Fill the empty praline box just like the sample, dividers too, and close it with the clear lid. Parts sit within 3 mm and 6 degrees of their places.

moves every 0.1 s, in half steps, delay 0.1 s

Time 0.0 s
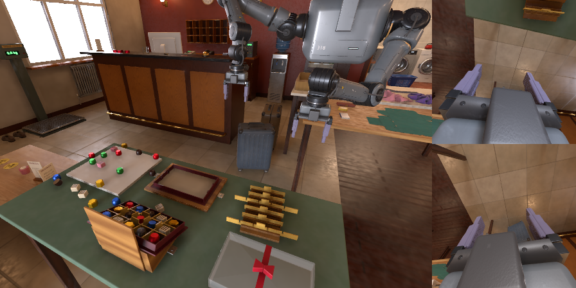C530 R527577500500600500409500541094e518464560 L590591422500600500409500541094e663561466

hold
B499499501
B497495505
B495490511
B492484516
B489479521
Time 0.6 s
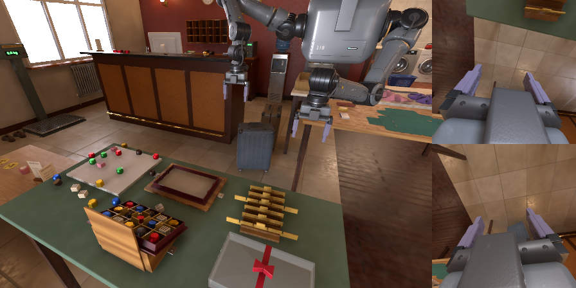C530 R526577500500600500408500540094e516464560 L591591423500600500408500539094e663561468

B486475526
B484470531
B483466535
B481461540
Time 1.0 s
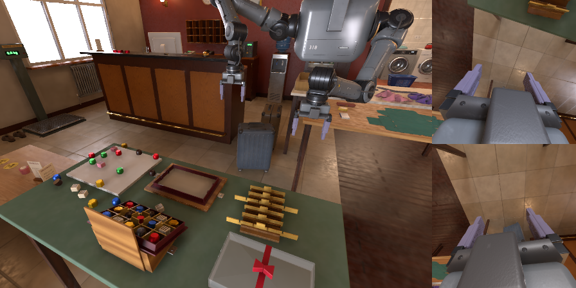C530 R522577500500600500405500532094e507464558 L592591428500600500405500532094e661561478

B478457544
B476453548
B475450551
B474447554
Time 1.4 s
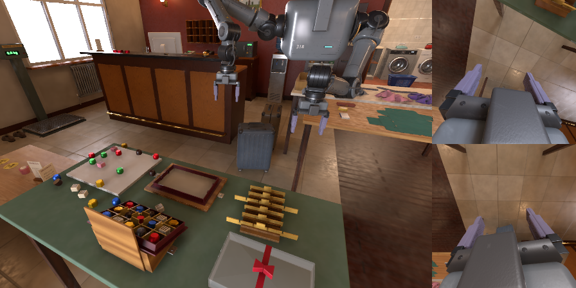C530 R514577498500600500402500520094e492464554 L593591436500600500402500519094e655561495

B473444557
B472441560
B470439562
B469437564
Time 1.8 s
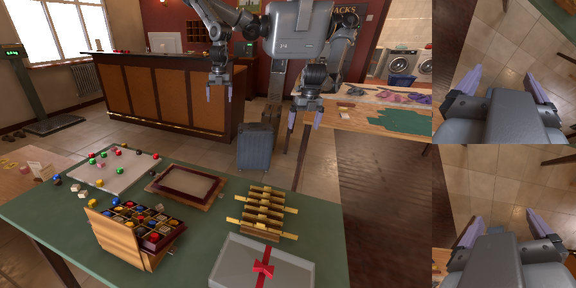C530 R505577495500600500400500502094e473464546 L593591447500600500400500502094e644561516

B469436565
B469435566
B469434567
B469434567
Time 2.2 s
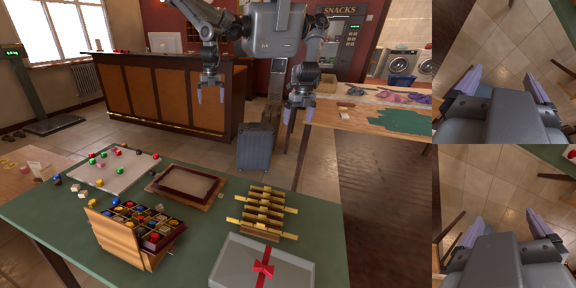C530 R495577489500600500402500482094e454464533 L591591460500600500402500482094e627561538

B469434566
B469435566
B469437565
B470438563
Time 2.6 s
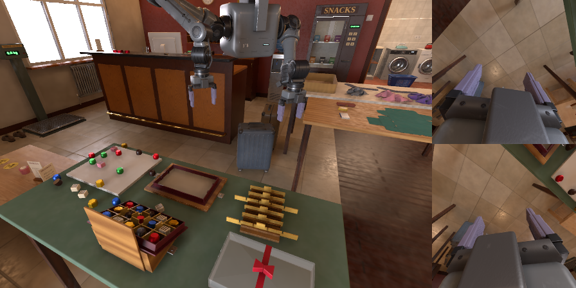C530 R486577480500600500407500463094e437464515 L586591472500600500407500462094e605561555

B471440561
B472442559
B473445556
B474448553
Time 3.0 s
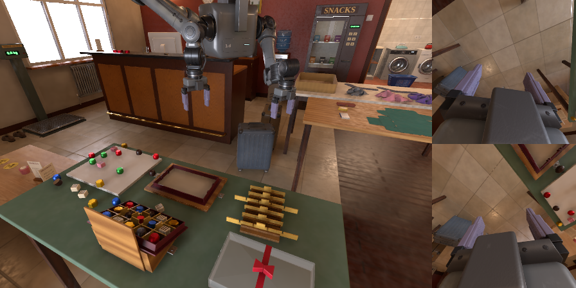C530 R480577471500600500416500446094e425464496 L580591482500600500416500446094e583561567

B476452549
B478455546
B479459542
B481463538
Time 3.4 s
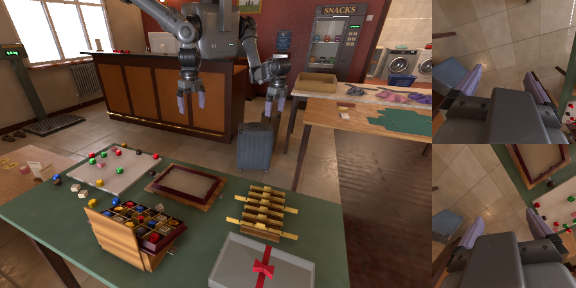C530 R476577463500600500425500433094e418464479 L573591489500600500426500433094e563561574

B483468533
B486473529
B488477524
B490482519
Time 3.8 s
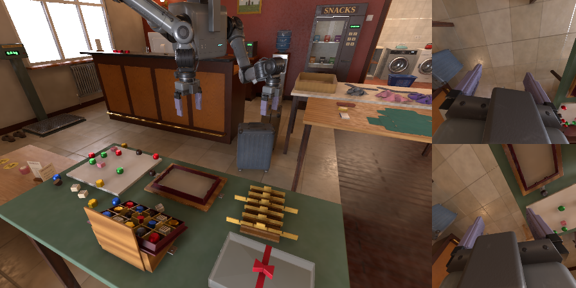C530 R474577457500600500433500426094e415464467 L568591493500600500433500426094e549561577

B493487513
B498493508
hold
hold
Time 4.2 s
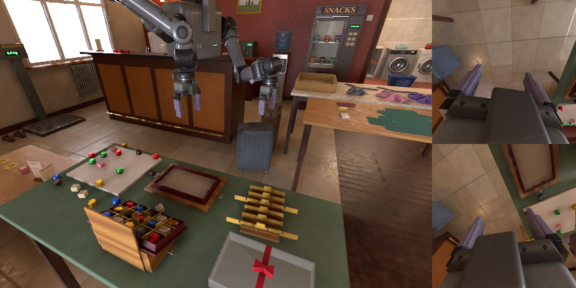C530 R474577455500600500436500423094e414464462 L566591495500600500436500423094e543561577

hold
hold
hold
hold
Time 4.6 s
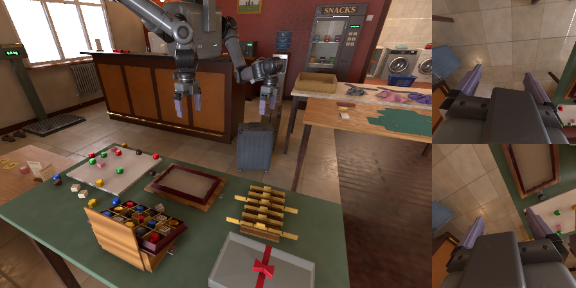C530 R474577455500600500436500423094e415464462 L566591495500600500436500423094e544561577

hold
E492500
E468499
E435498
E405497
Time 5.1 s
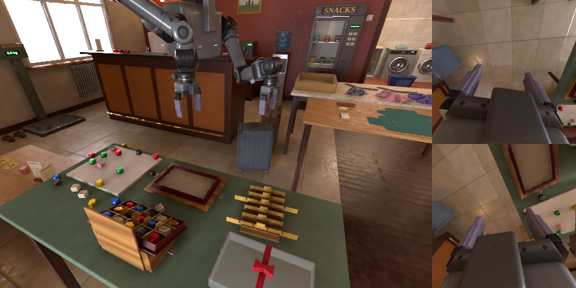C530 R474577455500600500436500423094e415464462 L566591495500600500436500423094e544561577

E389497
E393498
E416498
hold
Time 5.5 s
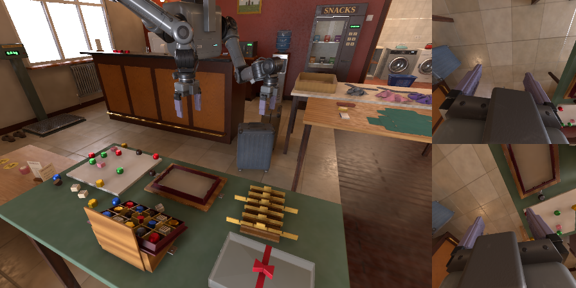C530 R474577455500600500436500423094e415464462 L566591495500600500436500423094e544561577

hold
hold
hold
hold
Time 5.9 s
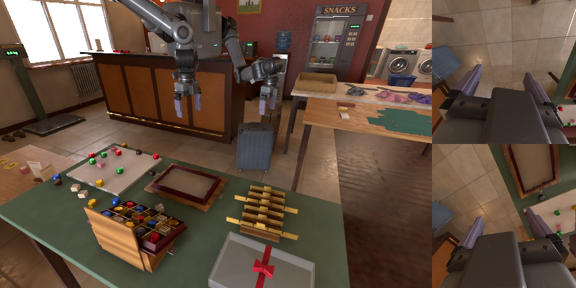C530 R474577455500600500436500423094e415464462 L566591495500600500436500423094e544561577

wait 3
R502502499
R503504497498500496500
R505506496496500495500e486516497
R508508494493500494500e485526495
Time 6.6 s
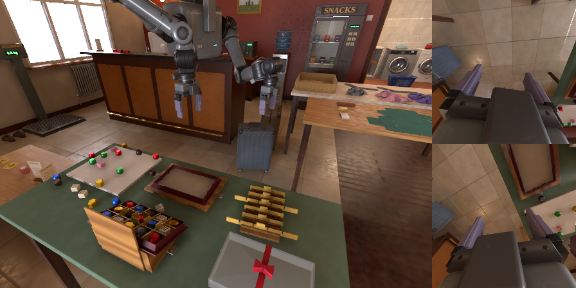C530 R475577454502600499436500423094e414464462 L567591495500600500436500423094e544561577

R511512491493502492500e479532496
R513514488491502489500e471540497
R514514486488502487500e469544498
R515516483486504486500e465554499
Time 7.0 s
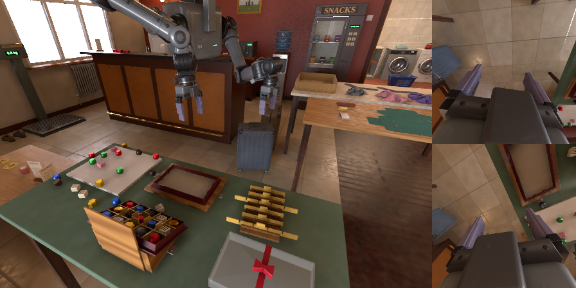C530 R477580452509599493435500424094e409471461 L566591495500600500436500423094e544561577

R517516482483504485500e460566501
R516514481483506485500e463568504
R514514477481508486500e462576507
R514512475479510485500e460582514
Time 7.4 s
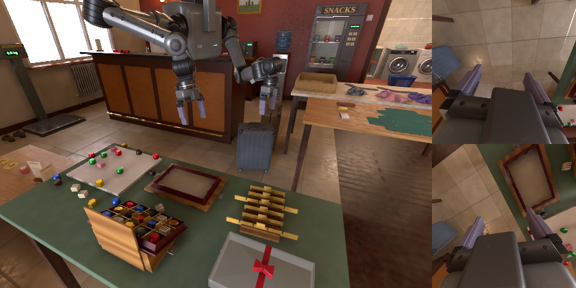C530 R481584448518596480432498426094e401484461 L566591495500600500436500423094e544561577

R507510475479512485500e461584520
R505508474477514486500e461592527
R500506474476518488500e466594529
R492506475477520490500e472596537
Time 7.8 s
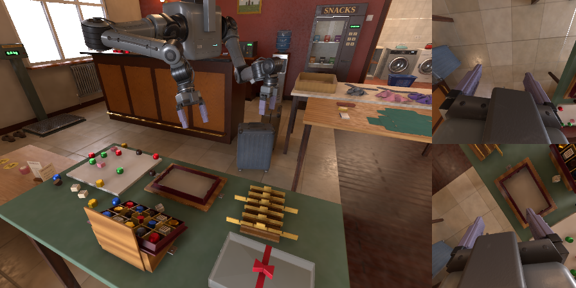C530 R482585442526589462425494434094e393503465 L566591495500600500436500423094e544561577

R486502476477522490500e474596547
R476504478478524494500e476594553
R468502481477524496500e485590558
R464502487478526498500e489586563
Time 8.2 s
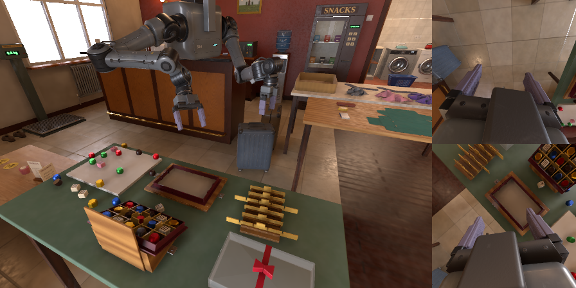C530 R478586437523580444414489450094e387524475 L566591495500600500436500423094e544561577

R458502491481528501500e496586564
R455502495482528503500e502580568
R452504498483528507500e506576567
R446504505486528508500e510568567
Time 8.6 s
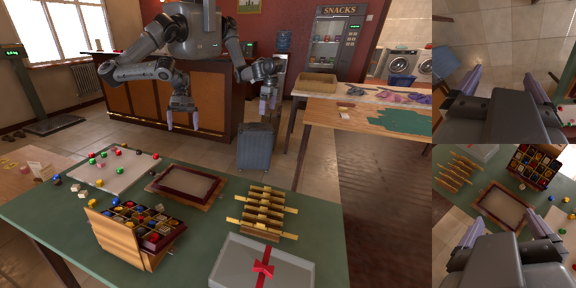C530 R469587435508571430406481470094e385543489 L566591495500600500436500423094e544561577

R448502510488528507500e515558567
R448502515490528508500e516556567
R449502519491526510500e518548564
R452504520494522511500e517542558
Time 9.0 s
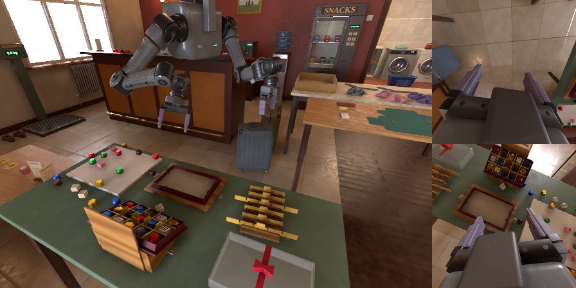C530 R457587438489565425404474492094e388556504 L566591495500600500436500423094e544561577

R456504520496520510500e519536553
R462502522497520510500e520530548
R468502522497516510500e517524541
R473502518499514507500e514518533
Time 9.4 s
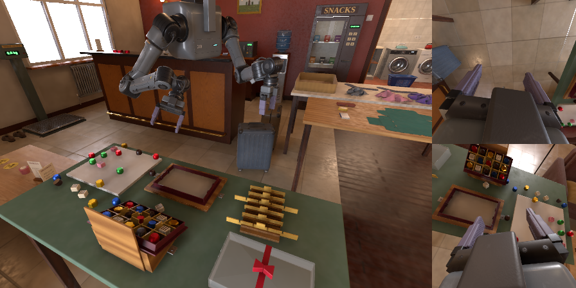C530 R448588443472561426406467507094e392564516 L566591495500600500436500423094e544561577

R479500513500512504500e512514525
R485500511500508504500e509510518
R492500506e505506511
hold
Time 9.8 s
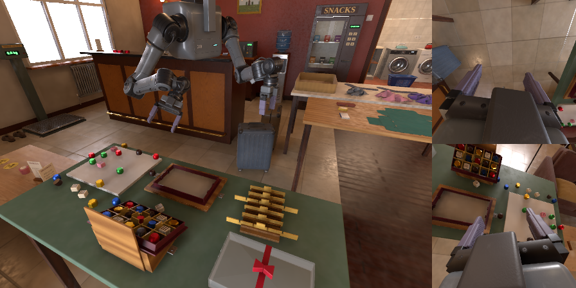C530 R443588445465560428408463514094e394567522 L566591495500600500436500423094e544561577

hold
R500500500
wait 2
R491502495501502497500e485488495
R479504485501506493500e470476491
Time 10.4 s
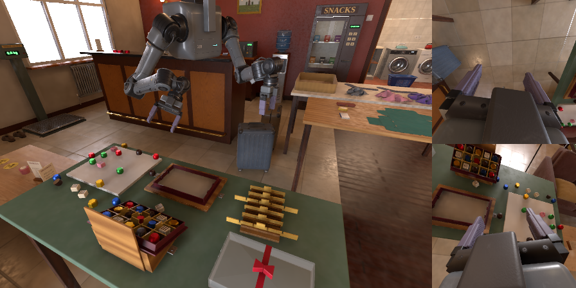C530 R443588445465560428408463514094e394568523 L566591495500600500436500423094e544561577

R457508470505514481500e470478506
R440514460508522467500e487496531
R435516457510530461500e529528560
R437512457511534459500e594568576
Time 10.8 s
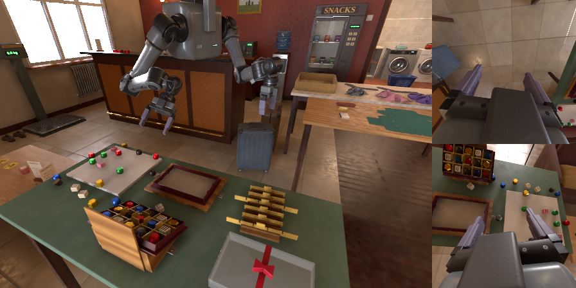C530 R435590439467567434406476523094e390564525 L566591495500600500436500423094e544561577

R438510459510536457500e668590561
R442512463512538461500e702576513
R447514465515540463500e677542462
R447514465518544465500e621514427
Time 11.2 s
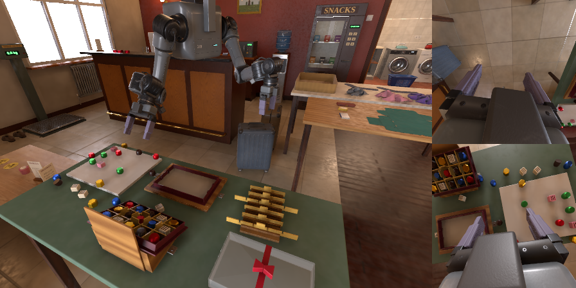C530 R421593430474582449412502547094e423581535 L567591495500600500436500423094e544561577

R434516460522554463500e569492394
R425516453526562459500e522476370
R418512447530568462500e476462367
R415512444532568467500e440452375
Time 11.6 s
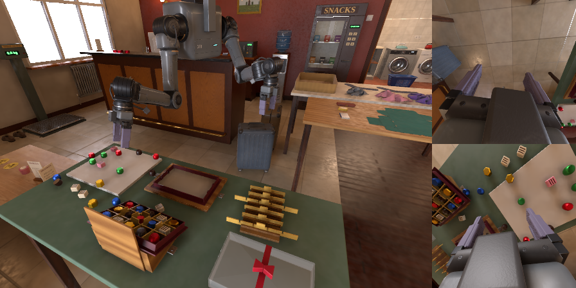C530 R406597422486595472440515579094e442580513 L567591495500600500436500423094e544561577

R418510447528558478500e428446398
R430508455523544486500
R452506468516528491500
R470504480509514496500
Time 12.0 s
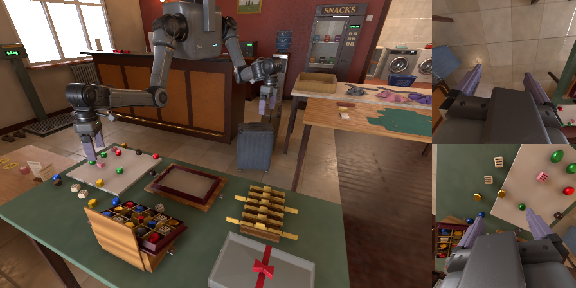C530 R389600410498600496481503598094e428569490 L566591495500600500436500423094e544561577

R488500492502506499500
R497500499500502500500
hold
hold
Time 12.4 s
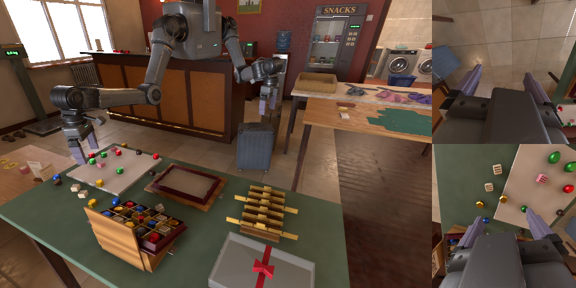C530 R385600408500600500488500599094e424566486 L566591495500600500436500423094e544561577

R499508498500500500497
R500522500500500500482
R500540500
R502556499500500500463
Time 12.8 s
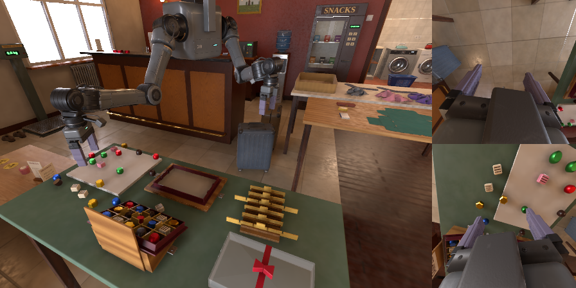C530 R385602408500600500488500599094e423566487 L566591495500600500436500423094e544561577

R502564499
R500566500498500501467
R499564498
R500560500500500500492
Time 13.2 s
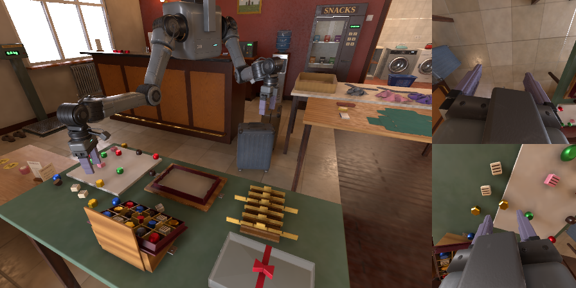C530 R385616408500600500488500599047e422567489 L566591495500600500436500423094e544561577

R500544500
R499528498
R499512498
hold
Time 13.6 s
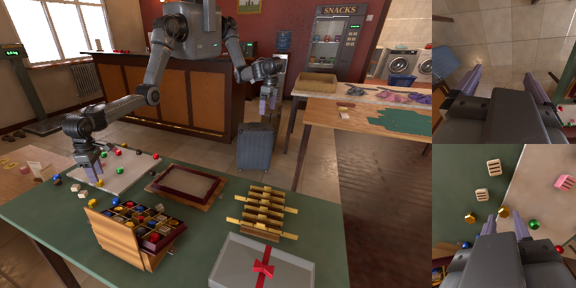C530 R385626407500600500488500599039e421567490 L566591495500600500436500423094e544561577

R500500500
hold
R502502499
R502512499500498500500
R503522501
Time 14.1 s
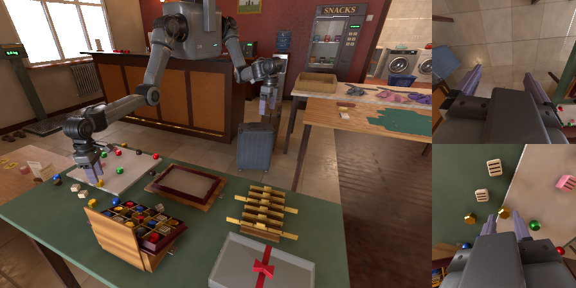C530 R385627407500600500488500599039e421567490 L566591495500600500436500423094e544561577

R501526502500498500500
R501524502
R500514500
hold
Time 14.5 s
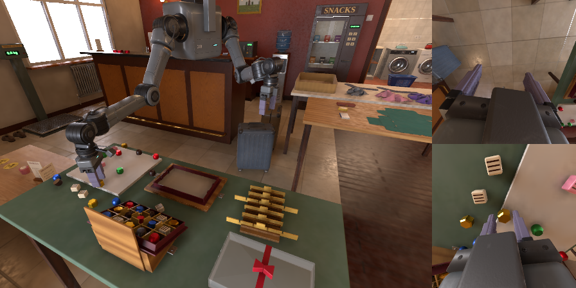C530 R386632408500600500487500599039e420567490 L566591495500600500436500423094e544561577

hold
R500500500500500500496
R500500500
hold
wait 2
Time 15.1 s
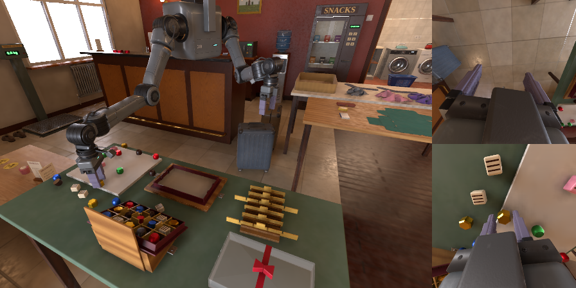C530 R386632408500600500487500599039e420567490 L566591495500600500436500423094e544561577

R500500500500500500496
hold
R500500500500500500496
hold
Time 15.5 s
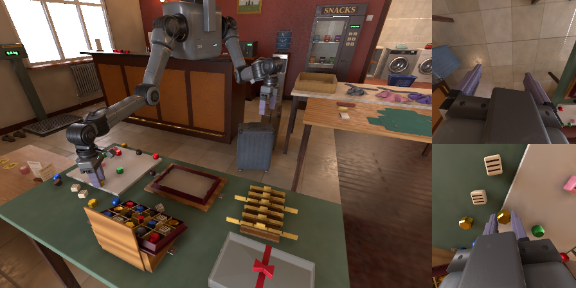C530 R386632408500600500487500599031e420567490 L566591495500600500436500423094e544561577

R500500500500500500496
hold
hold
R500500500500500500506
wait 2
R500486500
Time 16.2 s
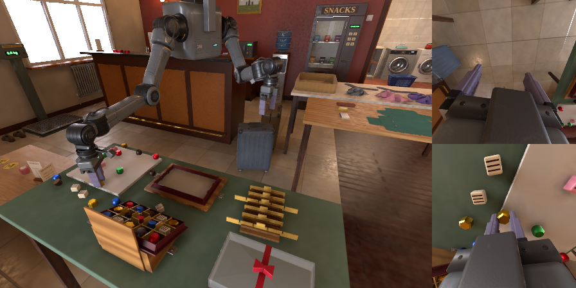C530 R386632408500600500487500599026e420567490 L566591495500600500436500423094e544561577

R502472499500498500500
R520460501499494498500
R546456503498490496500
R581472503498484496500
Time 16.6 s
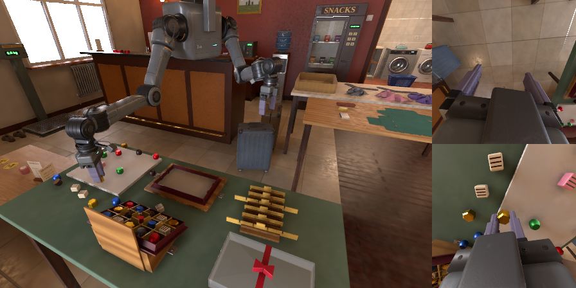C530 R388625408500600499484501599026e422568491 L566591495500600500436500423094e544561577

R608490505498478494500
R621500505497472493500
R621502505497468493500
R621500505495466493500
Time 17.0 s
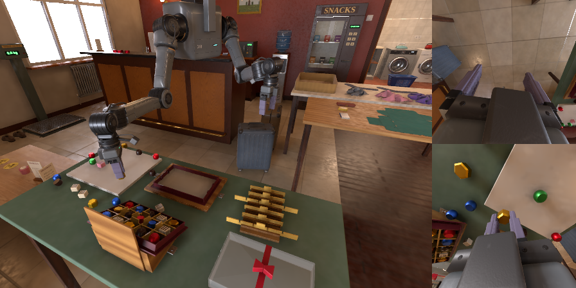C530 R412623409505600497466504594026e434573495 L567591495500600500436500423094e544561577

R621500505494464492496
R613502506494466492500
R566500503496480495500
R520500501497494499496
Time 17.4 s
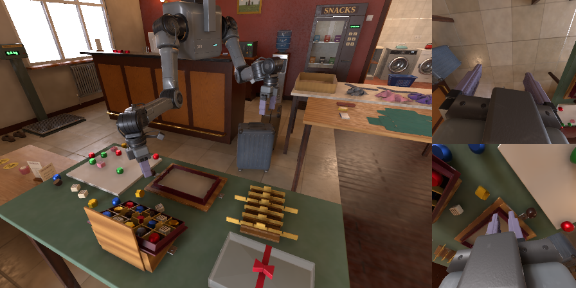C530 R437623410511599495444510582018e446576500 L567591495500600500436500423094e544561577

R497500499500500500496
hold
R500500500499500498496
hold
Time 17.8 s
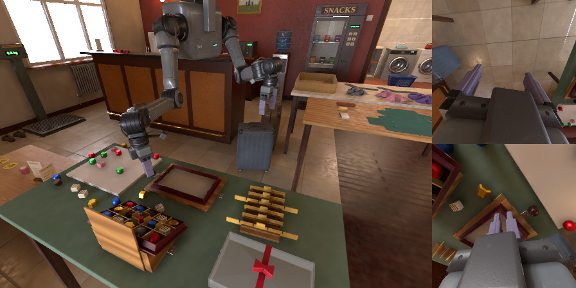C530 R437623410511599495444510582010e447576500 L566591495500600500436500423094e544561577

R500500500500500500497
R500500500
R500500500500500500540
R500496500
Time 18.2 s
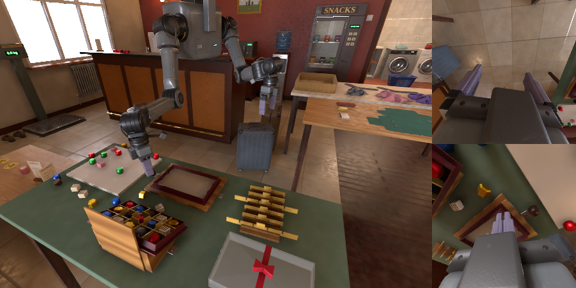C530 R437623410511599494443511582005e448576500 L566591495500600500436500423094e544561577

R500490500
R500486500
R500486500
R500490500
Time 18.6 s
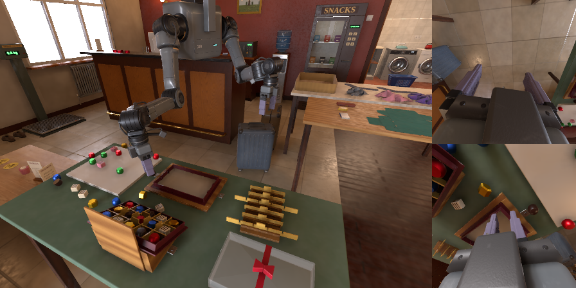C530 R437621410511599494443511582035e448576500 L566591495500600500436500423094e544561577

hold
hold
R500504494501506502500
R498506486502514506500
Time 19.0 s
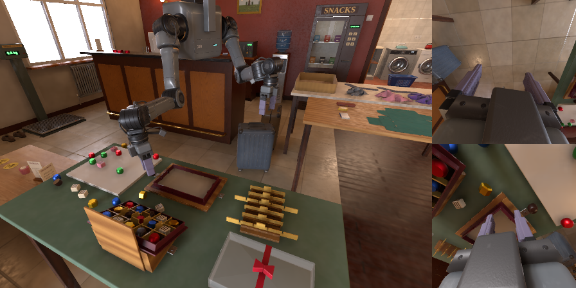C530 R437620410511599494444511582045e448576500 L566591495500600500436500423094e544561577

R495510472505530513500
R492516460508548520500
R491518456507562527500
R491518456504568531497
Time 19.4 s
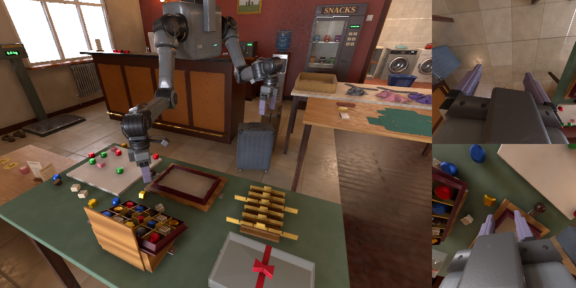C530 R436623403498600498468501595045e441573495 L566591495500600500436500423094e544561577

R492518458501564530500
R492516460498554527500
R494510470497536519497
R496506480496520510497
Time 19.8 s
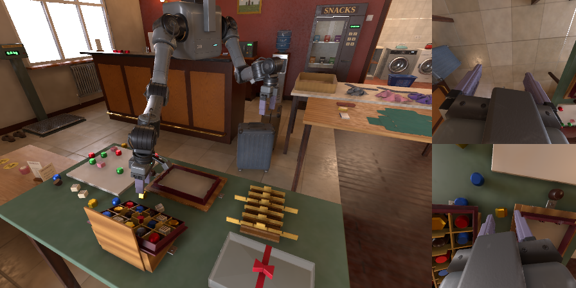C530 R434627394477597505513498599042e436565482 L566591495500600500436500423094e544561577

hold
hold
hold
hold
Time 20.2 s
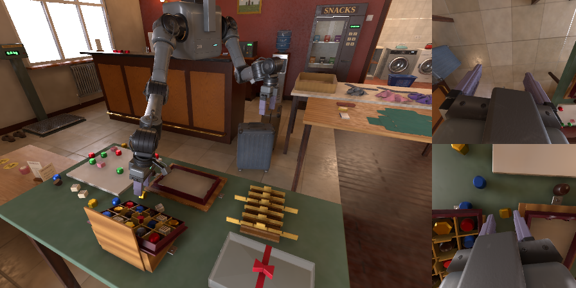C530 R434627392474597505519500598042e436562479 L566591495500600500436500423094e544561577

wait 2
R500498500
R500496500
R500494500502498499500
R500492500505482496500
R500490500507462491500
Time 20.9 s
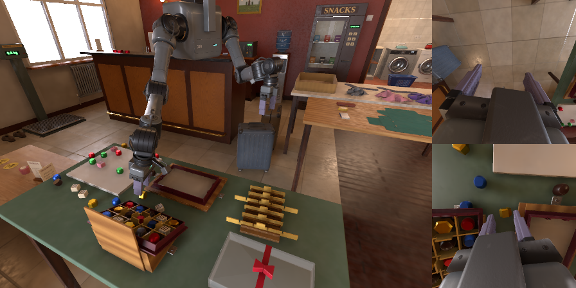C530 R434627392475597505518500598042e436562479 L566591495500600500436500423094e544561577

R498496501510440487500
R496500502514424486500
R498500501513416484500
R498500501510414483500
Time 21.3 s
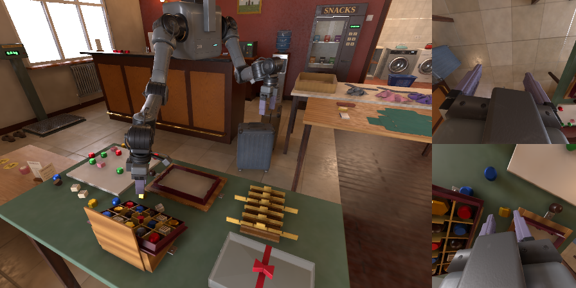C530 R433625392481598503475492597042e435563480 L566591495500600500436500423094e544561577

R498502501508416484500
R498504501507416484500e493492492
R498502501503416486500
R498500501500416485500
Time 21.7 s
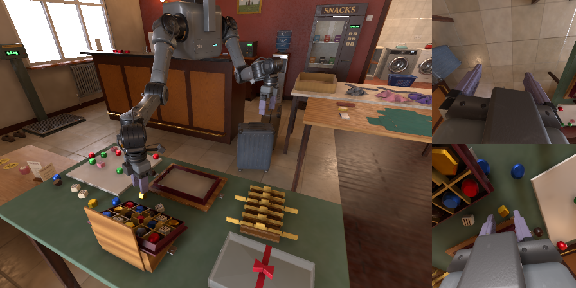C530 R433626393492600501421493561042e434563480 L566591495500600500436500423094e544561577

R499502503500414485500
R500502500497414486500
R499502498495416487500e475480482
R498502501493416488500
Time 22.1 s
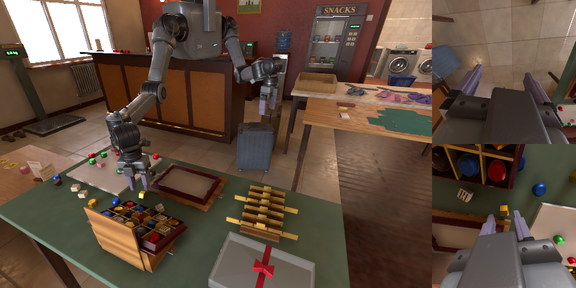C530 R433626393503600498400503499042e432561478 L566591495500600500436500423094e544561577

R496500502489416489500
R499502503487416488500
R499502503487416488500
R496500502485418489500
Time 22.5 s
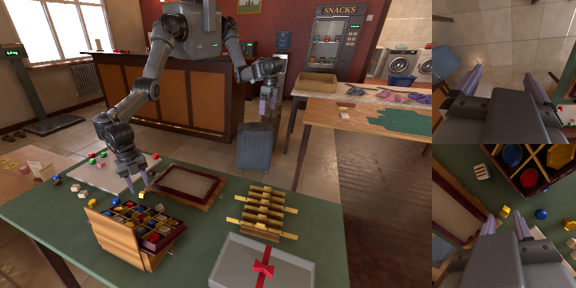C530 R433627393514599496422508438042e425556475 L566591495500600500436500423094e544561577

R496500500483424490500
R496502502484436492500
R498502501489458494500
R498500501494476496500
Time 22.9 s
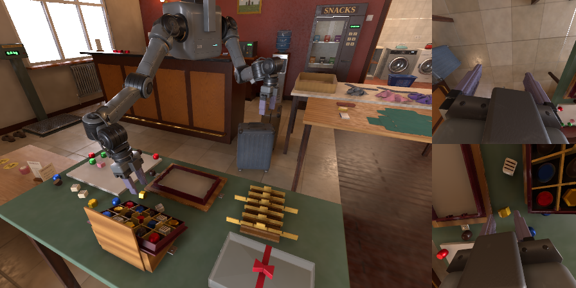C530 R432627393524597495468503405042e419551472 L566591495500600500436500423094e544561577

R500498500497490499500
R500500500498498501500
hold
hold
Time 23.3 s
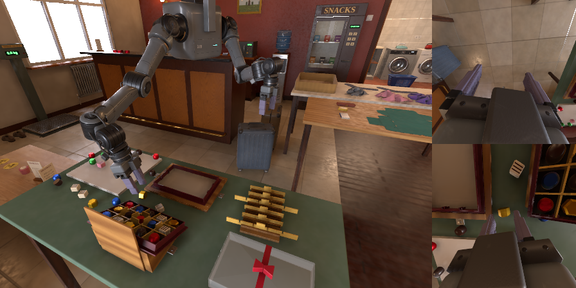C530 R432627393525597494479500402042e418551472 L566591495500600500436500423094e544561577

R498508501
R498518501
R501532502
R504538498
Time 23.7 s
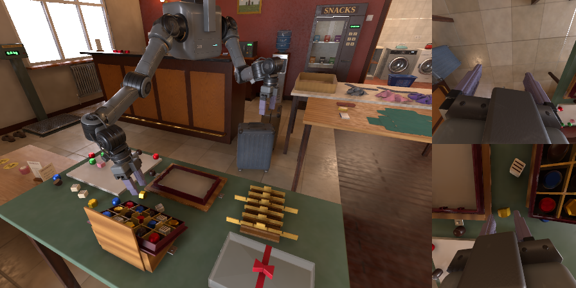C530 R432629393525597494479500402042e418551472 L566591495500600500436500423094e544561577

R504532498500498500500
R504520498
R502510499
R502504499
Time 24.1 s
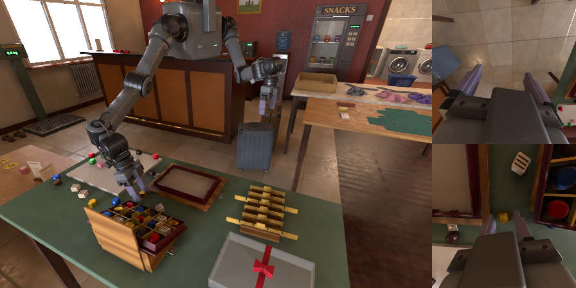C530 R432635393526597495479500402042e419550471 L566591495500600500436500423094e544561577

hold
R500498500500502500496
hold
hold
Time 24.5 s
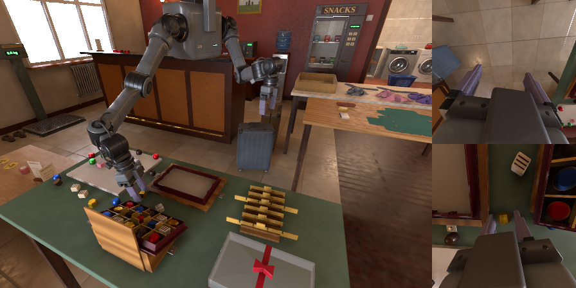C530 R433636393526597494479500402042e419551472 L566591495500600500436500423094e544561577

hold
R499500498500500500496
hold
R500500500500500500496
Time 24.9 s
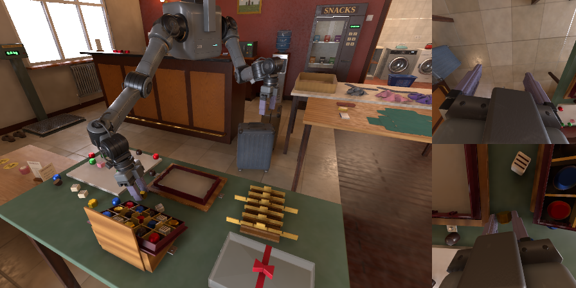C530 R432636393526597495479500402034e419551472 L566591495500600500436500423094e544561577

hold
R500500500500500500496
hold
R500500500500500500496
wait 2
R500498500
R502494499
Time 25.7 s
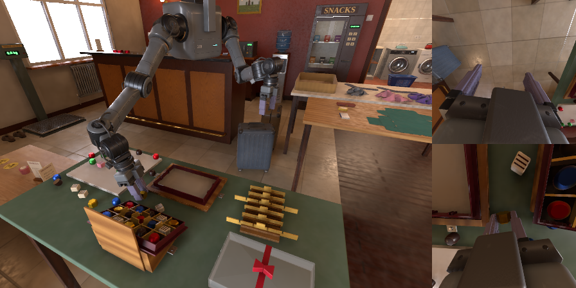C530 R432636393526597495479500402030e419551472 L566591495500600500436500423094e544561577

R500488500
R500484500
R500480500
R500474500500502500500
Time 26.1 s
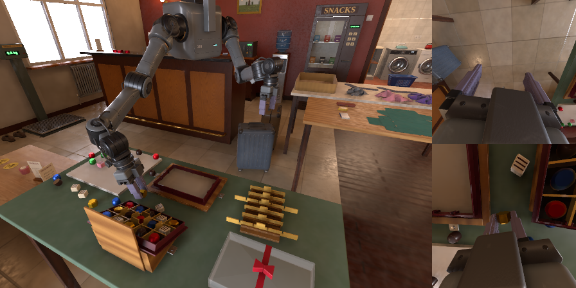C530 R433634393525597494479500402030e419551472 L566591495500600500436500423094e544561577

R500476500502516499500
R498480501503534497500
R498484501503550497500e507536532
R496486502502560495500e516544539
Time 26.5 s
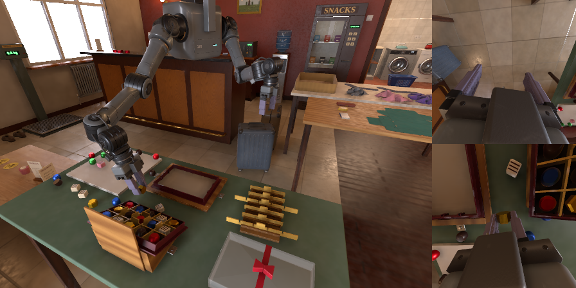C530 R433629393525596493470501405030e418553474 L566591495500600500436500423094e544561577

R497490503503564492500
R495492504503564490500
R495494504503564490500
R495494504504564488500
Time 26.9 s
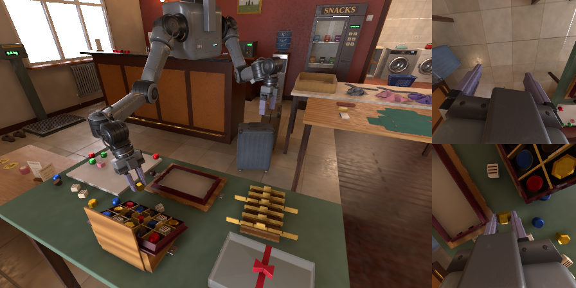C530 R432626394525595482427506432030e422562483 L566591495500600500436500423094e544561577

R495496504503564486500
R494498502502564484500
R495498504501562482500
R495498504501562482500
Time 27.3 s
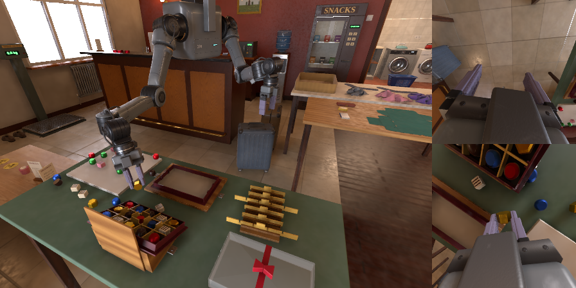C530 R430625395523593472405517475030e428569491 L566591495500600500436500423094e544561577

R495500504501562480500
R495500504500560478500
R495502504501560476500
R496502502501560476500
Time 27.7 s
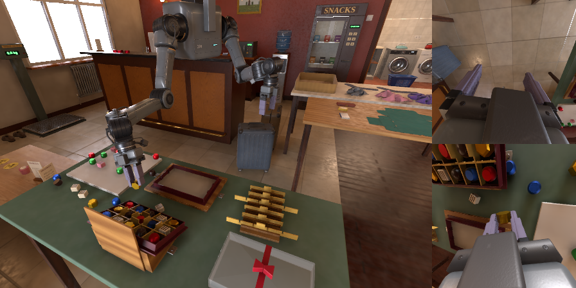C530 R429625396522590462407532520030e436575499 L566591495500600500436500423094e544561577

R496504502500560474500
R496504502499558472500
R496506502501558470500
R498506501501558470500
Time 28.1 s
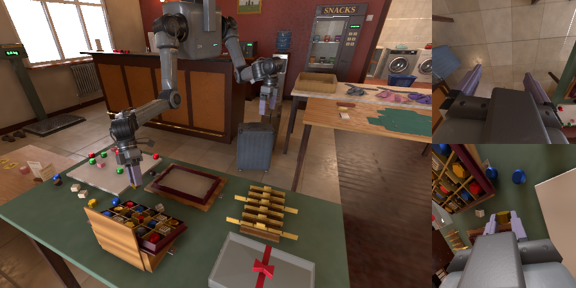C530 R428625396521586453434548558030e444578505 L566591495500600500436500423094e544561577

R498506501500556468500
R498506501499554466500
R497506499499554466500
R497506499500554463500
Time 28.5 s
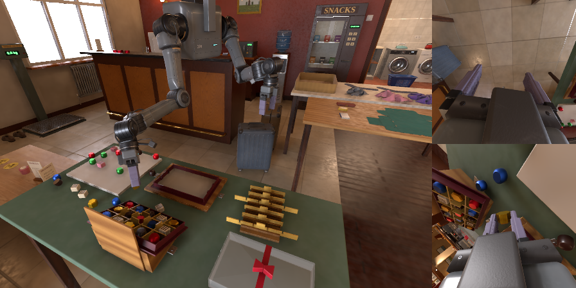C530 R428627396520580444478559577030e455577507 L566591495500600500436500423094e544561577

R497506499499552461500
R499506498499552461500
R499506498499550460500
R499508498498550458500
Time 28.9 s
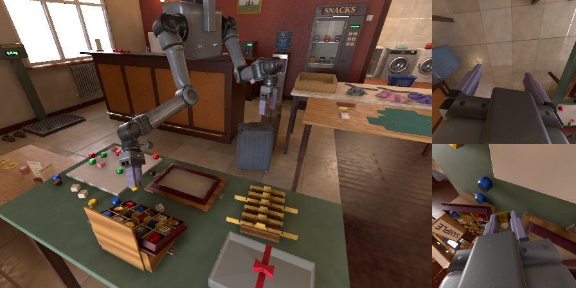C530 R427628396519574436528559576030e466574505 L566591495500600500436500423094e544561577

R499508498500548457500
R497508499500546457500
R497508499499546455500
R499508498498546453500e523468462
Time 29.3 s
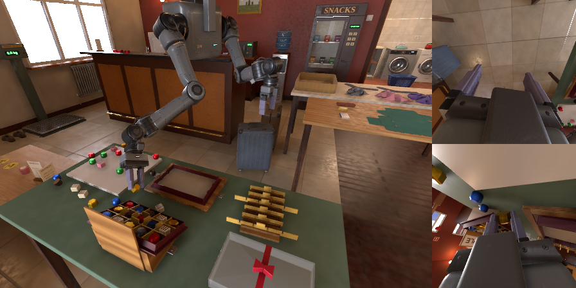C530 R427630396517568428570542557030e476567498 L566591495500600500436500423094e544561577

R501510497497544451500
R499512498498540453500
R499512498497530462500
R499514498498520473500
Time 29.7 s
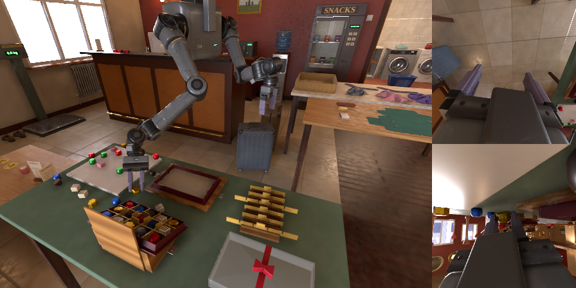C530 R427632396516560422595512528030e480560490 L566591495500600500436500423094e544561577

R498512501499510487500
R498506501500504496511
hold
R500502500
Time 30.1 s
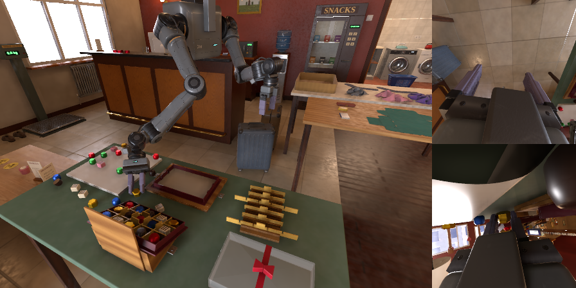C530 R426634395515557419598500519030e479557486 L566591495500600500436500423094e544561577

hold
hold
hold
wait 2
R500498500
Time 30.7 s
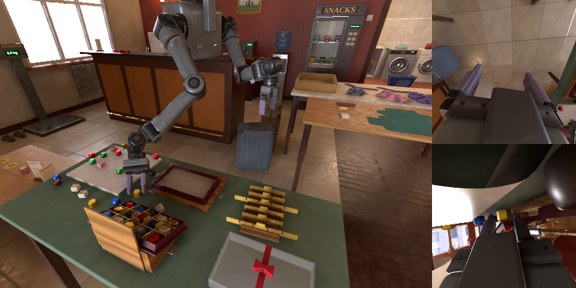C530 R426635395515557420598500519041e479557486 L566591495500600500436500423094e544561577

R500494500
R502488499
R500484500
R500478500
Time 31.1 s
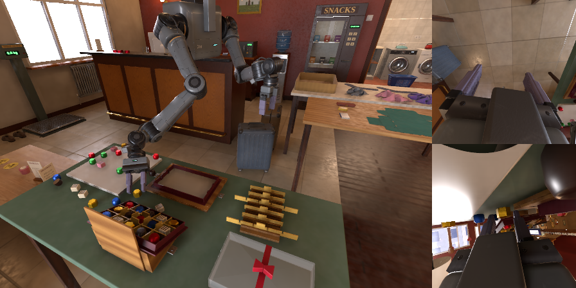C530 R427633395515557420598500519041e480557486 L566591495500600500436500423094e544561577

R500474500501498502500
R500478500505492513500
R498484501513482527500
R499492503522466543500
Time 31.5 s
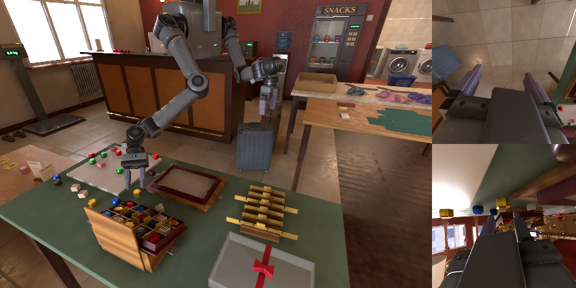C530 R427628395515561422597506523041e482556487 L566591495500600500436500423094e544561577

R498496501528454553500
R501498502532446556500
R503500501532442552500
R504504500534438547500
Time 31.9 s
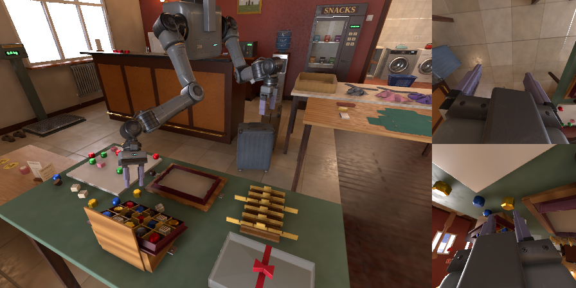C530 R426627396511581443574532559041e473570501 L566591495500600500436500423094e544561577

R503504501536434541500
R501504502536430535500
R500504500536428531500
R502504499538428523500
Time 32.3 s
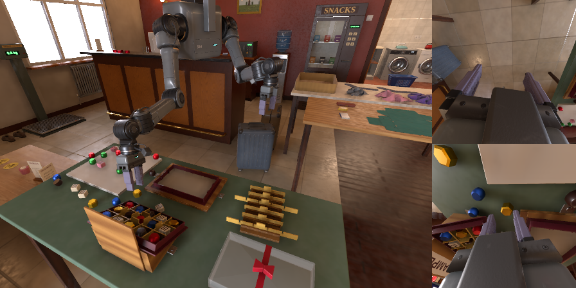C530 R426629397506596472524526593041e449576501 L566591495500600500436500423094e544561577

R502504499537432517500
R499502498531448511500
R500502500519466505500
R500502500509482501500
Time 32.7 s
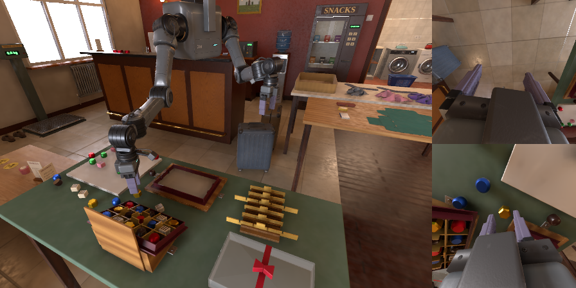C530 R426629396500600498479502598041e437569488 L566591495500600500436500423094e544561577

hold
R502498499
hold
hold
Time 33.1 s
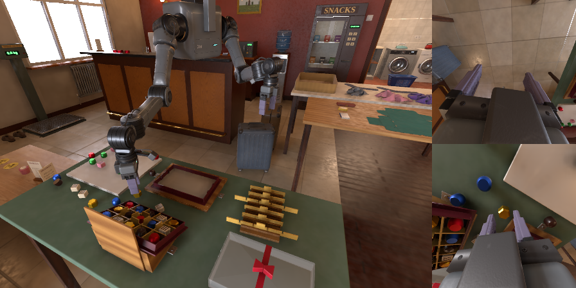C530 R426630396500600500474500597041e437568486 L566591495500600500436500423094e544561577

R500506500
R499514498500500500497
R500524500
R502528499
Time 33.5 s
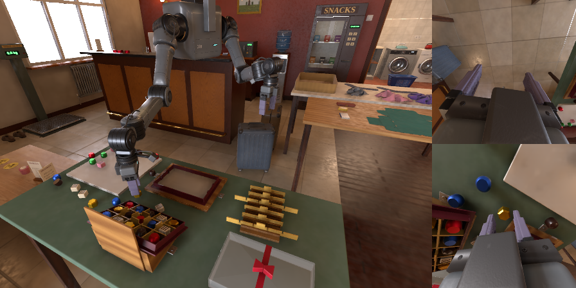C530 R426632396500600500474500597041e437568486 L566591495500600500436500423094e544561577

R502526499
R500516500
R500508500
hold
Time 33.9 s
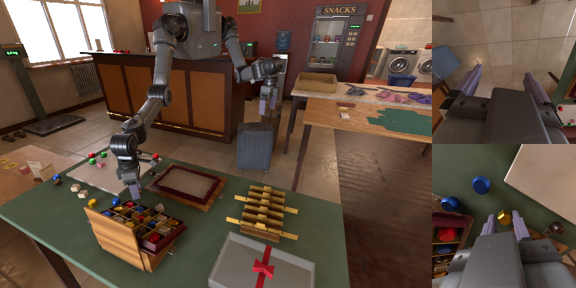C530 R427636396500600500474500597038e437567485 L566591495500600500436500423094e544561577

hold
R500500500500500500496
hold
hold
hold
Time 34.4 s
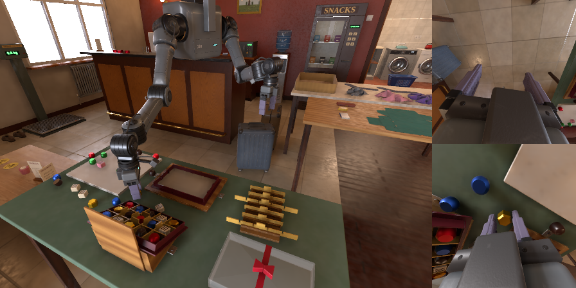C530 R427637396500600500474500597034e437567485 L566591495500600500436500423094e544561577

R500500500500500500496
hold
R500500500500500500496
hold
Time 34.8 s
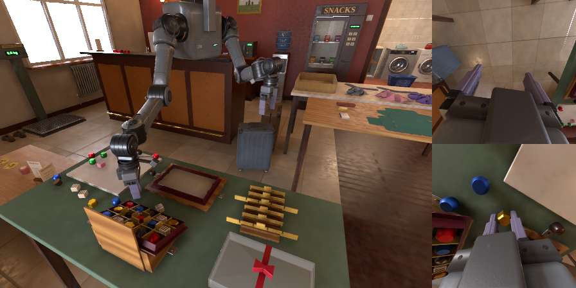C530 R427637396500600500474500597027e437567485 L566591495500600500436500423094e544561577

R500500500500500500496
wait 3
R500488500
R502472499500498500500
R513452501500490500500
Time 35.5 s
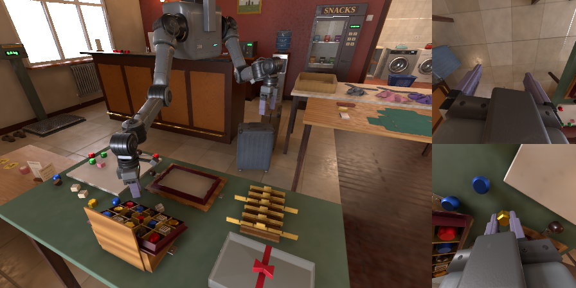C530 R427635396500600500474500596026e437567485 L566591495500600500436500423094e544561577

R532440504500480500500
R568458507500458500500
R600486511500438500500
R616500513502426499500
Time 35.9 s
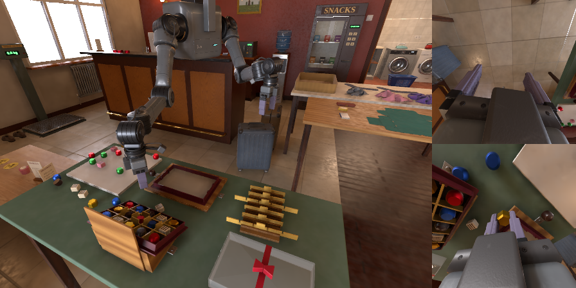C530 R437625397500600500451500587026e439569488 L566591495500600500436500423094e544561577

R616502513502422499500
R603504510500434500500
R588508509499450498500
R561508507501468497500
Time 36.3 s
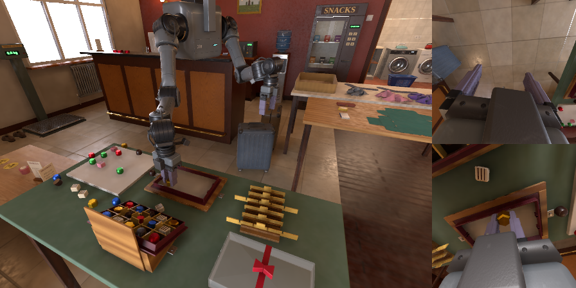C530 R461626400499600500414499551026e447570489 L566591495500600500436500423094e544561577

R536504505499484498500
R515502500
hold
R500500500
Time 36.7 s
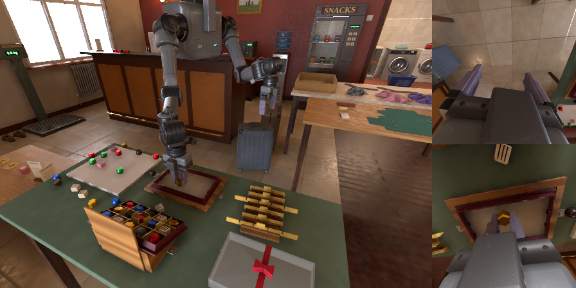C530 R468627401500600500409500541026e450570489 L566591495500600500436500423094e544561577

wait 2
R498506501
R496516502
R496526502
R498530501
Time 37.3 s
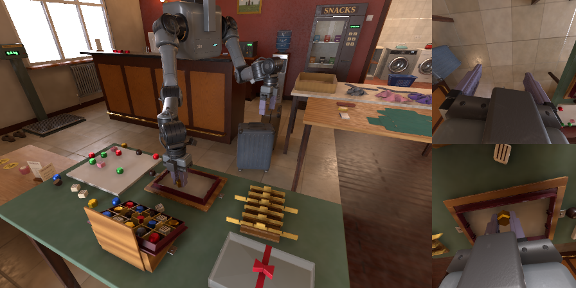C530 R468629401500600500409500541026e450570489 L566591495500600500436500423094e544561577

R500524500
R499516498500500500510e494494490
R500508500500500500505
R499500498500500500500
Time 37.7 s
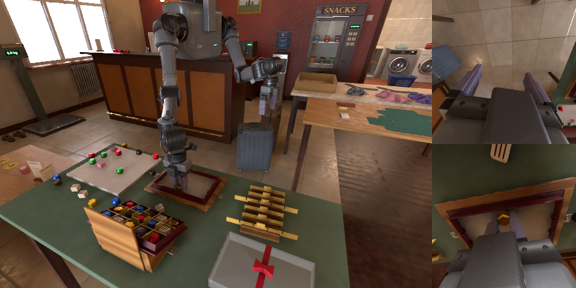C530 R468634401500600500409500541026e448569488 L567591495500600500436500423094e544561577

hold
hold
R500500500
hold
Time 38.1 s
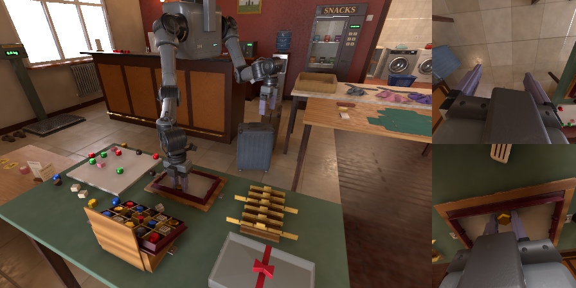C530 R468634401500600500409500541031e448569488 L566591495500600500436500423094e544561577

hold
R500488500
R497476503
R489464515500502500500
R478460535500504500503
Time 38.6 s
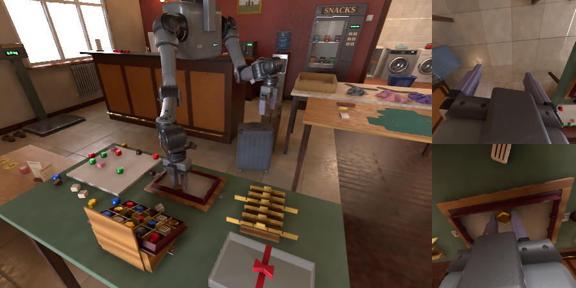C530 R467631401500600500409500541031e449569489 L566591495500600500436500423094e544561577

R459476562500508500500
R442494584502510499504
R434502596503512501500
R434502596501514502506
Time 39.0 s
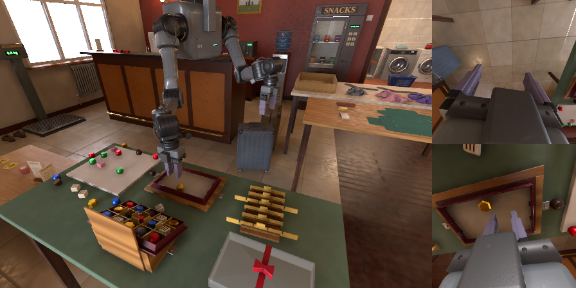C530 R459626414501600499411501546031e449577503 L566591495500600500436500423094e544561577

R435502594501516502500
R435504594502516499500
R435504596502514499500e513512585
R436502593501512502503e517506579
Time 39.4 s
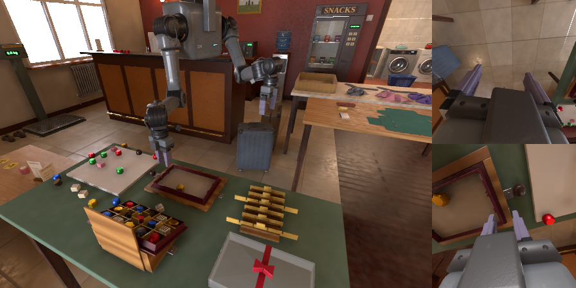C530 R445626434501600500417501556037e448582523 L566591495500600500436500423094e544561577

R443502584501510502500e515500569
R453502569503508501500
R466502549
R479500528500502500500
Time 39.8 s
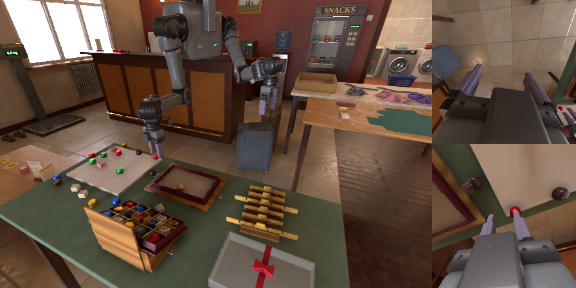C530 R432626452500600500422500562040e452582539 L566591495500600500436500423094e544561577

R490500513500502500500
hold
hold
hold
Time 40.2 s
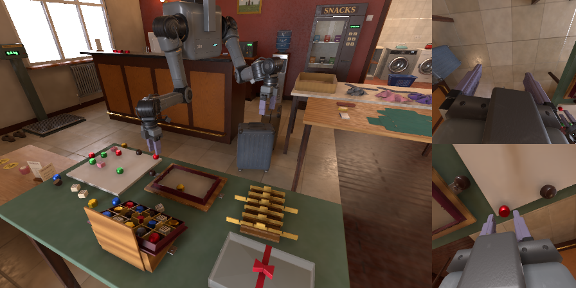C530 R429626456500600500422500563040e453582542 L566591495500600500436500423094e544561577

R500512500
R500524500500500500497
R498528501
R497524499
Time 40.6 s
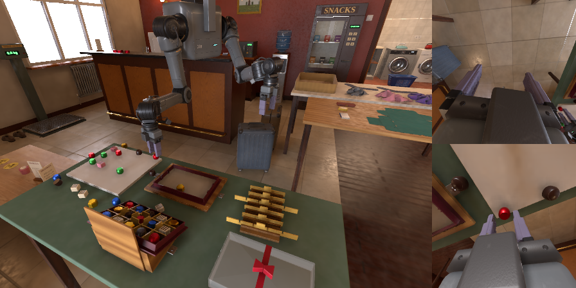C530 R429630456500600500422500563040e452582542 L566591495500600500436500423094e544561577

R497514499
R500506500
hold
R500500500500500500496
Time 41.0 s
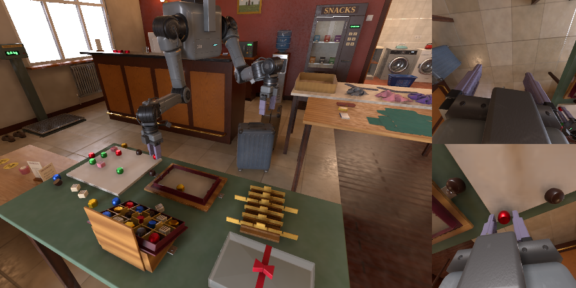C530 R429632456500600500422500563037e451582543 L566591495500600500436500423094e544561577

hold
R500500500500500500496
hold
R500500500500500500496
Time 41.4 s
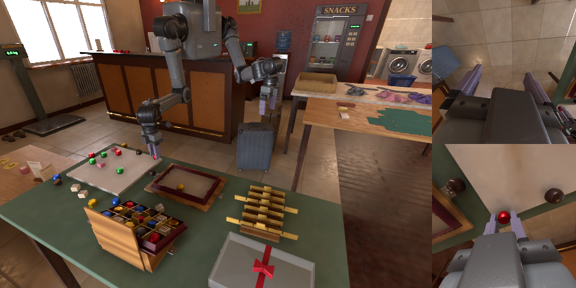C530 R429632456500600500422500563029e451582543 L566591495500600500436500423094e544561577

hold
R500498500500500500496
hold
R502500499500500500496
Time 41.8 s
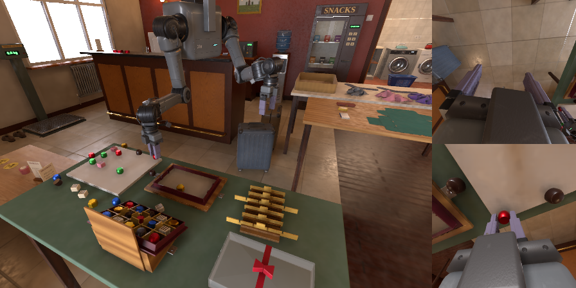C530 R429632456500600500422500563027e451582543 L566591495500600500436500423094e544561577

hold
hold
hold
R498488501
R501472497
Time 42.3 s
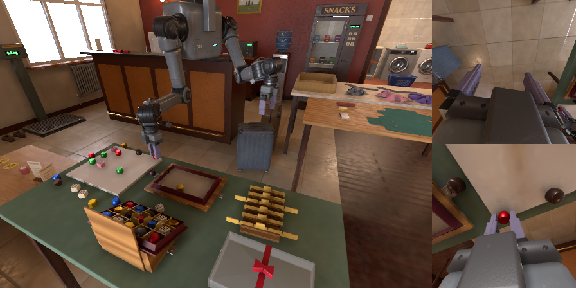C530 R429632456500600500422500563027e451582543 L566591495500600500436500423094e544561577

R515458483499498498500
R533454465498496496500
R555470439498494494500
R573490418497492493500
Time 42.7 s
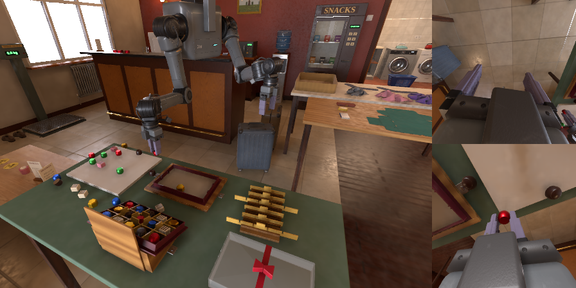C530 R433624452502600499422502562027e454582538 L566591495500600500436500423094e544561577

R582498410494490492500
R584498409494490492500
R582500410494488490500
R581498408493486488500
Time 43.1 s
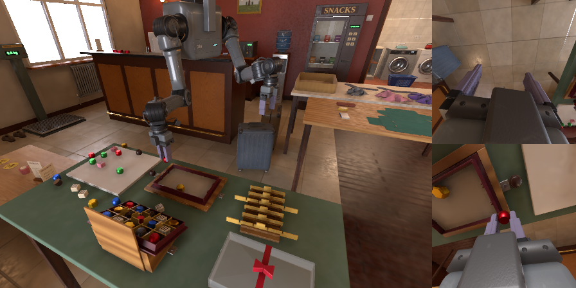C530 R450623434507600497418507556027e454582523 L566591495500600500436500423094e544561577

R583498408493488488500
R584498409492488490500
R584500409492488490500
R580502411492490490500
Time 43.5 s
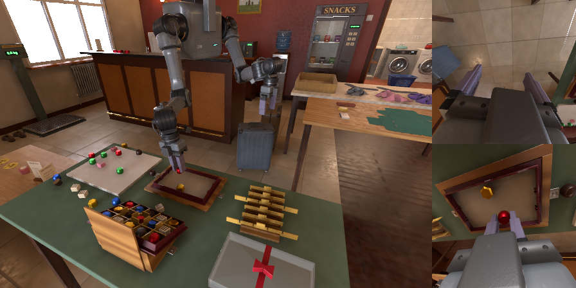C530 R468623414515599494414516548027e457577507 L566591495500600500436500423094e544561577

R574504418493492492500
R564506430493494494500
R545506451
R527506472
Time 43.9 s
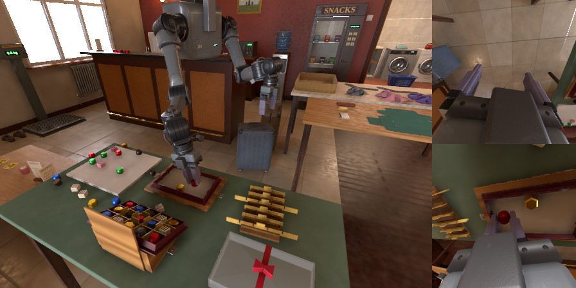C530 R484624396521597491412523541027e459569490 L566591495500600500436500423094e544561577

R513504488499498498500
hold
R500500500
hold
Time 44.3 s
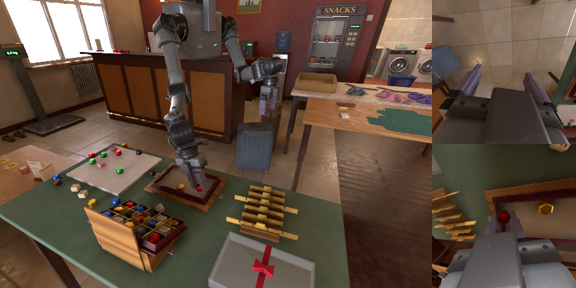C530 R487624392522597490412524540027e460566486 L566591495500600500436500423094e544561577

R500502500
R500508500
R500516500e490500496
R498526501
R498532501
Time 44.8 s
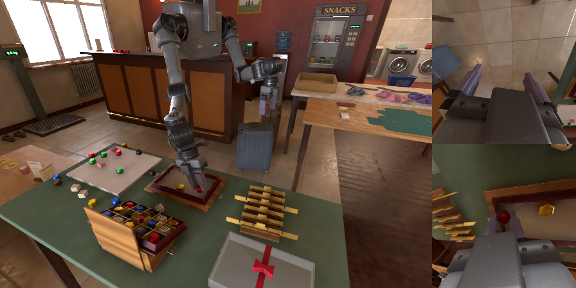C530 R488626392522597490412524540027e459566485 L566591495500600500436500423094e544561577

R500526500
R500516500500500500510
R500508500500500500505
hold
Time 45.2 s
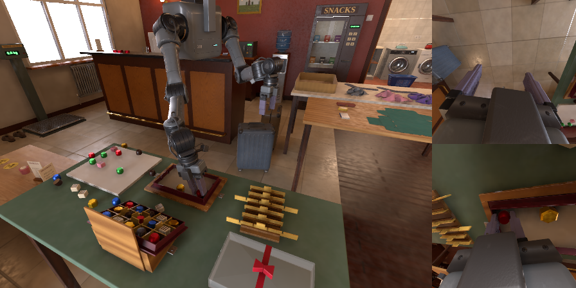C530 R487632392522597490412524540027e457565485 L566591495500600500436500423094e544561577

hold
hold
hold
R500500500500500500504
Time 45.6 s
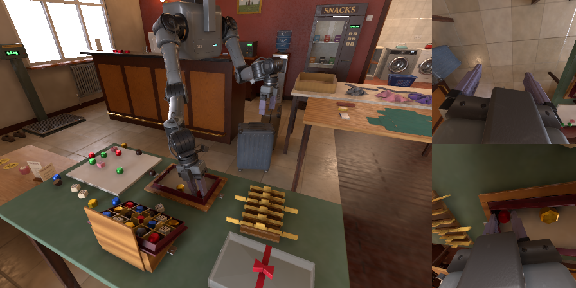C530 R487632392522597490412524540032e457565485 L566591495500600500436500423094e544561577

R502500499
R504500498
hold
hold
hold
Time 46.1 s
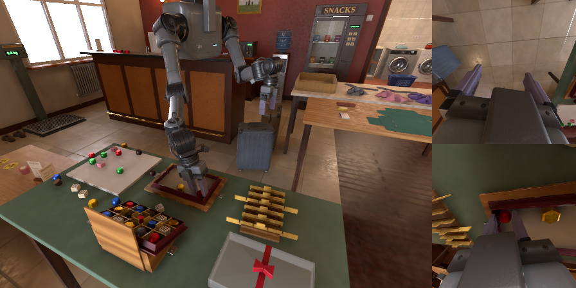C530 R488632392522597490412524540036e458565484 L566591495500600500436500423094e544561577

hold
hold
R500486500
R497472503500502500500
R478464515501506502500
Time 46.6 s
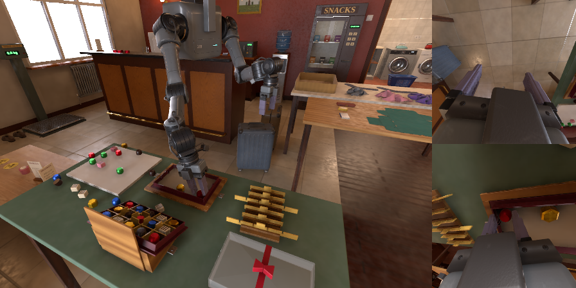C530 R488630392522597490412524540036e458565484 L566591495500600500436500423094e544561577

R453464532503510501500
R425478550505516502500
R407494564508520503500
R399502569508524503500
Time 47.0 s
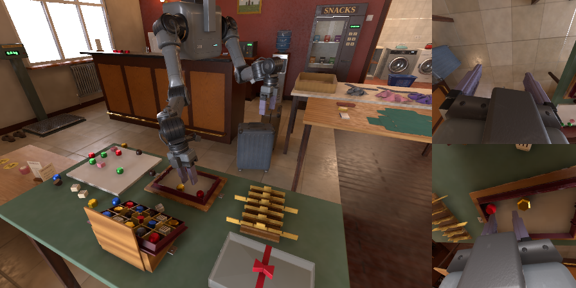C530 R475624400520598490416522549036e458571493 L566591495500600500436500423094e544561577

R397502570508526503500
R397502570510530504500
R397502570510532504503
R396502568509532505500
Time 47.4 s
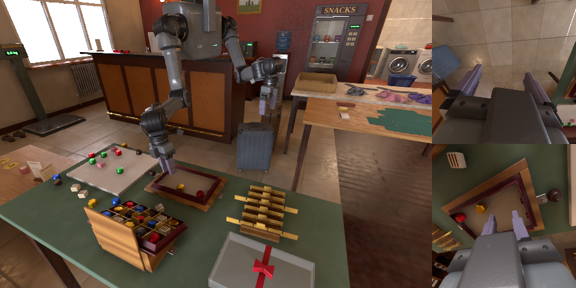C530 R453624416516598493427517567036e455578507 L566591495500600500436500423094e544561577

R397502570509534507500
R397502570509536507500
R397500570509536505500e485508538
R399500569507534506500e488506533
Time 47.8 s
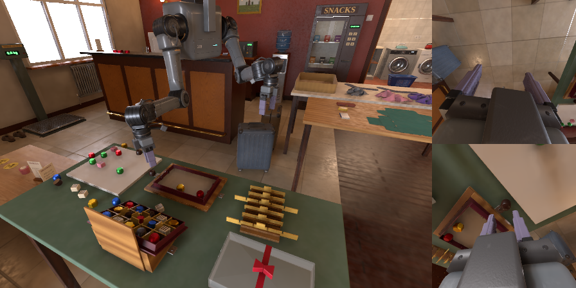C530 R430624431510599495447510584039e452581518 L566591495500600500436500423094e544561577

R398502568507532508500
R396502568507532506500
R396500568505530507500
R399502569505528507500
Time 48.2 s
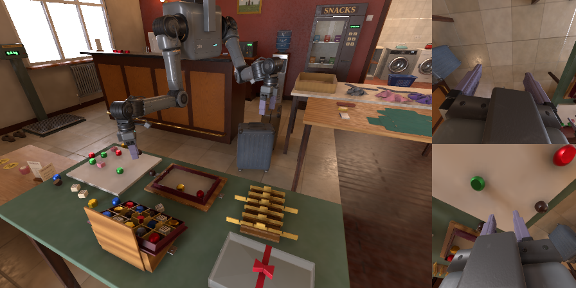C530 R408624446505600498469504595039e449582525 L566591495500600500436500423094e544561577

R401504569505526507500
R408506561502520506500
R422508551502514504500
R446508537501510502500
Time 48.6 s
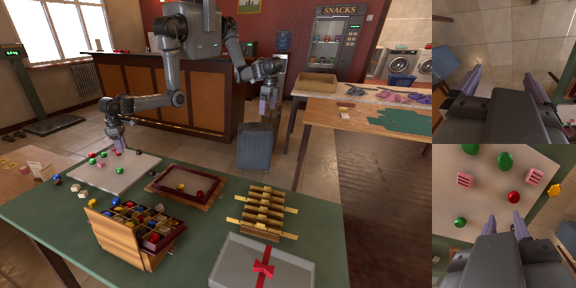C530 R387625461501600499486501599039e444583529 L566591495500600500436500423094e544561577

R466506523501506502500
R485504511
hold
hold
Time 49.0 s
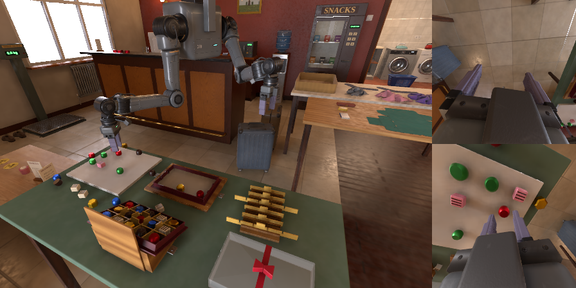C530 R380626465500600500490500599039e442583530 L566591495500600500436500423094e544561577

hold
R500510500
R500522500
R500528500
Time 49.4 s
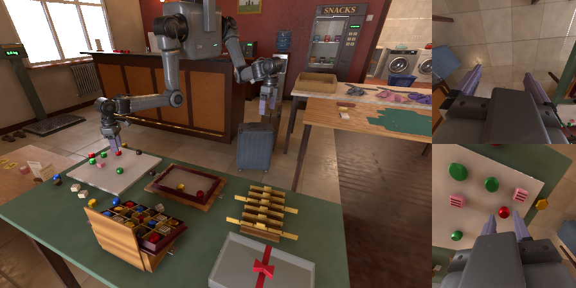C530 R380628465500600500490500599039e442583530 L566591495500600500436500423094e544561577

R498526501
R498516501
hold
hold
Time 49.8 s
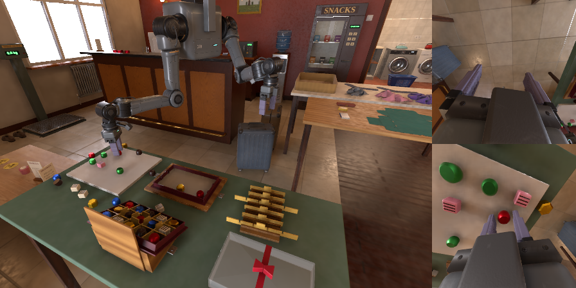C530 R380632465500600500490500599039e442583531 L566591495500600500436500423094e544561577

R500500500500500500496
hold
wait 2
R500500500500500500496
hold
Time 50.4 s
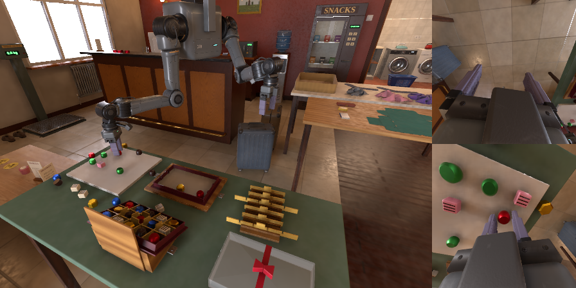C530 R380632465500600500490500599031e442583531 L566591495500600500436500423094e544561577

R500500500500500500496
hold
R500500500500500500496
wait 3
R500486500
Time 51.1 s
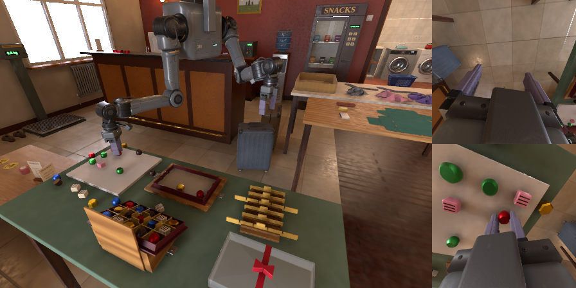C530 R380632465500600500490500599027e442583531 L566591495500600500436500423094e544561577

R504470498
R521458489501494502500
R544454480502486504500e511500500
R573470468504476505500
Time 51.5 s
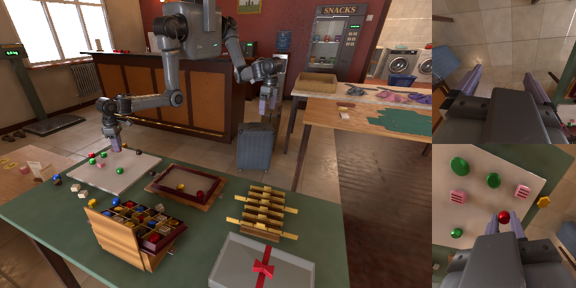C530 R383625463499600500486500599027e442583531 L566591495500600500436500423094e544561577

R598492455505466507500
R608500452505458507500
R610500451507454506500
R609500449509452507500
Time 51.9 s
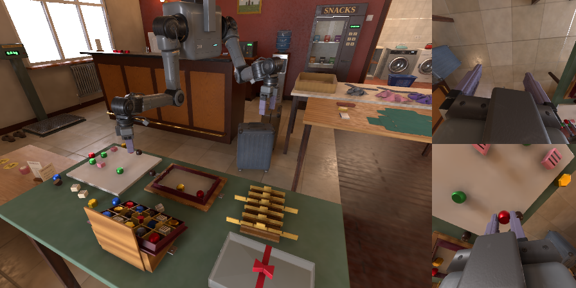C530 R404623454493600503460494592027e442583534 L566591495500600500436500423094e544561577

R607500450509450507500
R607500450509450507500
R609500449511452506500e503496445
R609502449512454504500
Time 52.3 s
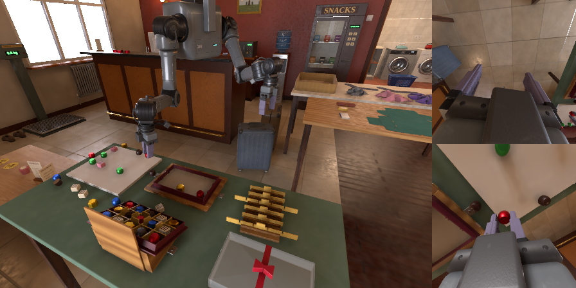C530 R428623443484599507430484570027e438583530 L566591495500600500436500423094e544561577

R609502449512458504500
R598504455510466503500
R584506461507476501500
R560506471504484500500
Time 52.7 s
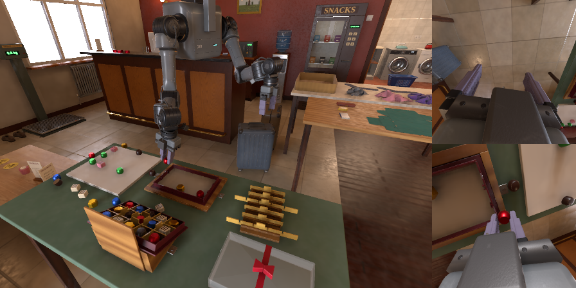C530 R450624433479597510414477546027e442581515 L566591495500600500436500423094e544561577

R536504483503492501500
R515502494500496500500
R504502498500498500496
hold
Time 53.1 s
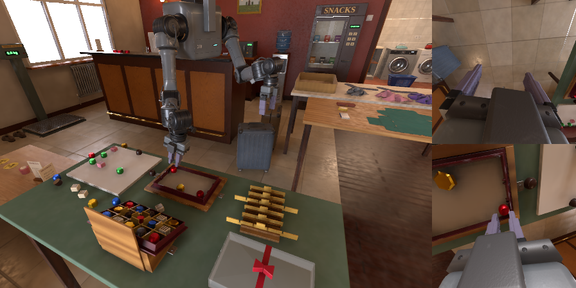C530 R457624430478597510412475540023e444579509 L566591495500600500436500423094e544561577

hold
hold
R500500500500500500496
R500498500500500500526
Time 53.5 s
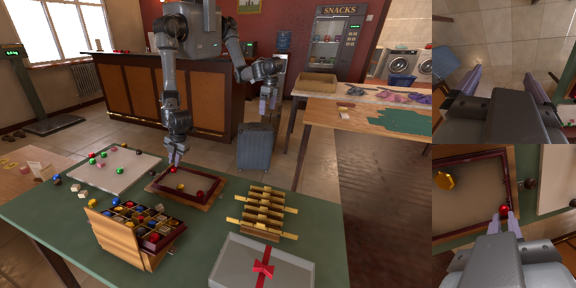C530 R457625430478597510412475540015e444579509 L566591495500600500436500423094e544561577

R500490500
R500480500
R500478500497500499500
R500480500496500500500
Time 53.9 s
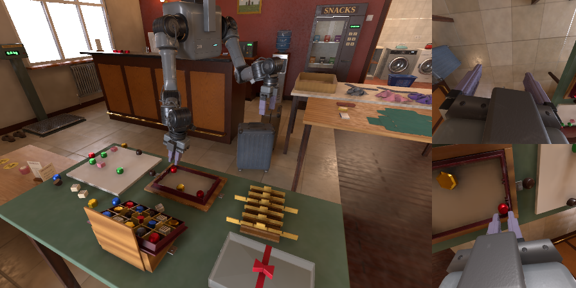C530 R457622430478597510412476540027e444579509 L566591495500600500436500423094e544561577

R500488500500500500500
R500496500504500500500
hold
hold
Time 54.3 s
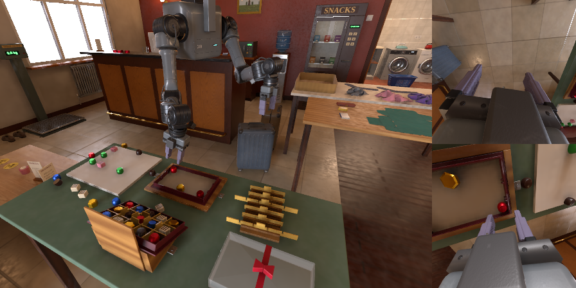C530 R457619430478597510412476540045e445579509 L566591495500600500436500423094e544561577

hold
R497510503500500500496
R493520503
R491524504
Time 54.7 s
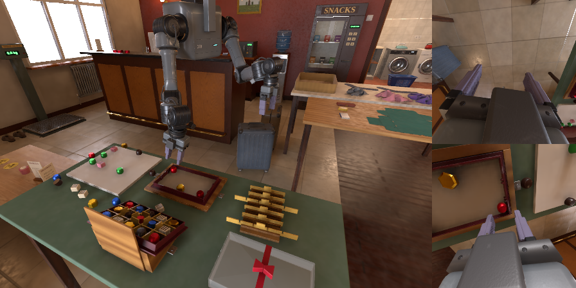C530 R457621430478597510412476540045e445579509 L566591495500600500436500423094e544561577

R493520503
R496512502
hold
hold
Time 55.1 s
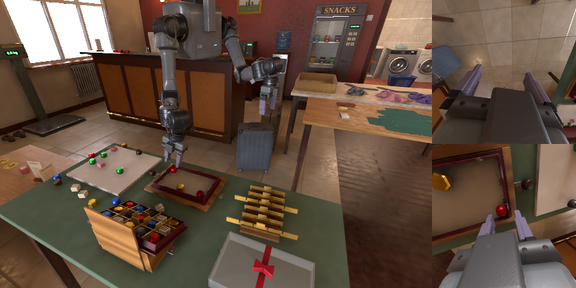C530 R456624431478597510412476540041e443580510 L566591495500600500436500423094e544561577

R500500500500500500496
hold
hold
R500508500
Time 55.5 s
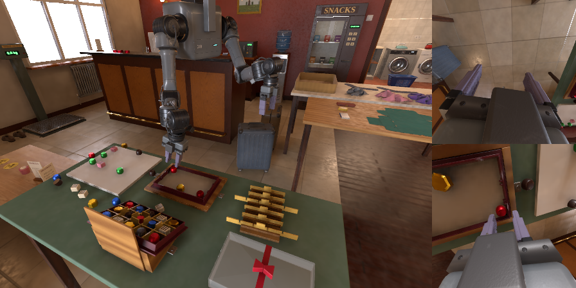C530 R456624430478597510412476540037e443580510 L566591495500600500436500423094e544561577

R500516500
R500526500
R500532500
R500528500
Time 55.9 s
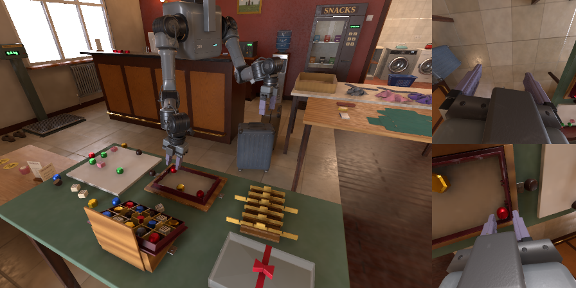C530 R456629431478597511412475540037e442580510 L566591495500600500436500423094e544561577

R500516500498500501497
R502508499
R504504498
hold
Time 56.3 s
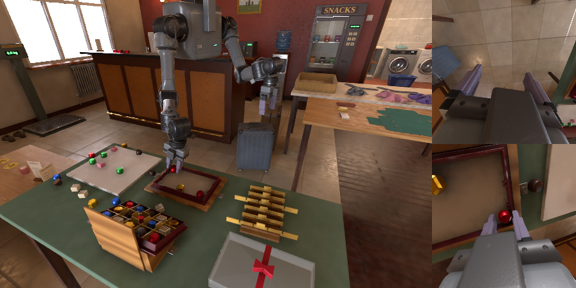C530 R456632431477597510412475540037e441580510 L566591495500600500436500423094e544561577

hold
R500500500500500500497
hold
R500500500500500500497
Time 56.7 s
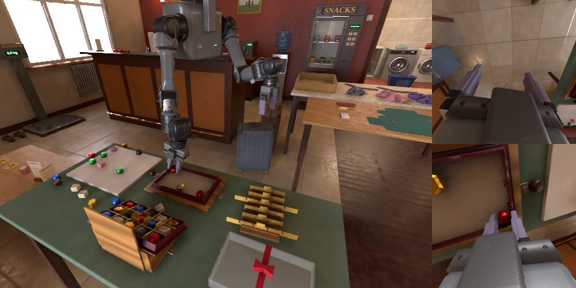C530 R456632430477597510412475540031e441579510 L566591495500600500436500423094e544561577

hold
R500500500500500500497
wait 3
R502500499
R504500500
R506500500
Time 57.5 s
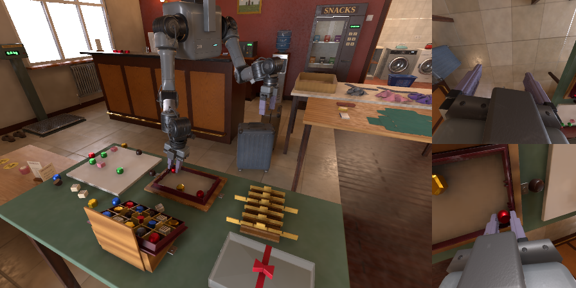C530 R456632430477597510412475540028e441579510 L566591495500600500436500423094e544561577

R504500500500500500505
R502500499
hold
hold
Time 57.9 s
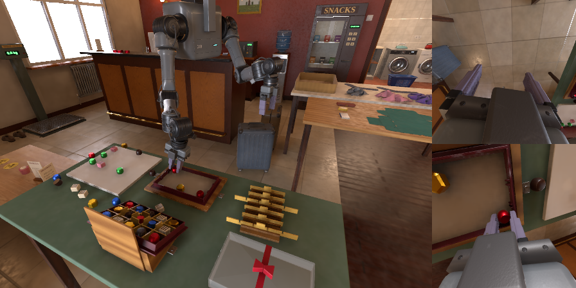C530 R457632430477597510412475540030e441579510 L566591495500600500436500423094e544561577

R500498500500500500503
hold
R498500501
hold
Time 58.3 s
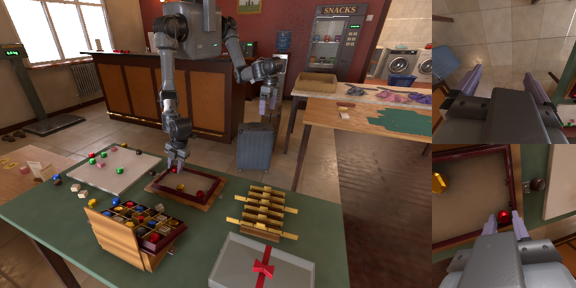C530 R457632430477597510412475540036e441579509 L566591495500600500436500423094e544561577

hold
hold
R500488500
R497474499
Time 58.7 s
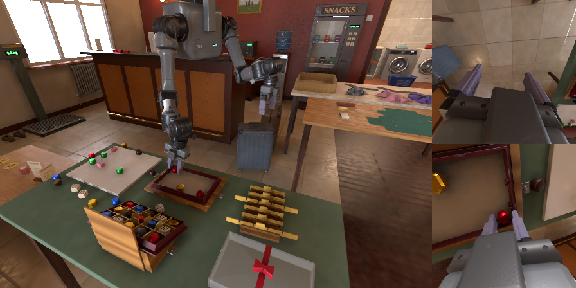C530 R457632430477597510412475540036e441579510 L566591495500600500436500423094e544561577

R481464486497502499500
R460462471496504500500
R433474452493506499500
R412490439490510497500
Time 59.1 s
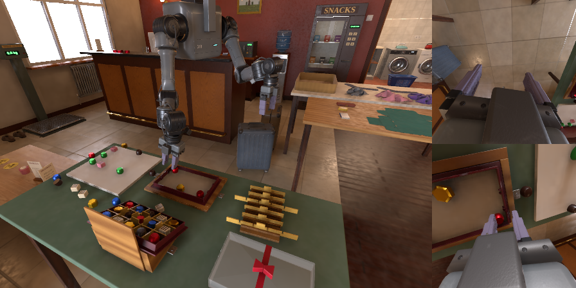C530 R451625426478597508412477542036e441579509 L567591495500600500436500423094e544561577

R403500432488512498500
R403500432486512497500
R406500433483514496500
R404500434483516496503
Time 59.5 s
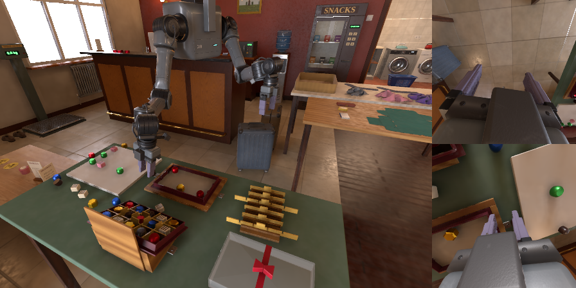C530 R430624411481598501416484552036e434576501 L566591495500600500436500423094e544561577

R403500432483514496500
R402498430483514496500
R405498431486514497500
R406500433488512496500e454450445
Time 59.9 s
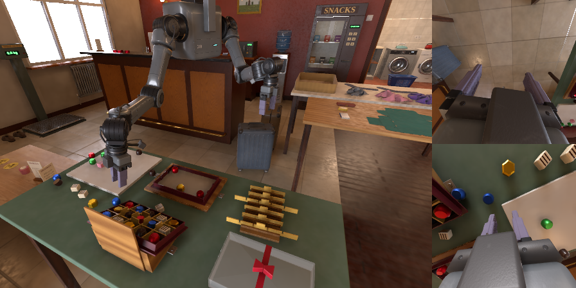C530 R408624396484598491422493563038e425570492 L566591495500600500436500423094e544561577

R417506439488510496500e457446446
R430512451490508497500
R459522474
R485524491497502499500
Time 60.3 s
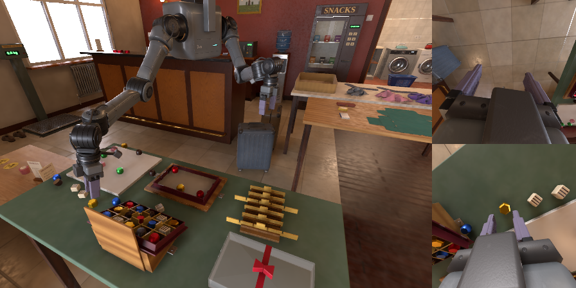C530 R391626384486598486427499568039e417558480 L566591495500600500436500423094e544561577

R497518499
hold
hold
hold
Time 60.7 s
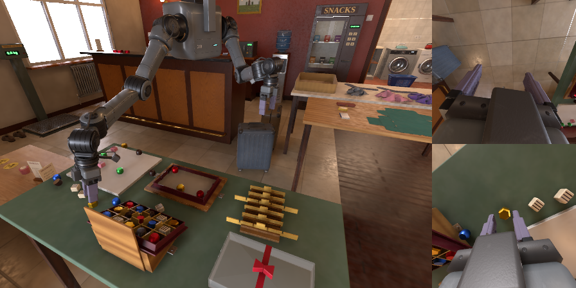C530 R391629384486598485427500569039e416556478 L566591495500600500436500423094e544561577

hold
hold
R501506502
R503512501
R501522502
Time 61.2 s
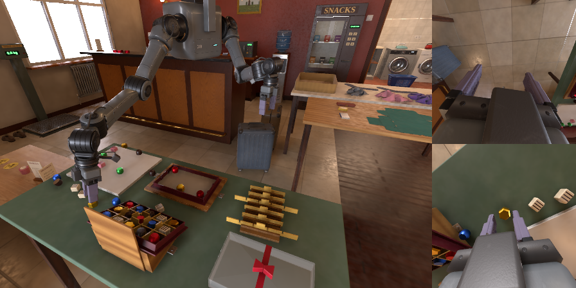C530 R391629384486598485427500569039e416556478 L566591495500600500436500423094e544561577

R500526500
R497522499
R499514498
R499506498
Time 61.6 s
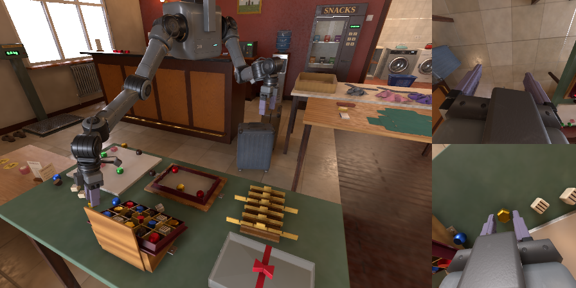C530 R391634384486598485427500569039e416555476 L566591495500600500436500423094e544561577

hold
hold
R500500500500500500496
hold
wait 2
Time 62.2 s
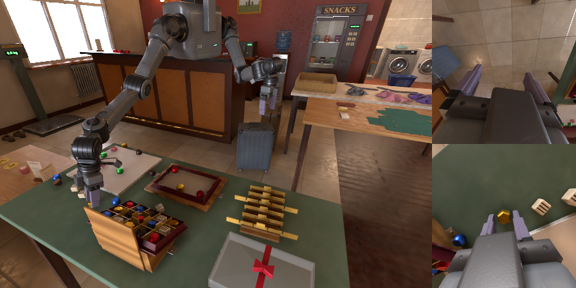C530 R391635384486598485427500569039e416554476 L566591495500600500436500423094e544561577

R498500501500500500496
hold
R500500500500500500496
hold
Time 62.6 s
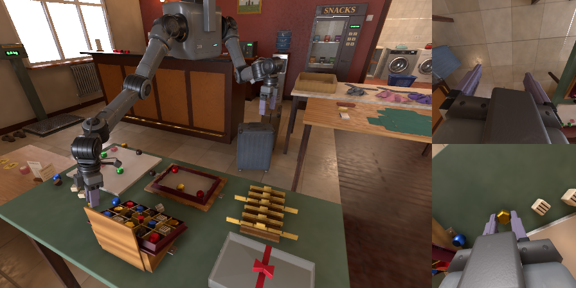C530 R390635384486598485427500569031e416554476 L566591495500600500436500423094e544561577

R500500500500500500496
hold
R500500500500500500496
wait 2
R500488500
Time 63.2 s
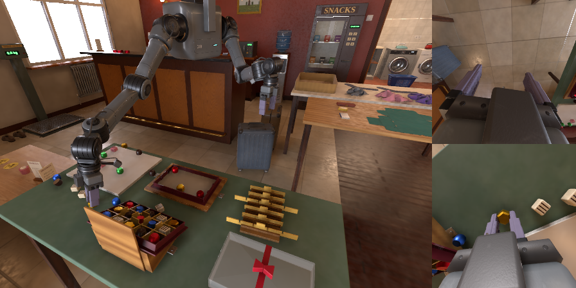C530 R391635384486598485427500569026e416554476 L566591495500600500436500423094e544561577

R503472501
R514450503
R531436507499498498500
R566454518498494496500
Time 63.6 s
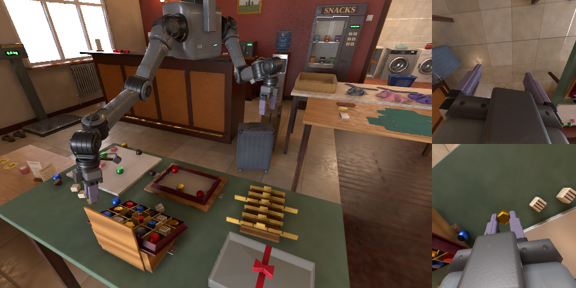C530 R391631384486598485427500569026e416557479 L566591495500600500436500423094e544561577

R598482529498492494500
R618500534497490493500
R619502531497490493500
R618500530497490493500
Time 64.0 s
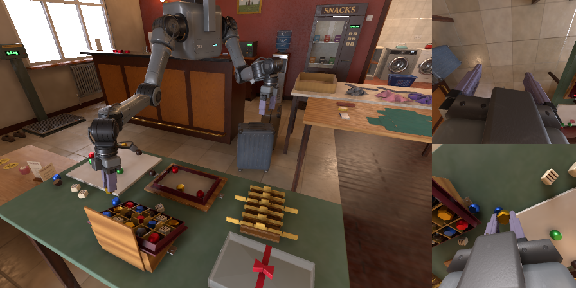C530 R407622389489598482424504565026e425567488 L566591495500600500436500423094e544561577

R618500530496488491500
R619502531496486491500
R617502532496488491500
R617500532494488492500
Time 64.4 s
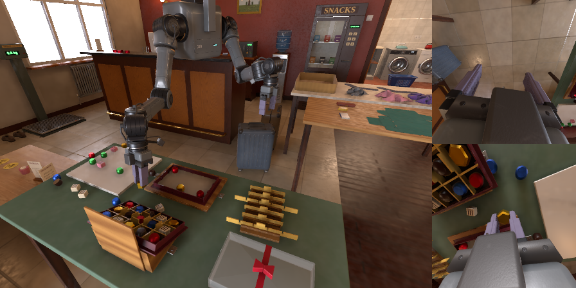C530 R437623396498598478419511557026e436574497 L566591495500600500436500423094e544561577

R617500532494488492500
R617500532494488492500
R616500530494488492500
R616502530494488492500
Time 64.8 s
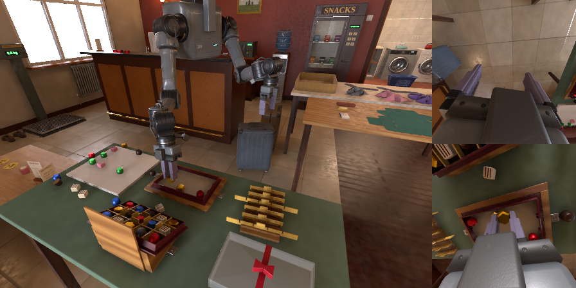C530 R462623403506596474415518549026e445578505 L566591495500600500436500423094e544561577

R614502531495490493500
R603506529496492495500
R587508523496494495500e503500503
R561506516e501498497
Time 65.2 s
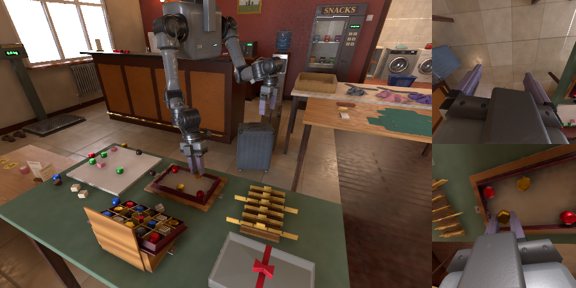C530 R484623409512595472412523542026e449579510 L566591495500600500436500423094e544561577

R536502509499498498500
R517502504
hold
hold
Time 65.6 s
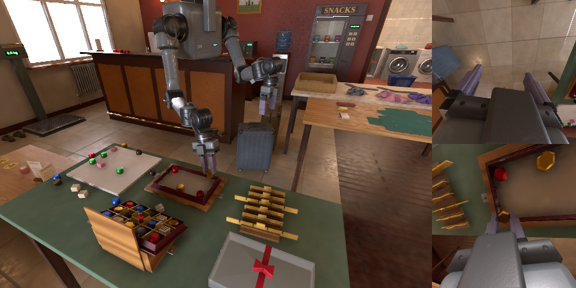C530 R496624413514595471412526540026e449579509 L566591495500600500436500423094e544561577

hold
R499504503498500501500
R500512504494500502500
R499522503493500503500
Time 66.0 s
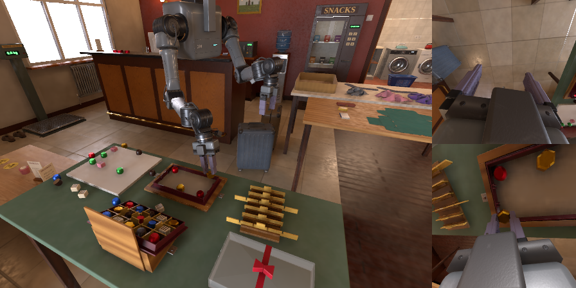C530 R496625413514594470412526540026e448579509 L567591495500600500436500423094e544561577

R498530501494500502500
R498524501
R500516500500500500510
R500508500500500500505
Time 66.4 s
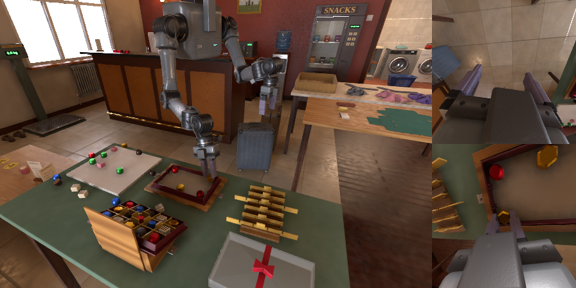C530 R496630413512593467412526539026e444579509 L566591495500600500436500423094e544561577

hold
hold
hold
R502500499500500500504
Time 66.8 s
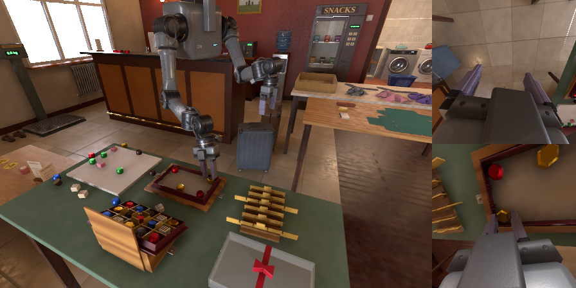C530 R496631413512593466412526539031e444579509 L566591495500600500436500423094e544561577

R504498498
hold
hold
hold
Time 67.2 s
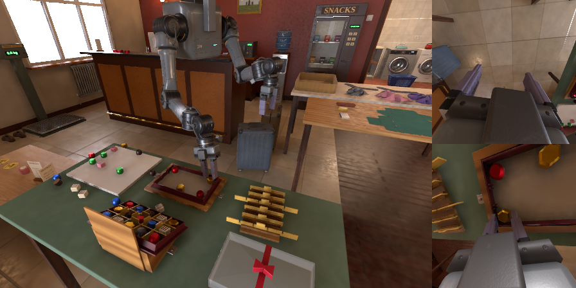C530 R497631413512593466412526539035e444579509 L566591495500600500436500423094e544561577

hold
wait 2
R500488500
R497472499500498500500
R478458489501490502500
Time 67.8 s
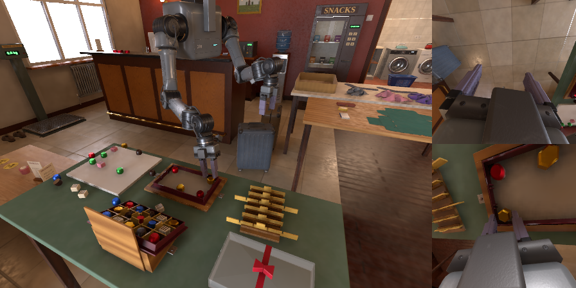C530 R497629413513593466411526539035e444579509 L566591495500600500436500423094e544561577

R454450478500480504500
R427452463499466509500
R408460454500452511500
R400464450500444511500
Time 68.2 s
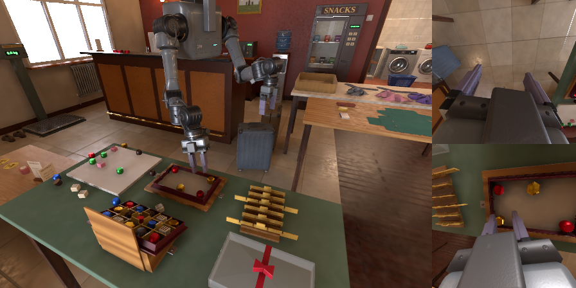C530 R484619407515594469404521520035e448579508 L566591495500600500436500423094e544561577

R400464450498438512500
R400464450498434512500
R398462451498432512500
R400462450496430510500
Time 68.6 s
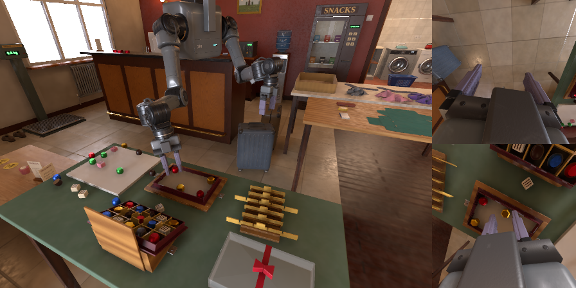C530 R462611396521595476405514472035e454572495 L566591495500600500436500423094e544561577

R400462450494428507500
R398462451493430505500
R398462451492432506500
R400462450491436504500
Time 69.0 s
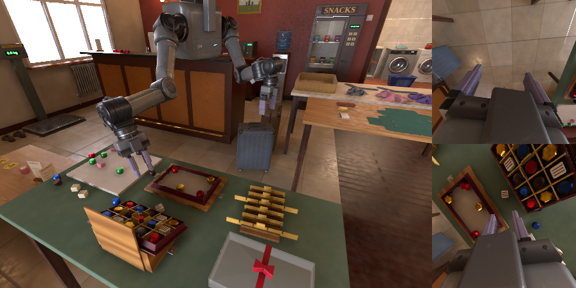C530 R440603385527595484432507427035e445558474 L566591495500600500436500423094e544561577

R402462451492444501500
R409466457492454501500
R422472463494466500500
R444482473496480502500
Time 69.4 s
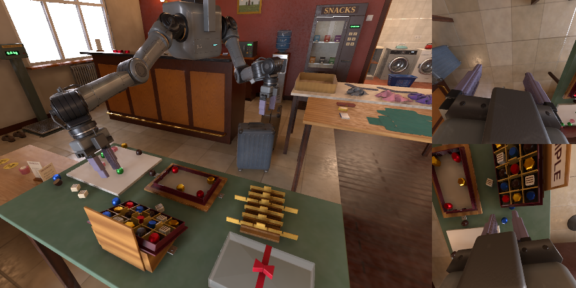C530 R419595375531595490467501406035e420536462 L566591495500600500436500423094e544561577

R465490484496490502500
R488498492498496501500
hold
hold
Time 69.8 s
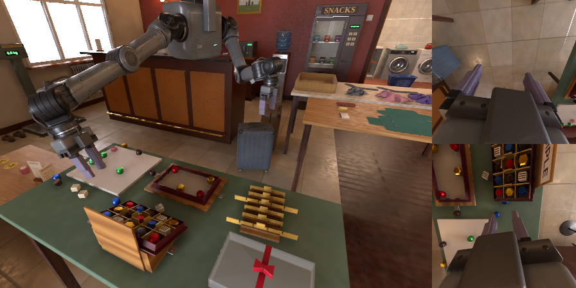C530 R413592373532594492474500403035e414525459 L566591495500600500436500423094e544561577

R499500498
hold
hold
R500502500
R500508500e503512501 L500506500e500508500
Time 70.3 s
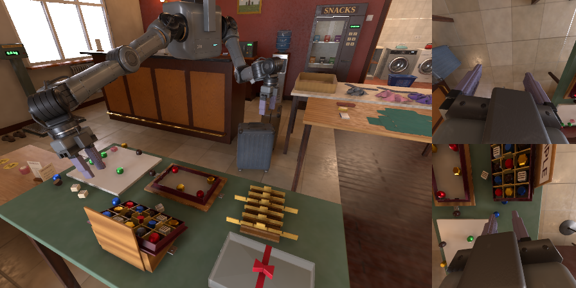C530 R413592372531595491474500404035e414525459 L566591495500600500436500423094e544561577

R500518500e503524501 L500518500e500520500
R501532502e502534499 L500532500e500532500
R501542502e500538500 L500542500e500540500
R500552500e500542500 L500552500e499544503
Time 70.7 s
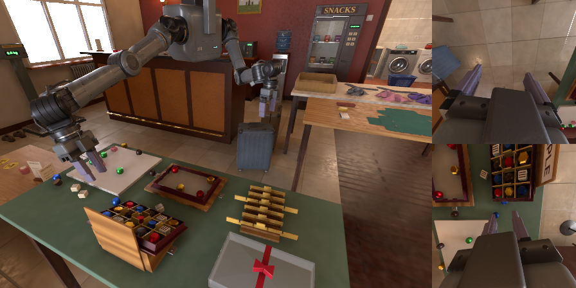C530 R413596372531595491474500404035e414530459 L567595495500600500436500423094e543565577

R499550498e500542500 L500550500e499544503
R500546500e500542500 L500546500e498544501
R500542500e500542500 L500542500e500542500
R500540500e500542500 L500540500e500542500
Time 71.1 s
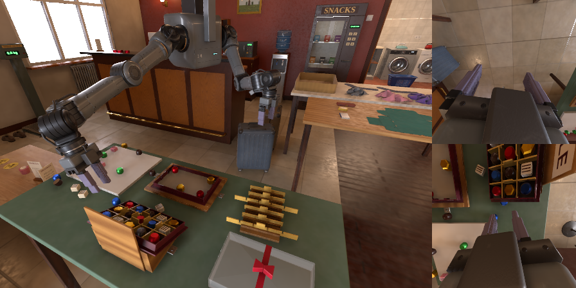C530 R413607372532594491474500404035e414539459 L567606495500600500436500423094e543575577

R500540500e500542500 L500540500e500542500
R500540500e500542500 L500540500e500542500
R500542500e500542500 L500540500e500540500
R500540500e500540500 L500538500e502540499
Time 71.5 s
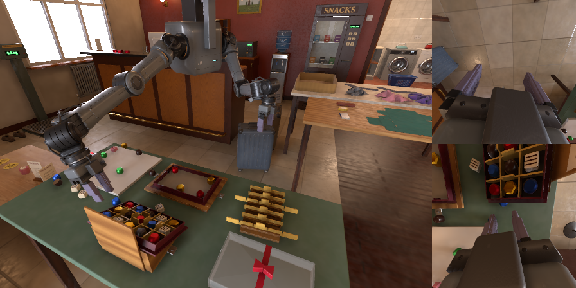C530 R413617372531595491474500404035e414548459 L566615495500600500436500423094e543584577

R500540500e500540500 L500540500e500540500
R499538498e500540500 L500540500e500540500
R500536500e500540500 L500538500e500540500
R500530500e500540500 L500530500e504538498
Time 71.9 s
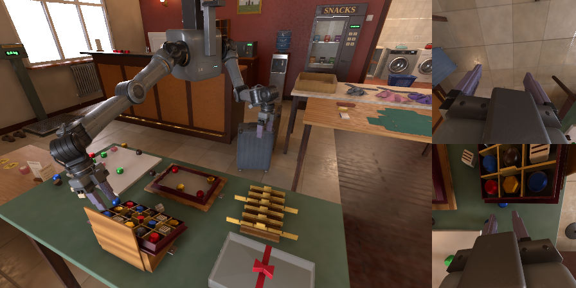C530 R413626372531595491474500404035e414557459 L566624495500600500436500423094e543593577

R500520500e500530500 L500518500e504528498
hold
hold
hold
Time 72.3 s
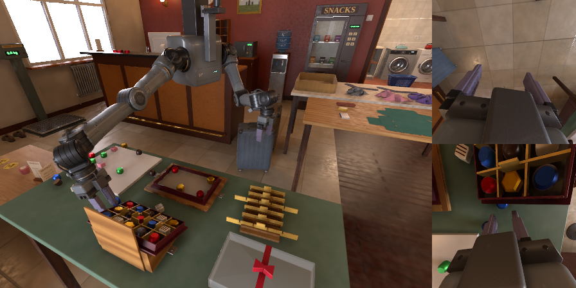C530 R413630372531595491474500404035e414564459 L566628495500600500436500423094e544599577

hold
hold
R502506499 L500502500
R508512499
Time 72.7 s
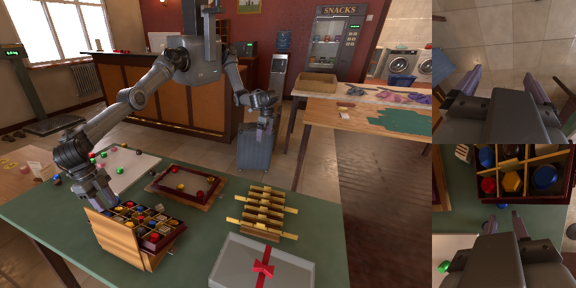C530 R413630372531595491474500404035e414563459 L566628495500600500436500423094e544598577

R514518498
R516524498
R516522498
R516518496
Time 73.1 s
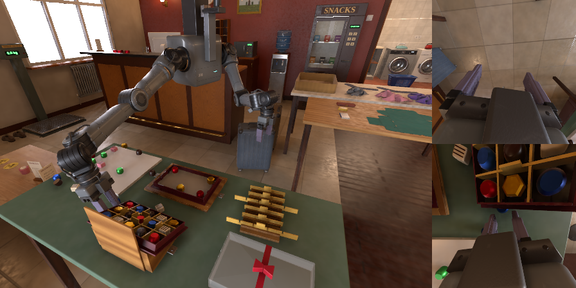C530 R416634372532595491474500404035e416565459 L566628495500600500436500423094e544598577

R513510495
R511506495
hold
hold
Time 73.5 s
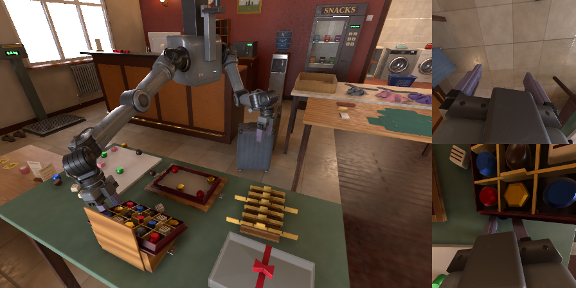C530 R418636371531595491474500404035e417565459 L566628495500600500436500423094e544598577

R500500500500500500496
hold
hold
hold
R500500500500500500496
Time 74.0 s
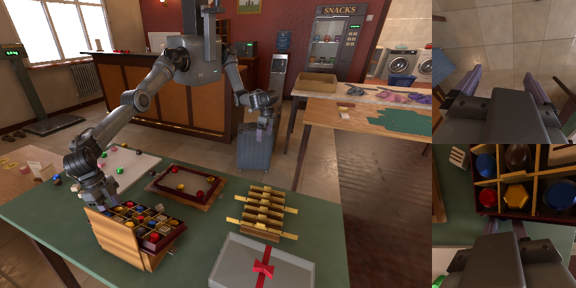C530 R419636371531595491474500404031e418565459 L566628495500600500436500423094e544598577

hold
R500500500500500500496
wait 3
Re507512501
R500500500500500500506e518530508
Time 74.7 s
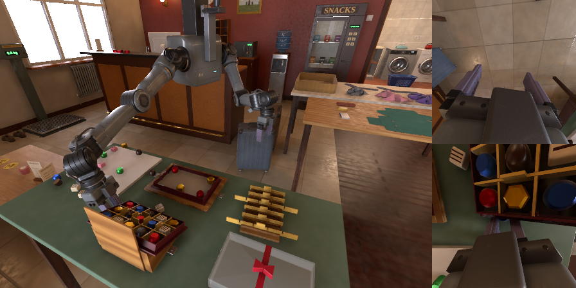C530 R419636371531595491474500404027e418565459 L566628495500600500436500423094e544598577

Re527540508
Re530538509
R500502500e529532508
Re526524506
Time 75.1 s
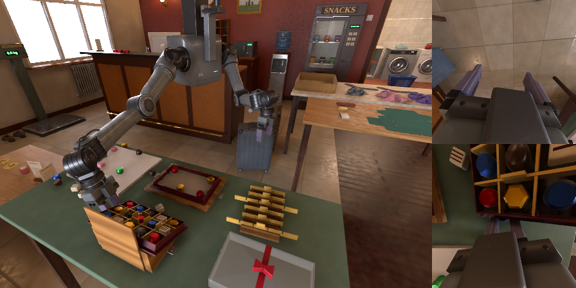C530 R419636371532594491474500404027e423573461 L566628495500600500436500423094e544599577

Re523518504
Re522512502
R496500502
R489498505
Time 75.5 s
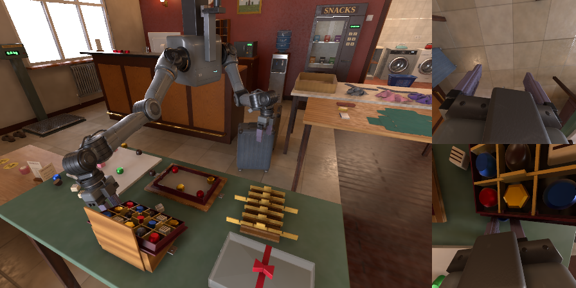C530 R419636371532594491474500404027e428577462 L566628495500600500436500423094e544599577

R479496506
R473492507
R474472506
R482440503
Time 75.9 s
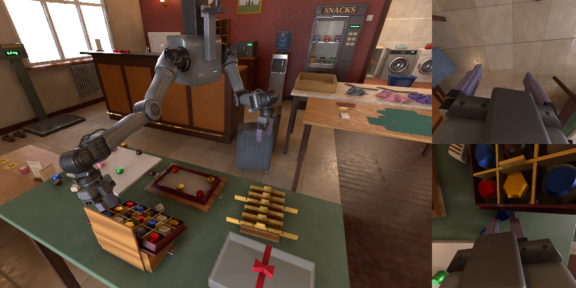C530 R415636372532594491474500404027e427577462 L566628495500600500436500423094e544598577

R503424507
R527424519500502500500
R557446533502504499500
R583478544502506499500
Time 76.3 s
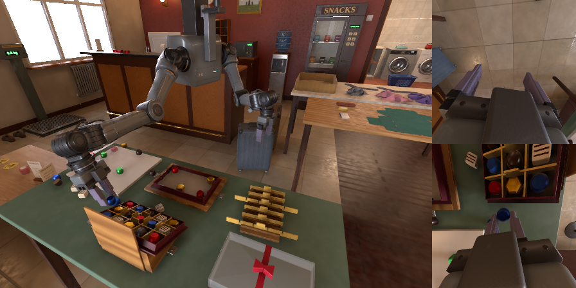C530 R415621374531595490473499404027e432580463 L566628495500600500436500423094e544598577

R598498549502506499500
R602504549500506500500
R600502548497506499500e568552554
R600502548497506499500e562548557
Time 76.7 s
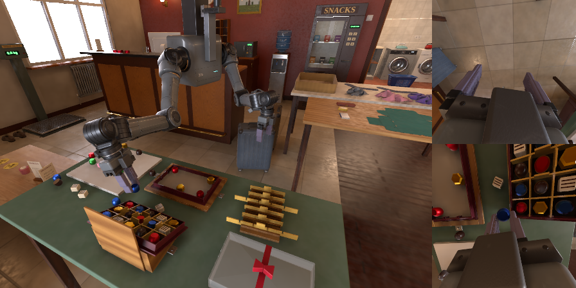C530 R434618384530595489468499405027e449592471 L567628495500600500436500423094e544598577

R600504550497506499500
R600504550499506498500
R598508549502506499500
R595518548504506500500
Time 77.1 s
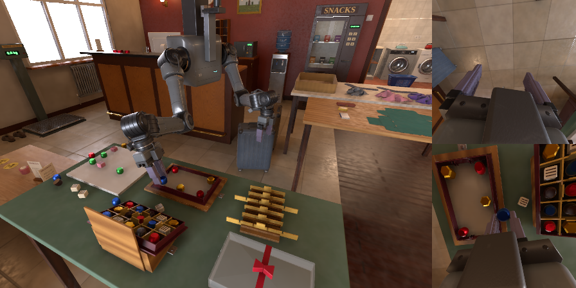C530 R456618395530594485463497407027e462601484 L566628495500600500436500423094e544599577

R588528546506506500500
R577534540504504498500
R557530529501502497500
R537520517
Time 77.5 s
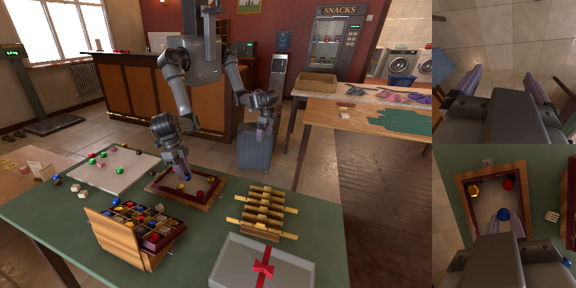C530 R475623405529595486459499409027e468607495 L567628495500600500436500423094e544599577

R519510510
R508504503
hold
hold
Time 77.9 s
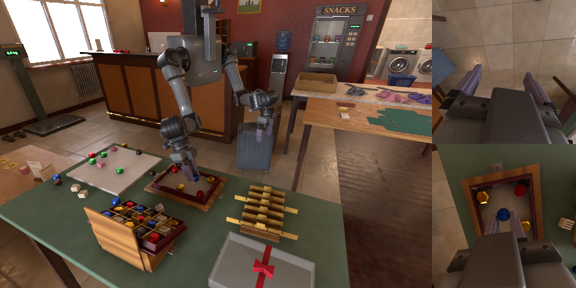C530 R481626408530594486459500409027e469608499 L566628495500600500436500423094e544599577

hold
R500506500
R499516498
R499528498
R500532500
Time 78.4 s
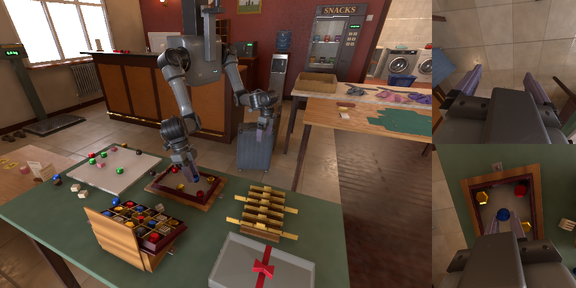C530 R481628407530594487459500409027e469608499 L566628495500600500436500423094e544599577

R498526501
R500518500500502500510
R500508500500502500506
R500502500500500500500
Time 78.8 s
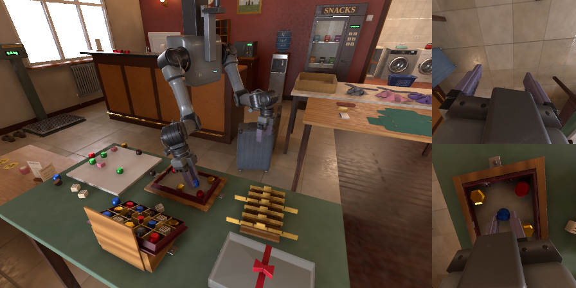C530 R480634407530594487459500409027e468609501 L566628495500600500436500423094e544599577

R500500500
hold
hold
hold
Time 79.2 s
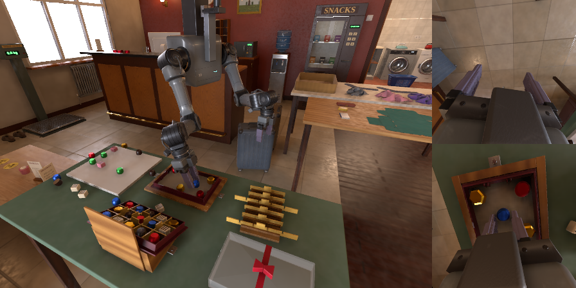C530 R480634407530594487459500409033e468609501 L566628495500600500436500423094e544599577

hold
R500496500 L500496500
R500482500e494484500 L500482500e500482500
R500466500e494466500 L500466500e500464500
R499454498e497456499 L501454497e500456500
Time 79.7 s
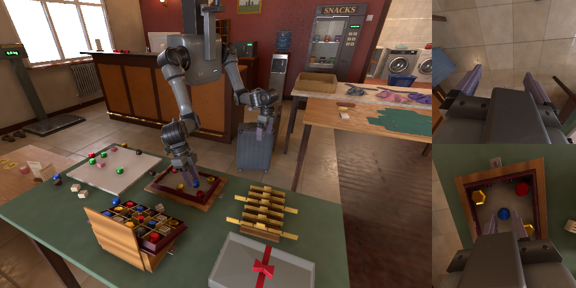C530 R480631408530594487459500409033e468608501 L566625495500600500436500423094e544597577

R500450500e498458496 L500450500e502456499
R500452500e499458498 L500450500e502458499
R500458500e500458500 L500458500e500458500
R500470500e499460503 L500470500e496460502
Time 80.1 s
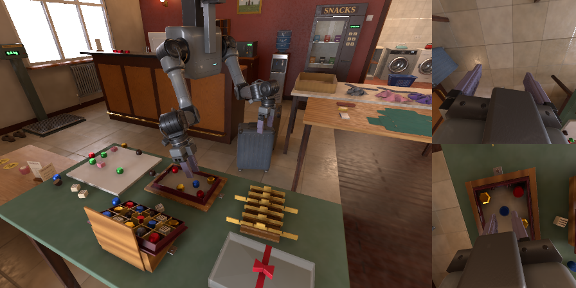C530 R480620407530594486459500409033e468599501 L567615495500600500436500423094e544587577

Re500476504 Le497476503
hold
L499500503
hold
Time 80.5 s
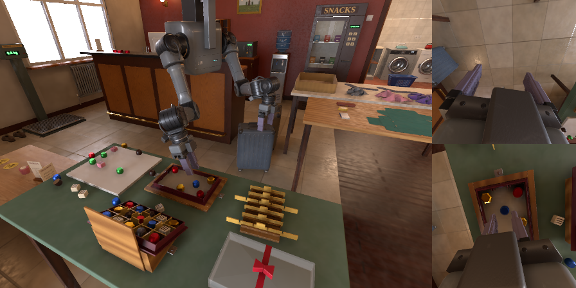C530 R480618407530594487459500409033e468593501 L566612495500600500436500423094e544582577

hold
R490500496501500502500
R473502492501502502500
R450504484503504503500
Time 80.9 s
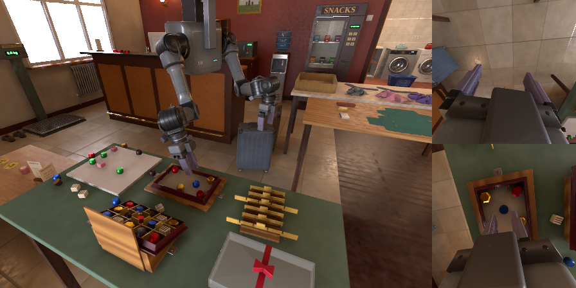C530 R479618407529595487458500409033e467593501 L567612495500600500436500423094e544582577

R428508478505506507503
R408510471506508510500
R396512467509510511500
R389512466510512513500
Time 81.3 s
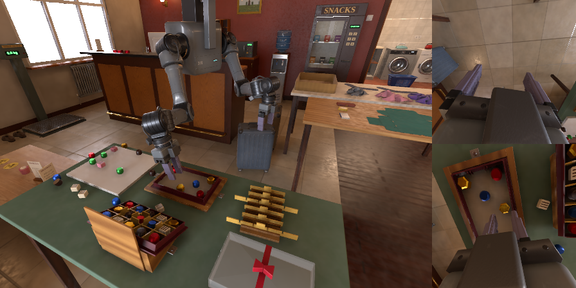C530 R462620401523597490454502411033e460592495 L567612495500600500436500423094e544582577

R389510466509514516500
R389510466509514516500
R391512465509514516503
R391512465508512514500
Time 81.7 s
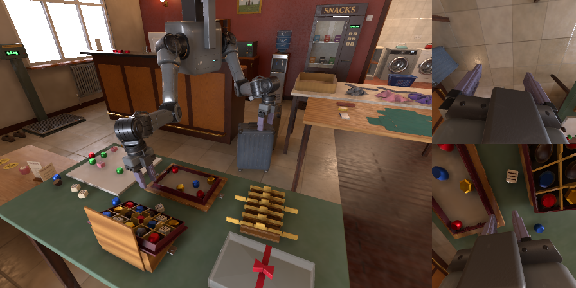C530 R437623394512599495445502417039e446588485 L566612495500600500436500423094e544582577

R393512466506512515500
R405514470505510511500
R424518477504506509500
R455522486500504506500
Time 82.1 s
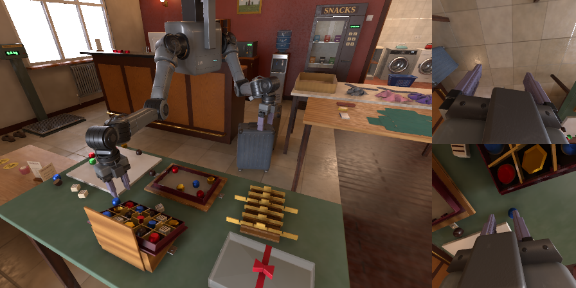C530 R415626387502600500438501422039e433580476 L566612495500600500436500423094e544582577

R482522494
R498516501
R500506500
R500500500501500502500
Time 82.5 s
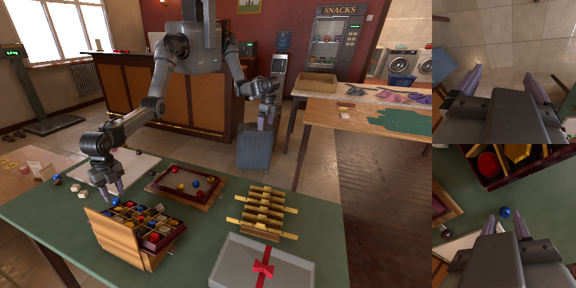C530 R411630386500600500437500422039e430578474 L567612495500600500436500423094e544582577

hold
hold
R500488500
R493478503500502500500
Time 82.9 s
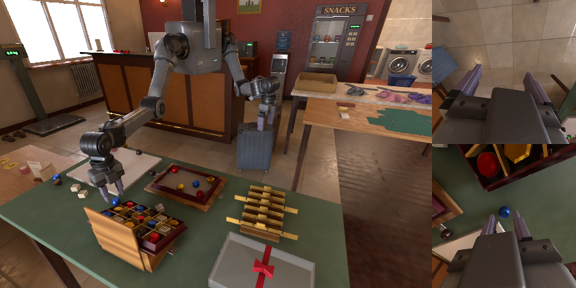C530 R411629386500600500437500422039e429578474 L566612495500600500436500423094e544582577

R464480513500508500500
R434492529500514500500
R411498541500520500500
R398502546500526500500
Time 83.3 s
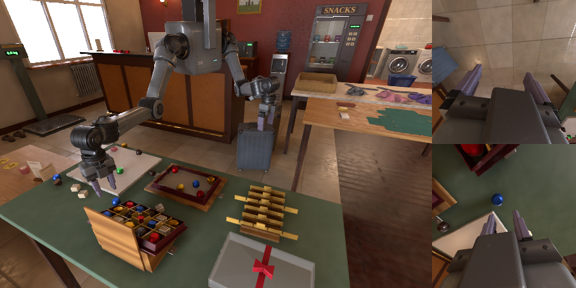C530 R401626390500600500431500427039e427579476 L566612495500600500436500423094e544582577

R393500546500532500500
R393498546500534500500
R393500546500536500500
R392500547500538500500
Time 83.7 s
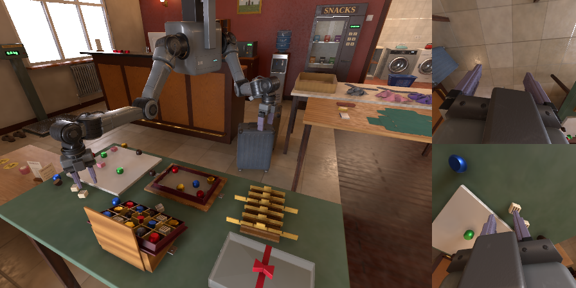C530 R378626400500600500416500446039e418581481 L566612495500600500436500423094e544582577

R394500548501536502500
R394500548501536502500
R393504546501534502500
R395506545500530500500
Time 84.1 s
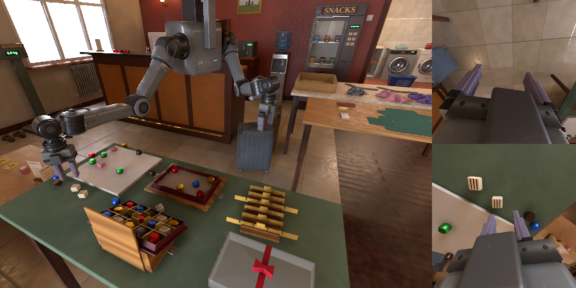C530 R354626411500600500404500472039e408578484 L567612495500600500436500423094e544582577

R406510540500524500500
R421514534501518502500
R445514525501512502500
R467508514
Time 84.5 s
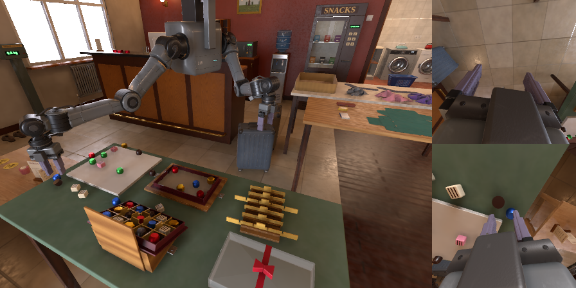C530 R335629419501600500401501489039e398572485 L566612495500600500436500423094e544582577

R485504506
hold
hold
hold
R500512500
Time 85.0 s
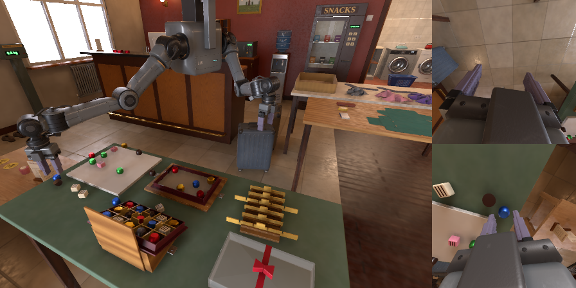C530 R332629420500600500401500490039e395570485 L566612495500600500436500423094e544582577

R500524500
R503528501
R502524499500502500500
R500516500
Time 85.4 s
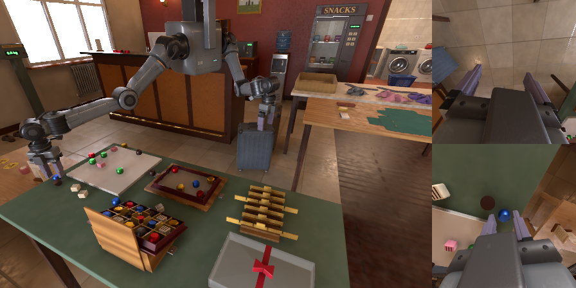C530 R332634420500600500401500490039e395570485 L566612495500600500436500423094e544582577

hold
hold
R501500502500500500496
hold
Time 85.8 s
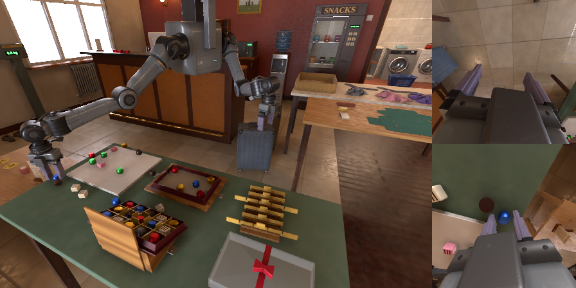C530 R332635420500600500400500490039e395569484 L566612495500600500436500423094e544582577

hold
hold
hold
R500500500500500500496
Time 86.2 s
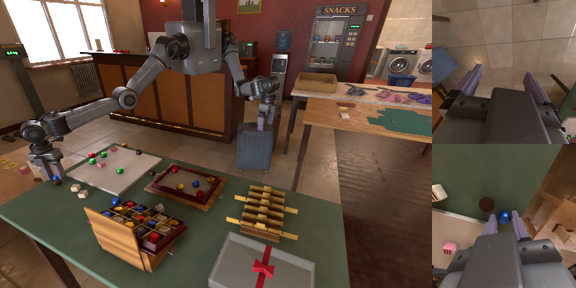C530 R332635420500600500400500490035e395569484 L566612495500600500436500423094e544582577

hold
R500500500500500500496
hold
R500500500500500500496
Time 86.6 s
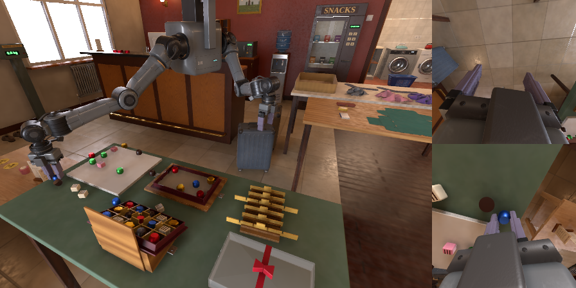C530 R332636420500600500400500490027e395569484 L566612495500600500436500423094e544582577

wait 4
R500488500
R502472499500498500500
R510450498500496500500
R526438496498494501500
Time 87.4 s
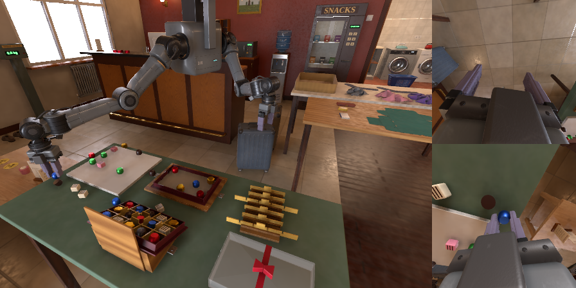C530 R332631420500600500401500489027e395570485 L566612495500600500436500423094e544582577

R562454494498488501500
R599482494498480501500
R615498492496474502500
R617500491494472502500
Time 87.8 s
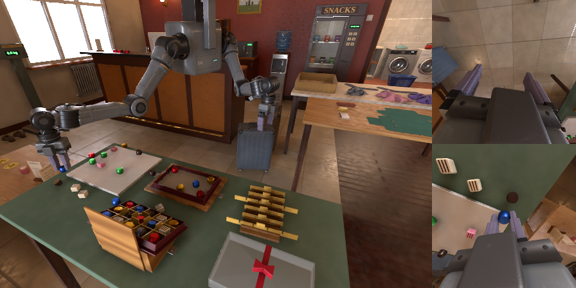C530 R348623419498600498402498478027e404580489 L566612495500600500436500423094e544582577

R615500490494470502500
R617502489495468504500
R617502489493466505500
R617502491493464505500
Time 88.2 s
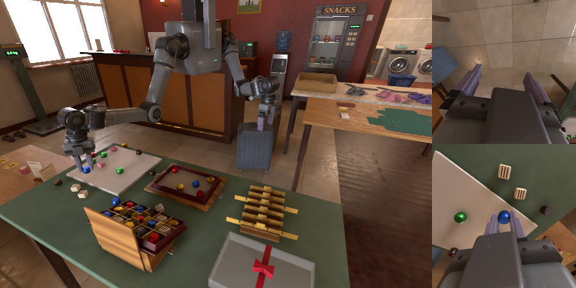C530 R373623417496600493410493456027e418591496 L566612495500600500436500423094e544582577

R615502490493464505500e545526531
R615500490494464507500
R615500490497464508500
R615500490497466508500
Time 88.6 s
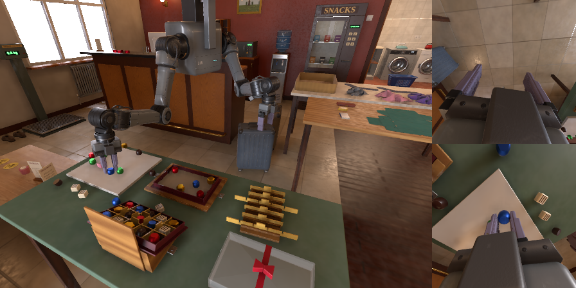C530 R399623415493599486426486434027e428597503 L566612495500600500436500423094e544582577

R612500489494468507500
R615502490494468507500
R615502490496470506500
R611504491498474505500
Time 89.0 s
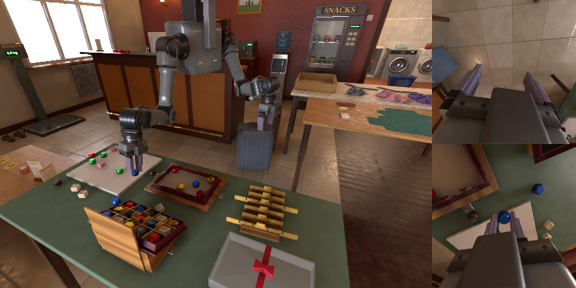C530 R424623413491598481446479419027e434600508 L566612495500600500436500423094e544582577

R600504491498480505500
R586506493498484505500
R559506495499490503500
R533504497
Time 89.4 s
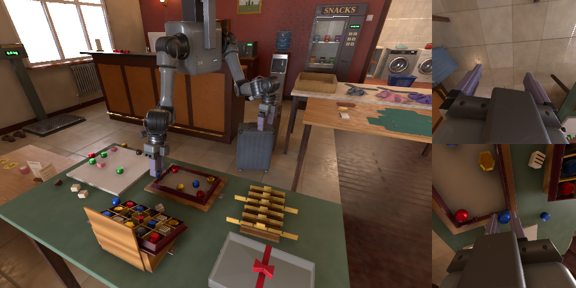C530 R445624411489597478459476412027e435600508 L567612495500600500436500423094e544582577

R514502498499498498500
hold
R500500500500500500500
hold
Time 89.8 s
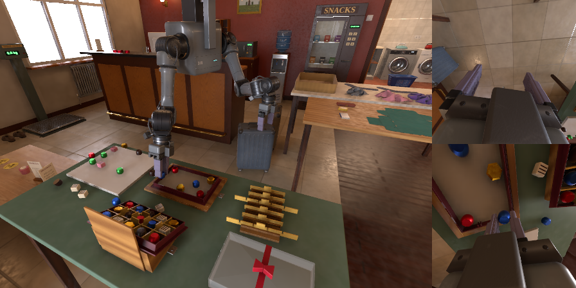C530 R448625411490597478460476412027e436600507 L566612495500600500436500423094e544582577

hold
R500508500
R498518501
R498528501
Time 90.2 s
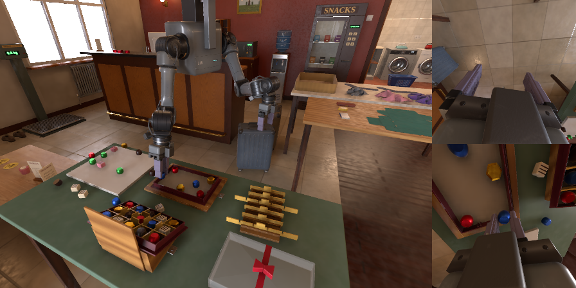C530 R448626411490597478460476412027e436600507 L566612495500600500436500423094e544582577

R499532498
R499526498
R500518500500500500510
R500510500500500500505
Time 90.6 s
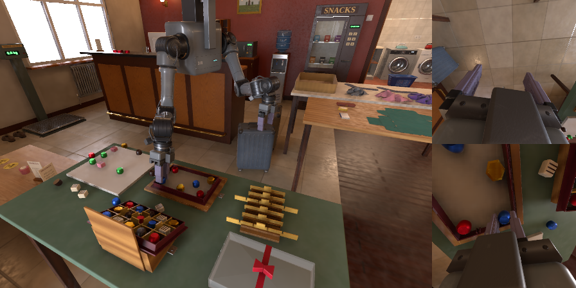C530 R448632410490597478460476412027e436600509 L566612495500600500436500423094e544582577

hold
R500500500
hold
hold
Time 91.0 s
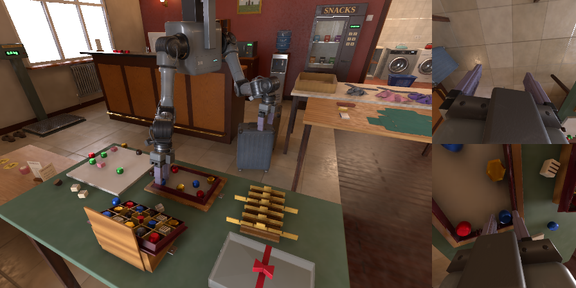C530 R448632410490597478460476412034e436600509 L566612495500600500436500423094e544582577

R500500500500500500504
R499500498
R498498496
hold
hold
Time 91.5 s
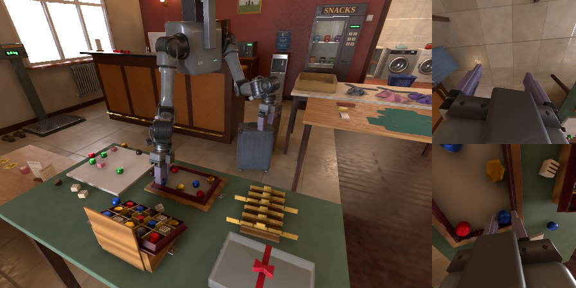C530 R448632410490597478460476412036e436600509 L566612495500600500436500423094e544582577

hold
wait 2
R500496500 L500496500
R500484500e498484501 L500484500e500484500
R500468500e498466501 L500468500e498466501
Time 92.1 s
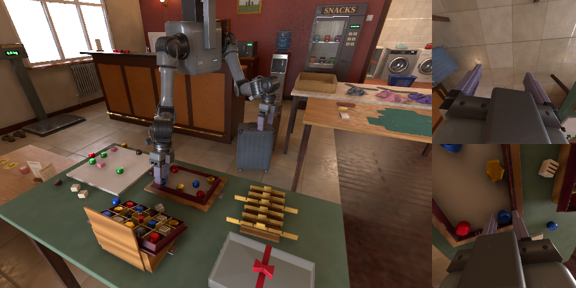C530 R448632410490597478460476412036e436600508 L566611495500600500436500423094e544582577

R499454498e500456500 L499454498e500456500
R500448500e501458497 L500448500e501456497
R500452500e499460498 L500452500e502458499
R500458500e500460500 L500458500e500460500
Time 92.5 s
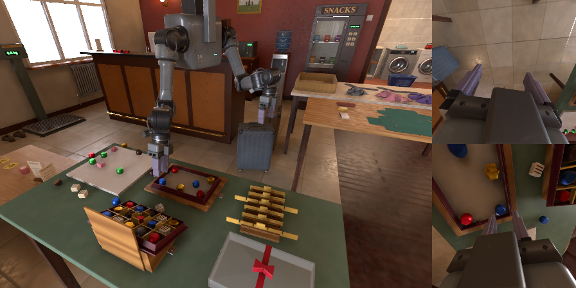C530 R447621410490597478460476412036e436592508 L566601495500600500436500423094e544574577

R500462500e500460500 L500460500e500460500
R500462500e500460500 L500460500e500460500
R500468500e499460503 L500466500e498462501
R500480500e500468504 L500480500e494470502
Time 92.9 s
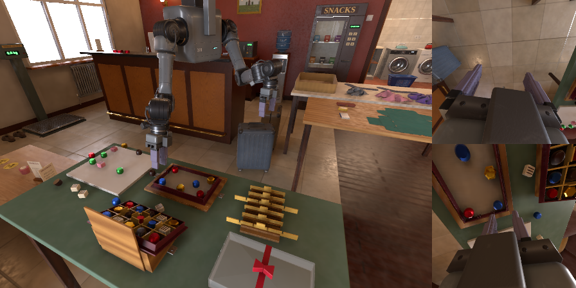C530 R448612410490597478460476412036e435583508 L566592495501600500437500423094e544565577

hold
hold
hold
L500498500
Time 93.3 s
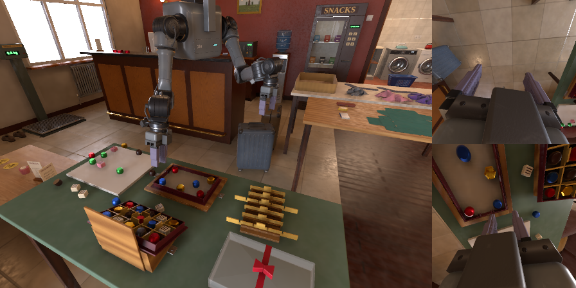C530 R447611410490597478460476412036e435579509 L566591495500600500436500423094e543561577

hold
R496500506500502500500
R487502516499506498500
R471506534498516496500
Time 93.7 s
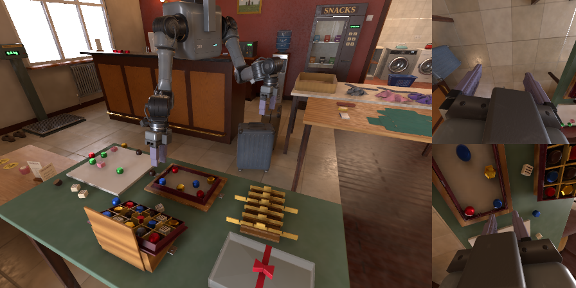C530 R447611410490597478459476412036e435579509 L566591495500600500436500423094e543561577

R452510552498526496500
R436512570498540494500
R424514583496554491500
R420516589497564488500
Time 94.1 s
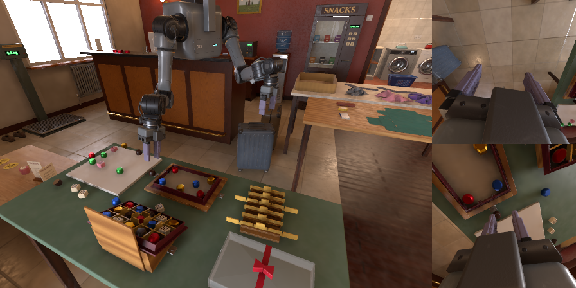C530 R435613423489597479438477426036e432581520 L566591495500600500436500423094e543561577

R419516592497570488500
R418516590495576489500
R418516590493578488500
R437512569494562492500
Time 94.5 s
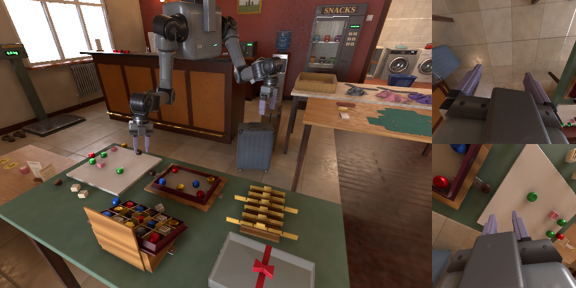C530 R417617443487598482406482470036e430582539 L566591495500600500436500423094e543561577

R472506533498530496500e481494523
Re467494498
Re466496490
Re468496489
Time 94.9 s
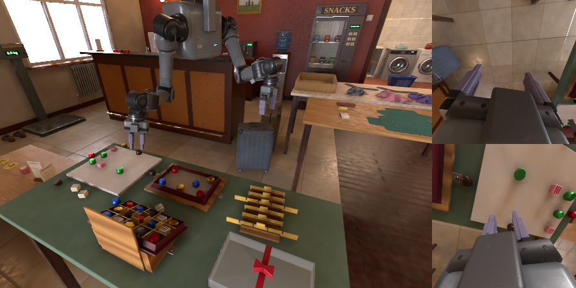C530 R411618450487598482402485491036e428581547 L566591495500600500436500423094e543561577

R500500500501500502503e468494489
R479504524499520498500e480494508
R445510561494554492500e503496540
R423514587494574490500e528496553
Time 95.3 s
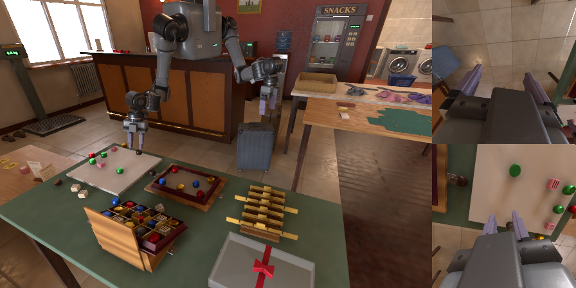C530 R408618454486598483401486503037e422580546 L566591494500600500436500423094e543561577

R417516592494578490500e541498548
R417516588493574492500
R419516587493568494500
R424518583494556496500e553506493
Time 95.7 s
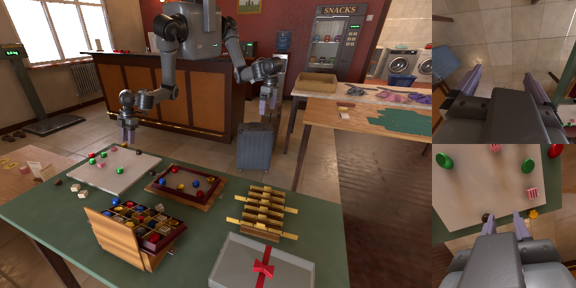C530 R390622474485598486418495557039e432580556 L566591495500600500436500423094e543561577

R433522573496544495500e551508471
R453526549497532497500
R478532526500520500500
R495526509
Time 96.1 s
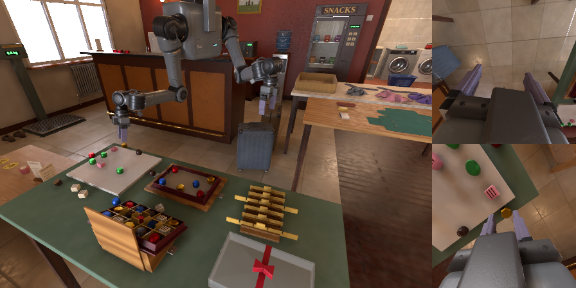C530 R378627487484598487439501579039e445582550 L566591495500600500436500423094e543561577

hold
R497502499500500500500
hold
R502500499
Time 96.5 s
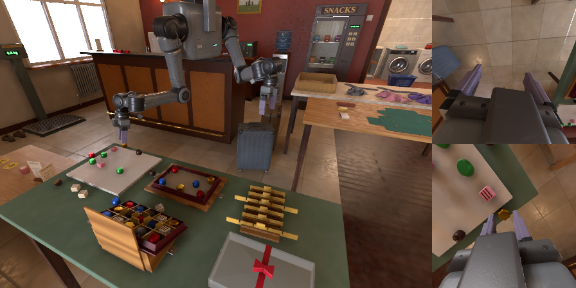C530 R377629488484598487440500580039e449582545 L566591495500600500436500423094e543561577

hold
R501504502
R503508501
R504516498500498500500
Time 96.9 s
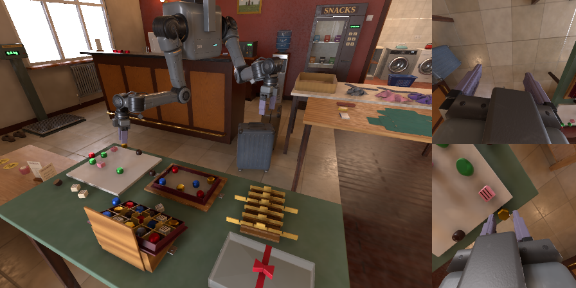C530 R377630488484598487440500580039e450582545 L566591495500600500436500423094e543561577

R502524499
R501524497500498500500
R499518498
R498510501
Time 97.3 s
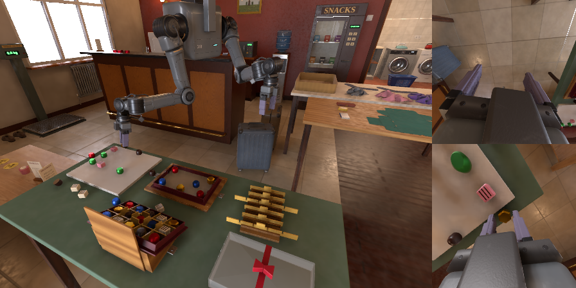C530 R378634488484598487439500579039e457582537 L566591495500600500436500423094e543561577

hold
R500502500
R500500500500500500496
hold
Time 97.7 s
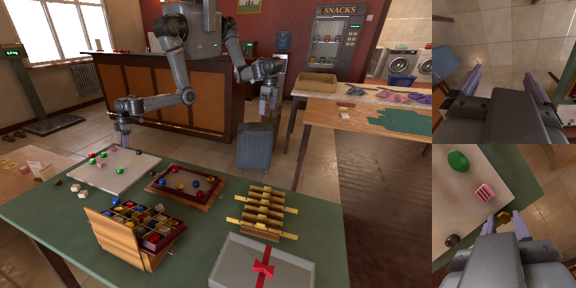C530 R378635488484598487439500579039e459582534 L566591495500600500436500423094e543561577

R500500500
hold
R500500500500500500496
R500500500
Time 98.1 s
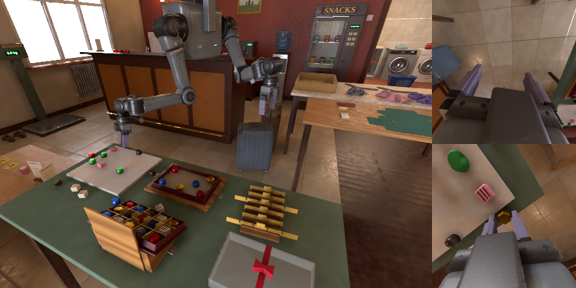C530 R378635488484598487439500579031e459582534 L566591495500600500436500423094e543561577

R500500500500500500496
hold
R500500500500500500496
hold
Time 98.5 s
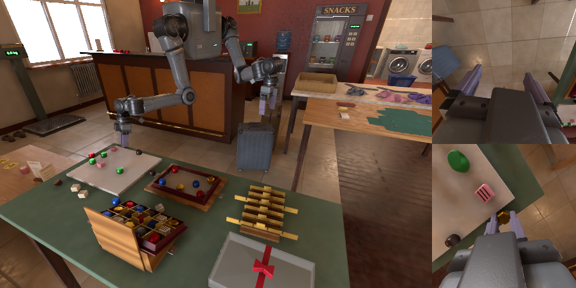C530 R378635488484598487439500579027e459582534 L566591495500600500436500423094e543561577

R500500500500500500496
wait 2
R500488500
R499472498
R502454495501498502500
R511442489
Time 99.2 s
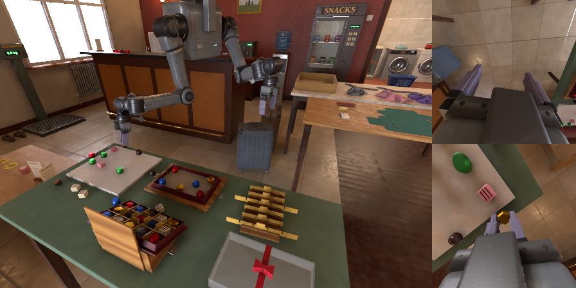C530 R378632487483598487439500579026e454582540 L567591495500600500436500423094e544561577

R535452469501494502500
R565474441501490502500
R586490424502486504500
R589496422504484505500
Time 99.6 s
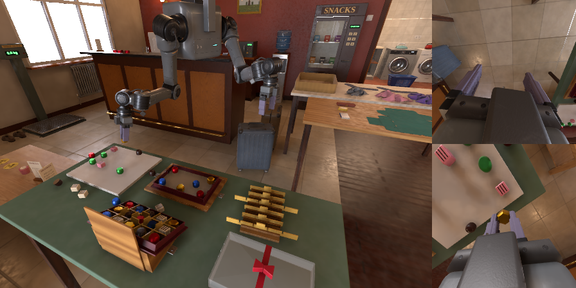C530 R385623480481598488436497576026e432579558 L566591495500600500436500423094e543561577

R586498424504484505500e386478458
R583498423504482505500
R587498421505482507500
R587498423505482507500
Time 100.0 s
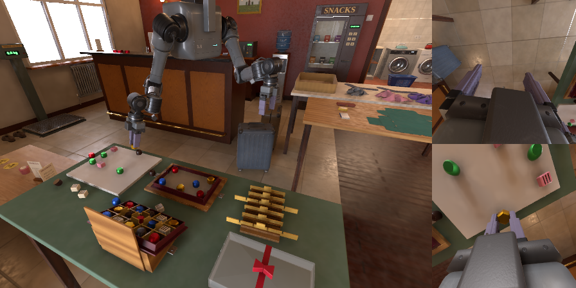C530 R404623464478597489427491568026e407574551 L566591495500600500436500423094e544561577

R585498422505480507500
R587498421507480506500
R587496421507482506500
R584496420505484507500
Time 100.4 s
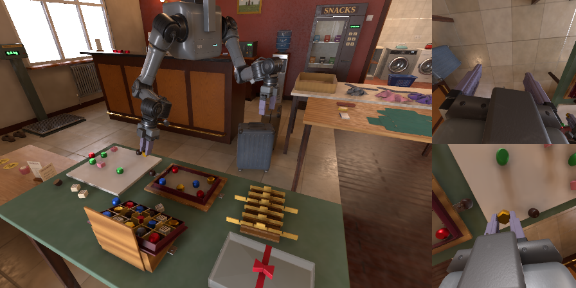C530 R423623448473596490419483556026e401572527 L566591495500600500436500423094e544561577

R585500422504484505500
R585502422504484505500
R579502429504488505500
R567504438503492503500
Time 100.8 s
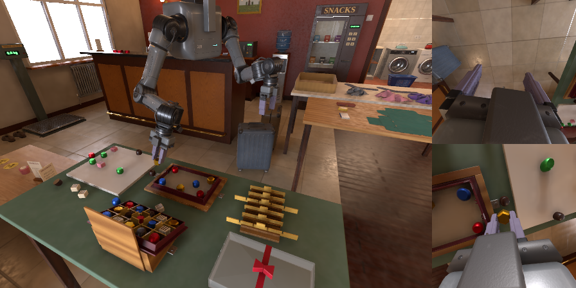C530 R441623431469595491414476545026e412573507 L566591495500600500436500423094e544561577

R549504456503494501500
R532504474500496500500
R514502488
R505500496
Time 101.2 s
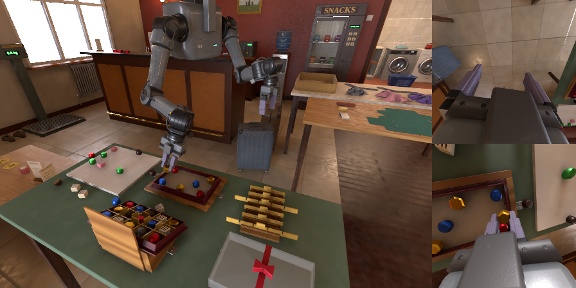C530 R452624421468594492412474540026e424573498 L566591495500600500436500423094e544561577

hold
hold
R500508500
R500518500
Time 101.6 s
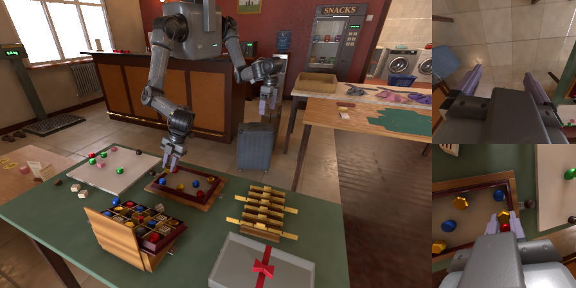C530 R453624420468594491412474540026e425573497 L566591495500600500436500423094e544561577

R501526502
R501530502
R500526500
R500516500500500500510
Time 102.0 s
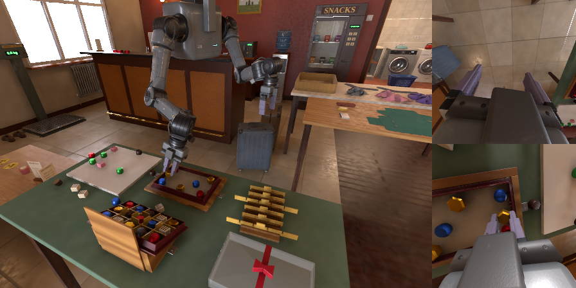C530 R453630420468594492412474540026e427574499 L566591495500600500436500423094e544561577

R499506498500500500505
hold
R500500500
hold
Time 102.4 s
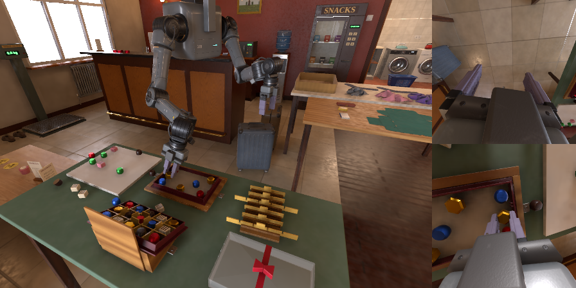C530 R453631420468594492412474540030e429575500 L566591495500600500436500423094e544561577

hold
R500500500500500500504
hold
R498500501
hold
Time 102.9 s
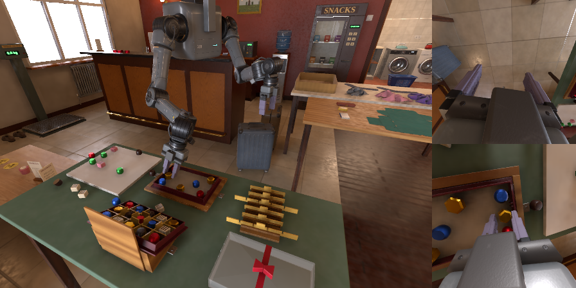C530 R453631420468594492412474540035e429575500 L566591495500600500436500423094e544561577

R498498501
hold
hold
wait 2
R500488500
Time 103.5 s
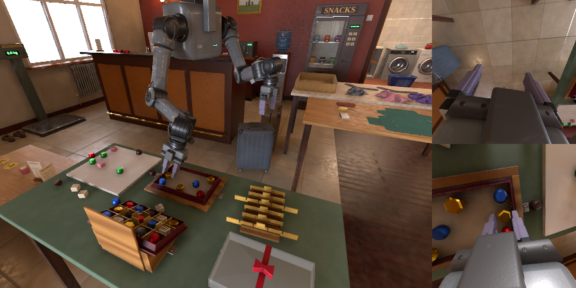C530 R453631420468594492412474540035e428575500 L566591495500600500436500423094e544561577

R503476497
R520470479501500493500
R544472458504500483500
R569484435506502474500
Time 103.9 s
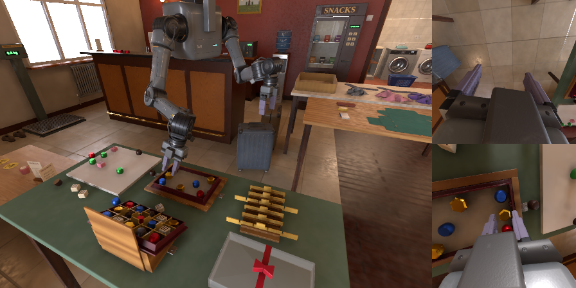C530 R454627418470595492412476540035e429574498 L566591495500600500436500423094e544561577

R580498422508504467497
R579508424509502468500
R569510435505500476500
R549508456502500484497
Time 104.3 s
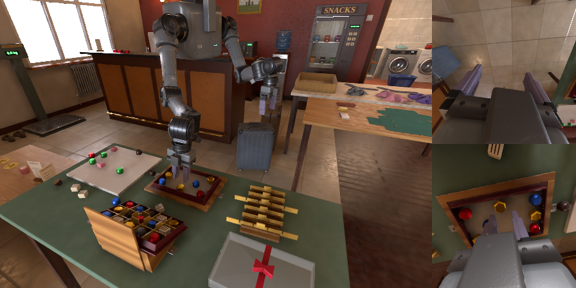C530 R470626403492600499409493541035e452569488 L567591495500600500436500423094e544561577

R529506475501500491500
R511504489
hold
R500500500
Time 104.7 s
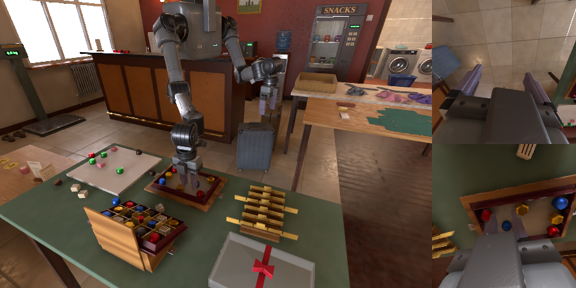C530 R478627396500600500409499541032e460563482 L566591495500600500436500423094e544561577

hold
R500502500
R499506498
R501512497
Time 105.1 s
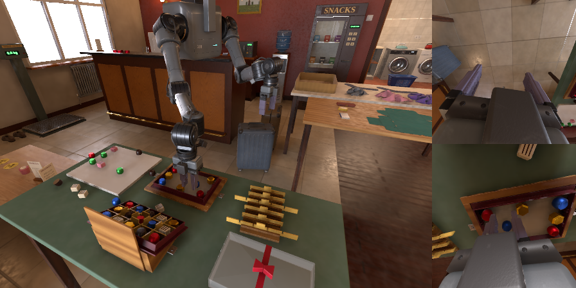C530 R478627396500600500409500541032e460563482 L566591495500600500436500423094e544561577

R502520499
R500524500
R498522501
R500518500e509492496
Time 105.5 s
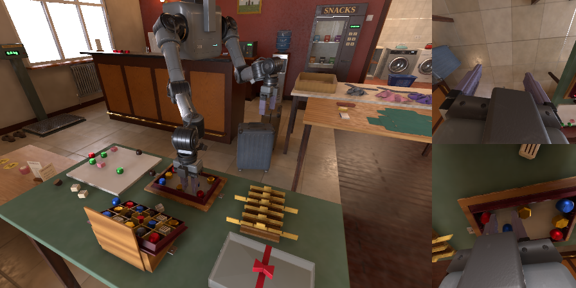C530 R478631396500600500409500541032e462562482 L566591495500600500436500423094e544561577

R500514500
R502510499
hold
R502500499
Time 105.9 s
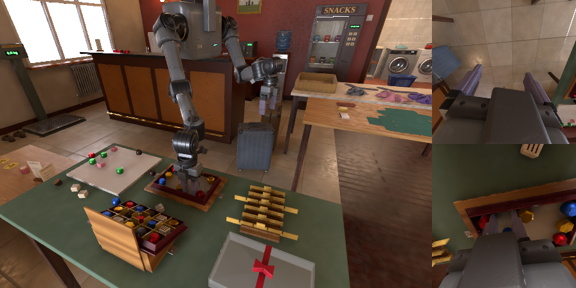C530 R478635396500600500409500541032e463561481 L566591495500600500436500423094e543561577

R504498498
R504500498
hold
hold
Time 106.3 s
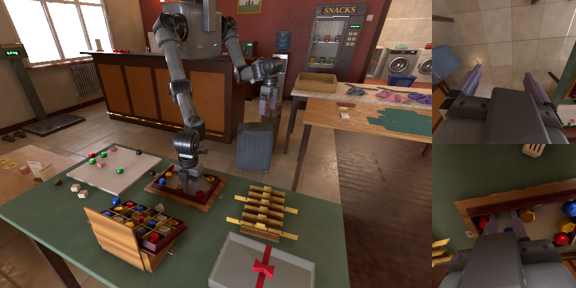C530 R478635396499600500409500541032e463560481 L566591495500600500436500423094e543561577

R498498501
R498494501
R498484501
R498474501
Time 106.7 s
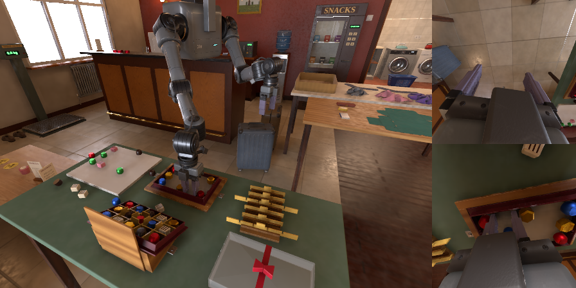C530 R478634396499600500409500541032e463561481 L566591495500600500436500423094e543561577

R500466500
R500466500
R500480500
hold
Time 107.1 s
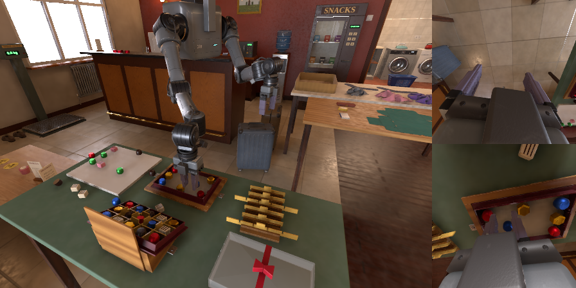C530 R478627396500600500409500541032e461562482 L566591495500600500436500423094e543561577

hold
R494496507500502500500
R483494516500504500500
R463498537502508499500
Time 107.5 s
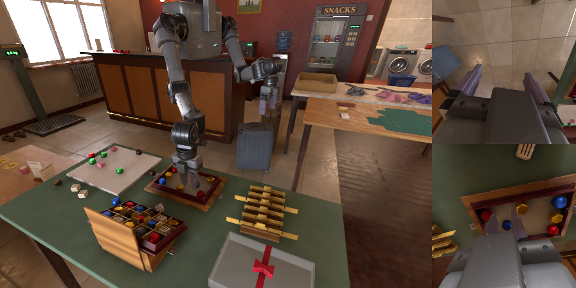C530 R477626397499600500409500542032e461562482 L566591495500600500436500423094e543561577

R445500555502512499503
R428502568500518500500
R420502578500522500500
R415502582500526500500
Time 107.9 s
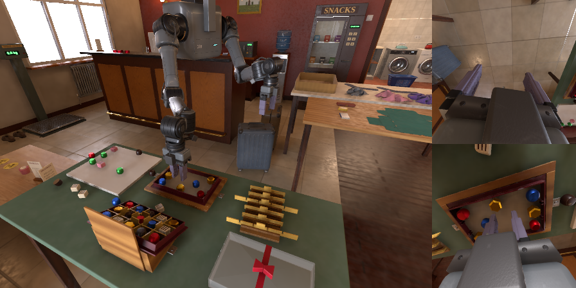C530 R464626409500600500414500552032e451571492 L566591495500600500436500423094e543561577

R415502582502530499504
R417502582502530499500
R417502582501532502500
R415502582503532501500
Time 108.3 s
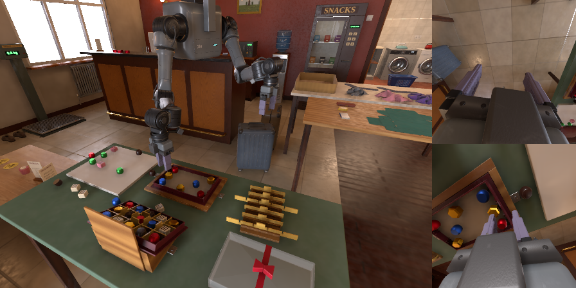C530 R446626427500600499428501569036e435579509 L566591495500600500436500423094e543561577

R415502582502532499500
R417502582500530500500
R417502582501530502503e452496574
R416500580503528501500
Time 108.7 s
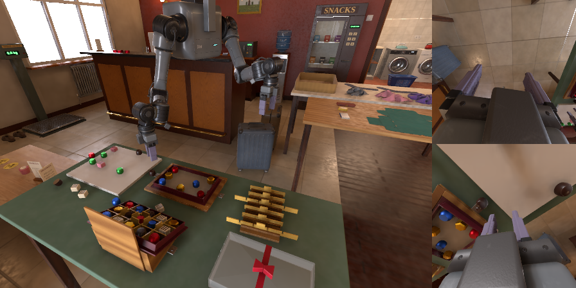C530 R427626446500600499446501584036e423581526 L566591495500600500436500423094e543561577

R417500577502524499504
R426502573500520500500
R437502563501516502500
R455500542
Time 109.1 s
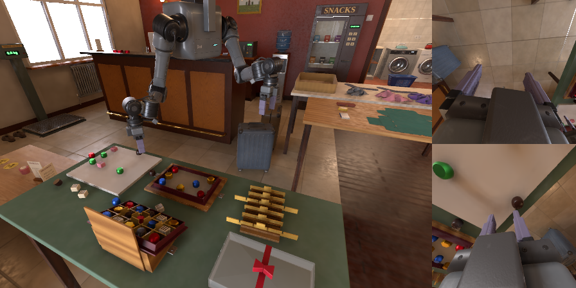C530 R410626462500600499462501592040e418579542 L566591495500600500436500423094e543561577

R473500524502504499500
R489500511
hold
R500500500501500502500
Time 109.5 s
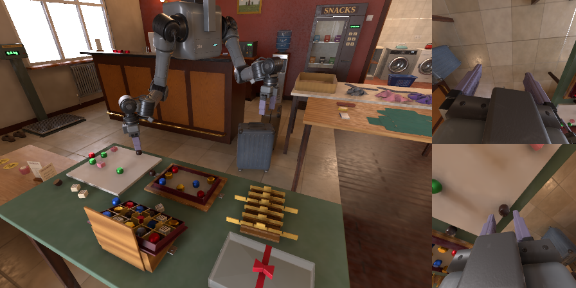C530 R405626467501600500464500593040e419579547 L566591495500600500436500423094e543561577

hold
hold
R500508500
R500516500
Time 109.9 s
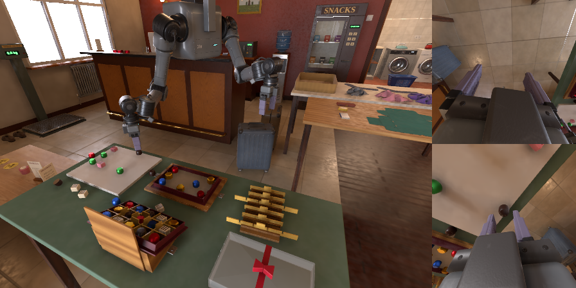C530 R405626467500600500464500593040e418579547 L566591495500600500436500423094e543561577

R500526500
R497534499
R497530499
R500520500
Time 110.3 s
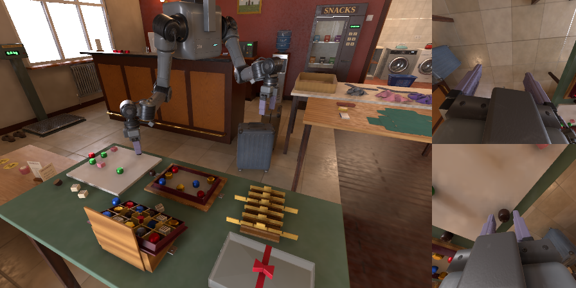C530 R405632467500600501464500593040e424580546 L566591495500600500436500423094e543561577

hold
hold
R500500500500500500496
hold
R500500500
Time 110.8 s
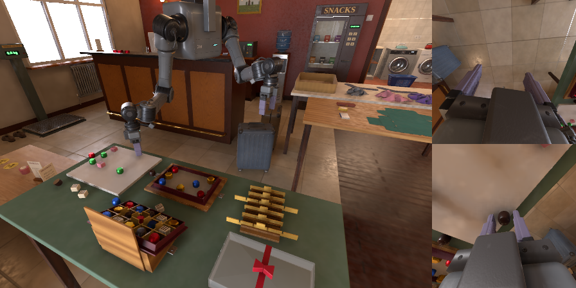C530 R405634467500600500464500593040e427581545 L566591495500600500436500423094e543561577

hold
R500500500500500500496
hold
R500500500500500500496
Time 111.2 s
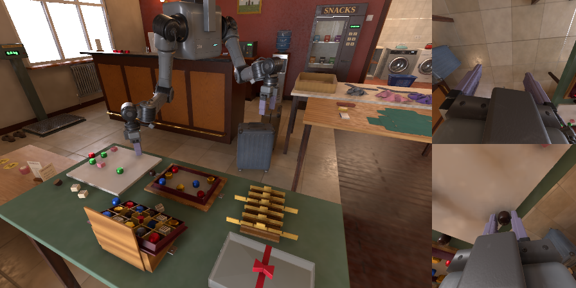C530 R405634467500600501464500593032e427581545 L566591495500600500436500423094e543561577

hold
R500500500500500500496
hold
hold
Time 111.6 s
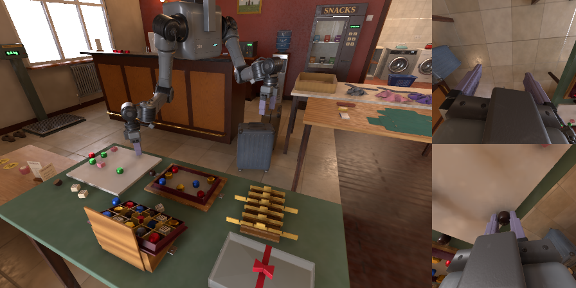C530 R405634467500600501464500593027e427581545 L566591495500600500436500423094e543561577

hold
R500486500500500500496e479496502
R501472497e463492504
R516460487498496501500e452488500
R540456475500490500500e452488489
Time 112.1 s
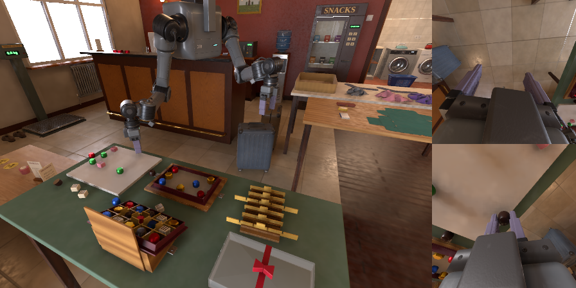C530 R405630466500600500464500593027e423580546 L566591495500600500436500423094e543561577

R569470457500482500500e469494467
R591490441499474498500e494504448
R603498434499468498500e514508438
R604500436500466500500e525508434
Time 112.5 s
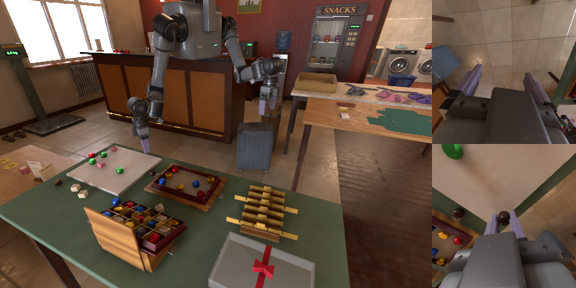C530 R422625456500600500450500586027e416579539 L566591495500600500436500423094e543561577

R602500437500464500500e533506433
R601500435499462498500e546506432
R603498434499462498500
R603498434499464498500
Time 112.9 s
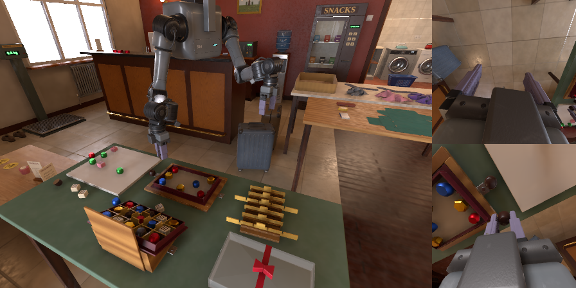C530 R441625444499600501430499572027e422580524 L566591495500600500436500423094e543561577

R601500435499464498500
R600504438499468498500
R591506443497474499500
R577506451498480501500
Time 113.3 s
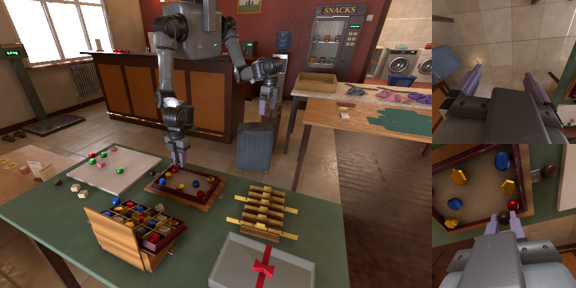C530 R466625428500600501413500549027e437579510 L566591495500600500436500423094e543561577

R555506467500488500500
R532504478499494498500
R514502492
hold
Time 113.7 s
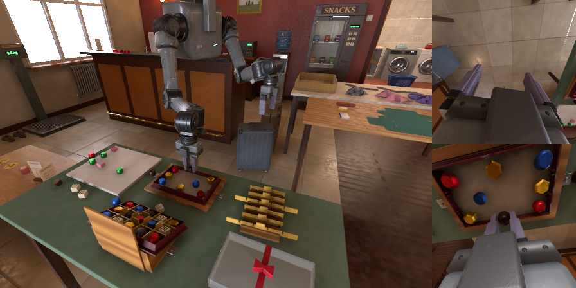C530 R477626421500600500409500541027e448577502 L566591495500600500436500423094e543561577

hold
hold
R500508500
R500518500
R501528502
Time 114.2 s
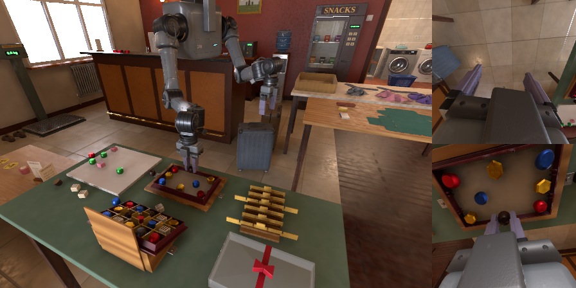C530 R477627421500600500409500541027e449577502 L566591495500600500436500423094e543561577

R498532501
R500526500
R500518500500500500510
R499508498500500500506
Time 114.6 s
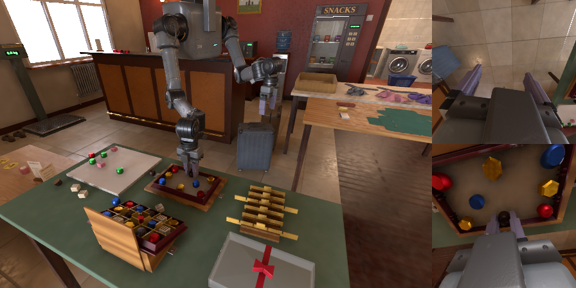C530 R477633421500600500409500541027e452577504 L566591495500600500436500423094e543561577

hold
hold
hold
hold
R500488500
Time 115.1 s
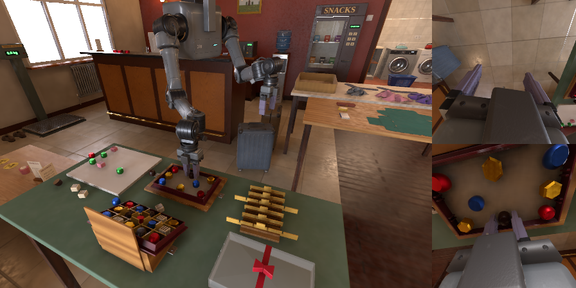C530 R477634421500600500409500541033e452577504 L566591495500600500436500423094e543561577

R496474502
R477462507500506500500
R452458515500512500500
R420474526500516500500
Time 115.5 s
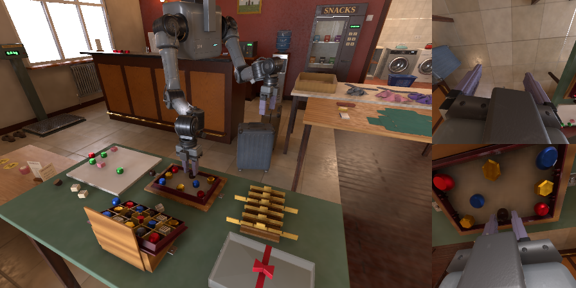C530 R475629422500600500410500543033e448577504 L567591495500600500436500423094e543561577

R397492533500522500500
R386502538501528502500
R386502538503530501503
R388500537502532499500e448504536
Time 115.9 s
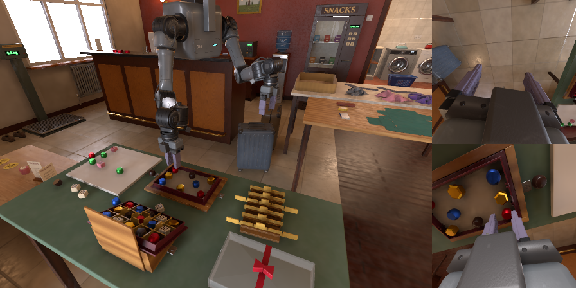C530 R454626429500600499418500557033e435580512 L566591495500600500436500423094e543561577

R388500537500536500500
R386502538501538502500
R386502538501538502504
R387500535500538500500
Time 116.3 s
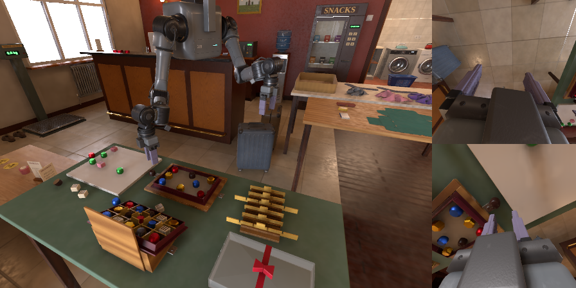C530 R429626437500600500436500577036e425580520 L566591495500600500436500423094e543561577

R387500535500540500500
R388500537501540502500
R388500537501538502500
R385500536501538502500
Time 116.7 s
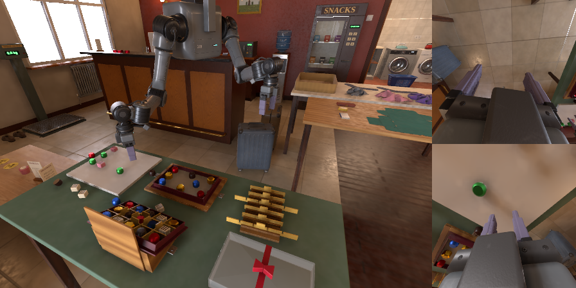C530 R404626445500600500462500592037e421580526 L566591495500600500436500423094e543561577

R387500535501536502503
R387500535500534500500e477490490
R387500535500534500500
R385502536501532502500
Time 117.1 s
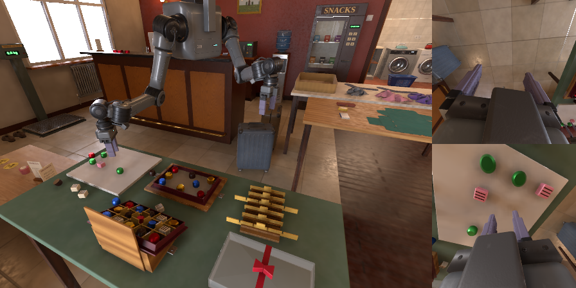C530 R379626453500600500489500599037e417579525 L566591495500600500436500423094e543561577

R390506536501528502500
R401512532501522502500
R416516526501516502500
R440512518501510502500
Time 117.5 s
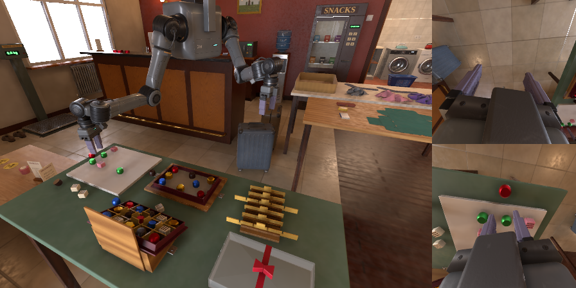C530 R355627461500600500510500599040e413576519 L566591495500600500436500423094e543561577

R464508513501506502500
R483504507
hold
hold
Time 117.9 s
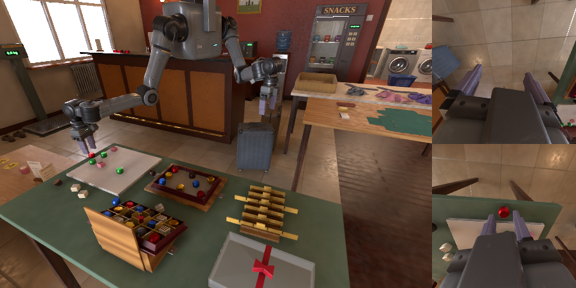C530 R346629464500600500516500599040e411575514 L566591495500600500436500423094e543561577

R499508498
R500516500
R502524499
R502530499
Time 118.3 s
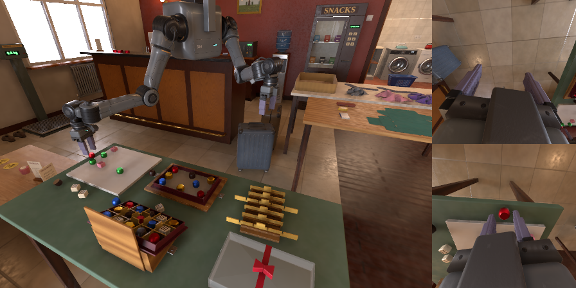C530 R346631464500600500516500599040e412575513 L566591495500600500436500423094e543561577

R502528499
R500518500
R500508500
hold
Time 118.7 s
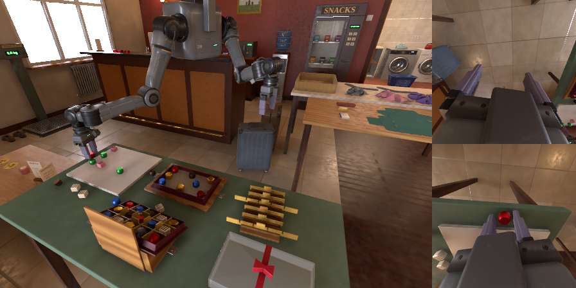C530 R346636464500600500516500599040e415575510 L566591495500600500436500423094e543561577

hold
R500500500500500500496
hold
hold
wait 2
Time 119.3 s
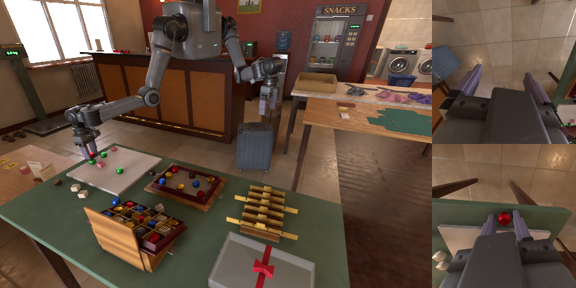C530 R346637464500600500516500599036e415575510 L566591495500600500436500423094e543561577

R500500500500500500496
hold
R500500500500500500496
hold
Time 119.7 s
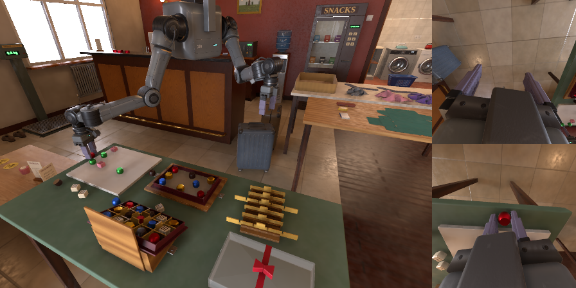C530 R346637464500600500516500599028e415575510 L566591495500600500436500423094e543561577

R500500500500500500496
hold
R500500500500500500496
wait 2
R500488500
R502470499
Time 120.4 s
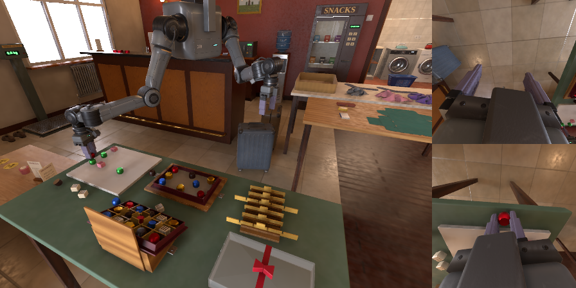C530 R346637464500600500516500599027e415575510 L566591495500600500436500423094e543561577

R513450495500496500500
R531440487499492498500
R567458473499484498500
R598484460501478497500
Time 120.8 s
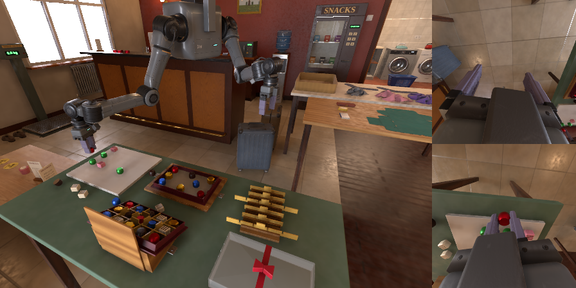C530 R349627463499600500513500599027e411575517 L566591495500600500436500423094e543561577

R615500453501474497500
R614502451499470498500e519510514
R612500452500466500500e517508506
R612500452500464500500e520506501
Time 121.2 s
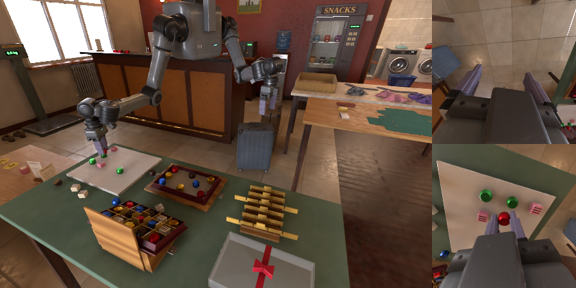C530 R369625454500600500497500600027e414578523 L567591495500600500436500423094e544561577

R612500452499462498500e521504494
R612500452499462498500
R612500452499460498500
R612500452499460498500
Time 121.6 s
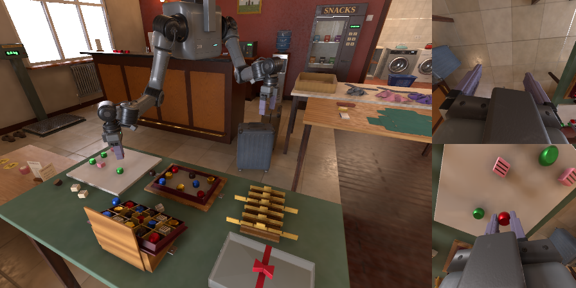C530 R393625444500600500469500595027e418579522 L566591495500600500436500423094e544561577

R613498454499460498500
R611498455500460500500
R610500453500460500500
R610500453499462498500
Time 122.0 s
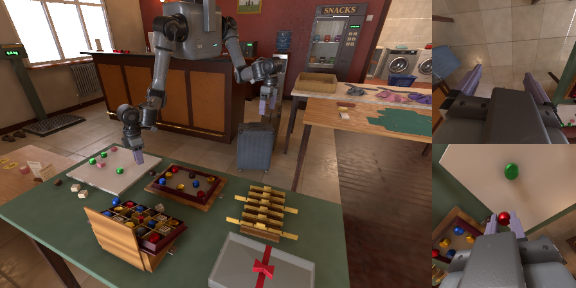C530 R421625433499600501439499579027e424579516 L566591495500600500436500423094e544561577

R611500455499464498500
R611500455499466498500
R610500453497470499500
R608502453498472501500
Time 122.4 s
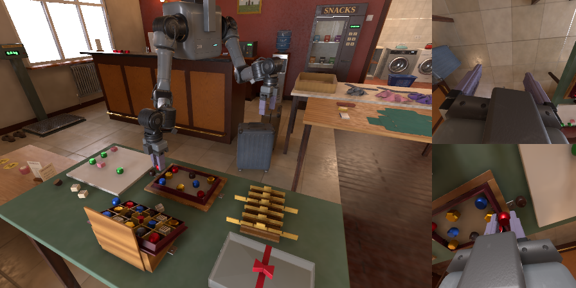C530 R446625422500600501419499559027e435578506 L566591495500600500436500423094e544561577

R600504459500476500500
R585506465499482498500
R559506476499490498500
R535504486500494500500
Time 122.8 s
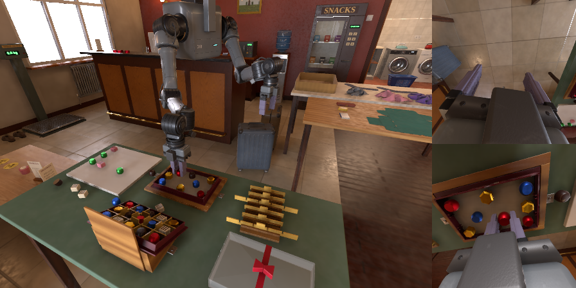C530 R467626413500600500410500544027e448574497 L566591495500600500436500423094e544561577

R515502494
hold
hold
hold
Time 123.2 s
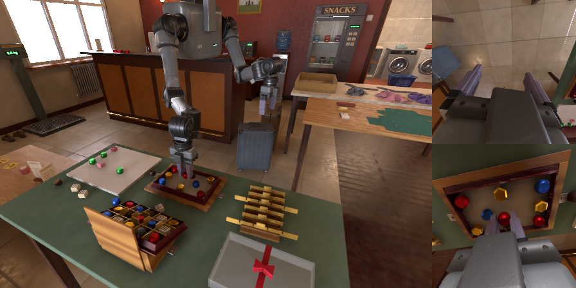C530 R472626411500600500409500541027e452573495 L566591495500600500436500423094e543561577

hold
R500508500
R499518498
R500528500
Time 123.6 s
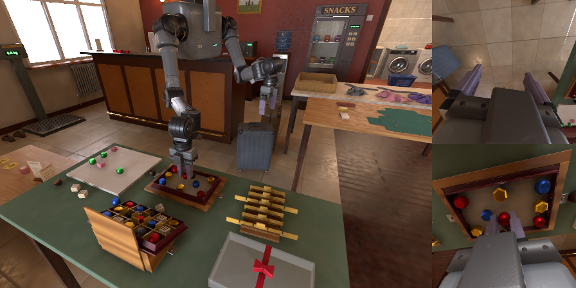C530 R472628411500600500409500541027e452573495 L566591495500600500436500423094e543561577

R500532500
R500526500
R500516500498500501510
R500508500500500500506
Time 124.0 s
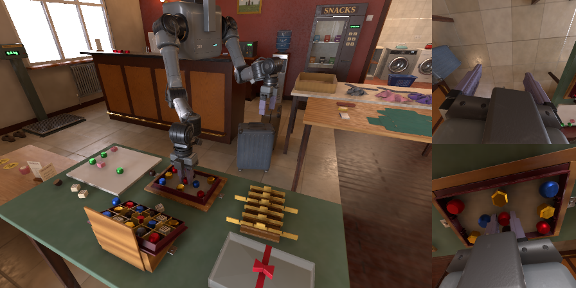C530 R472634411500600500409500541027e455573496 L566591495500600500436500423094e543561577

hold
R500502500500500500500
hold
R498500501
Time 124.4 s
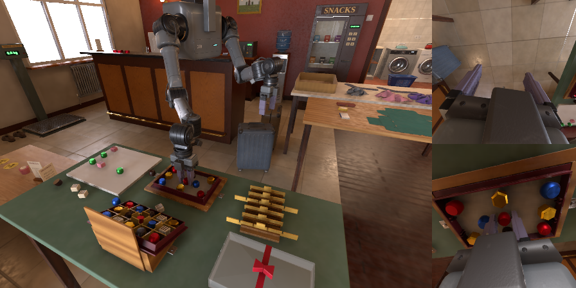C530 R472634411500600500409500541033e455573496 L566591495500600500436500423094e543561577

hold
hold
hold
R500488500
R498472501500502500500
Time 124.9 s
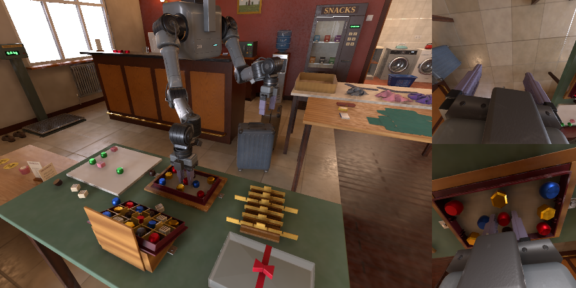C530 R472634411500600500409500541033e455573496 L566591495500600500436500423094e543561577

R488454503500510500500
R474442511500524500503
R443458525500548500500
R416484539500570500500e431510517
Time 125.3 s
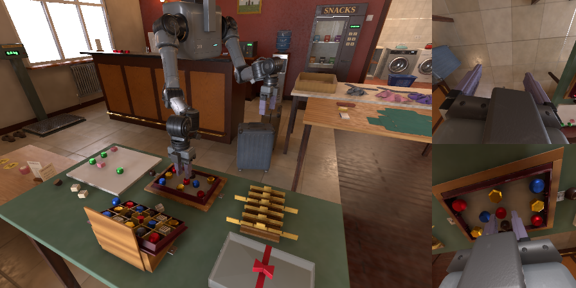C530 R469625412500600500413500549033e449573496 L567591495500600500436500423094e543561577

R409500542502582499500e431508517
R414500537502584499500
R416500537500584500500
R416504539500582500504e449506538
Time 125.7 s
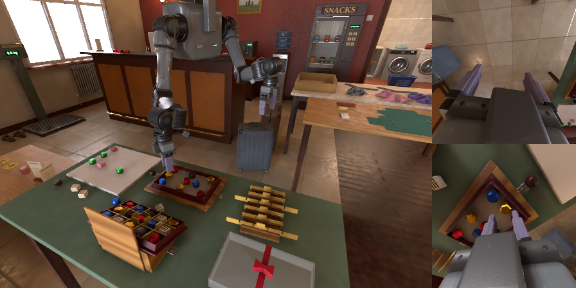C530 R451623420500600500454500589036e434576500 L566591495500600500436500423094e543561577

R422514536503572501500e473512546
R434524529503558501500
R461528516500538500500
R485526506500520500500
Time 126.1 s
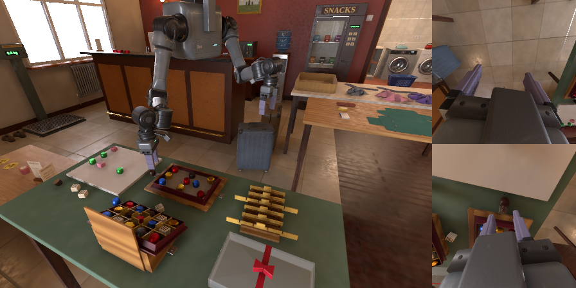C530 R434625428500600500507500600040e427578508 L566591495500600500436500423094e543561577

R498516501
R500506500
hold
hold
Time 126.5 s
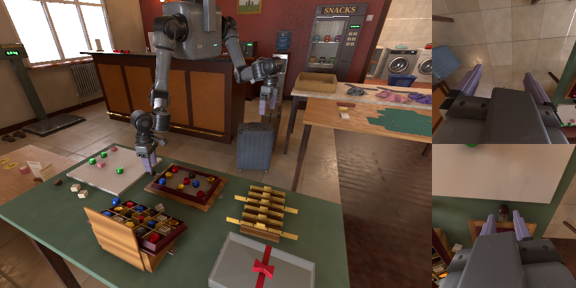C530 R432629429500600500516500599040e429578509 L566591495500600500436500423094e543561577

R500506500
R500514500
R500526500
R497532499
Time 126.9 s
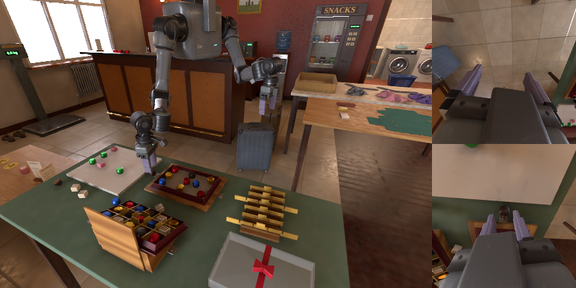C530 R432631429500600500516500599040e431579509 L566591495500600500436500423094e543561577

R500528500
R500518500
R498510501
hold
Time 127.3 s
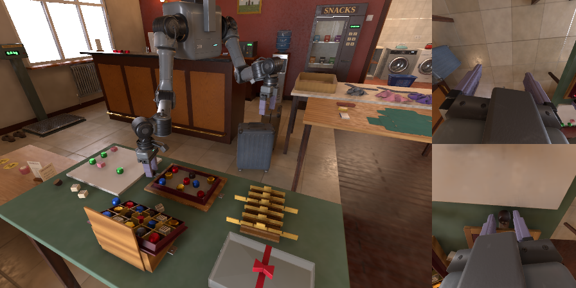C530 R432636429500600500516499599040e437579509 L566591495500600500436500423094e543561577

hold
R502500499498500501496
hold
hold
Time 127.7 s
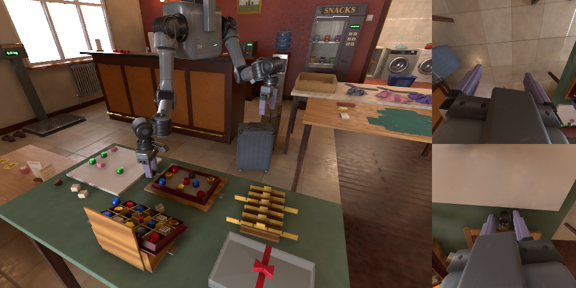C530 R432637429500600500516500599040e438579510 L566591495500600500436500423094e543561577

hold
hold
hold
hold
R500500500500500500496
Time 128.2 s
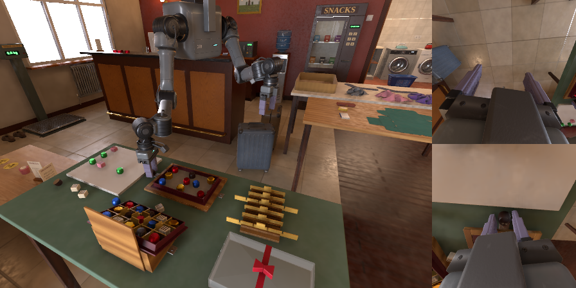C530 R432637429500600500516500599036e438579510 L566591495500600500436500423094e543561577

hold
R500500500500500500496
hold
R500500500500500500496
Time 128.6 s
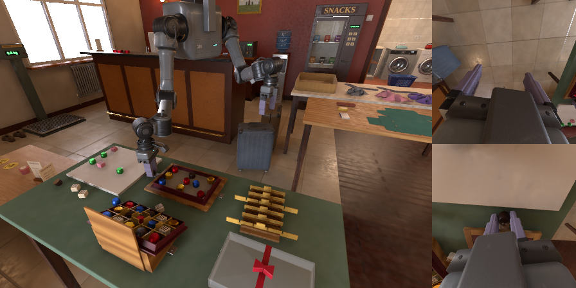C530 R432637429500600500516500599028e438579510 L566591495500600500436500423094e543561577

hold
R500500500500500500496
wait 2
R500490500
R500476500
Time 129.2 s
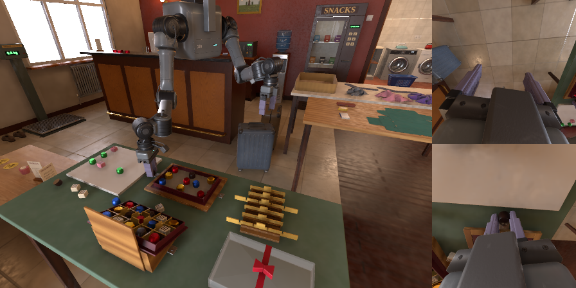C530 R432637429500600500516500599027e438579510 L566591495500600500436500423094e543561577

R501456497
R512446493502496499500
R543456483502488499500e478492483
R576474469502482499500e517494473
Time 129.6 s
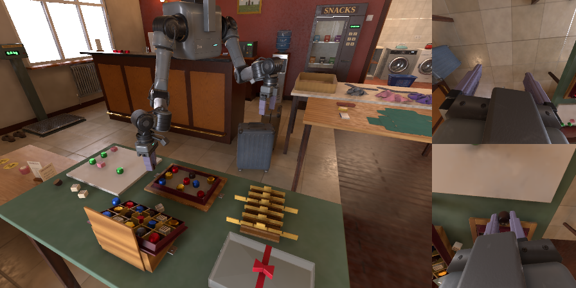C530 R434627427499600500513500599027e429578509 L566591495500600500436500423094e543561577

R594490461500478500500e544492465
R594500460497476499500e557490464
R581506467499478498500e557490470
R565506474500484500500
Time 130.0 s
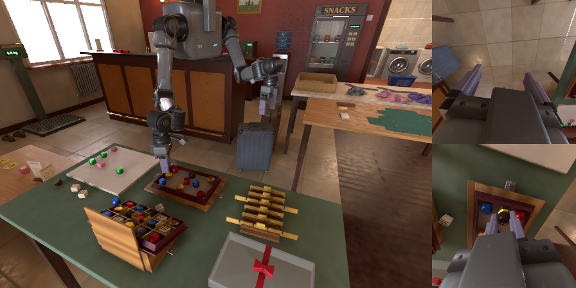C530 R453626419500600500497500600027e437576501 L566591495500600500436500423094e544561577

R544504480500490500500
R527502487
R513502495
hold
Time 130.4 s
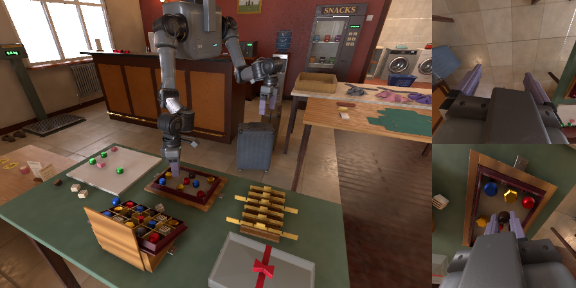C530 R462626416500600501490499600027e445574497 L566591495500600500436500423094e544561577

hold
hold
R498506501
R500516500
R500526500
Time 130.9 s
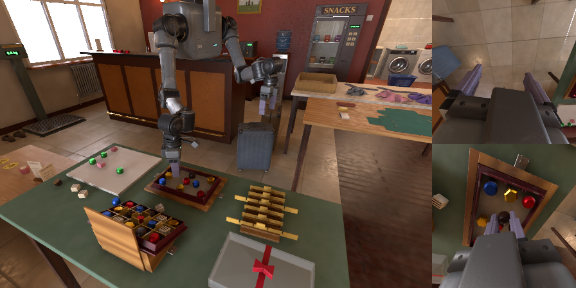C530 R462627416500600500490500600027e445574497 L566591495500600500436500423094e543561577

R500532500
R500528500
R500518500498500501510
R499508498498500501506
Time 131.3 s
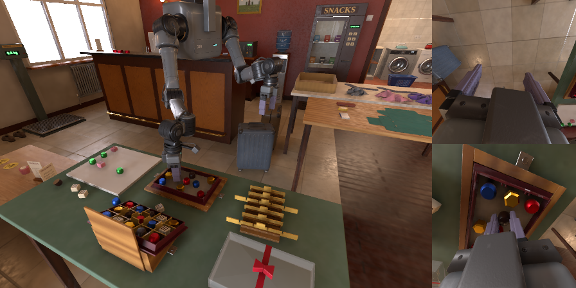C530 R462633416500600501490499600027e450575498 L566591495500600500436500423094e543561577

hold
hold
hold
hold
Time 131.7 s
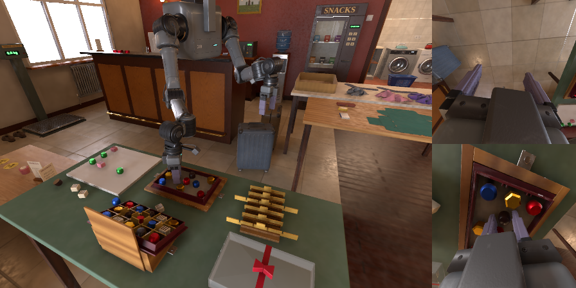C530 R462634415500600500490500600037e451575499 L566591495500600500436500423094e543561577

hold
hold
R500486500
R497472499500498500500
R480460489498494501500
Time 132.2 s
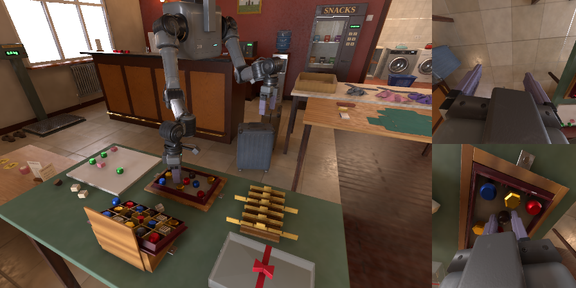C530 R462633416500600500491500600033e450575499 L566591495500600500436500423094e543561577

R457456474497490503503
R429472458497480508500
R406490444496472510504
R397498438496468510500
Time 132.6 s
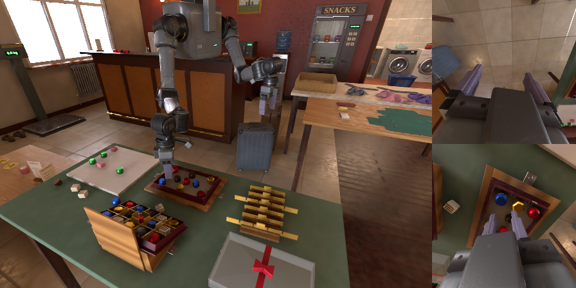C530 R453625410497600498481502598033e443573495 L566591495500600500436500423094e543561577

R394500437495466513500
R394502437495464513500
R397506438495466513503
R406512445495472513500
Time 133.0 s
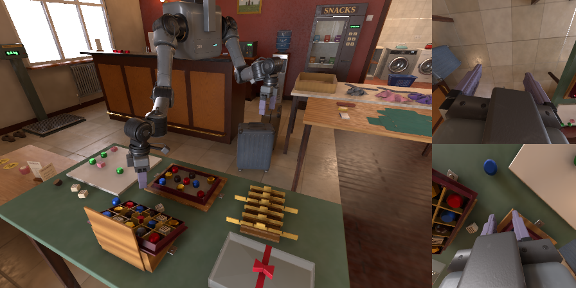C530 R430625397489599493457502590037e439569488 L566591495500600500436500423094e543561577

R421514455496478510500
R446512468498486505500
R468508479499494503500
R485504491499498503500
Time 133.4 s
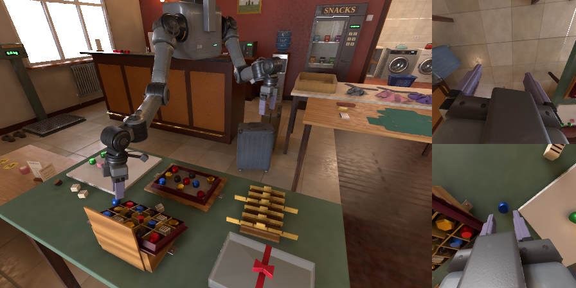C530 R413628387484598489442500582040e436563480 L566591495500600500436500423094e543561577

hold
R500502500
hold
hold
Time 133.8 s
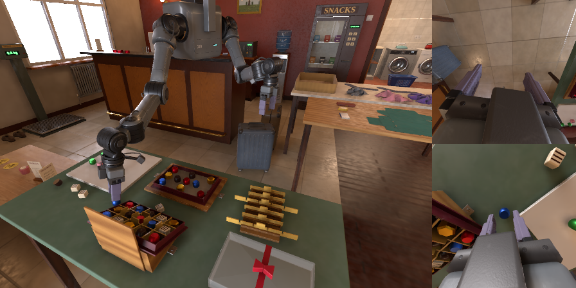C530 R411629386483598488441500581040e435562479 L566591495500600500436500423094e543561577

R500506500
R503514501
R501526502
R500534500
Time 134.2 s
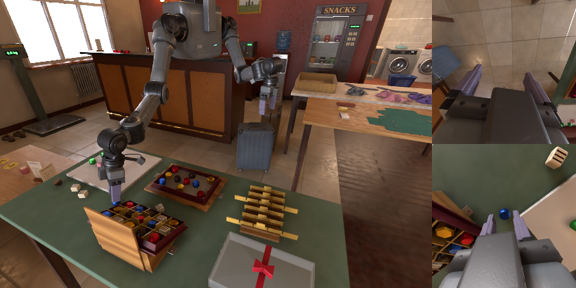C530 R411630386483598488441500581040e435562479 L566591495500600500436500423094e543561577

R497528499
R497518499
R497508499
hold
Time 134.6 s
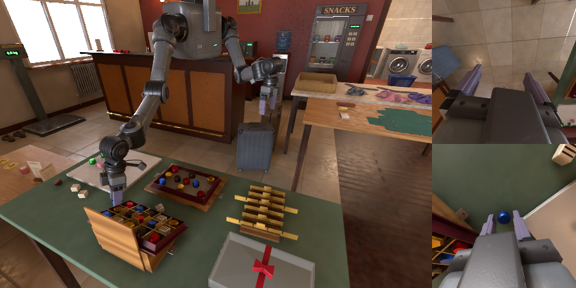C530 R411636385483598488442500581040e436561477 L566591495500600500436500423094e543561577

hold
R500500500500500500496
hold
hold
hold
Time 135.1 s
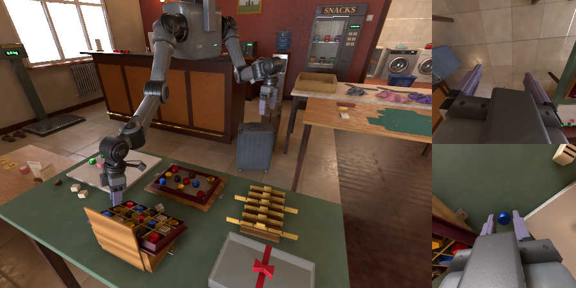C530 R411636385483598488442500581036e436560477 L566591495500600500436500423094e543561577

R500500500500500500496
hold
R500500500500500500496
hold
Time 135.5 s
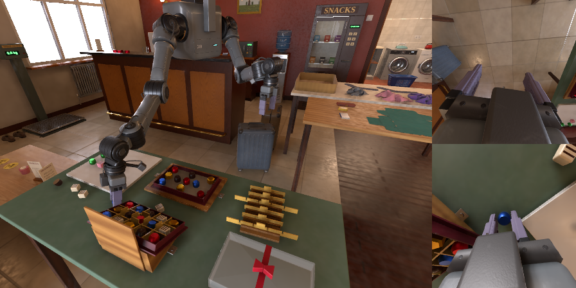C530 R411636385483598488442500581028e436560477 L566591495500600500436500423094e543561577

R500500500500500500496
hold
R500500500500500500496
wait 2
R500488500
R503472501
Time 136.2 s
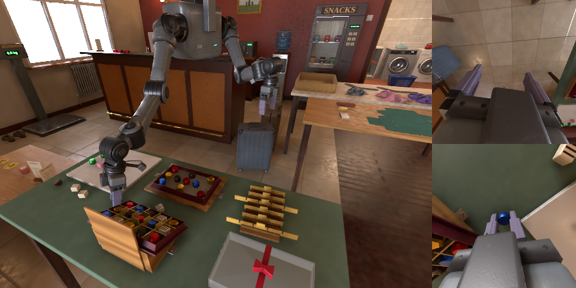C530 R411636385483598488442500581027e436560477 L566591495500600500436500423094e543561577

R511450506500496500500
R525440518500492500500
R555458540502486499500
R584484563502480499500
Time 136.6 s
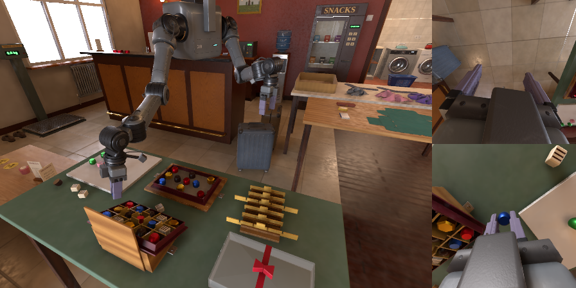C530 R413626387483598487439500579027e435565482 L566591495500600500436500423094e544561577

R597500573502476499500
R599504572502472499500
R597502568502470499500
R597500568502470499500
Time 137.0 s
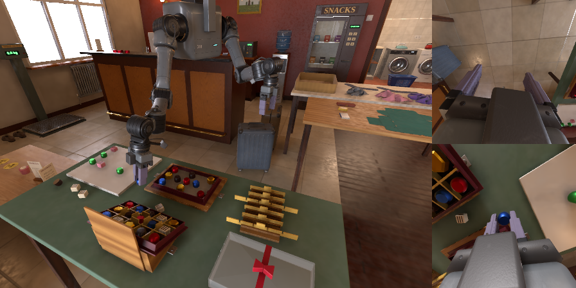C530 R433624401486598485426500567027e436575498 L566591495500600500436500423094e544561577

R598504570500470500500
R595506569500472500500
R586508562500478500500
R573508552500484500500
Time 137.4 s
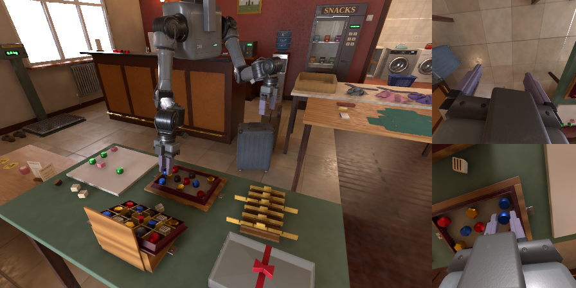C530 R454625417489598482413500549027e435579510 L566591495500600500436500423094e544561577

R552506537499490498500
R531504524501494497500
R515502511
hold
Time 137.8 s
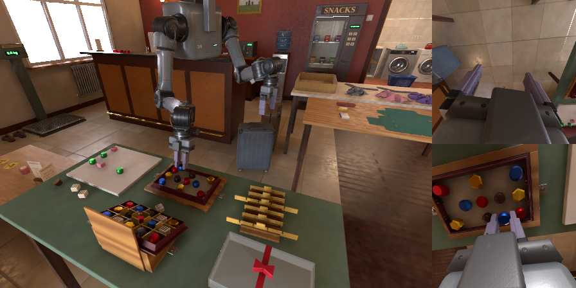C530 R466626425492598481409500542027e434581515 L566591495500600500436500423094e544561577

hold
hold
R499506498
R498514496
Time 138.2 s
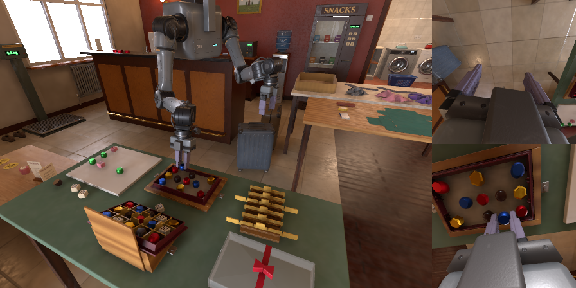C530 R467626426492598481409500541027e434581516 L566591495500600500436500423094e543561577

R499524498
R500528500
R500524500
R499516498498500501510
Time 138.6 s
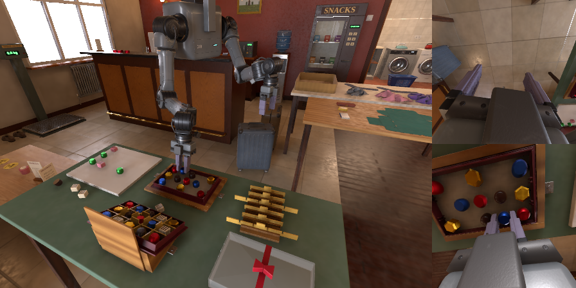C530 R467631425492598481409500541027e437581517 L566591495500600500436500423094e543561577

R500508500498500501506
hold
hold
R498500501
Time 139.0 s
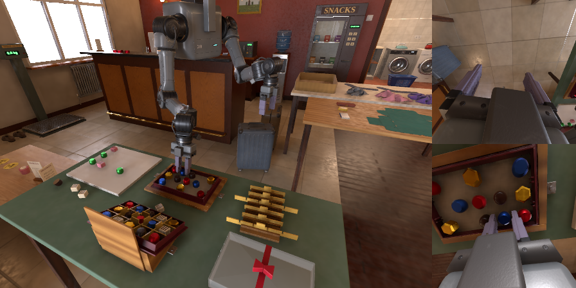C530 R466633425491598480409500541037e438581517 L566591495500600500436500423094e543561577

hold
hold
hold
R502486499
R497472499
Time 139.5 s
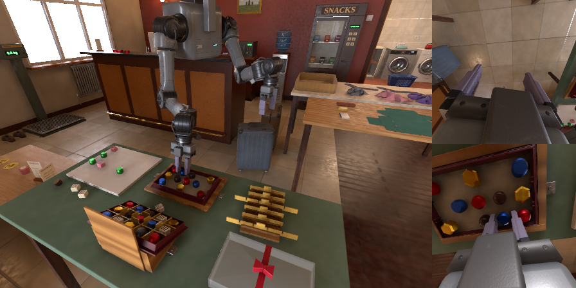C530 R466633425492598481409500541033e438581517 L566591495500600500436500423094e543561577

R474464489500498500500
R447464483502494499500
R418478473503490501500
R398494466500488500500
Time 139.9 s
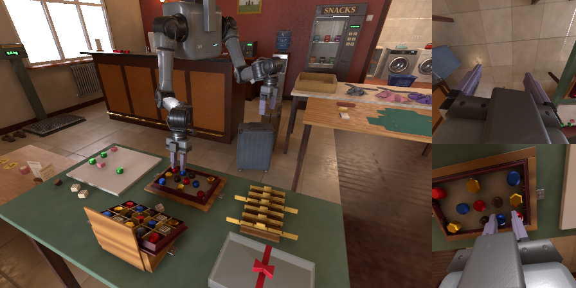C530 R461626423492598481408500539033e435581516 L566591495500600500436500423094e543561577

R388500464500486500500
R386500464500484500500
R385500463500482500500
R387500462501480502503
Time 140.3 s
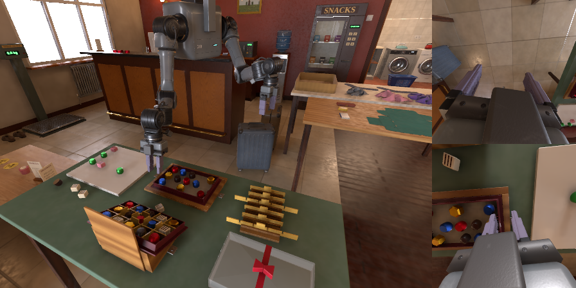C530 R440625417494598481405500531033e438581515 L566591495500600500436500423094e543561577

R387498462499480503500
R385498463498482501500
R385500463498482501500
R387498462498482501500
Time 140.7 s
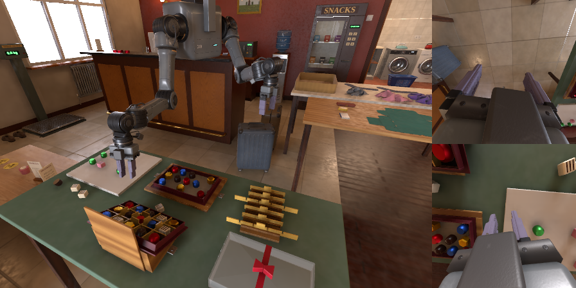C530 R412625408497598480401500515033e438578505 L566591495500600500436500423094e543561577

R387498462500484500500
R388500464501486502500
R398502468499488503500
R416506474498492501500
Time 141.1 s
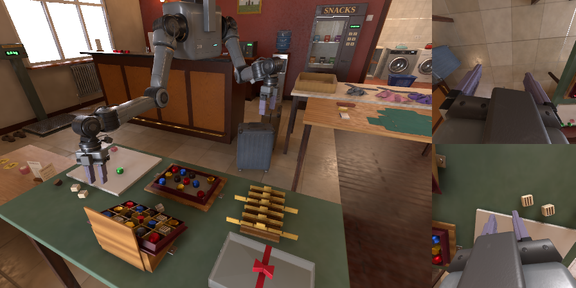C530 R387625399500598480400500502036e428570491 L566591495500600500436500423094e543561577

R450516484498496501500
R477522492498498501500
R496518500
R500506500501500502500
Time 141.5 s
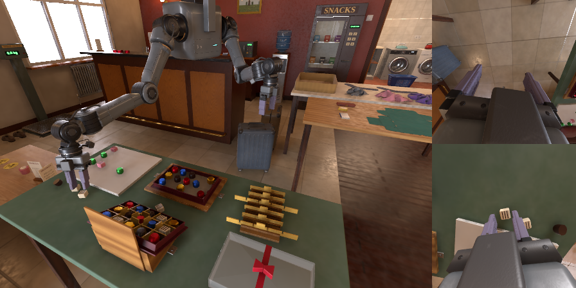C530 R375628395501598479400501497036e420563484 L566591495500600500436500423094e543561577

R500500500
hold
hold
R499506503
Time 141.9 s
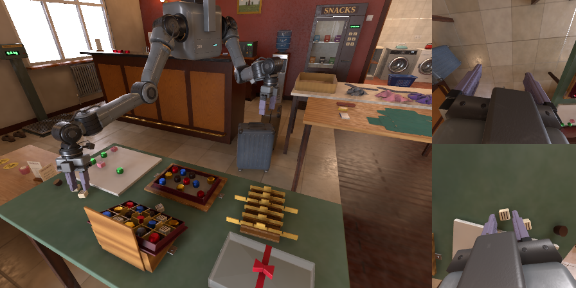C530 R375629395500598479400500497036e420563484 L566591495500600500436500423094e543561577

R499514503
R499524503
R500530500500498500500
R500526500
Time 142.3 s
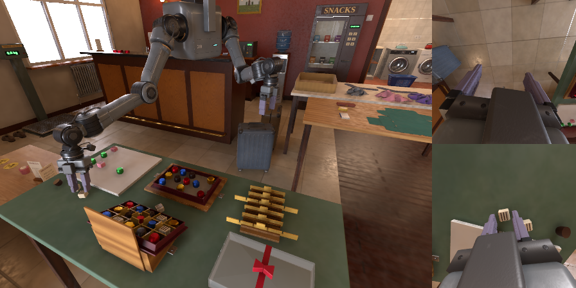C530 R374632396500598479400500497036e419563484 L566591495500600500436500423094e543561577

R501518497
hold
hold
hold
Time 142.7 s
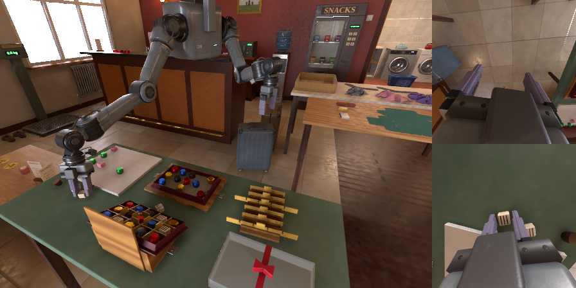C530 R375636395501598479400500496036e418562483 L566591495500600500436500423094e543561577

R500500500500500500496
hold
hold
hold
R500500500500500500496
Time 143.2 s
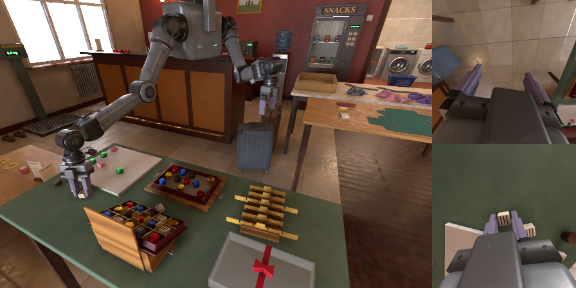C530 R375636395501598479400500496032e418562483 L566591495500600500436500423094e543561577

hold
R500500500500500500496
hold
R500500500500500500496
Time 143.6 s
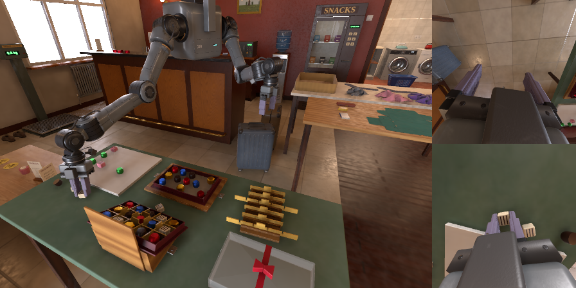C530 R375636395501598479400500496024e418562483 L566591495500600500436500423094e543561577

hold
hold
R500500500500500500506
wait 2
R500486500
R503470501
R514450503500504500500
R536440505500506500500
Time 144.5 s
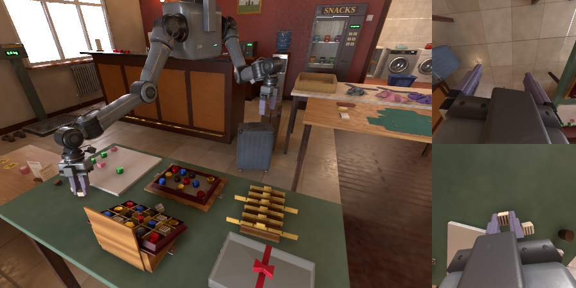C530 R375633395500598479400500496024e419562484 L566591495500600500436500423094e543561577

R572458507500510500500
R604486511502514499500
R621502515502518499500
R623502515502520499500
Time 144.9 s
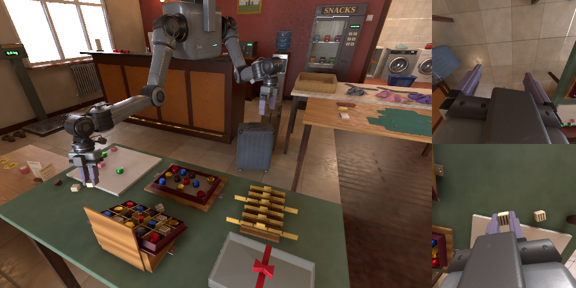C530 R389624397499598479400499504024e428570491 L566591495500600500436500423094e544561577

R620502514501520497500
R618500514499522498500
R619500516500522500500
R618502514500522500500
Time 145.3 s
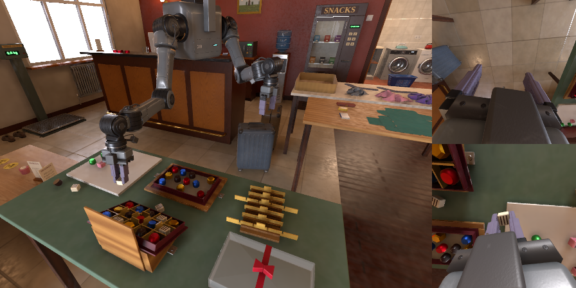C530 R416624400496598480402500520024e437575500 L566591495500600500436500423094e544561577

R617502512500520500500
R616504513500518500500
R607506514499516498500
R593508512499512498500
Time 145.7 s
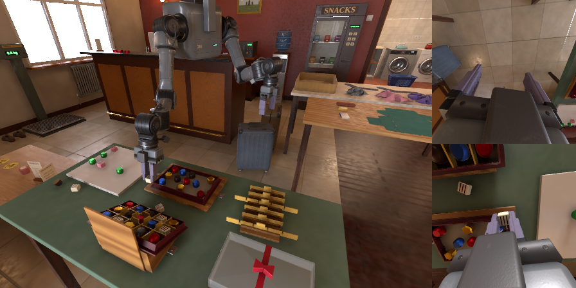C530 R442625404492598481406499535024e440577503 L566591495500600500436500423094e544561577

R566506508500506500500
R538504504500504500500
R515502500
R504500500
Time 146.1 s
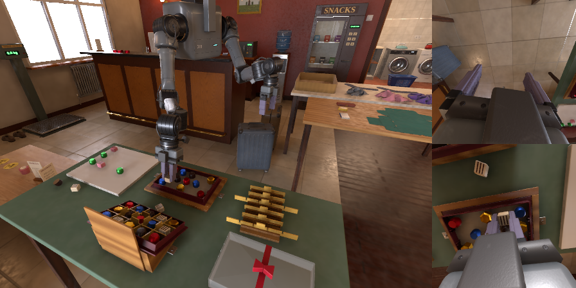C530 R457626405491598481409500542024e442577502 L566591495500600500436500423094e544561577

hold
hold
R500508500
R499516498
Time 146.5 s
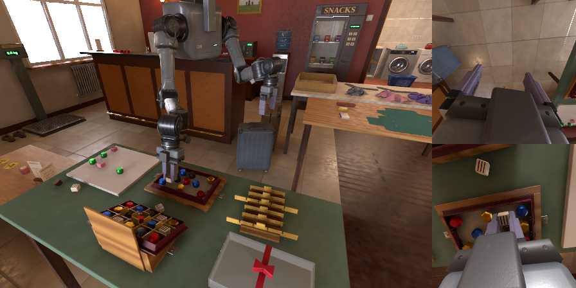C530 R457626405491598481409500542024e443577502 L566591495500600500436500423094e543561577

R502526499
R500532500
R500526500
R499518498500500500510
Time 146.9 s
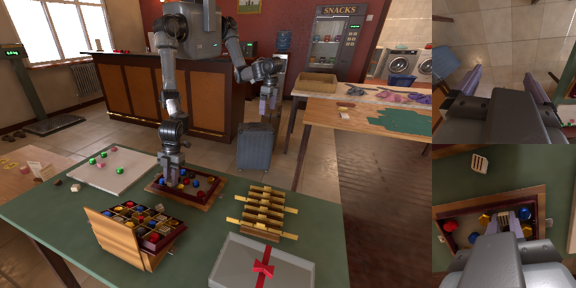C530 R458632405491598481409500542024e445577503 L566591495500600500436500423094e543561577

R499508498500500500506
R500502500
hold
hold
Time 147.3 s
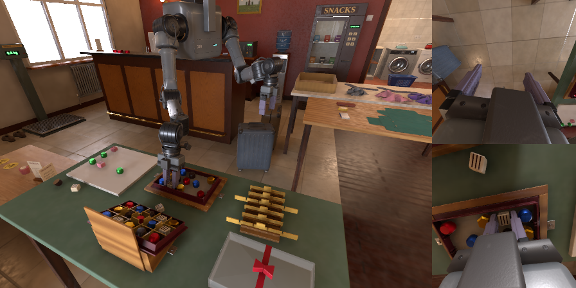C530 R458634405491598481409500542030e446577503 L566591495500600500436500423094e543561577

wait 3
R500488500
R496472500
R476460499500504500500
R450458499502512499500
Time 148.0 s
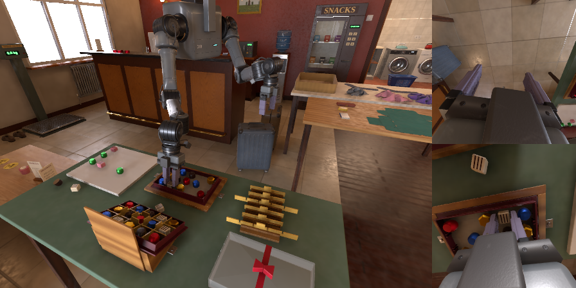C530 R457631405491598481409500542030e445577503 L566591495500600500436500423094e543561577

R418474499502522499500
R393492498502528499500
R381500499504534498500
R381500499503538497503
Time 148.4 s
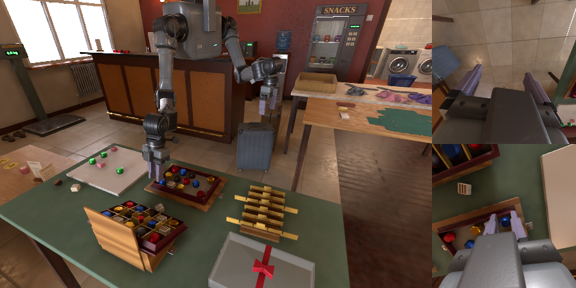C530 R441625405489598483416500555030e438577502 L566591495500600500436500423094e543561577

R381500499502540499500
R381500499501542502504
R381500499501544502500
R381500499501544502500
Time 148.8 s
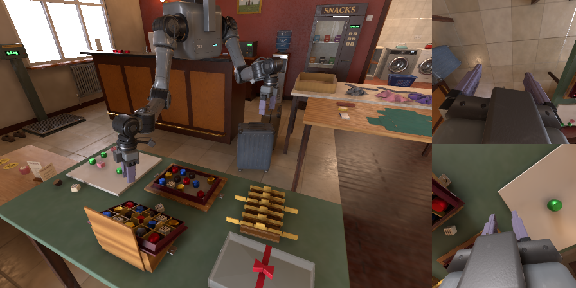C530 R414625405486598488436500577034e432574498 L566591495500600500436500423094e543561577

R381498499499544503500
R381498499499542503500
R381500499499538503500
R383500498499534503503
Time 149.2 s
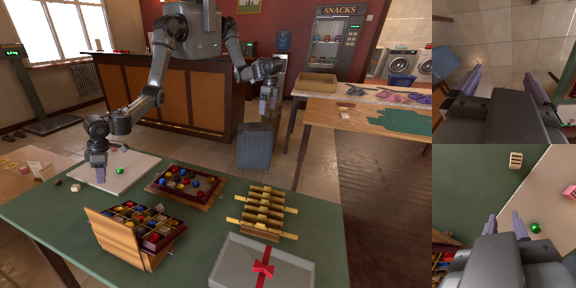C530 R388625405483598494465500594034e425569491 L566591495500600500436500423094e543561577

R395502497499528503500
R412506497499522503500
R445516499499512503500
R478522500499506503500
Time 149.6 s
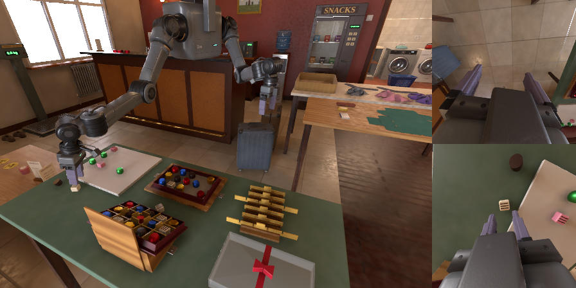C530 R365626404481598497487500599037e418560482 L566591495500600500436500423094e543561577

R496518502
hold
hold
hold
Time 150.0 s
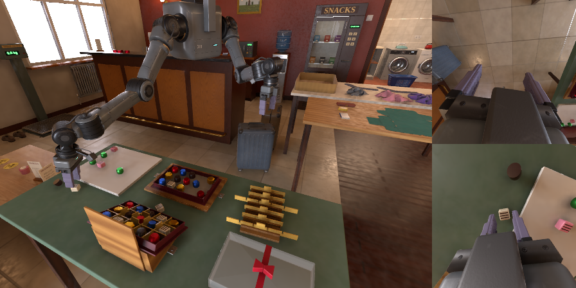C530 R362629405480598498490500599037e417558480 L566591495500600500436500423094e544561577

R503506501
R504514500
R502524499
R499530498
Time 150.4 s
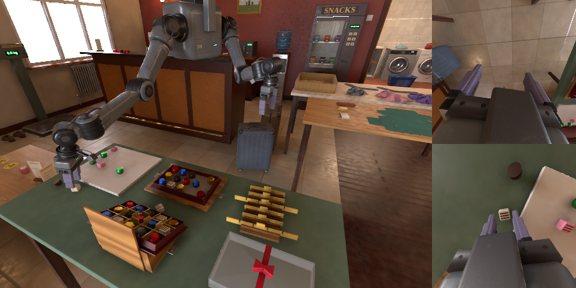C530 R362631405479598498490500599037e417558480 L566591495500600500436500423094e543561577

R497524499
R497516499
R498508501
hold
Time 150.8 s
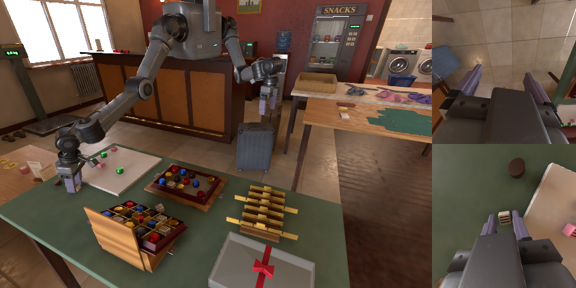C530 R362636404479598498490500599037e417556478 L566591495500600500436500423094e543561577

R500500500
R500500500500500500496
hold
R500500500
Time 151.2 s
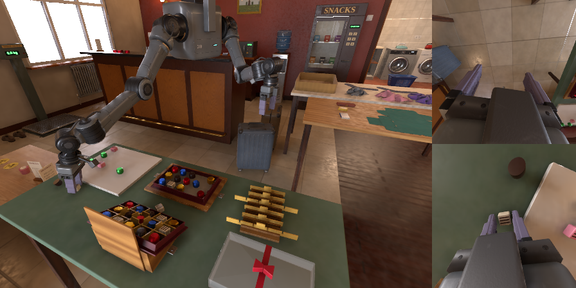C530 R362636404479598497490500599037e417556478 L566591495500600500436500423094e543561577

R500500500500500500496
hold
R500500500500500500496
hold
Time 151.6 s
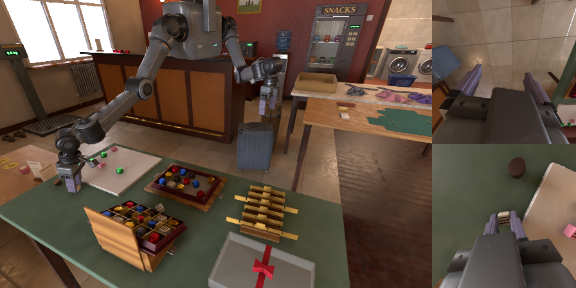C530 R362636404479598497490500599025e417556478 L566591495500600500436500423094e543561577

R500500500500500500496
hold
R500500500500500500496
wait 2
R500490500
R502474499
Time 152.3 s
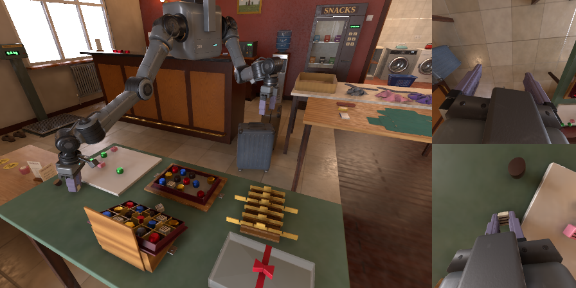C530 R362636404479598498490500599024e417556478 L566591495500600500436500423094e543561577

R511452500502494499500
R526440500504486498500
R563458500507472495500
R599484498508458494500
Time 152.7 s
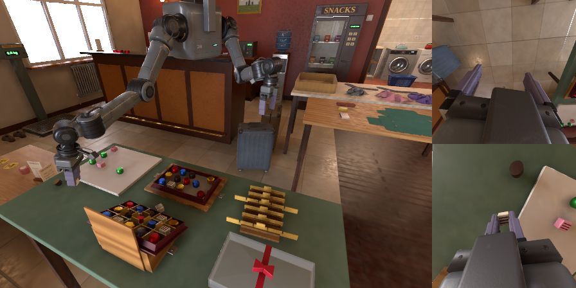C530 R364626404480598497485500599024e418560481 L566591495500600500436500423094e543561577

R618498499508446494500
R618502499510440492500
R616502498509434490500
R618500497507428491500
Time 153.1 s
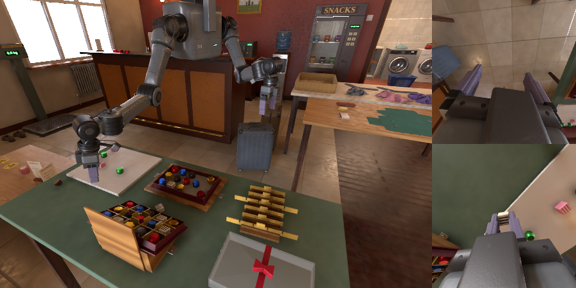C530 R388624404485599497449495586024e424568489 L567591495500600500436500423094e544561577

R618502497505424491500
R618502497504422490500
R618500497503420490500
R618500497501418491500
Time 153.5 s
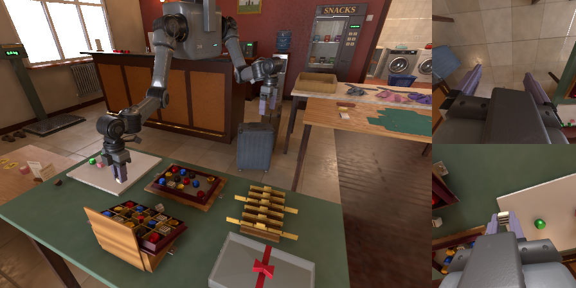C530 R413625403494600495410497544024e432572494 L566591495500600500436500423094e544561577

R616500498499418492500
R618500497496420491500
R616500498494422492500
R616500498493424492500
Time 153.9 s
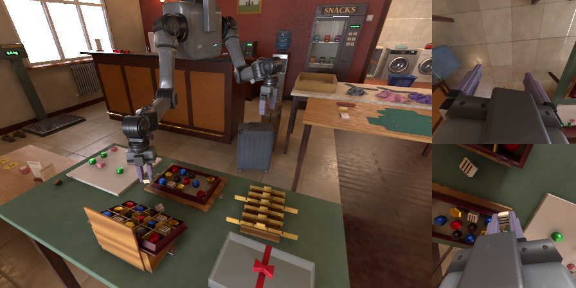C530 R439624403504600494401503483024e443574496 L566591495500600500436500423094e544561577

R616500498491428493500
R618500497491432495500
R616502498491438495500
R613502497491444495500
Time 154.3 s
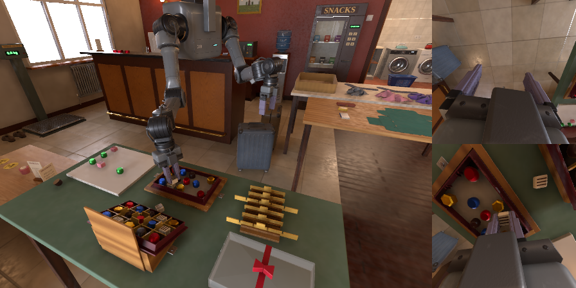C530 R465625402512599492426504433024e453574497 L566591495500600500436500423094e544561577

R601506500491454495500
R586506499492466497500
R558504500495478498500
R534504499497488499500
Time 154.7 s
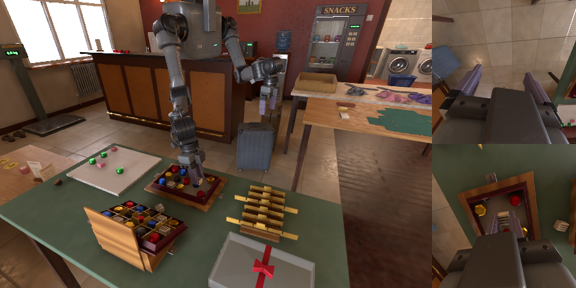C530 R488626402518598492454501411024e460571495 L566591495500600500436500423094e544561577

R514502498
hold
hold
hold
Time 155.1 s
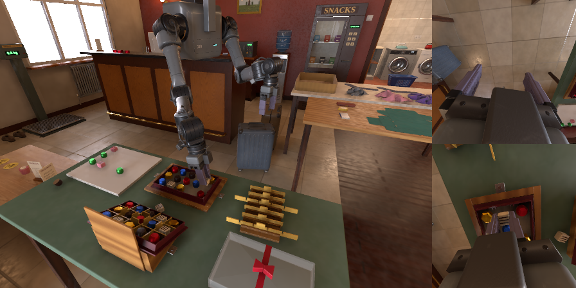C530 R492626402519598491459500409024e461571494 L566591495500600500436500423094e543561577

R500508500
R500516500
R500526500
R500532500
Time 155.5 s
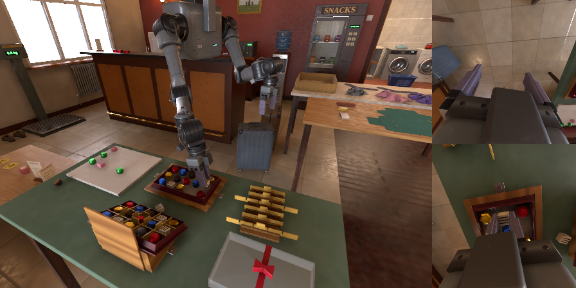C530 R492628402519598491459500409024e461571494 L566591495500600500436500423094e543561577

R500526500
R500516500500500500510
R500508500500500500505
hold
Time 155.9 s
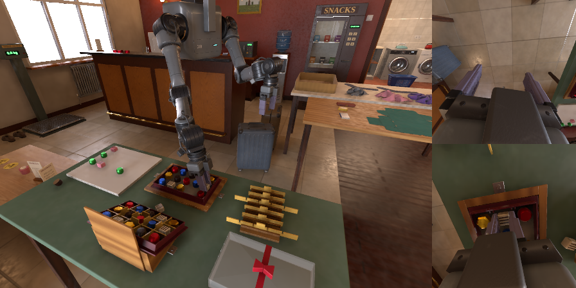C530 R492634402519598492459500409024e460570494 L566591495500600500436500423094e543561577

hold
hold
hold
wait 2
R500490500
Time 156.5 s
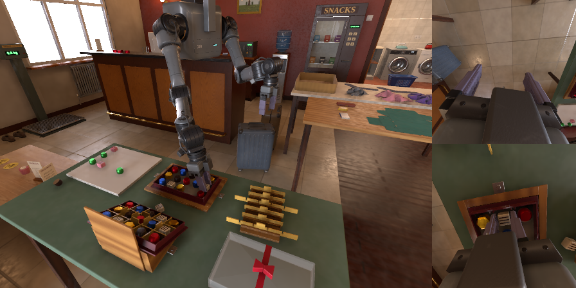C530 R492634402519598491459500409029e460570494 L566591495500600500436500423094e543561577

R499478498
R488462492497492503500
R471454482494480511500
R442470463490460523500
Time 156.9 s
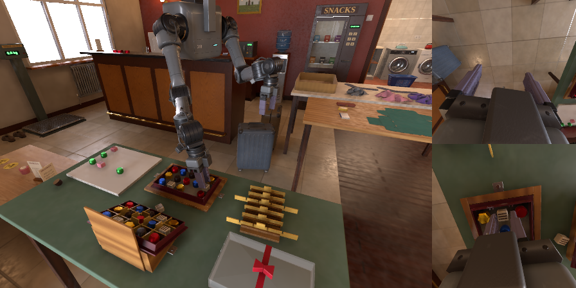C530 R491627401517598491463497407029e460570494 L567591495500600500436500423094e543561577

R420490448488442533503
R413498445488434539500
R414500449491434542500
R416500448496434543500
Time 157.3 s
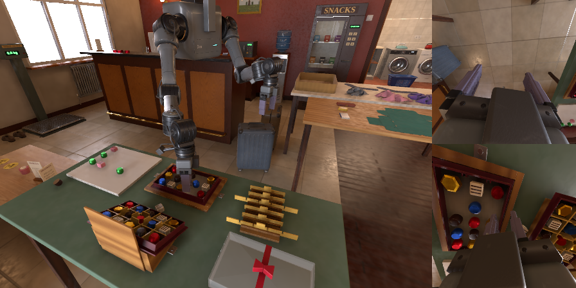C530 R474625390496599485508485401032e449566484 L566591495500600500436500423094e543561577

R418500447500436543500
R424504451503446538500
R437510461503458529500
R463516478503474518500
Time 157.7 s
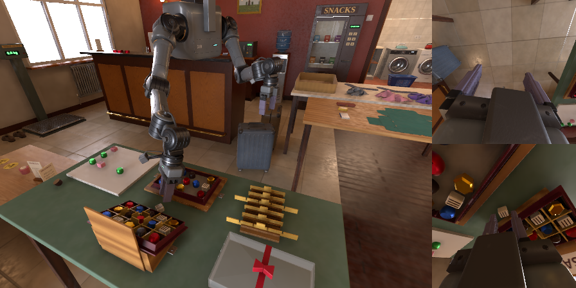C530 R456626379474594479553495415032e439556472 L566591495500600500436500423094e543561577

R485518491501488508500
R498512496499496503500
hold
R500500500500500500500
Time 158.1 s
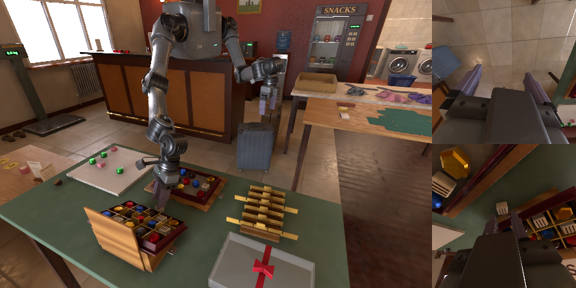C530 R453629377470593477561500420032e438552469 L566591495500600500436500423094e543561577

hold
R501502502
R502506504
R502512504
R502522504500498500500
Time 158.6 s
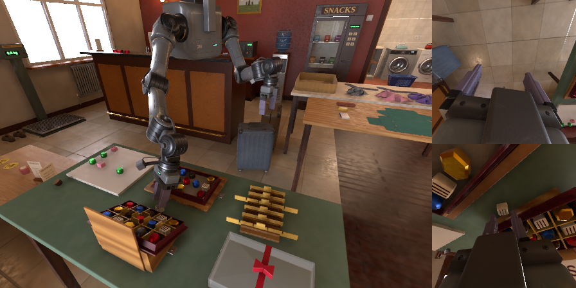C530 R453629377470593477561500420032e438552469 L566591495500600500436500423094e543561577

R501528502
R497524499
R497516497
hold
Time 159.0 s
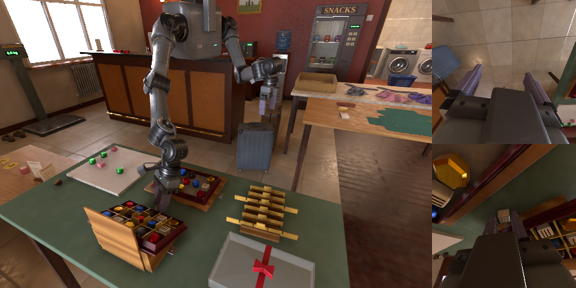C530 R453635377471593477561500421032e440551468 L566591495500600500436500423094e543561577

hold
hold
R500500500500500500496
hold
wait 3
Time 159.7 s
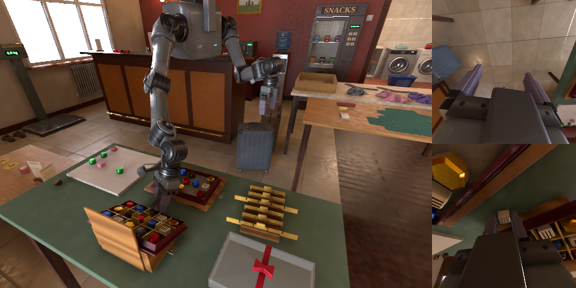C530 R452635377470593477561500421032e441551468 L566591495500600500436500423094e543561577

R500500500500500500496
hold
R500502500500500500496
hold
hold
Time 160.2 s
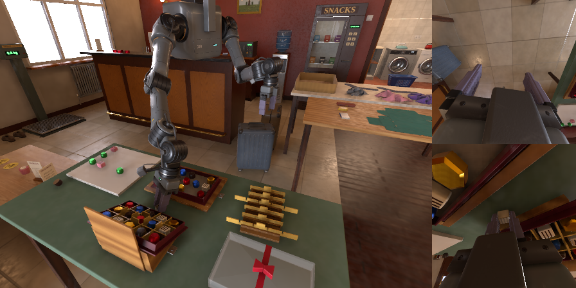C530 R453635377471593477561500421024e441551468 L566591495500600500436500423094e543561577

hold
R501500502500500500506
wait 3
R500490500
R503476501
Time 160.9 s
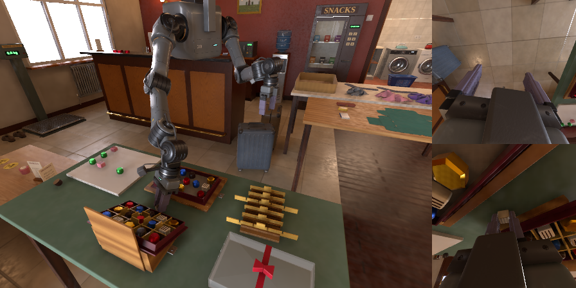C530 R453635377471593477561500421024e441551468 L566591495500600500436500423094e543561577

R507454506500498500500
R516440517502492499500
R539456547502484499500e479544543
R561480575502476499500e487560559
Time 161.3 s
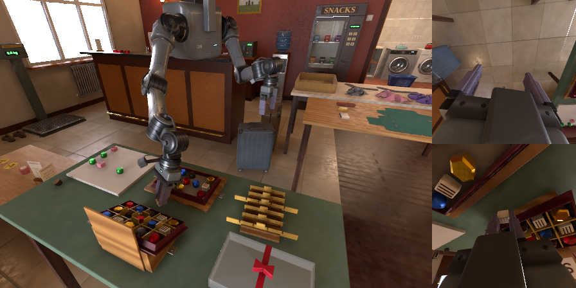C530 R455626379471593476564500423024e436554471 L566591495500600500436500423094e543561577

R573498589502470499500e492558564
R574502586502466499500
R573502585501464502500
R573504584501466502500
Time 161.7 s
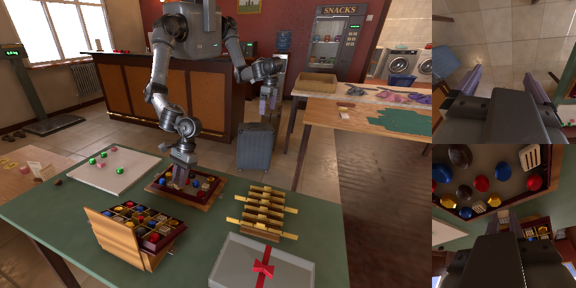C530 R469623397478593471579499438024e434566484 L566591495500600500436500423094e544561577

R567508579500474500500
R557510565500480500500
R540506544500488500500
R524504527500494500500
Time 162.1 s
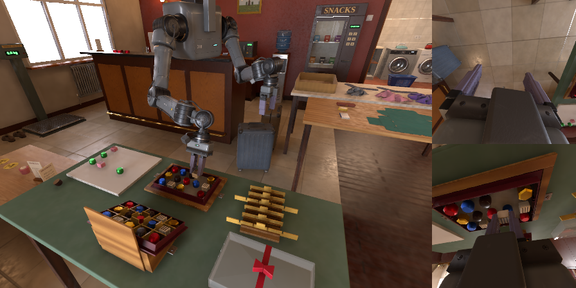C530 R483625413483593466590500456024e433572493 L566591495500600500436500423094e544561577

R512502513
hold
hold
hold
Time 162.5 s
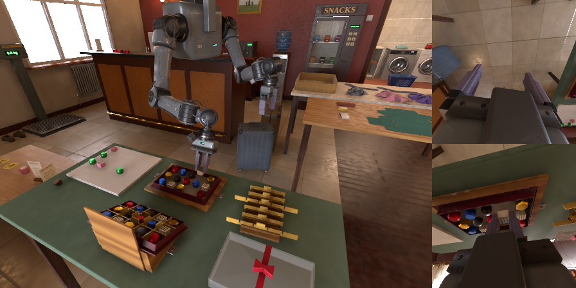C530 R487625417484593466591500458024e434573495 L566591495500600500436500423094e543561577

R499508498
R499518498
R499526498
R500532500
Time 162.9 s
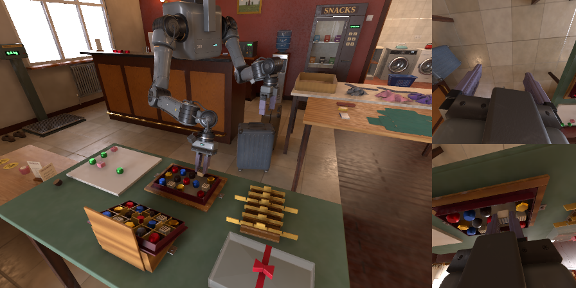C530 R487627416484593466591500458024e433572494 L566591495500600500436500423094e543561577

R500526500
R500518500500498500510
R500508500500498500506
hold
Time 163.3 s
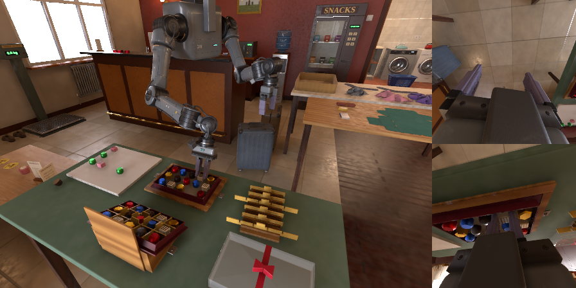C530 R487633416484593466591500459024e431571492 L566591495500600500436500423094e543561577

R500500500
hold
hold
hold
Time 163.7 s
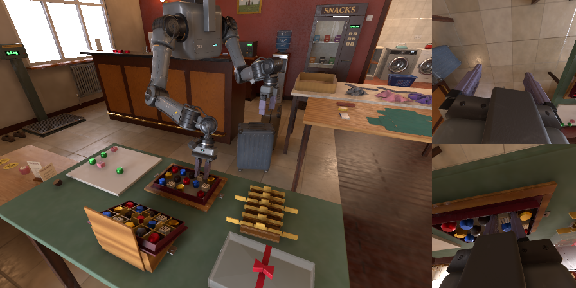C530 R487633416484593466591500459030e431571492 L566591495500600500436500423094e543561577

hold
R500486500
R496472500499502498500
R476462499500514494500
R447460498498526490500
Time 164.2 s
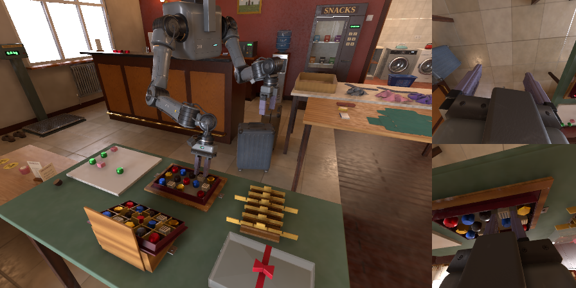C530 R486629416485593466590499457030e431572493 L566591495500600500436500423094e543561577

R412474497497542486500
R386492497493558483500
R376500497492568480500
R376502497490574476503
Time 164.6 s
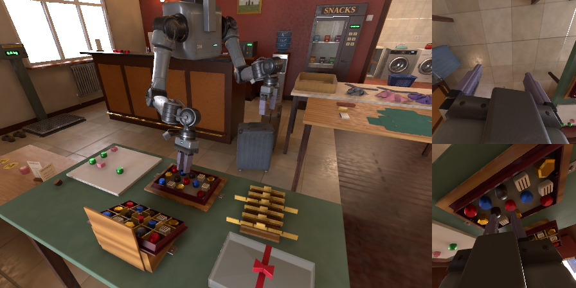C530 R465624416484593468569487428030e427576503 L566591495500600500436500423094e543561577

R382500496489580474500
R384500498490584476500
R388500496490584476500
R391500497488584477504
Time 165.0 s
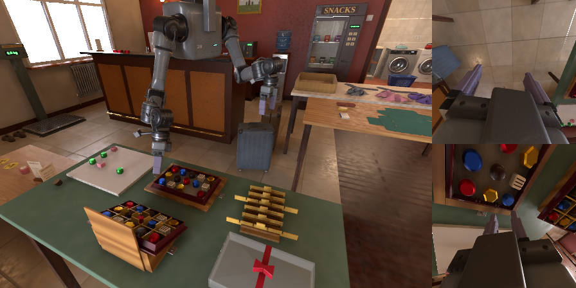C530 R439624415484594471511473404033e423579514 L566591495500600500436500423094e543561577

R393500498489584479500
R397500497489584479500
R398500494489584479500
R398500494489584479500
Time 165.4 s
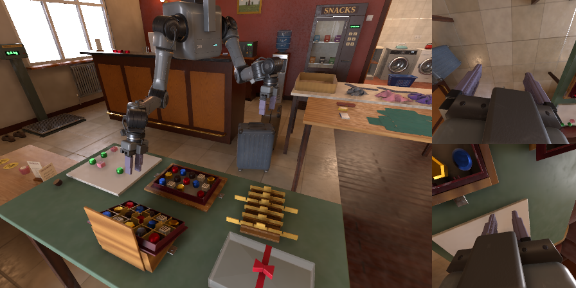C530 R418624415483595474454469417035e425580518 L566591495500600500436500423094e543561577

R396498495488586481500
R396498495488586481503
R393500496488586481500
R390500495489586483500
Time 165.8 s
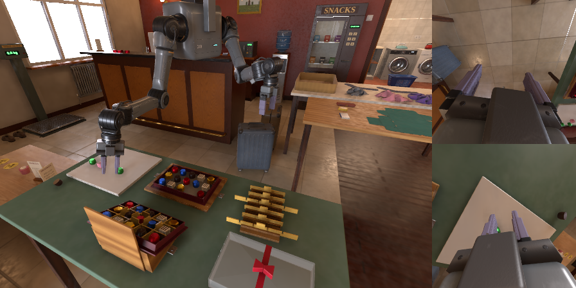C530 R392624414483596477406477473035e425579515 L566591495500600500436500423094e543561577

R385498493489584483500
R380498493487582484500
R379500493488578487500
R381502495491570489500
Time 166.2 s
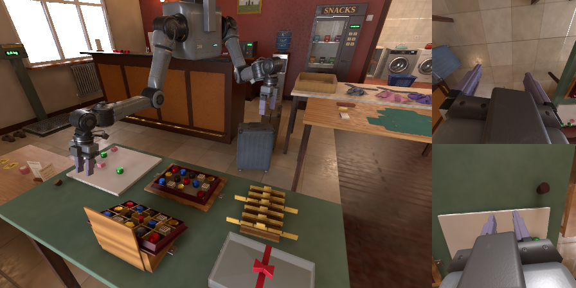C530 R366625413482596480407490537038e421575505 L566591495500600500436500423094e543561577

R389504493492558490500
R405506494493546494503
R434506497497530497500
R460504497497516499500
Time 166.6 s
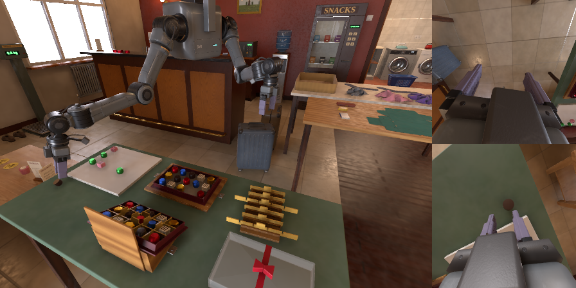C530 R344626413481597483430499571038e412566493 L566591495500600500436500423094e543561577

R481502497
hold
hold
hold
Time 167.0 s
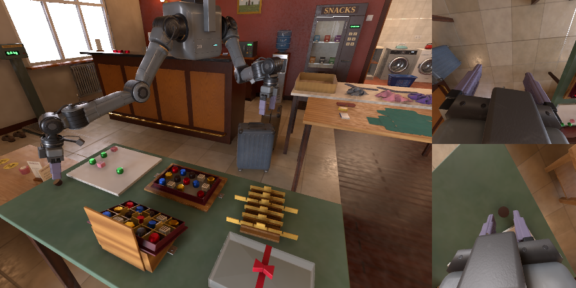C530 R340626412481597483433500574041e409563490 L566591495500600500436500423094e543561577

hold
hold
R503510501
R503520503500500500497
R503534501500502500500
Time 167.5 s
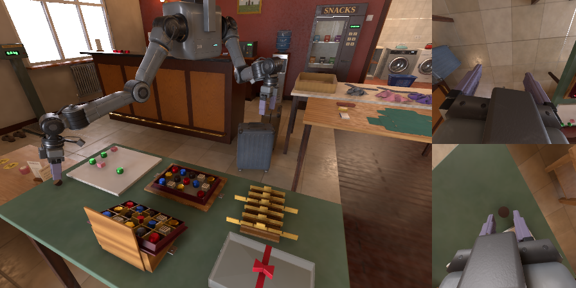C530 R341628413481597483433500574041e409563491 L566591495500600500436500423094e543561577

R501542497
R498536496
R497524497
hold
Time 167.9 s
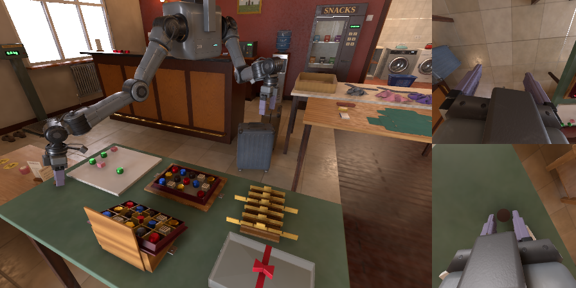C530 R341636412481597483433500575038e408561489 L566591495500600500436500423094e543561577

R499502498
hold
R501500502500500500496
R500500500
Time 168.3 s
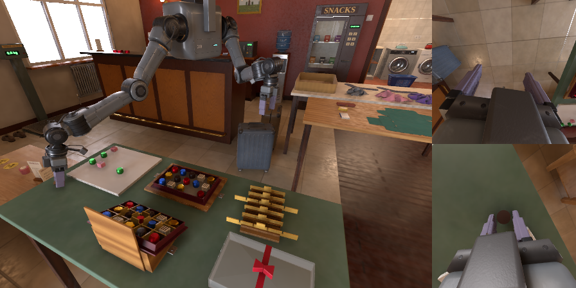C530 R340636412480597483433500575038e408560488 L566591495500600500436500423094e543561577

hold
hold
hold
R501500502500500500496
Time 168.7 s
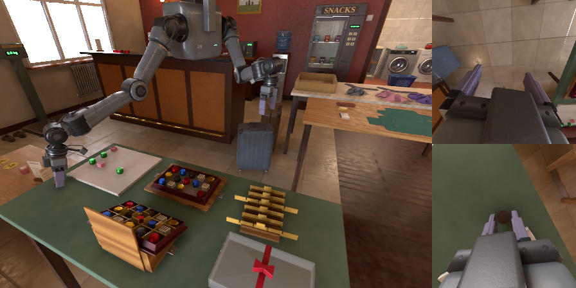C530 R340636412480597483433500575034e408560488 L566591495500600500436500423094e543561577

hold
R500500500500500500496
hold
R499500498500500500496
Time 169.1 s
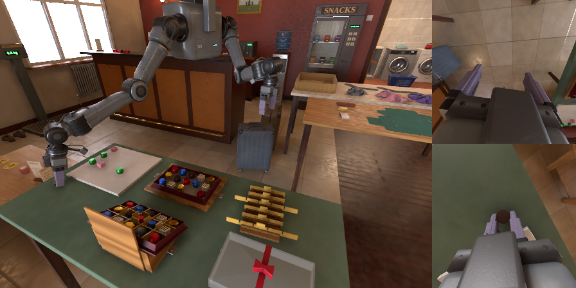C530 R340636412480597483433500575027e408561488 L566591495500600500436500423094e543561577

R500500500
hold
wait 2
R500494500
R500484500
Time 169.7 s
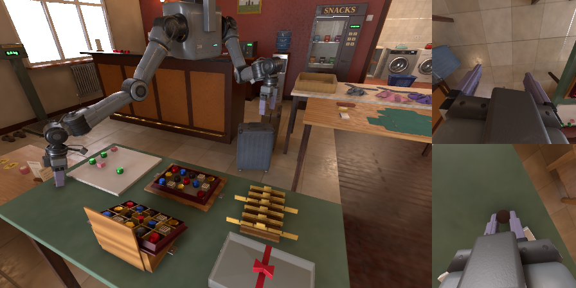C530 R340636412480597483433500575027e408561488 L566591495500600500436500423094e543561577

R500470500499502498500
R503458501497508499500
R515456500488528496500
R529466503478548494500
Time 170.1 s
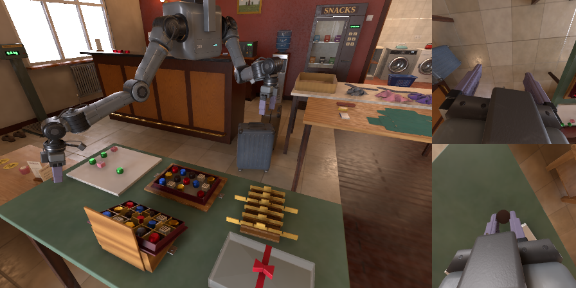C530 R340630412480596482435501576027e409562490 L566591495500600500436500423094e544561577

R537482506473556492500e567532510
R539494506470558491500
R536498503471558488500
R534498503471558486500
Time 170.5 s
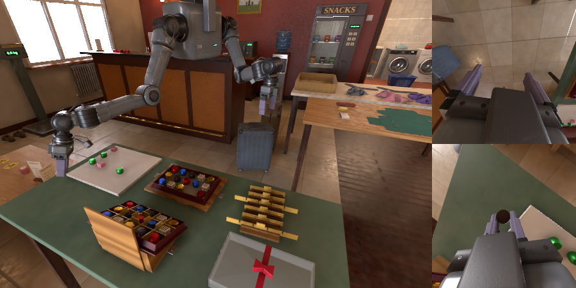C530 R348625413477593472470521593027e423569492 L566591495500600500436500423094e544561577

R531498502471556486500
R532500504470556484500
R529498503469554482500
R528498504468554481500
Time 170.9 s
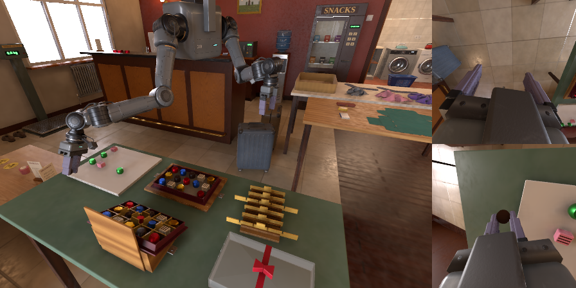C530 R355625414473588461515543589027e439570490 L566591495500600500436500423094e544561577

R528498504468552479500 L500500500
R529498503467552477500
R529498503466550475500
R529496501466548475500
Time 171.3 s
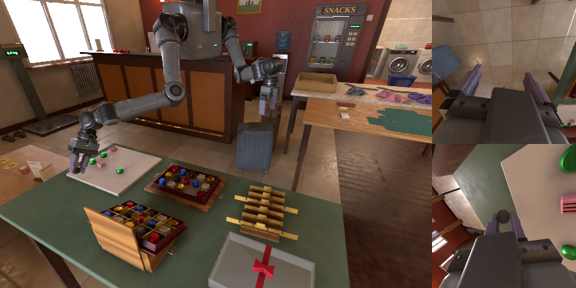C530 R361624415470582451555557562027e455564482 L566591495500600500436500423094e544561577

R528496504465548473500
R528498504464548471500
R529498503464546471500
R532496504464544469500
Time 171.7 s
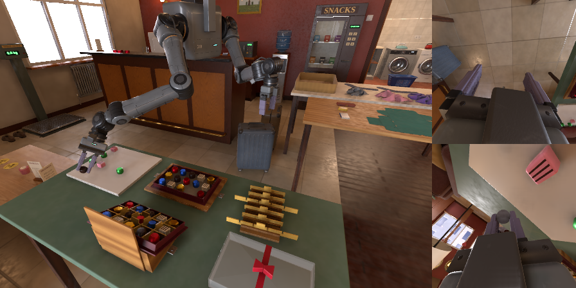C530 R367624416467575443580555526027e466551473 L566591495500600500436500423094e544561577

R535498505463542468500e513436462
R535504505464540465500e509460479
R533514506464540465500e507488495
R530524505462536466500e505508507
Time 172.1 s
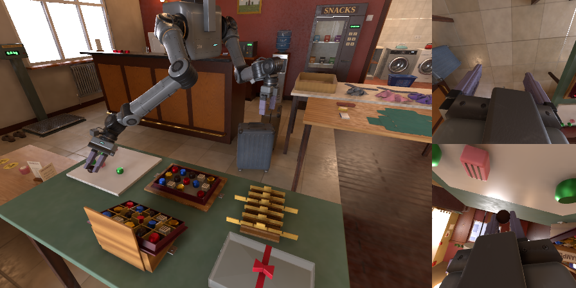C530 R374623416464567435592535484027e470538465 L566591495500600500436500423094e543561577

R520528502468530470500e501530517
R507528501478522477500e501546530
R502524499487512488500e501540528
R501516502495504498515e498522516
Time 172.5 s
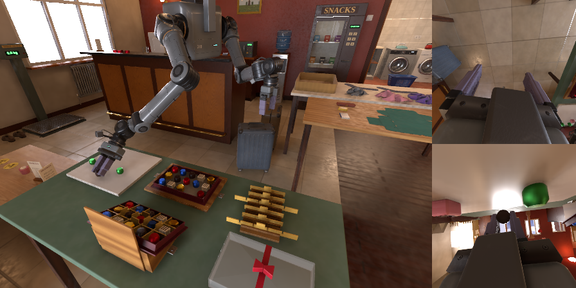C530 R379629417462558428589502454027e471543469 L566591495500600500436500423094e544561577

R500508500500500500500e498510505
hold
hold
hold
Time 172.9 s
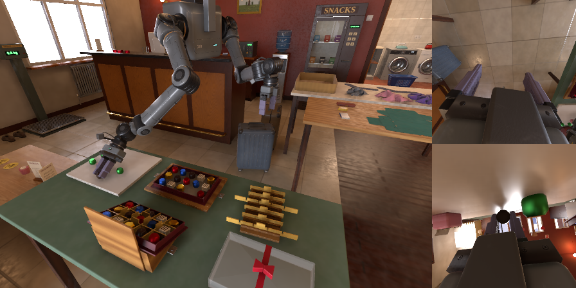C530 R379632417461557428588500453032e471546471 L566591495500600500436500423094e544561577

hold
hold
hold
hold
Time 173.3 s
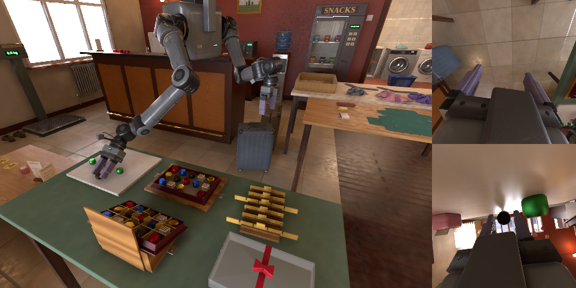C530 R379632417461558428588500453042e471546471 L566591495500600500436500423094e544561577

hold
hold
hold
R499498498512500493503e512504508
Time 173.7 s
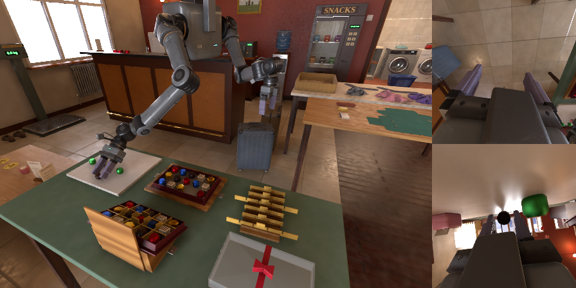C530 R379632417461558428588500453042e471546471 L566591495500600500436500423094e544561577

R497496499524500486500e520510518
R499494498532500483500
R499496498537502480500
R498496496542502476500
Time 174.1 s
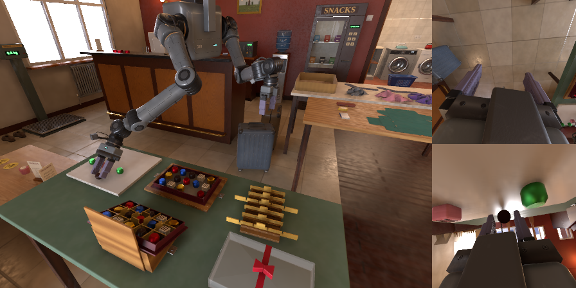C530 R379631417467571438588500453045e473548473 L567591495500600500436500423094e544561577

R499498498544500476500
R500500500546500475500
R500502500550500473500
R498504501548500474500
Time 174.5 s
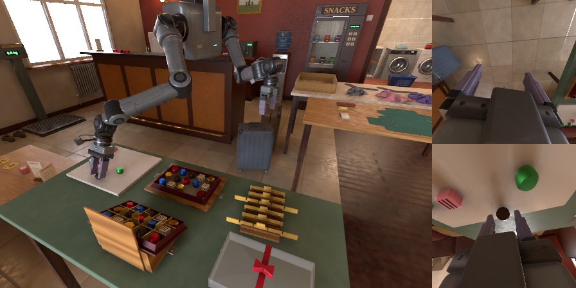C530 R379631417481591464588500452045e462551471 L566591495500600500436500423094e543561577

R496504502544500476500
R499506503537500479500
R499502503526500485500
R501502502520500490500
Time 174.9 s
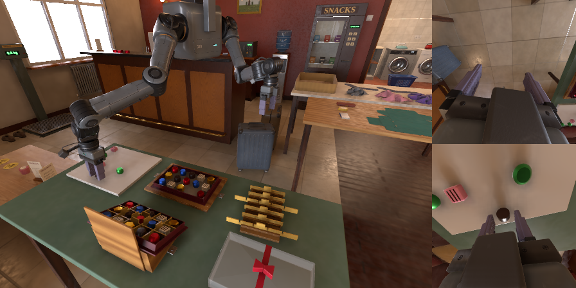C530 R379632417498600495588500452045e437545464 L566591495500600500436500423094e544561577

R501504502516500491500
R498504496514500492500
R497502497512502493500e406458508
R490500491505502496500e444480510
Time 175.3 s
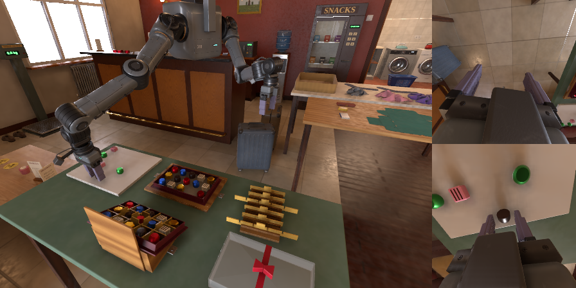C530 R379633417505600509588500452045e420537462 L567591495500600500436500423094e544561577

R493502492503500497500e492508507
R512504504511498491500e516524507
R516504507513498490500e508512503
R508504503512500493500e494494500
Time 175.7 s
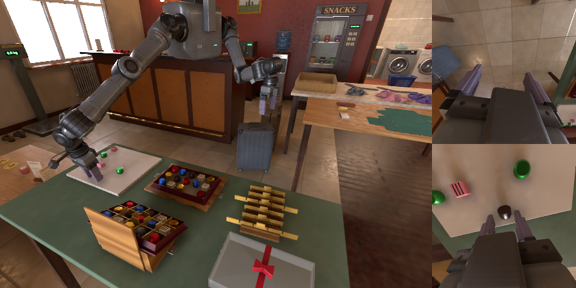C530 R378632416508599515587500451045e414536464 L567591495500600500436500423094e544561577

R500502500508500494500
R502502504507500497500e490488497
hold
hold
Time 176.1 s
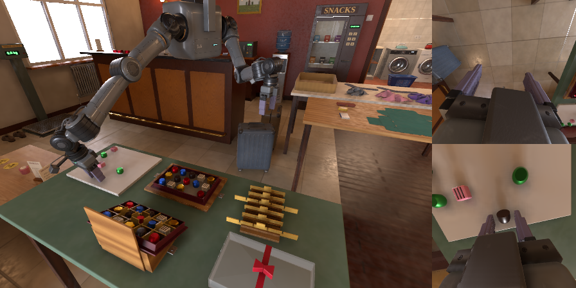C530 R379633417512596523587500452045e412534464 L566591495500600500436500423094e543561577

hold
R500500500497500499496
hold
R500500500500500500500
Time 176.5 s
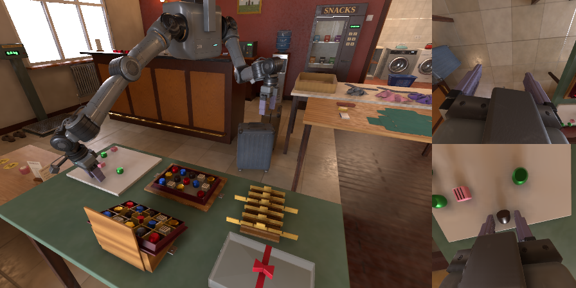C530 R379633417512597523587500451045e412534464 L566591495500600500436500423094e544561577

hold
R500500500
R500500500500500500496
hold
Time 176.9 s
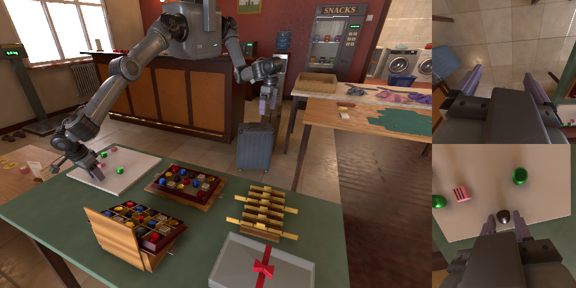C530 R379633417513597523587500451041e412534464 L566591495500600500436500423094e544561577

R500500500500500500496
hold
R500500500500500500496
hold
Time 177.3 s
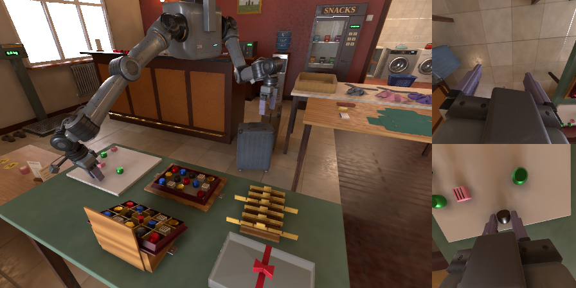C530 R379633417513597523587500451033e412534464 L566591495500600500436500423094e544561577

R500500500500500500496
hold
R500500500500500500496
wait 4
R498494494490500506500e519520503
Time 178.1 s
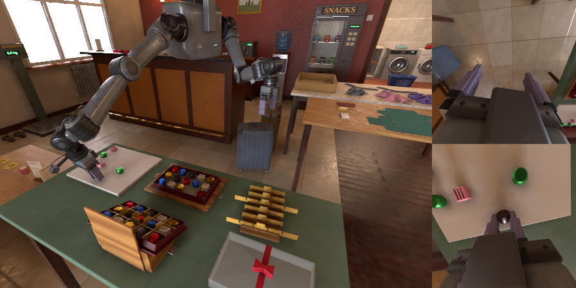C530 R379633417513597523587500451027e412534464 L566591495500600500436500423094e544561577

R500488494479500511500
R503488503477500514500
R504492509479500513500
R503494507477500514500
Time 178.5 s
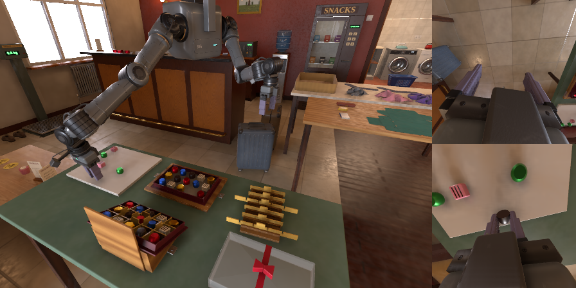C530 R379631416506599510587499451027e421544466 L566591495500600500436500423094e543561577

R499494503471500518500e588578551
R500496500463500521500
R503498503460500523500
R501496502456500524500
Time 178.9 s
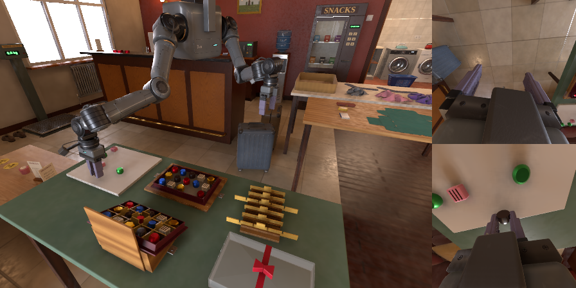C530 R379630417493599487588500452027e440560476 L566591495500600500436500423094e544561577

R500496500454500525500
R499498503455500527500
R499498503455502527500
R501500502456502524500e576476512
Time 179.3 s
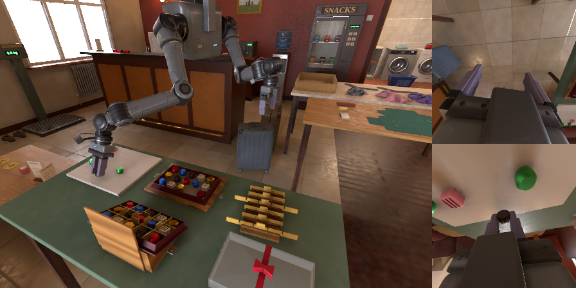C530 R379629418477587457588500452027e465564486 L566591495500600500436500423094e544561577

R503500501460500523500
R504502500462500522500
R506502498466500518500e508510520
R504504498471500514500e495528536
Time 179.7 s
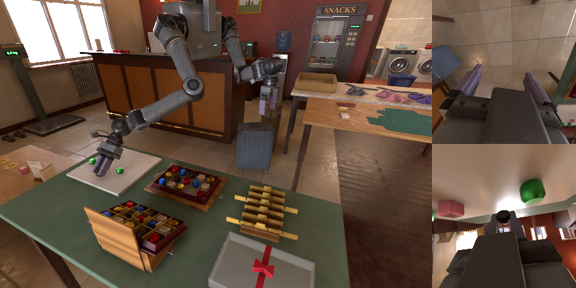C530 R379630418462565434587501451027e477560488 L566591495500600500436500423094e544561577

R500506500481498508500e490528534
R502508499493498503515e492520523
Re496510512
hold
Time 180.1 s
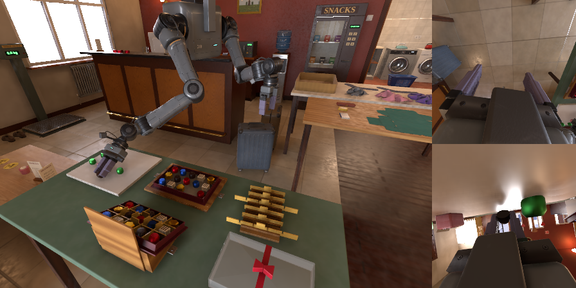C530 R380631418459553426588500452027e476565494 L566591495500600500436500423094e544561577

hold
hold
hold
hold
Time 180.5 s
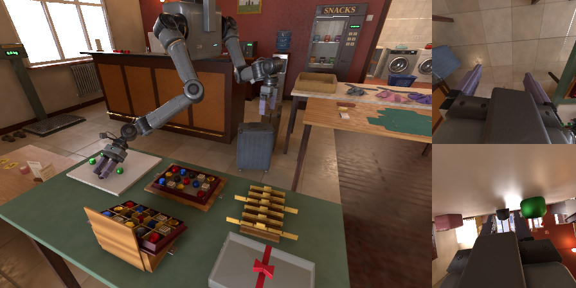C530 R380631418459553426588500452042e476565495 L566591495500600500436500423094e544561577

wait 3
R500498500
R500494500
R500488500
R500482500
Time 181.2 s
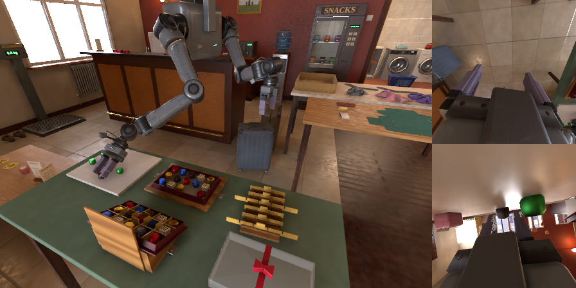C530 R380630418459553426588500452042e476565495 L566591495500600500436500423094e544561577

R500480500504498500500
R500480500514494503500
R499486503533482508500
R500496504555470512500
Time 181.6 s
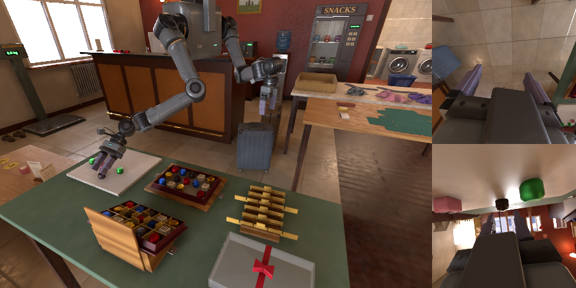C530 R380626418461558429589505455042e478564494 L566591495500600500436500423094e544561577

R500500504565460512500
R503498503568452509500e396560542
R503500503568444502500
R505504507568440496500
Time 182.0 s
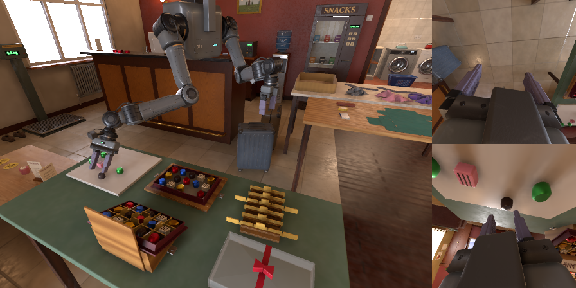C530 R380625419475585453596526495042e466572501 L567591495500600500436500423094e543561577

R502504506563438491500
R500504506561438486500
R498502505550448486500
R497498503531464487500
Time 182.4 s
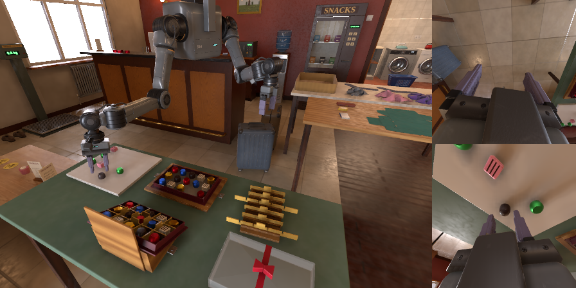C530 R381626420494599490588510547042e430575501 L566591495500600500436500423094e543561577

R499500503516480491500
hold
hold
hold
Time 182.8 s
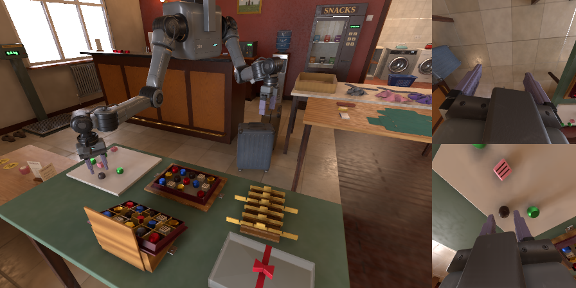C530 R381626420500600500581500558042e422572497 L566591495500600500436500423094e543561577

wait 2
R500506500500500500497
R502514499
R502526499
R499534498
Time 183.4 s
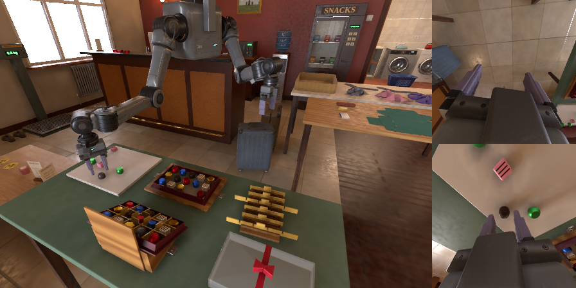C530 R381628420500600500581500558042e423572496 L566591495500600500436500423094e543561577

R499528498
R499518498
R500510500
hold
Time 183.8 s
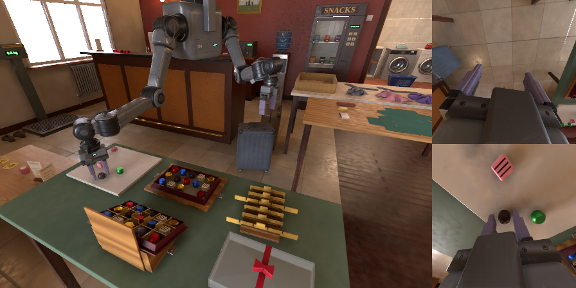C530 R381634420500600500581500558039e425571495 L566591495500600500436500423094e543561577

hold
R500498500500500500496
hold
hold
R498500501500500500496
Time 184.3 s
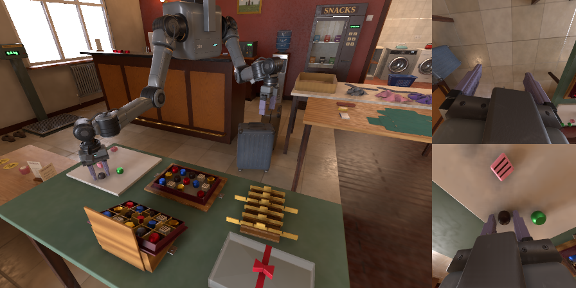C530 R381634420500600500581500558035e425571495 L566591495500600500436500423094e543561577

hold
R500500500500500500496
hold
R500500500500500500496
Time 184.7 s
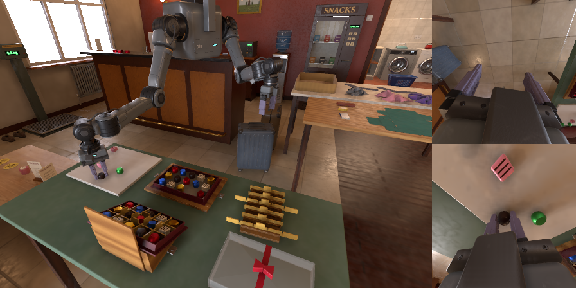C530 R381634420500600500581500558028e425571495 L566591495500600500436500423094e543561577

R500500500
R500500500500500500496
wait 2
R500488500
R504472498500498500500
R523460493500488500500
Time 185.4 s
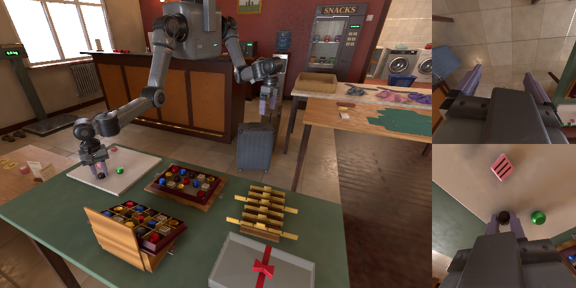C530 R381633420500600500581500558027e425571495 L566591495500600500436500423094e543561577

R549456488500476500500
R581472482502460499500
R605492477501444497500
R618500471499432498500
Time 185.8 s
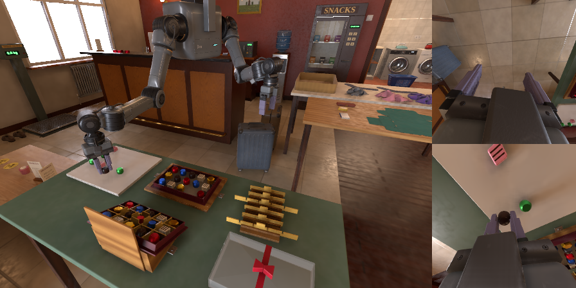C530 R391625417499600500569500572028e425573498 L566591495500600500436500423094e544561577

R620500470499424498500
R618500471500418500500
R616500472500414500500
R618500471499412498500
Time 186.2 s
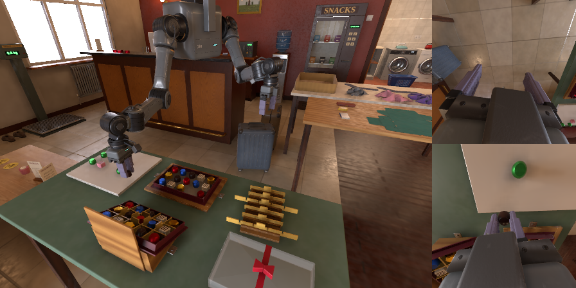C530 R417625411499600500519500598027e433574498 L566591495500600500436500423094e544561577

R615500470499414498500
R615500470499416498500
R618500471499418498500
R618500471500422500500
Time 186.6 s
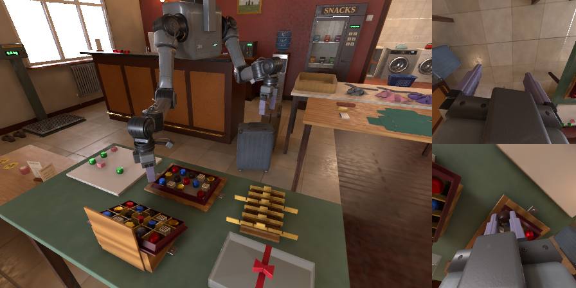C530 R443625405500600500455500589027e442573495 L566591495500600500436500423094e544561577

R614502473500430500500
R603504473499444498500
R590506478501458497500
R565506484500474500500
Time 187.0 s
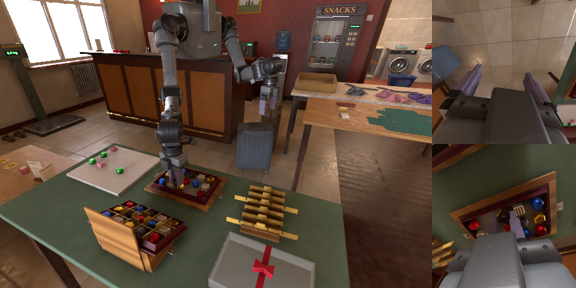C530 R468625399499600500416500554027e451569488 L566591495500600500436500423094e544561577

R539504490500486500500
R516502496499494498500
hold
hold
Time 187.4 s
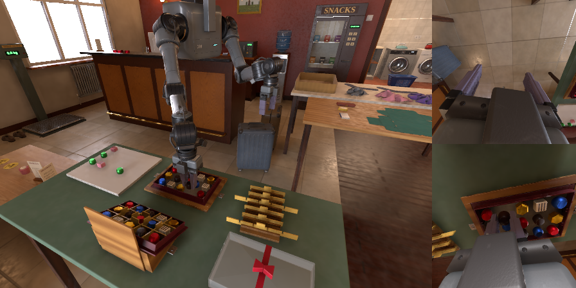C530 R478626396500600500409500541027e455565484 L567591495500600500436500423094e544561577

hold
R500508500
R501518502
R500528500
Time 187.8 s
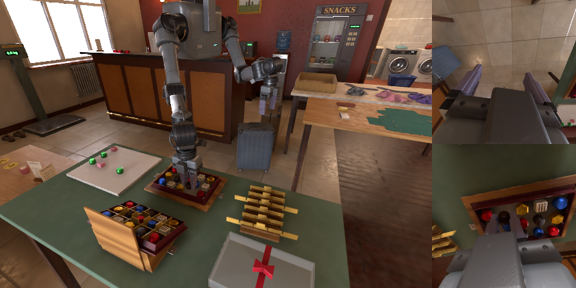C530 R478627396500600500409500541027e455565484 L566591495500600500436500423094e543561577

R500532500
R500526500
R500516500500500500510
R500508500500500500506
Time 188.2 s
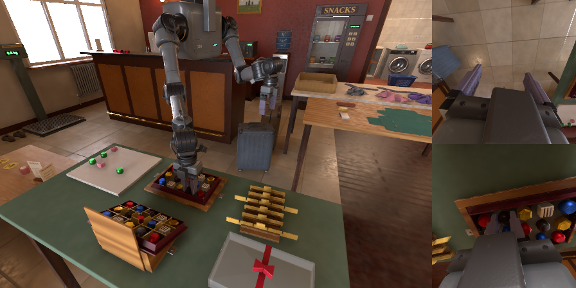C530 R478633397500600500409500542027e456565483 L566591495500600500436500423094e543561577

hold
hold
hold
hold
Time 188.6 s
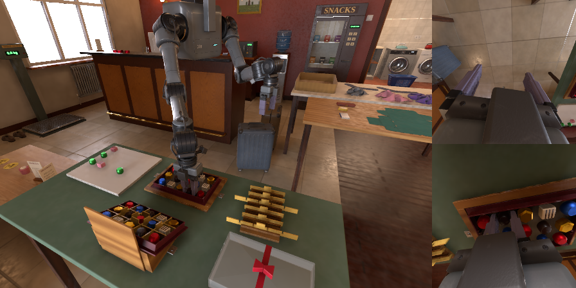C530 R478634397500600500409500541036e456564483 L566591495500600500436500423094e543561577

hold
hold
R500488500
R497474499500502500500
R489454500500514500500
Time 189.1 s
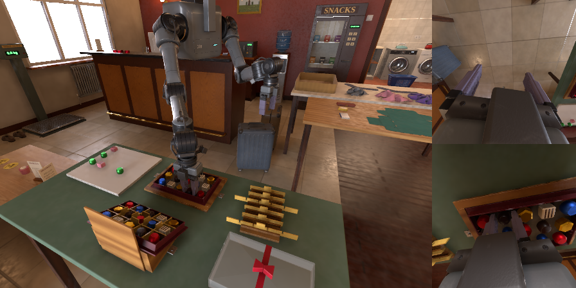C530 R478633397500600500409500541033e456565484 L566591495500600500436500423094e543561577

R477442501500530500496
R454458504500554500500
R435482505500576500500
R429496505503586501500
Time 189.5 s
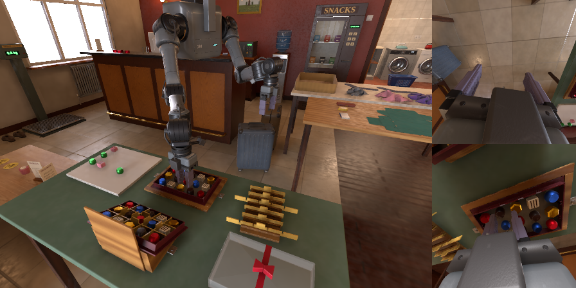C530 R472623397500600500421501562033e453567486 L567591495500600500436500423094e543561577

R432498504501586502500
R434500503501586502496
R433502506500586500500e474506506
R431500505500580500496e474506506
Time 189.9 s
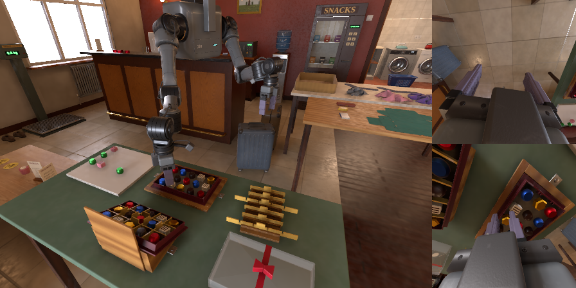C530 R457622398500600500476500597025e448568487 L566591495500600500436500423094e543561577

R431500505501572502500
R447500502501550502496
R467500503500526500500
R486500502500510500500
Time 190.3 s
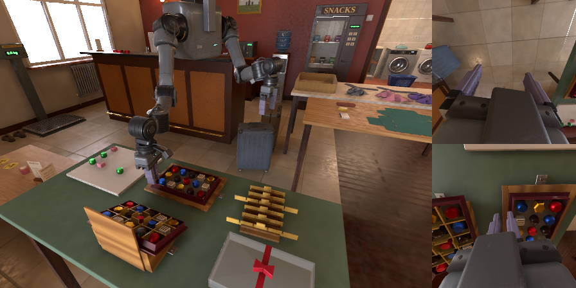C530 R443622399500600500528500596017e443569487 L566591495500600500436500423094e543561577

hold
hold
hold
hold
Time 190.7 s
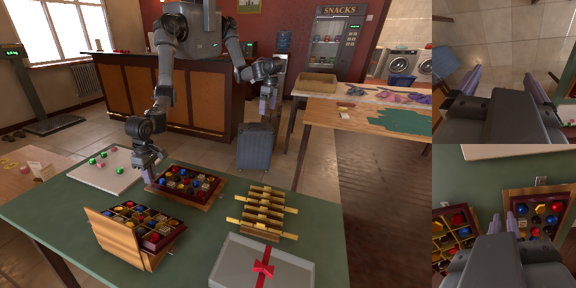C530 R441622399500600500532500595017e443569487 L566591495500600500436500423094e543561577

B505501500
B513503500
B522506500
B531509500
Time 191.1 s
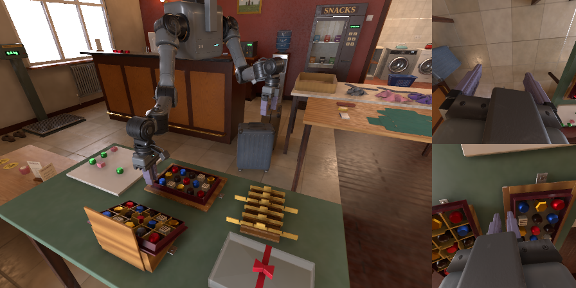C530 R444622397500600500532500595017e445569486 L569591493500600500436500423094e546561576

B540511500
B547513500
B553514500
B557515500
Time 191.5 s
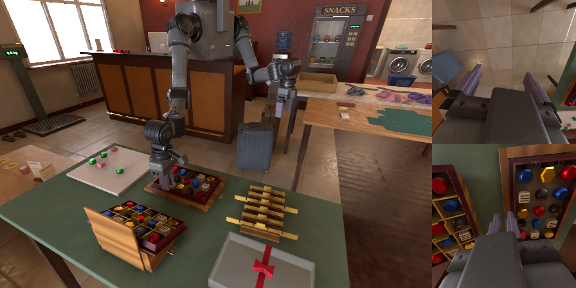C530 R462622389500600500532500595017e461569479 L587591485500600500436500423094e561561569

B561516500
B564517499
B566518499
B565518500
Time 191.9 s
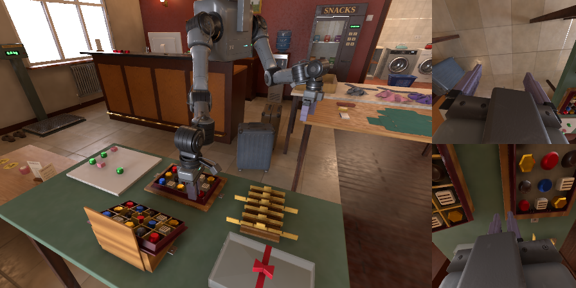C530 R487622378500600500532500595017e486569467 L613591473500600500436500423094e587561557

B564517500
B561516500
B557515500
B552514500
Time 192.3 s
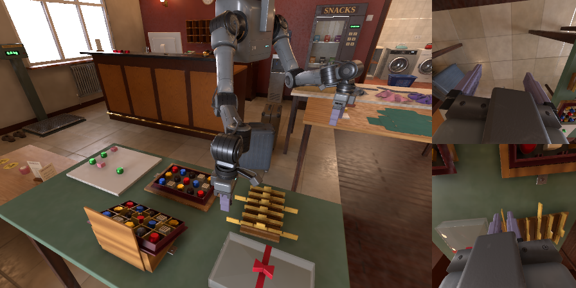C530 R514622365500600500532500595017e512569455 L639591461500600500436500423094e613561545

B546512500
B538510500
B530508500
B522506500
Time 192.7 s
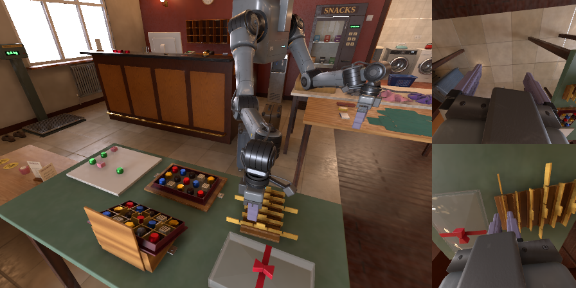C530 R532622357500600500532500595017e532569446 L657591453500600500436500423094e633561536

B513504500
hold
hold
hold
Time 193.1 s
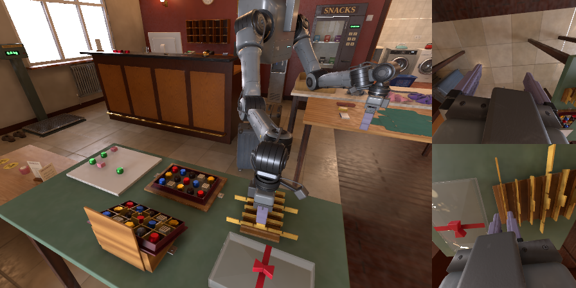C530 R536622355500600500532500595017e538569443 L662591451500600500436500423094e639561533

hold
hold
hold
hold
R501506502
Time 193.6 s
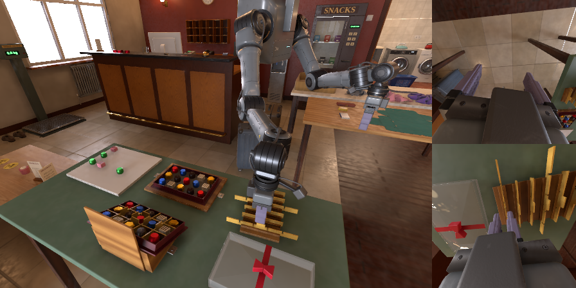C530 R536622355500600500532500595017e538569444 L661591451500600500436500423094e639561533

R503516501
R505528502
R506534504
R503530503
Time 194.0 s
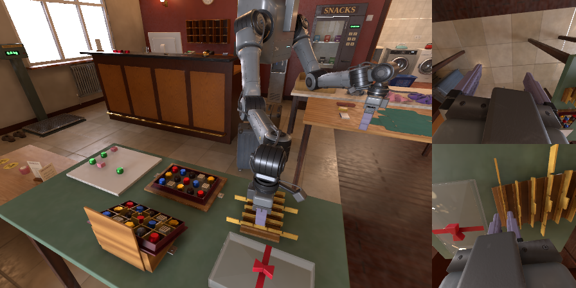C530 R536626356500600500532500595017e539569444 L661591451500600500436500423094e639561533

R501520502
R500508500
hold
hold
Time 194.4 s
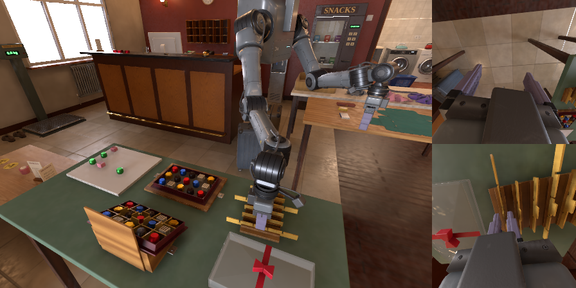C530 R537630356500600500532500595017e540569444 L661591451500600500436500423094e639561533

R500500500500500500493
hold
hold
hold
R500500500500500500497
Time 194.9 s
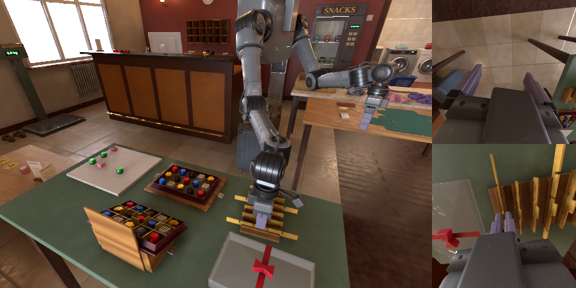C530 R537630356500600500532500595009e540569444 L661591451500600500436500423094e639561533

hold
R500500500500500500497
hold
hold
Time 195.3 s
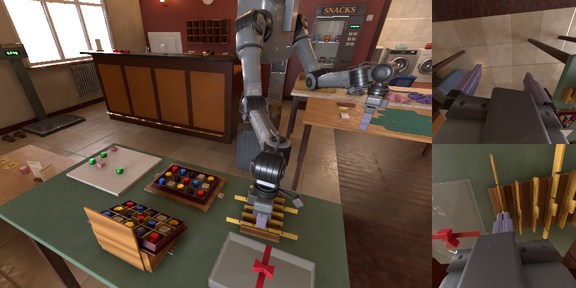C530 R537630356500600500532500595002e540569444 L661591451500600500436500423094e639561533

R500500500500500500504
hold
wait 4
R500496500
R500490500
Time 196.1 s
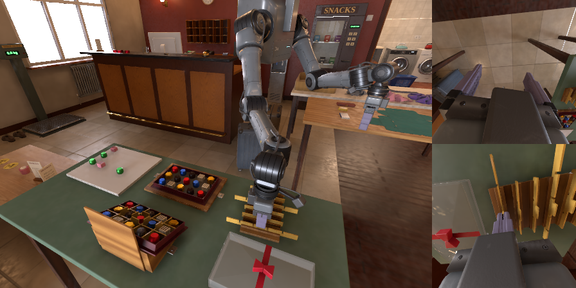C530 R537630356500600500532500595002e540569444 L661591451500600500436500423094e639561533

R499480498
R496472502
R480462515
R458460530500502500500
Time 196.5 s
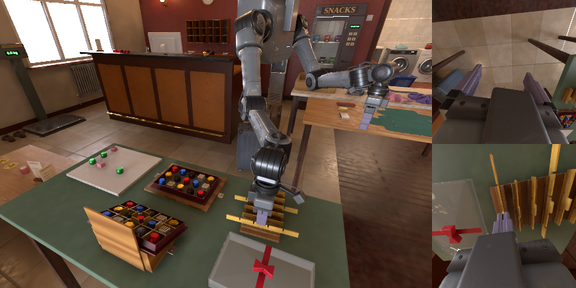C530 R537626356500600500532500595002e539569444 L662591451500600500436500423094e639561533

R432476550
R412492564502504499500
R404500572
R404502572501504502500
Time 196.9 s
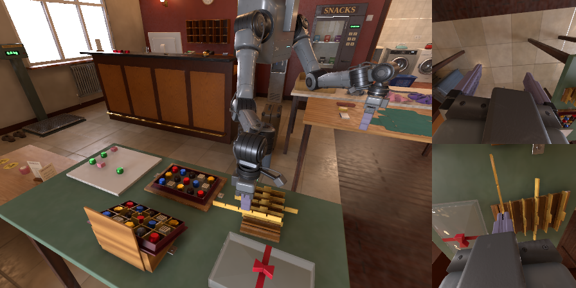C530 R523621366500600500534500594002e530574454 L661591451500600500436500423094e639561533

R403502570501506502500
R404502572
R403500570502504499500
R403500570500504500500
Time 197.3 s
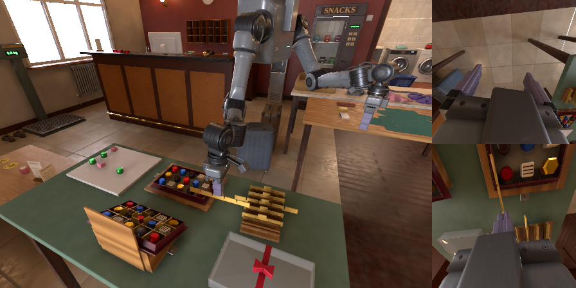C530 R502621382500600500537500593002e522578467 L661591451500600500436500423094e639561533

R403500570501504502500
R406500571501504502500
R414500564
R429502553500502500500
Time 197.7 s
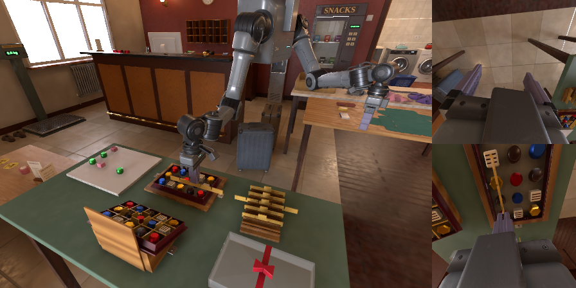C530 R481621398500600500540500592002e519580476 L661591451500600500436500423094e639561533

R455512533503502501500
R480518515
R494512502
R500504500
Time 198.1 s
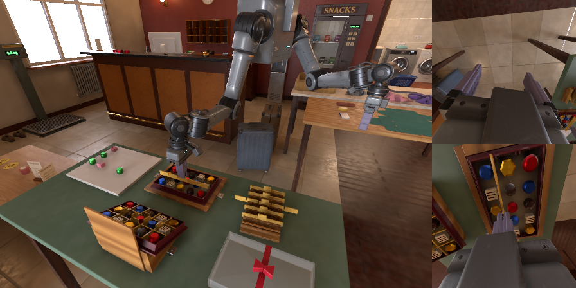C530 R470623406500600501541499591002e518580479 L661591451500600500436500423094e639561533

hold
hold
R501504502500502500500
R503510503
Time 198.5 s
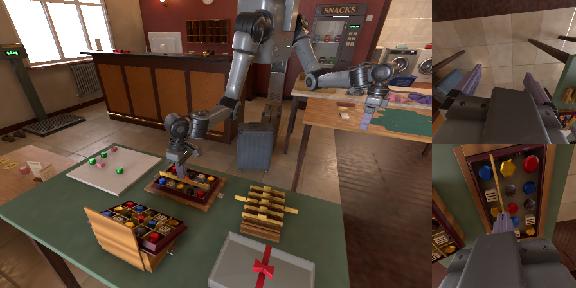C530 R470623406500600501541500591002e518580479 L661591451500600500436500423094e639561533

R503512503
R501510502
R500506500
R500504500
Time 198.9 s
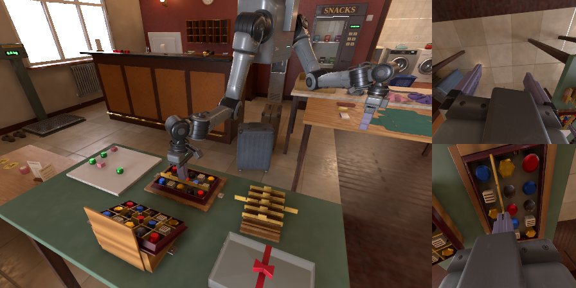C530 R470626406500600501542499591002e519580479 L661591451500600500436500423094e639561533

hold
R499502498
hold
R498500496
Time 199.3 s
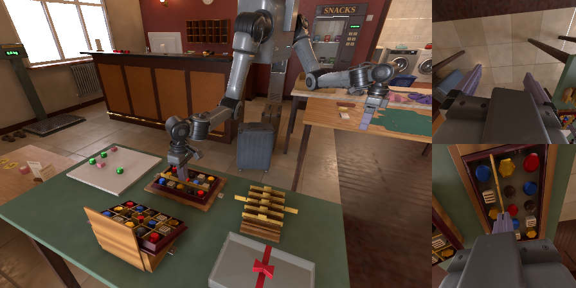C530 R470626406499600501542499591002e519580479 L661591451500600500436500423094e639561533

R499500498497500499500
R500502500
R500504500
R501504502
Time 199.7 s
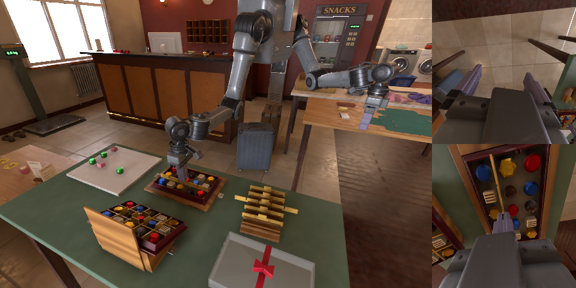C530 R470627406500600500542500591002e520580478 L661591451500600500436500423094e639561533

hold
R500502500
hold
R500500500
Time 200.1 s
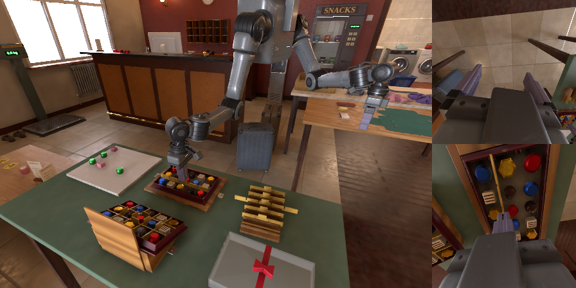C530 R470627406500600500542500591002e520580478 L661591451500600500436500423094e639561533

hold
R500506500
R500514500
R500514500
R500510500500500500511
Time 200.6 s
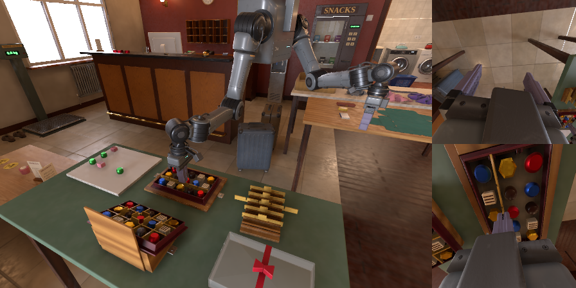C530 R470629406500600500542500591002e521580478 L661591451500600500436500423094e639561533

R500504500
hold
hold
hold
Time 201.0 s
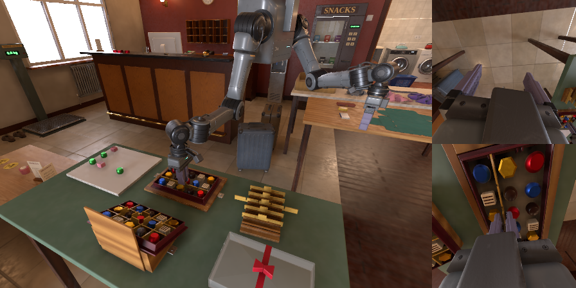C530 R470630406500600500542500591013e521581478 L661591451500600500436500423094e639561533

hold
R500490500
R506480498
R529480490
R557486481
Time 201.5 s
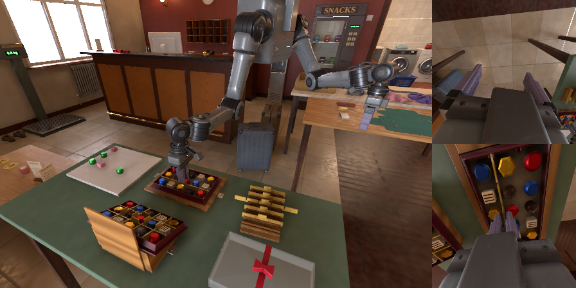C530 R470628406500600500542500591013e520580478 L661591451500600500436500423094e639561533

R583492475502498499500
R597496469500496500500
R602500465500496500500
R605502466499496498500
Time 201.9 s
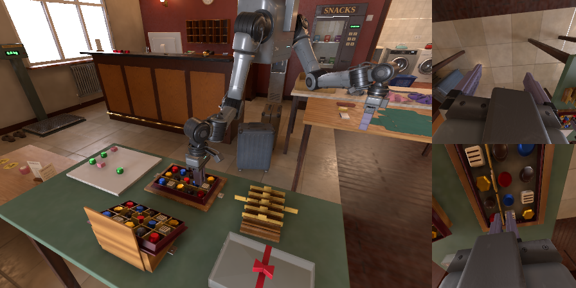C530 R490625399499600500540500592013e522581481 L661591451500600500436500423094e639561533

R604500464499494498500
R605500466
R605500466500496500500
R602498465500494500500
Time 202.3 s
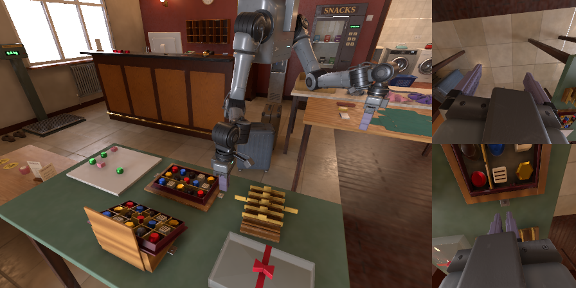C530 R513626392500600500537500593013e524581478 L661591451500600500436500423094e639561533

R604498464
R601500467499496498503
R591500469499496498500
R574500476
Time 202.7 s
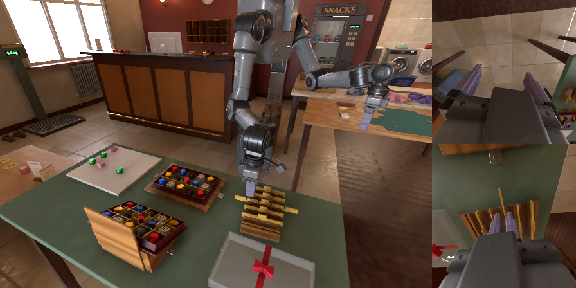C530 R535626384500600500533500594013e528580472 L662591451500600500436500423094e639561533

R551498483
R530500490
R513500495
R504500498
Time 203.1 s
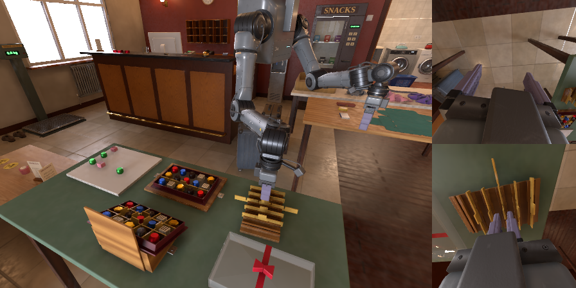C530 R545626381500600500533500594016e532579467 L661591451500600500436500423094e639561533

hold
hold
R500510500500498500500
R500518500
R501522502
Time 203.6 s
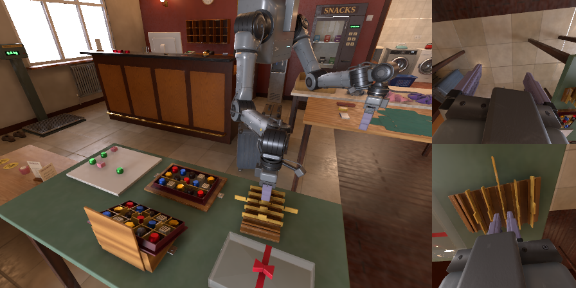C530 R546626381500600500532500595016e533579467 L661591451500600500436500423094e639561533

R500520500
R500512500
R500504500
hold
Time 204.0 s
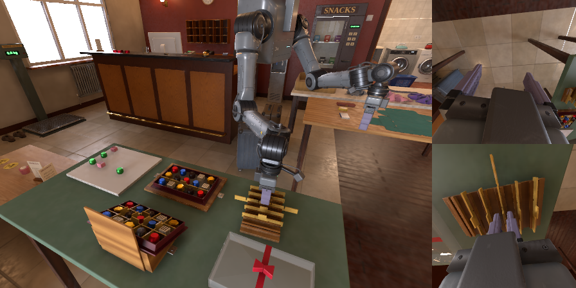C530 R546630381500600500532500595016e535580467 L661591451500600500436500423094e639561533

R500500500500500500494
R500500500
R500500500500500500494
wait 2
R500500500500500500497
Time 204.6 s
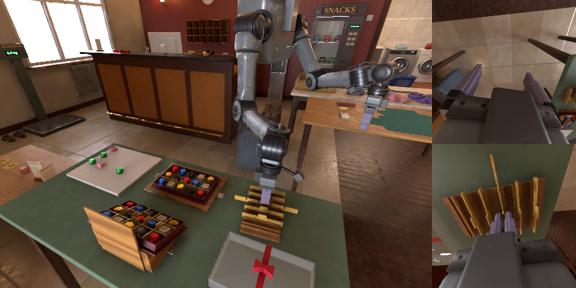C530 R545630381500600500532500595010e535580467 L661591451500600500436500423094e639561533

hold
R500500500500500500497
hold
hold
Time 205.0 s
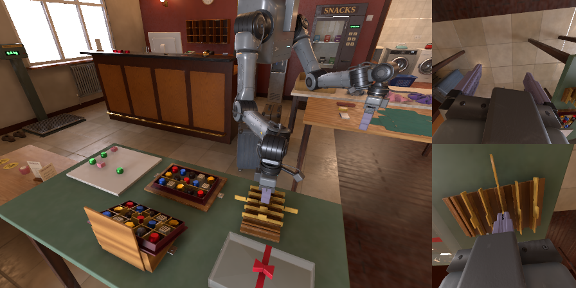C530 R545630381500600500532500595002e535580467 L661591451500600500436500423094e639561533

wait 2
R500494500500500500504
R500488500
R500482500
R496474502
R480464508
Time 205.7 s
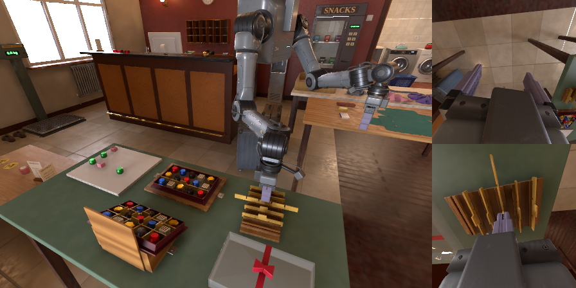C530 R546628381500600500532500595002e534580467 L661591451500600500436500423094e639561533

R458460519500502500500e468502517
R429474533
R409492546502502499500
R398500553502504499500
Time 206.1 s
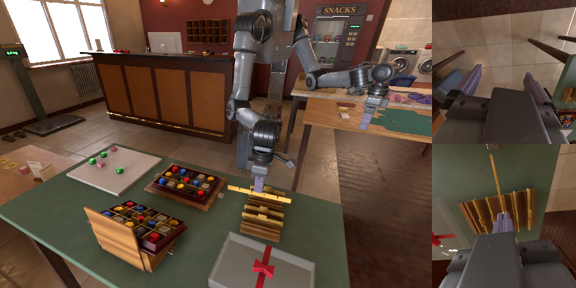C530 R537621385500600499533500594002e527580471 L661591451500600500436500423094e639561533

R396502551501506502500
R397502549501506502500
R398500551
R398500551501504502500
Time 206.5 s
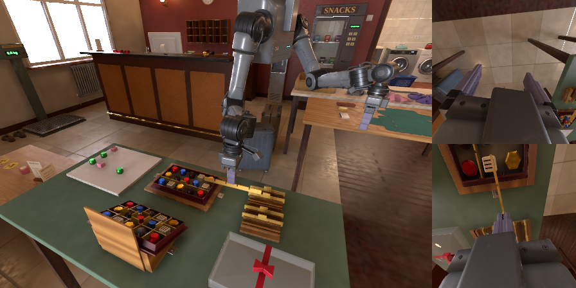C530 R514621396500600500536500593002e522581482 L661591451500600500436500423094e639561533

R398500551501506502500
R397500549
R399500548500504500500
R408500544
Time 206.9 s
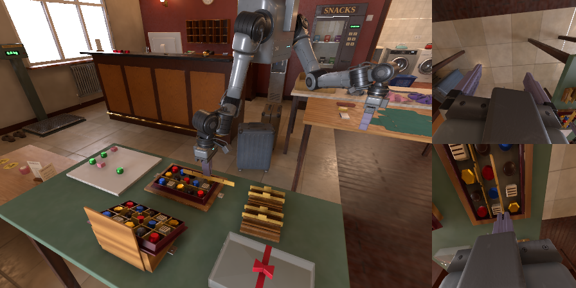C530 R491621408500600500539500592002e521581489 L661591451500600500436500423094e639561533

R425502537501502502500
R455512523501502502500
R480518510
R496514502
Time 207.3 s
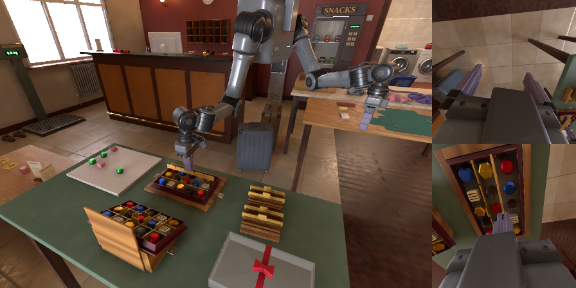C530 R475622416500600500541500591002e520581489 L661591451500600500436500423094e639561533

hold
R500500500
hold
hold
R501504502
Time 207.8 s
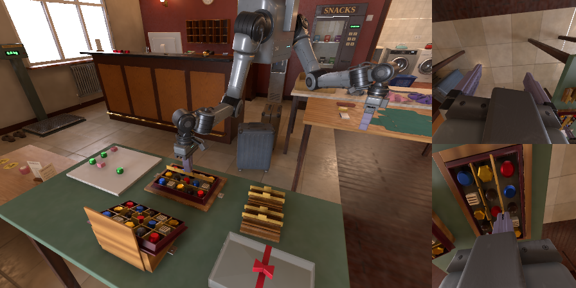C530 R474624416500600500541500591002e521581489 L661591451500600500436500423094e639561533

R501510502500502500500
R501510502
R500508500
R500506500
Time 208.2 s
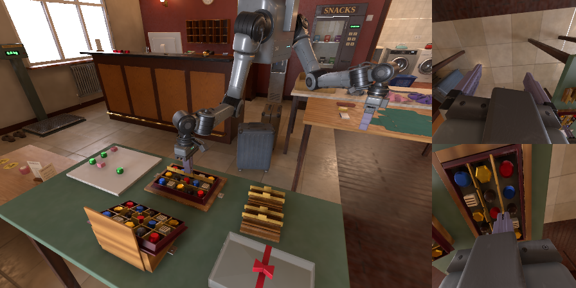C530 R474625416500600500542500591002e522582489 L662591451500600500436500423094e639561533

R500504500
R500504500
hold
R499502498
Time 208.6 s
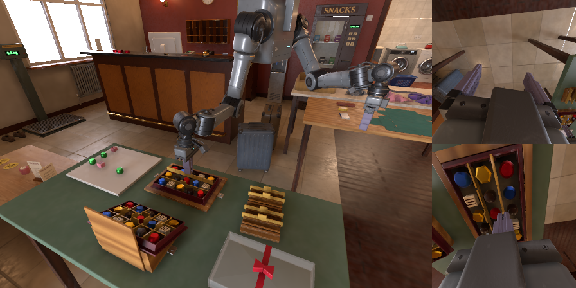C530 R474626416499600501542500591002e522582489 L661591451500600500436500423094e639561533

hold
R499502498
R499504498
R502506499
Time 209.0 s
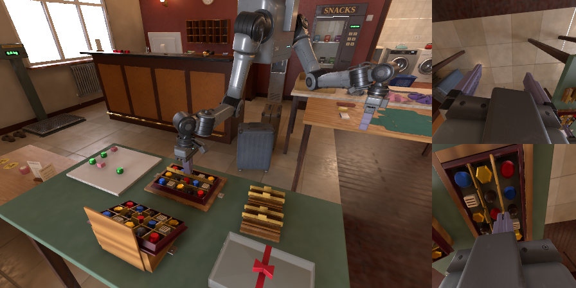C530 R474626416499600501542500591002e522582489 L661591451500600500436500423094e639561533

R503508501
hold
hold
hold
R500498500500500500500
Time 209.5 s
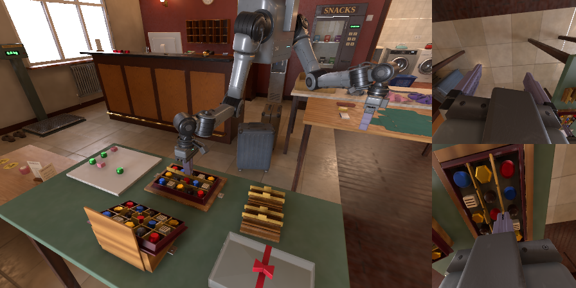C530 R474627416499600500542500591002e522582489 L661591451500600500436500423094e639561533

R499494503502500504500
R498494501
hold
hold
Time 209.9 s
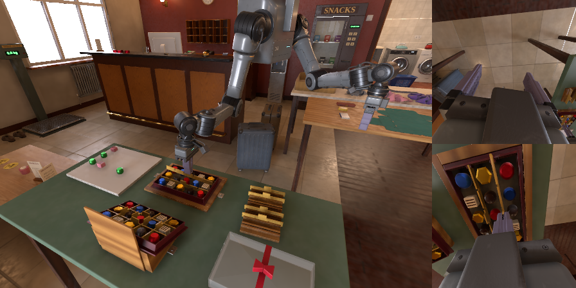C530 R474626416497600501542500591002e521581490 L661591451500600500436500423094e639561533

hold
R503500497
R505500496
R503506497
R499510498
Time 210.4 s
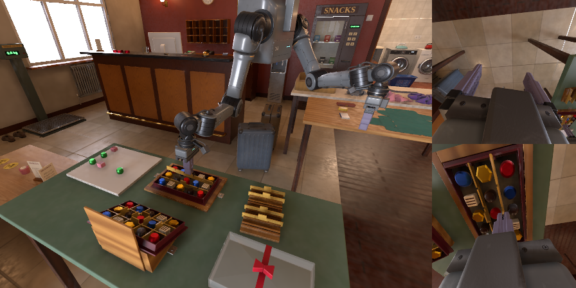C530 R475626416497600501542500591002e521581490 L661591451500600500436500423094e639561533

R500512500
R500510500
R500506500
hold
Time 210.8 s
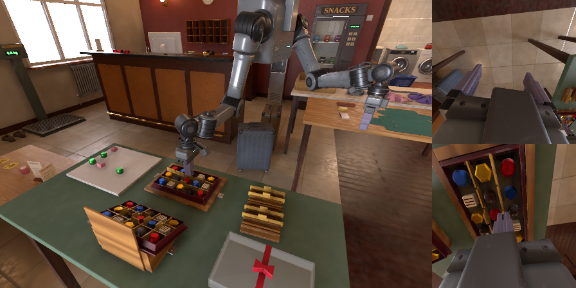C530 R475628416497600501542500591002e522582489 L661591451500600500436500423094e639561533

hold
R498508501497502493500
R498512501495500487511
R498514501
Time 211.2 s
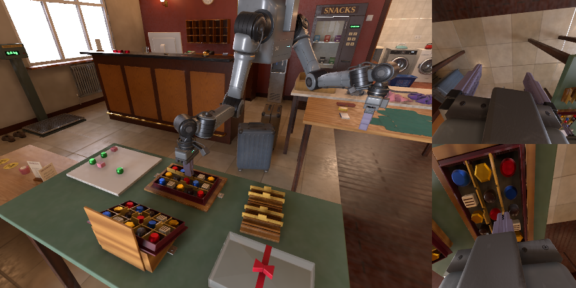C530 R475628416499600501542500591002e523582488 L662591451500600500436500423094e639561533

R498512501498502496500
hold
R500500500
hold
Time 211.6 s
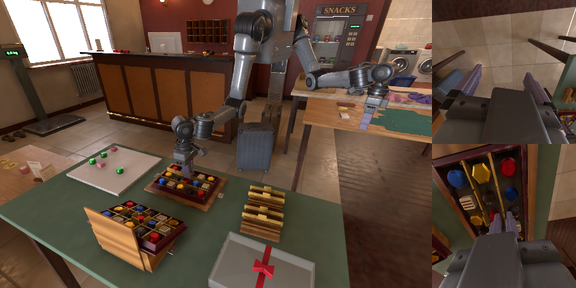C530 R474630416503600499542499591013e525582486 L661591451500600500436500423094e639561533

hold
hold
hold
R502486499
R508474499
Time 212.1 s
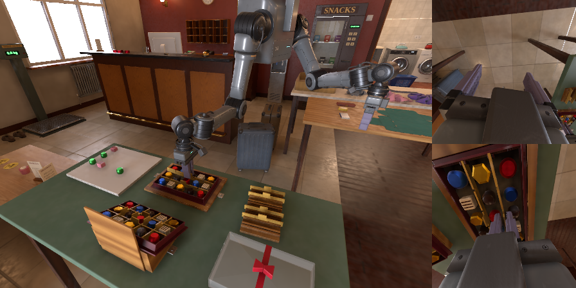C530 R474630416503600499542500591013e526582486 L661591451500600500436500423094e639561533

R539478490500498500500
R577490481500496500500
R604498475501496502500
R614500473501496502500
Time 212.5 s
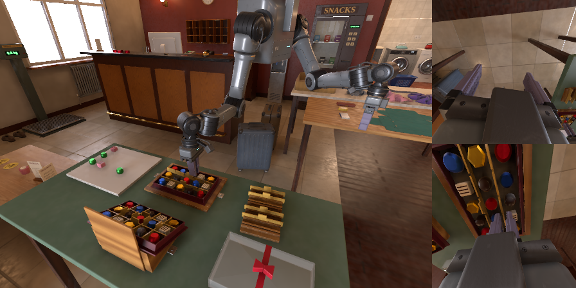C530 R483626414503600499541500591013e525582489 L661591451500600500436500423094e639561533

R616500472500496500500
R619500473500494500500
R620500472500494500500
R620500470500494500500
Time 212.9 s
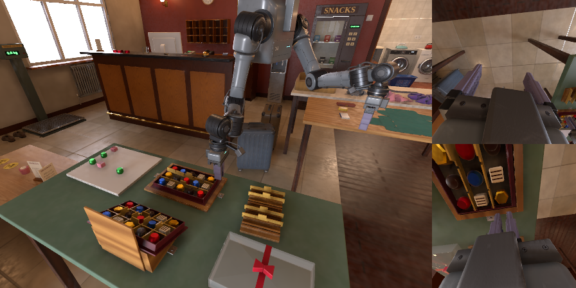C530 R509626408501600500538500593013e525582493 L661591451500600500436500423094e639561533

R620500470500494500500
R618500471500496500503
R608500473500496500500
R593498475
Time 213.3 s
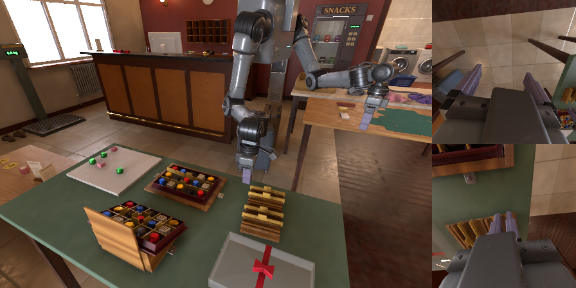C530 R535626402500600500534500594013e524582487 L661591451500600500436500423094e639561533

R567500483500498500500
R541500490
R517500495
hold
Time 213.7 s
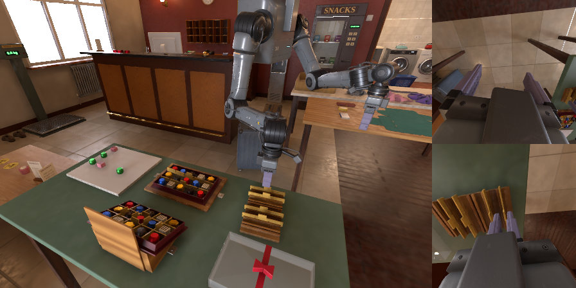C530 R550626398499600500532500595016e526582481 L662591451500600500436500423094e639561533

hold
hold
R500510500
R500518500
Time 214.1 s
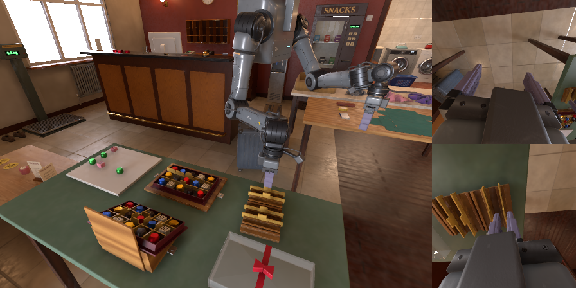C530 R551626397500600500532500595016e527582480 L661591451500600500436500423094e639561533

R501522502
R499520503
R500512500
R500504500
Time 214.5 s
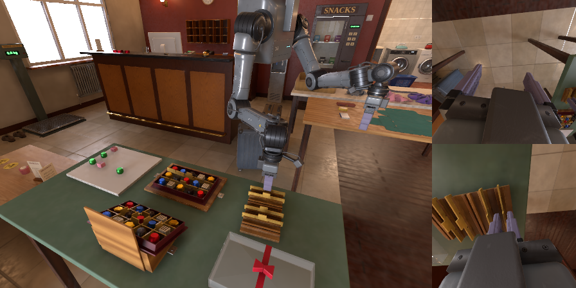C530 R551630398500600500532500595016e529582482 L661591451500600500436500423094e639561533

hold
R500500500500500500494
hold
R500500500500500500494
hold
R500500500500500500496
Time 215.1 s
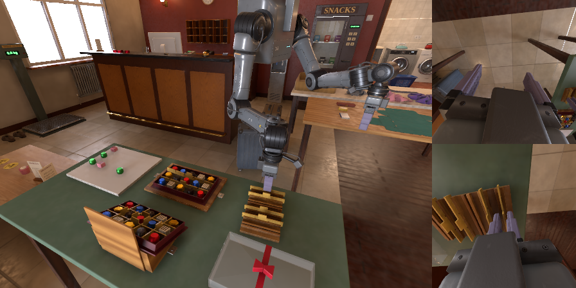C530 R551630398500600500532500595012e530582482 L661591451500600500436500423094e639561533

R500500500500500500497
hold
R500500500500500500497
hold
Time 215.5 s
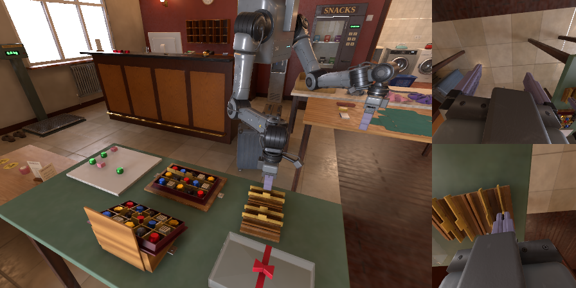C530 R551630398500600500532500595004e530582482 L661591451500600500436500423094e639561533

hold
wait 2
R500496500500500500504
R500490500
R500480500
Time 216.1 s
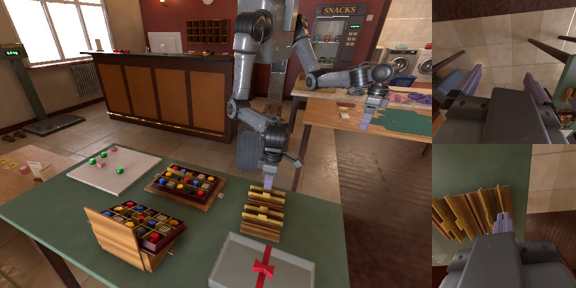C530 R551630398500600500532500595002e529582482 L661591451500600500436500423094e639561533

R496470500500502500500
R473462502500512500500
R445462509500524500500
R414476516500540500500
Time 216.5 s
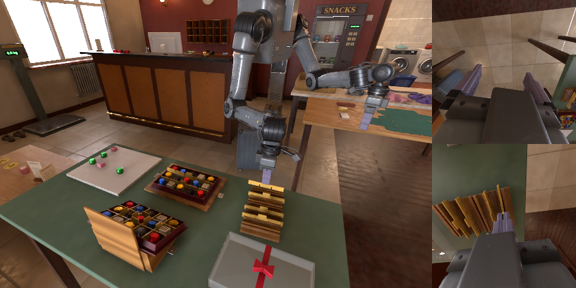C530 R547623398500600500538500592002e525582481 L662591451500600500436500423094e639561533

R392492523502556499500
R382500524502568499500
R382500523501574502500
R381500521501578502500
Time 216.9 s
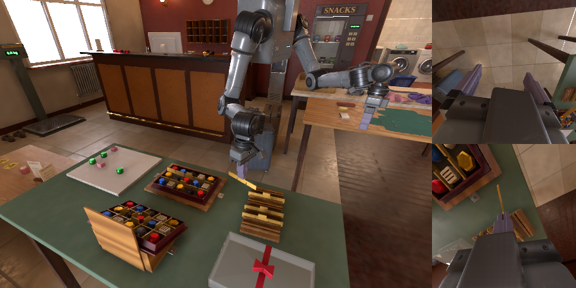C530 R524621403501600500575499567002e518581486 L661591451500600500436500423094e639561533

R381500521501580502500
R381500521501580502500
R381500521501578502500
R379500522501572502500
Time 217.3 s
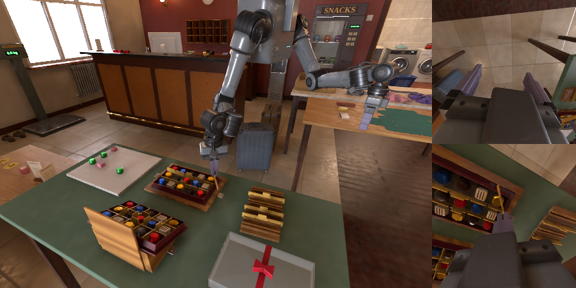C530 R497621407500600500599500512002e512579488 L661591451500600500436500423094e639561533

R382500523501566502500
R394500520501554502500
R410502518501540502500
R442510511500524500500
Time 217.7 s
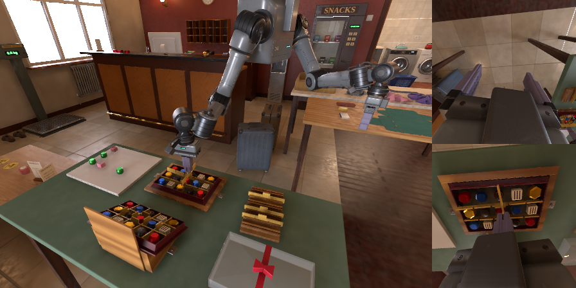C530 R473621412500600500594500466002e507577486 L661591451500600500436500423094e639561533

R474518504500510500500
R494514500
R500506500501500502500
R500500500
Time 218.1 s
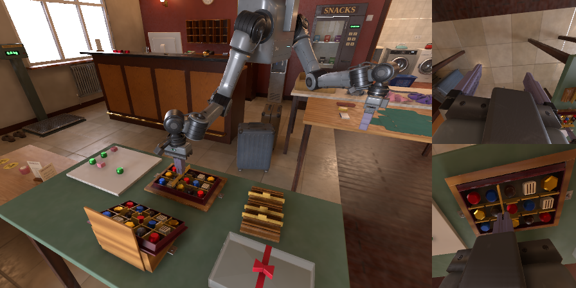C530 R467623413500600500591500459002e507577483 L662591451500600500436500423094e639561533

R500500500500500500500
hold
R502506499
R501510502500502500500
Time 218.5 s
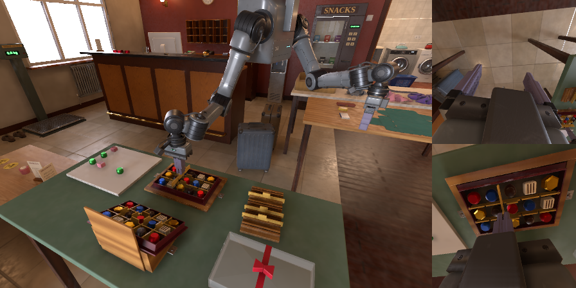C530 R467623413500600500591500459002e507577483 L661591451500600500436500423094e639561533

R501510502
R500508500
hold
R500502500
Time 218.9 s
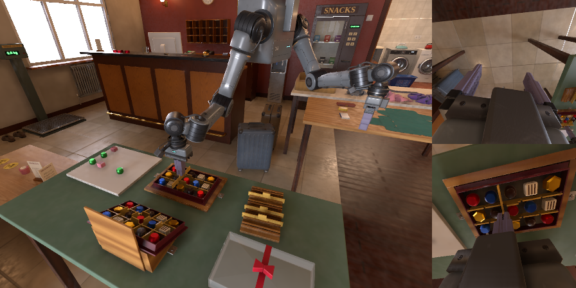C530 R467626413500600500591500458002e509578482 L661591451500600500436500423094e639561533

hold
R499500498
R499502498
R500504500
hold
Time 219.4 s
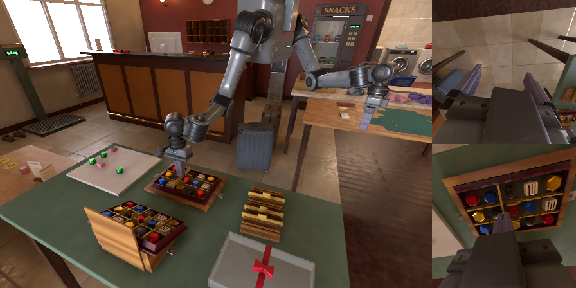C530 R467626413500600500591500458002e509578482 L661591451500600500436500423094e639561533

hold
R500500500
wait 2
R500502500
R500504500
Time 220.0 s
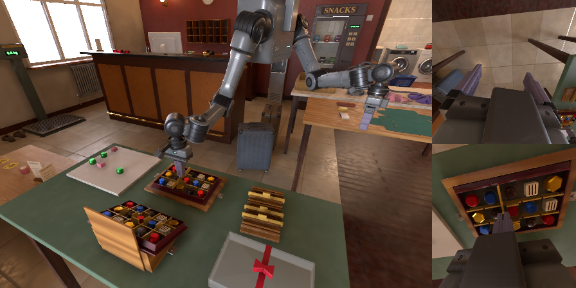C530 R467626413500600500591500458002e510578482 L661591451500600500436500423094e639561533

R501506497
R499508498
R498504501
R499502503
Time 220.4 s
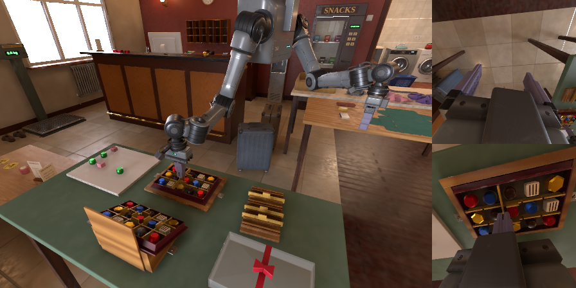C530 R467628413500600500591500458002e511578481 L662591451500600500436500423094e639561533

R501502502
R502502499
R502504499
R502506499
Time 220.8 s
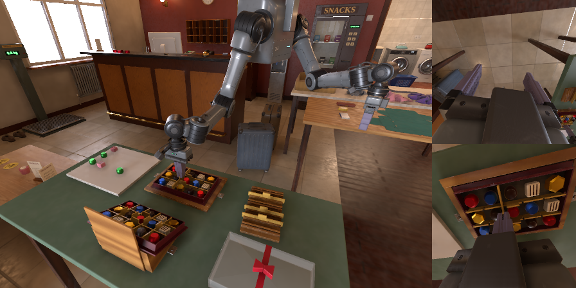C530 R467628413500600500591500458002e511578481 L661591451500600500436500423094e639561533

hold
hold
R503500501
R503492501
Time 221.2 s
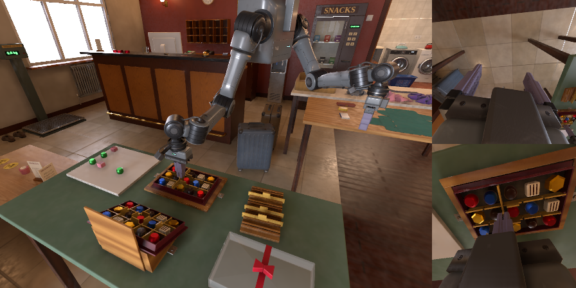C530 R467628413500600501591500458002e511578481 L661591451500600500436500423094e639561533

hold
hold
hold
hold
R500502500
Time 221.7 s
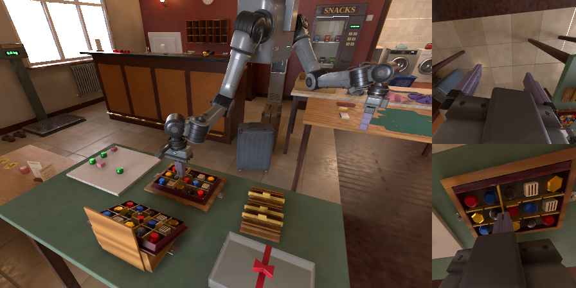C530 R467627413500600500591500458002e510578482 L661591451500600500436500423094e639561533

R499506498
R498506501
hold
hold
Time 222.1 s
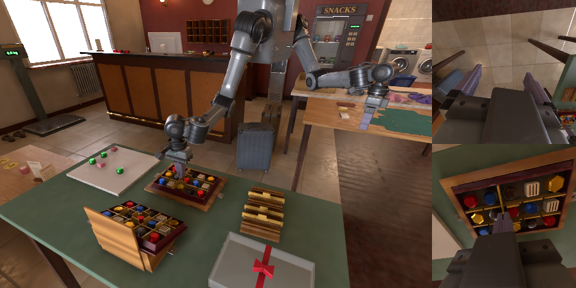C530 R467628413500600500591500458002e511578481 L662591451500600500436500423094e639561533

R501502497
R501504497
R502506499
hold
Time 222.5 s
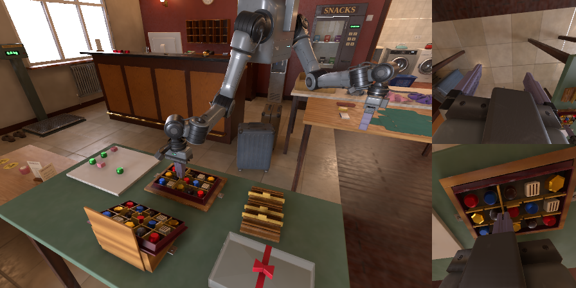C530 R467628413500600501591500458002e511578481 L661591451500600500436500423094e639561533

hold
R501498502
R501492502
hold
hold
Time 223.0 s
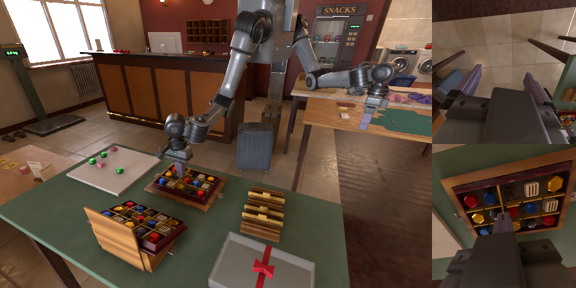C530 R467627413500600500591500458002e510578482 L662591451500600500436500423094e639561533

hold
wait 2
R500502500
hold
hold
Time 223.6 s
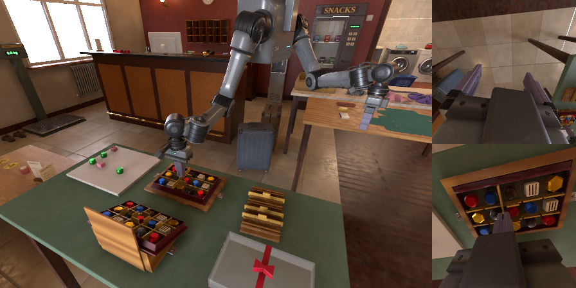C530 R467627413500600500591500458002e510578482 L661591451500600500436500423094e639561533

hold
R500504500
R502506499
hold
hold
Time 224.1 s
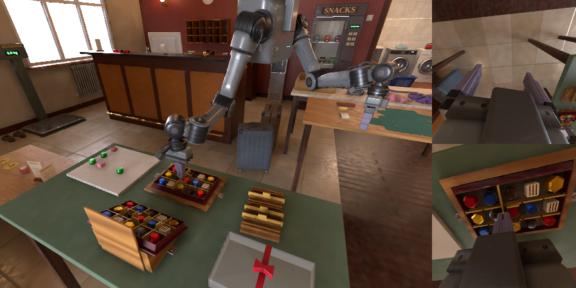C530 R467628413500600500591500458002e511578481 L661591451500600500436500423094e639561533

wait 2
R499502498
R499504498
R500504500
hold
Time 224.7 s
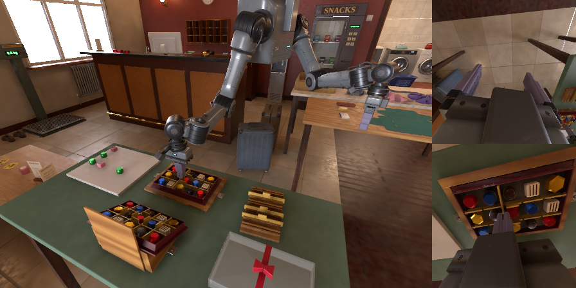C530 R467628413500600500591500458002e512578481 L661591451500600500436500423094e639561533

hold
hold
R500504500
R500510500500500500511
hold
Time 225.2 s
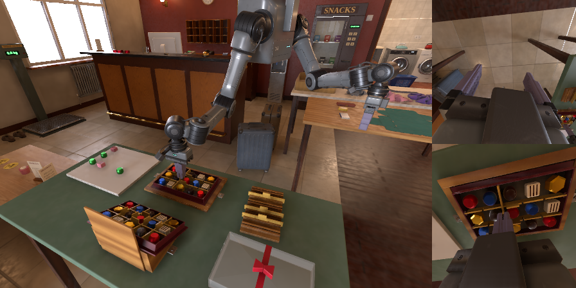C530 R467629413500600500591500458002e512579480 L661591451500600500436500423094e639561533

hold
hold
hold
hold
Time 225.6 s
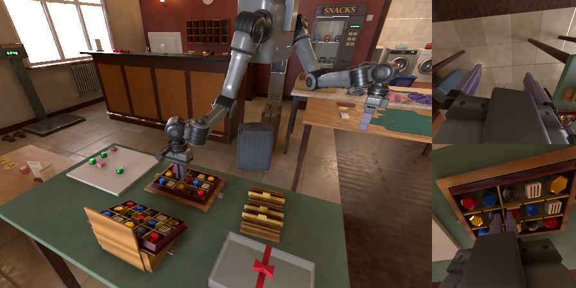C530 R467630413500600500591500458013e513579480 L661591451500600500436500423094e639561533

R500488500
R506478498500496500500
R530478490500486500500
R563486480500472500500
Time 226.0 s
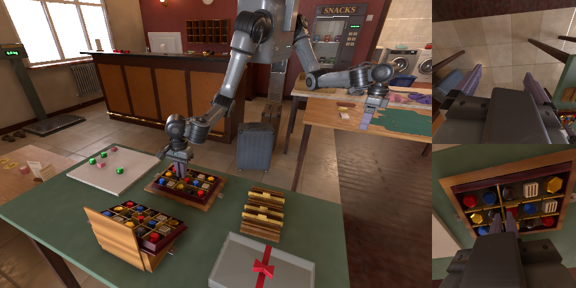C530 R468627413500600500591500459013e511578481 L661591451500600500436500423094e639561533

R591494474500456500500
R606500469499444498500
R610502468499434498500
R610500468500426500500
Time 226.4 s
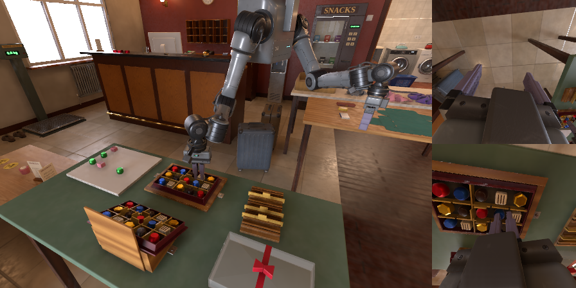C530 R489626407500600500600500495013e513579485 L661591451500600500436500423094e639561533

R610500468500422500500
R610500468499422498500
R610500468499422498500
R607498467499424498500
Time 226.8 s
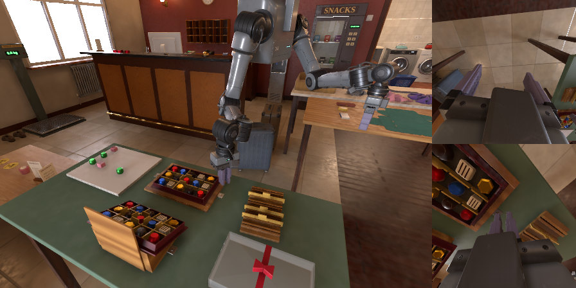C530 R513626400500600500585500552013e518581484 L661591451500600500436500423094e639561533

R607498467499428498500
R608500469499434498503
R598500470500448500500
R581500475500462500500
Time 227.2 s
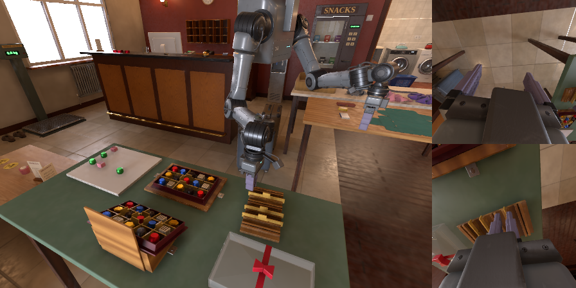C530 R537626393500600500547500588013e525581479 L661591451500600500436500423094e639561533

R556500484499476498500
R533500491499488498500
R516500496
hold
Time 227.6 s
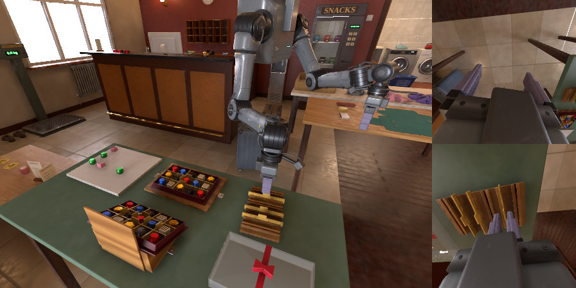C530 R548626389500600500533500595016e530581474 L662591451500600500436500423094e639561533

hold
hold
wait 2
R501510502
R501518502
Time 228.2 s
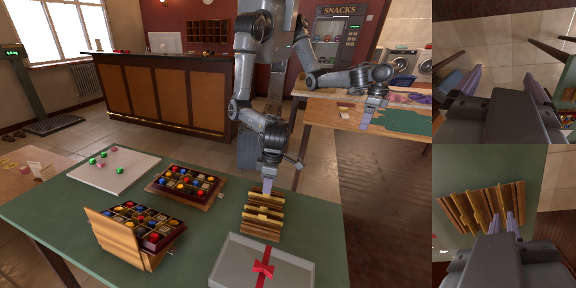C530 R548626389500600500533500595016e530581474 L661591451500600500436500423094e639561533

R501522502
R500520500
R500512500
hold
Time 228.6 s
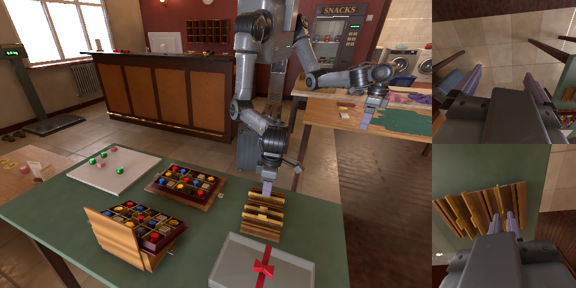C530 R548630389500600500533500595016e532581475 L661591451500600500436500423094e639561533

hold
R500500500500500500494
hold
R500500500500500500494
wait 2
R500500500500500500497
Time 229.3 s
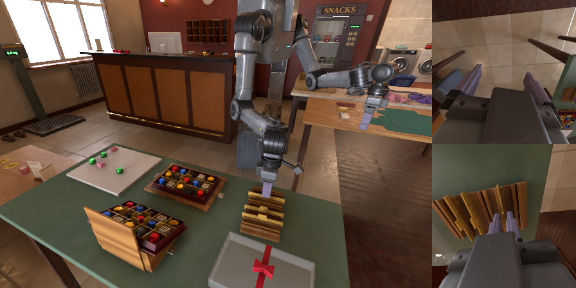C530 R548630389500600500533500595010e533581475 L661591451500600500436500423094e639561533

hold
R500500500500500500497
R500500500500500500497
hold
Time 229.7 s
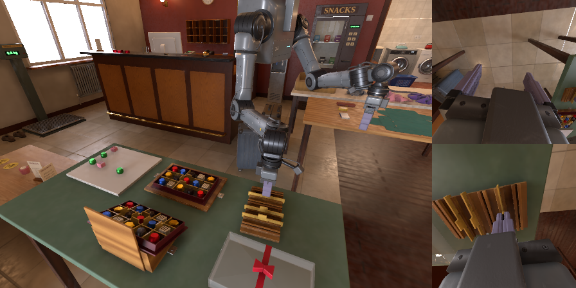C530 R548630389500600500533500595004e533581475 L661591451500600500436500423094e639561533

hold
hold
R500496500
R500490500500500500504
R500482500
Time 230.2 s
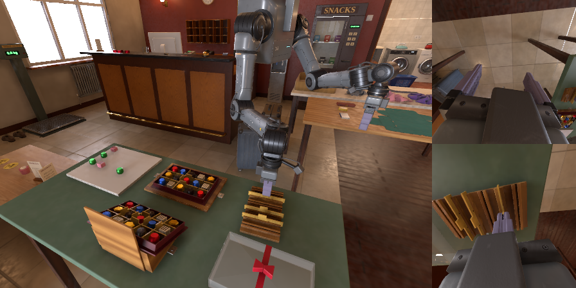C530 R548630389500600500533500595002e532581475 L661591451500600500436500423094e639561533

R498474501
R483464505500510500500
R463458509500522500500
R430472518500540500500
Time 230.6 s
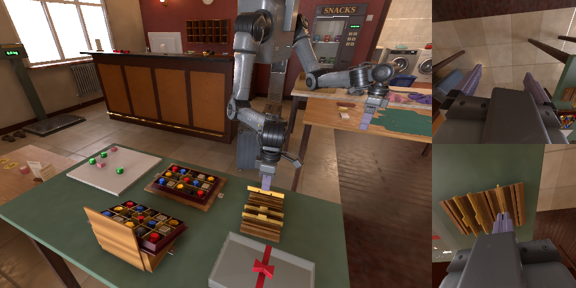C530 R546623390500600500538500593002e529581474 L662591451500600500436500423094e639561533

R404490524502556499500
R396500530502568499500
R397502529501576502500
R398500527501578502500
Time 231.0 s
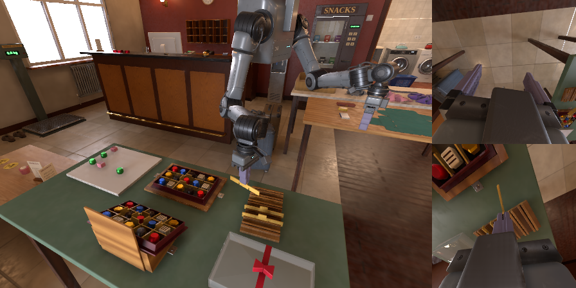C530 R528621395501600500569500572002e520580479 L661591451500600500436500423094e639561533

R398500527501578502500
R397500527501580502500
R397500527500580500500
R397500527500574500500
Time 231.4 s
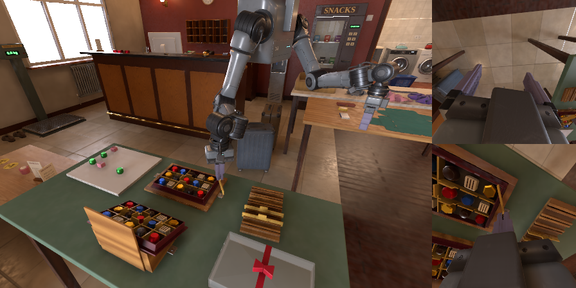C530 R506621401500600500598500520002e512579483 L661591451500600500436500423094e639561533

R397500529501568502500
R407500525501554502500
R424502520501540502500e502502499
R453512513501524502500
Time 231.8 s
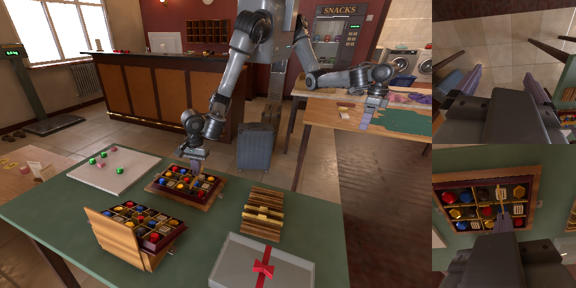C530 R481621407500600500594500466002e507577484 L661591451500600500436500423094e639561533

R483520505500510500500
R496512502
hold
R500500500
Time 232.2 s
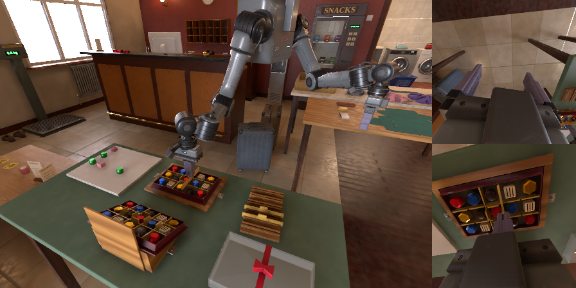C530 R477623409500600500591500458002e510578483 L662591451500600500436500423094e639561533

hold
R502502499
R502506499
R500510500500502500500
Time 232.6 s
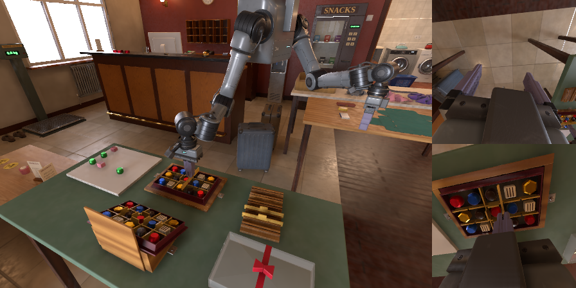C530 R477624409500600500591500459002e510578483 L661591451500600500436500423094e639561533

R500510500
R500508500
hold
R501502502
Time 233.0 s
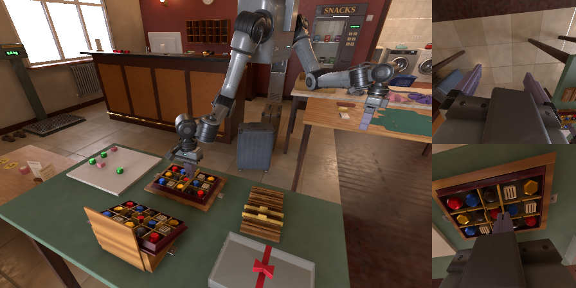C530 R477626409500600500591500458002e512579482 L661591451500600500436500423094e639561533

R500500500
R499500498
R499502498
R500504500
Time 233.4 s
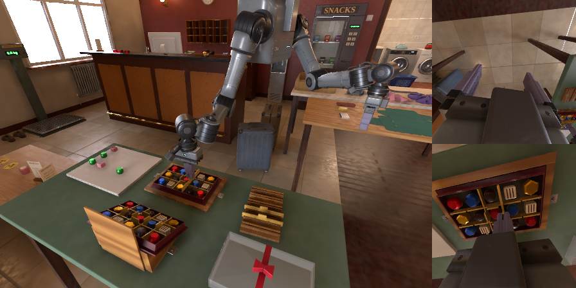C530 R477626408500600500591500458002e512579482 L661591451500600500436500423094e639561533

R501504502
hold
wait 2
R500502500
R500506500
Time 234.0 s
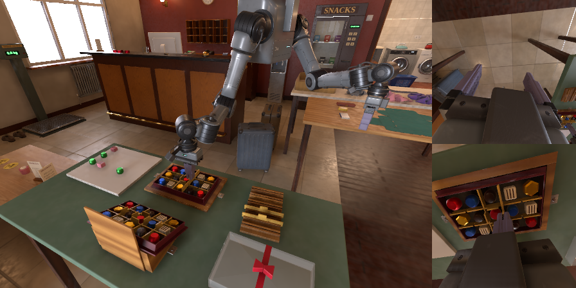C530 R477626409500600500591500458002e513579482 L661591451500600500436500423094e639561533

R501508497
R501506497
R498504501
R497502503
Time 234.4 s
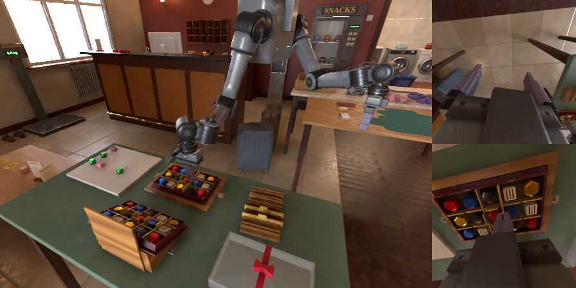C530 R477628408500600500591500458002e514579482 L662591451500600500436500423094e639561533

R499502503
R501500497
R501502497
R500504500
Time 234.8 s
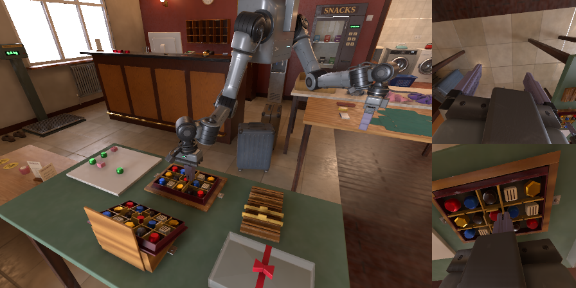C530 R477628409500600500591500458002e514579482 L661591451500600500436500423094e639561533

R501504502
hold
hold
hold
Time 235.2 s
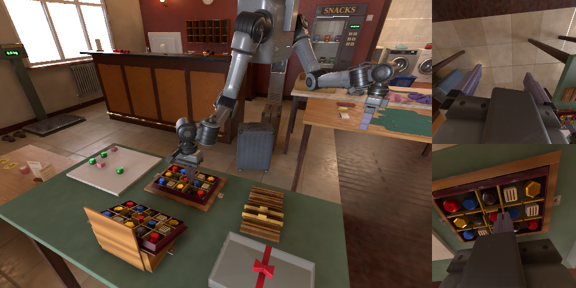C530 R477629409500600500591500458002e515580481 L661591451500600500436500423094e639561533

R500504500
R500508500500500500511
hold
R500502500
hold
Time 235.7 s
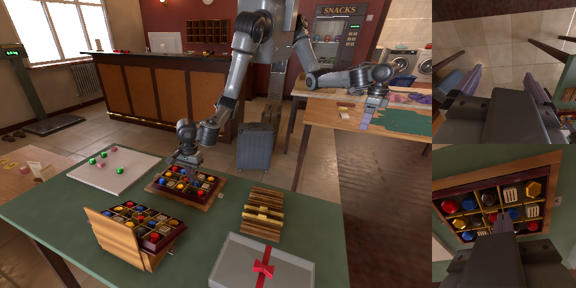C530 R477630409500600500591500458002e516580481 L661591451500600500436500423094e639561533

hold
hold
hold
hold
R500488500
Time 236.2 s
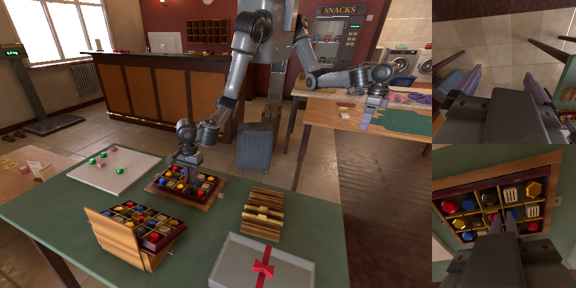C530 R477630409500600500591500458013e516580481 L661591451500600500436500423094e639561533

R507476495500494500500
R533478480500480500500
R565488464500464500500
R591496452500444500500
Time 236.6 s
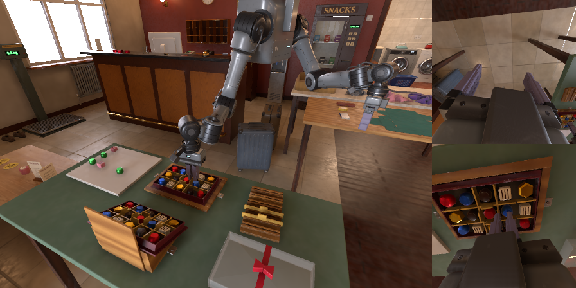C530 R482626406500600500595500468013e513579482 L661591451500600500436500423094e639561533

R601500446500428500500
R602500443500418500500
R600500444499414498500
R599500446499414498500
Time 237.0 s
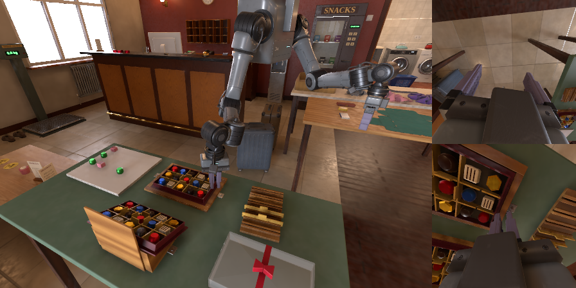C530 R504626394499600500597500523013e518580478 L661591451500600500436500423094e639561533

R597500447499414498500
R598498444500416500500
R600498444500420500503
R595498448499434498500
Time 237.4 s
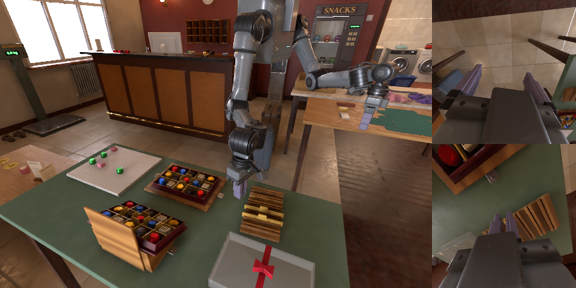C530 R526626382499600501563500578013e527580470 L661591451500600500436500423094e639561533

R581500456499450498500
R557500470499468498500
R534500482497484499500
R516500491
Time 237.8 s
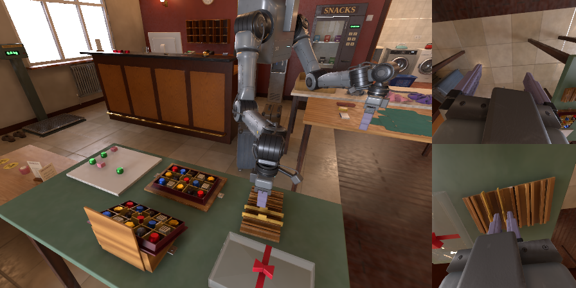C530 R542626373500600500534500594016e534578461 L662591451500600500436500423094e639561533

R506500498500498500500
R500500500
hold
hold
hold
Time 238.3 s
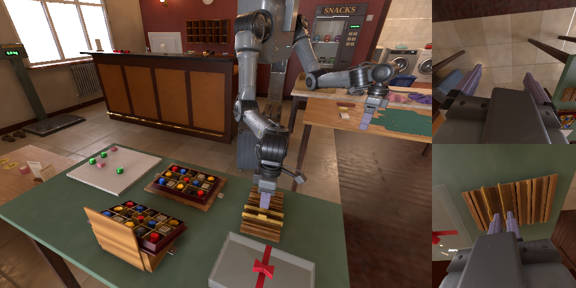C530 R543626373500600500532500595016e535577461 L661591451500600500436500423094e639561533

R500510500
R500518500
R500522500
R500520500
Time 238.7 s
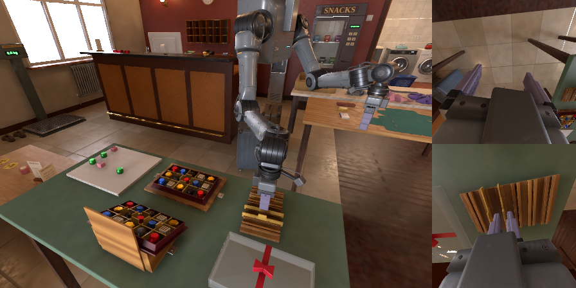C530 R543628373500600500532500595016e536578461 L661591451500600500436500423094e639561533

R500512500
R500504500
hold
R498500501500502500494
hold
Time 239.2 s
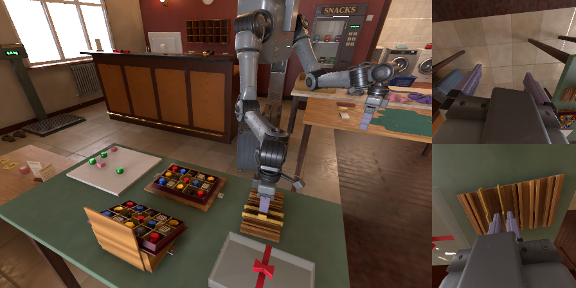C530 R543631373500600500532500595016e537578461 L661591451500600500436500423094e639561533

R500500500500500500494
hold
R500500500500500500497
R500500500
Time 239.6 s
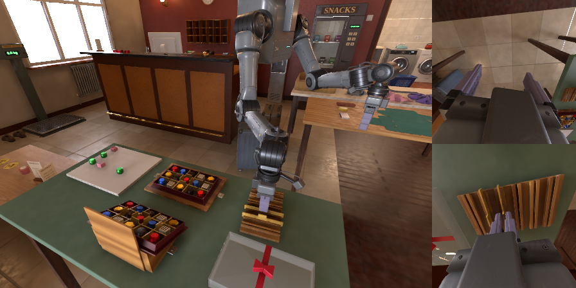C530 R543631373500600500533500594010e537578461 L661591451500600500436500423094e639561533

R500500500500500500497
hold
R500500500500500500497
hold
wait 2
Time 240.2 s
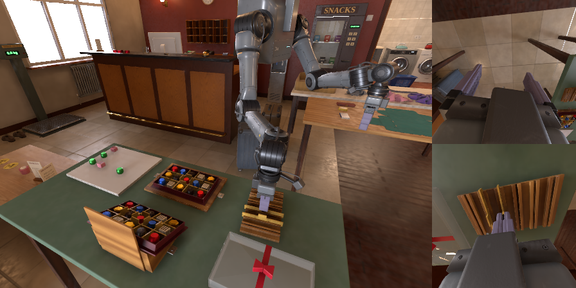C530 R543631373500600500533500594004e537578461 L661591451500600500436500423094e639561533

hold
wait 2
R500496500500500500504
R500488500
R500480500
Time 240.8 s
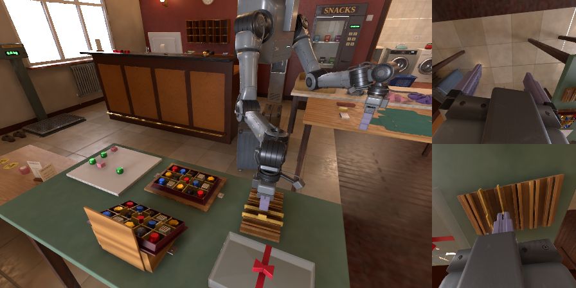C530 R543630373500600500533500594002e537578461 L661591451500600500436500423094e639561533

R496472502
R479464511500508500500
R455460523500520500500
R425474539502534499500
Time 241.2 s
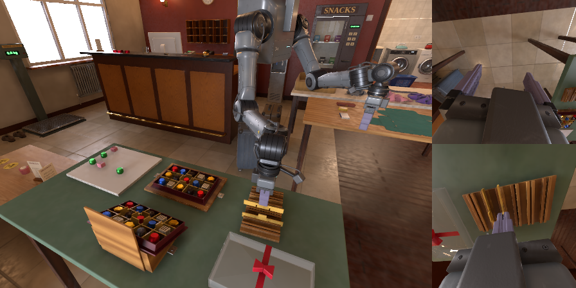C530 R541624374500600500535500594002e534578462 L662591451500600500436500423094e639561533

R404492550502546499500
R395502556500556500500
R394502557500562500500
R395500554501566502500e465504542
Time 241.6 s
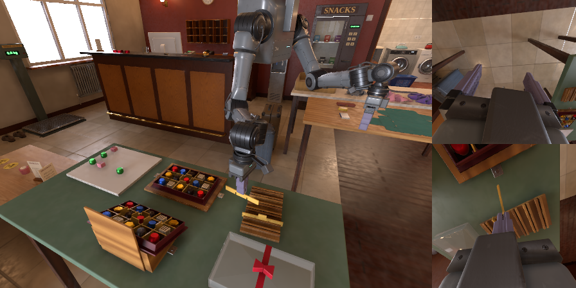C530 R524621382500600500559500581002e524579470 L661591451500600500436500423094e639561533

R395500554503568501500e466500538
R395500556503570501500
R394500557501570502500
R395500556501568502500
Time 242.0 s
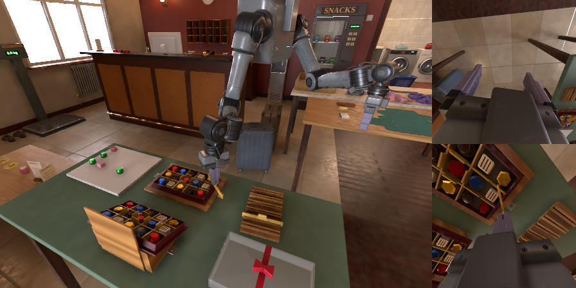C530 R498621396500600500594499535002e517580478 L662591451500600500436500423094e639561533

R395500556500566500500
R395500554500560500500
R396502553503554501500
R406502550503544501500
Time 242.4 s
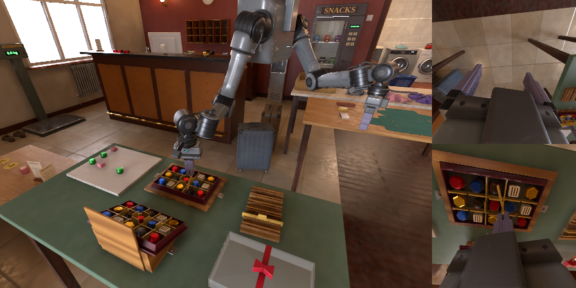C530 R475621409501600500599499485002e511579483 L661591451500600500436500423094e639561533

R420500542501534502500
R450508525501520502500
R479518511501508502500
R497514503500502500500
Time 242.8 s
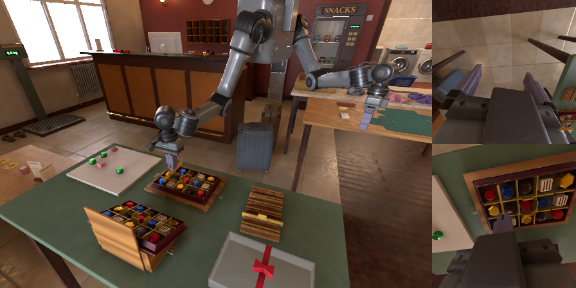C530 R458622417500600500591500460002e507577483 L661591451500600500436500423094e639561533

R500506500
hold
hold
R500506500500502500500
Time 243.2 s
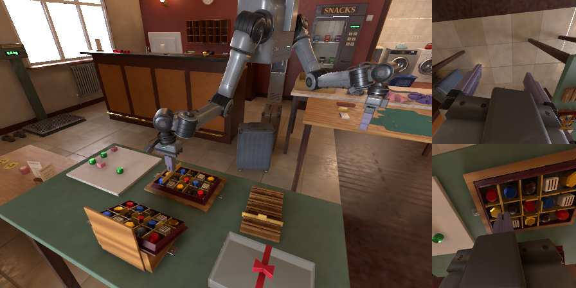C530 R457624418500600500591500459002e508578482 L661591451500600500436500423094e639561533

R499510498
R499510498
R499506498
R501504502
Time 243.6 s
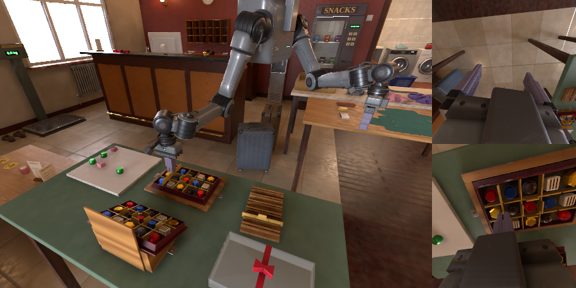C530 R457625417500600500591500458002e509578481 L661591451500600500436500423094e639561533

hold
hold
R501504497
R501506497
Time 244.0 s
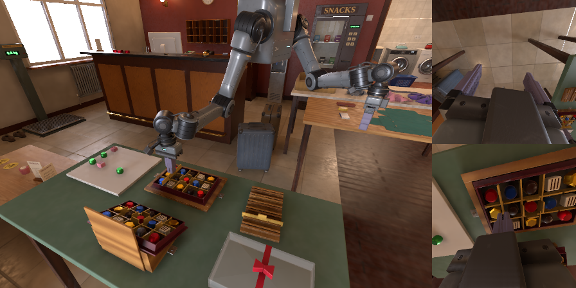C530 R457626418500600500591500458002e510578481 L661591451500600500436500423094e639561533

R501508502
hold
hold
R503500503
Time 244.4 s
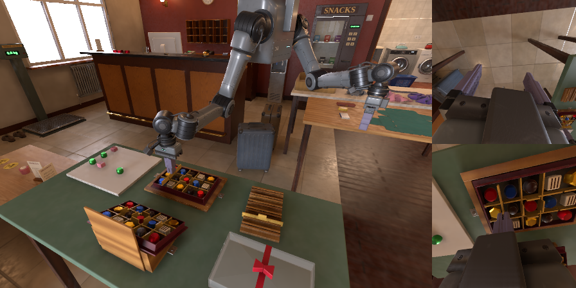C530 R457626417500600500591500458002e510578481 L661591451500600500436500423094e639561533

R503494503
hold
hold
R499498498
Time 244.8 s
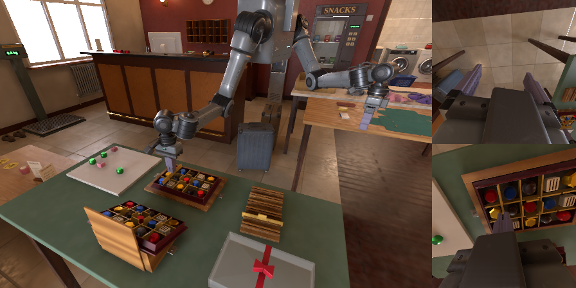C530 R457625418500600501591500458002e509578481 L661591451500600500436500423094e639561533

hold
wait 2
R500504500
R500506500
R501504502
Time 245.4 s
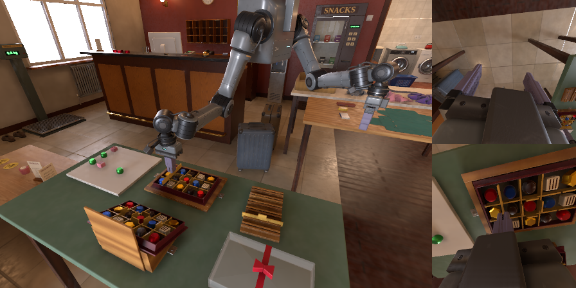C530 R457625417500600500591500458002e509578481 L661591451500600500436500423094e639561533

R502502504
R501502502
R499502498
R499504498
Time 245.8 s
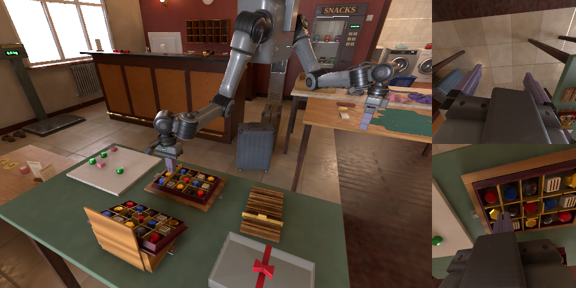C530 R457626418500600501591500458002e510578481 L661591451500600500436500423094e639561533

hold
R500504500
R500502500
hold
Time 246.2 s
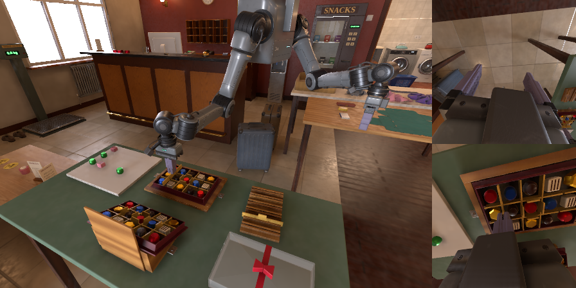C530 R457626418500600500591500458002e510578481 L661591451500600500436500423094e639561533

hold
R500502500
R500504500
R500506500
R500508500
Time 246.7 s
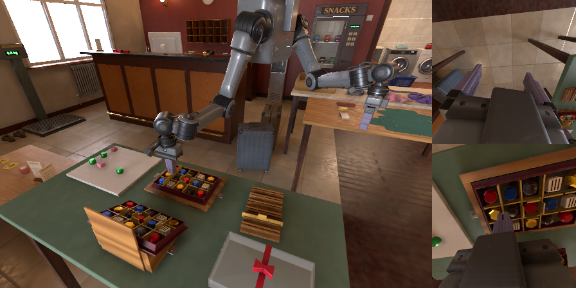C530 R457627418500600500591500458002e511578480 L661591451500600500436500423094e639561533

hold
R499502503
R500500500
R501500497
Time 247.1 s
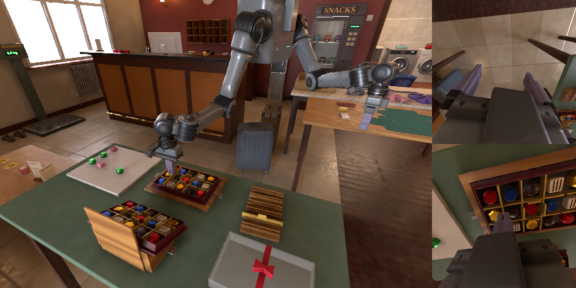C530 R457628418500600501591500458002e511578480 L661591451500600500436500423094e639561533

R501502497
R500504500
hold
R500502500
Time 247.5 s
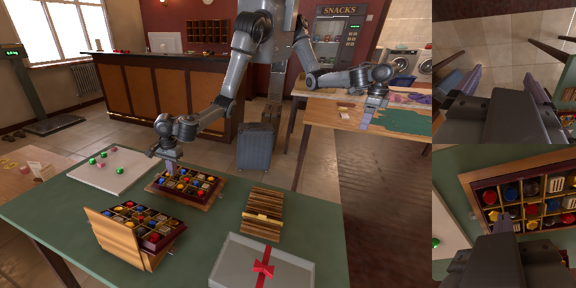C530 R457628418500600500591500458002e512578480 L661591451500600500436500423094e639561533

hold
R500500500
hold
R500504500
R500510500500500500511
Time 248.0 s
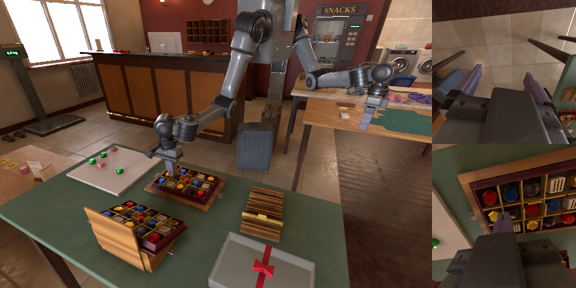C530 R457629418500600500591500458002e512578479 L661591451500600500436500423094e639561533

hold
hold
hold
hold
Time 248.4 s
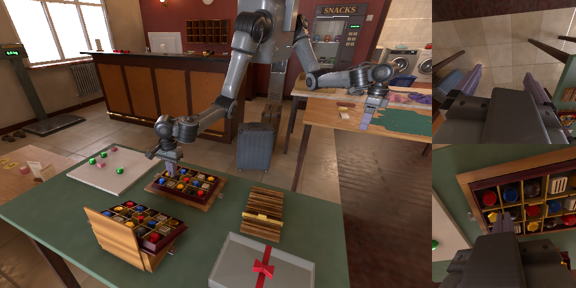C530 R457630418500600500591500458012e513579479 L661591451500600500436500423094e639561533

hold
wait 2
R500488500
R506478498500498500500
R529480482500488500500
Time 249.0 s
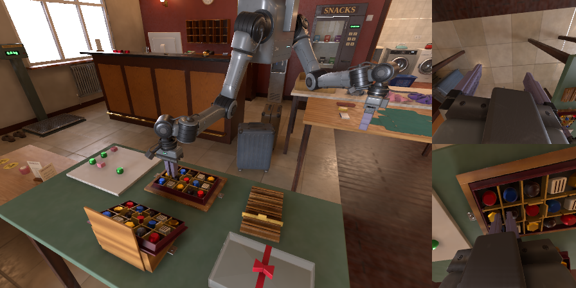C530 R458629418500600500591500458013e512578479 L662591451500600500436500423094e639561533

R558488463500476500500
R580494448500464500500
R592498440500452500500
R597500436499444498500
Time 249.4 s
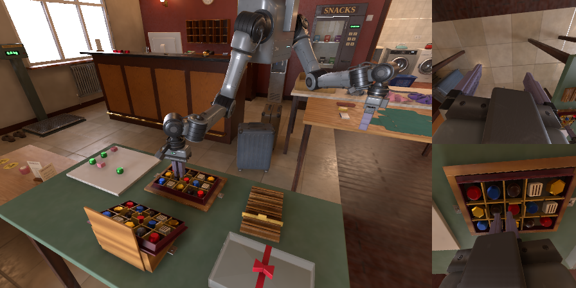C530 R469626410500600501597500474013e512579481 L662591451500600500436500423094e639561533

R597500436499440498500
R597498436499436498500
R598500438499432498500
R598500438498430501500
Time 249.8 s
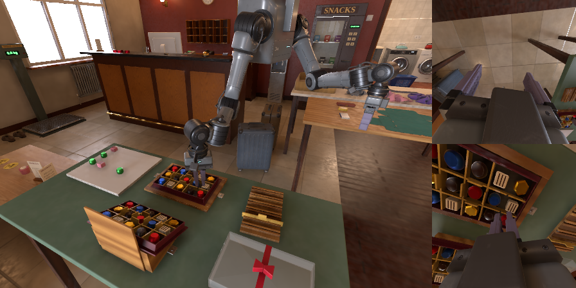C530 R490626397500600501598500519013e518579476 L661591451500600500436500423094e639561533

R597500436498430501500
R597500436499434498500
R595498437499436498503
R596498439499440498500
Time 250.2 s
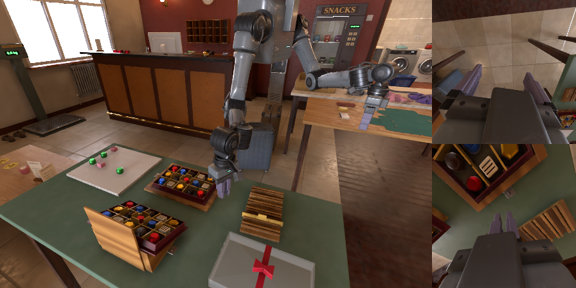C530 R512626383500600501575500566013e525579468 L661591451500600500436500423094e639561533

R596500439499446498500
R588500445499458498500
R572500453498468501500
R550500469498480501500
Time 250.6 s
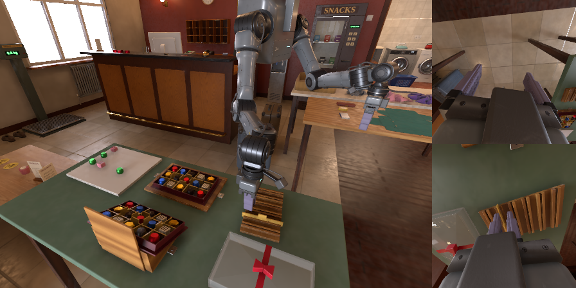C530 R532626369500600501542499591016e534576457 L662591451500600500436500423094e639561533

R531500481499490498500
R513500490499496498500
hold
hold
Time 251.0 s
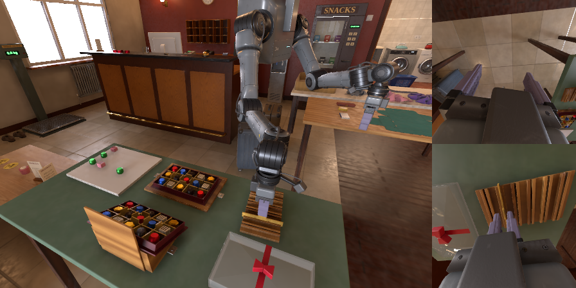C530 R540626364500600500533500595016e537574453 L662591451500600500436500423094e639561533

hold
R500508500
R501518502
R501522502
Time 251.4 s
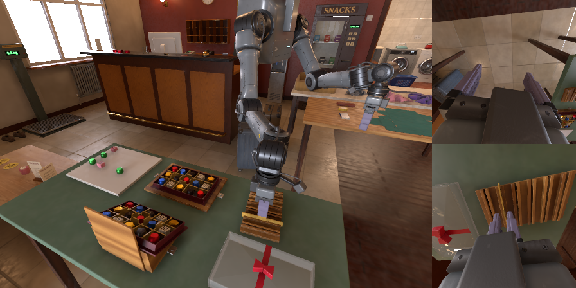C530 R540626364500600500533500595016e538574453 L661591451500600500436500423094e639561533

R501520502
R500512500
hold
hold
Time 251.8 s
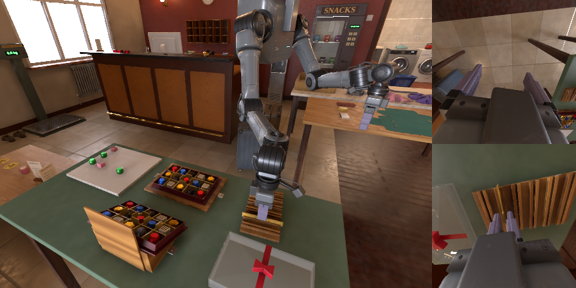C530 R540630365500600500533500595016e539574453 L661591451500600500436500423094e639561533

R500500500500500500494
hold
R500500500500500500494
hold
R500500500500500500496
hold
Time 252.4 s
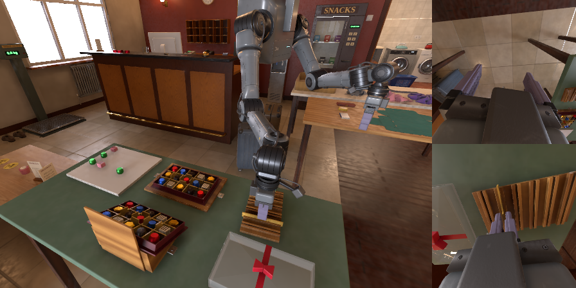C530 R540631365500600500533500595010e539574453 L661591451500600500436500423094e639561533

hold
hold
hold
R500500500500500500497
hold
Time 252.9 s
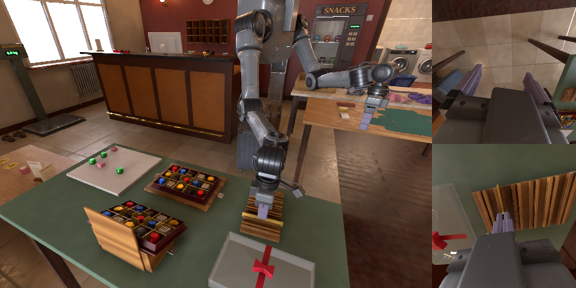C530 R540631365500600500533500595002e539574453 L661591451500600500436500423094e639561533

hold
R500494500
R500488500
R499480498500500500504
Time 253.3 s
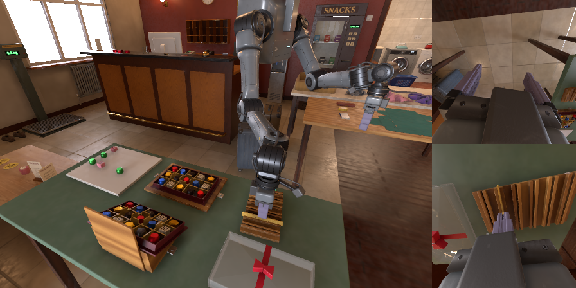C530 R540630365500600500533500595002e539574453 L661591451500600500436500423094e639561533

R496472502500502500500
R480464515500516500500
R457462533500532500500
R432476550502554499500
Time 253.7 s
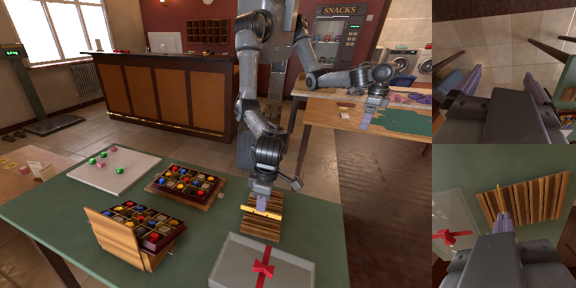C530 R537623367500600499540501591002e536575454 L662591451500600500436500423094e639561533

R414494564502574499500
R411500567503584501500e450514553
R416502565503586501500e451510550
R419502561501586502500
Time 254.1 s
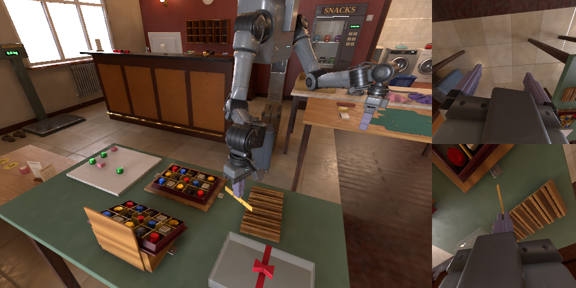C530 R519621380500600500583500556002e525578464 L661591451500600500436500423094e639561533

R418500559501586502500
R414500564500586500500
R412500564500582500500
R417502562502570499500
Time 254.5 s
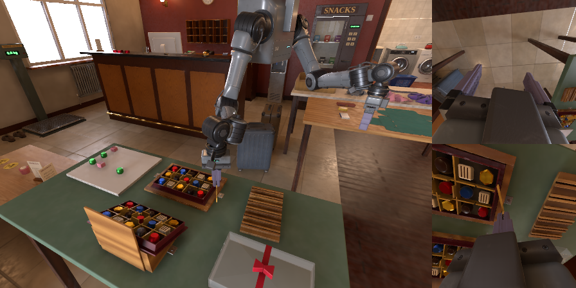C530 R500621394500600499600500493002e515578474 L661591451500600500436500423094e639561533

R429502553503554501500
R455510533501532502500
R480518515500514500500
R495514504
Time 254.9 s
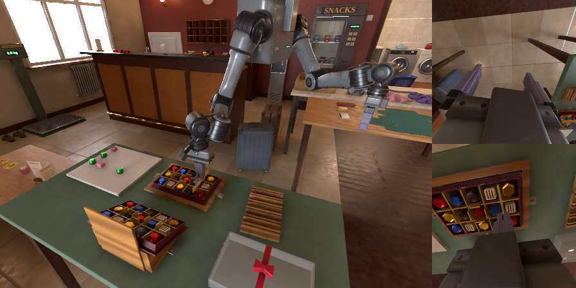C530 R488622404500600500592500460002e509578482 L661591451500600500436500423094e639561533

R498504501501502502500
hold
R500500500500500500500
hold
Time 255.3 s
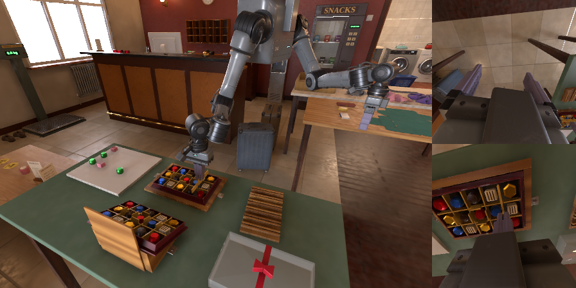C530 R487623404500600500591500458002e510578482 L661591451500600500436500423094e639561533

R500504500499500498500
R500510500498502496500
R500510500
R500506500
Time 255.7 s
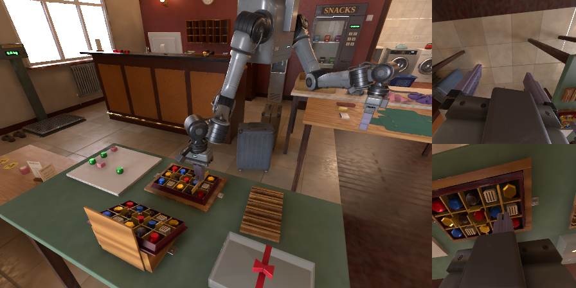C530 R487625404502600499590498457002e512579481 L661591451500600500436500423094e639561533

R501504502
R501502502
hold
R499500498
R499504498
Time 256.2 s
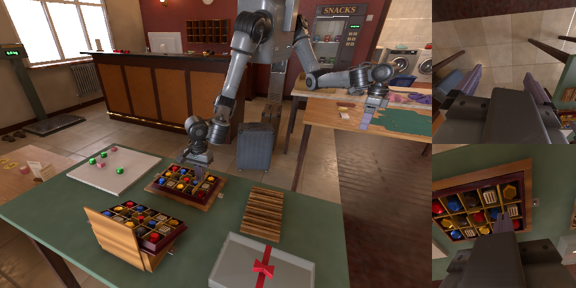C530 R487626404502600499590498457002e513579481 L661591451500600500436500423094e639561533

hold
R500504500
hold
hold
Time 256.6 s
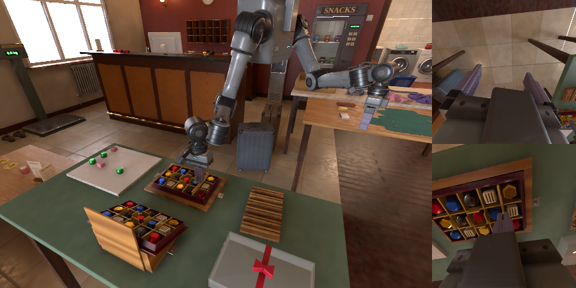C530 R487626404502600499590498457002e513579481 L661591451500600500436500423094e639561533

hold
R501502502
R503506501
R502508499
R499506498
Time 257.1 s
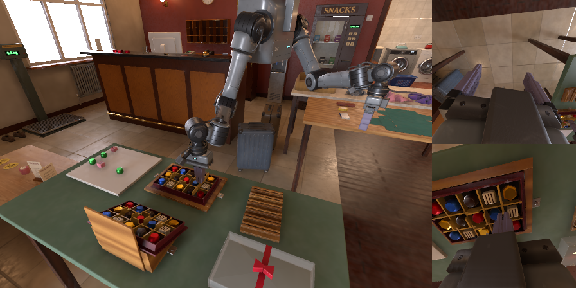C530 R487627404502600499591498458002e514579481 L661591451500600500436500423094e639561533

R498504501
R499502503
R501502502
R502502499
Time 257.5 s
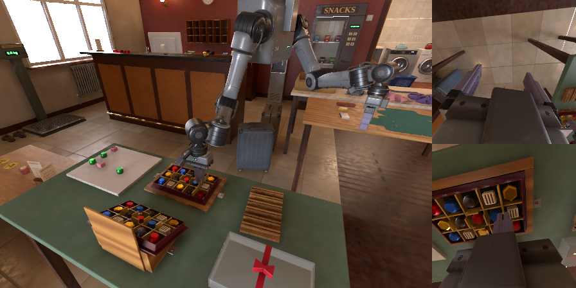C530 R487628404502600499590498457002e515580480 L661591451500600500436500423094e639561533

R501504497
R499504498
hold
hold
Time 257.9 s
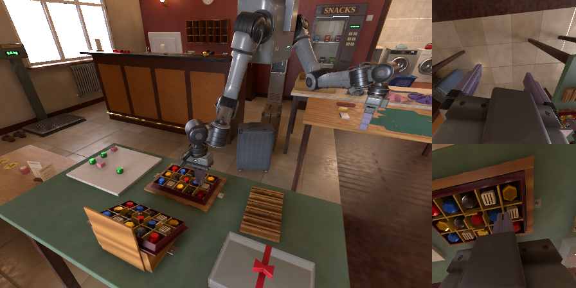C530 R487629404502600500590498457002e516580480 L661591451500600500436500423094e639561533

R501506502
R501510502500500500511
hold
hold
hold
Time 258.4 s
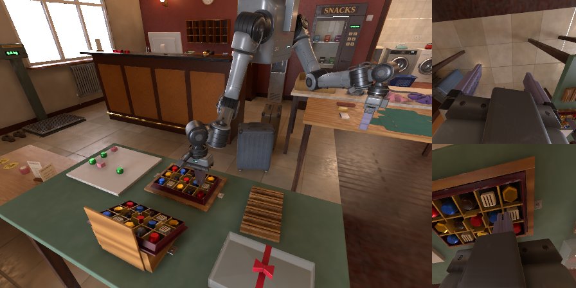C530 R487630404502600499590498457002e517580480 L662591451500600500436500423094e639561533

hold
hold
hold
hold
R499490498
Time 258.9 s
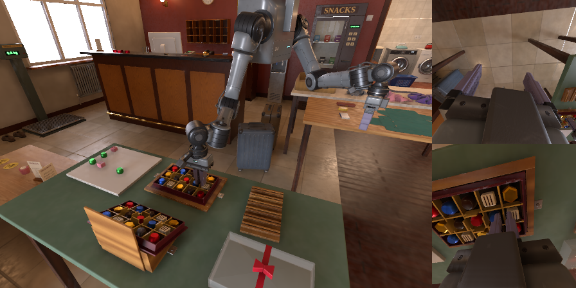C530 R487630404502600499590498457013e517580480 L661591451500600500436500423094e639561533

R501476497500498500500
R506460489498488501500
R514454475496474502507
R529468445494450502500
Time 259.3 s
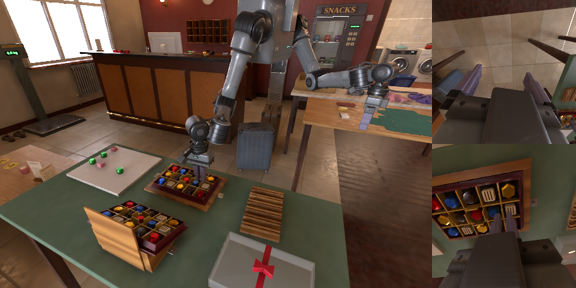C530 R488624402501600499593499463013e513579481 L661591451500600500436500423094e639561533

R543488422492430506512
R548498416490422508500
R543500422491420510518
R538500428492418512500
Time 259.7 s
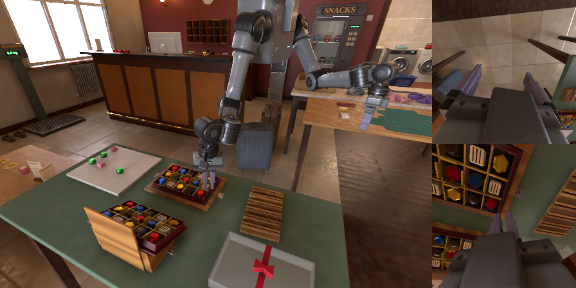C530 R497621386498600493599503515013e518579472 L662591451500600500436500423094e639561533

R537500431493418514523
R536500435493418516500
R534500436493418516506
R532500437494420518500
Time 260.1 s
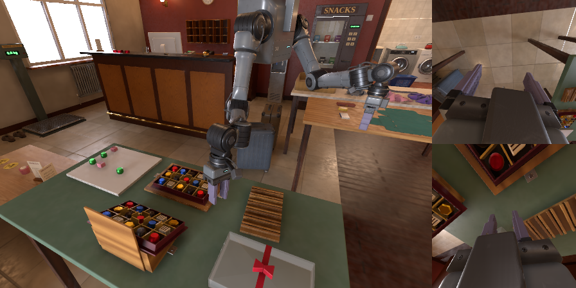C530 R505621371494599486571514570042e526578464 L662591451500600500436500423094e639561533

R533500439495420519505
R533500439495420519500
R533500439496420521506
R534500436496420523500
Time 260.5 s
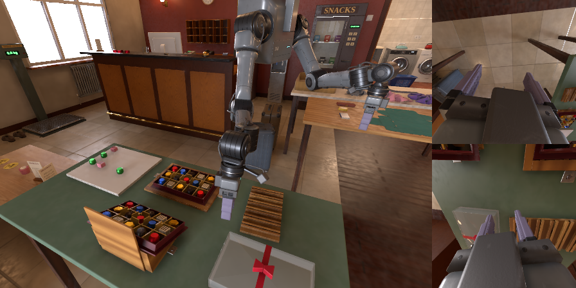C530 R512621358491597478515523596053e530576458 L661591451500600500436500423094e639561533

R534498434497420525505
R535498434498422527500
R538500430499422529506
R542500424501422530500
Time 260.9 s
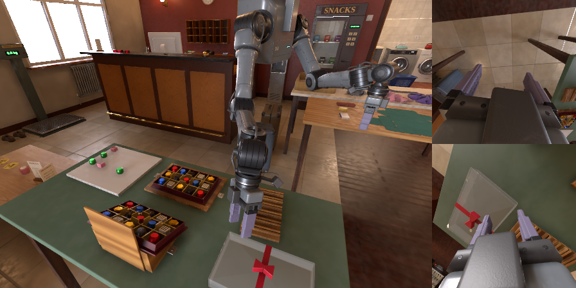C530 R520620343487595471454520586064e529573451 L661591451500600500436500423094e639561533

R543498420501426530503
R542498424502438525500
R536500435502450521500
R526500453501468513500
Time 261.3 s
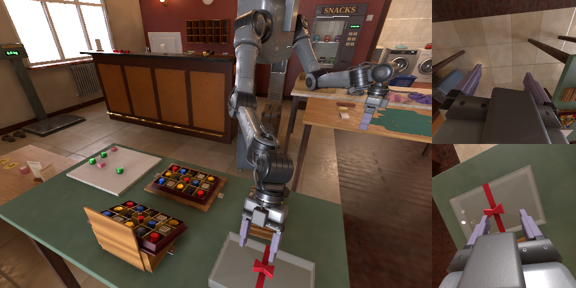C530 R529620326484592465414504551067e528564437 L661591451500600500436500423094e639561533

R515500472500482506500
R506500489499492503500
hold
hold
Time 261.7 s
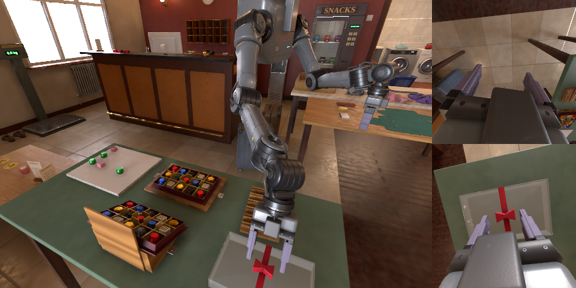C530 R532620321484591463408500540067e530557431 L661591451500600500436500423094e639561533

hold
R499506498
R498514501500500500494
R498524501
R498530501500502500493
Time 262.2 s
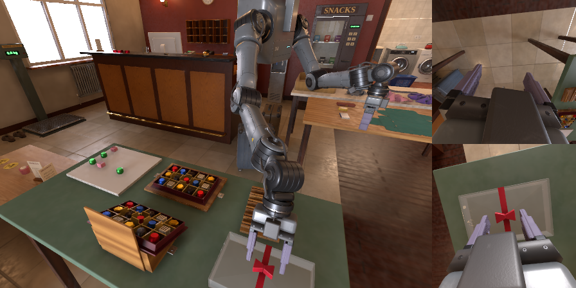C530 R532622321484591463409500540067e530557430 L661591451500600500436500423094e639561533

R498526501
R500516500500500500500
R500508500
hold
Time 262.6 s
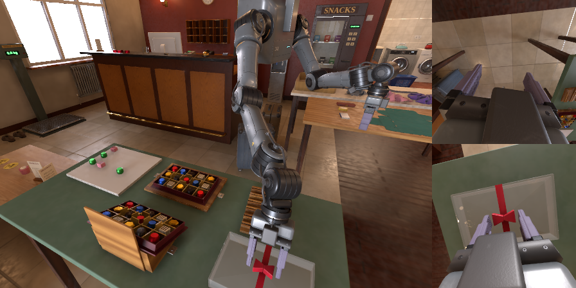C530 R532627321483591463409500541060e531556429 L661591451500600500436500423094e639561533

hold
R500500500500500500460
R500500500500500500460
R500500500500500500460
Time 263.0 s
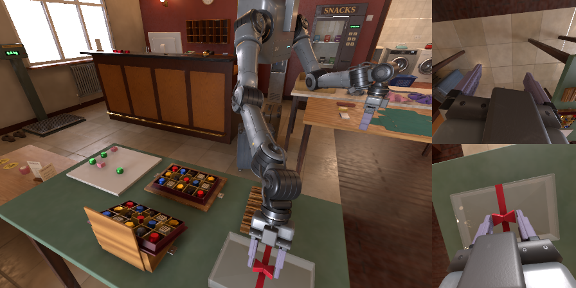C530 R532627321483591463409500541048e531556429 L661591451500600500436500423094e639561533

R500500500500500500490
R500500500500500500490
R500500500500500500490
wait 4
R500494500
R500488500
R500480500
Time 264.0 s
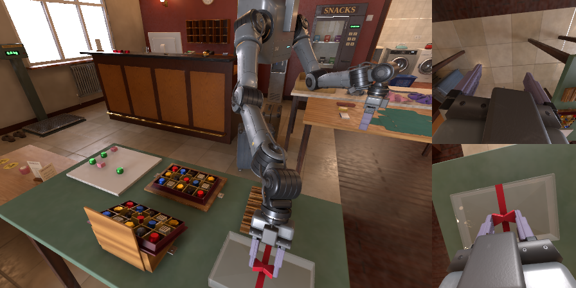C530 R532627321483591463409500541047e531556429 L661591451500600500436500423094e639561533

R500470500e487502505
R497444503
R489422511
R476422536
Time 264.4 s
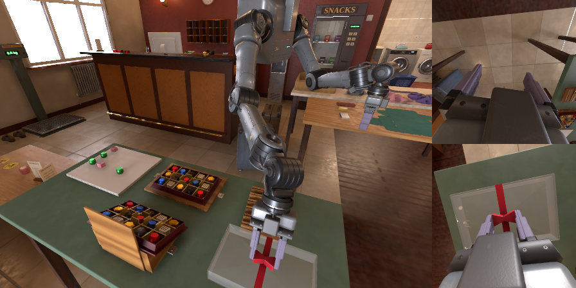C530 R532619322483591463409500541047e528558431 L662591451500600500436500423094e639561533

R458436565
R441464589
R434488598
R433500599
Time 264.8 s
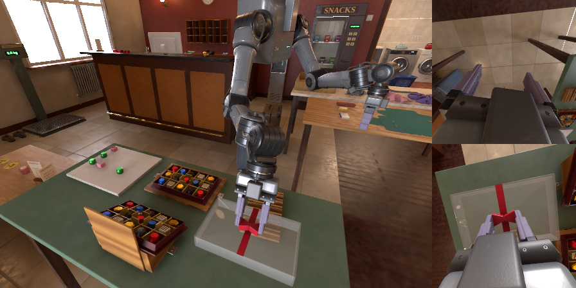C530 R523606334484591462409500541047e523567444 L661591451500600500436500423094e639561533

R433502599
R431502602
R431502602
R431502602
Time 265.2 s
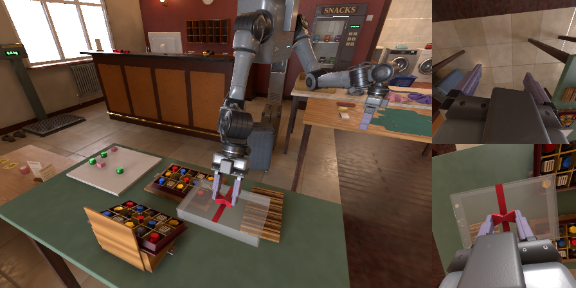C530 R507605359484591462409500541047e522577464 L661591451500600500436500423094e639561533

R433502599
R433502601
R433500601
R433500599
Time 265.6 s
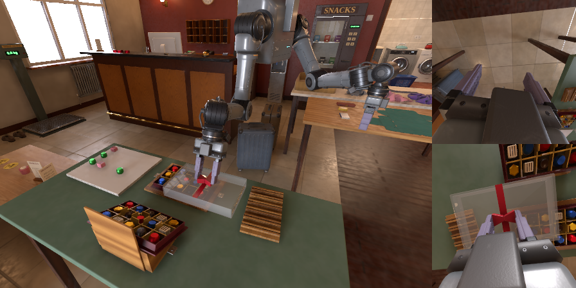C530 R492605381484591463409500541047e531582479 L661591451500600500436500423094e639561533

R433502599
R433508599501502502500
R437520595
R454544573
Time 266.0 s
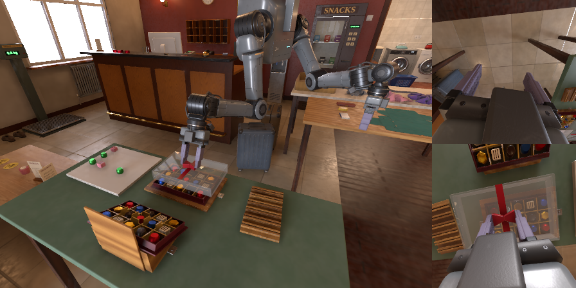C530 R478606402483591462409500541047e548582481 L662591451500600500436500423094e639561533

R473564546
R486558525
R494538511
R500516500
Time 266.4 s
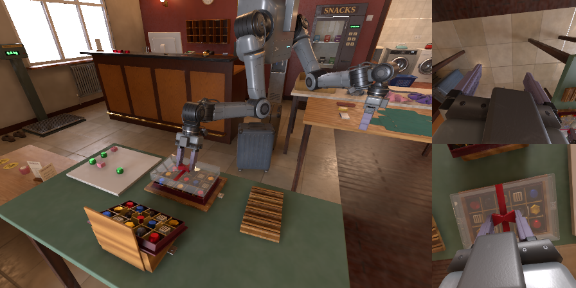C530 R472618411483591463409499541047e552581483 L661591451500600500436500423094e639561533

hold
R502500499
R500500500
hold
R499504498
R502508499500502500500
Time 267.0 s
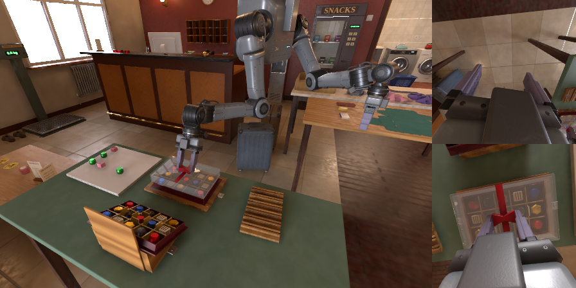C530 R472619411483591463409500541047e551582485 L661591451500600500436500423094e639561533

R502510499e488502513
R500512500e489502509
R498512501e492502507
R500516500
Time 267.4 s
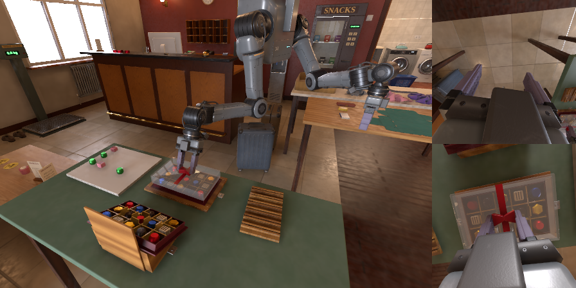C530 R472621411482591464409499542047e549582488 L662591451500600500436500423094e639561533

R501514497
R500512500
hold
hold
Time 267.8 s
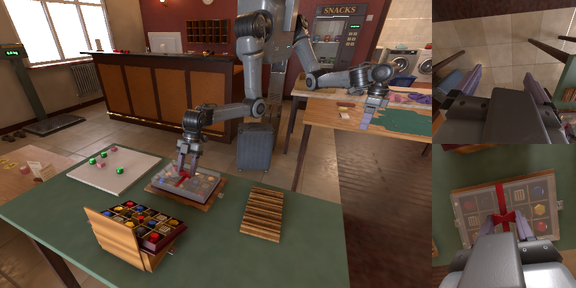C530 R472624411482591463409500542047e548583490 L661591451500600500436500423094e639561533

R500500500
hold
hold
R500502500
R500504500
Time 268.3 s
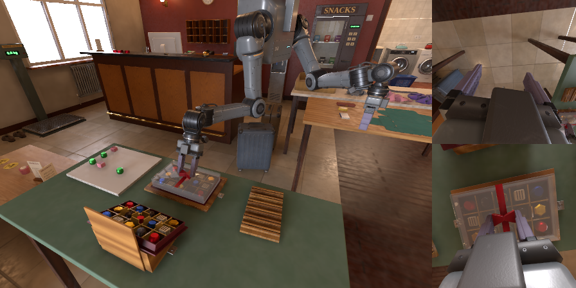C530 R472625411482591463409499542047e548583490 L661591451500600500436500423094e639561533

R500504500
R500506500
R500504500
R501502502500502500515
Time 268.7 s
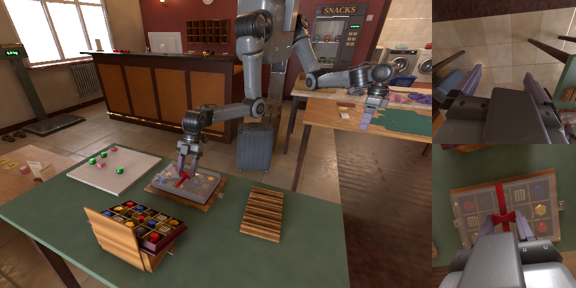C530 R472625411483591463409500542047e548583490 L661591451500600500436500423094e639561533

hold
R500500500
R500500500500500500500
hold
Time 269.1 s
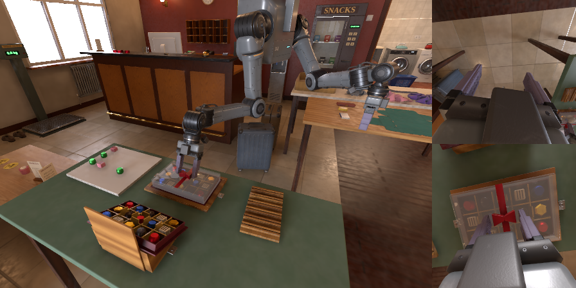C530 R472625411483591463409500542062e548583490 L661591451500600500436500423094e639561533

hold
hold
R500486500
R498468501
R492442506
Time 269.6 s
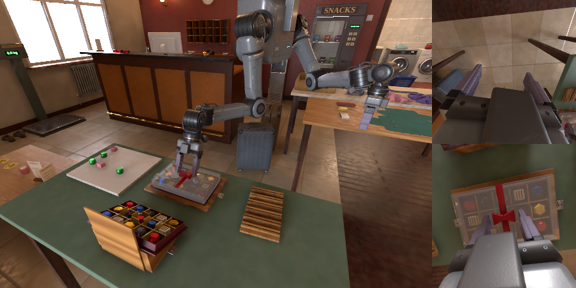C530 R472623411482591463409500542062e548583489 L661591451500600500436500423094e639561533

R485424515
R472422531
R464432543
R470452538
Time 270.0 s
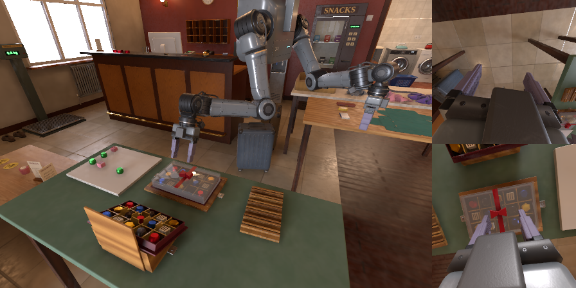C530 R468608416482591463409500542062e555579472 L662591451500600500436500423094e639561533

R482472525
R490488513
hold
hold
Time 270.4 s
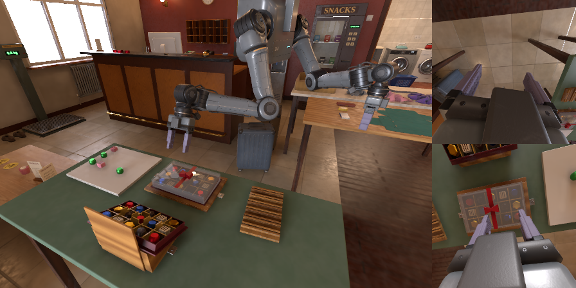C530 R464602421483591463409500542062e556575460 L661591451500600500436500423094e639561533

hold
hold
hold
hold
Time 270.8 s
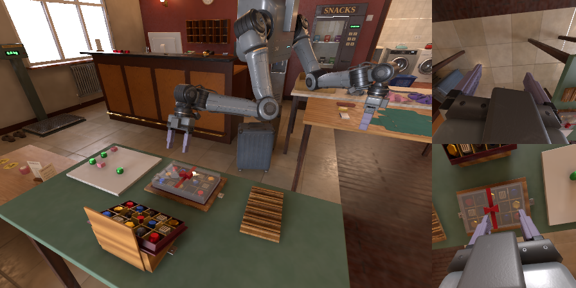C530 R464602421483591463409500542062e556575460 L661591451500600500436500423094e639561533

hold
hold
hold
hold
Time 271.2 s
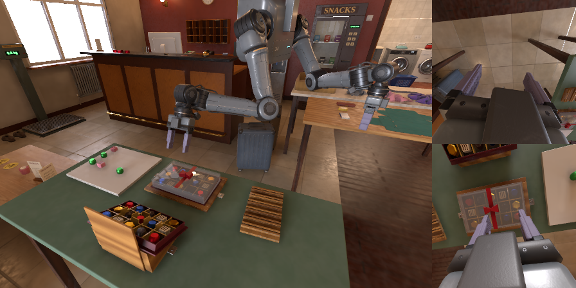C530 R464602421483591463409500542062e556575460 L661591451500600500436500423094e639561533

done
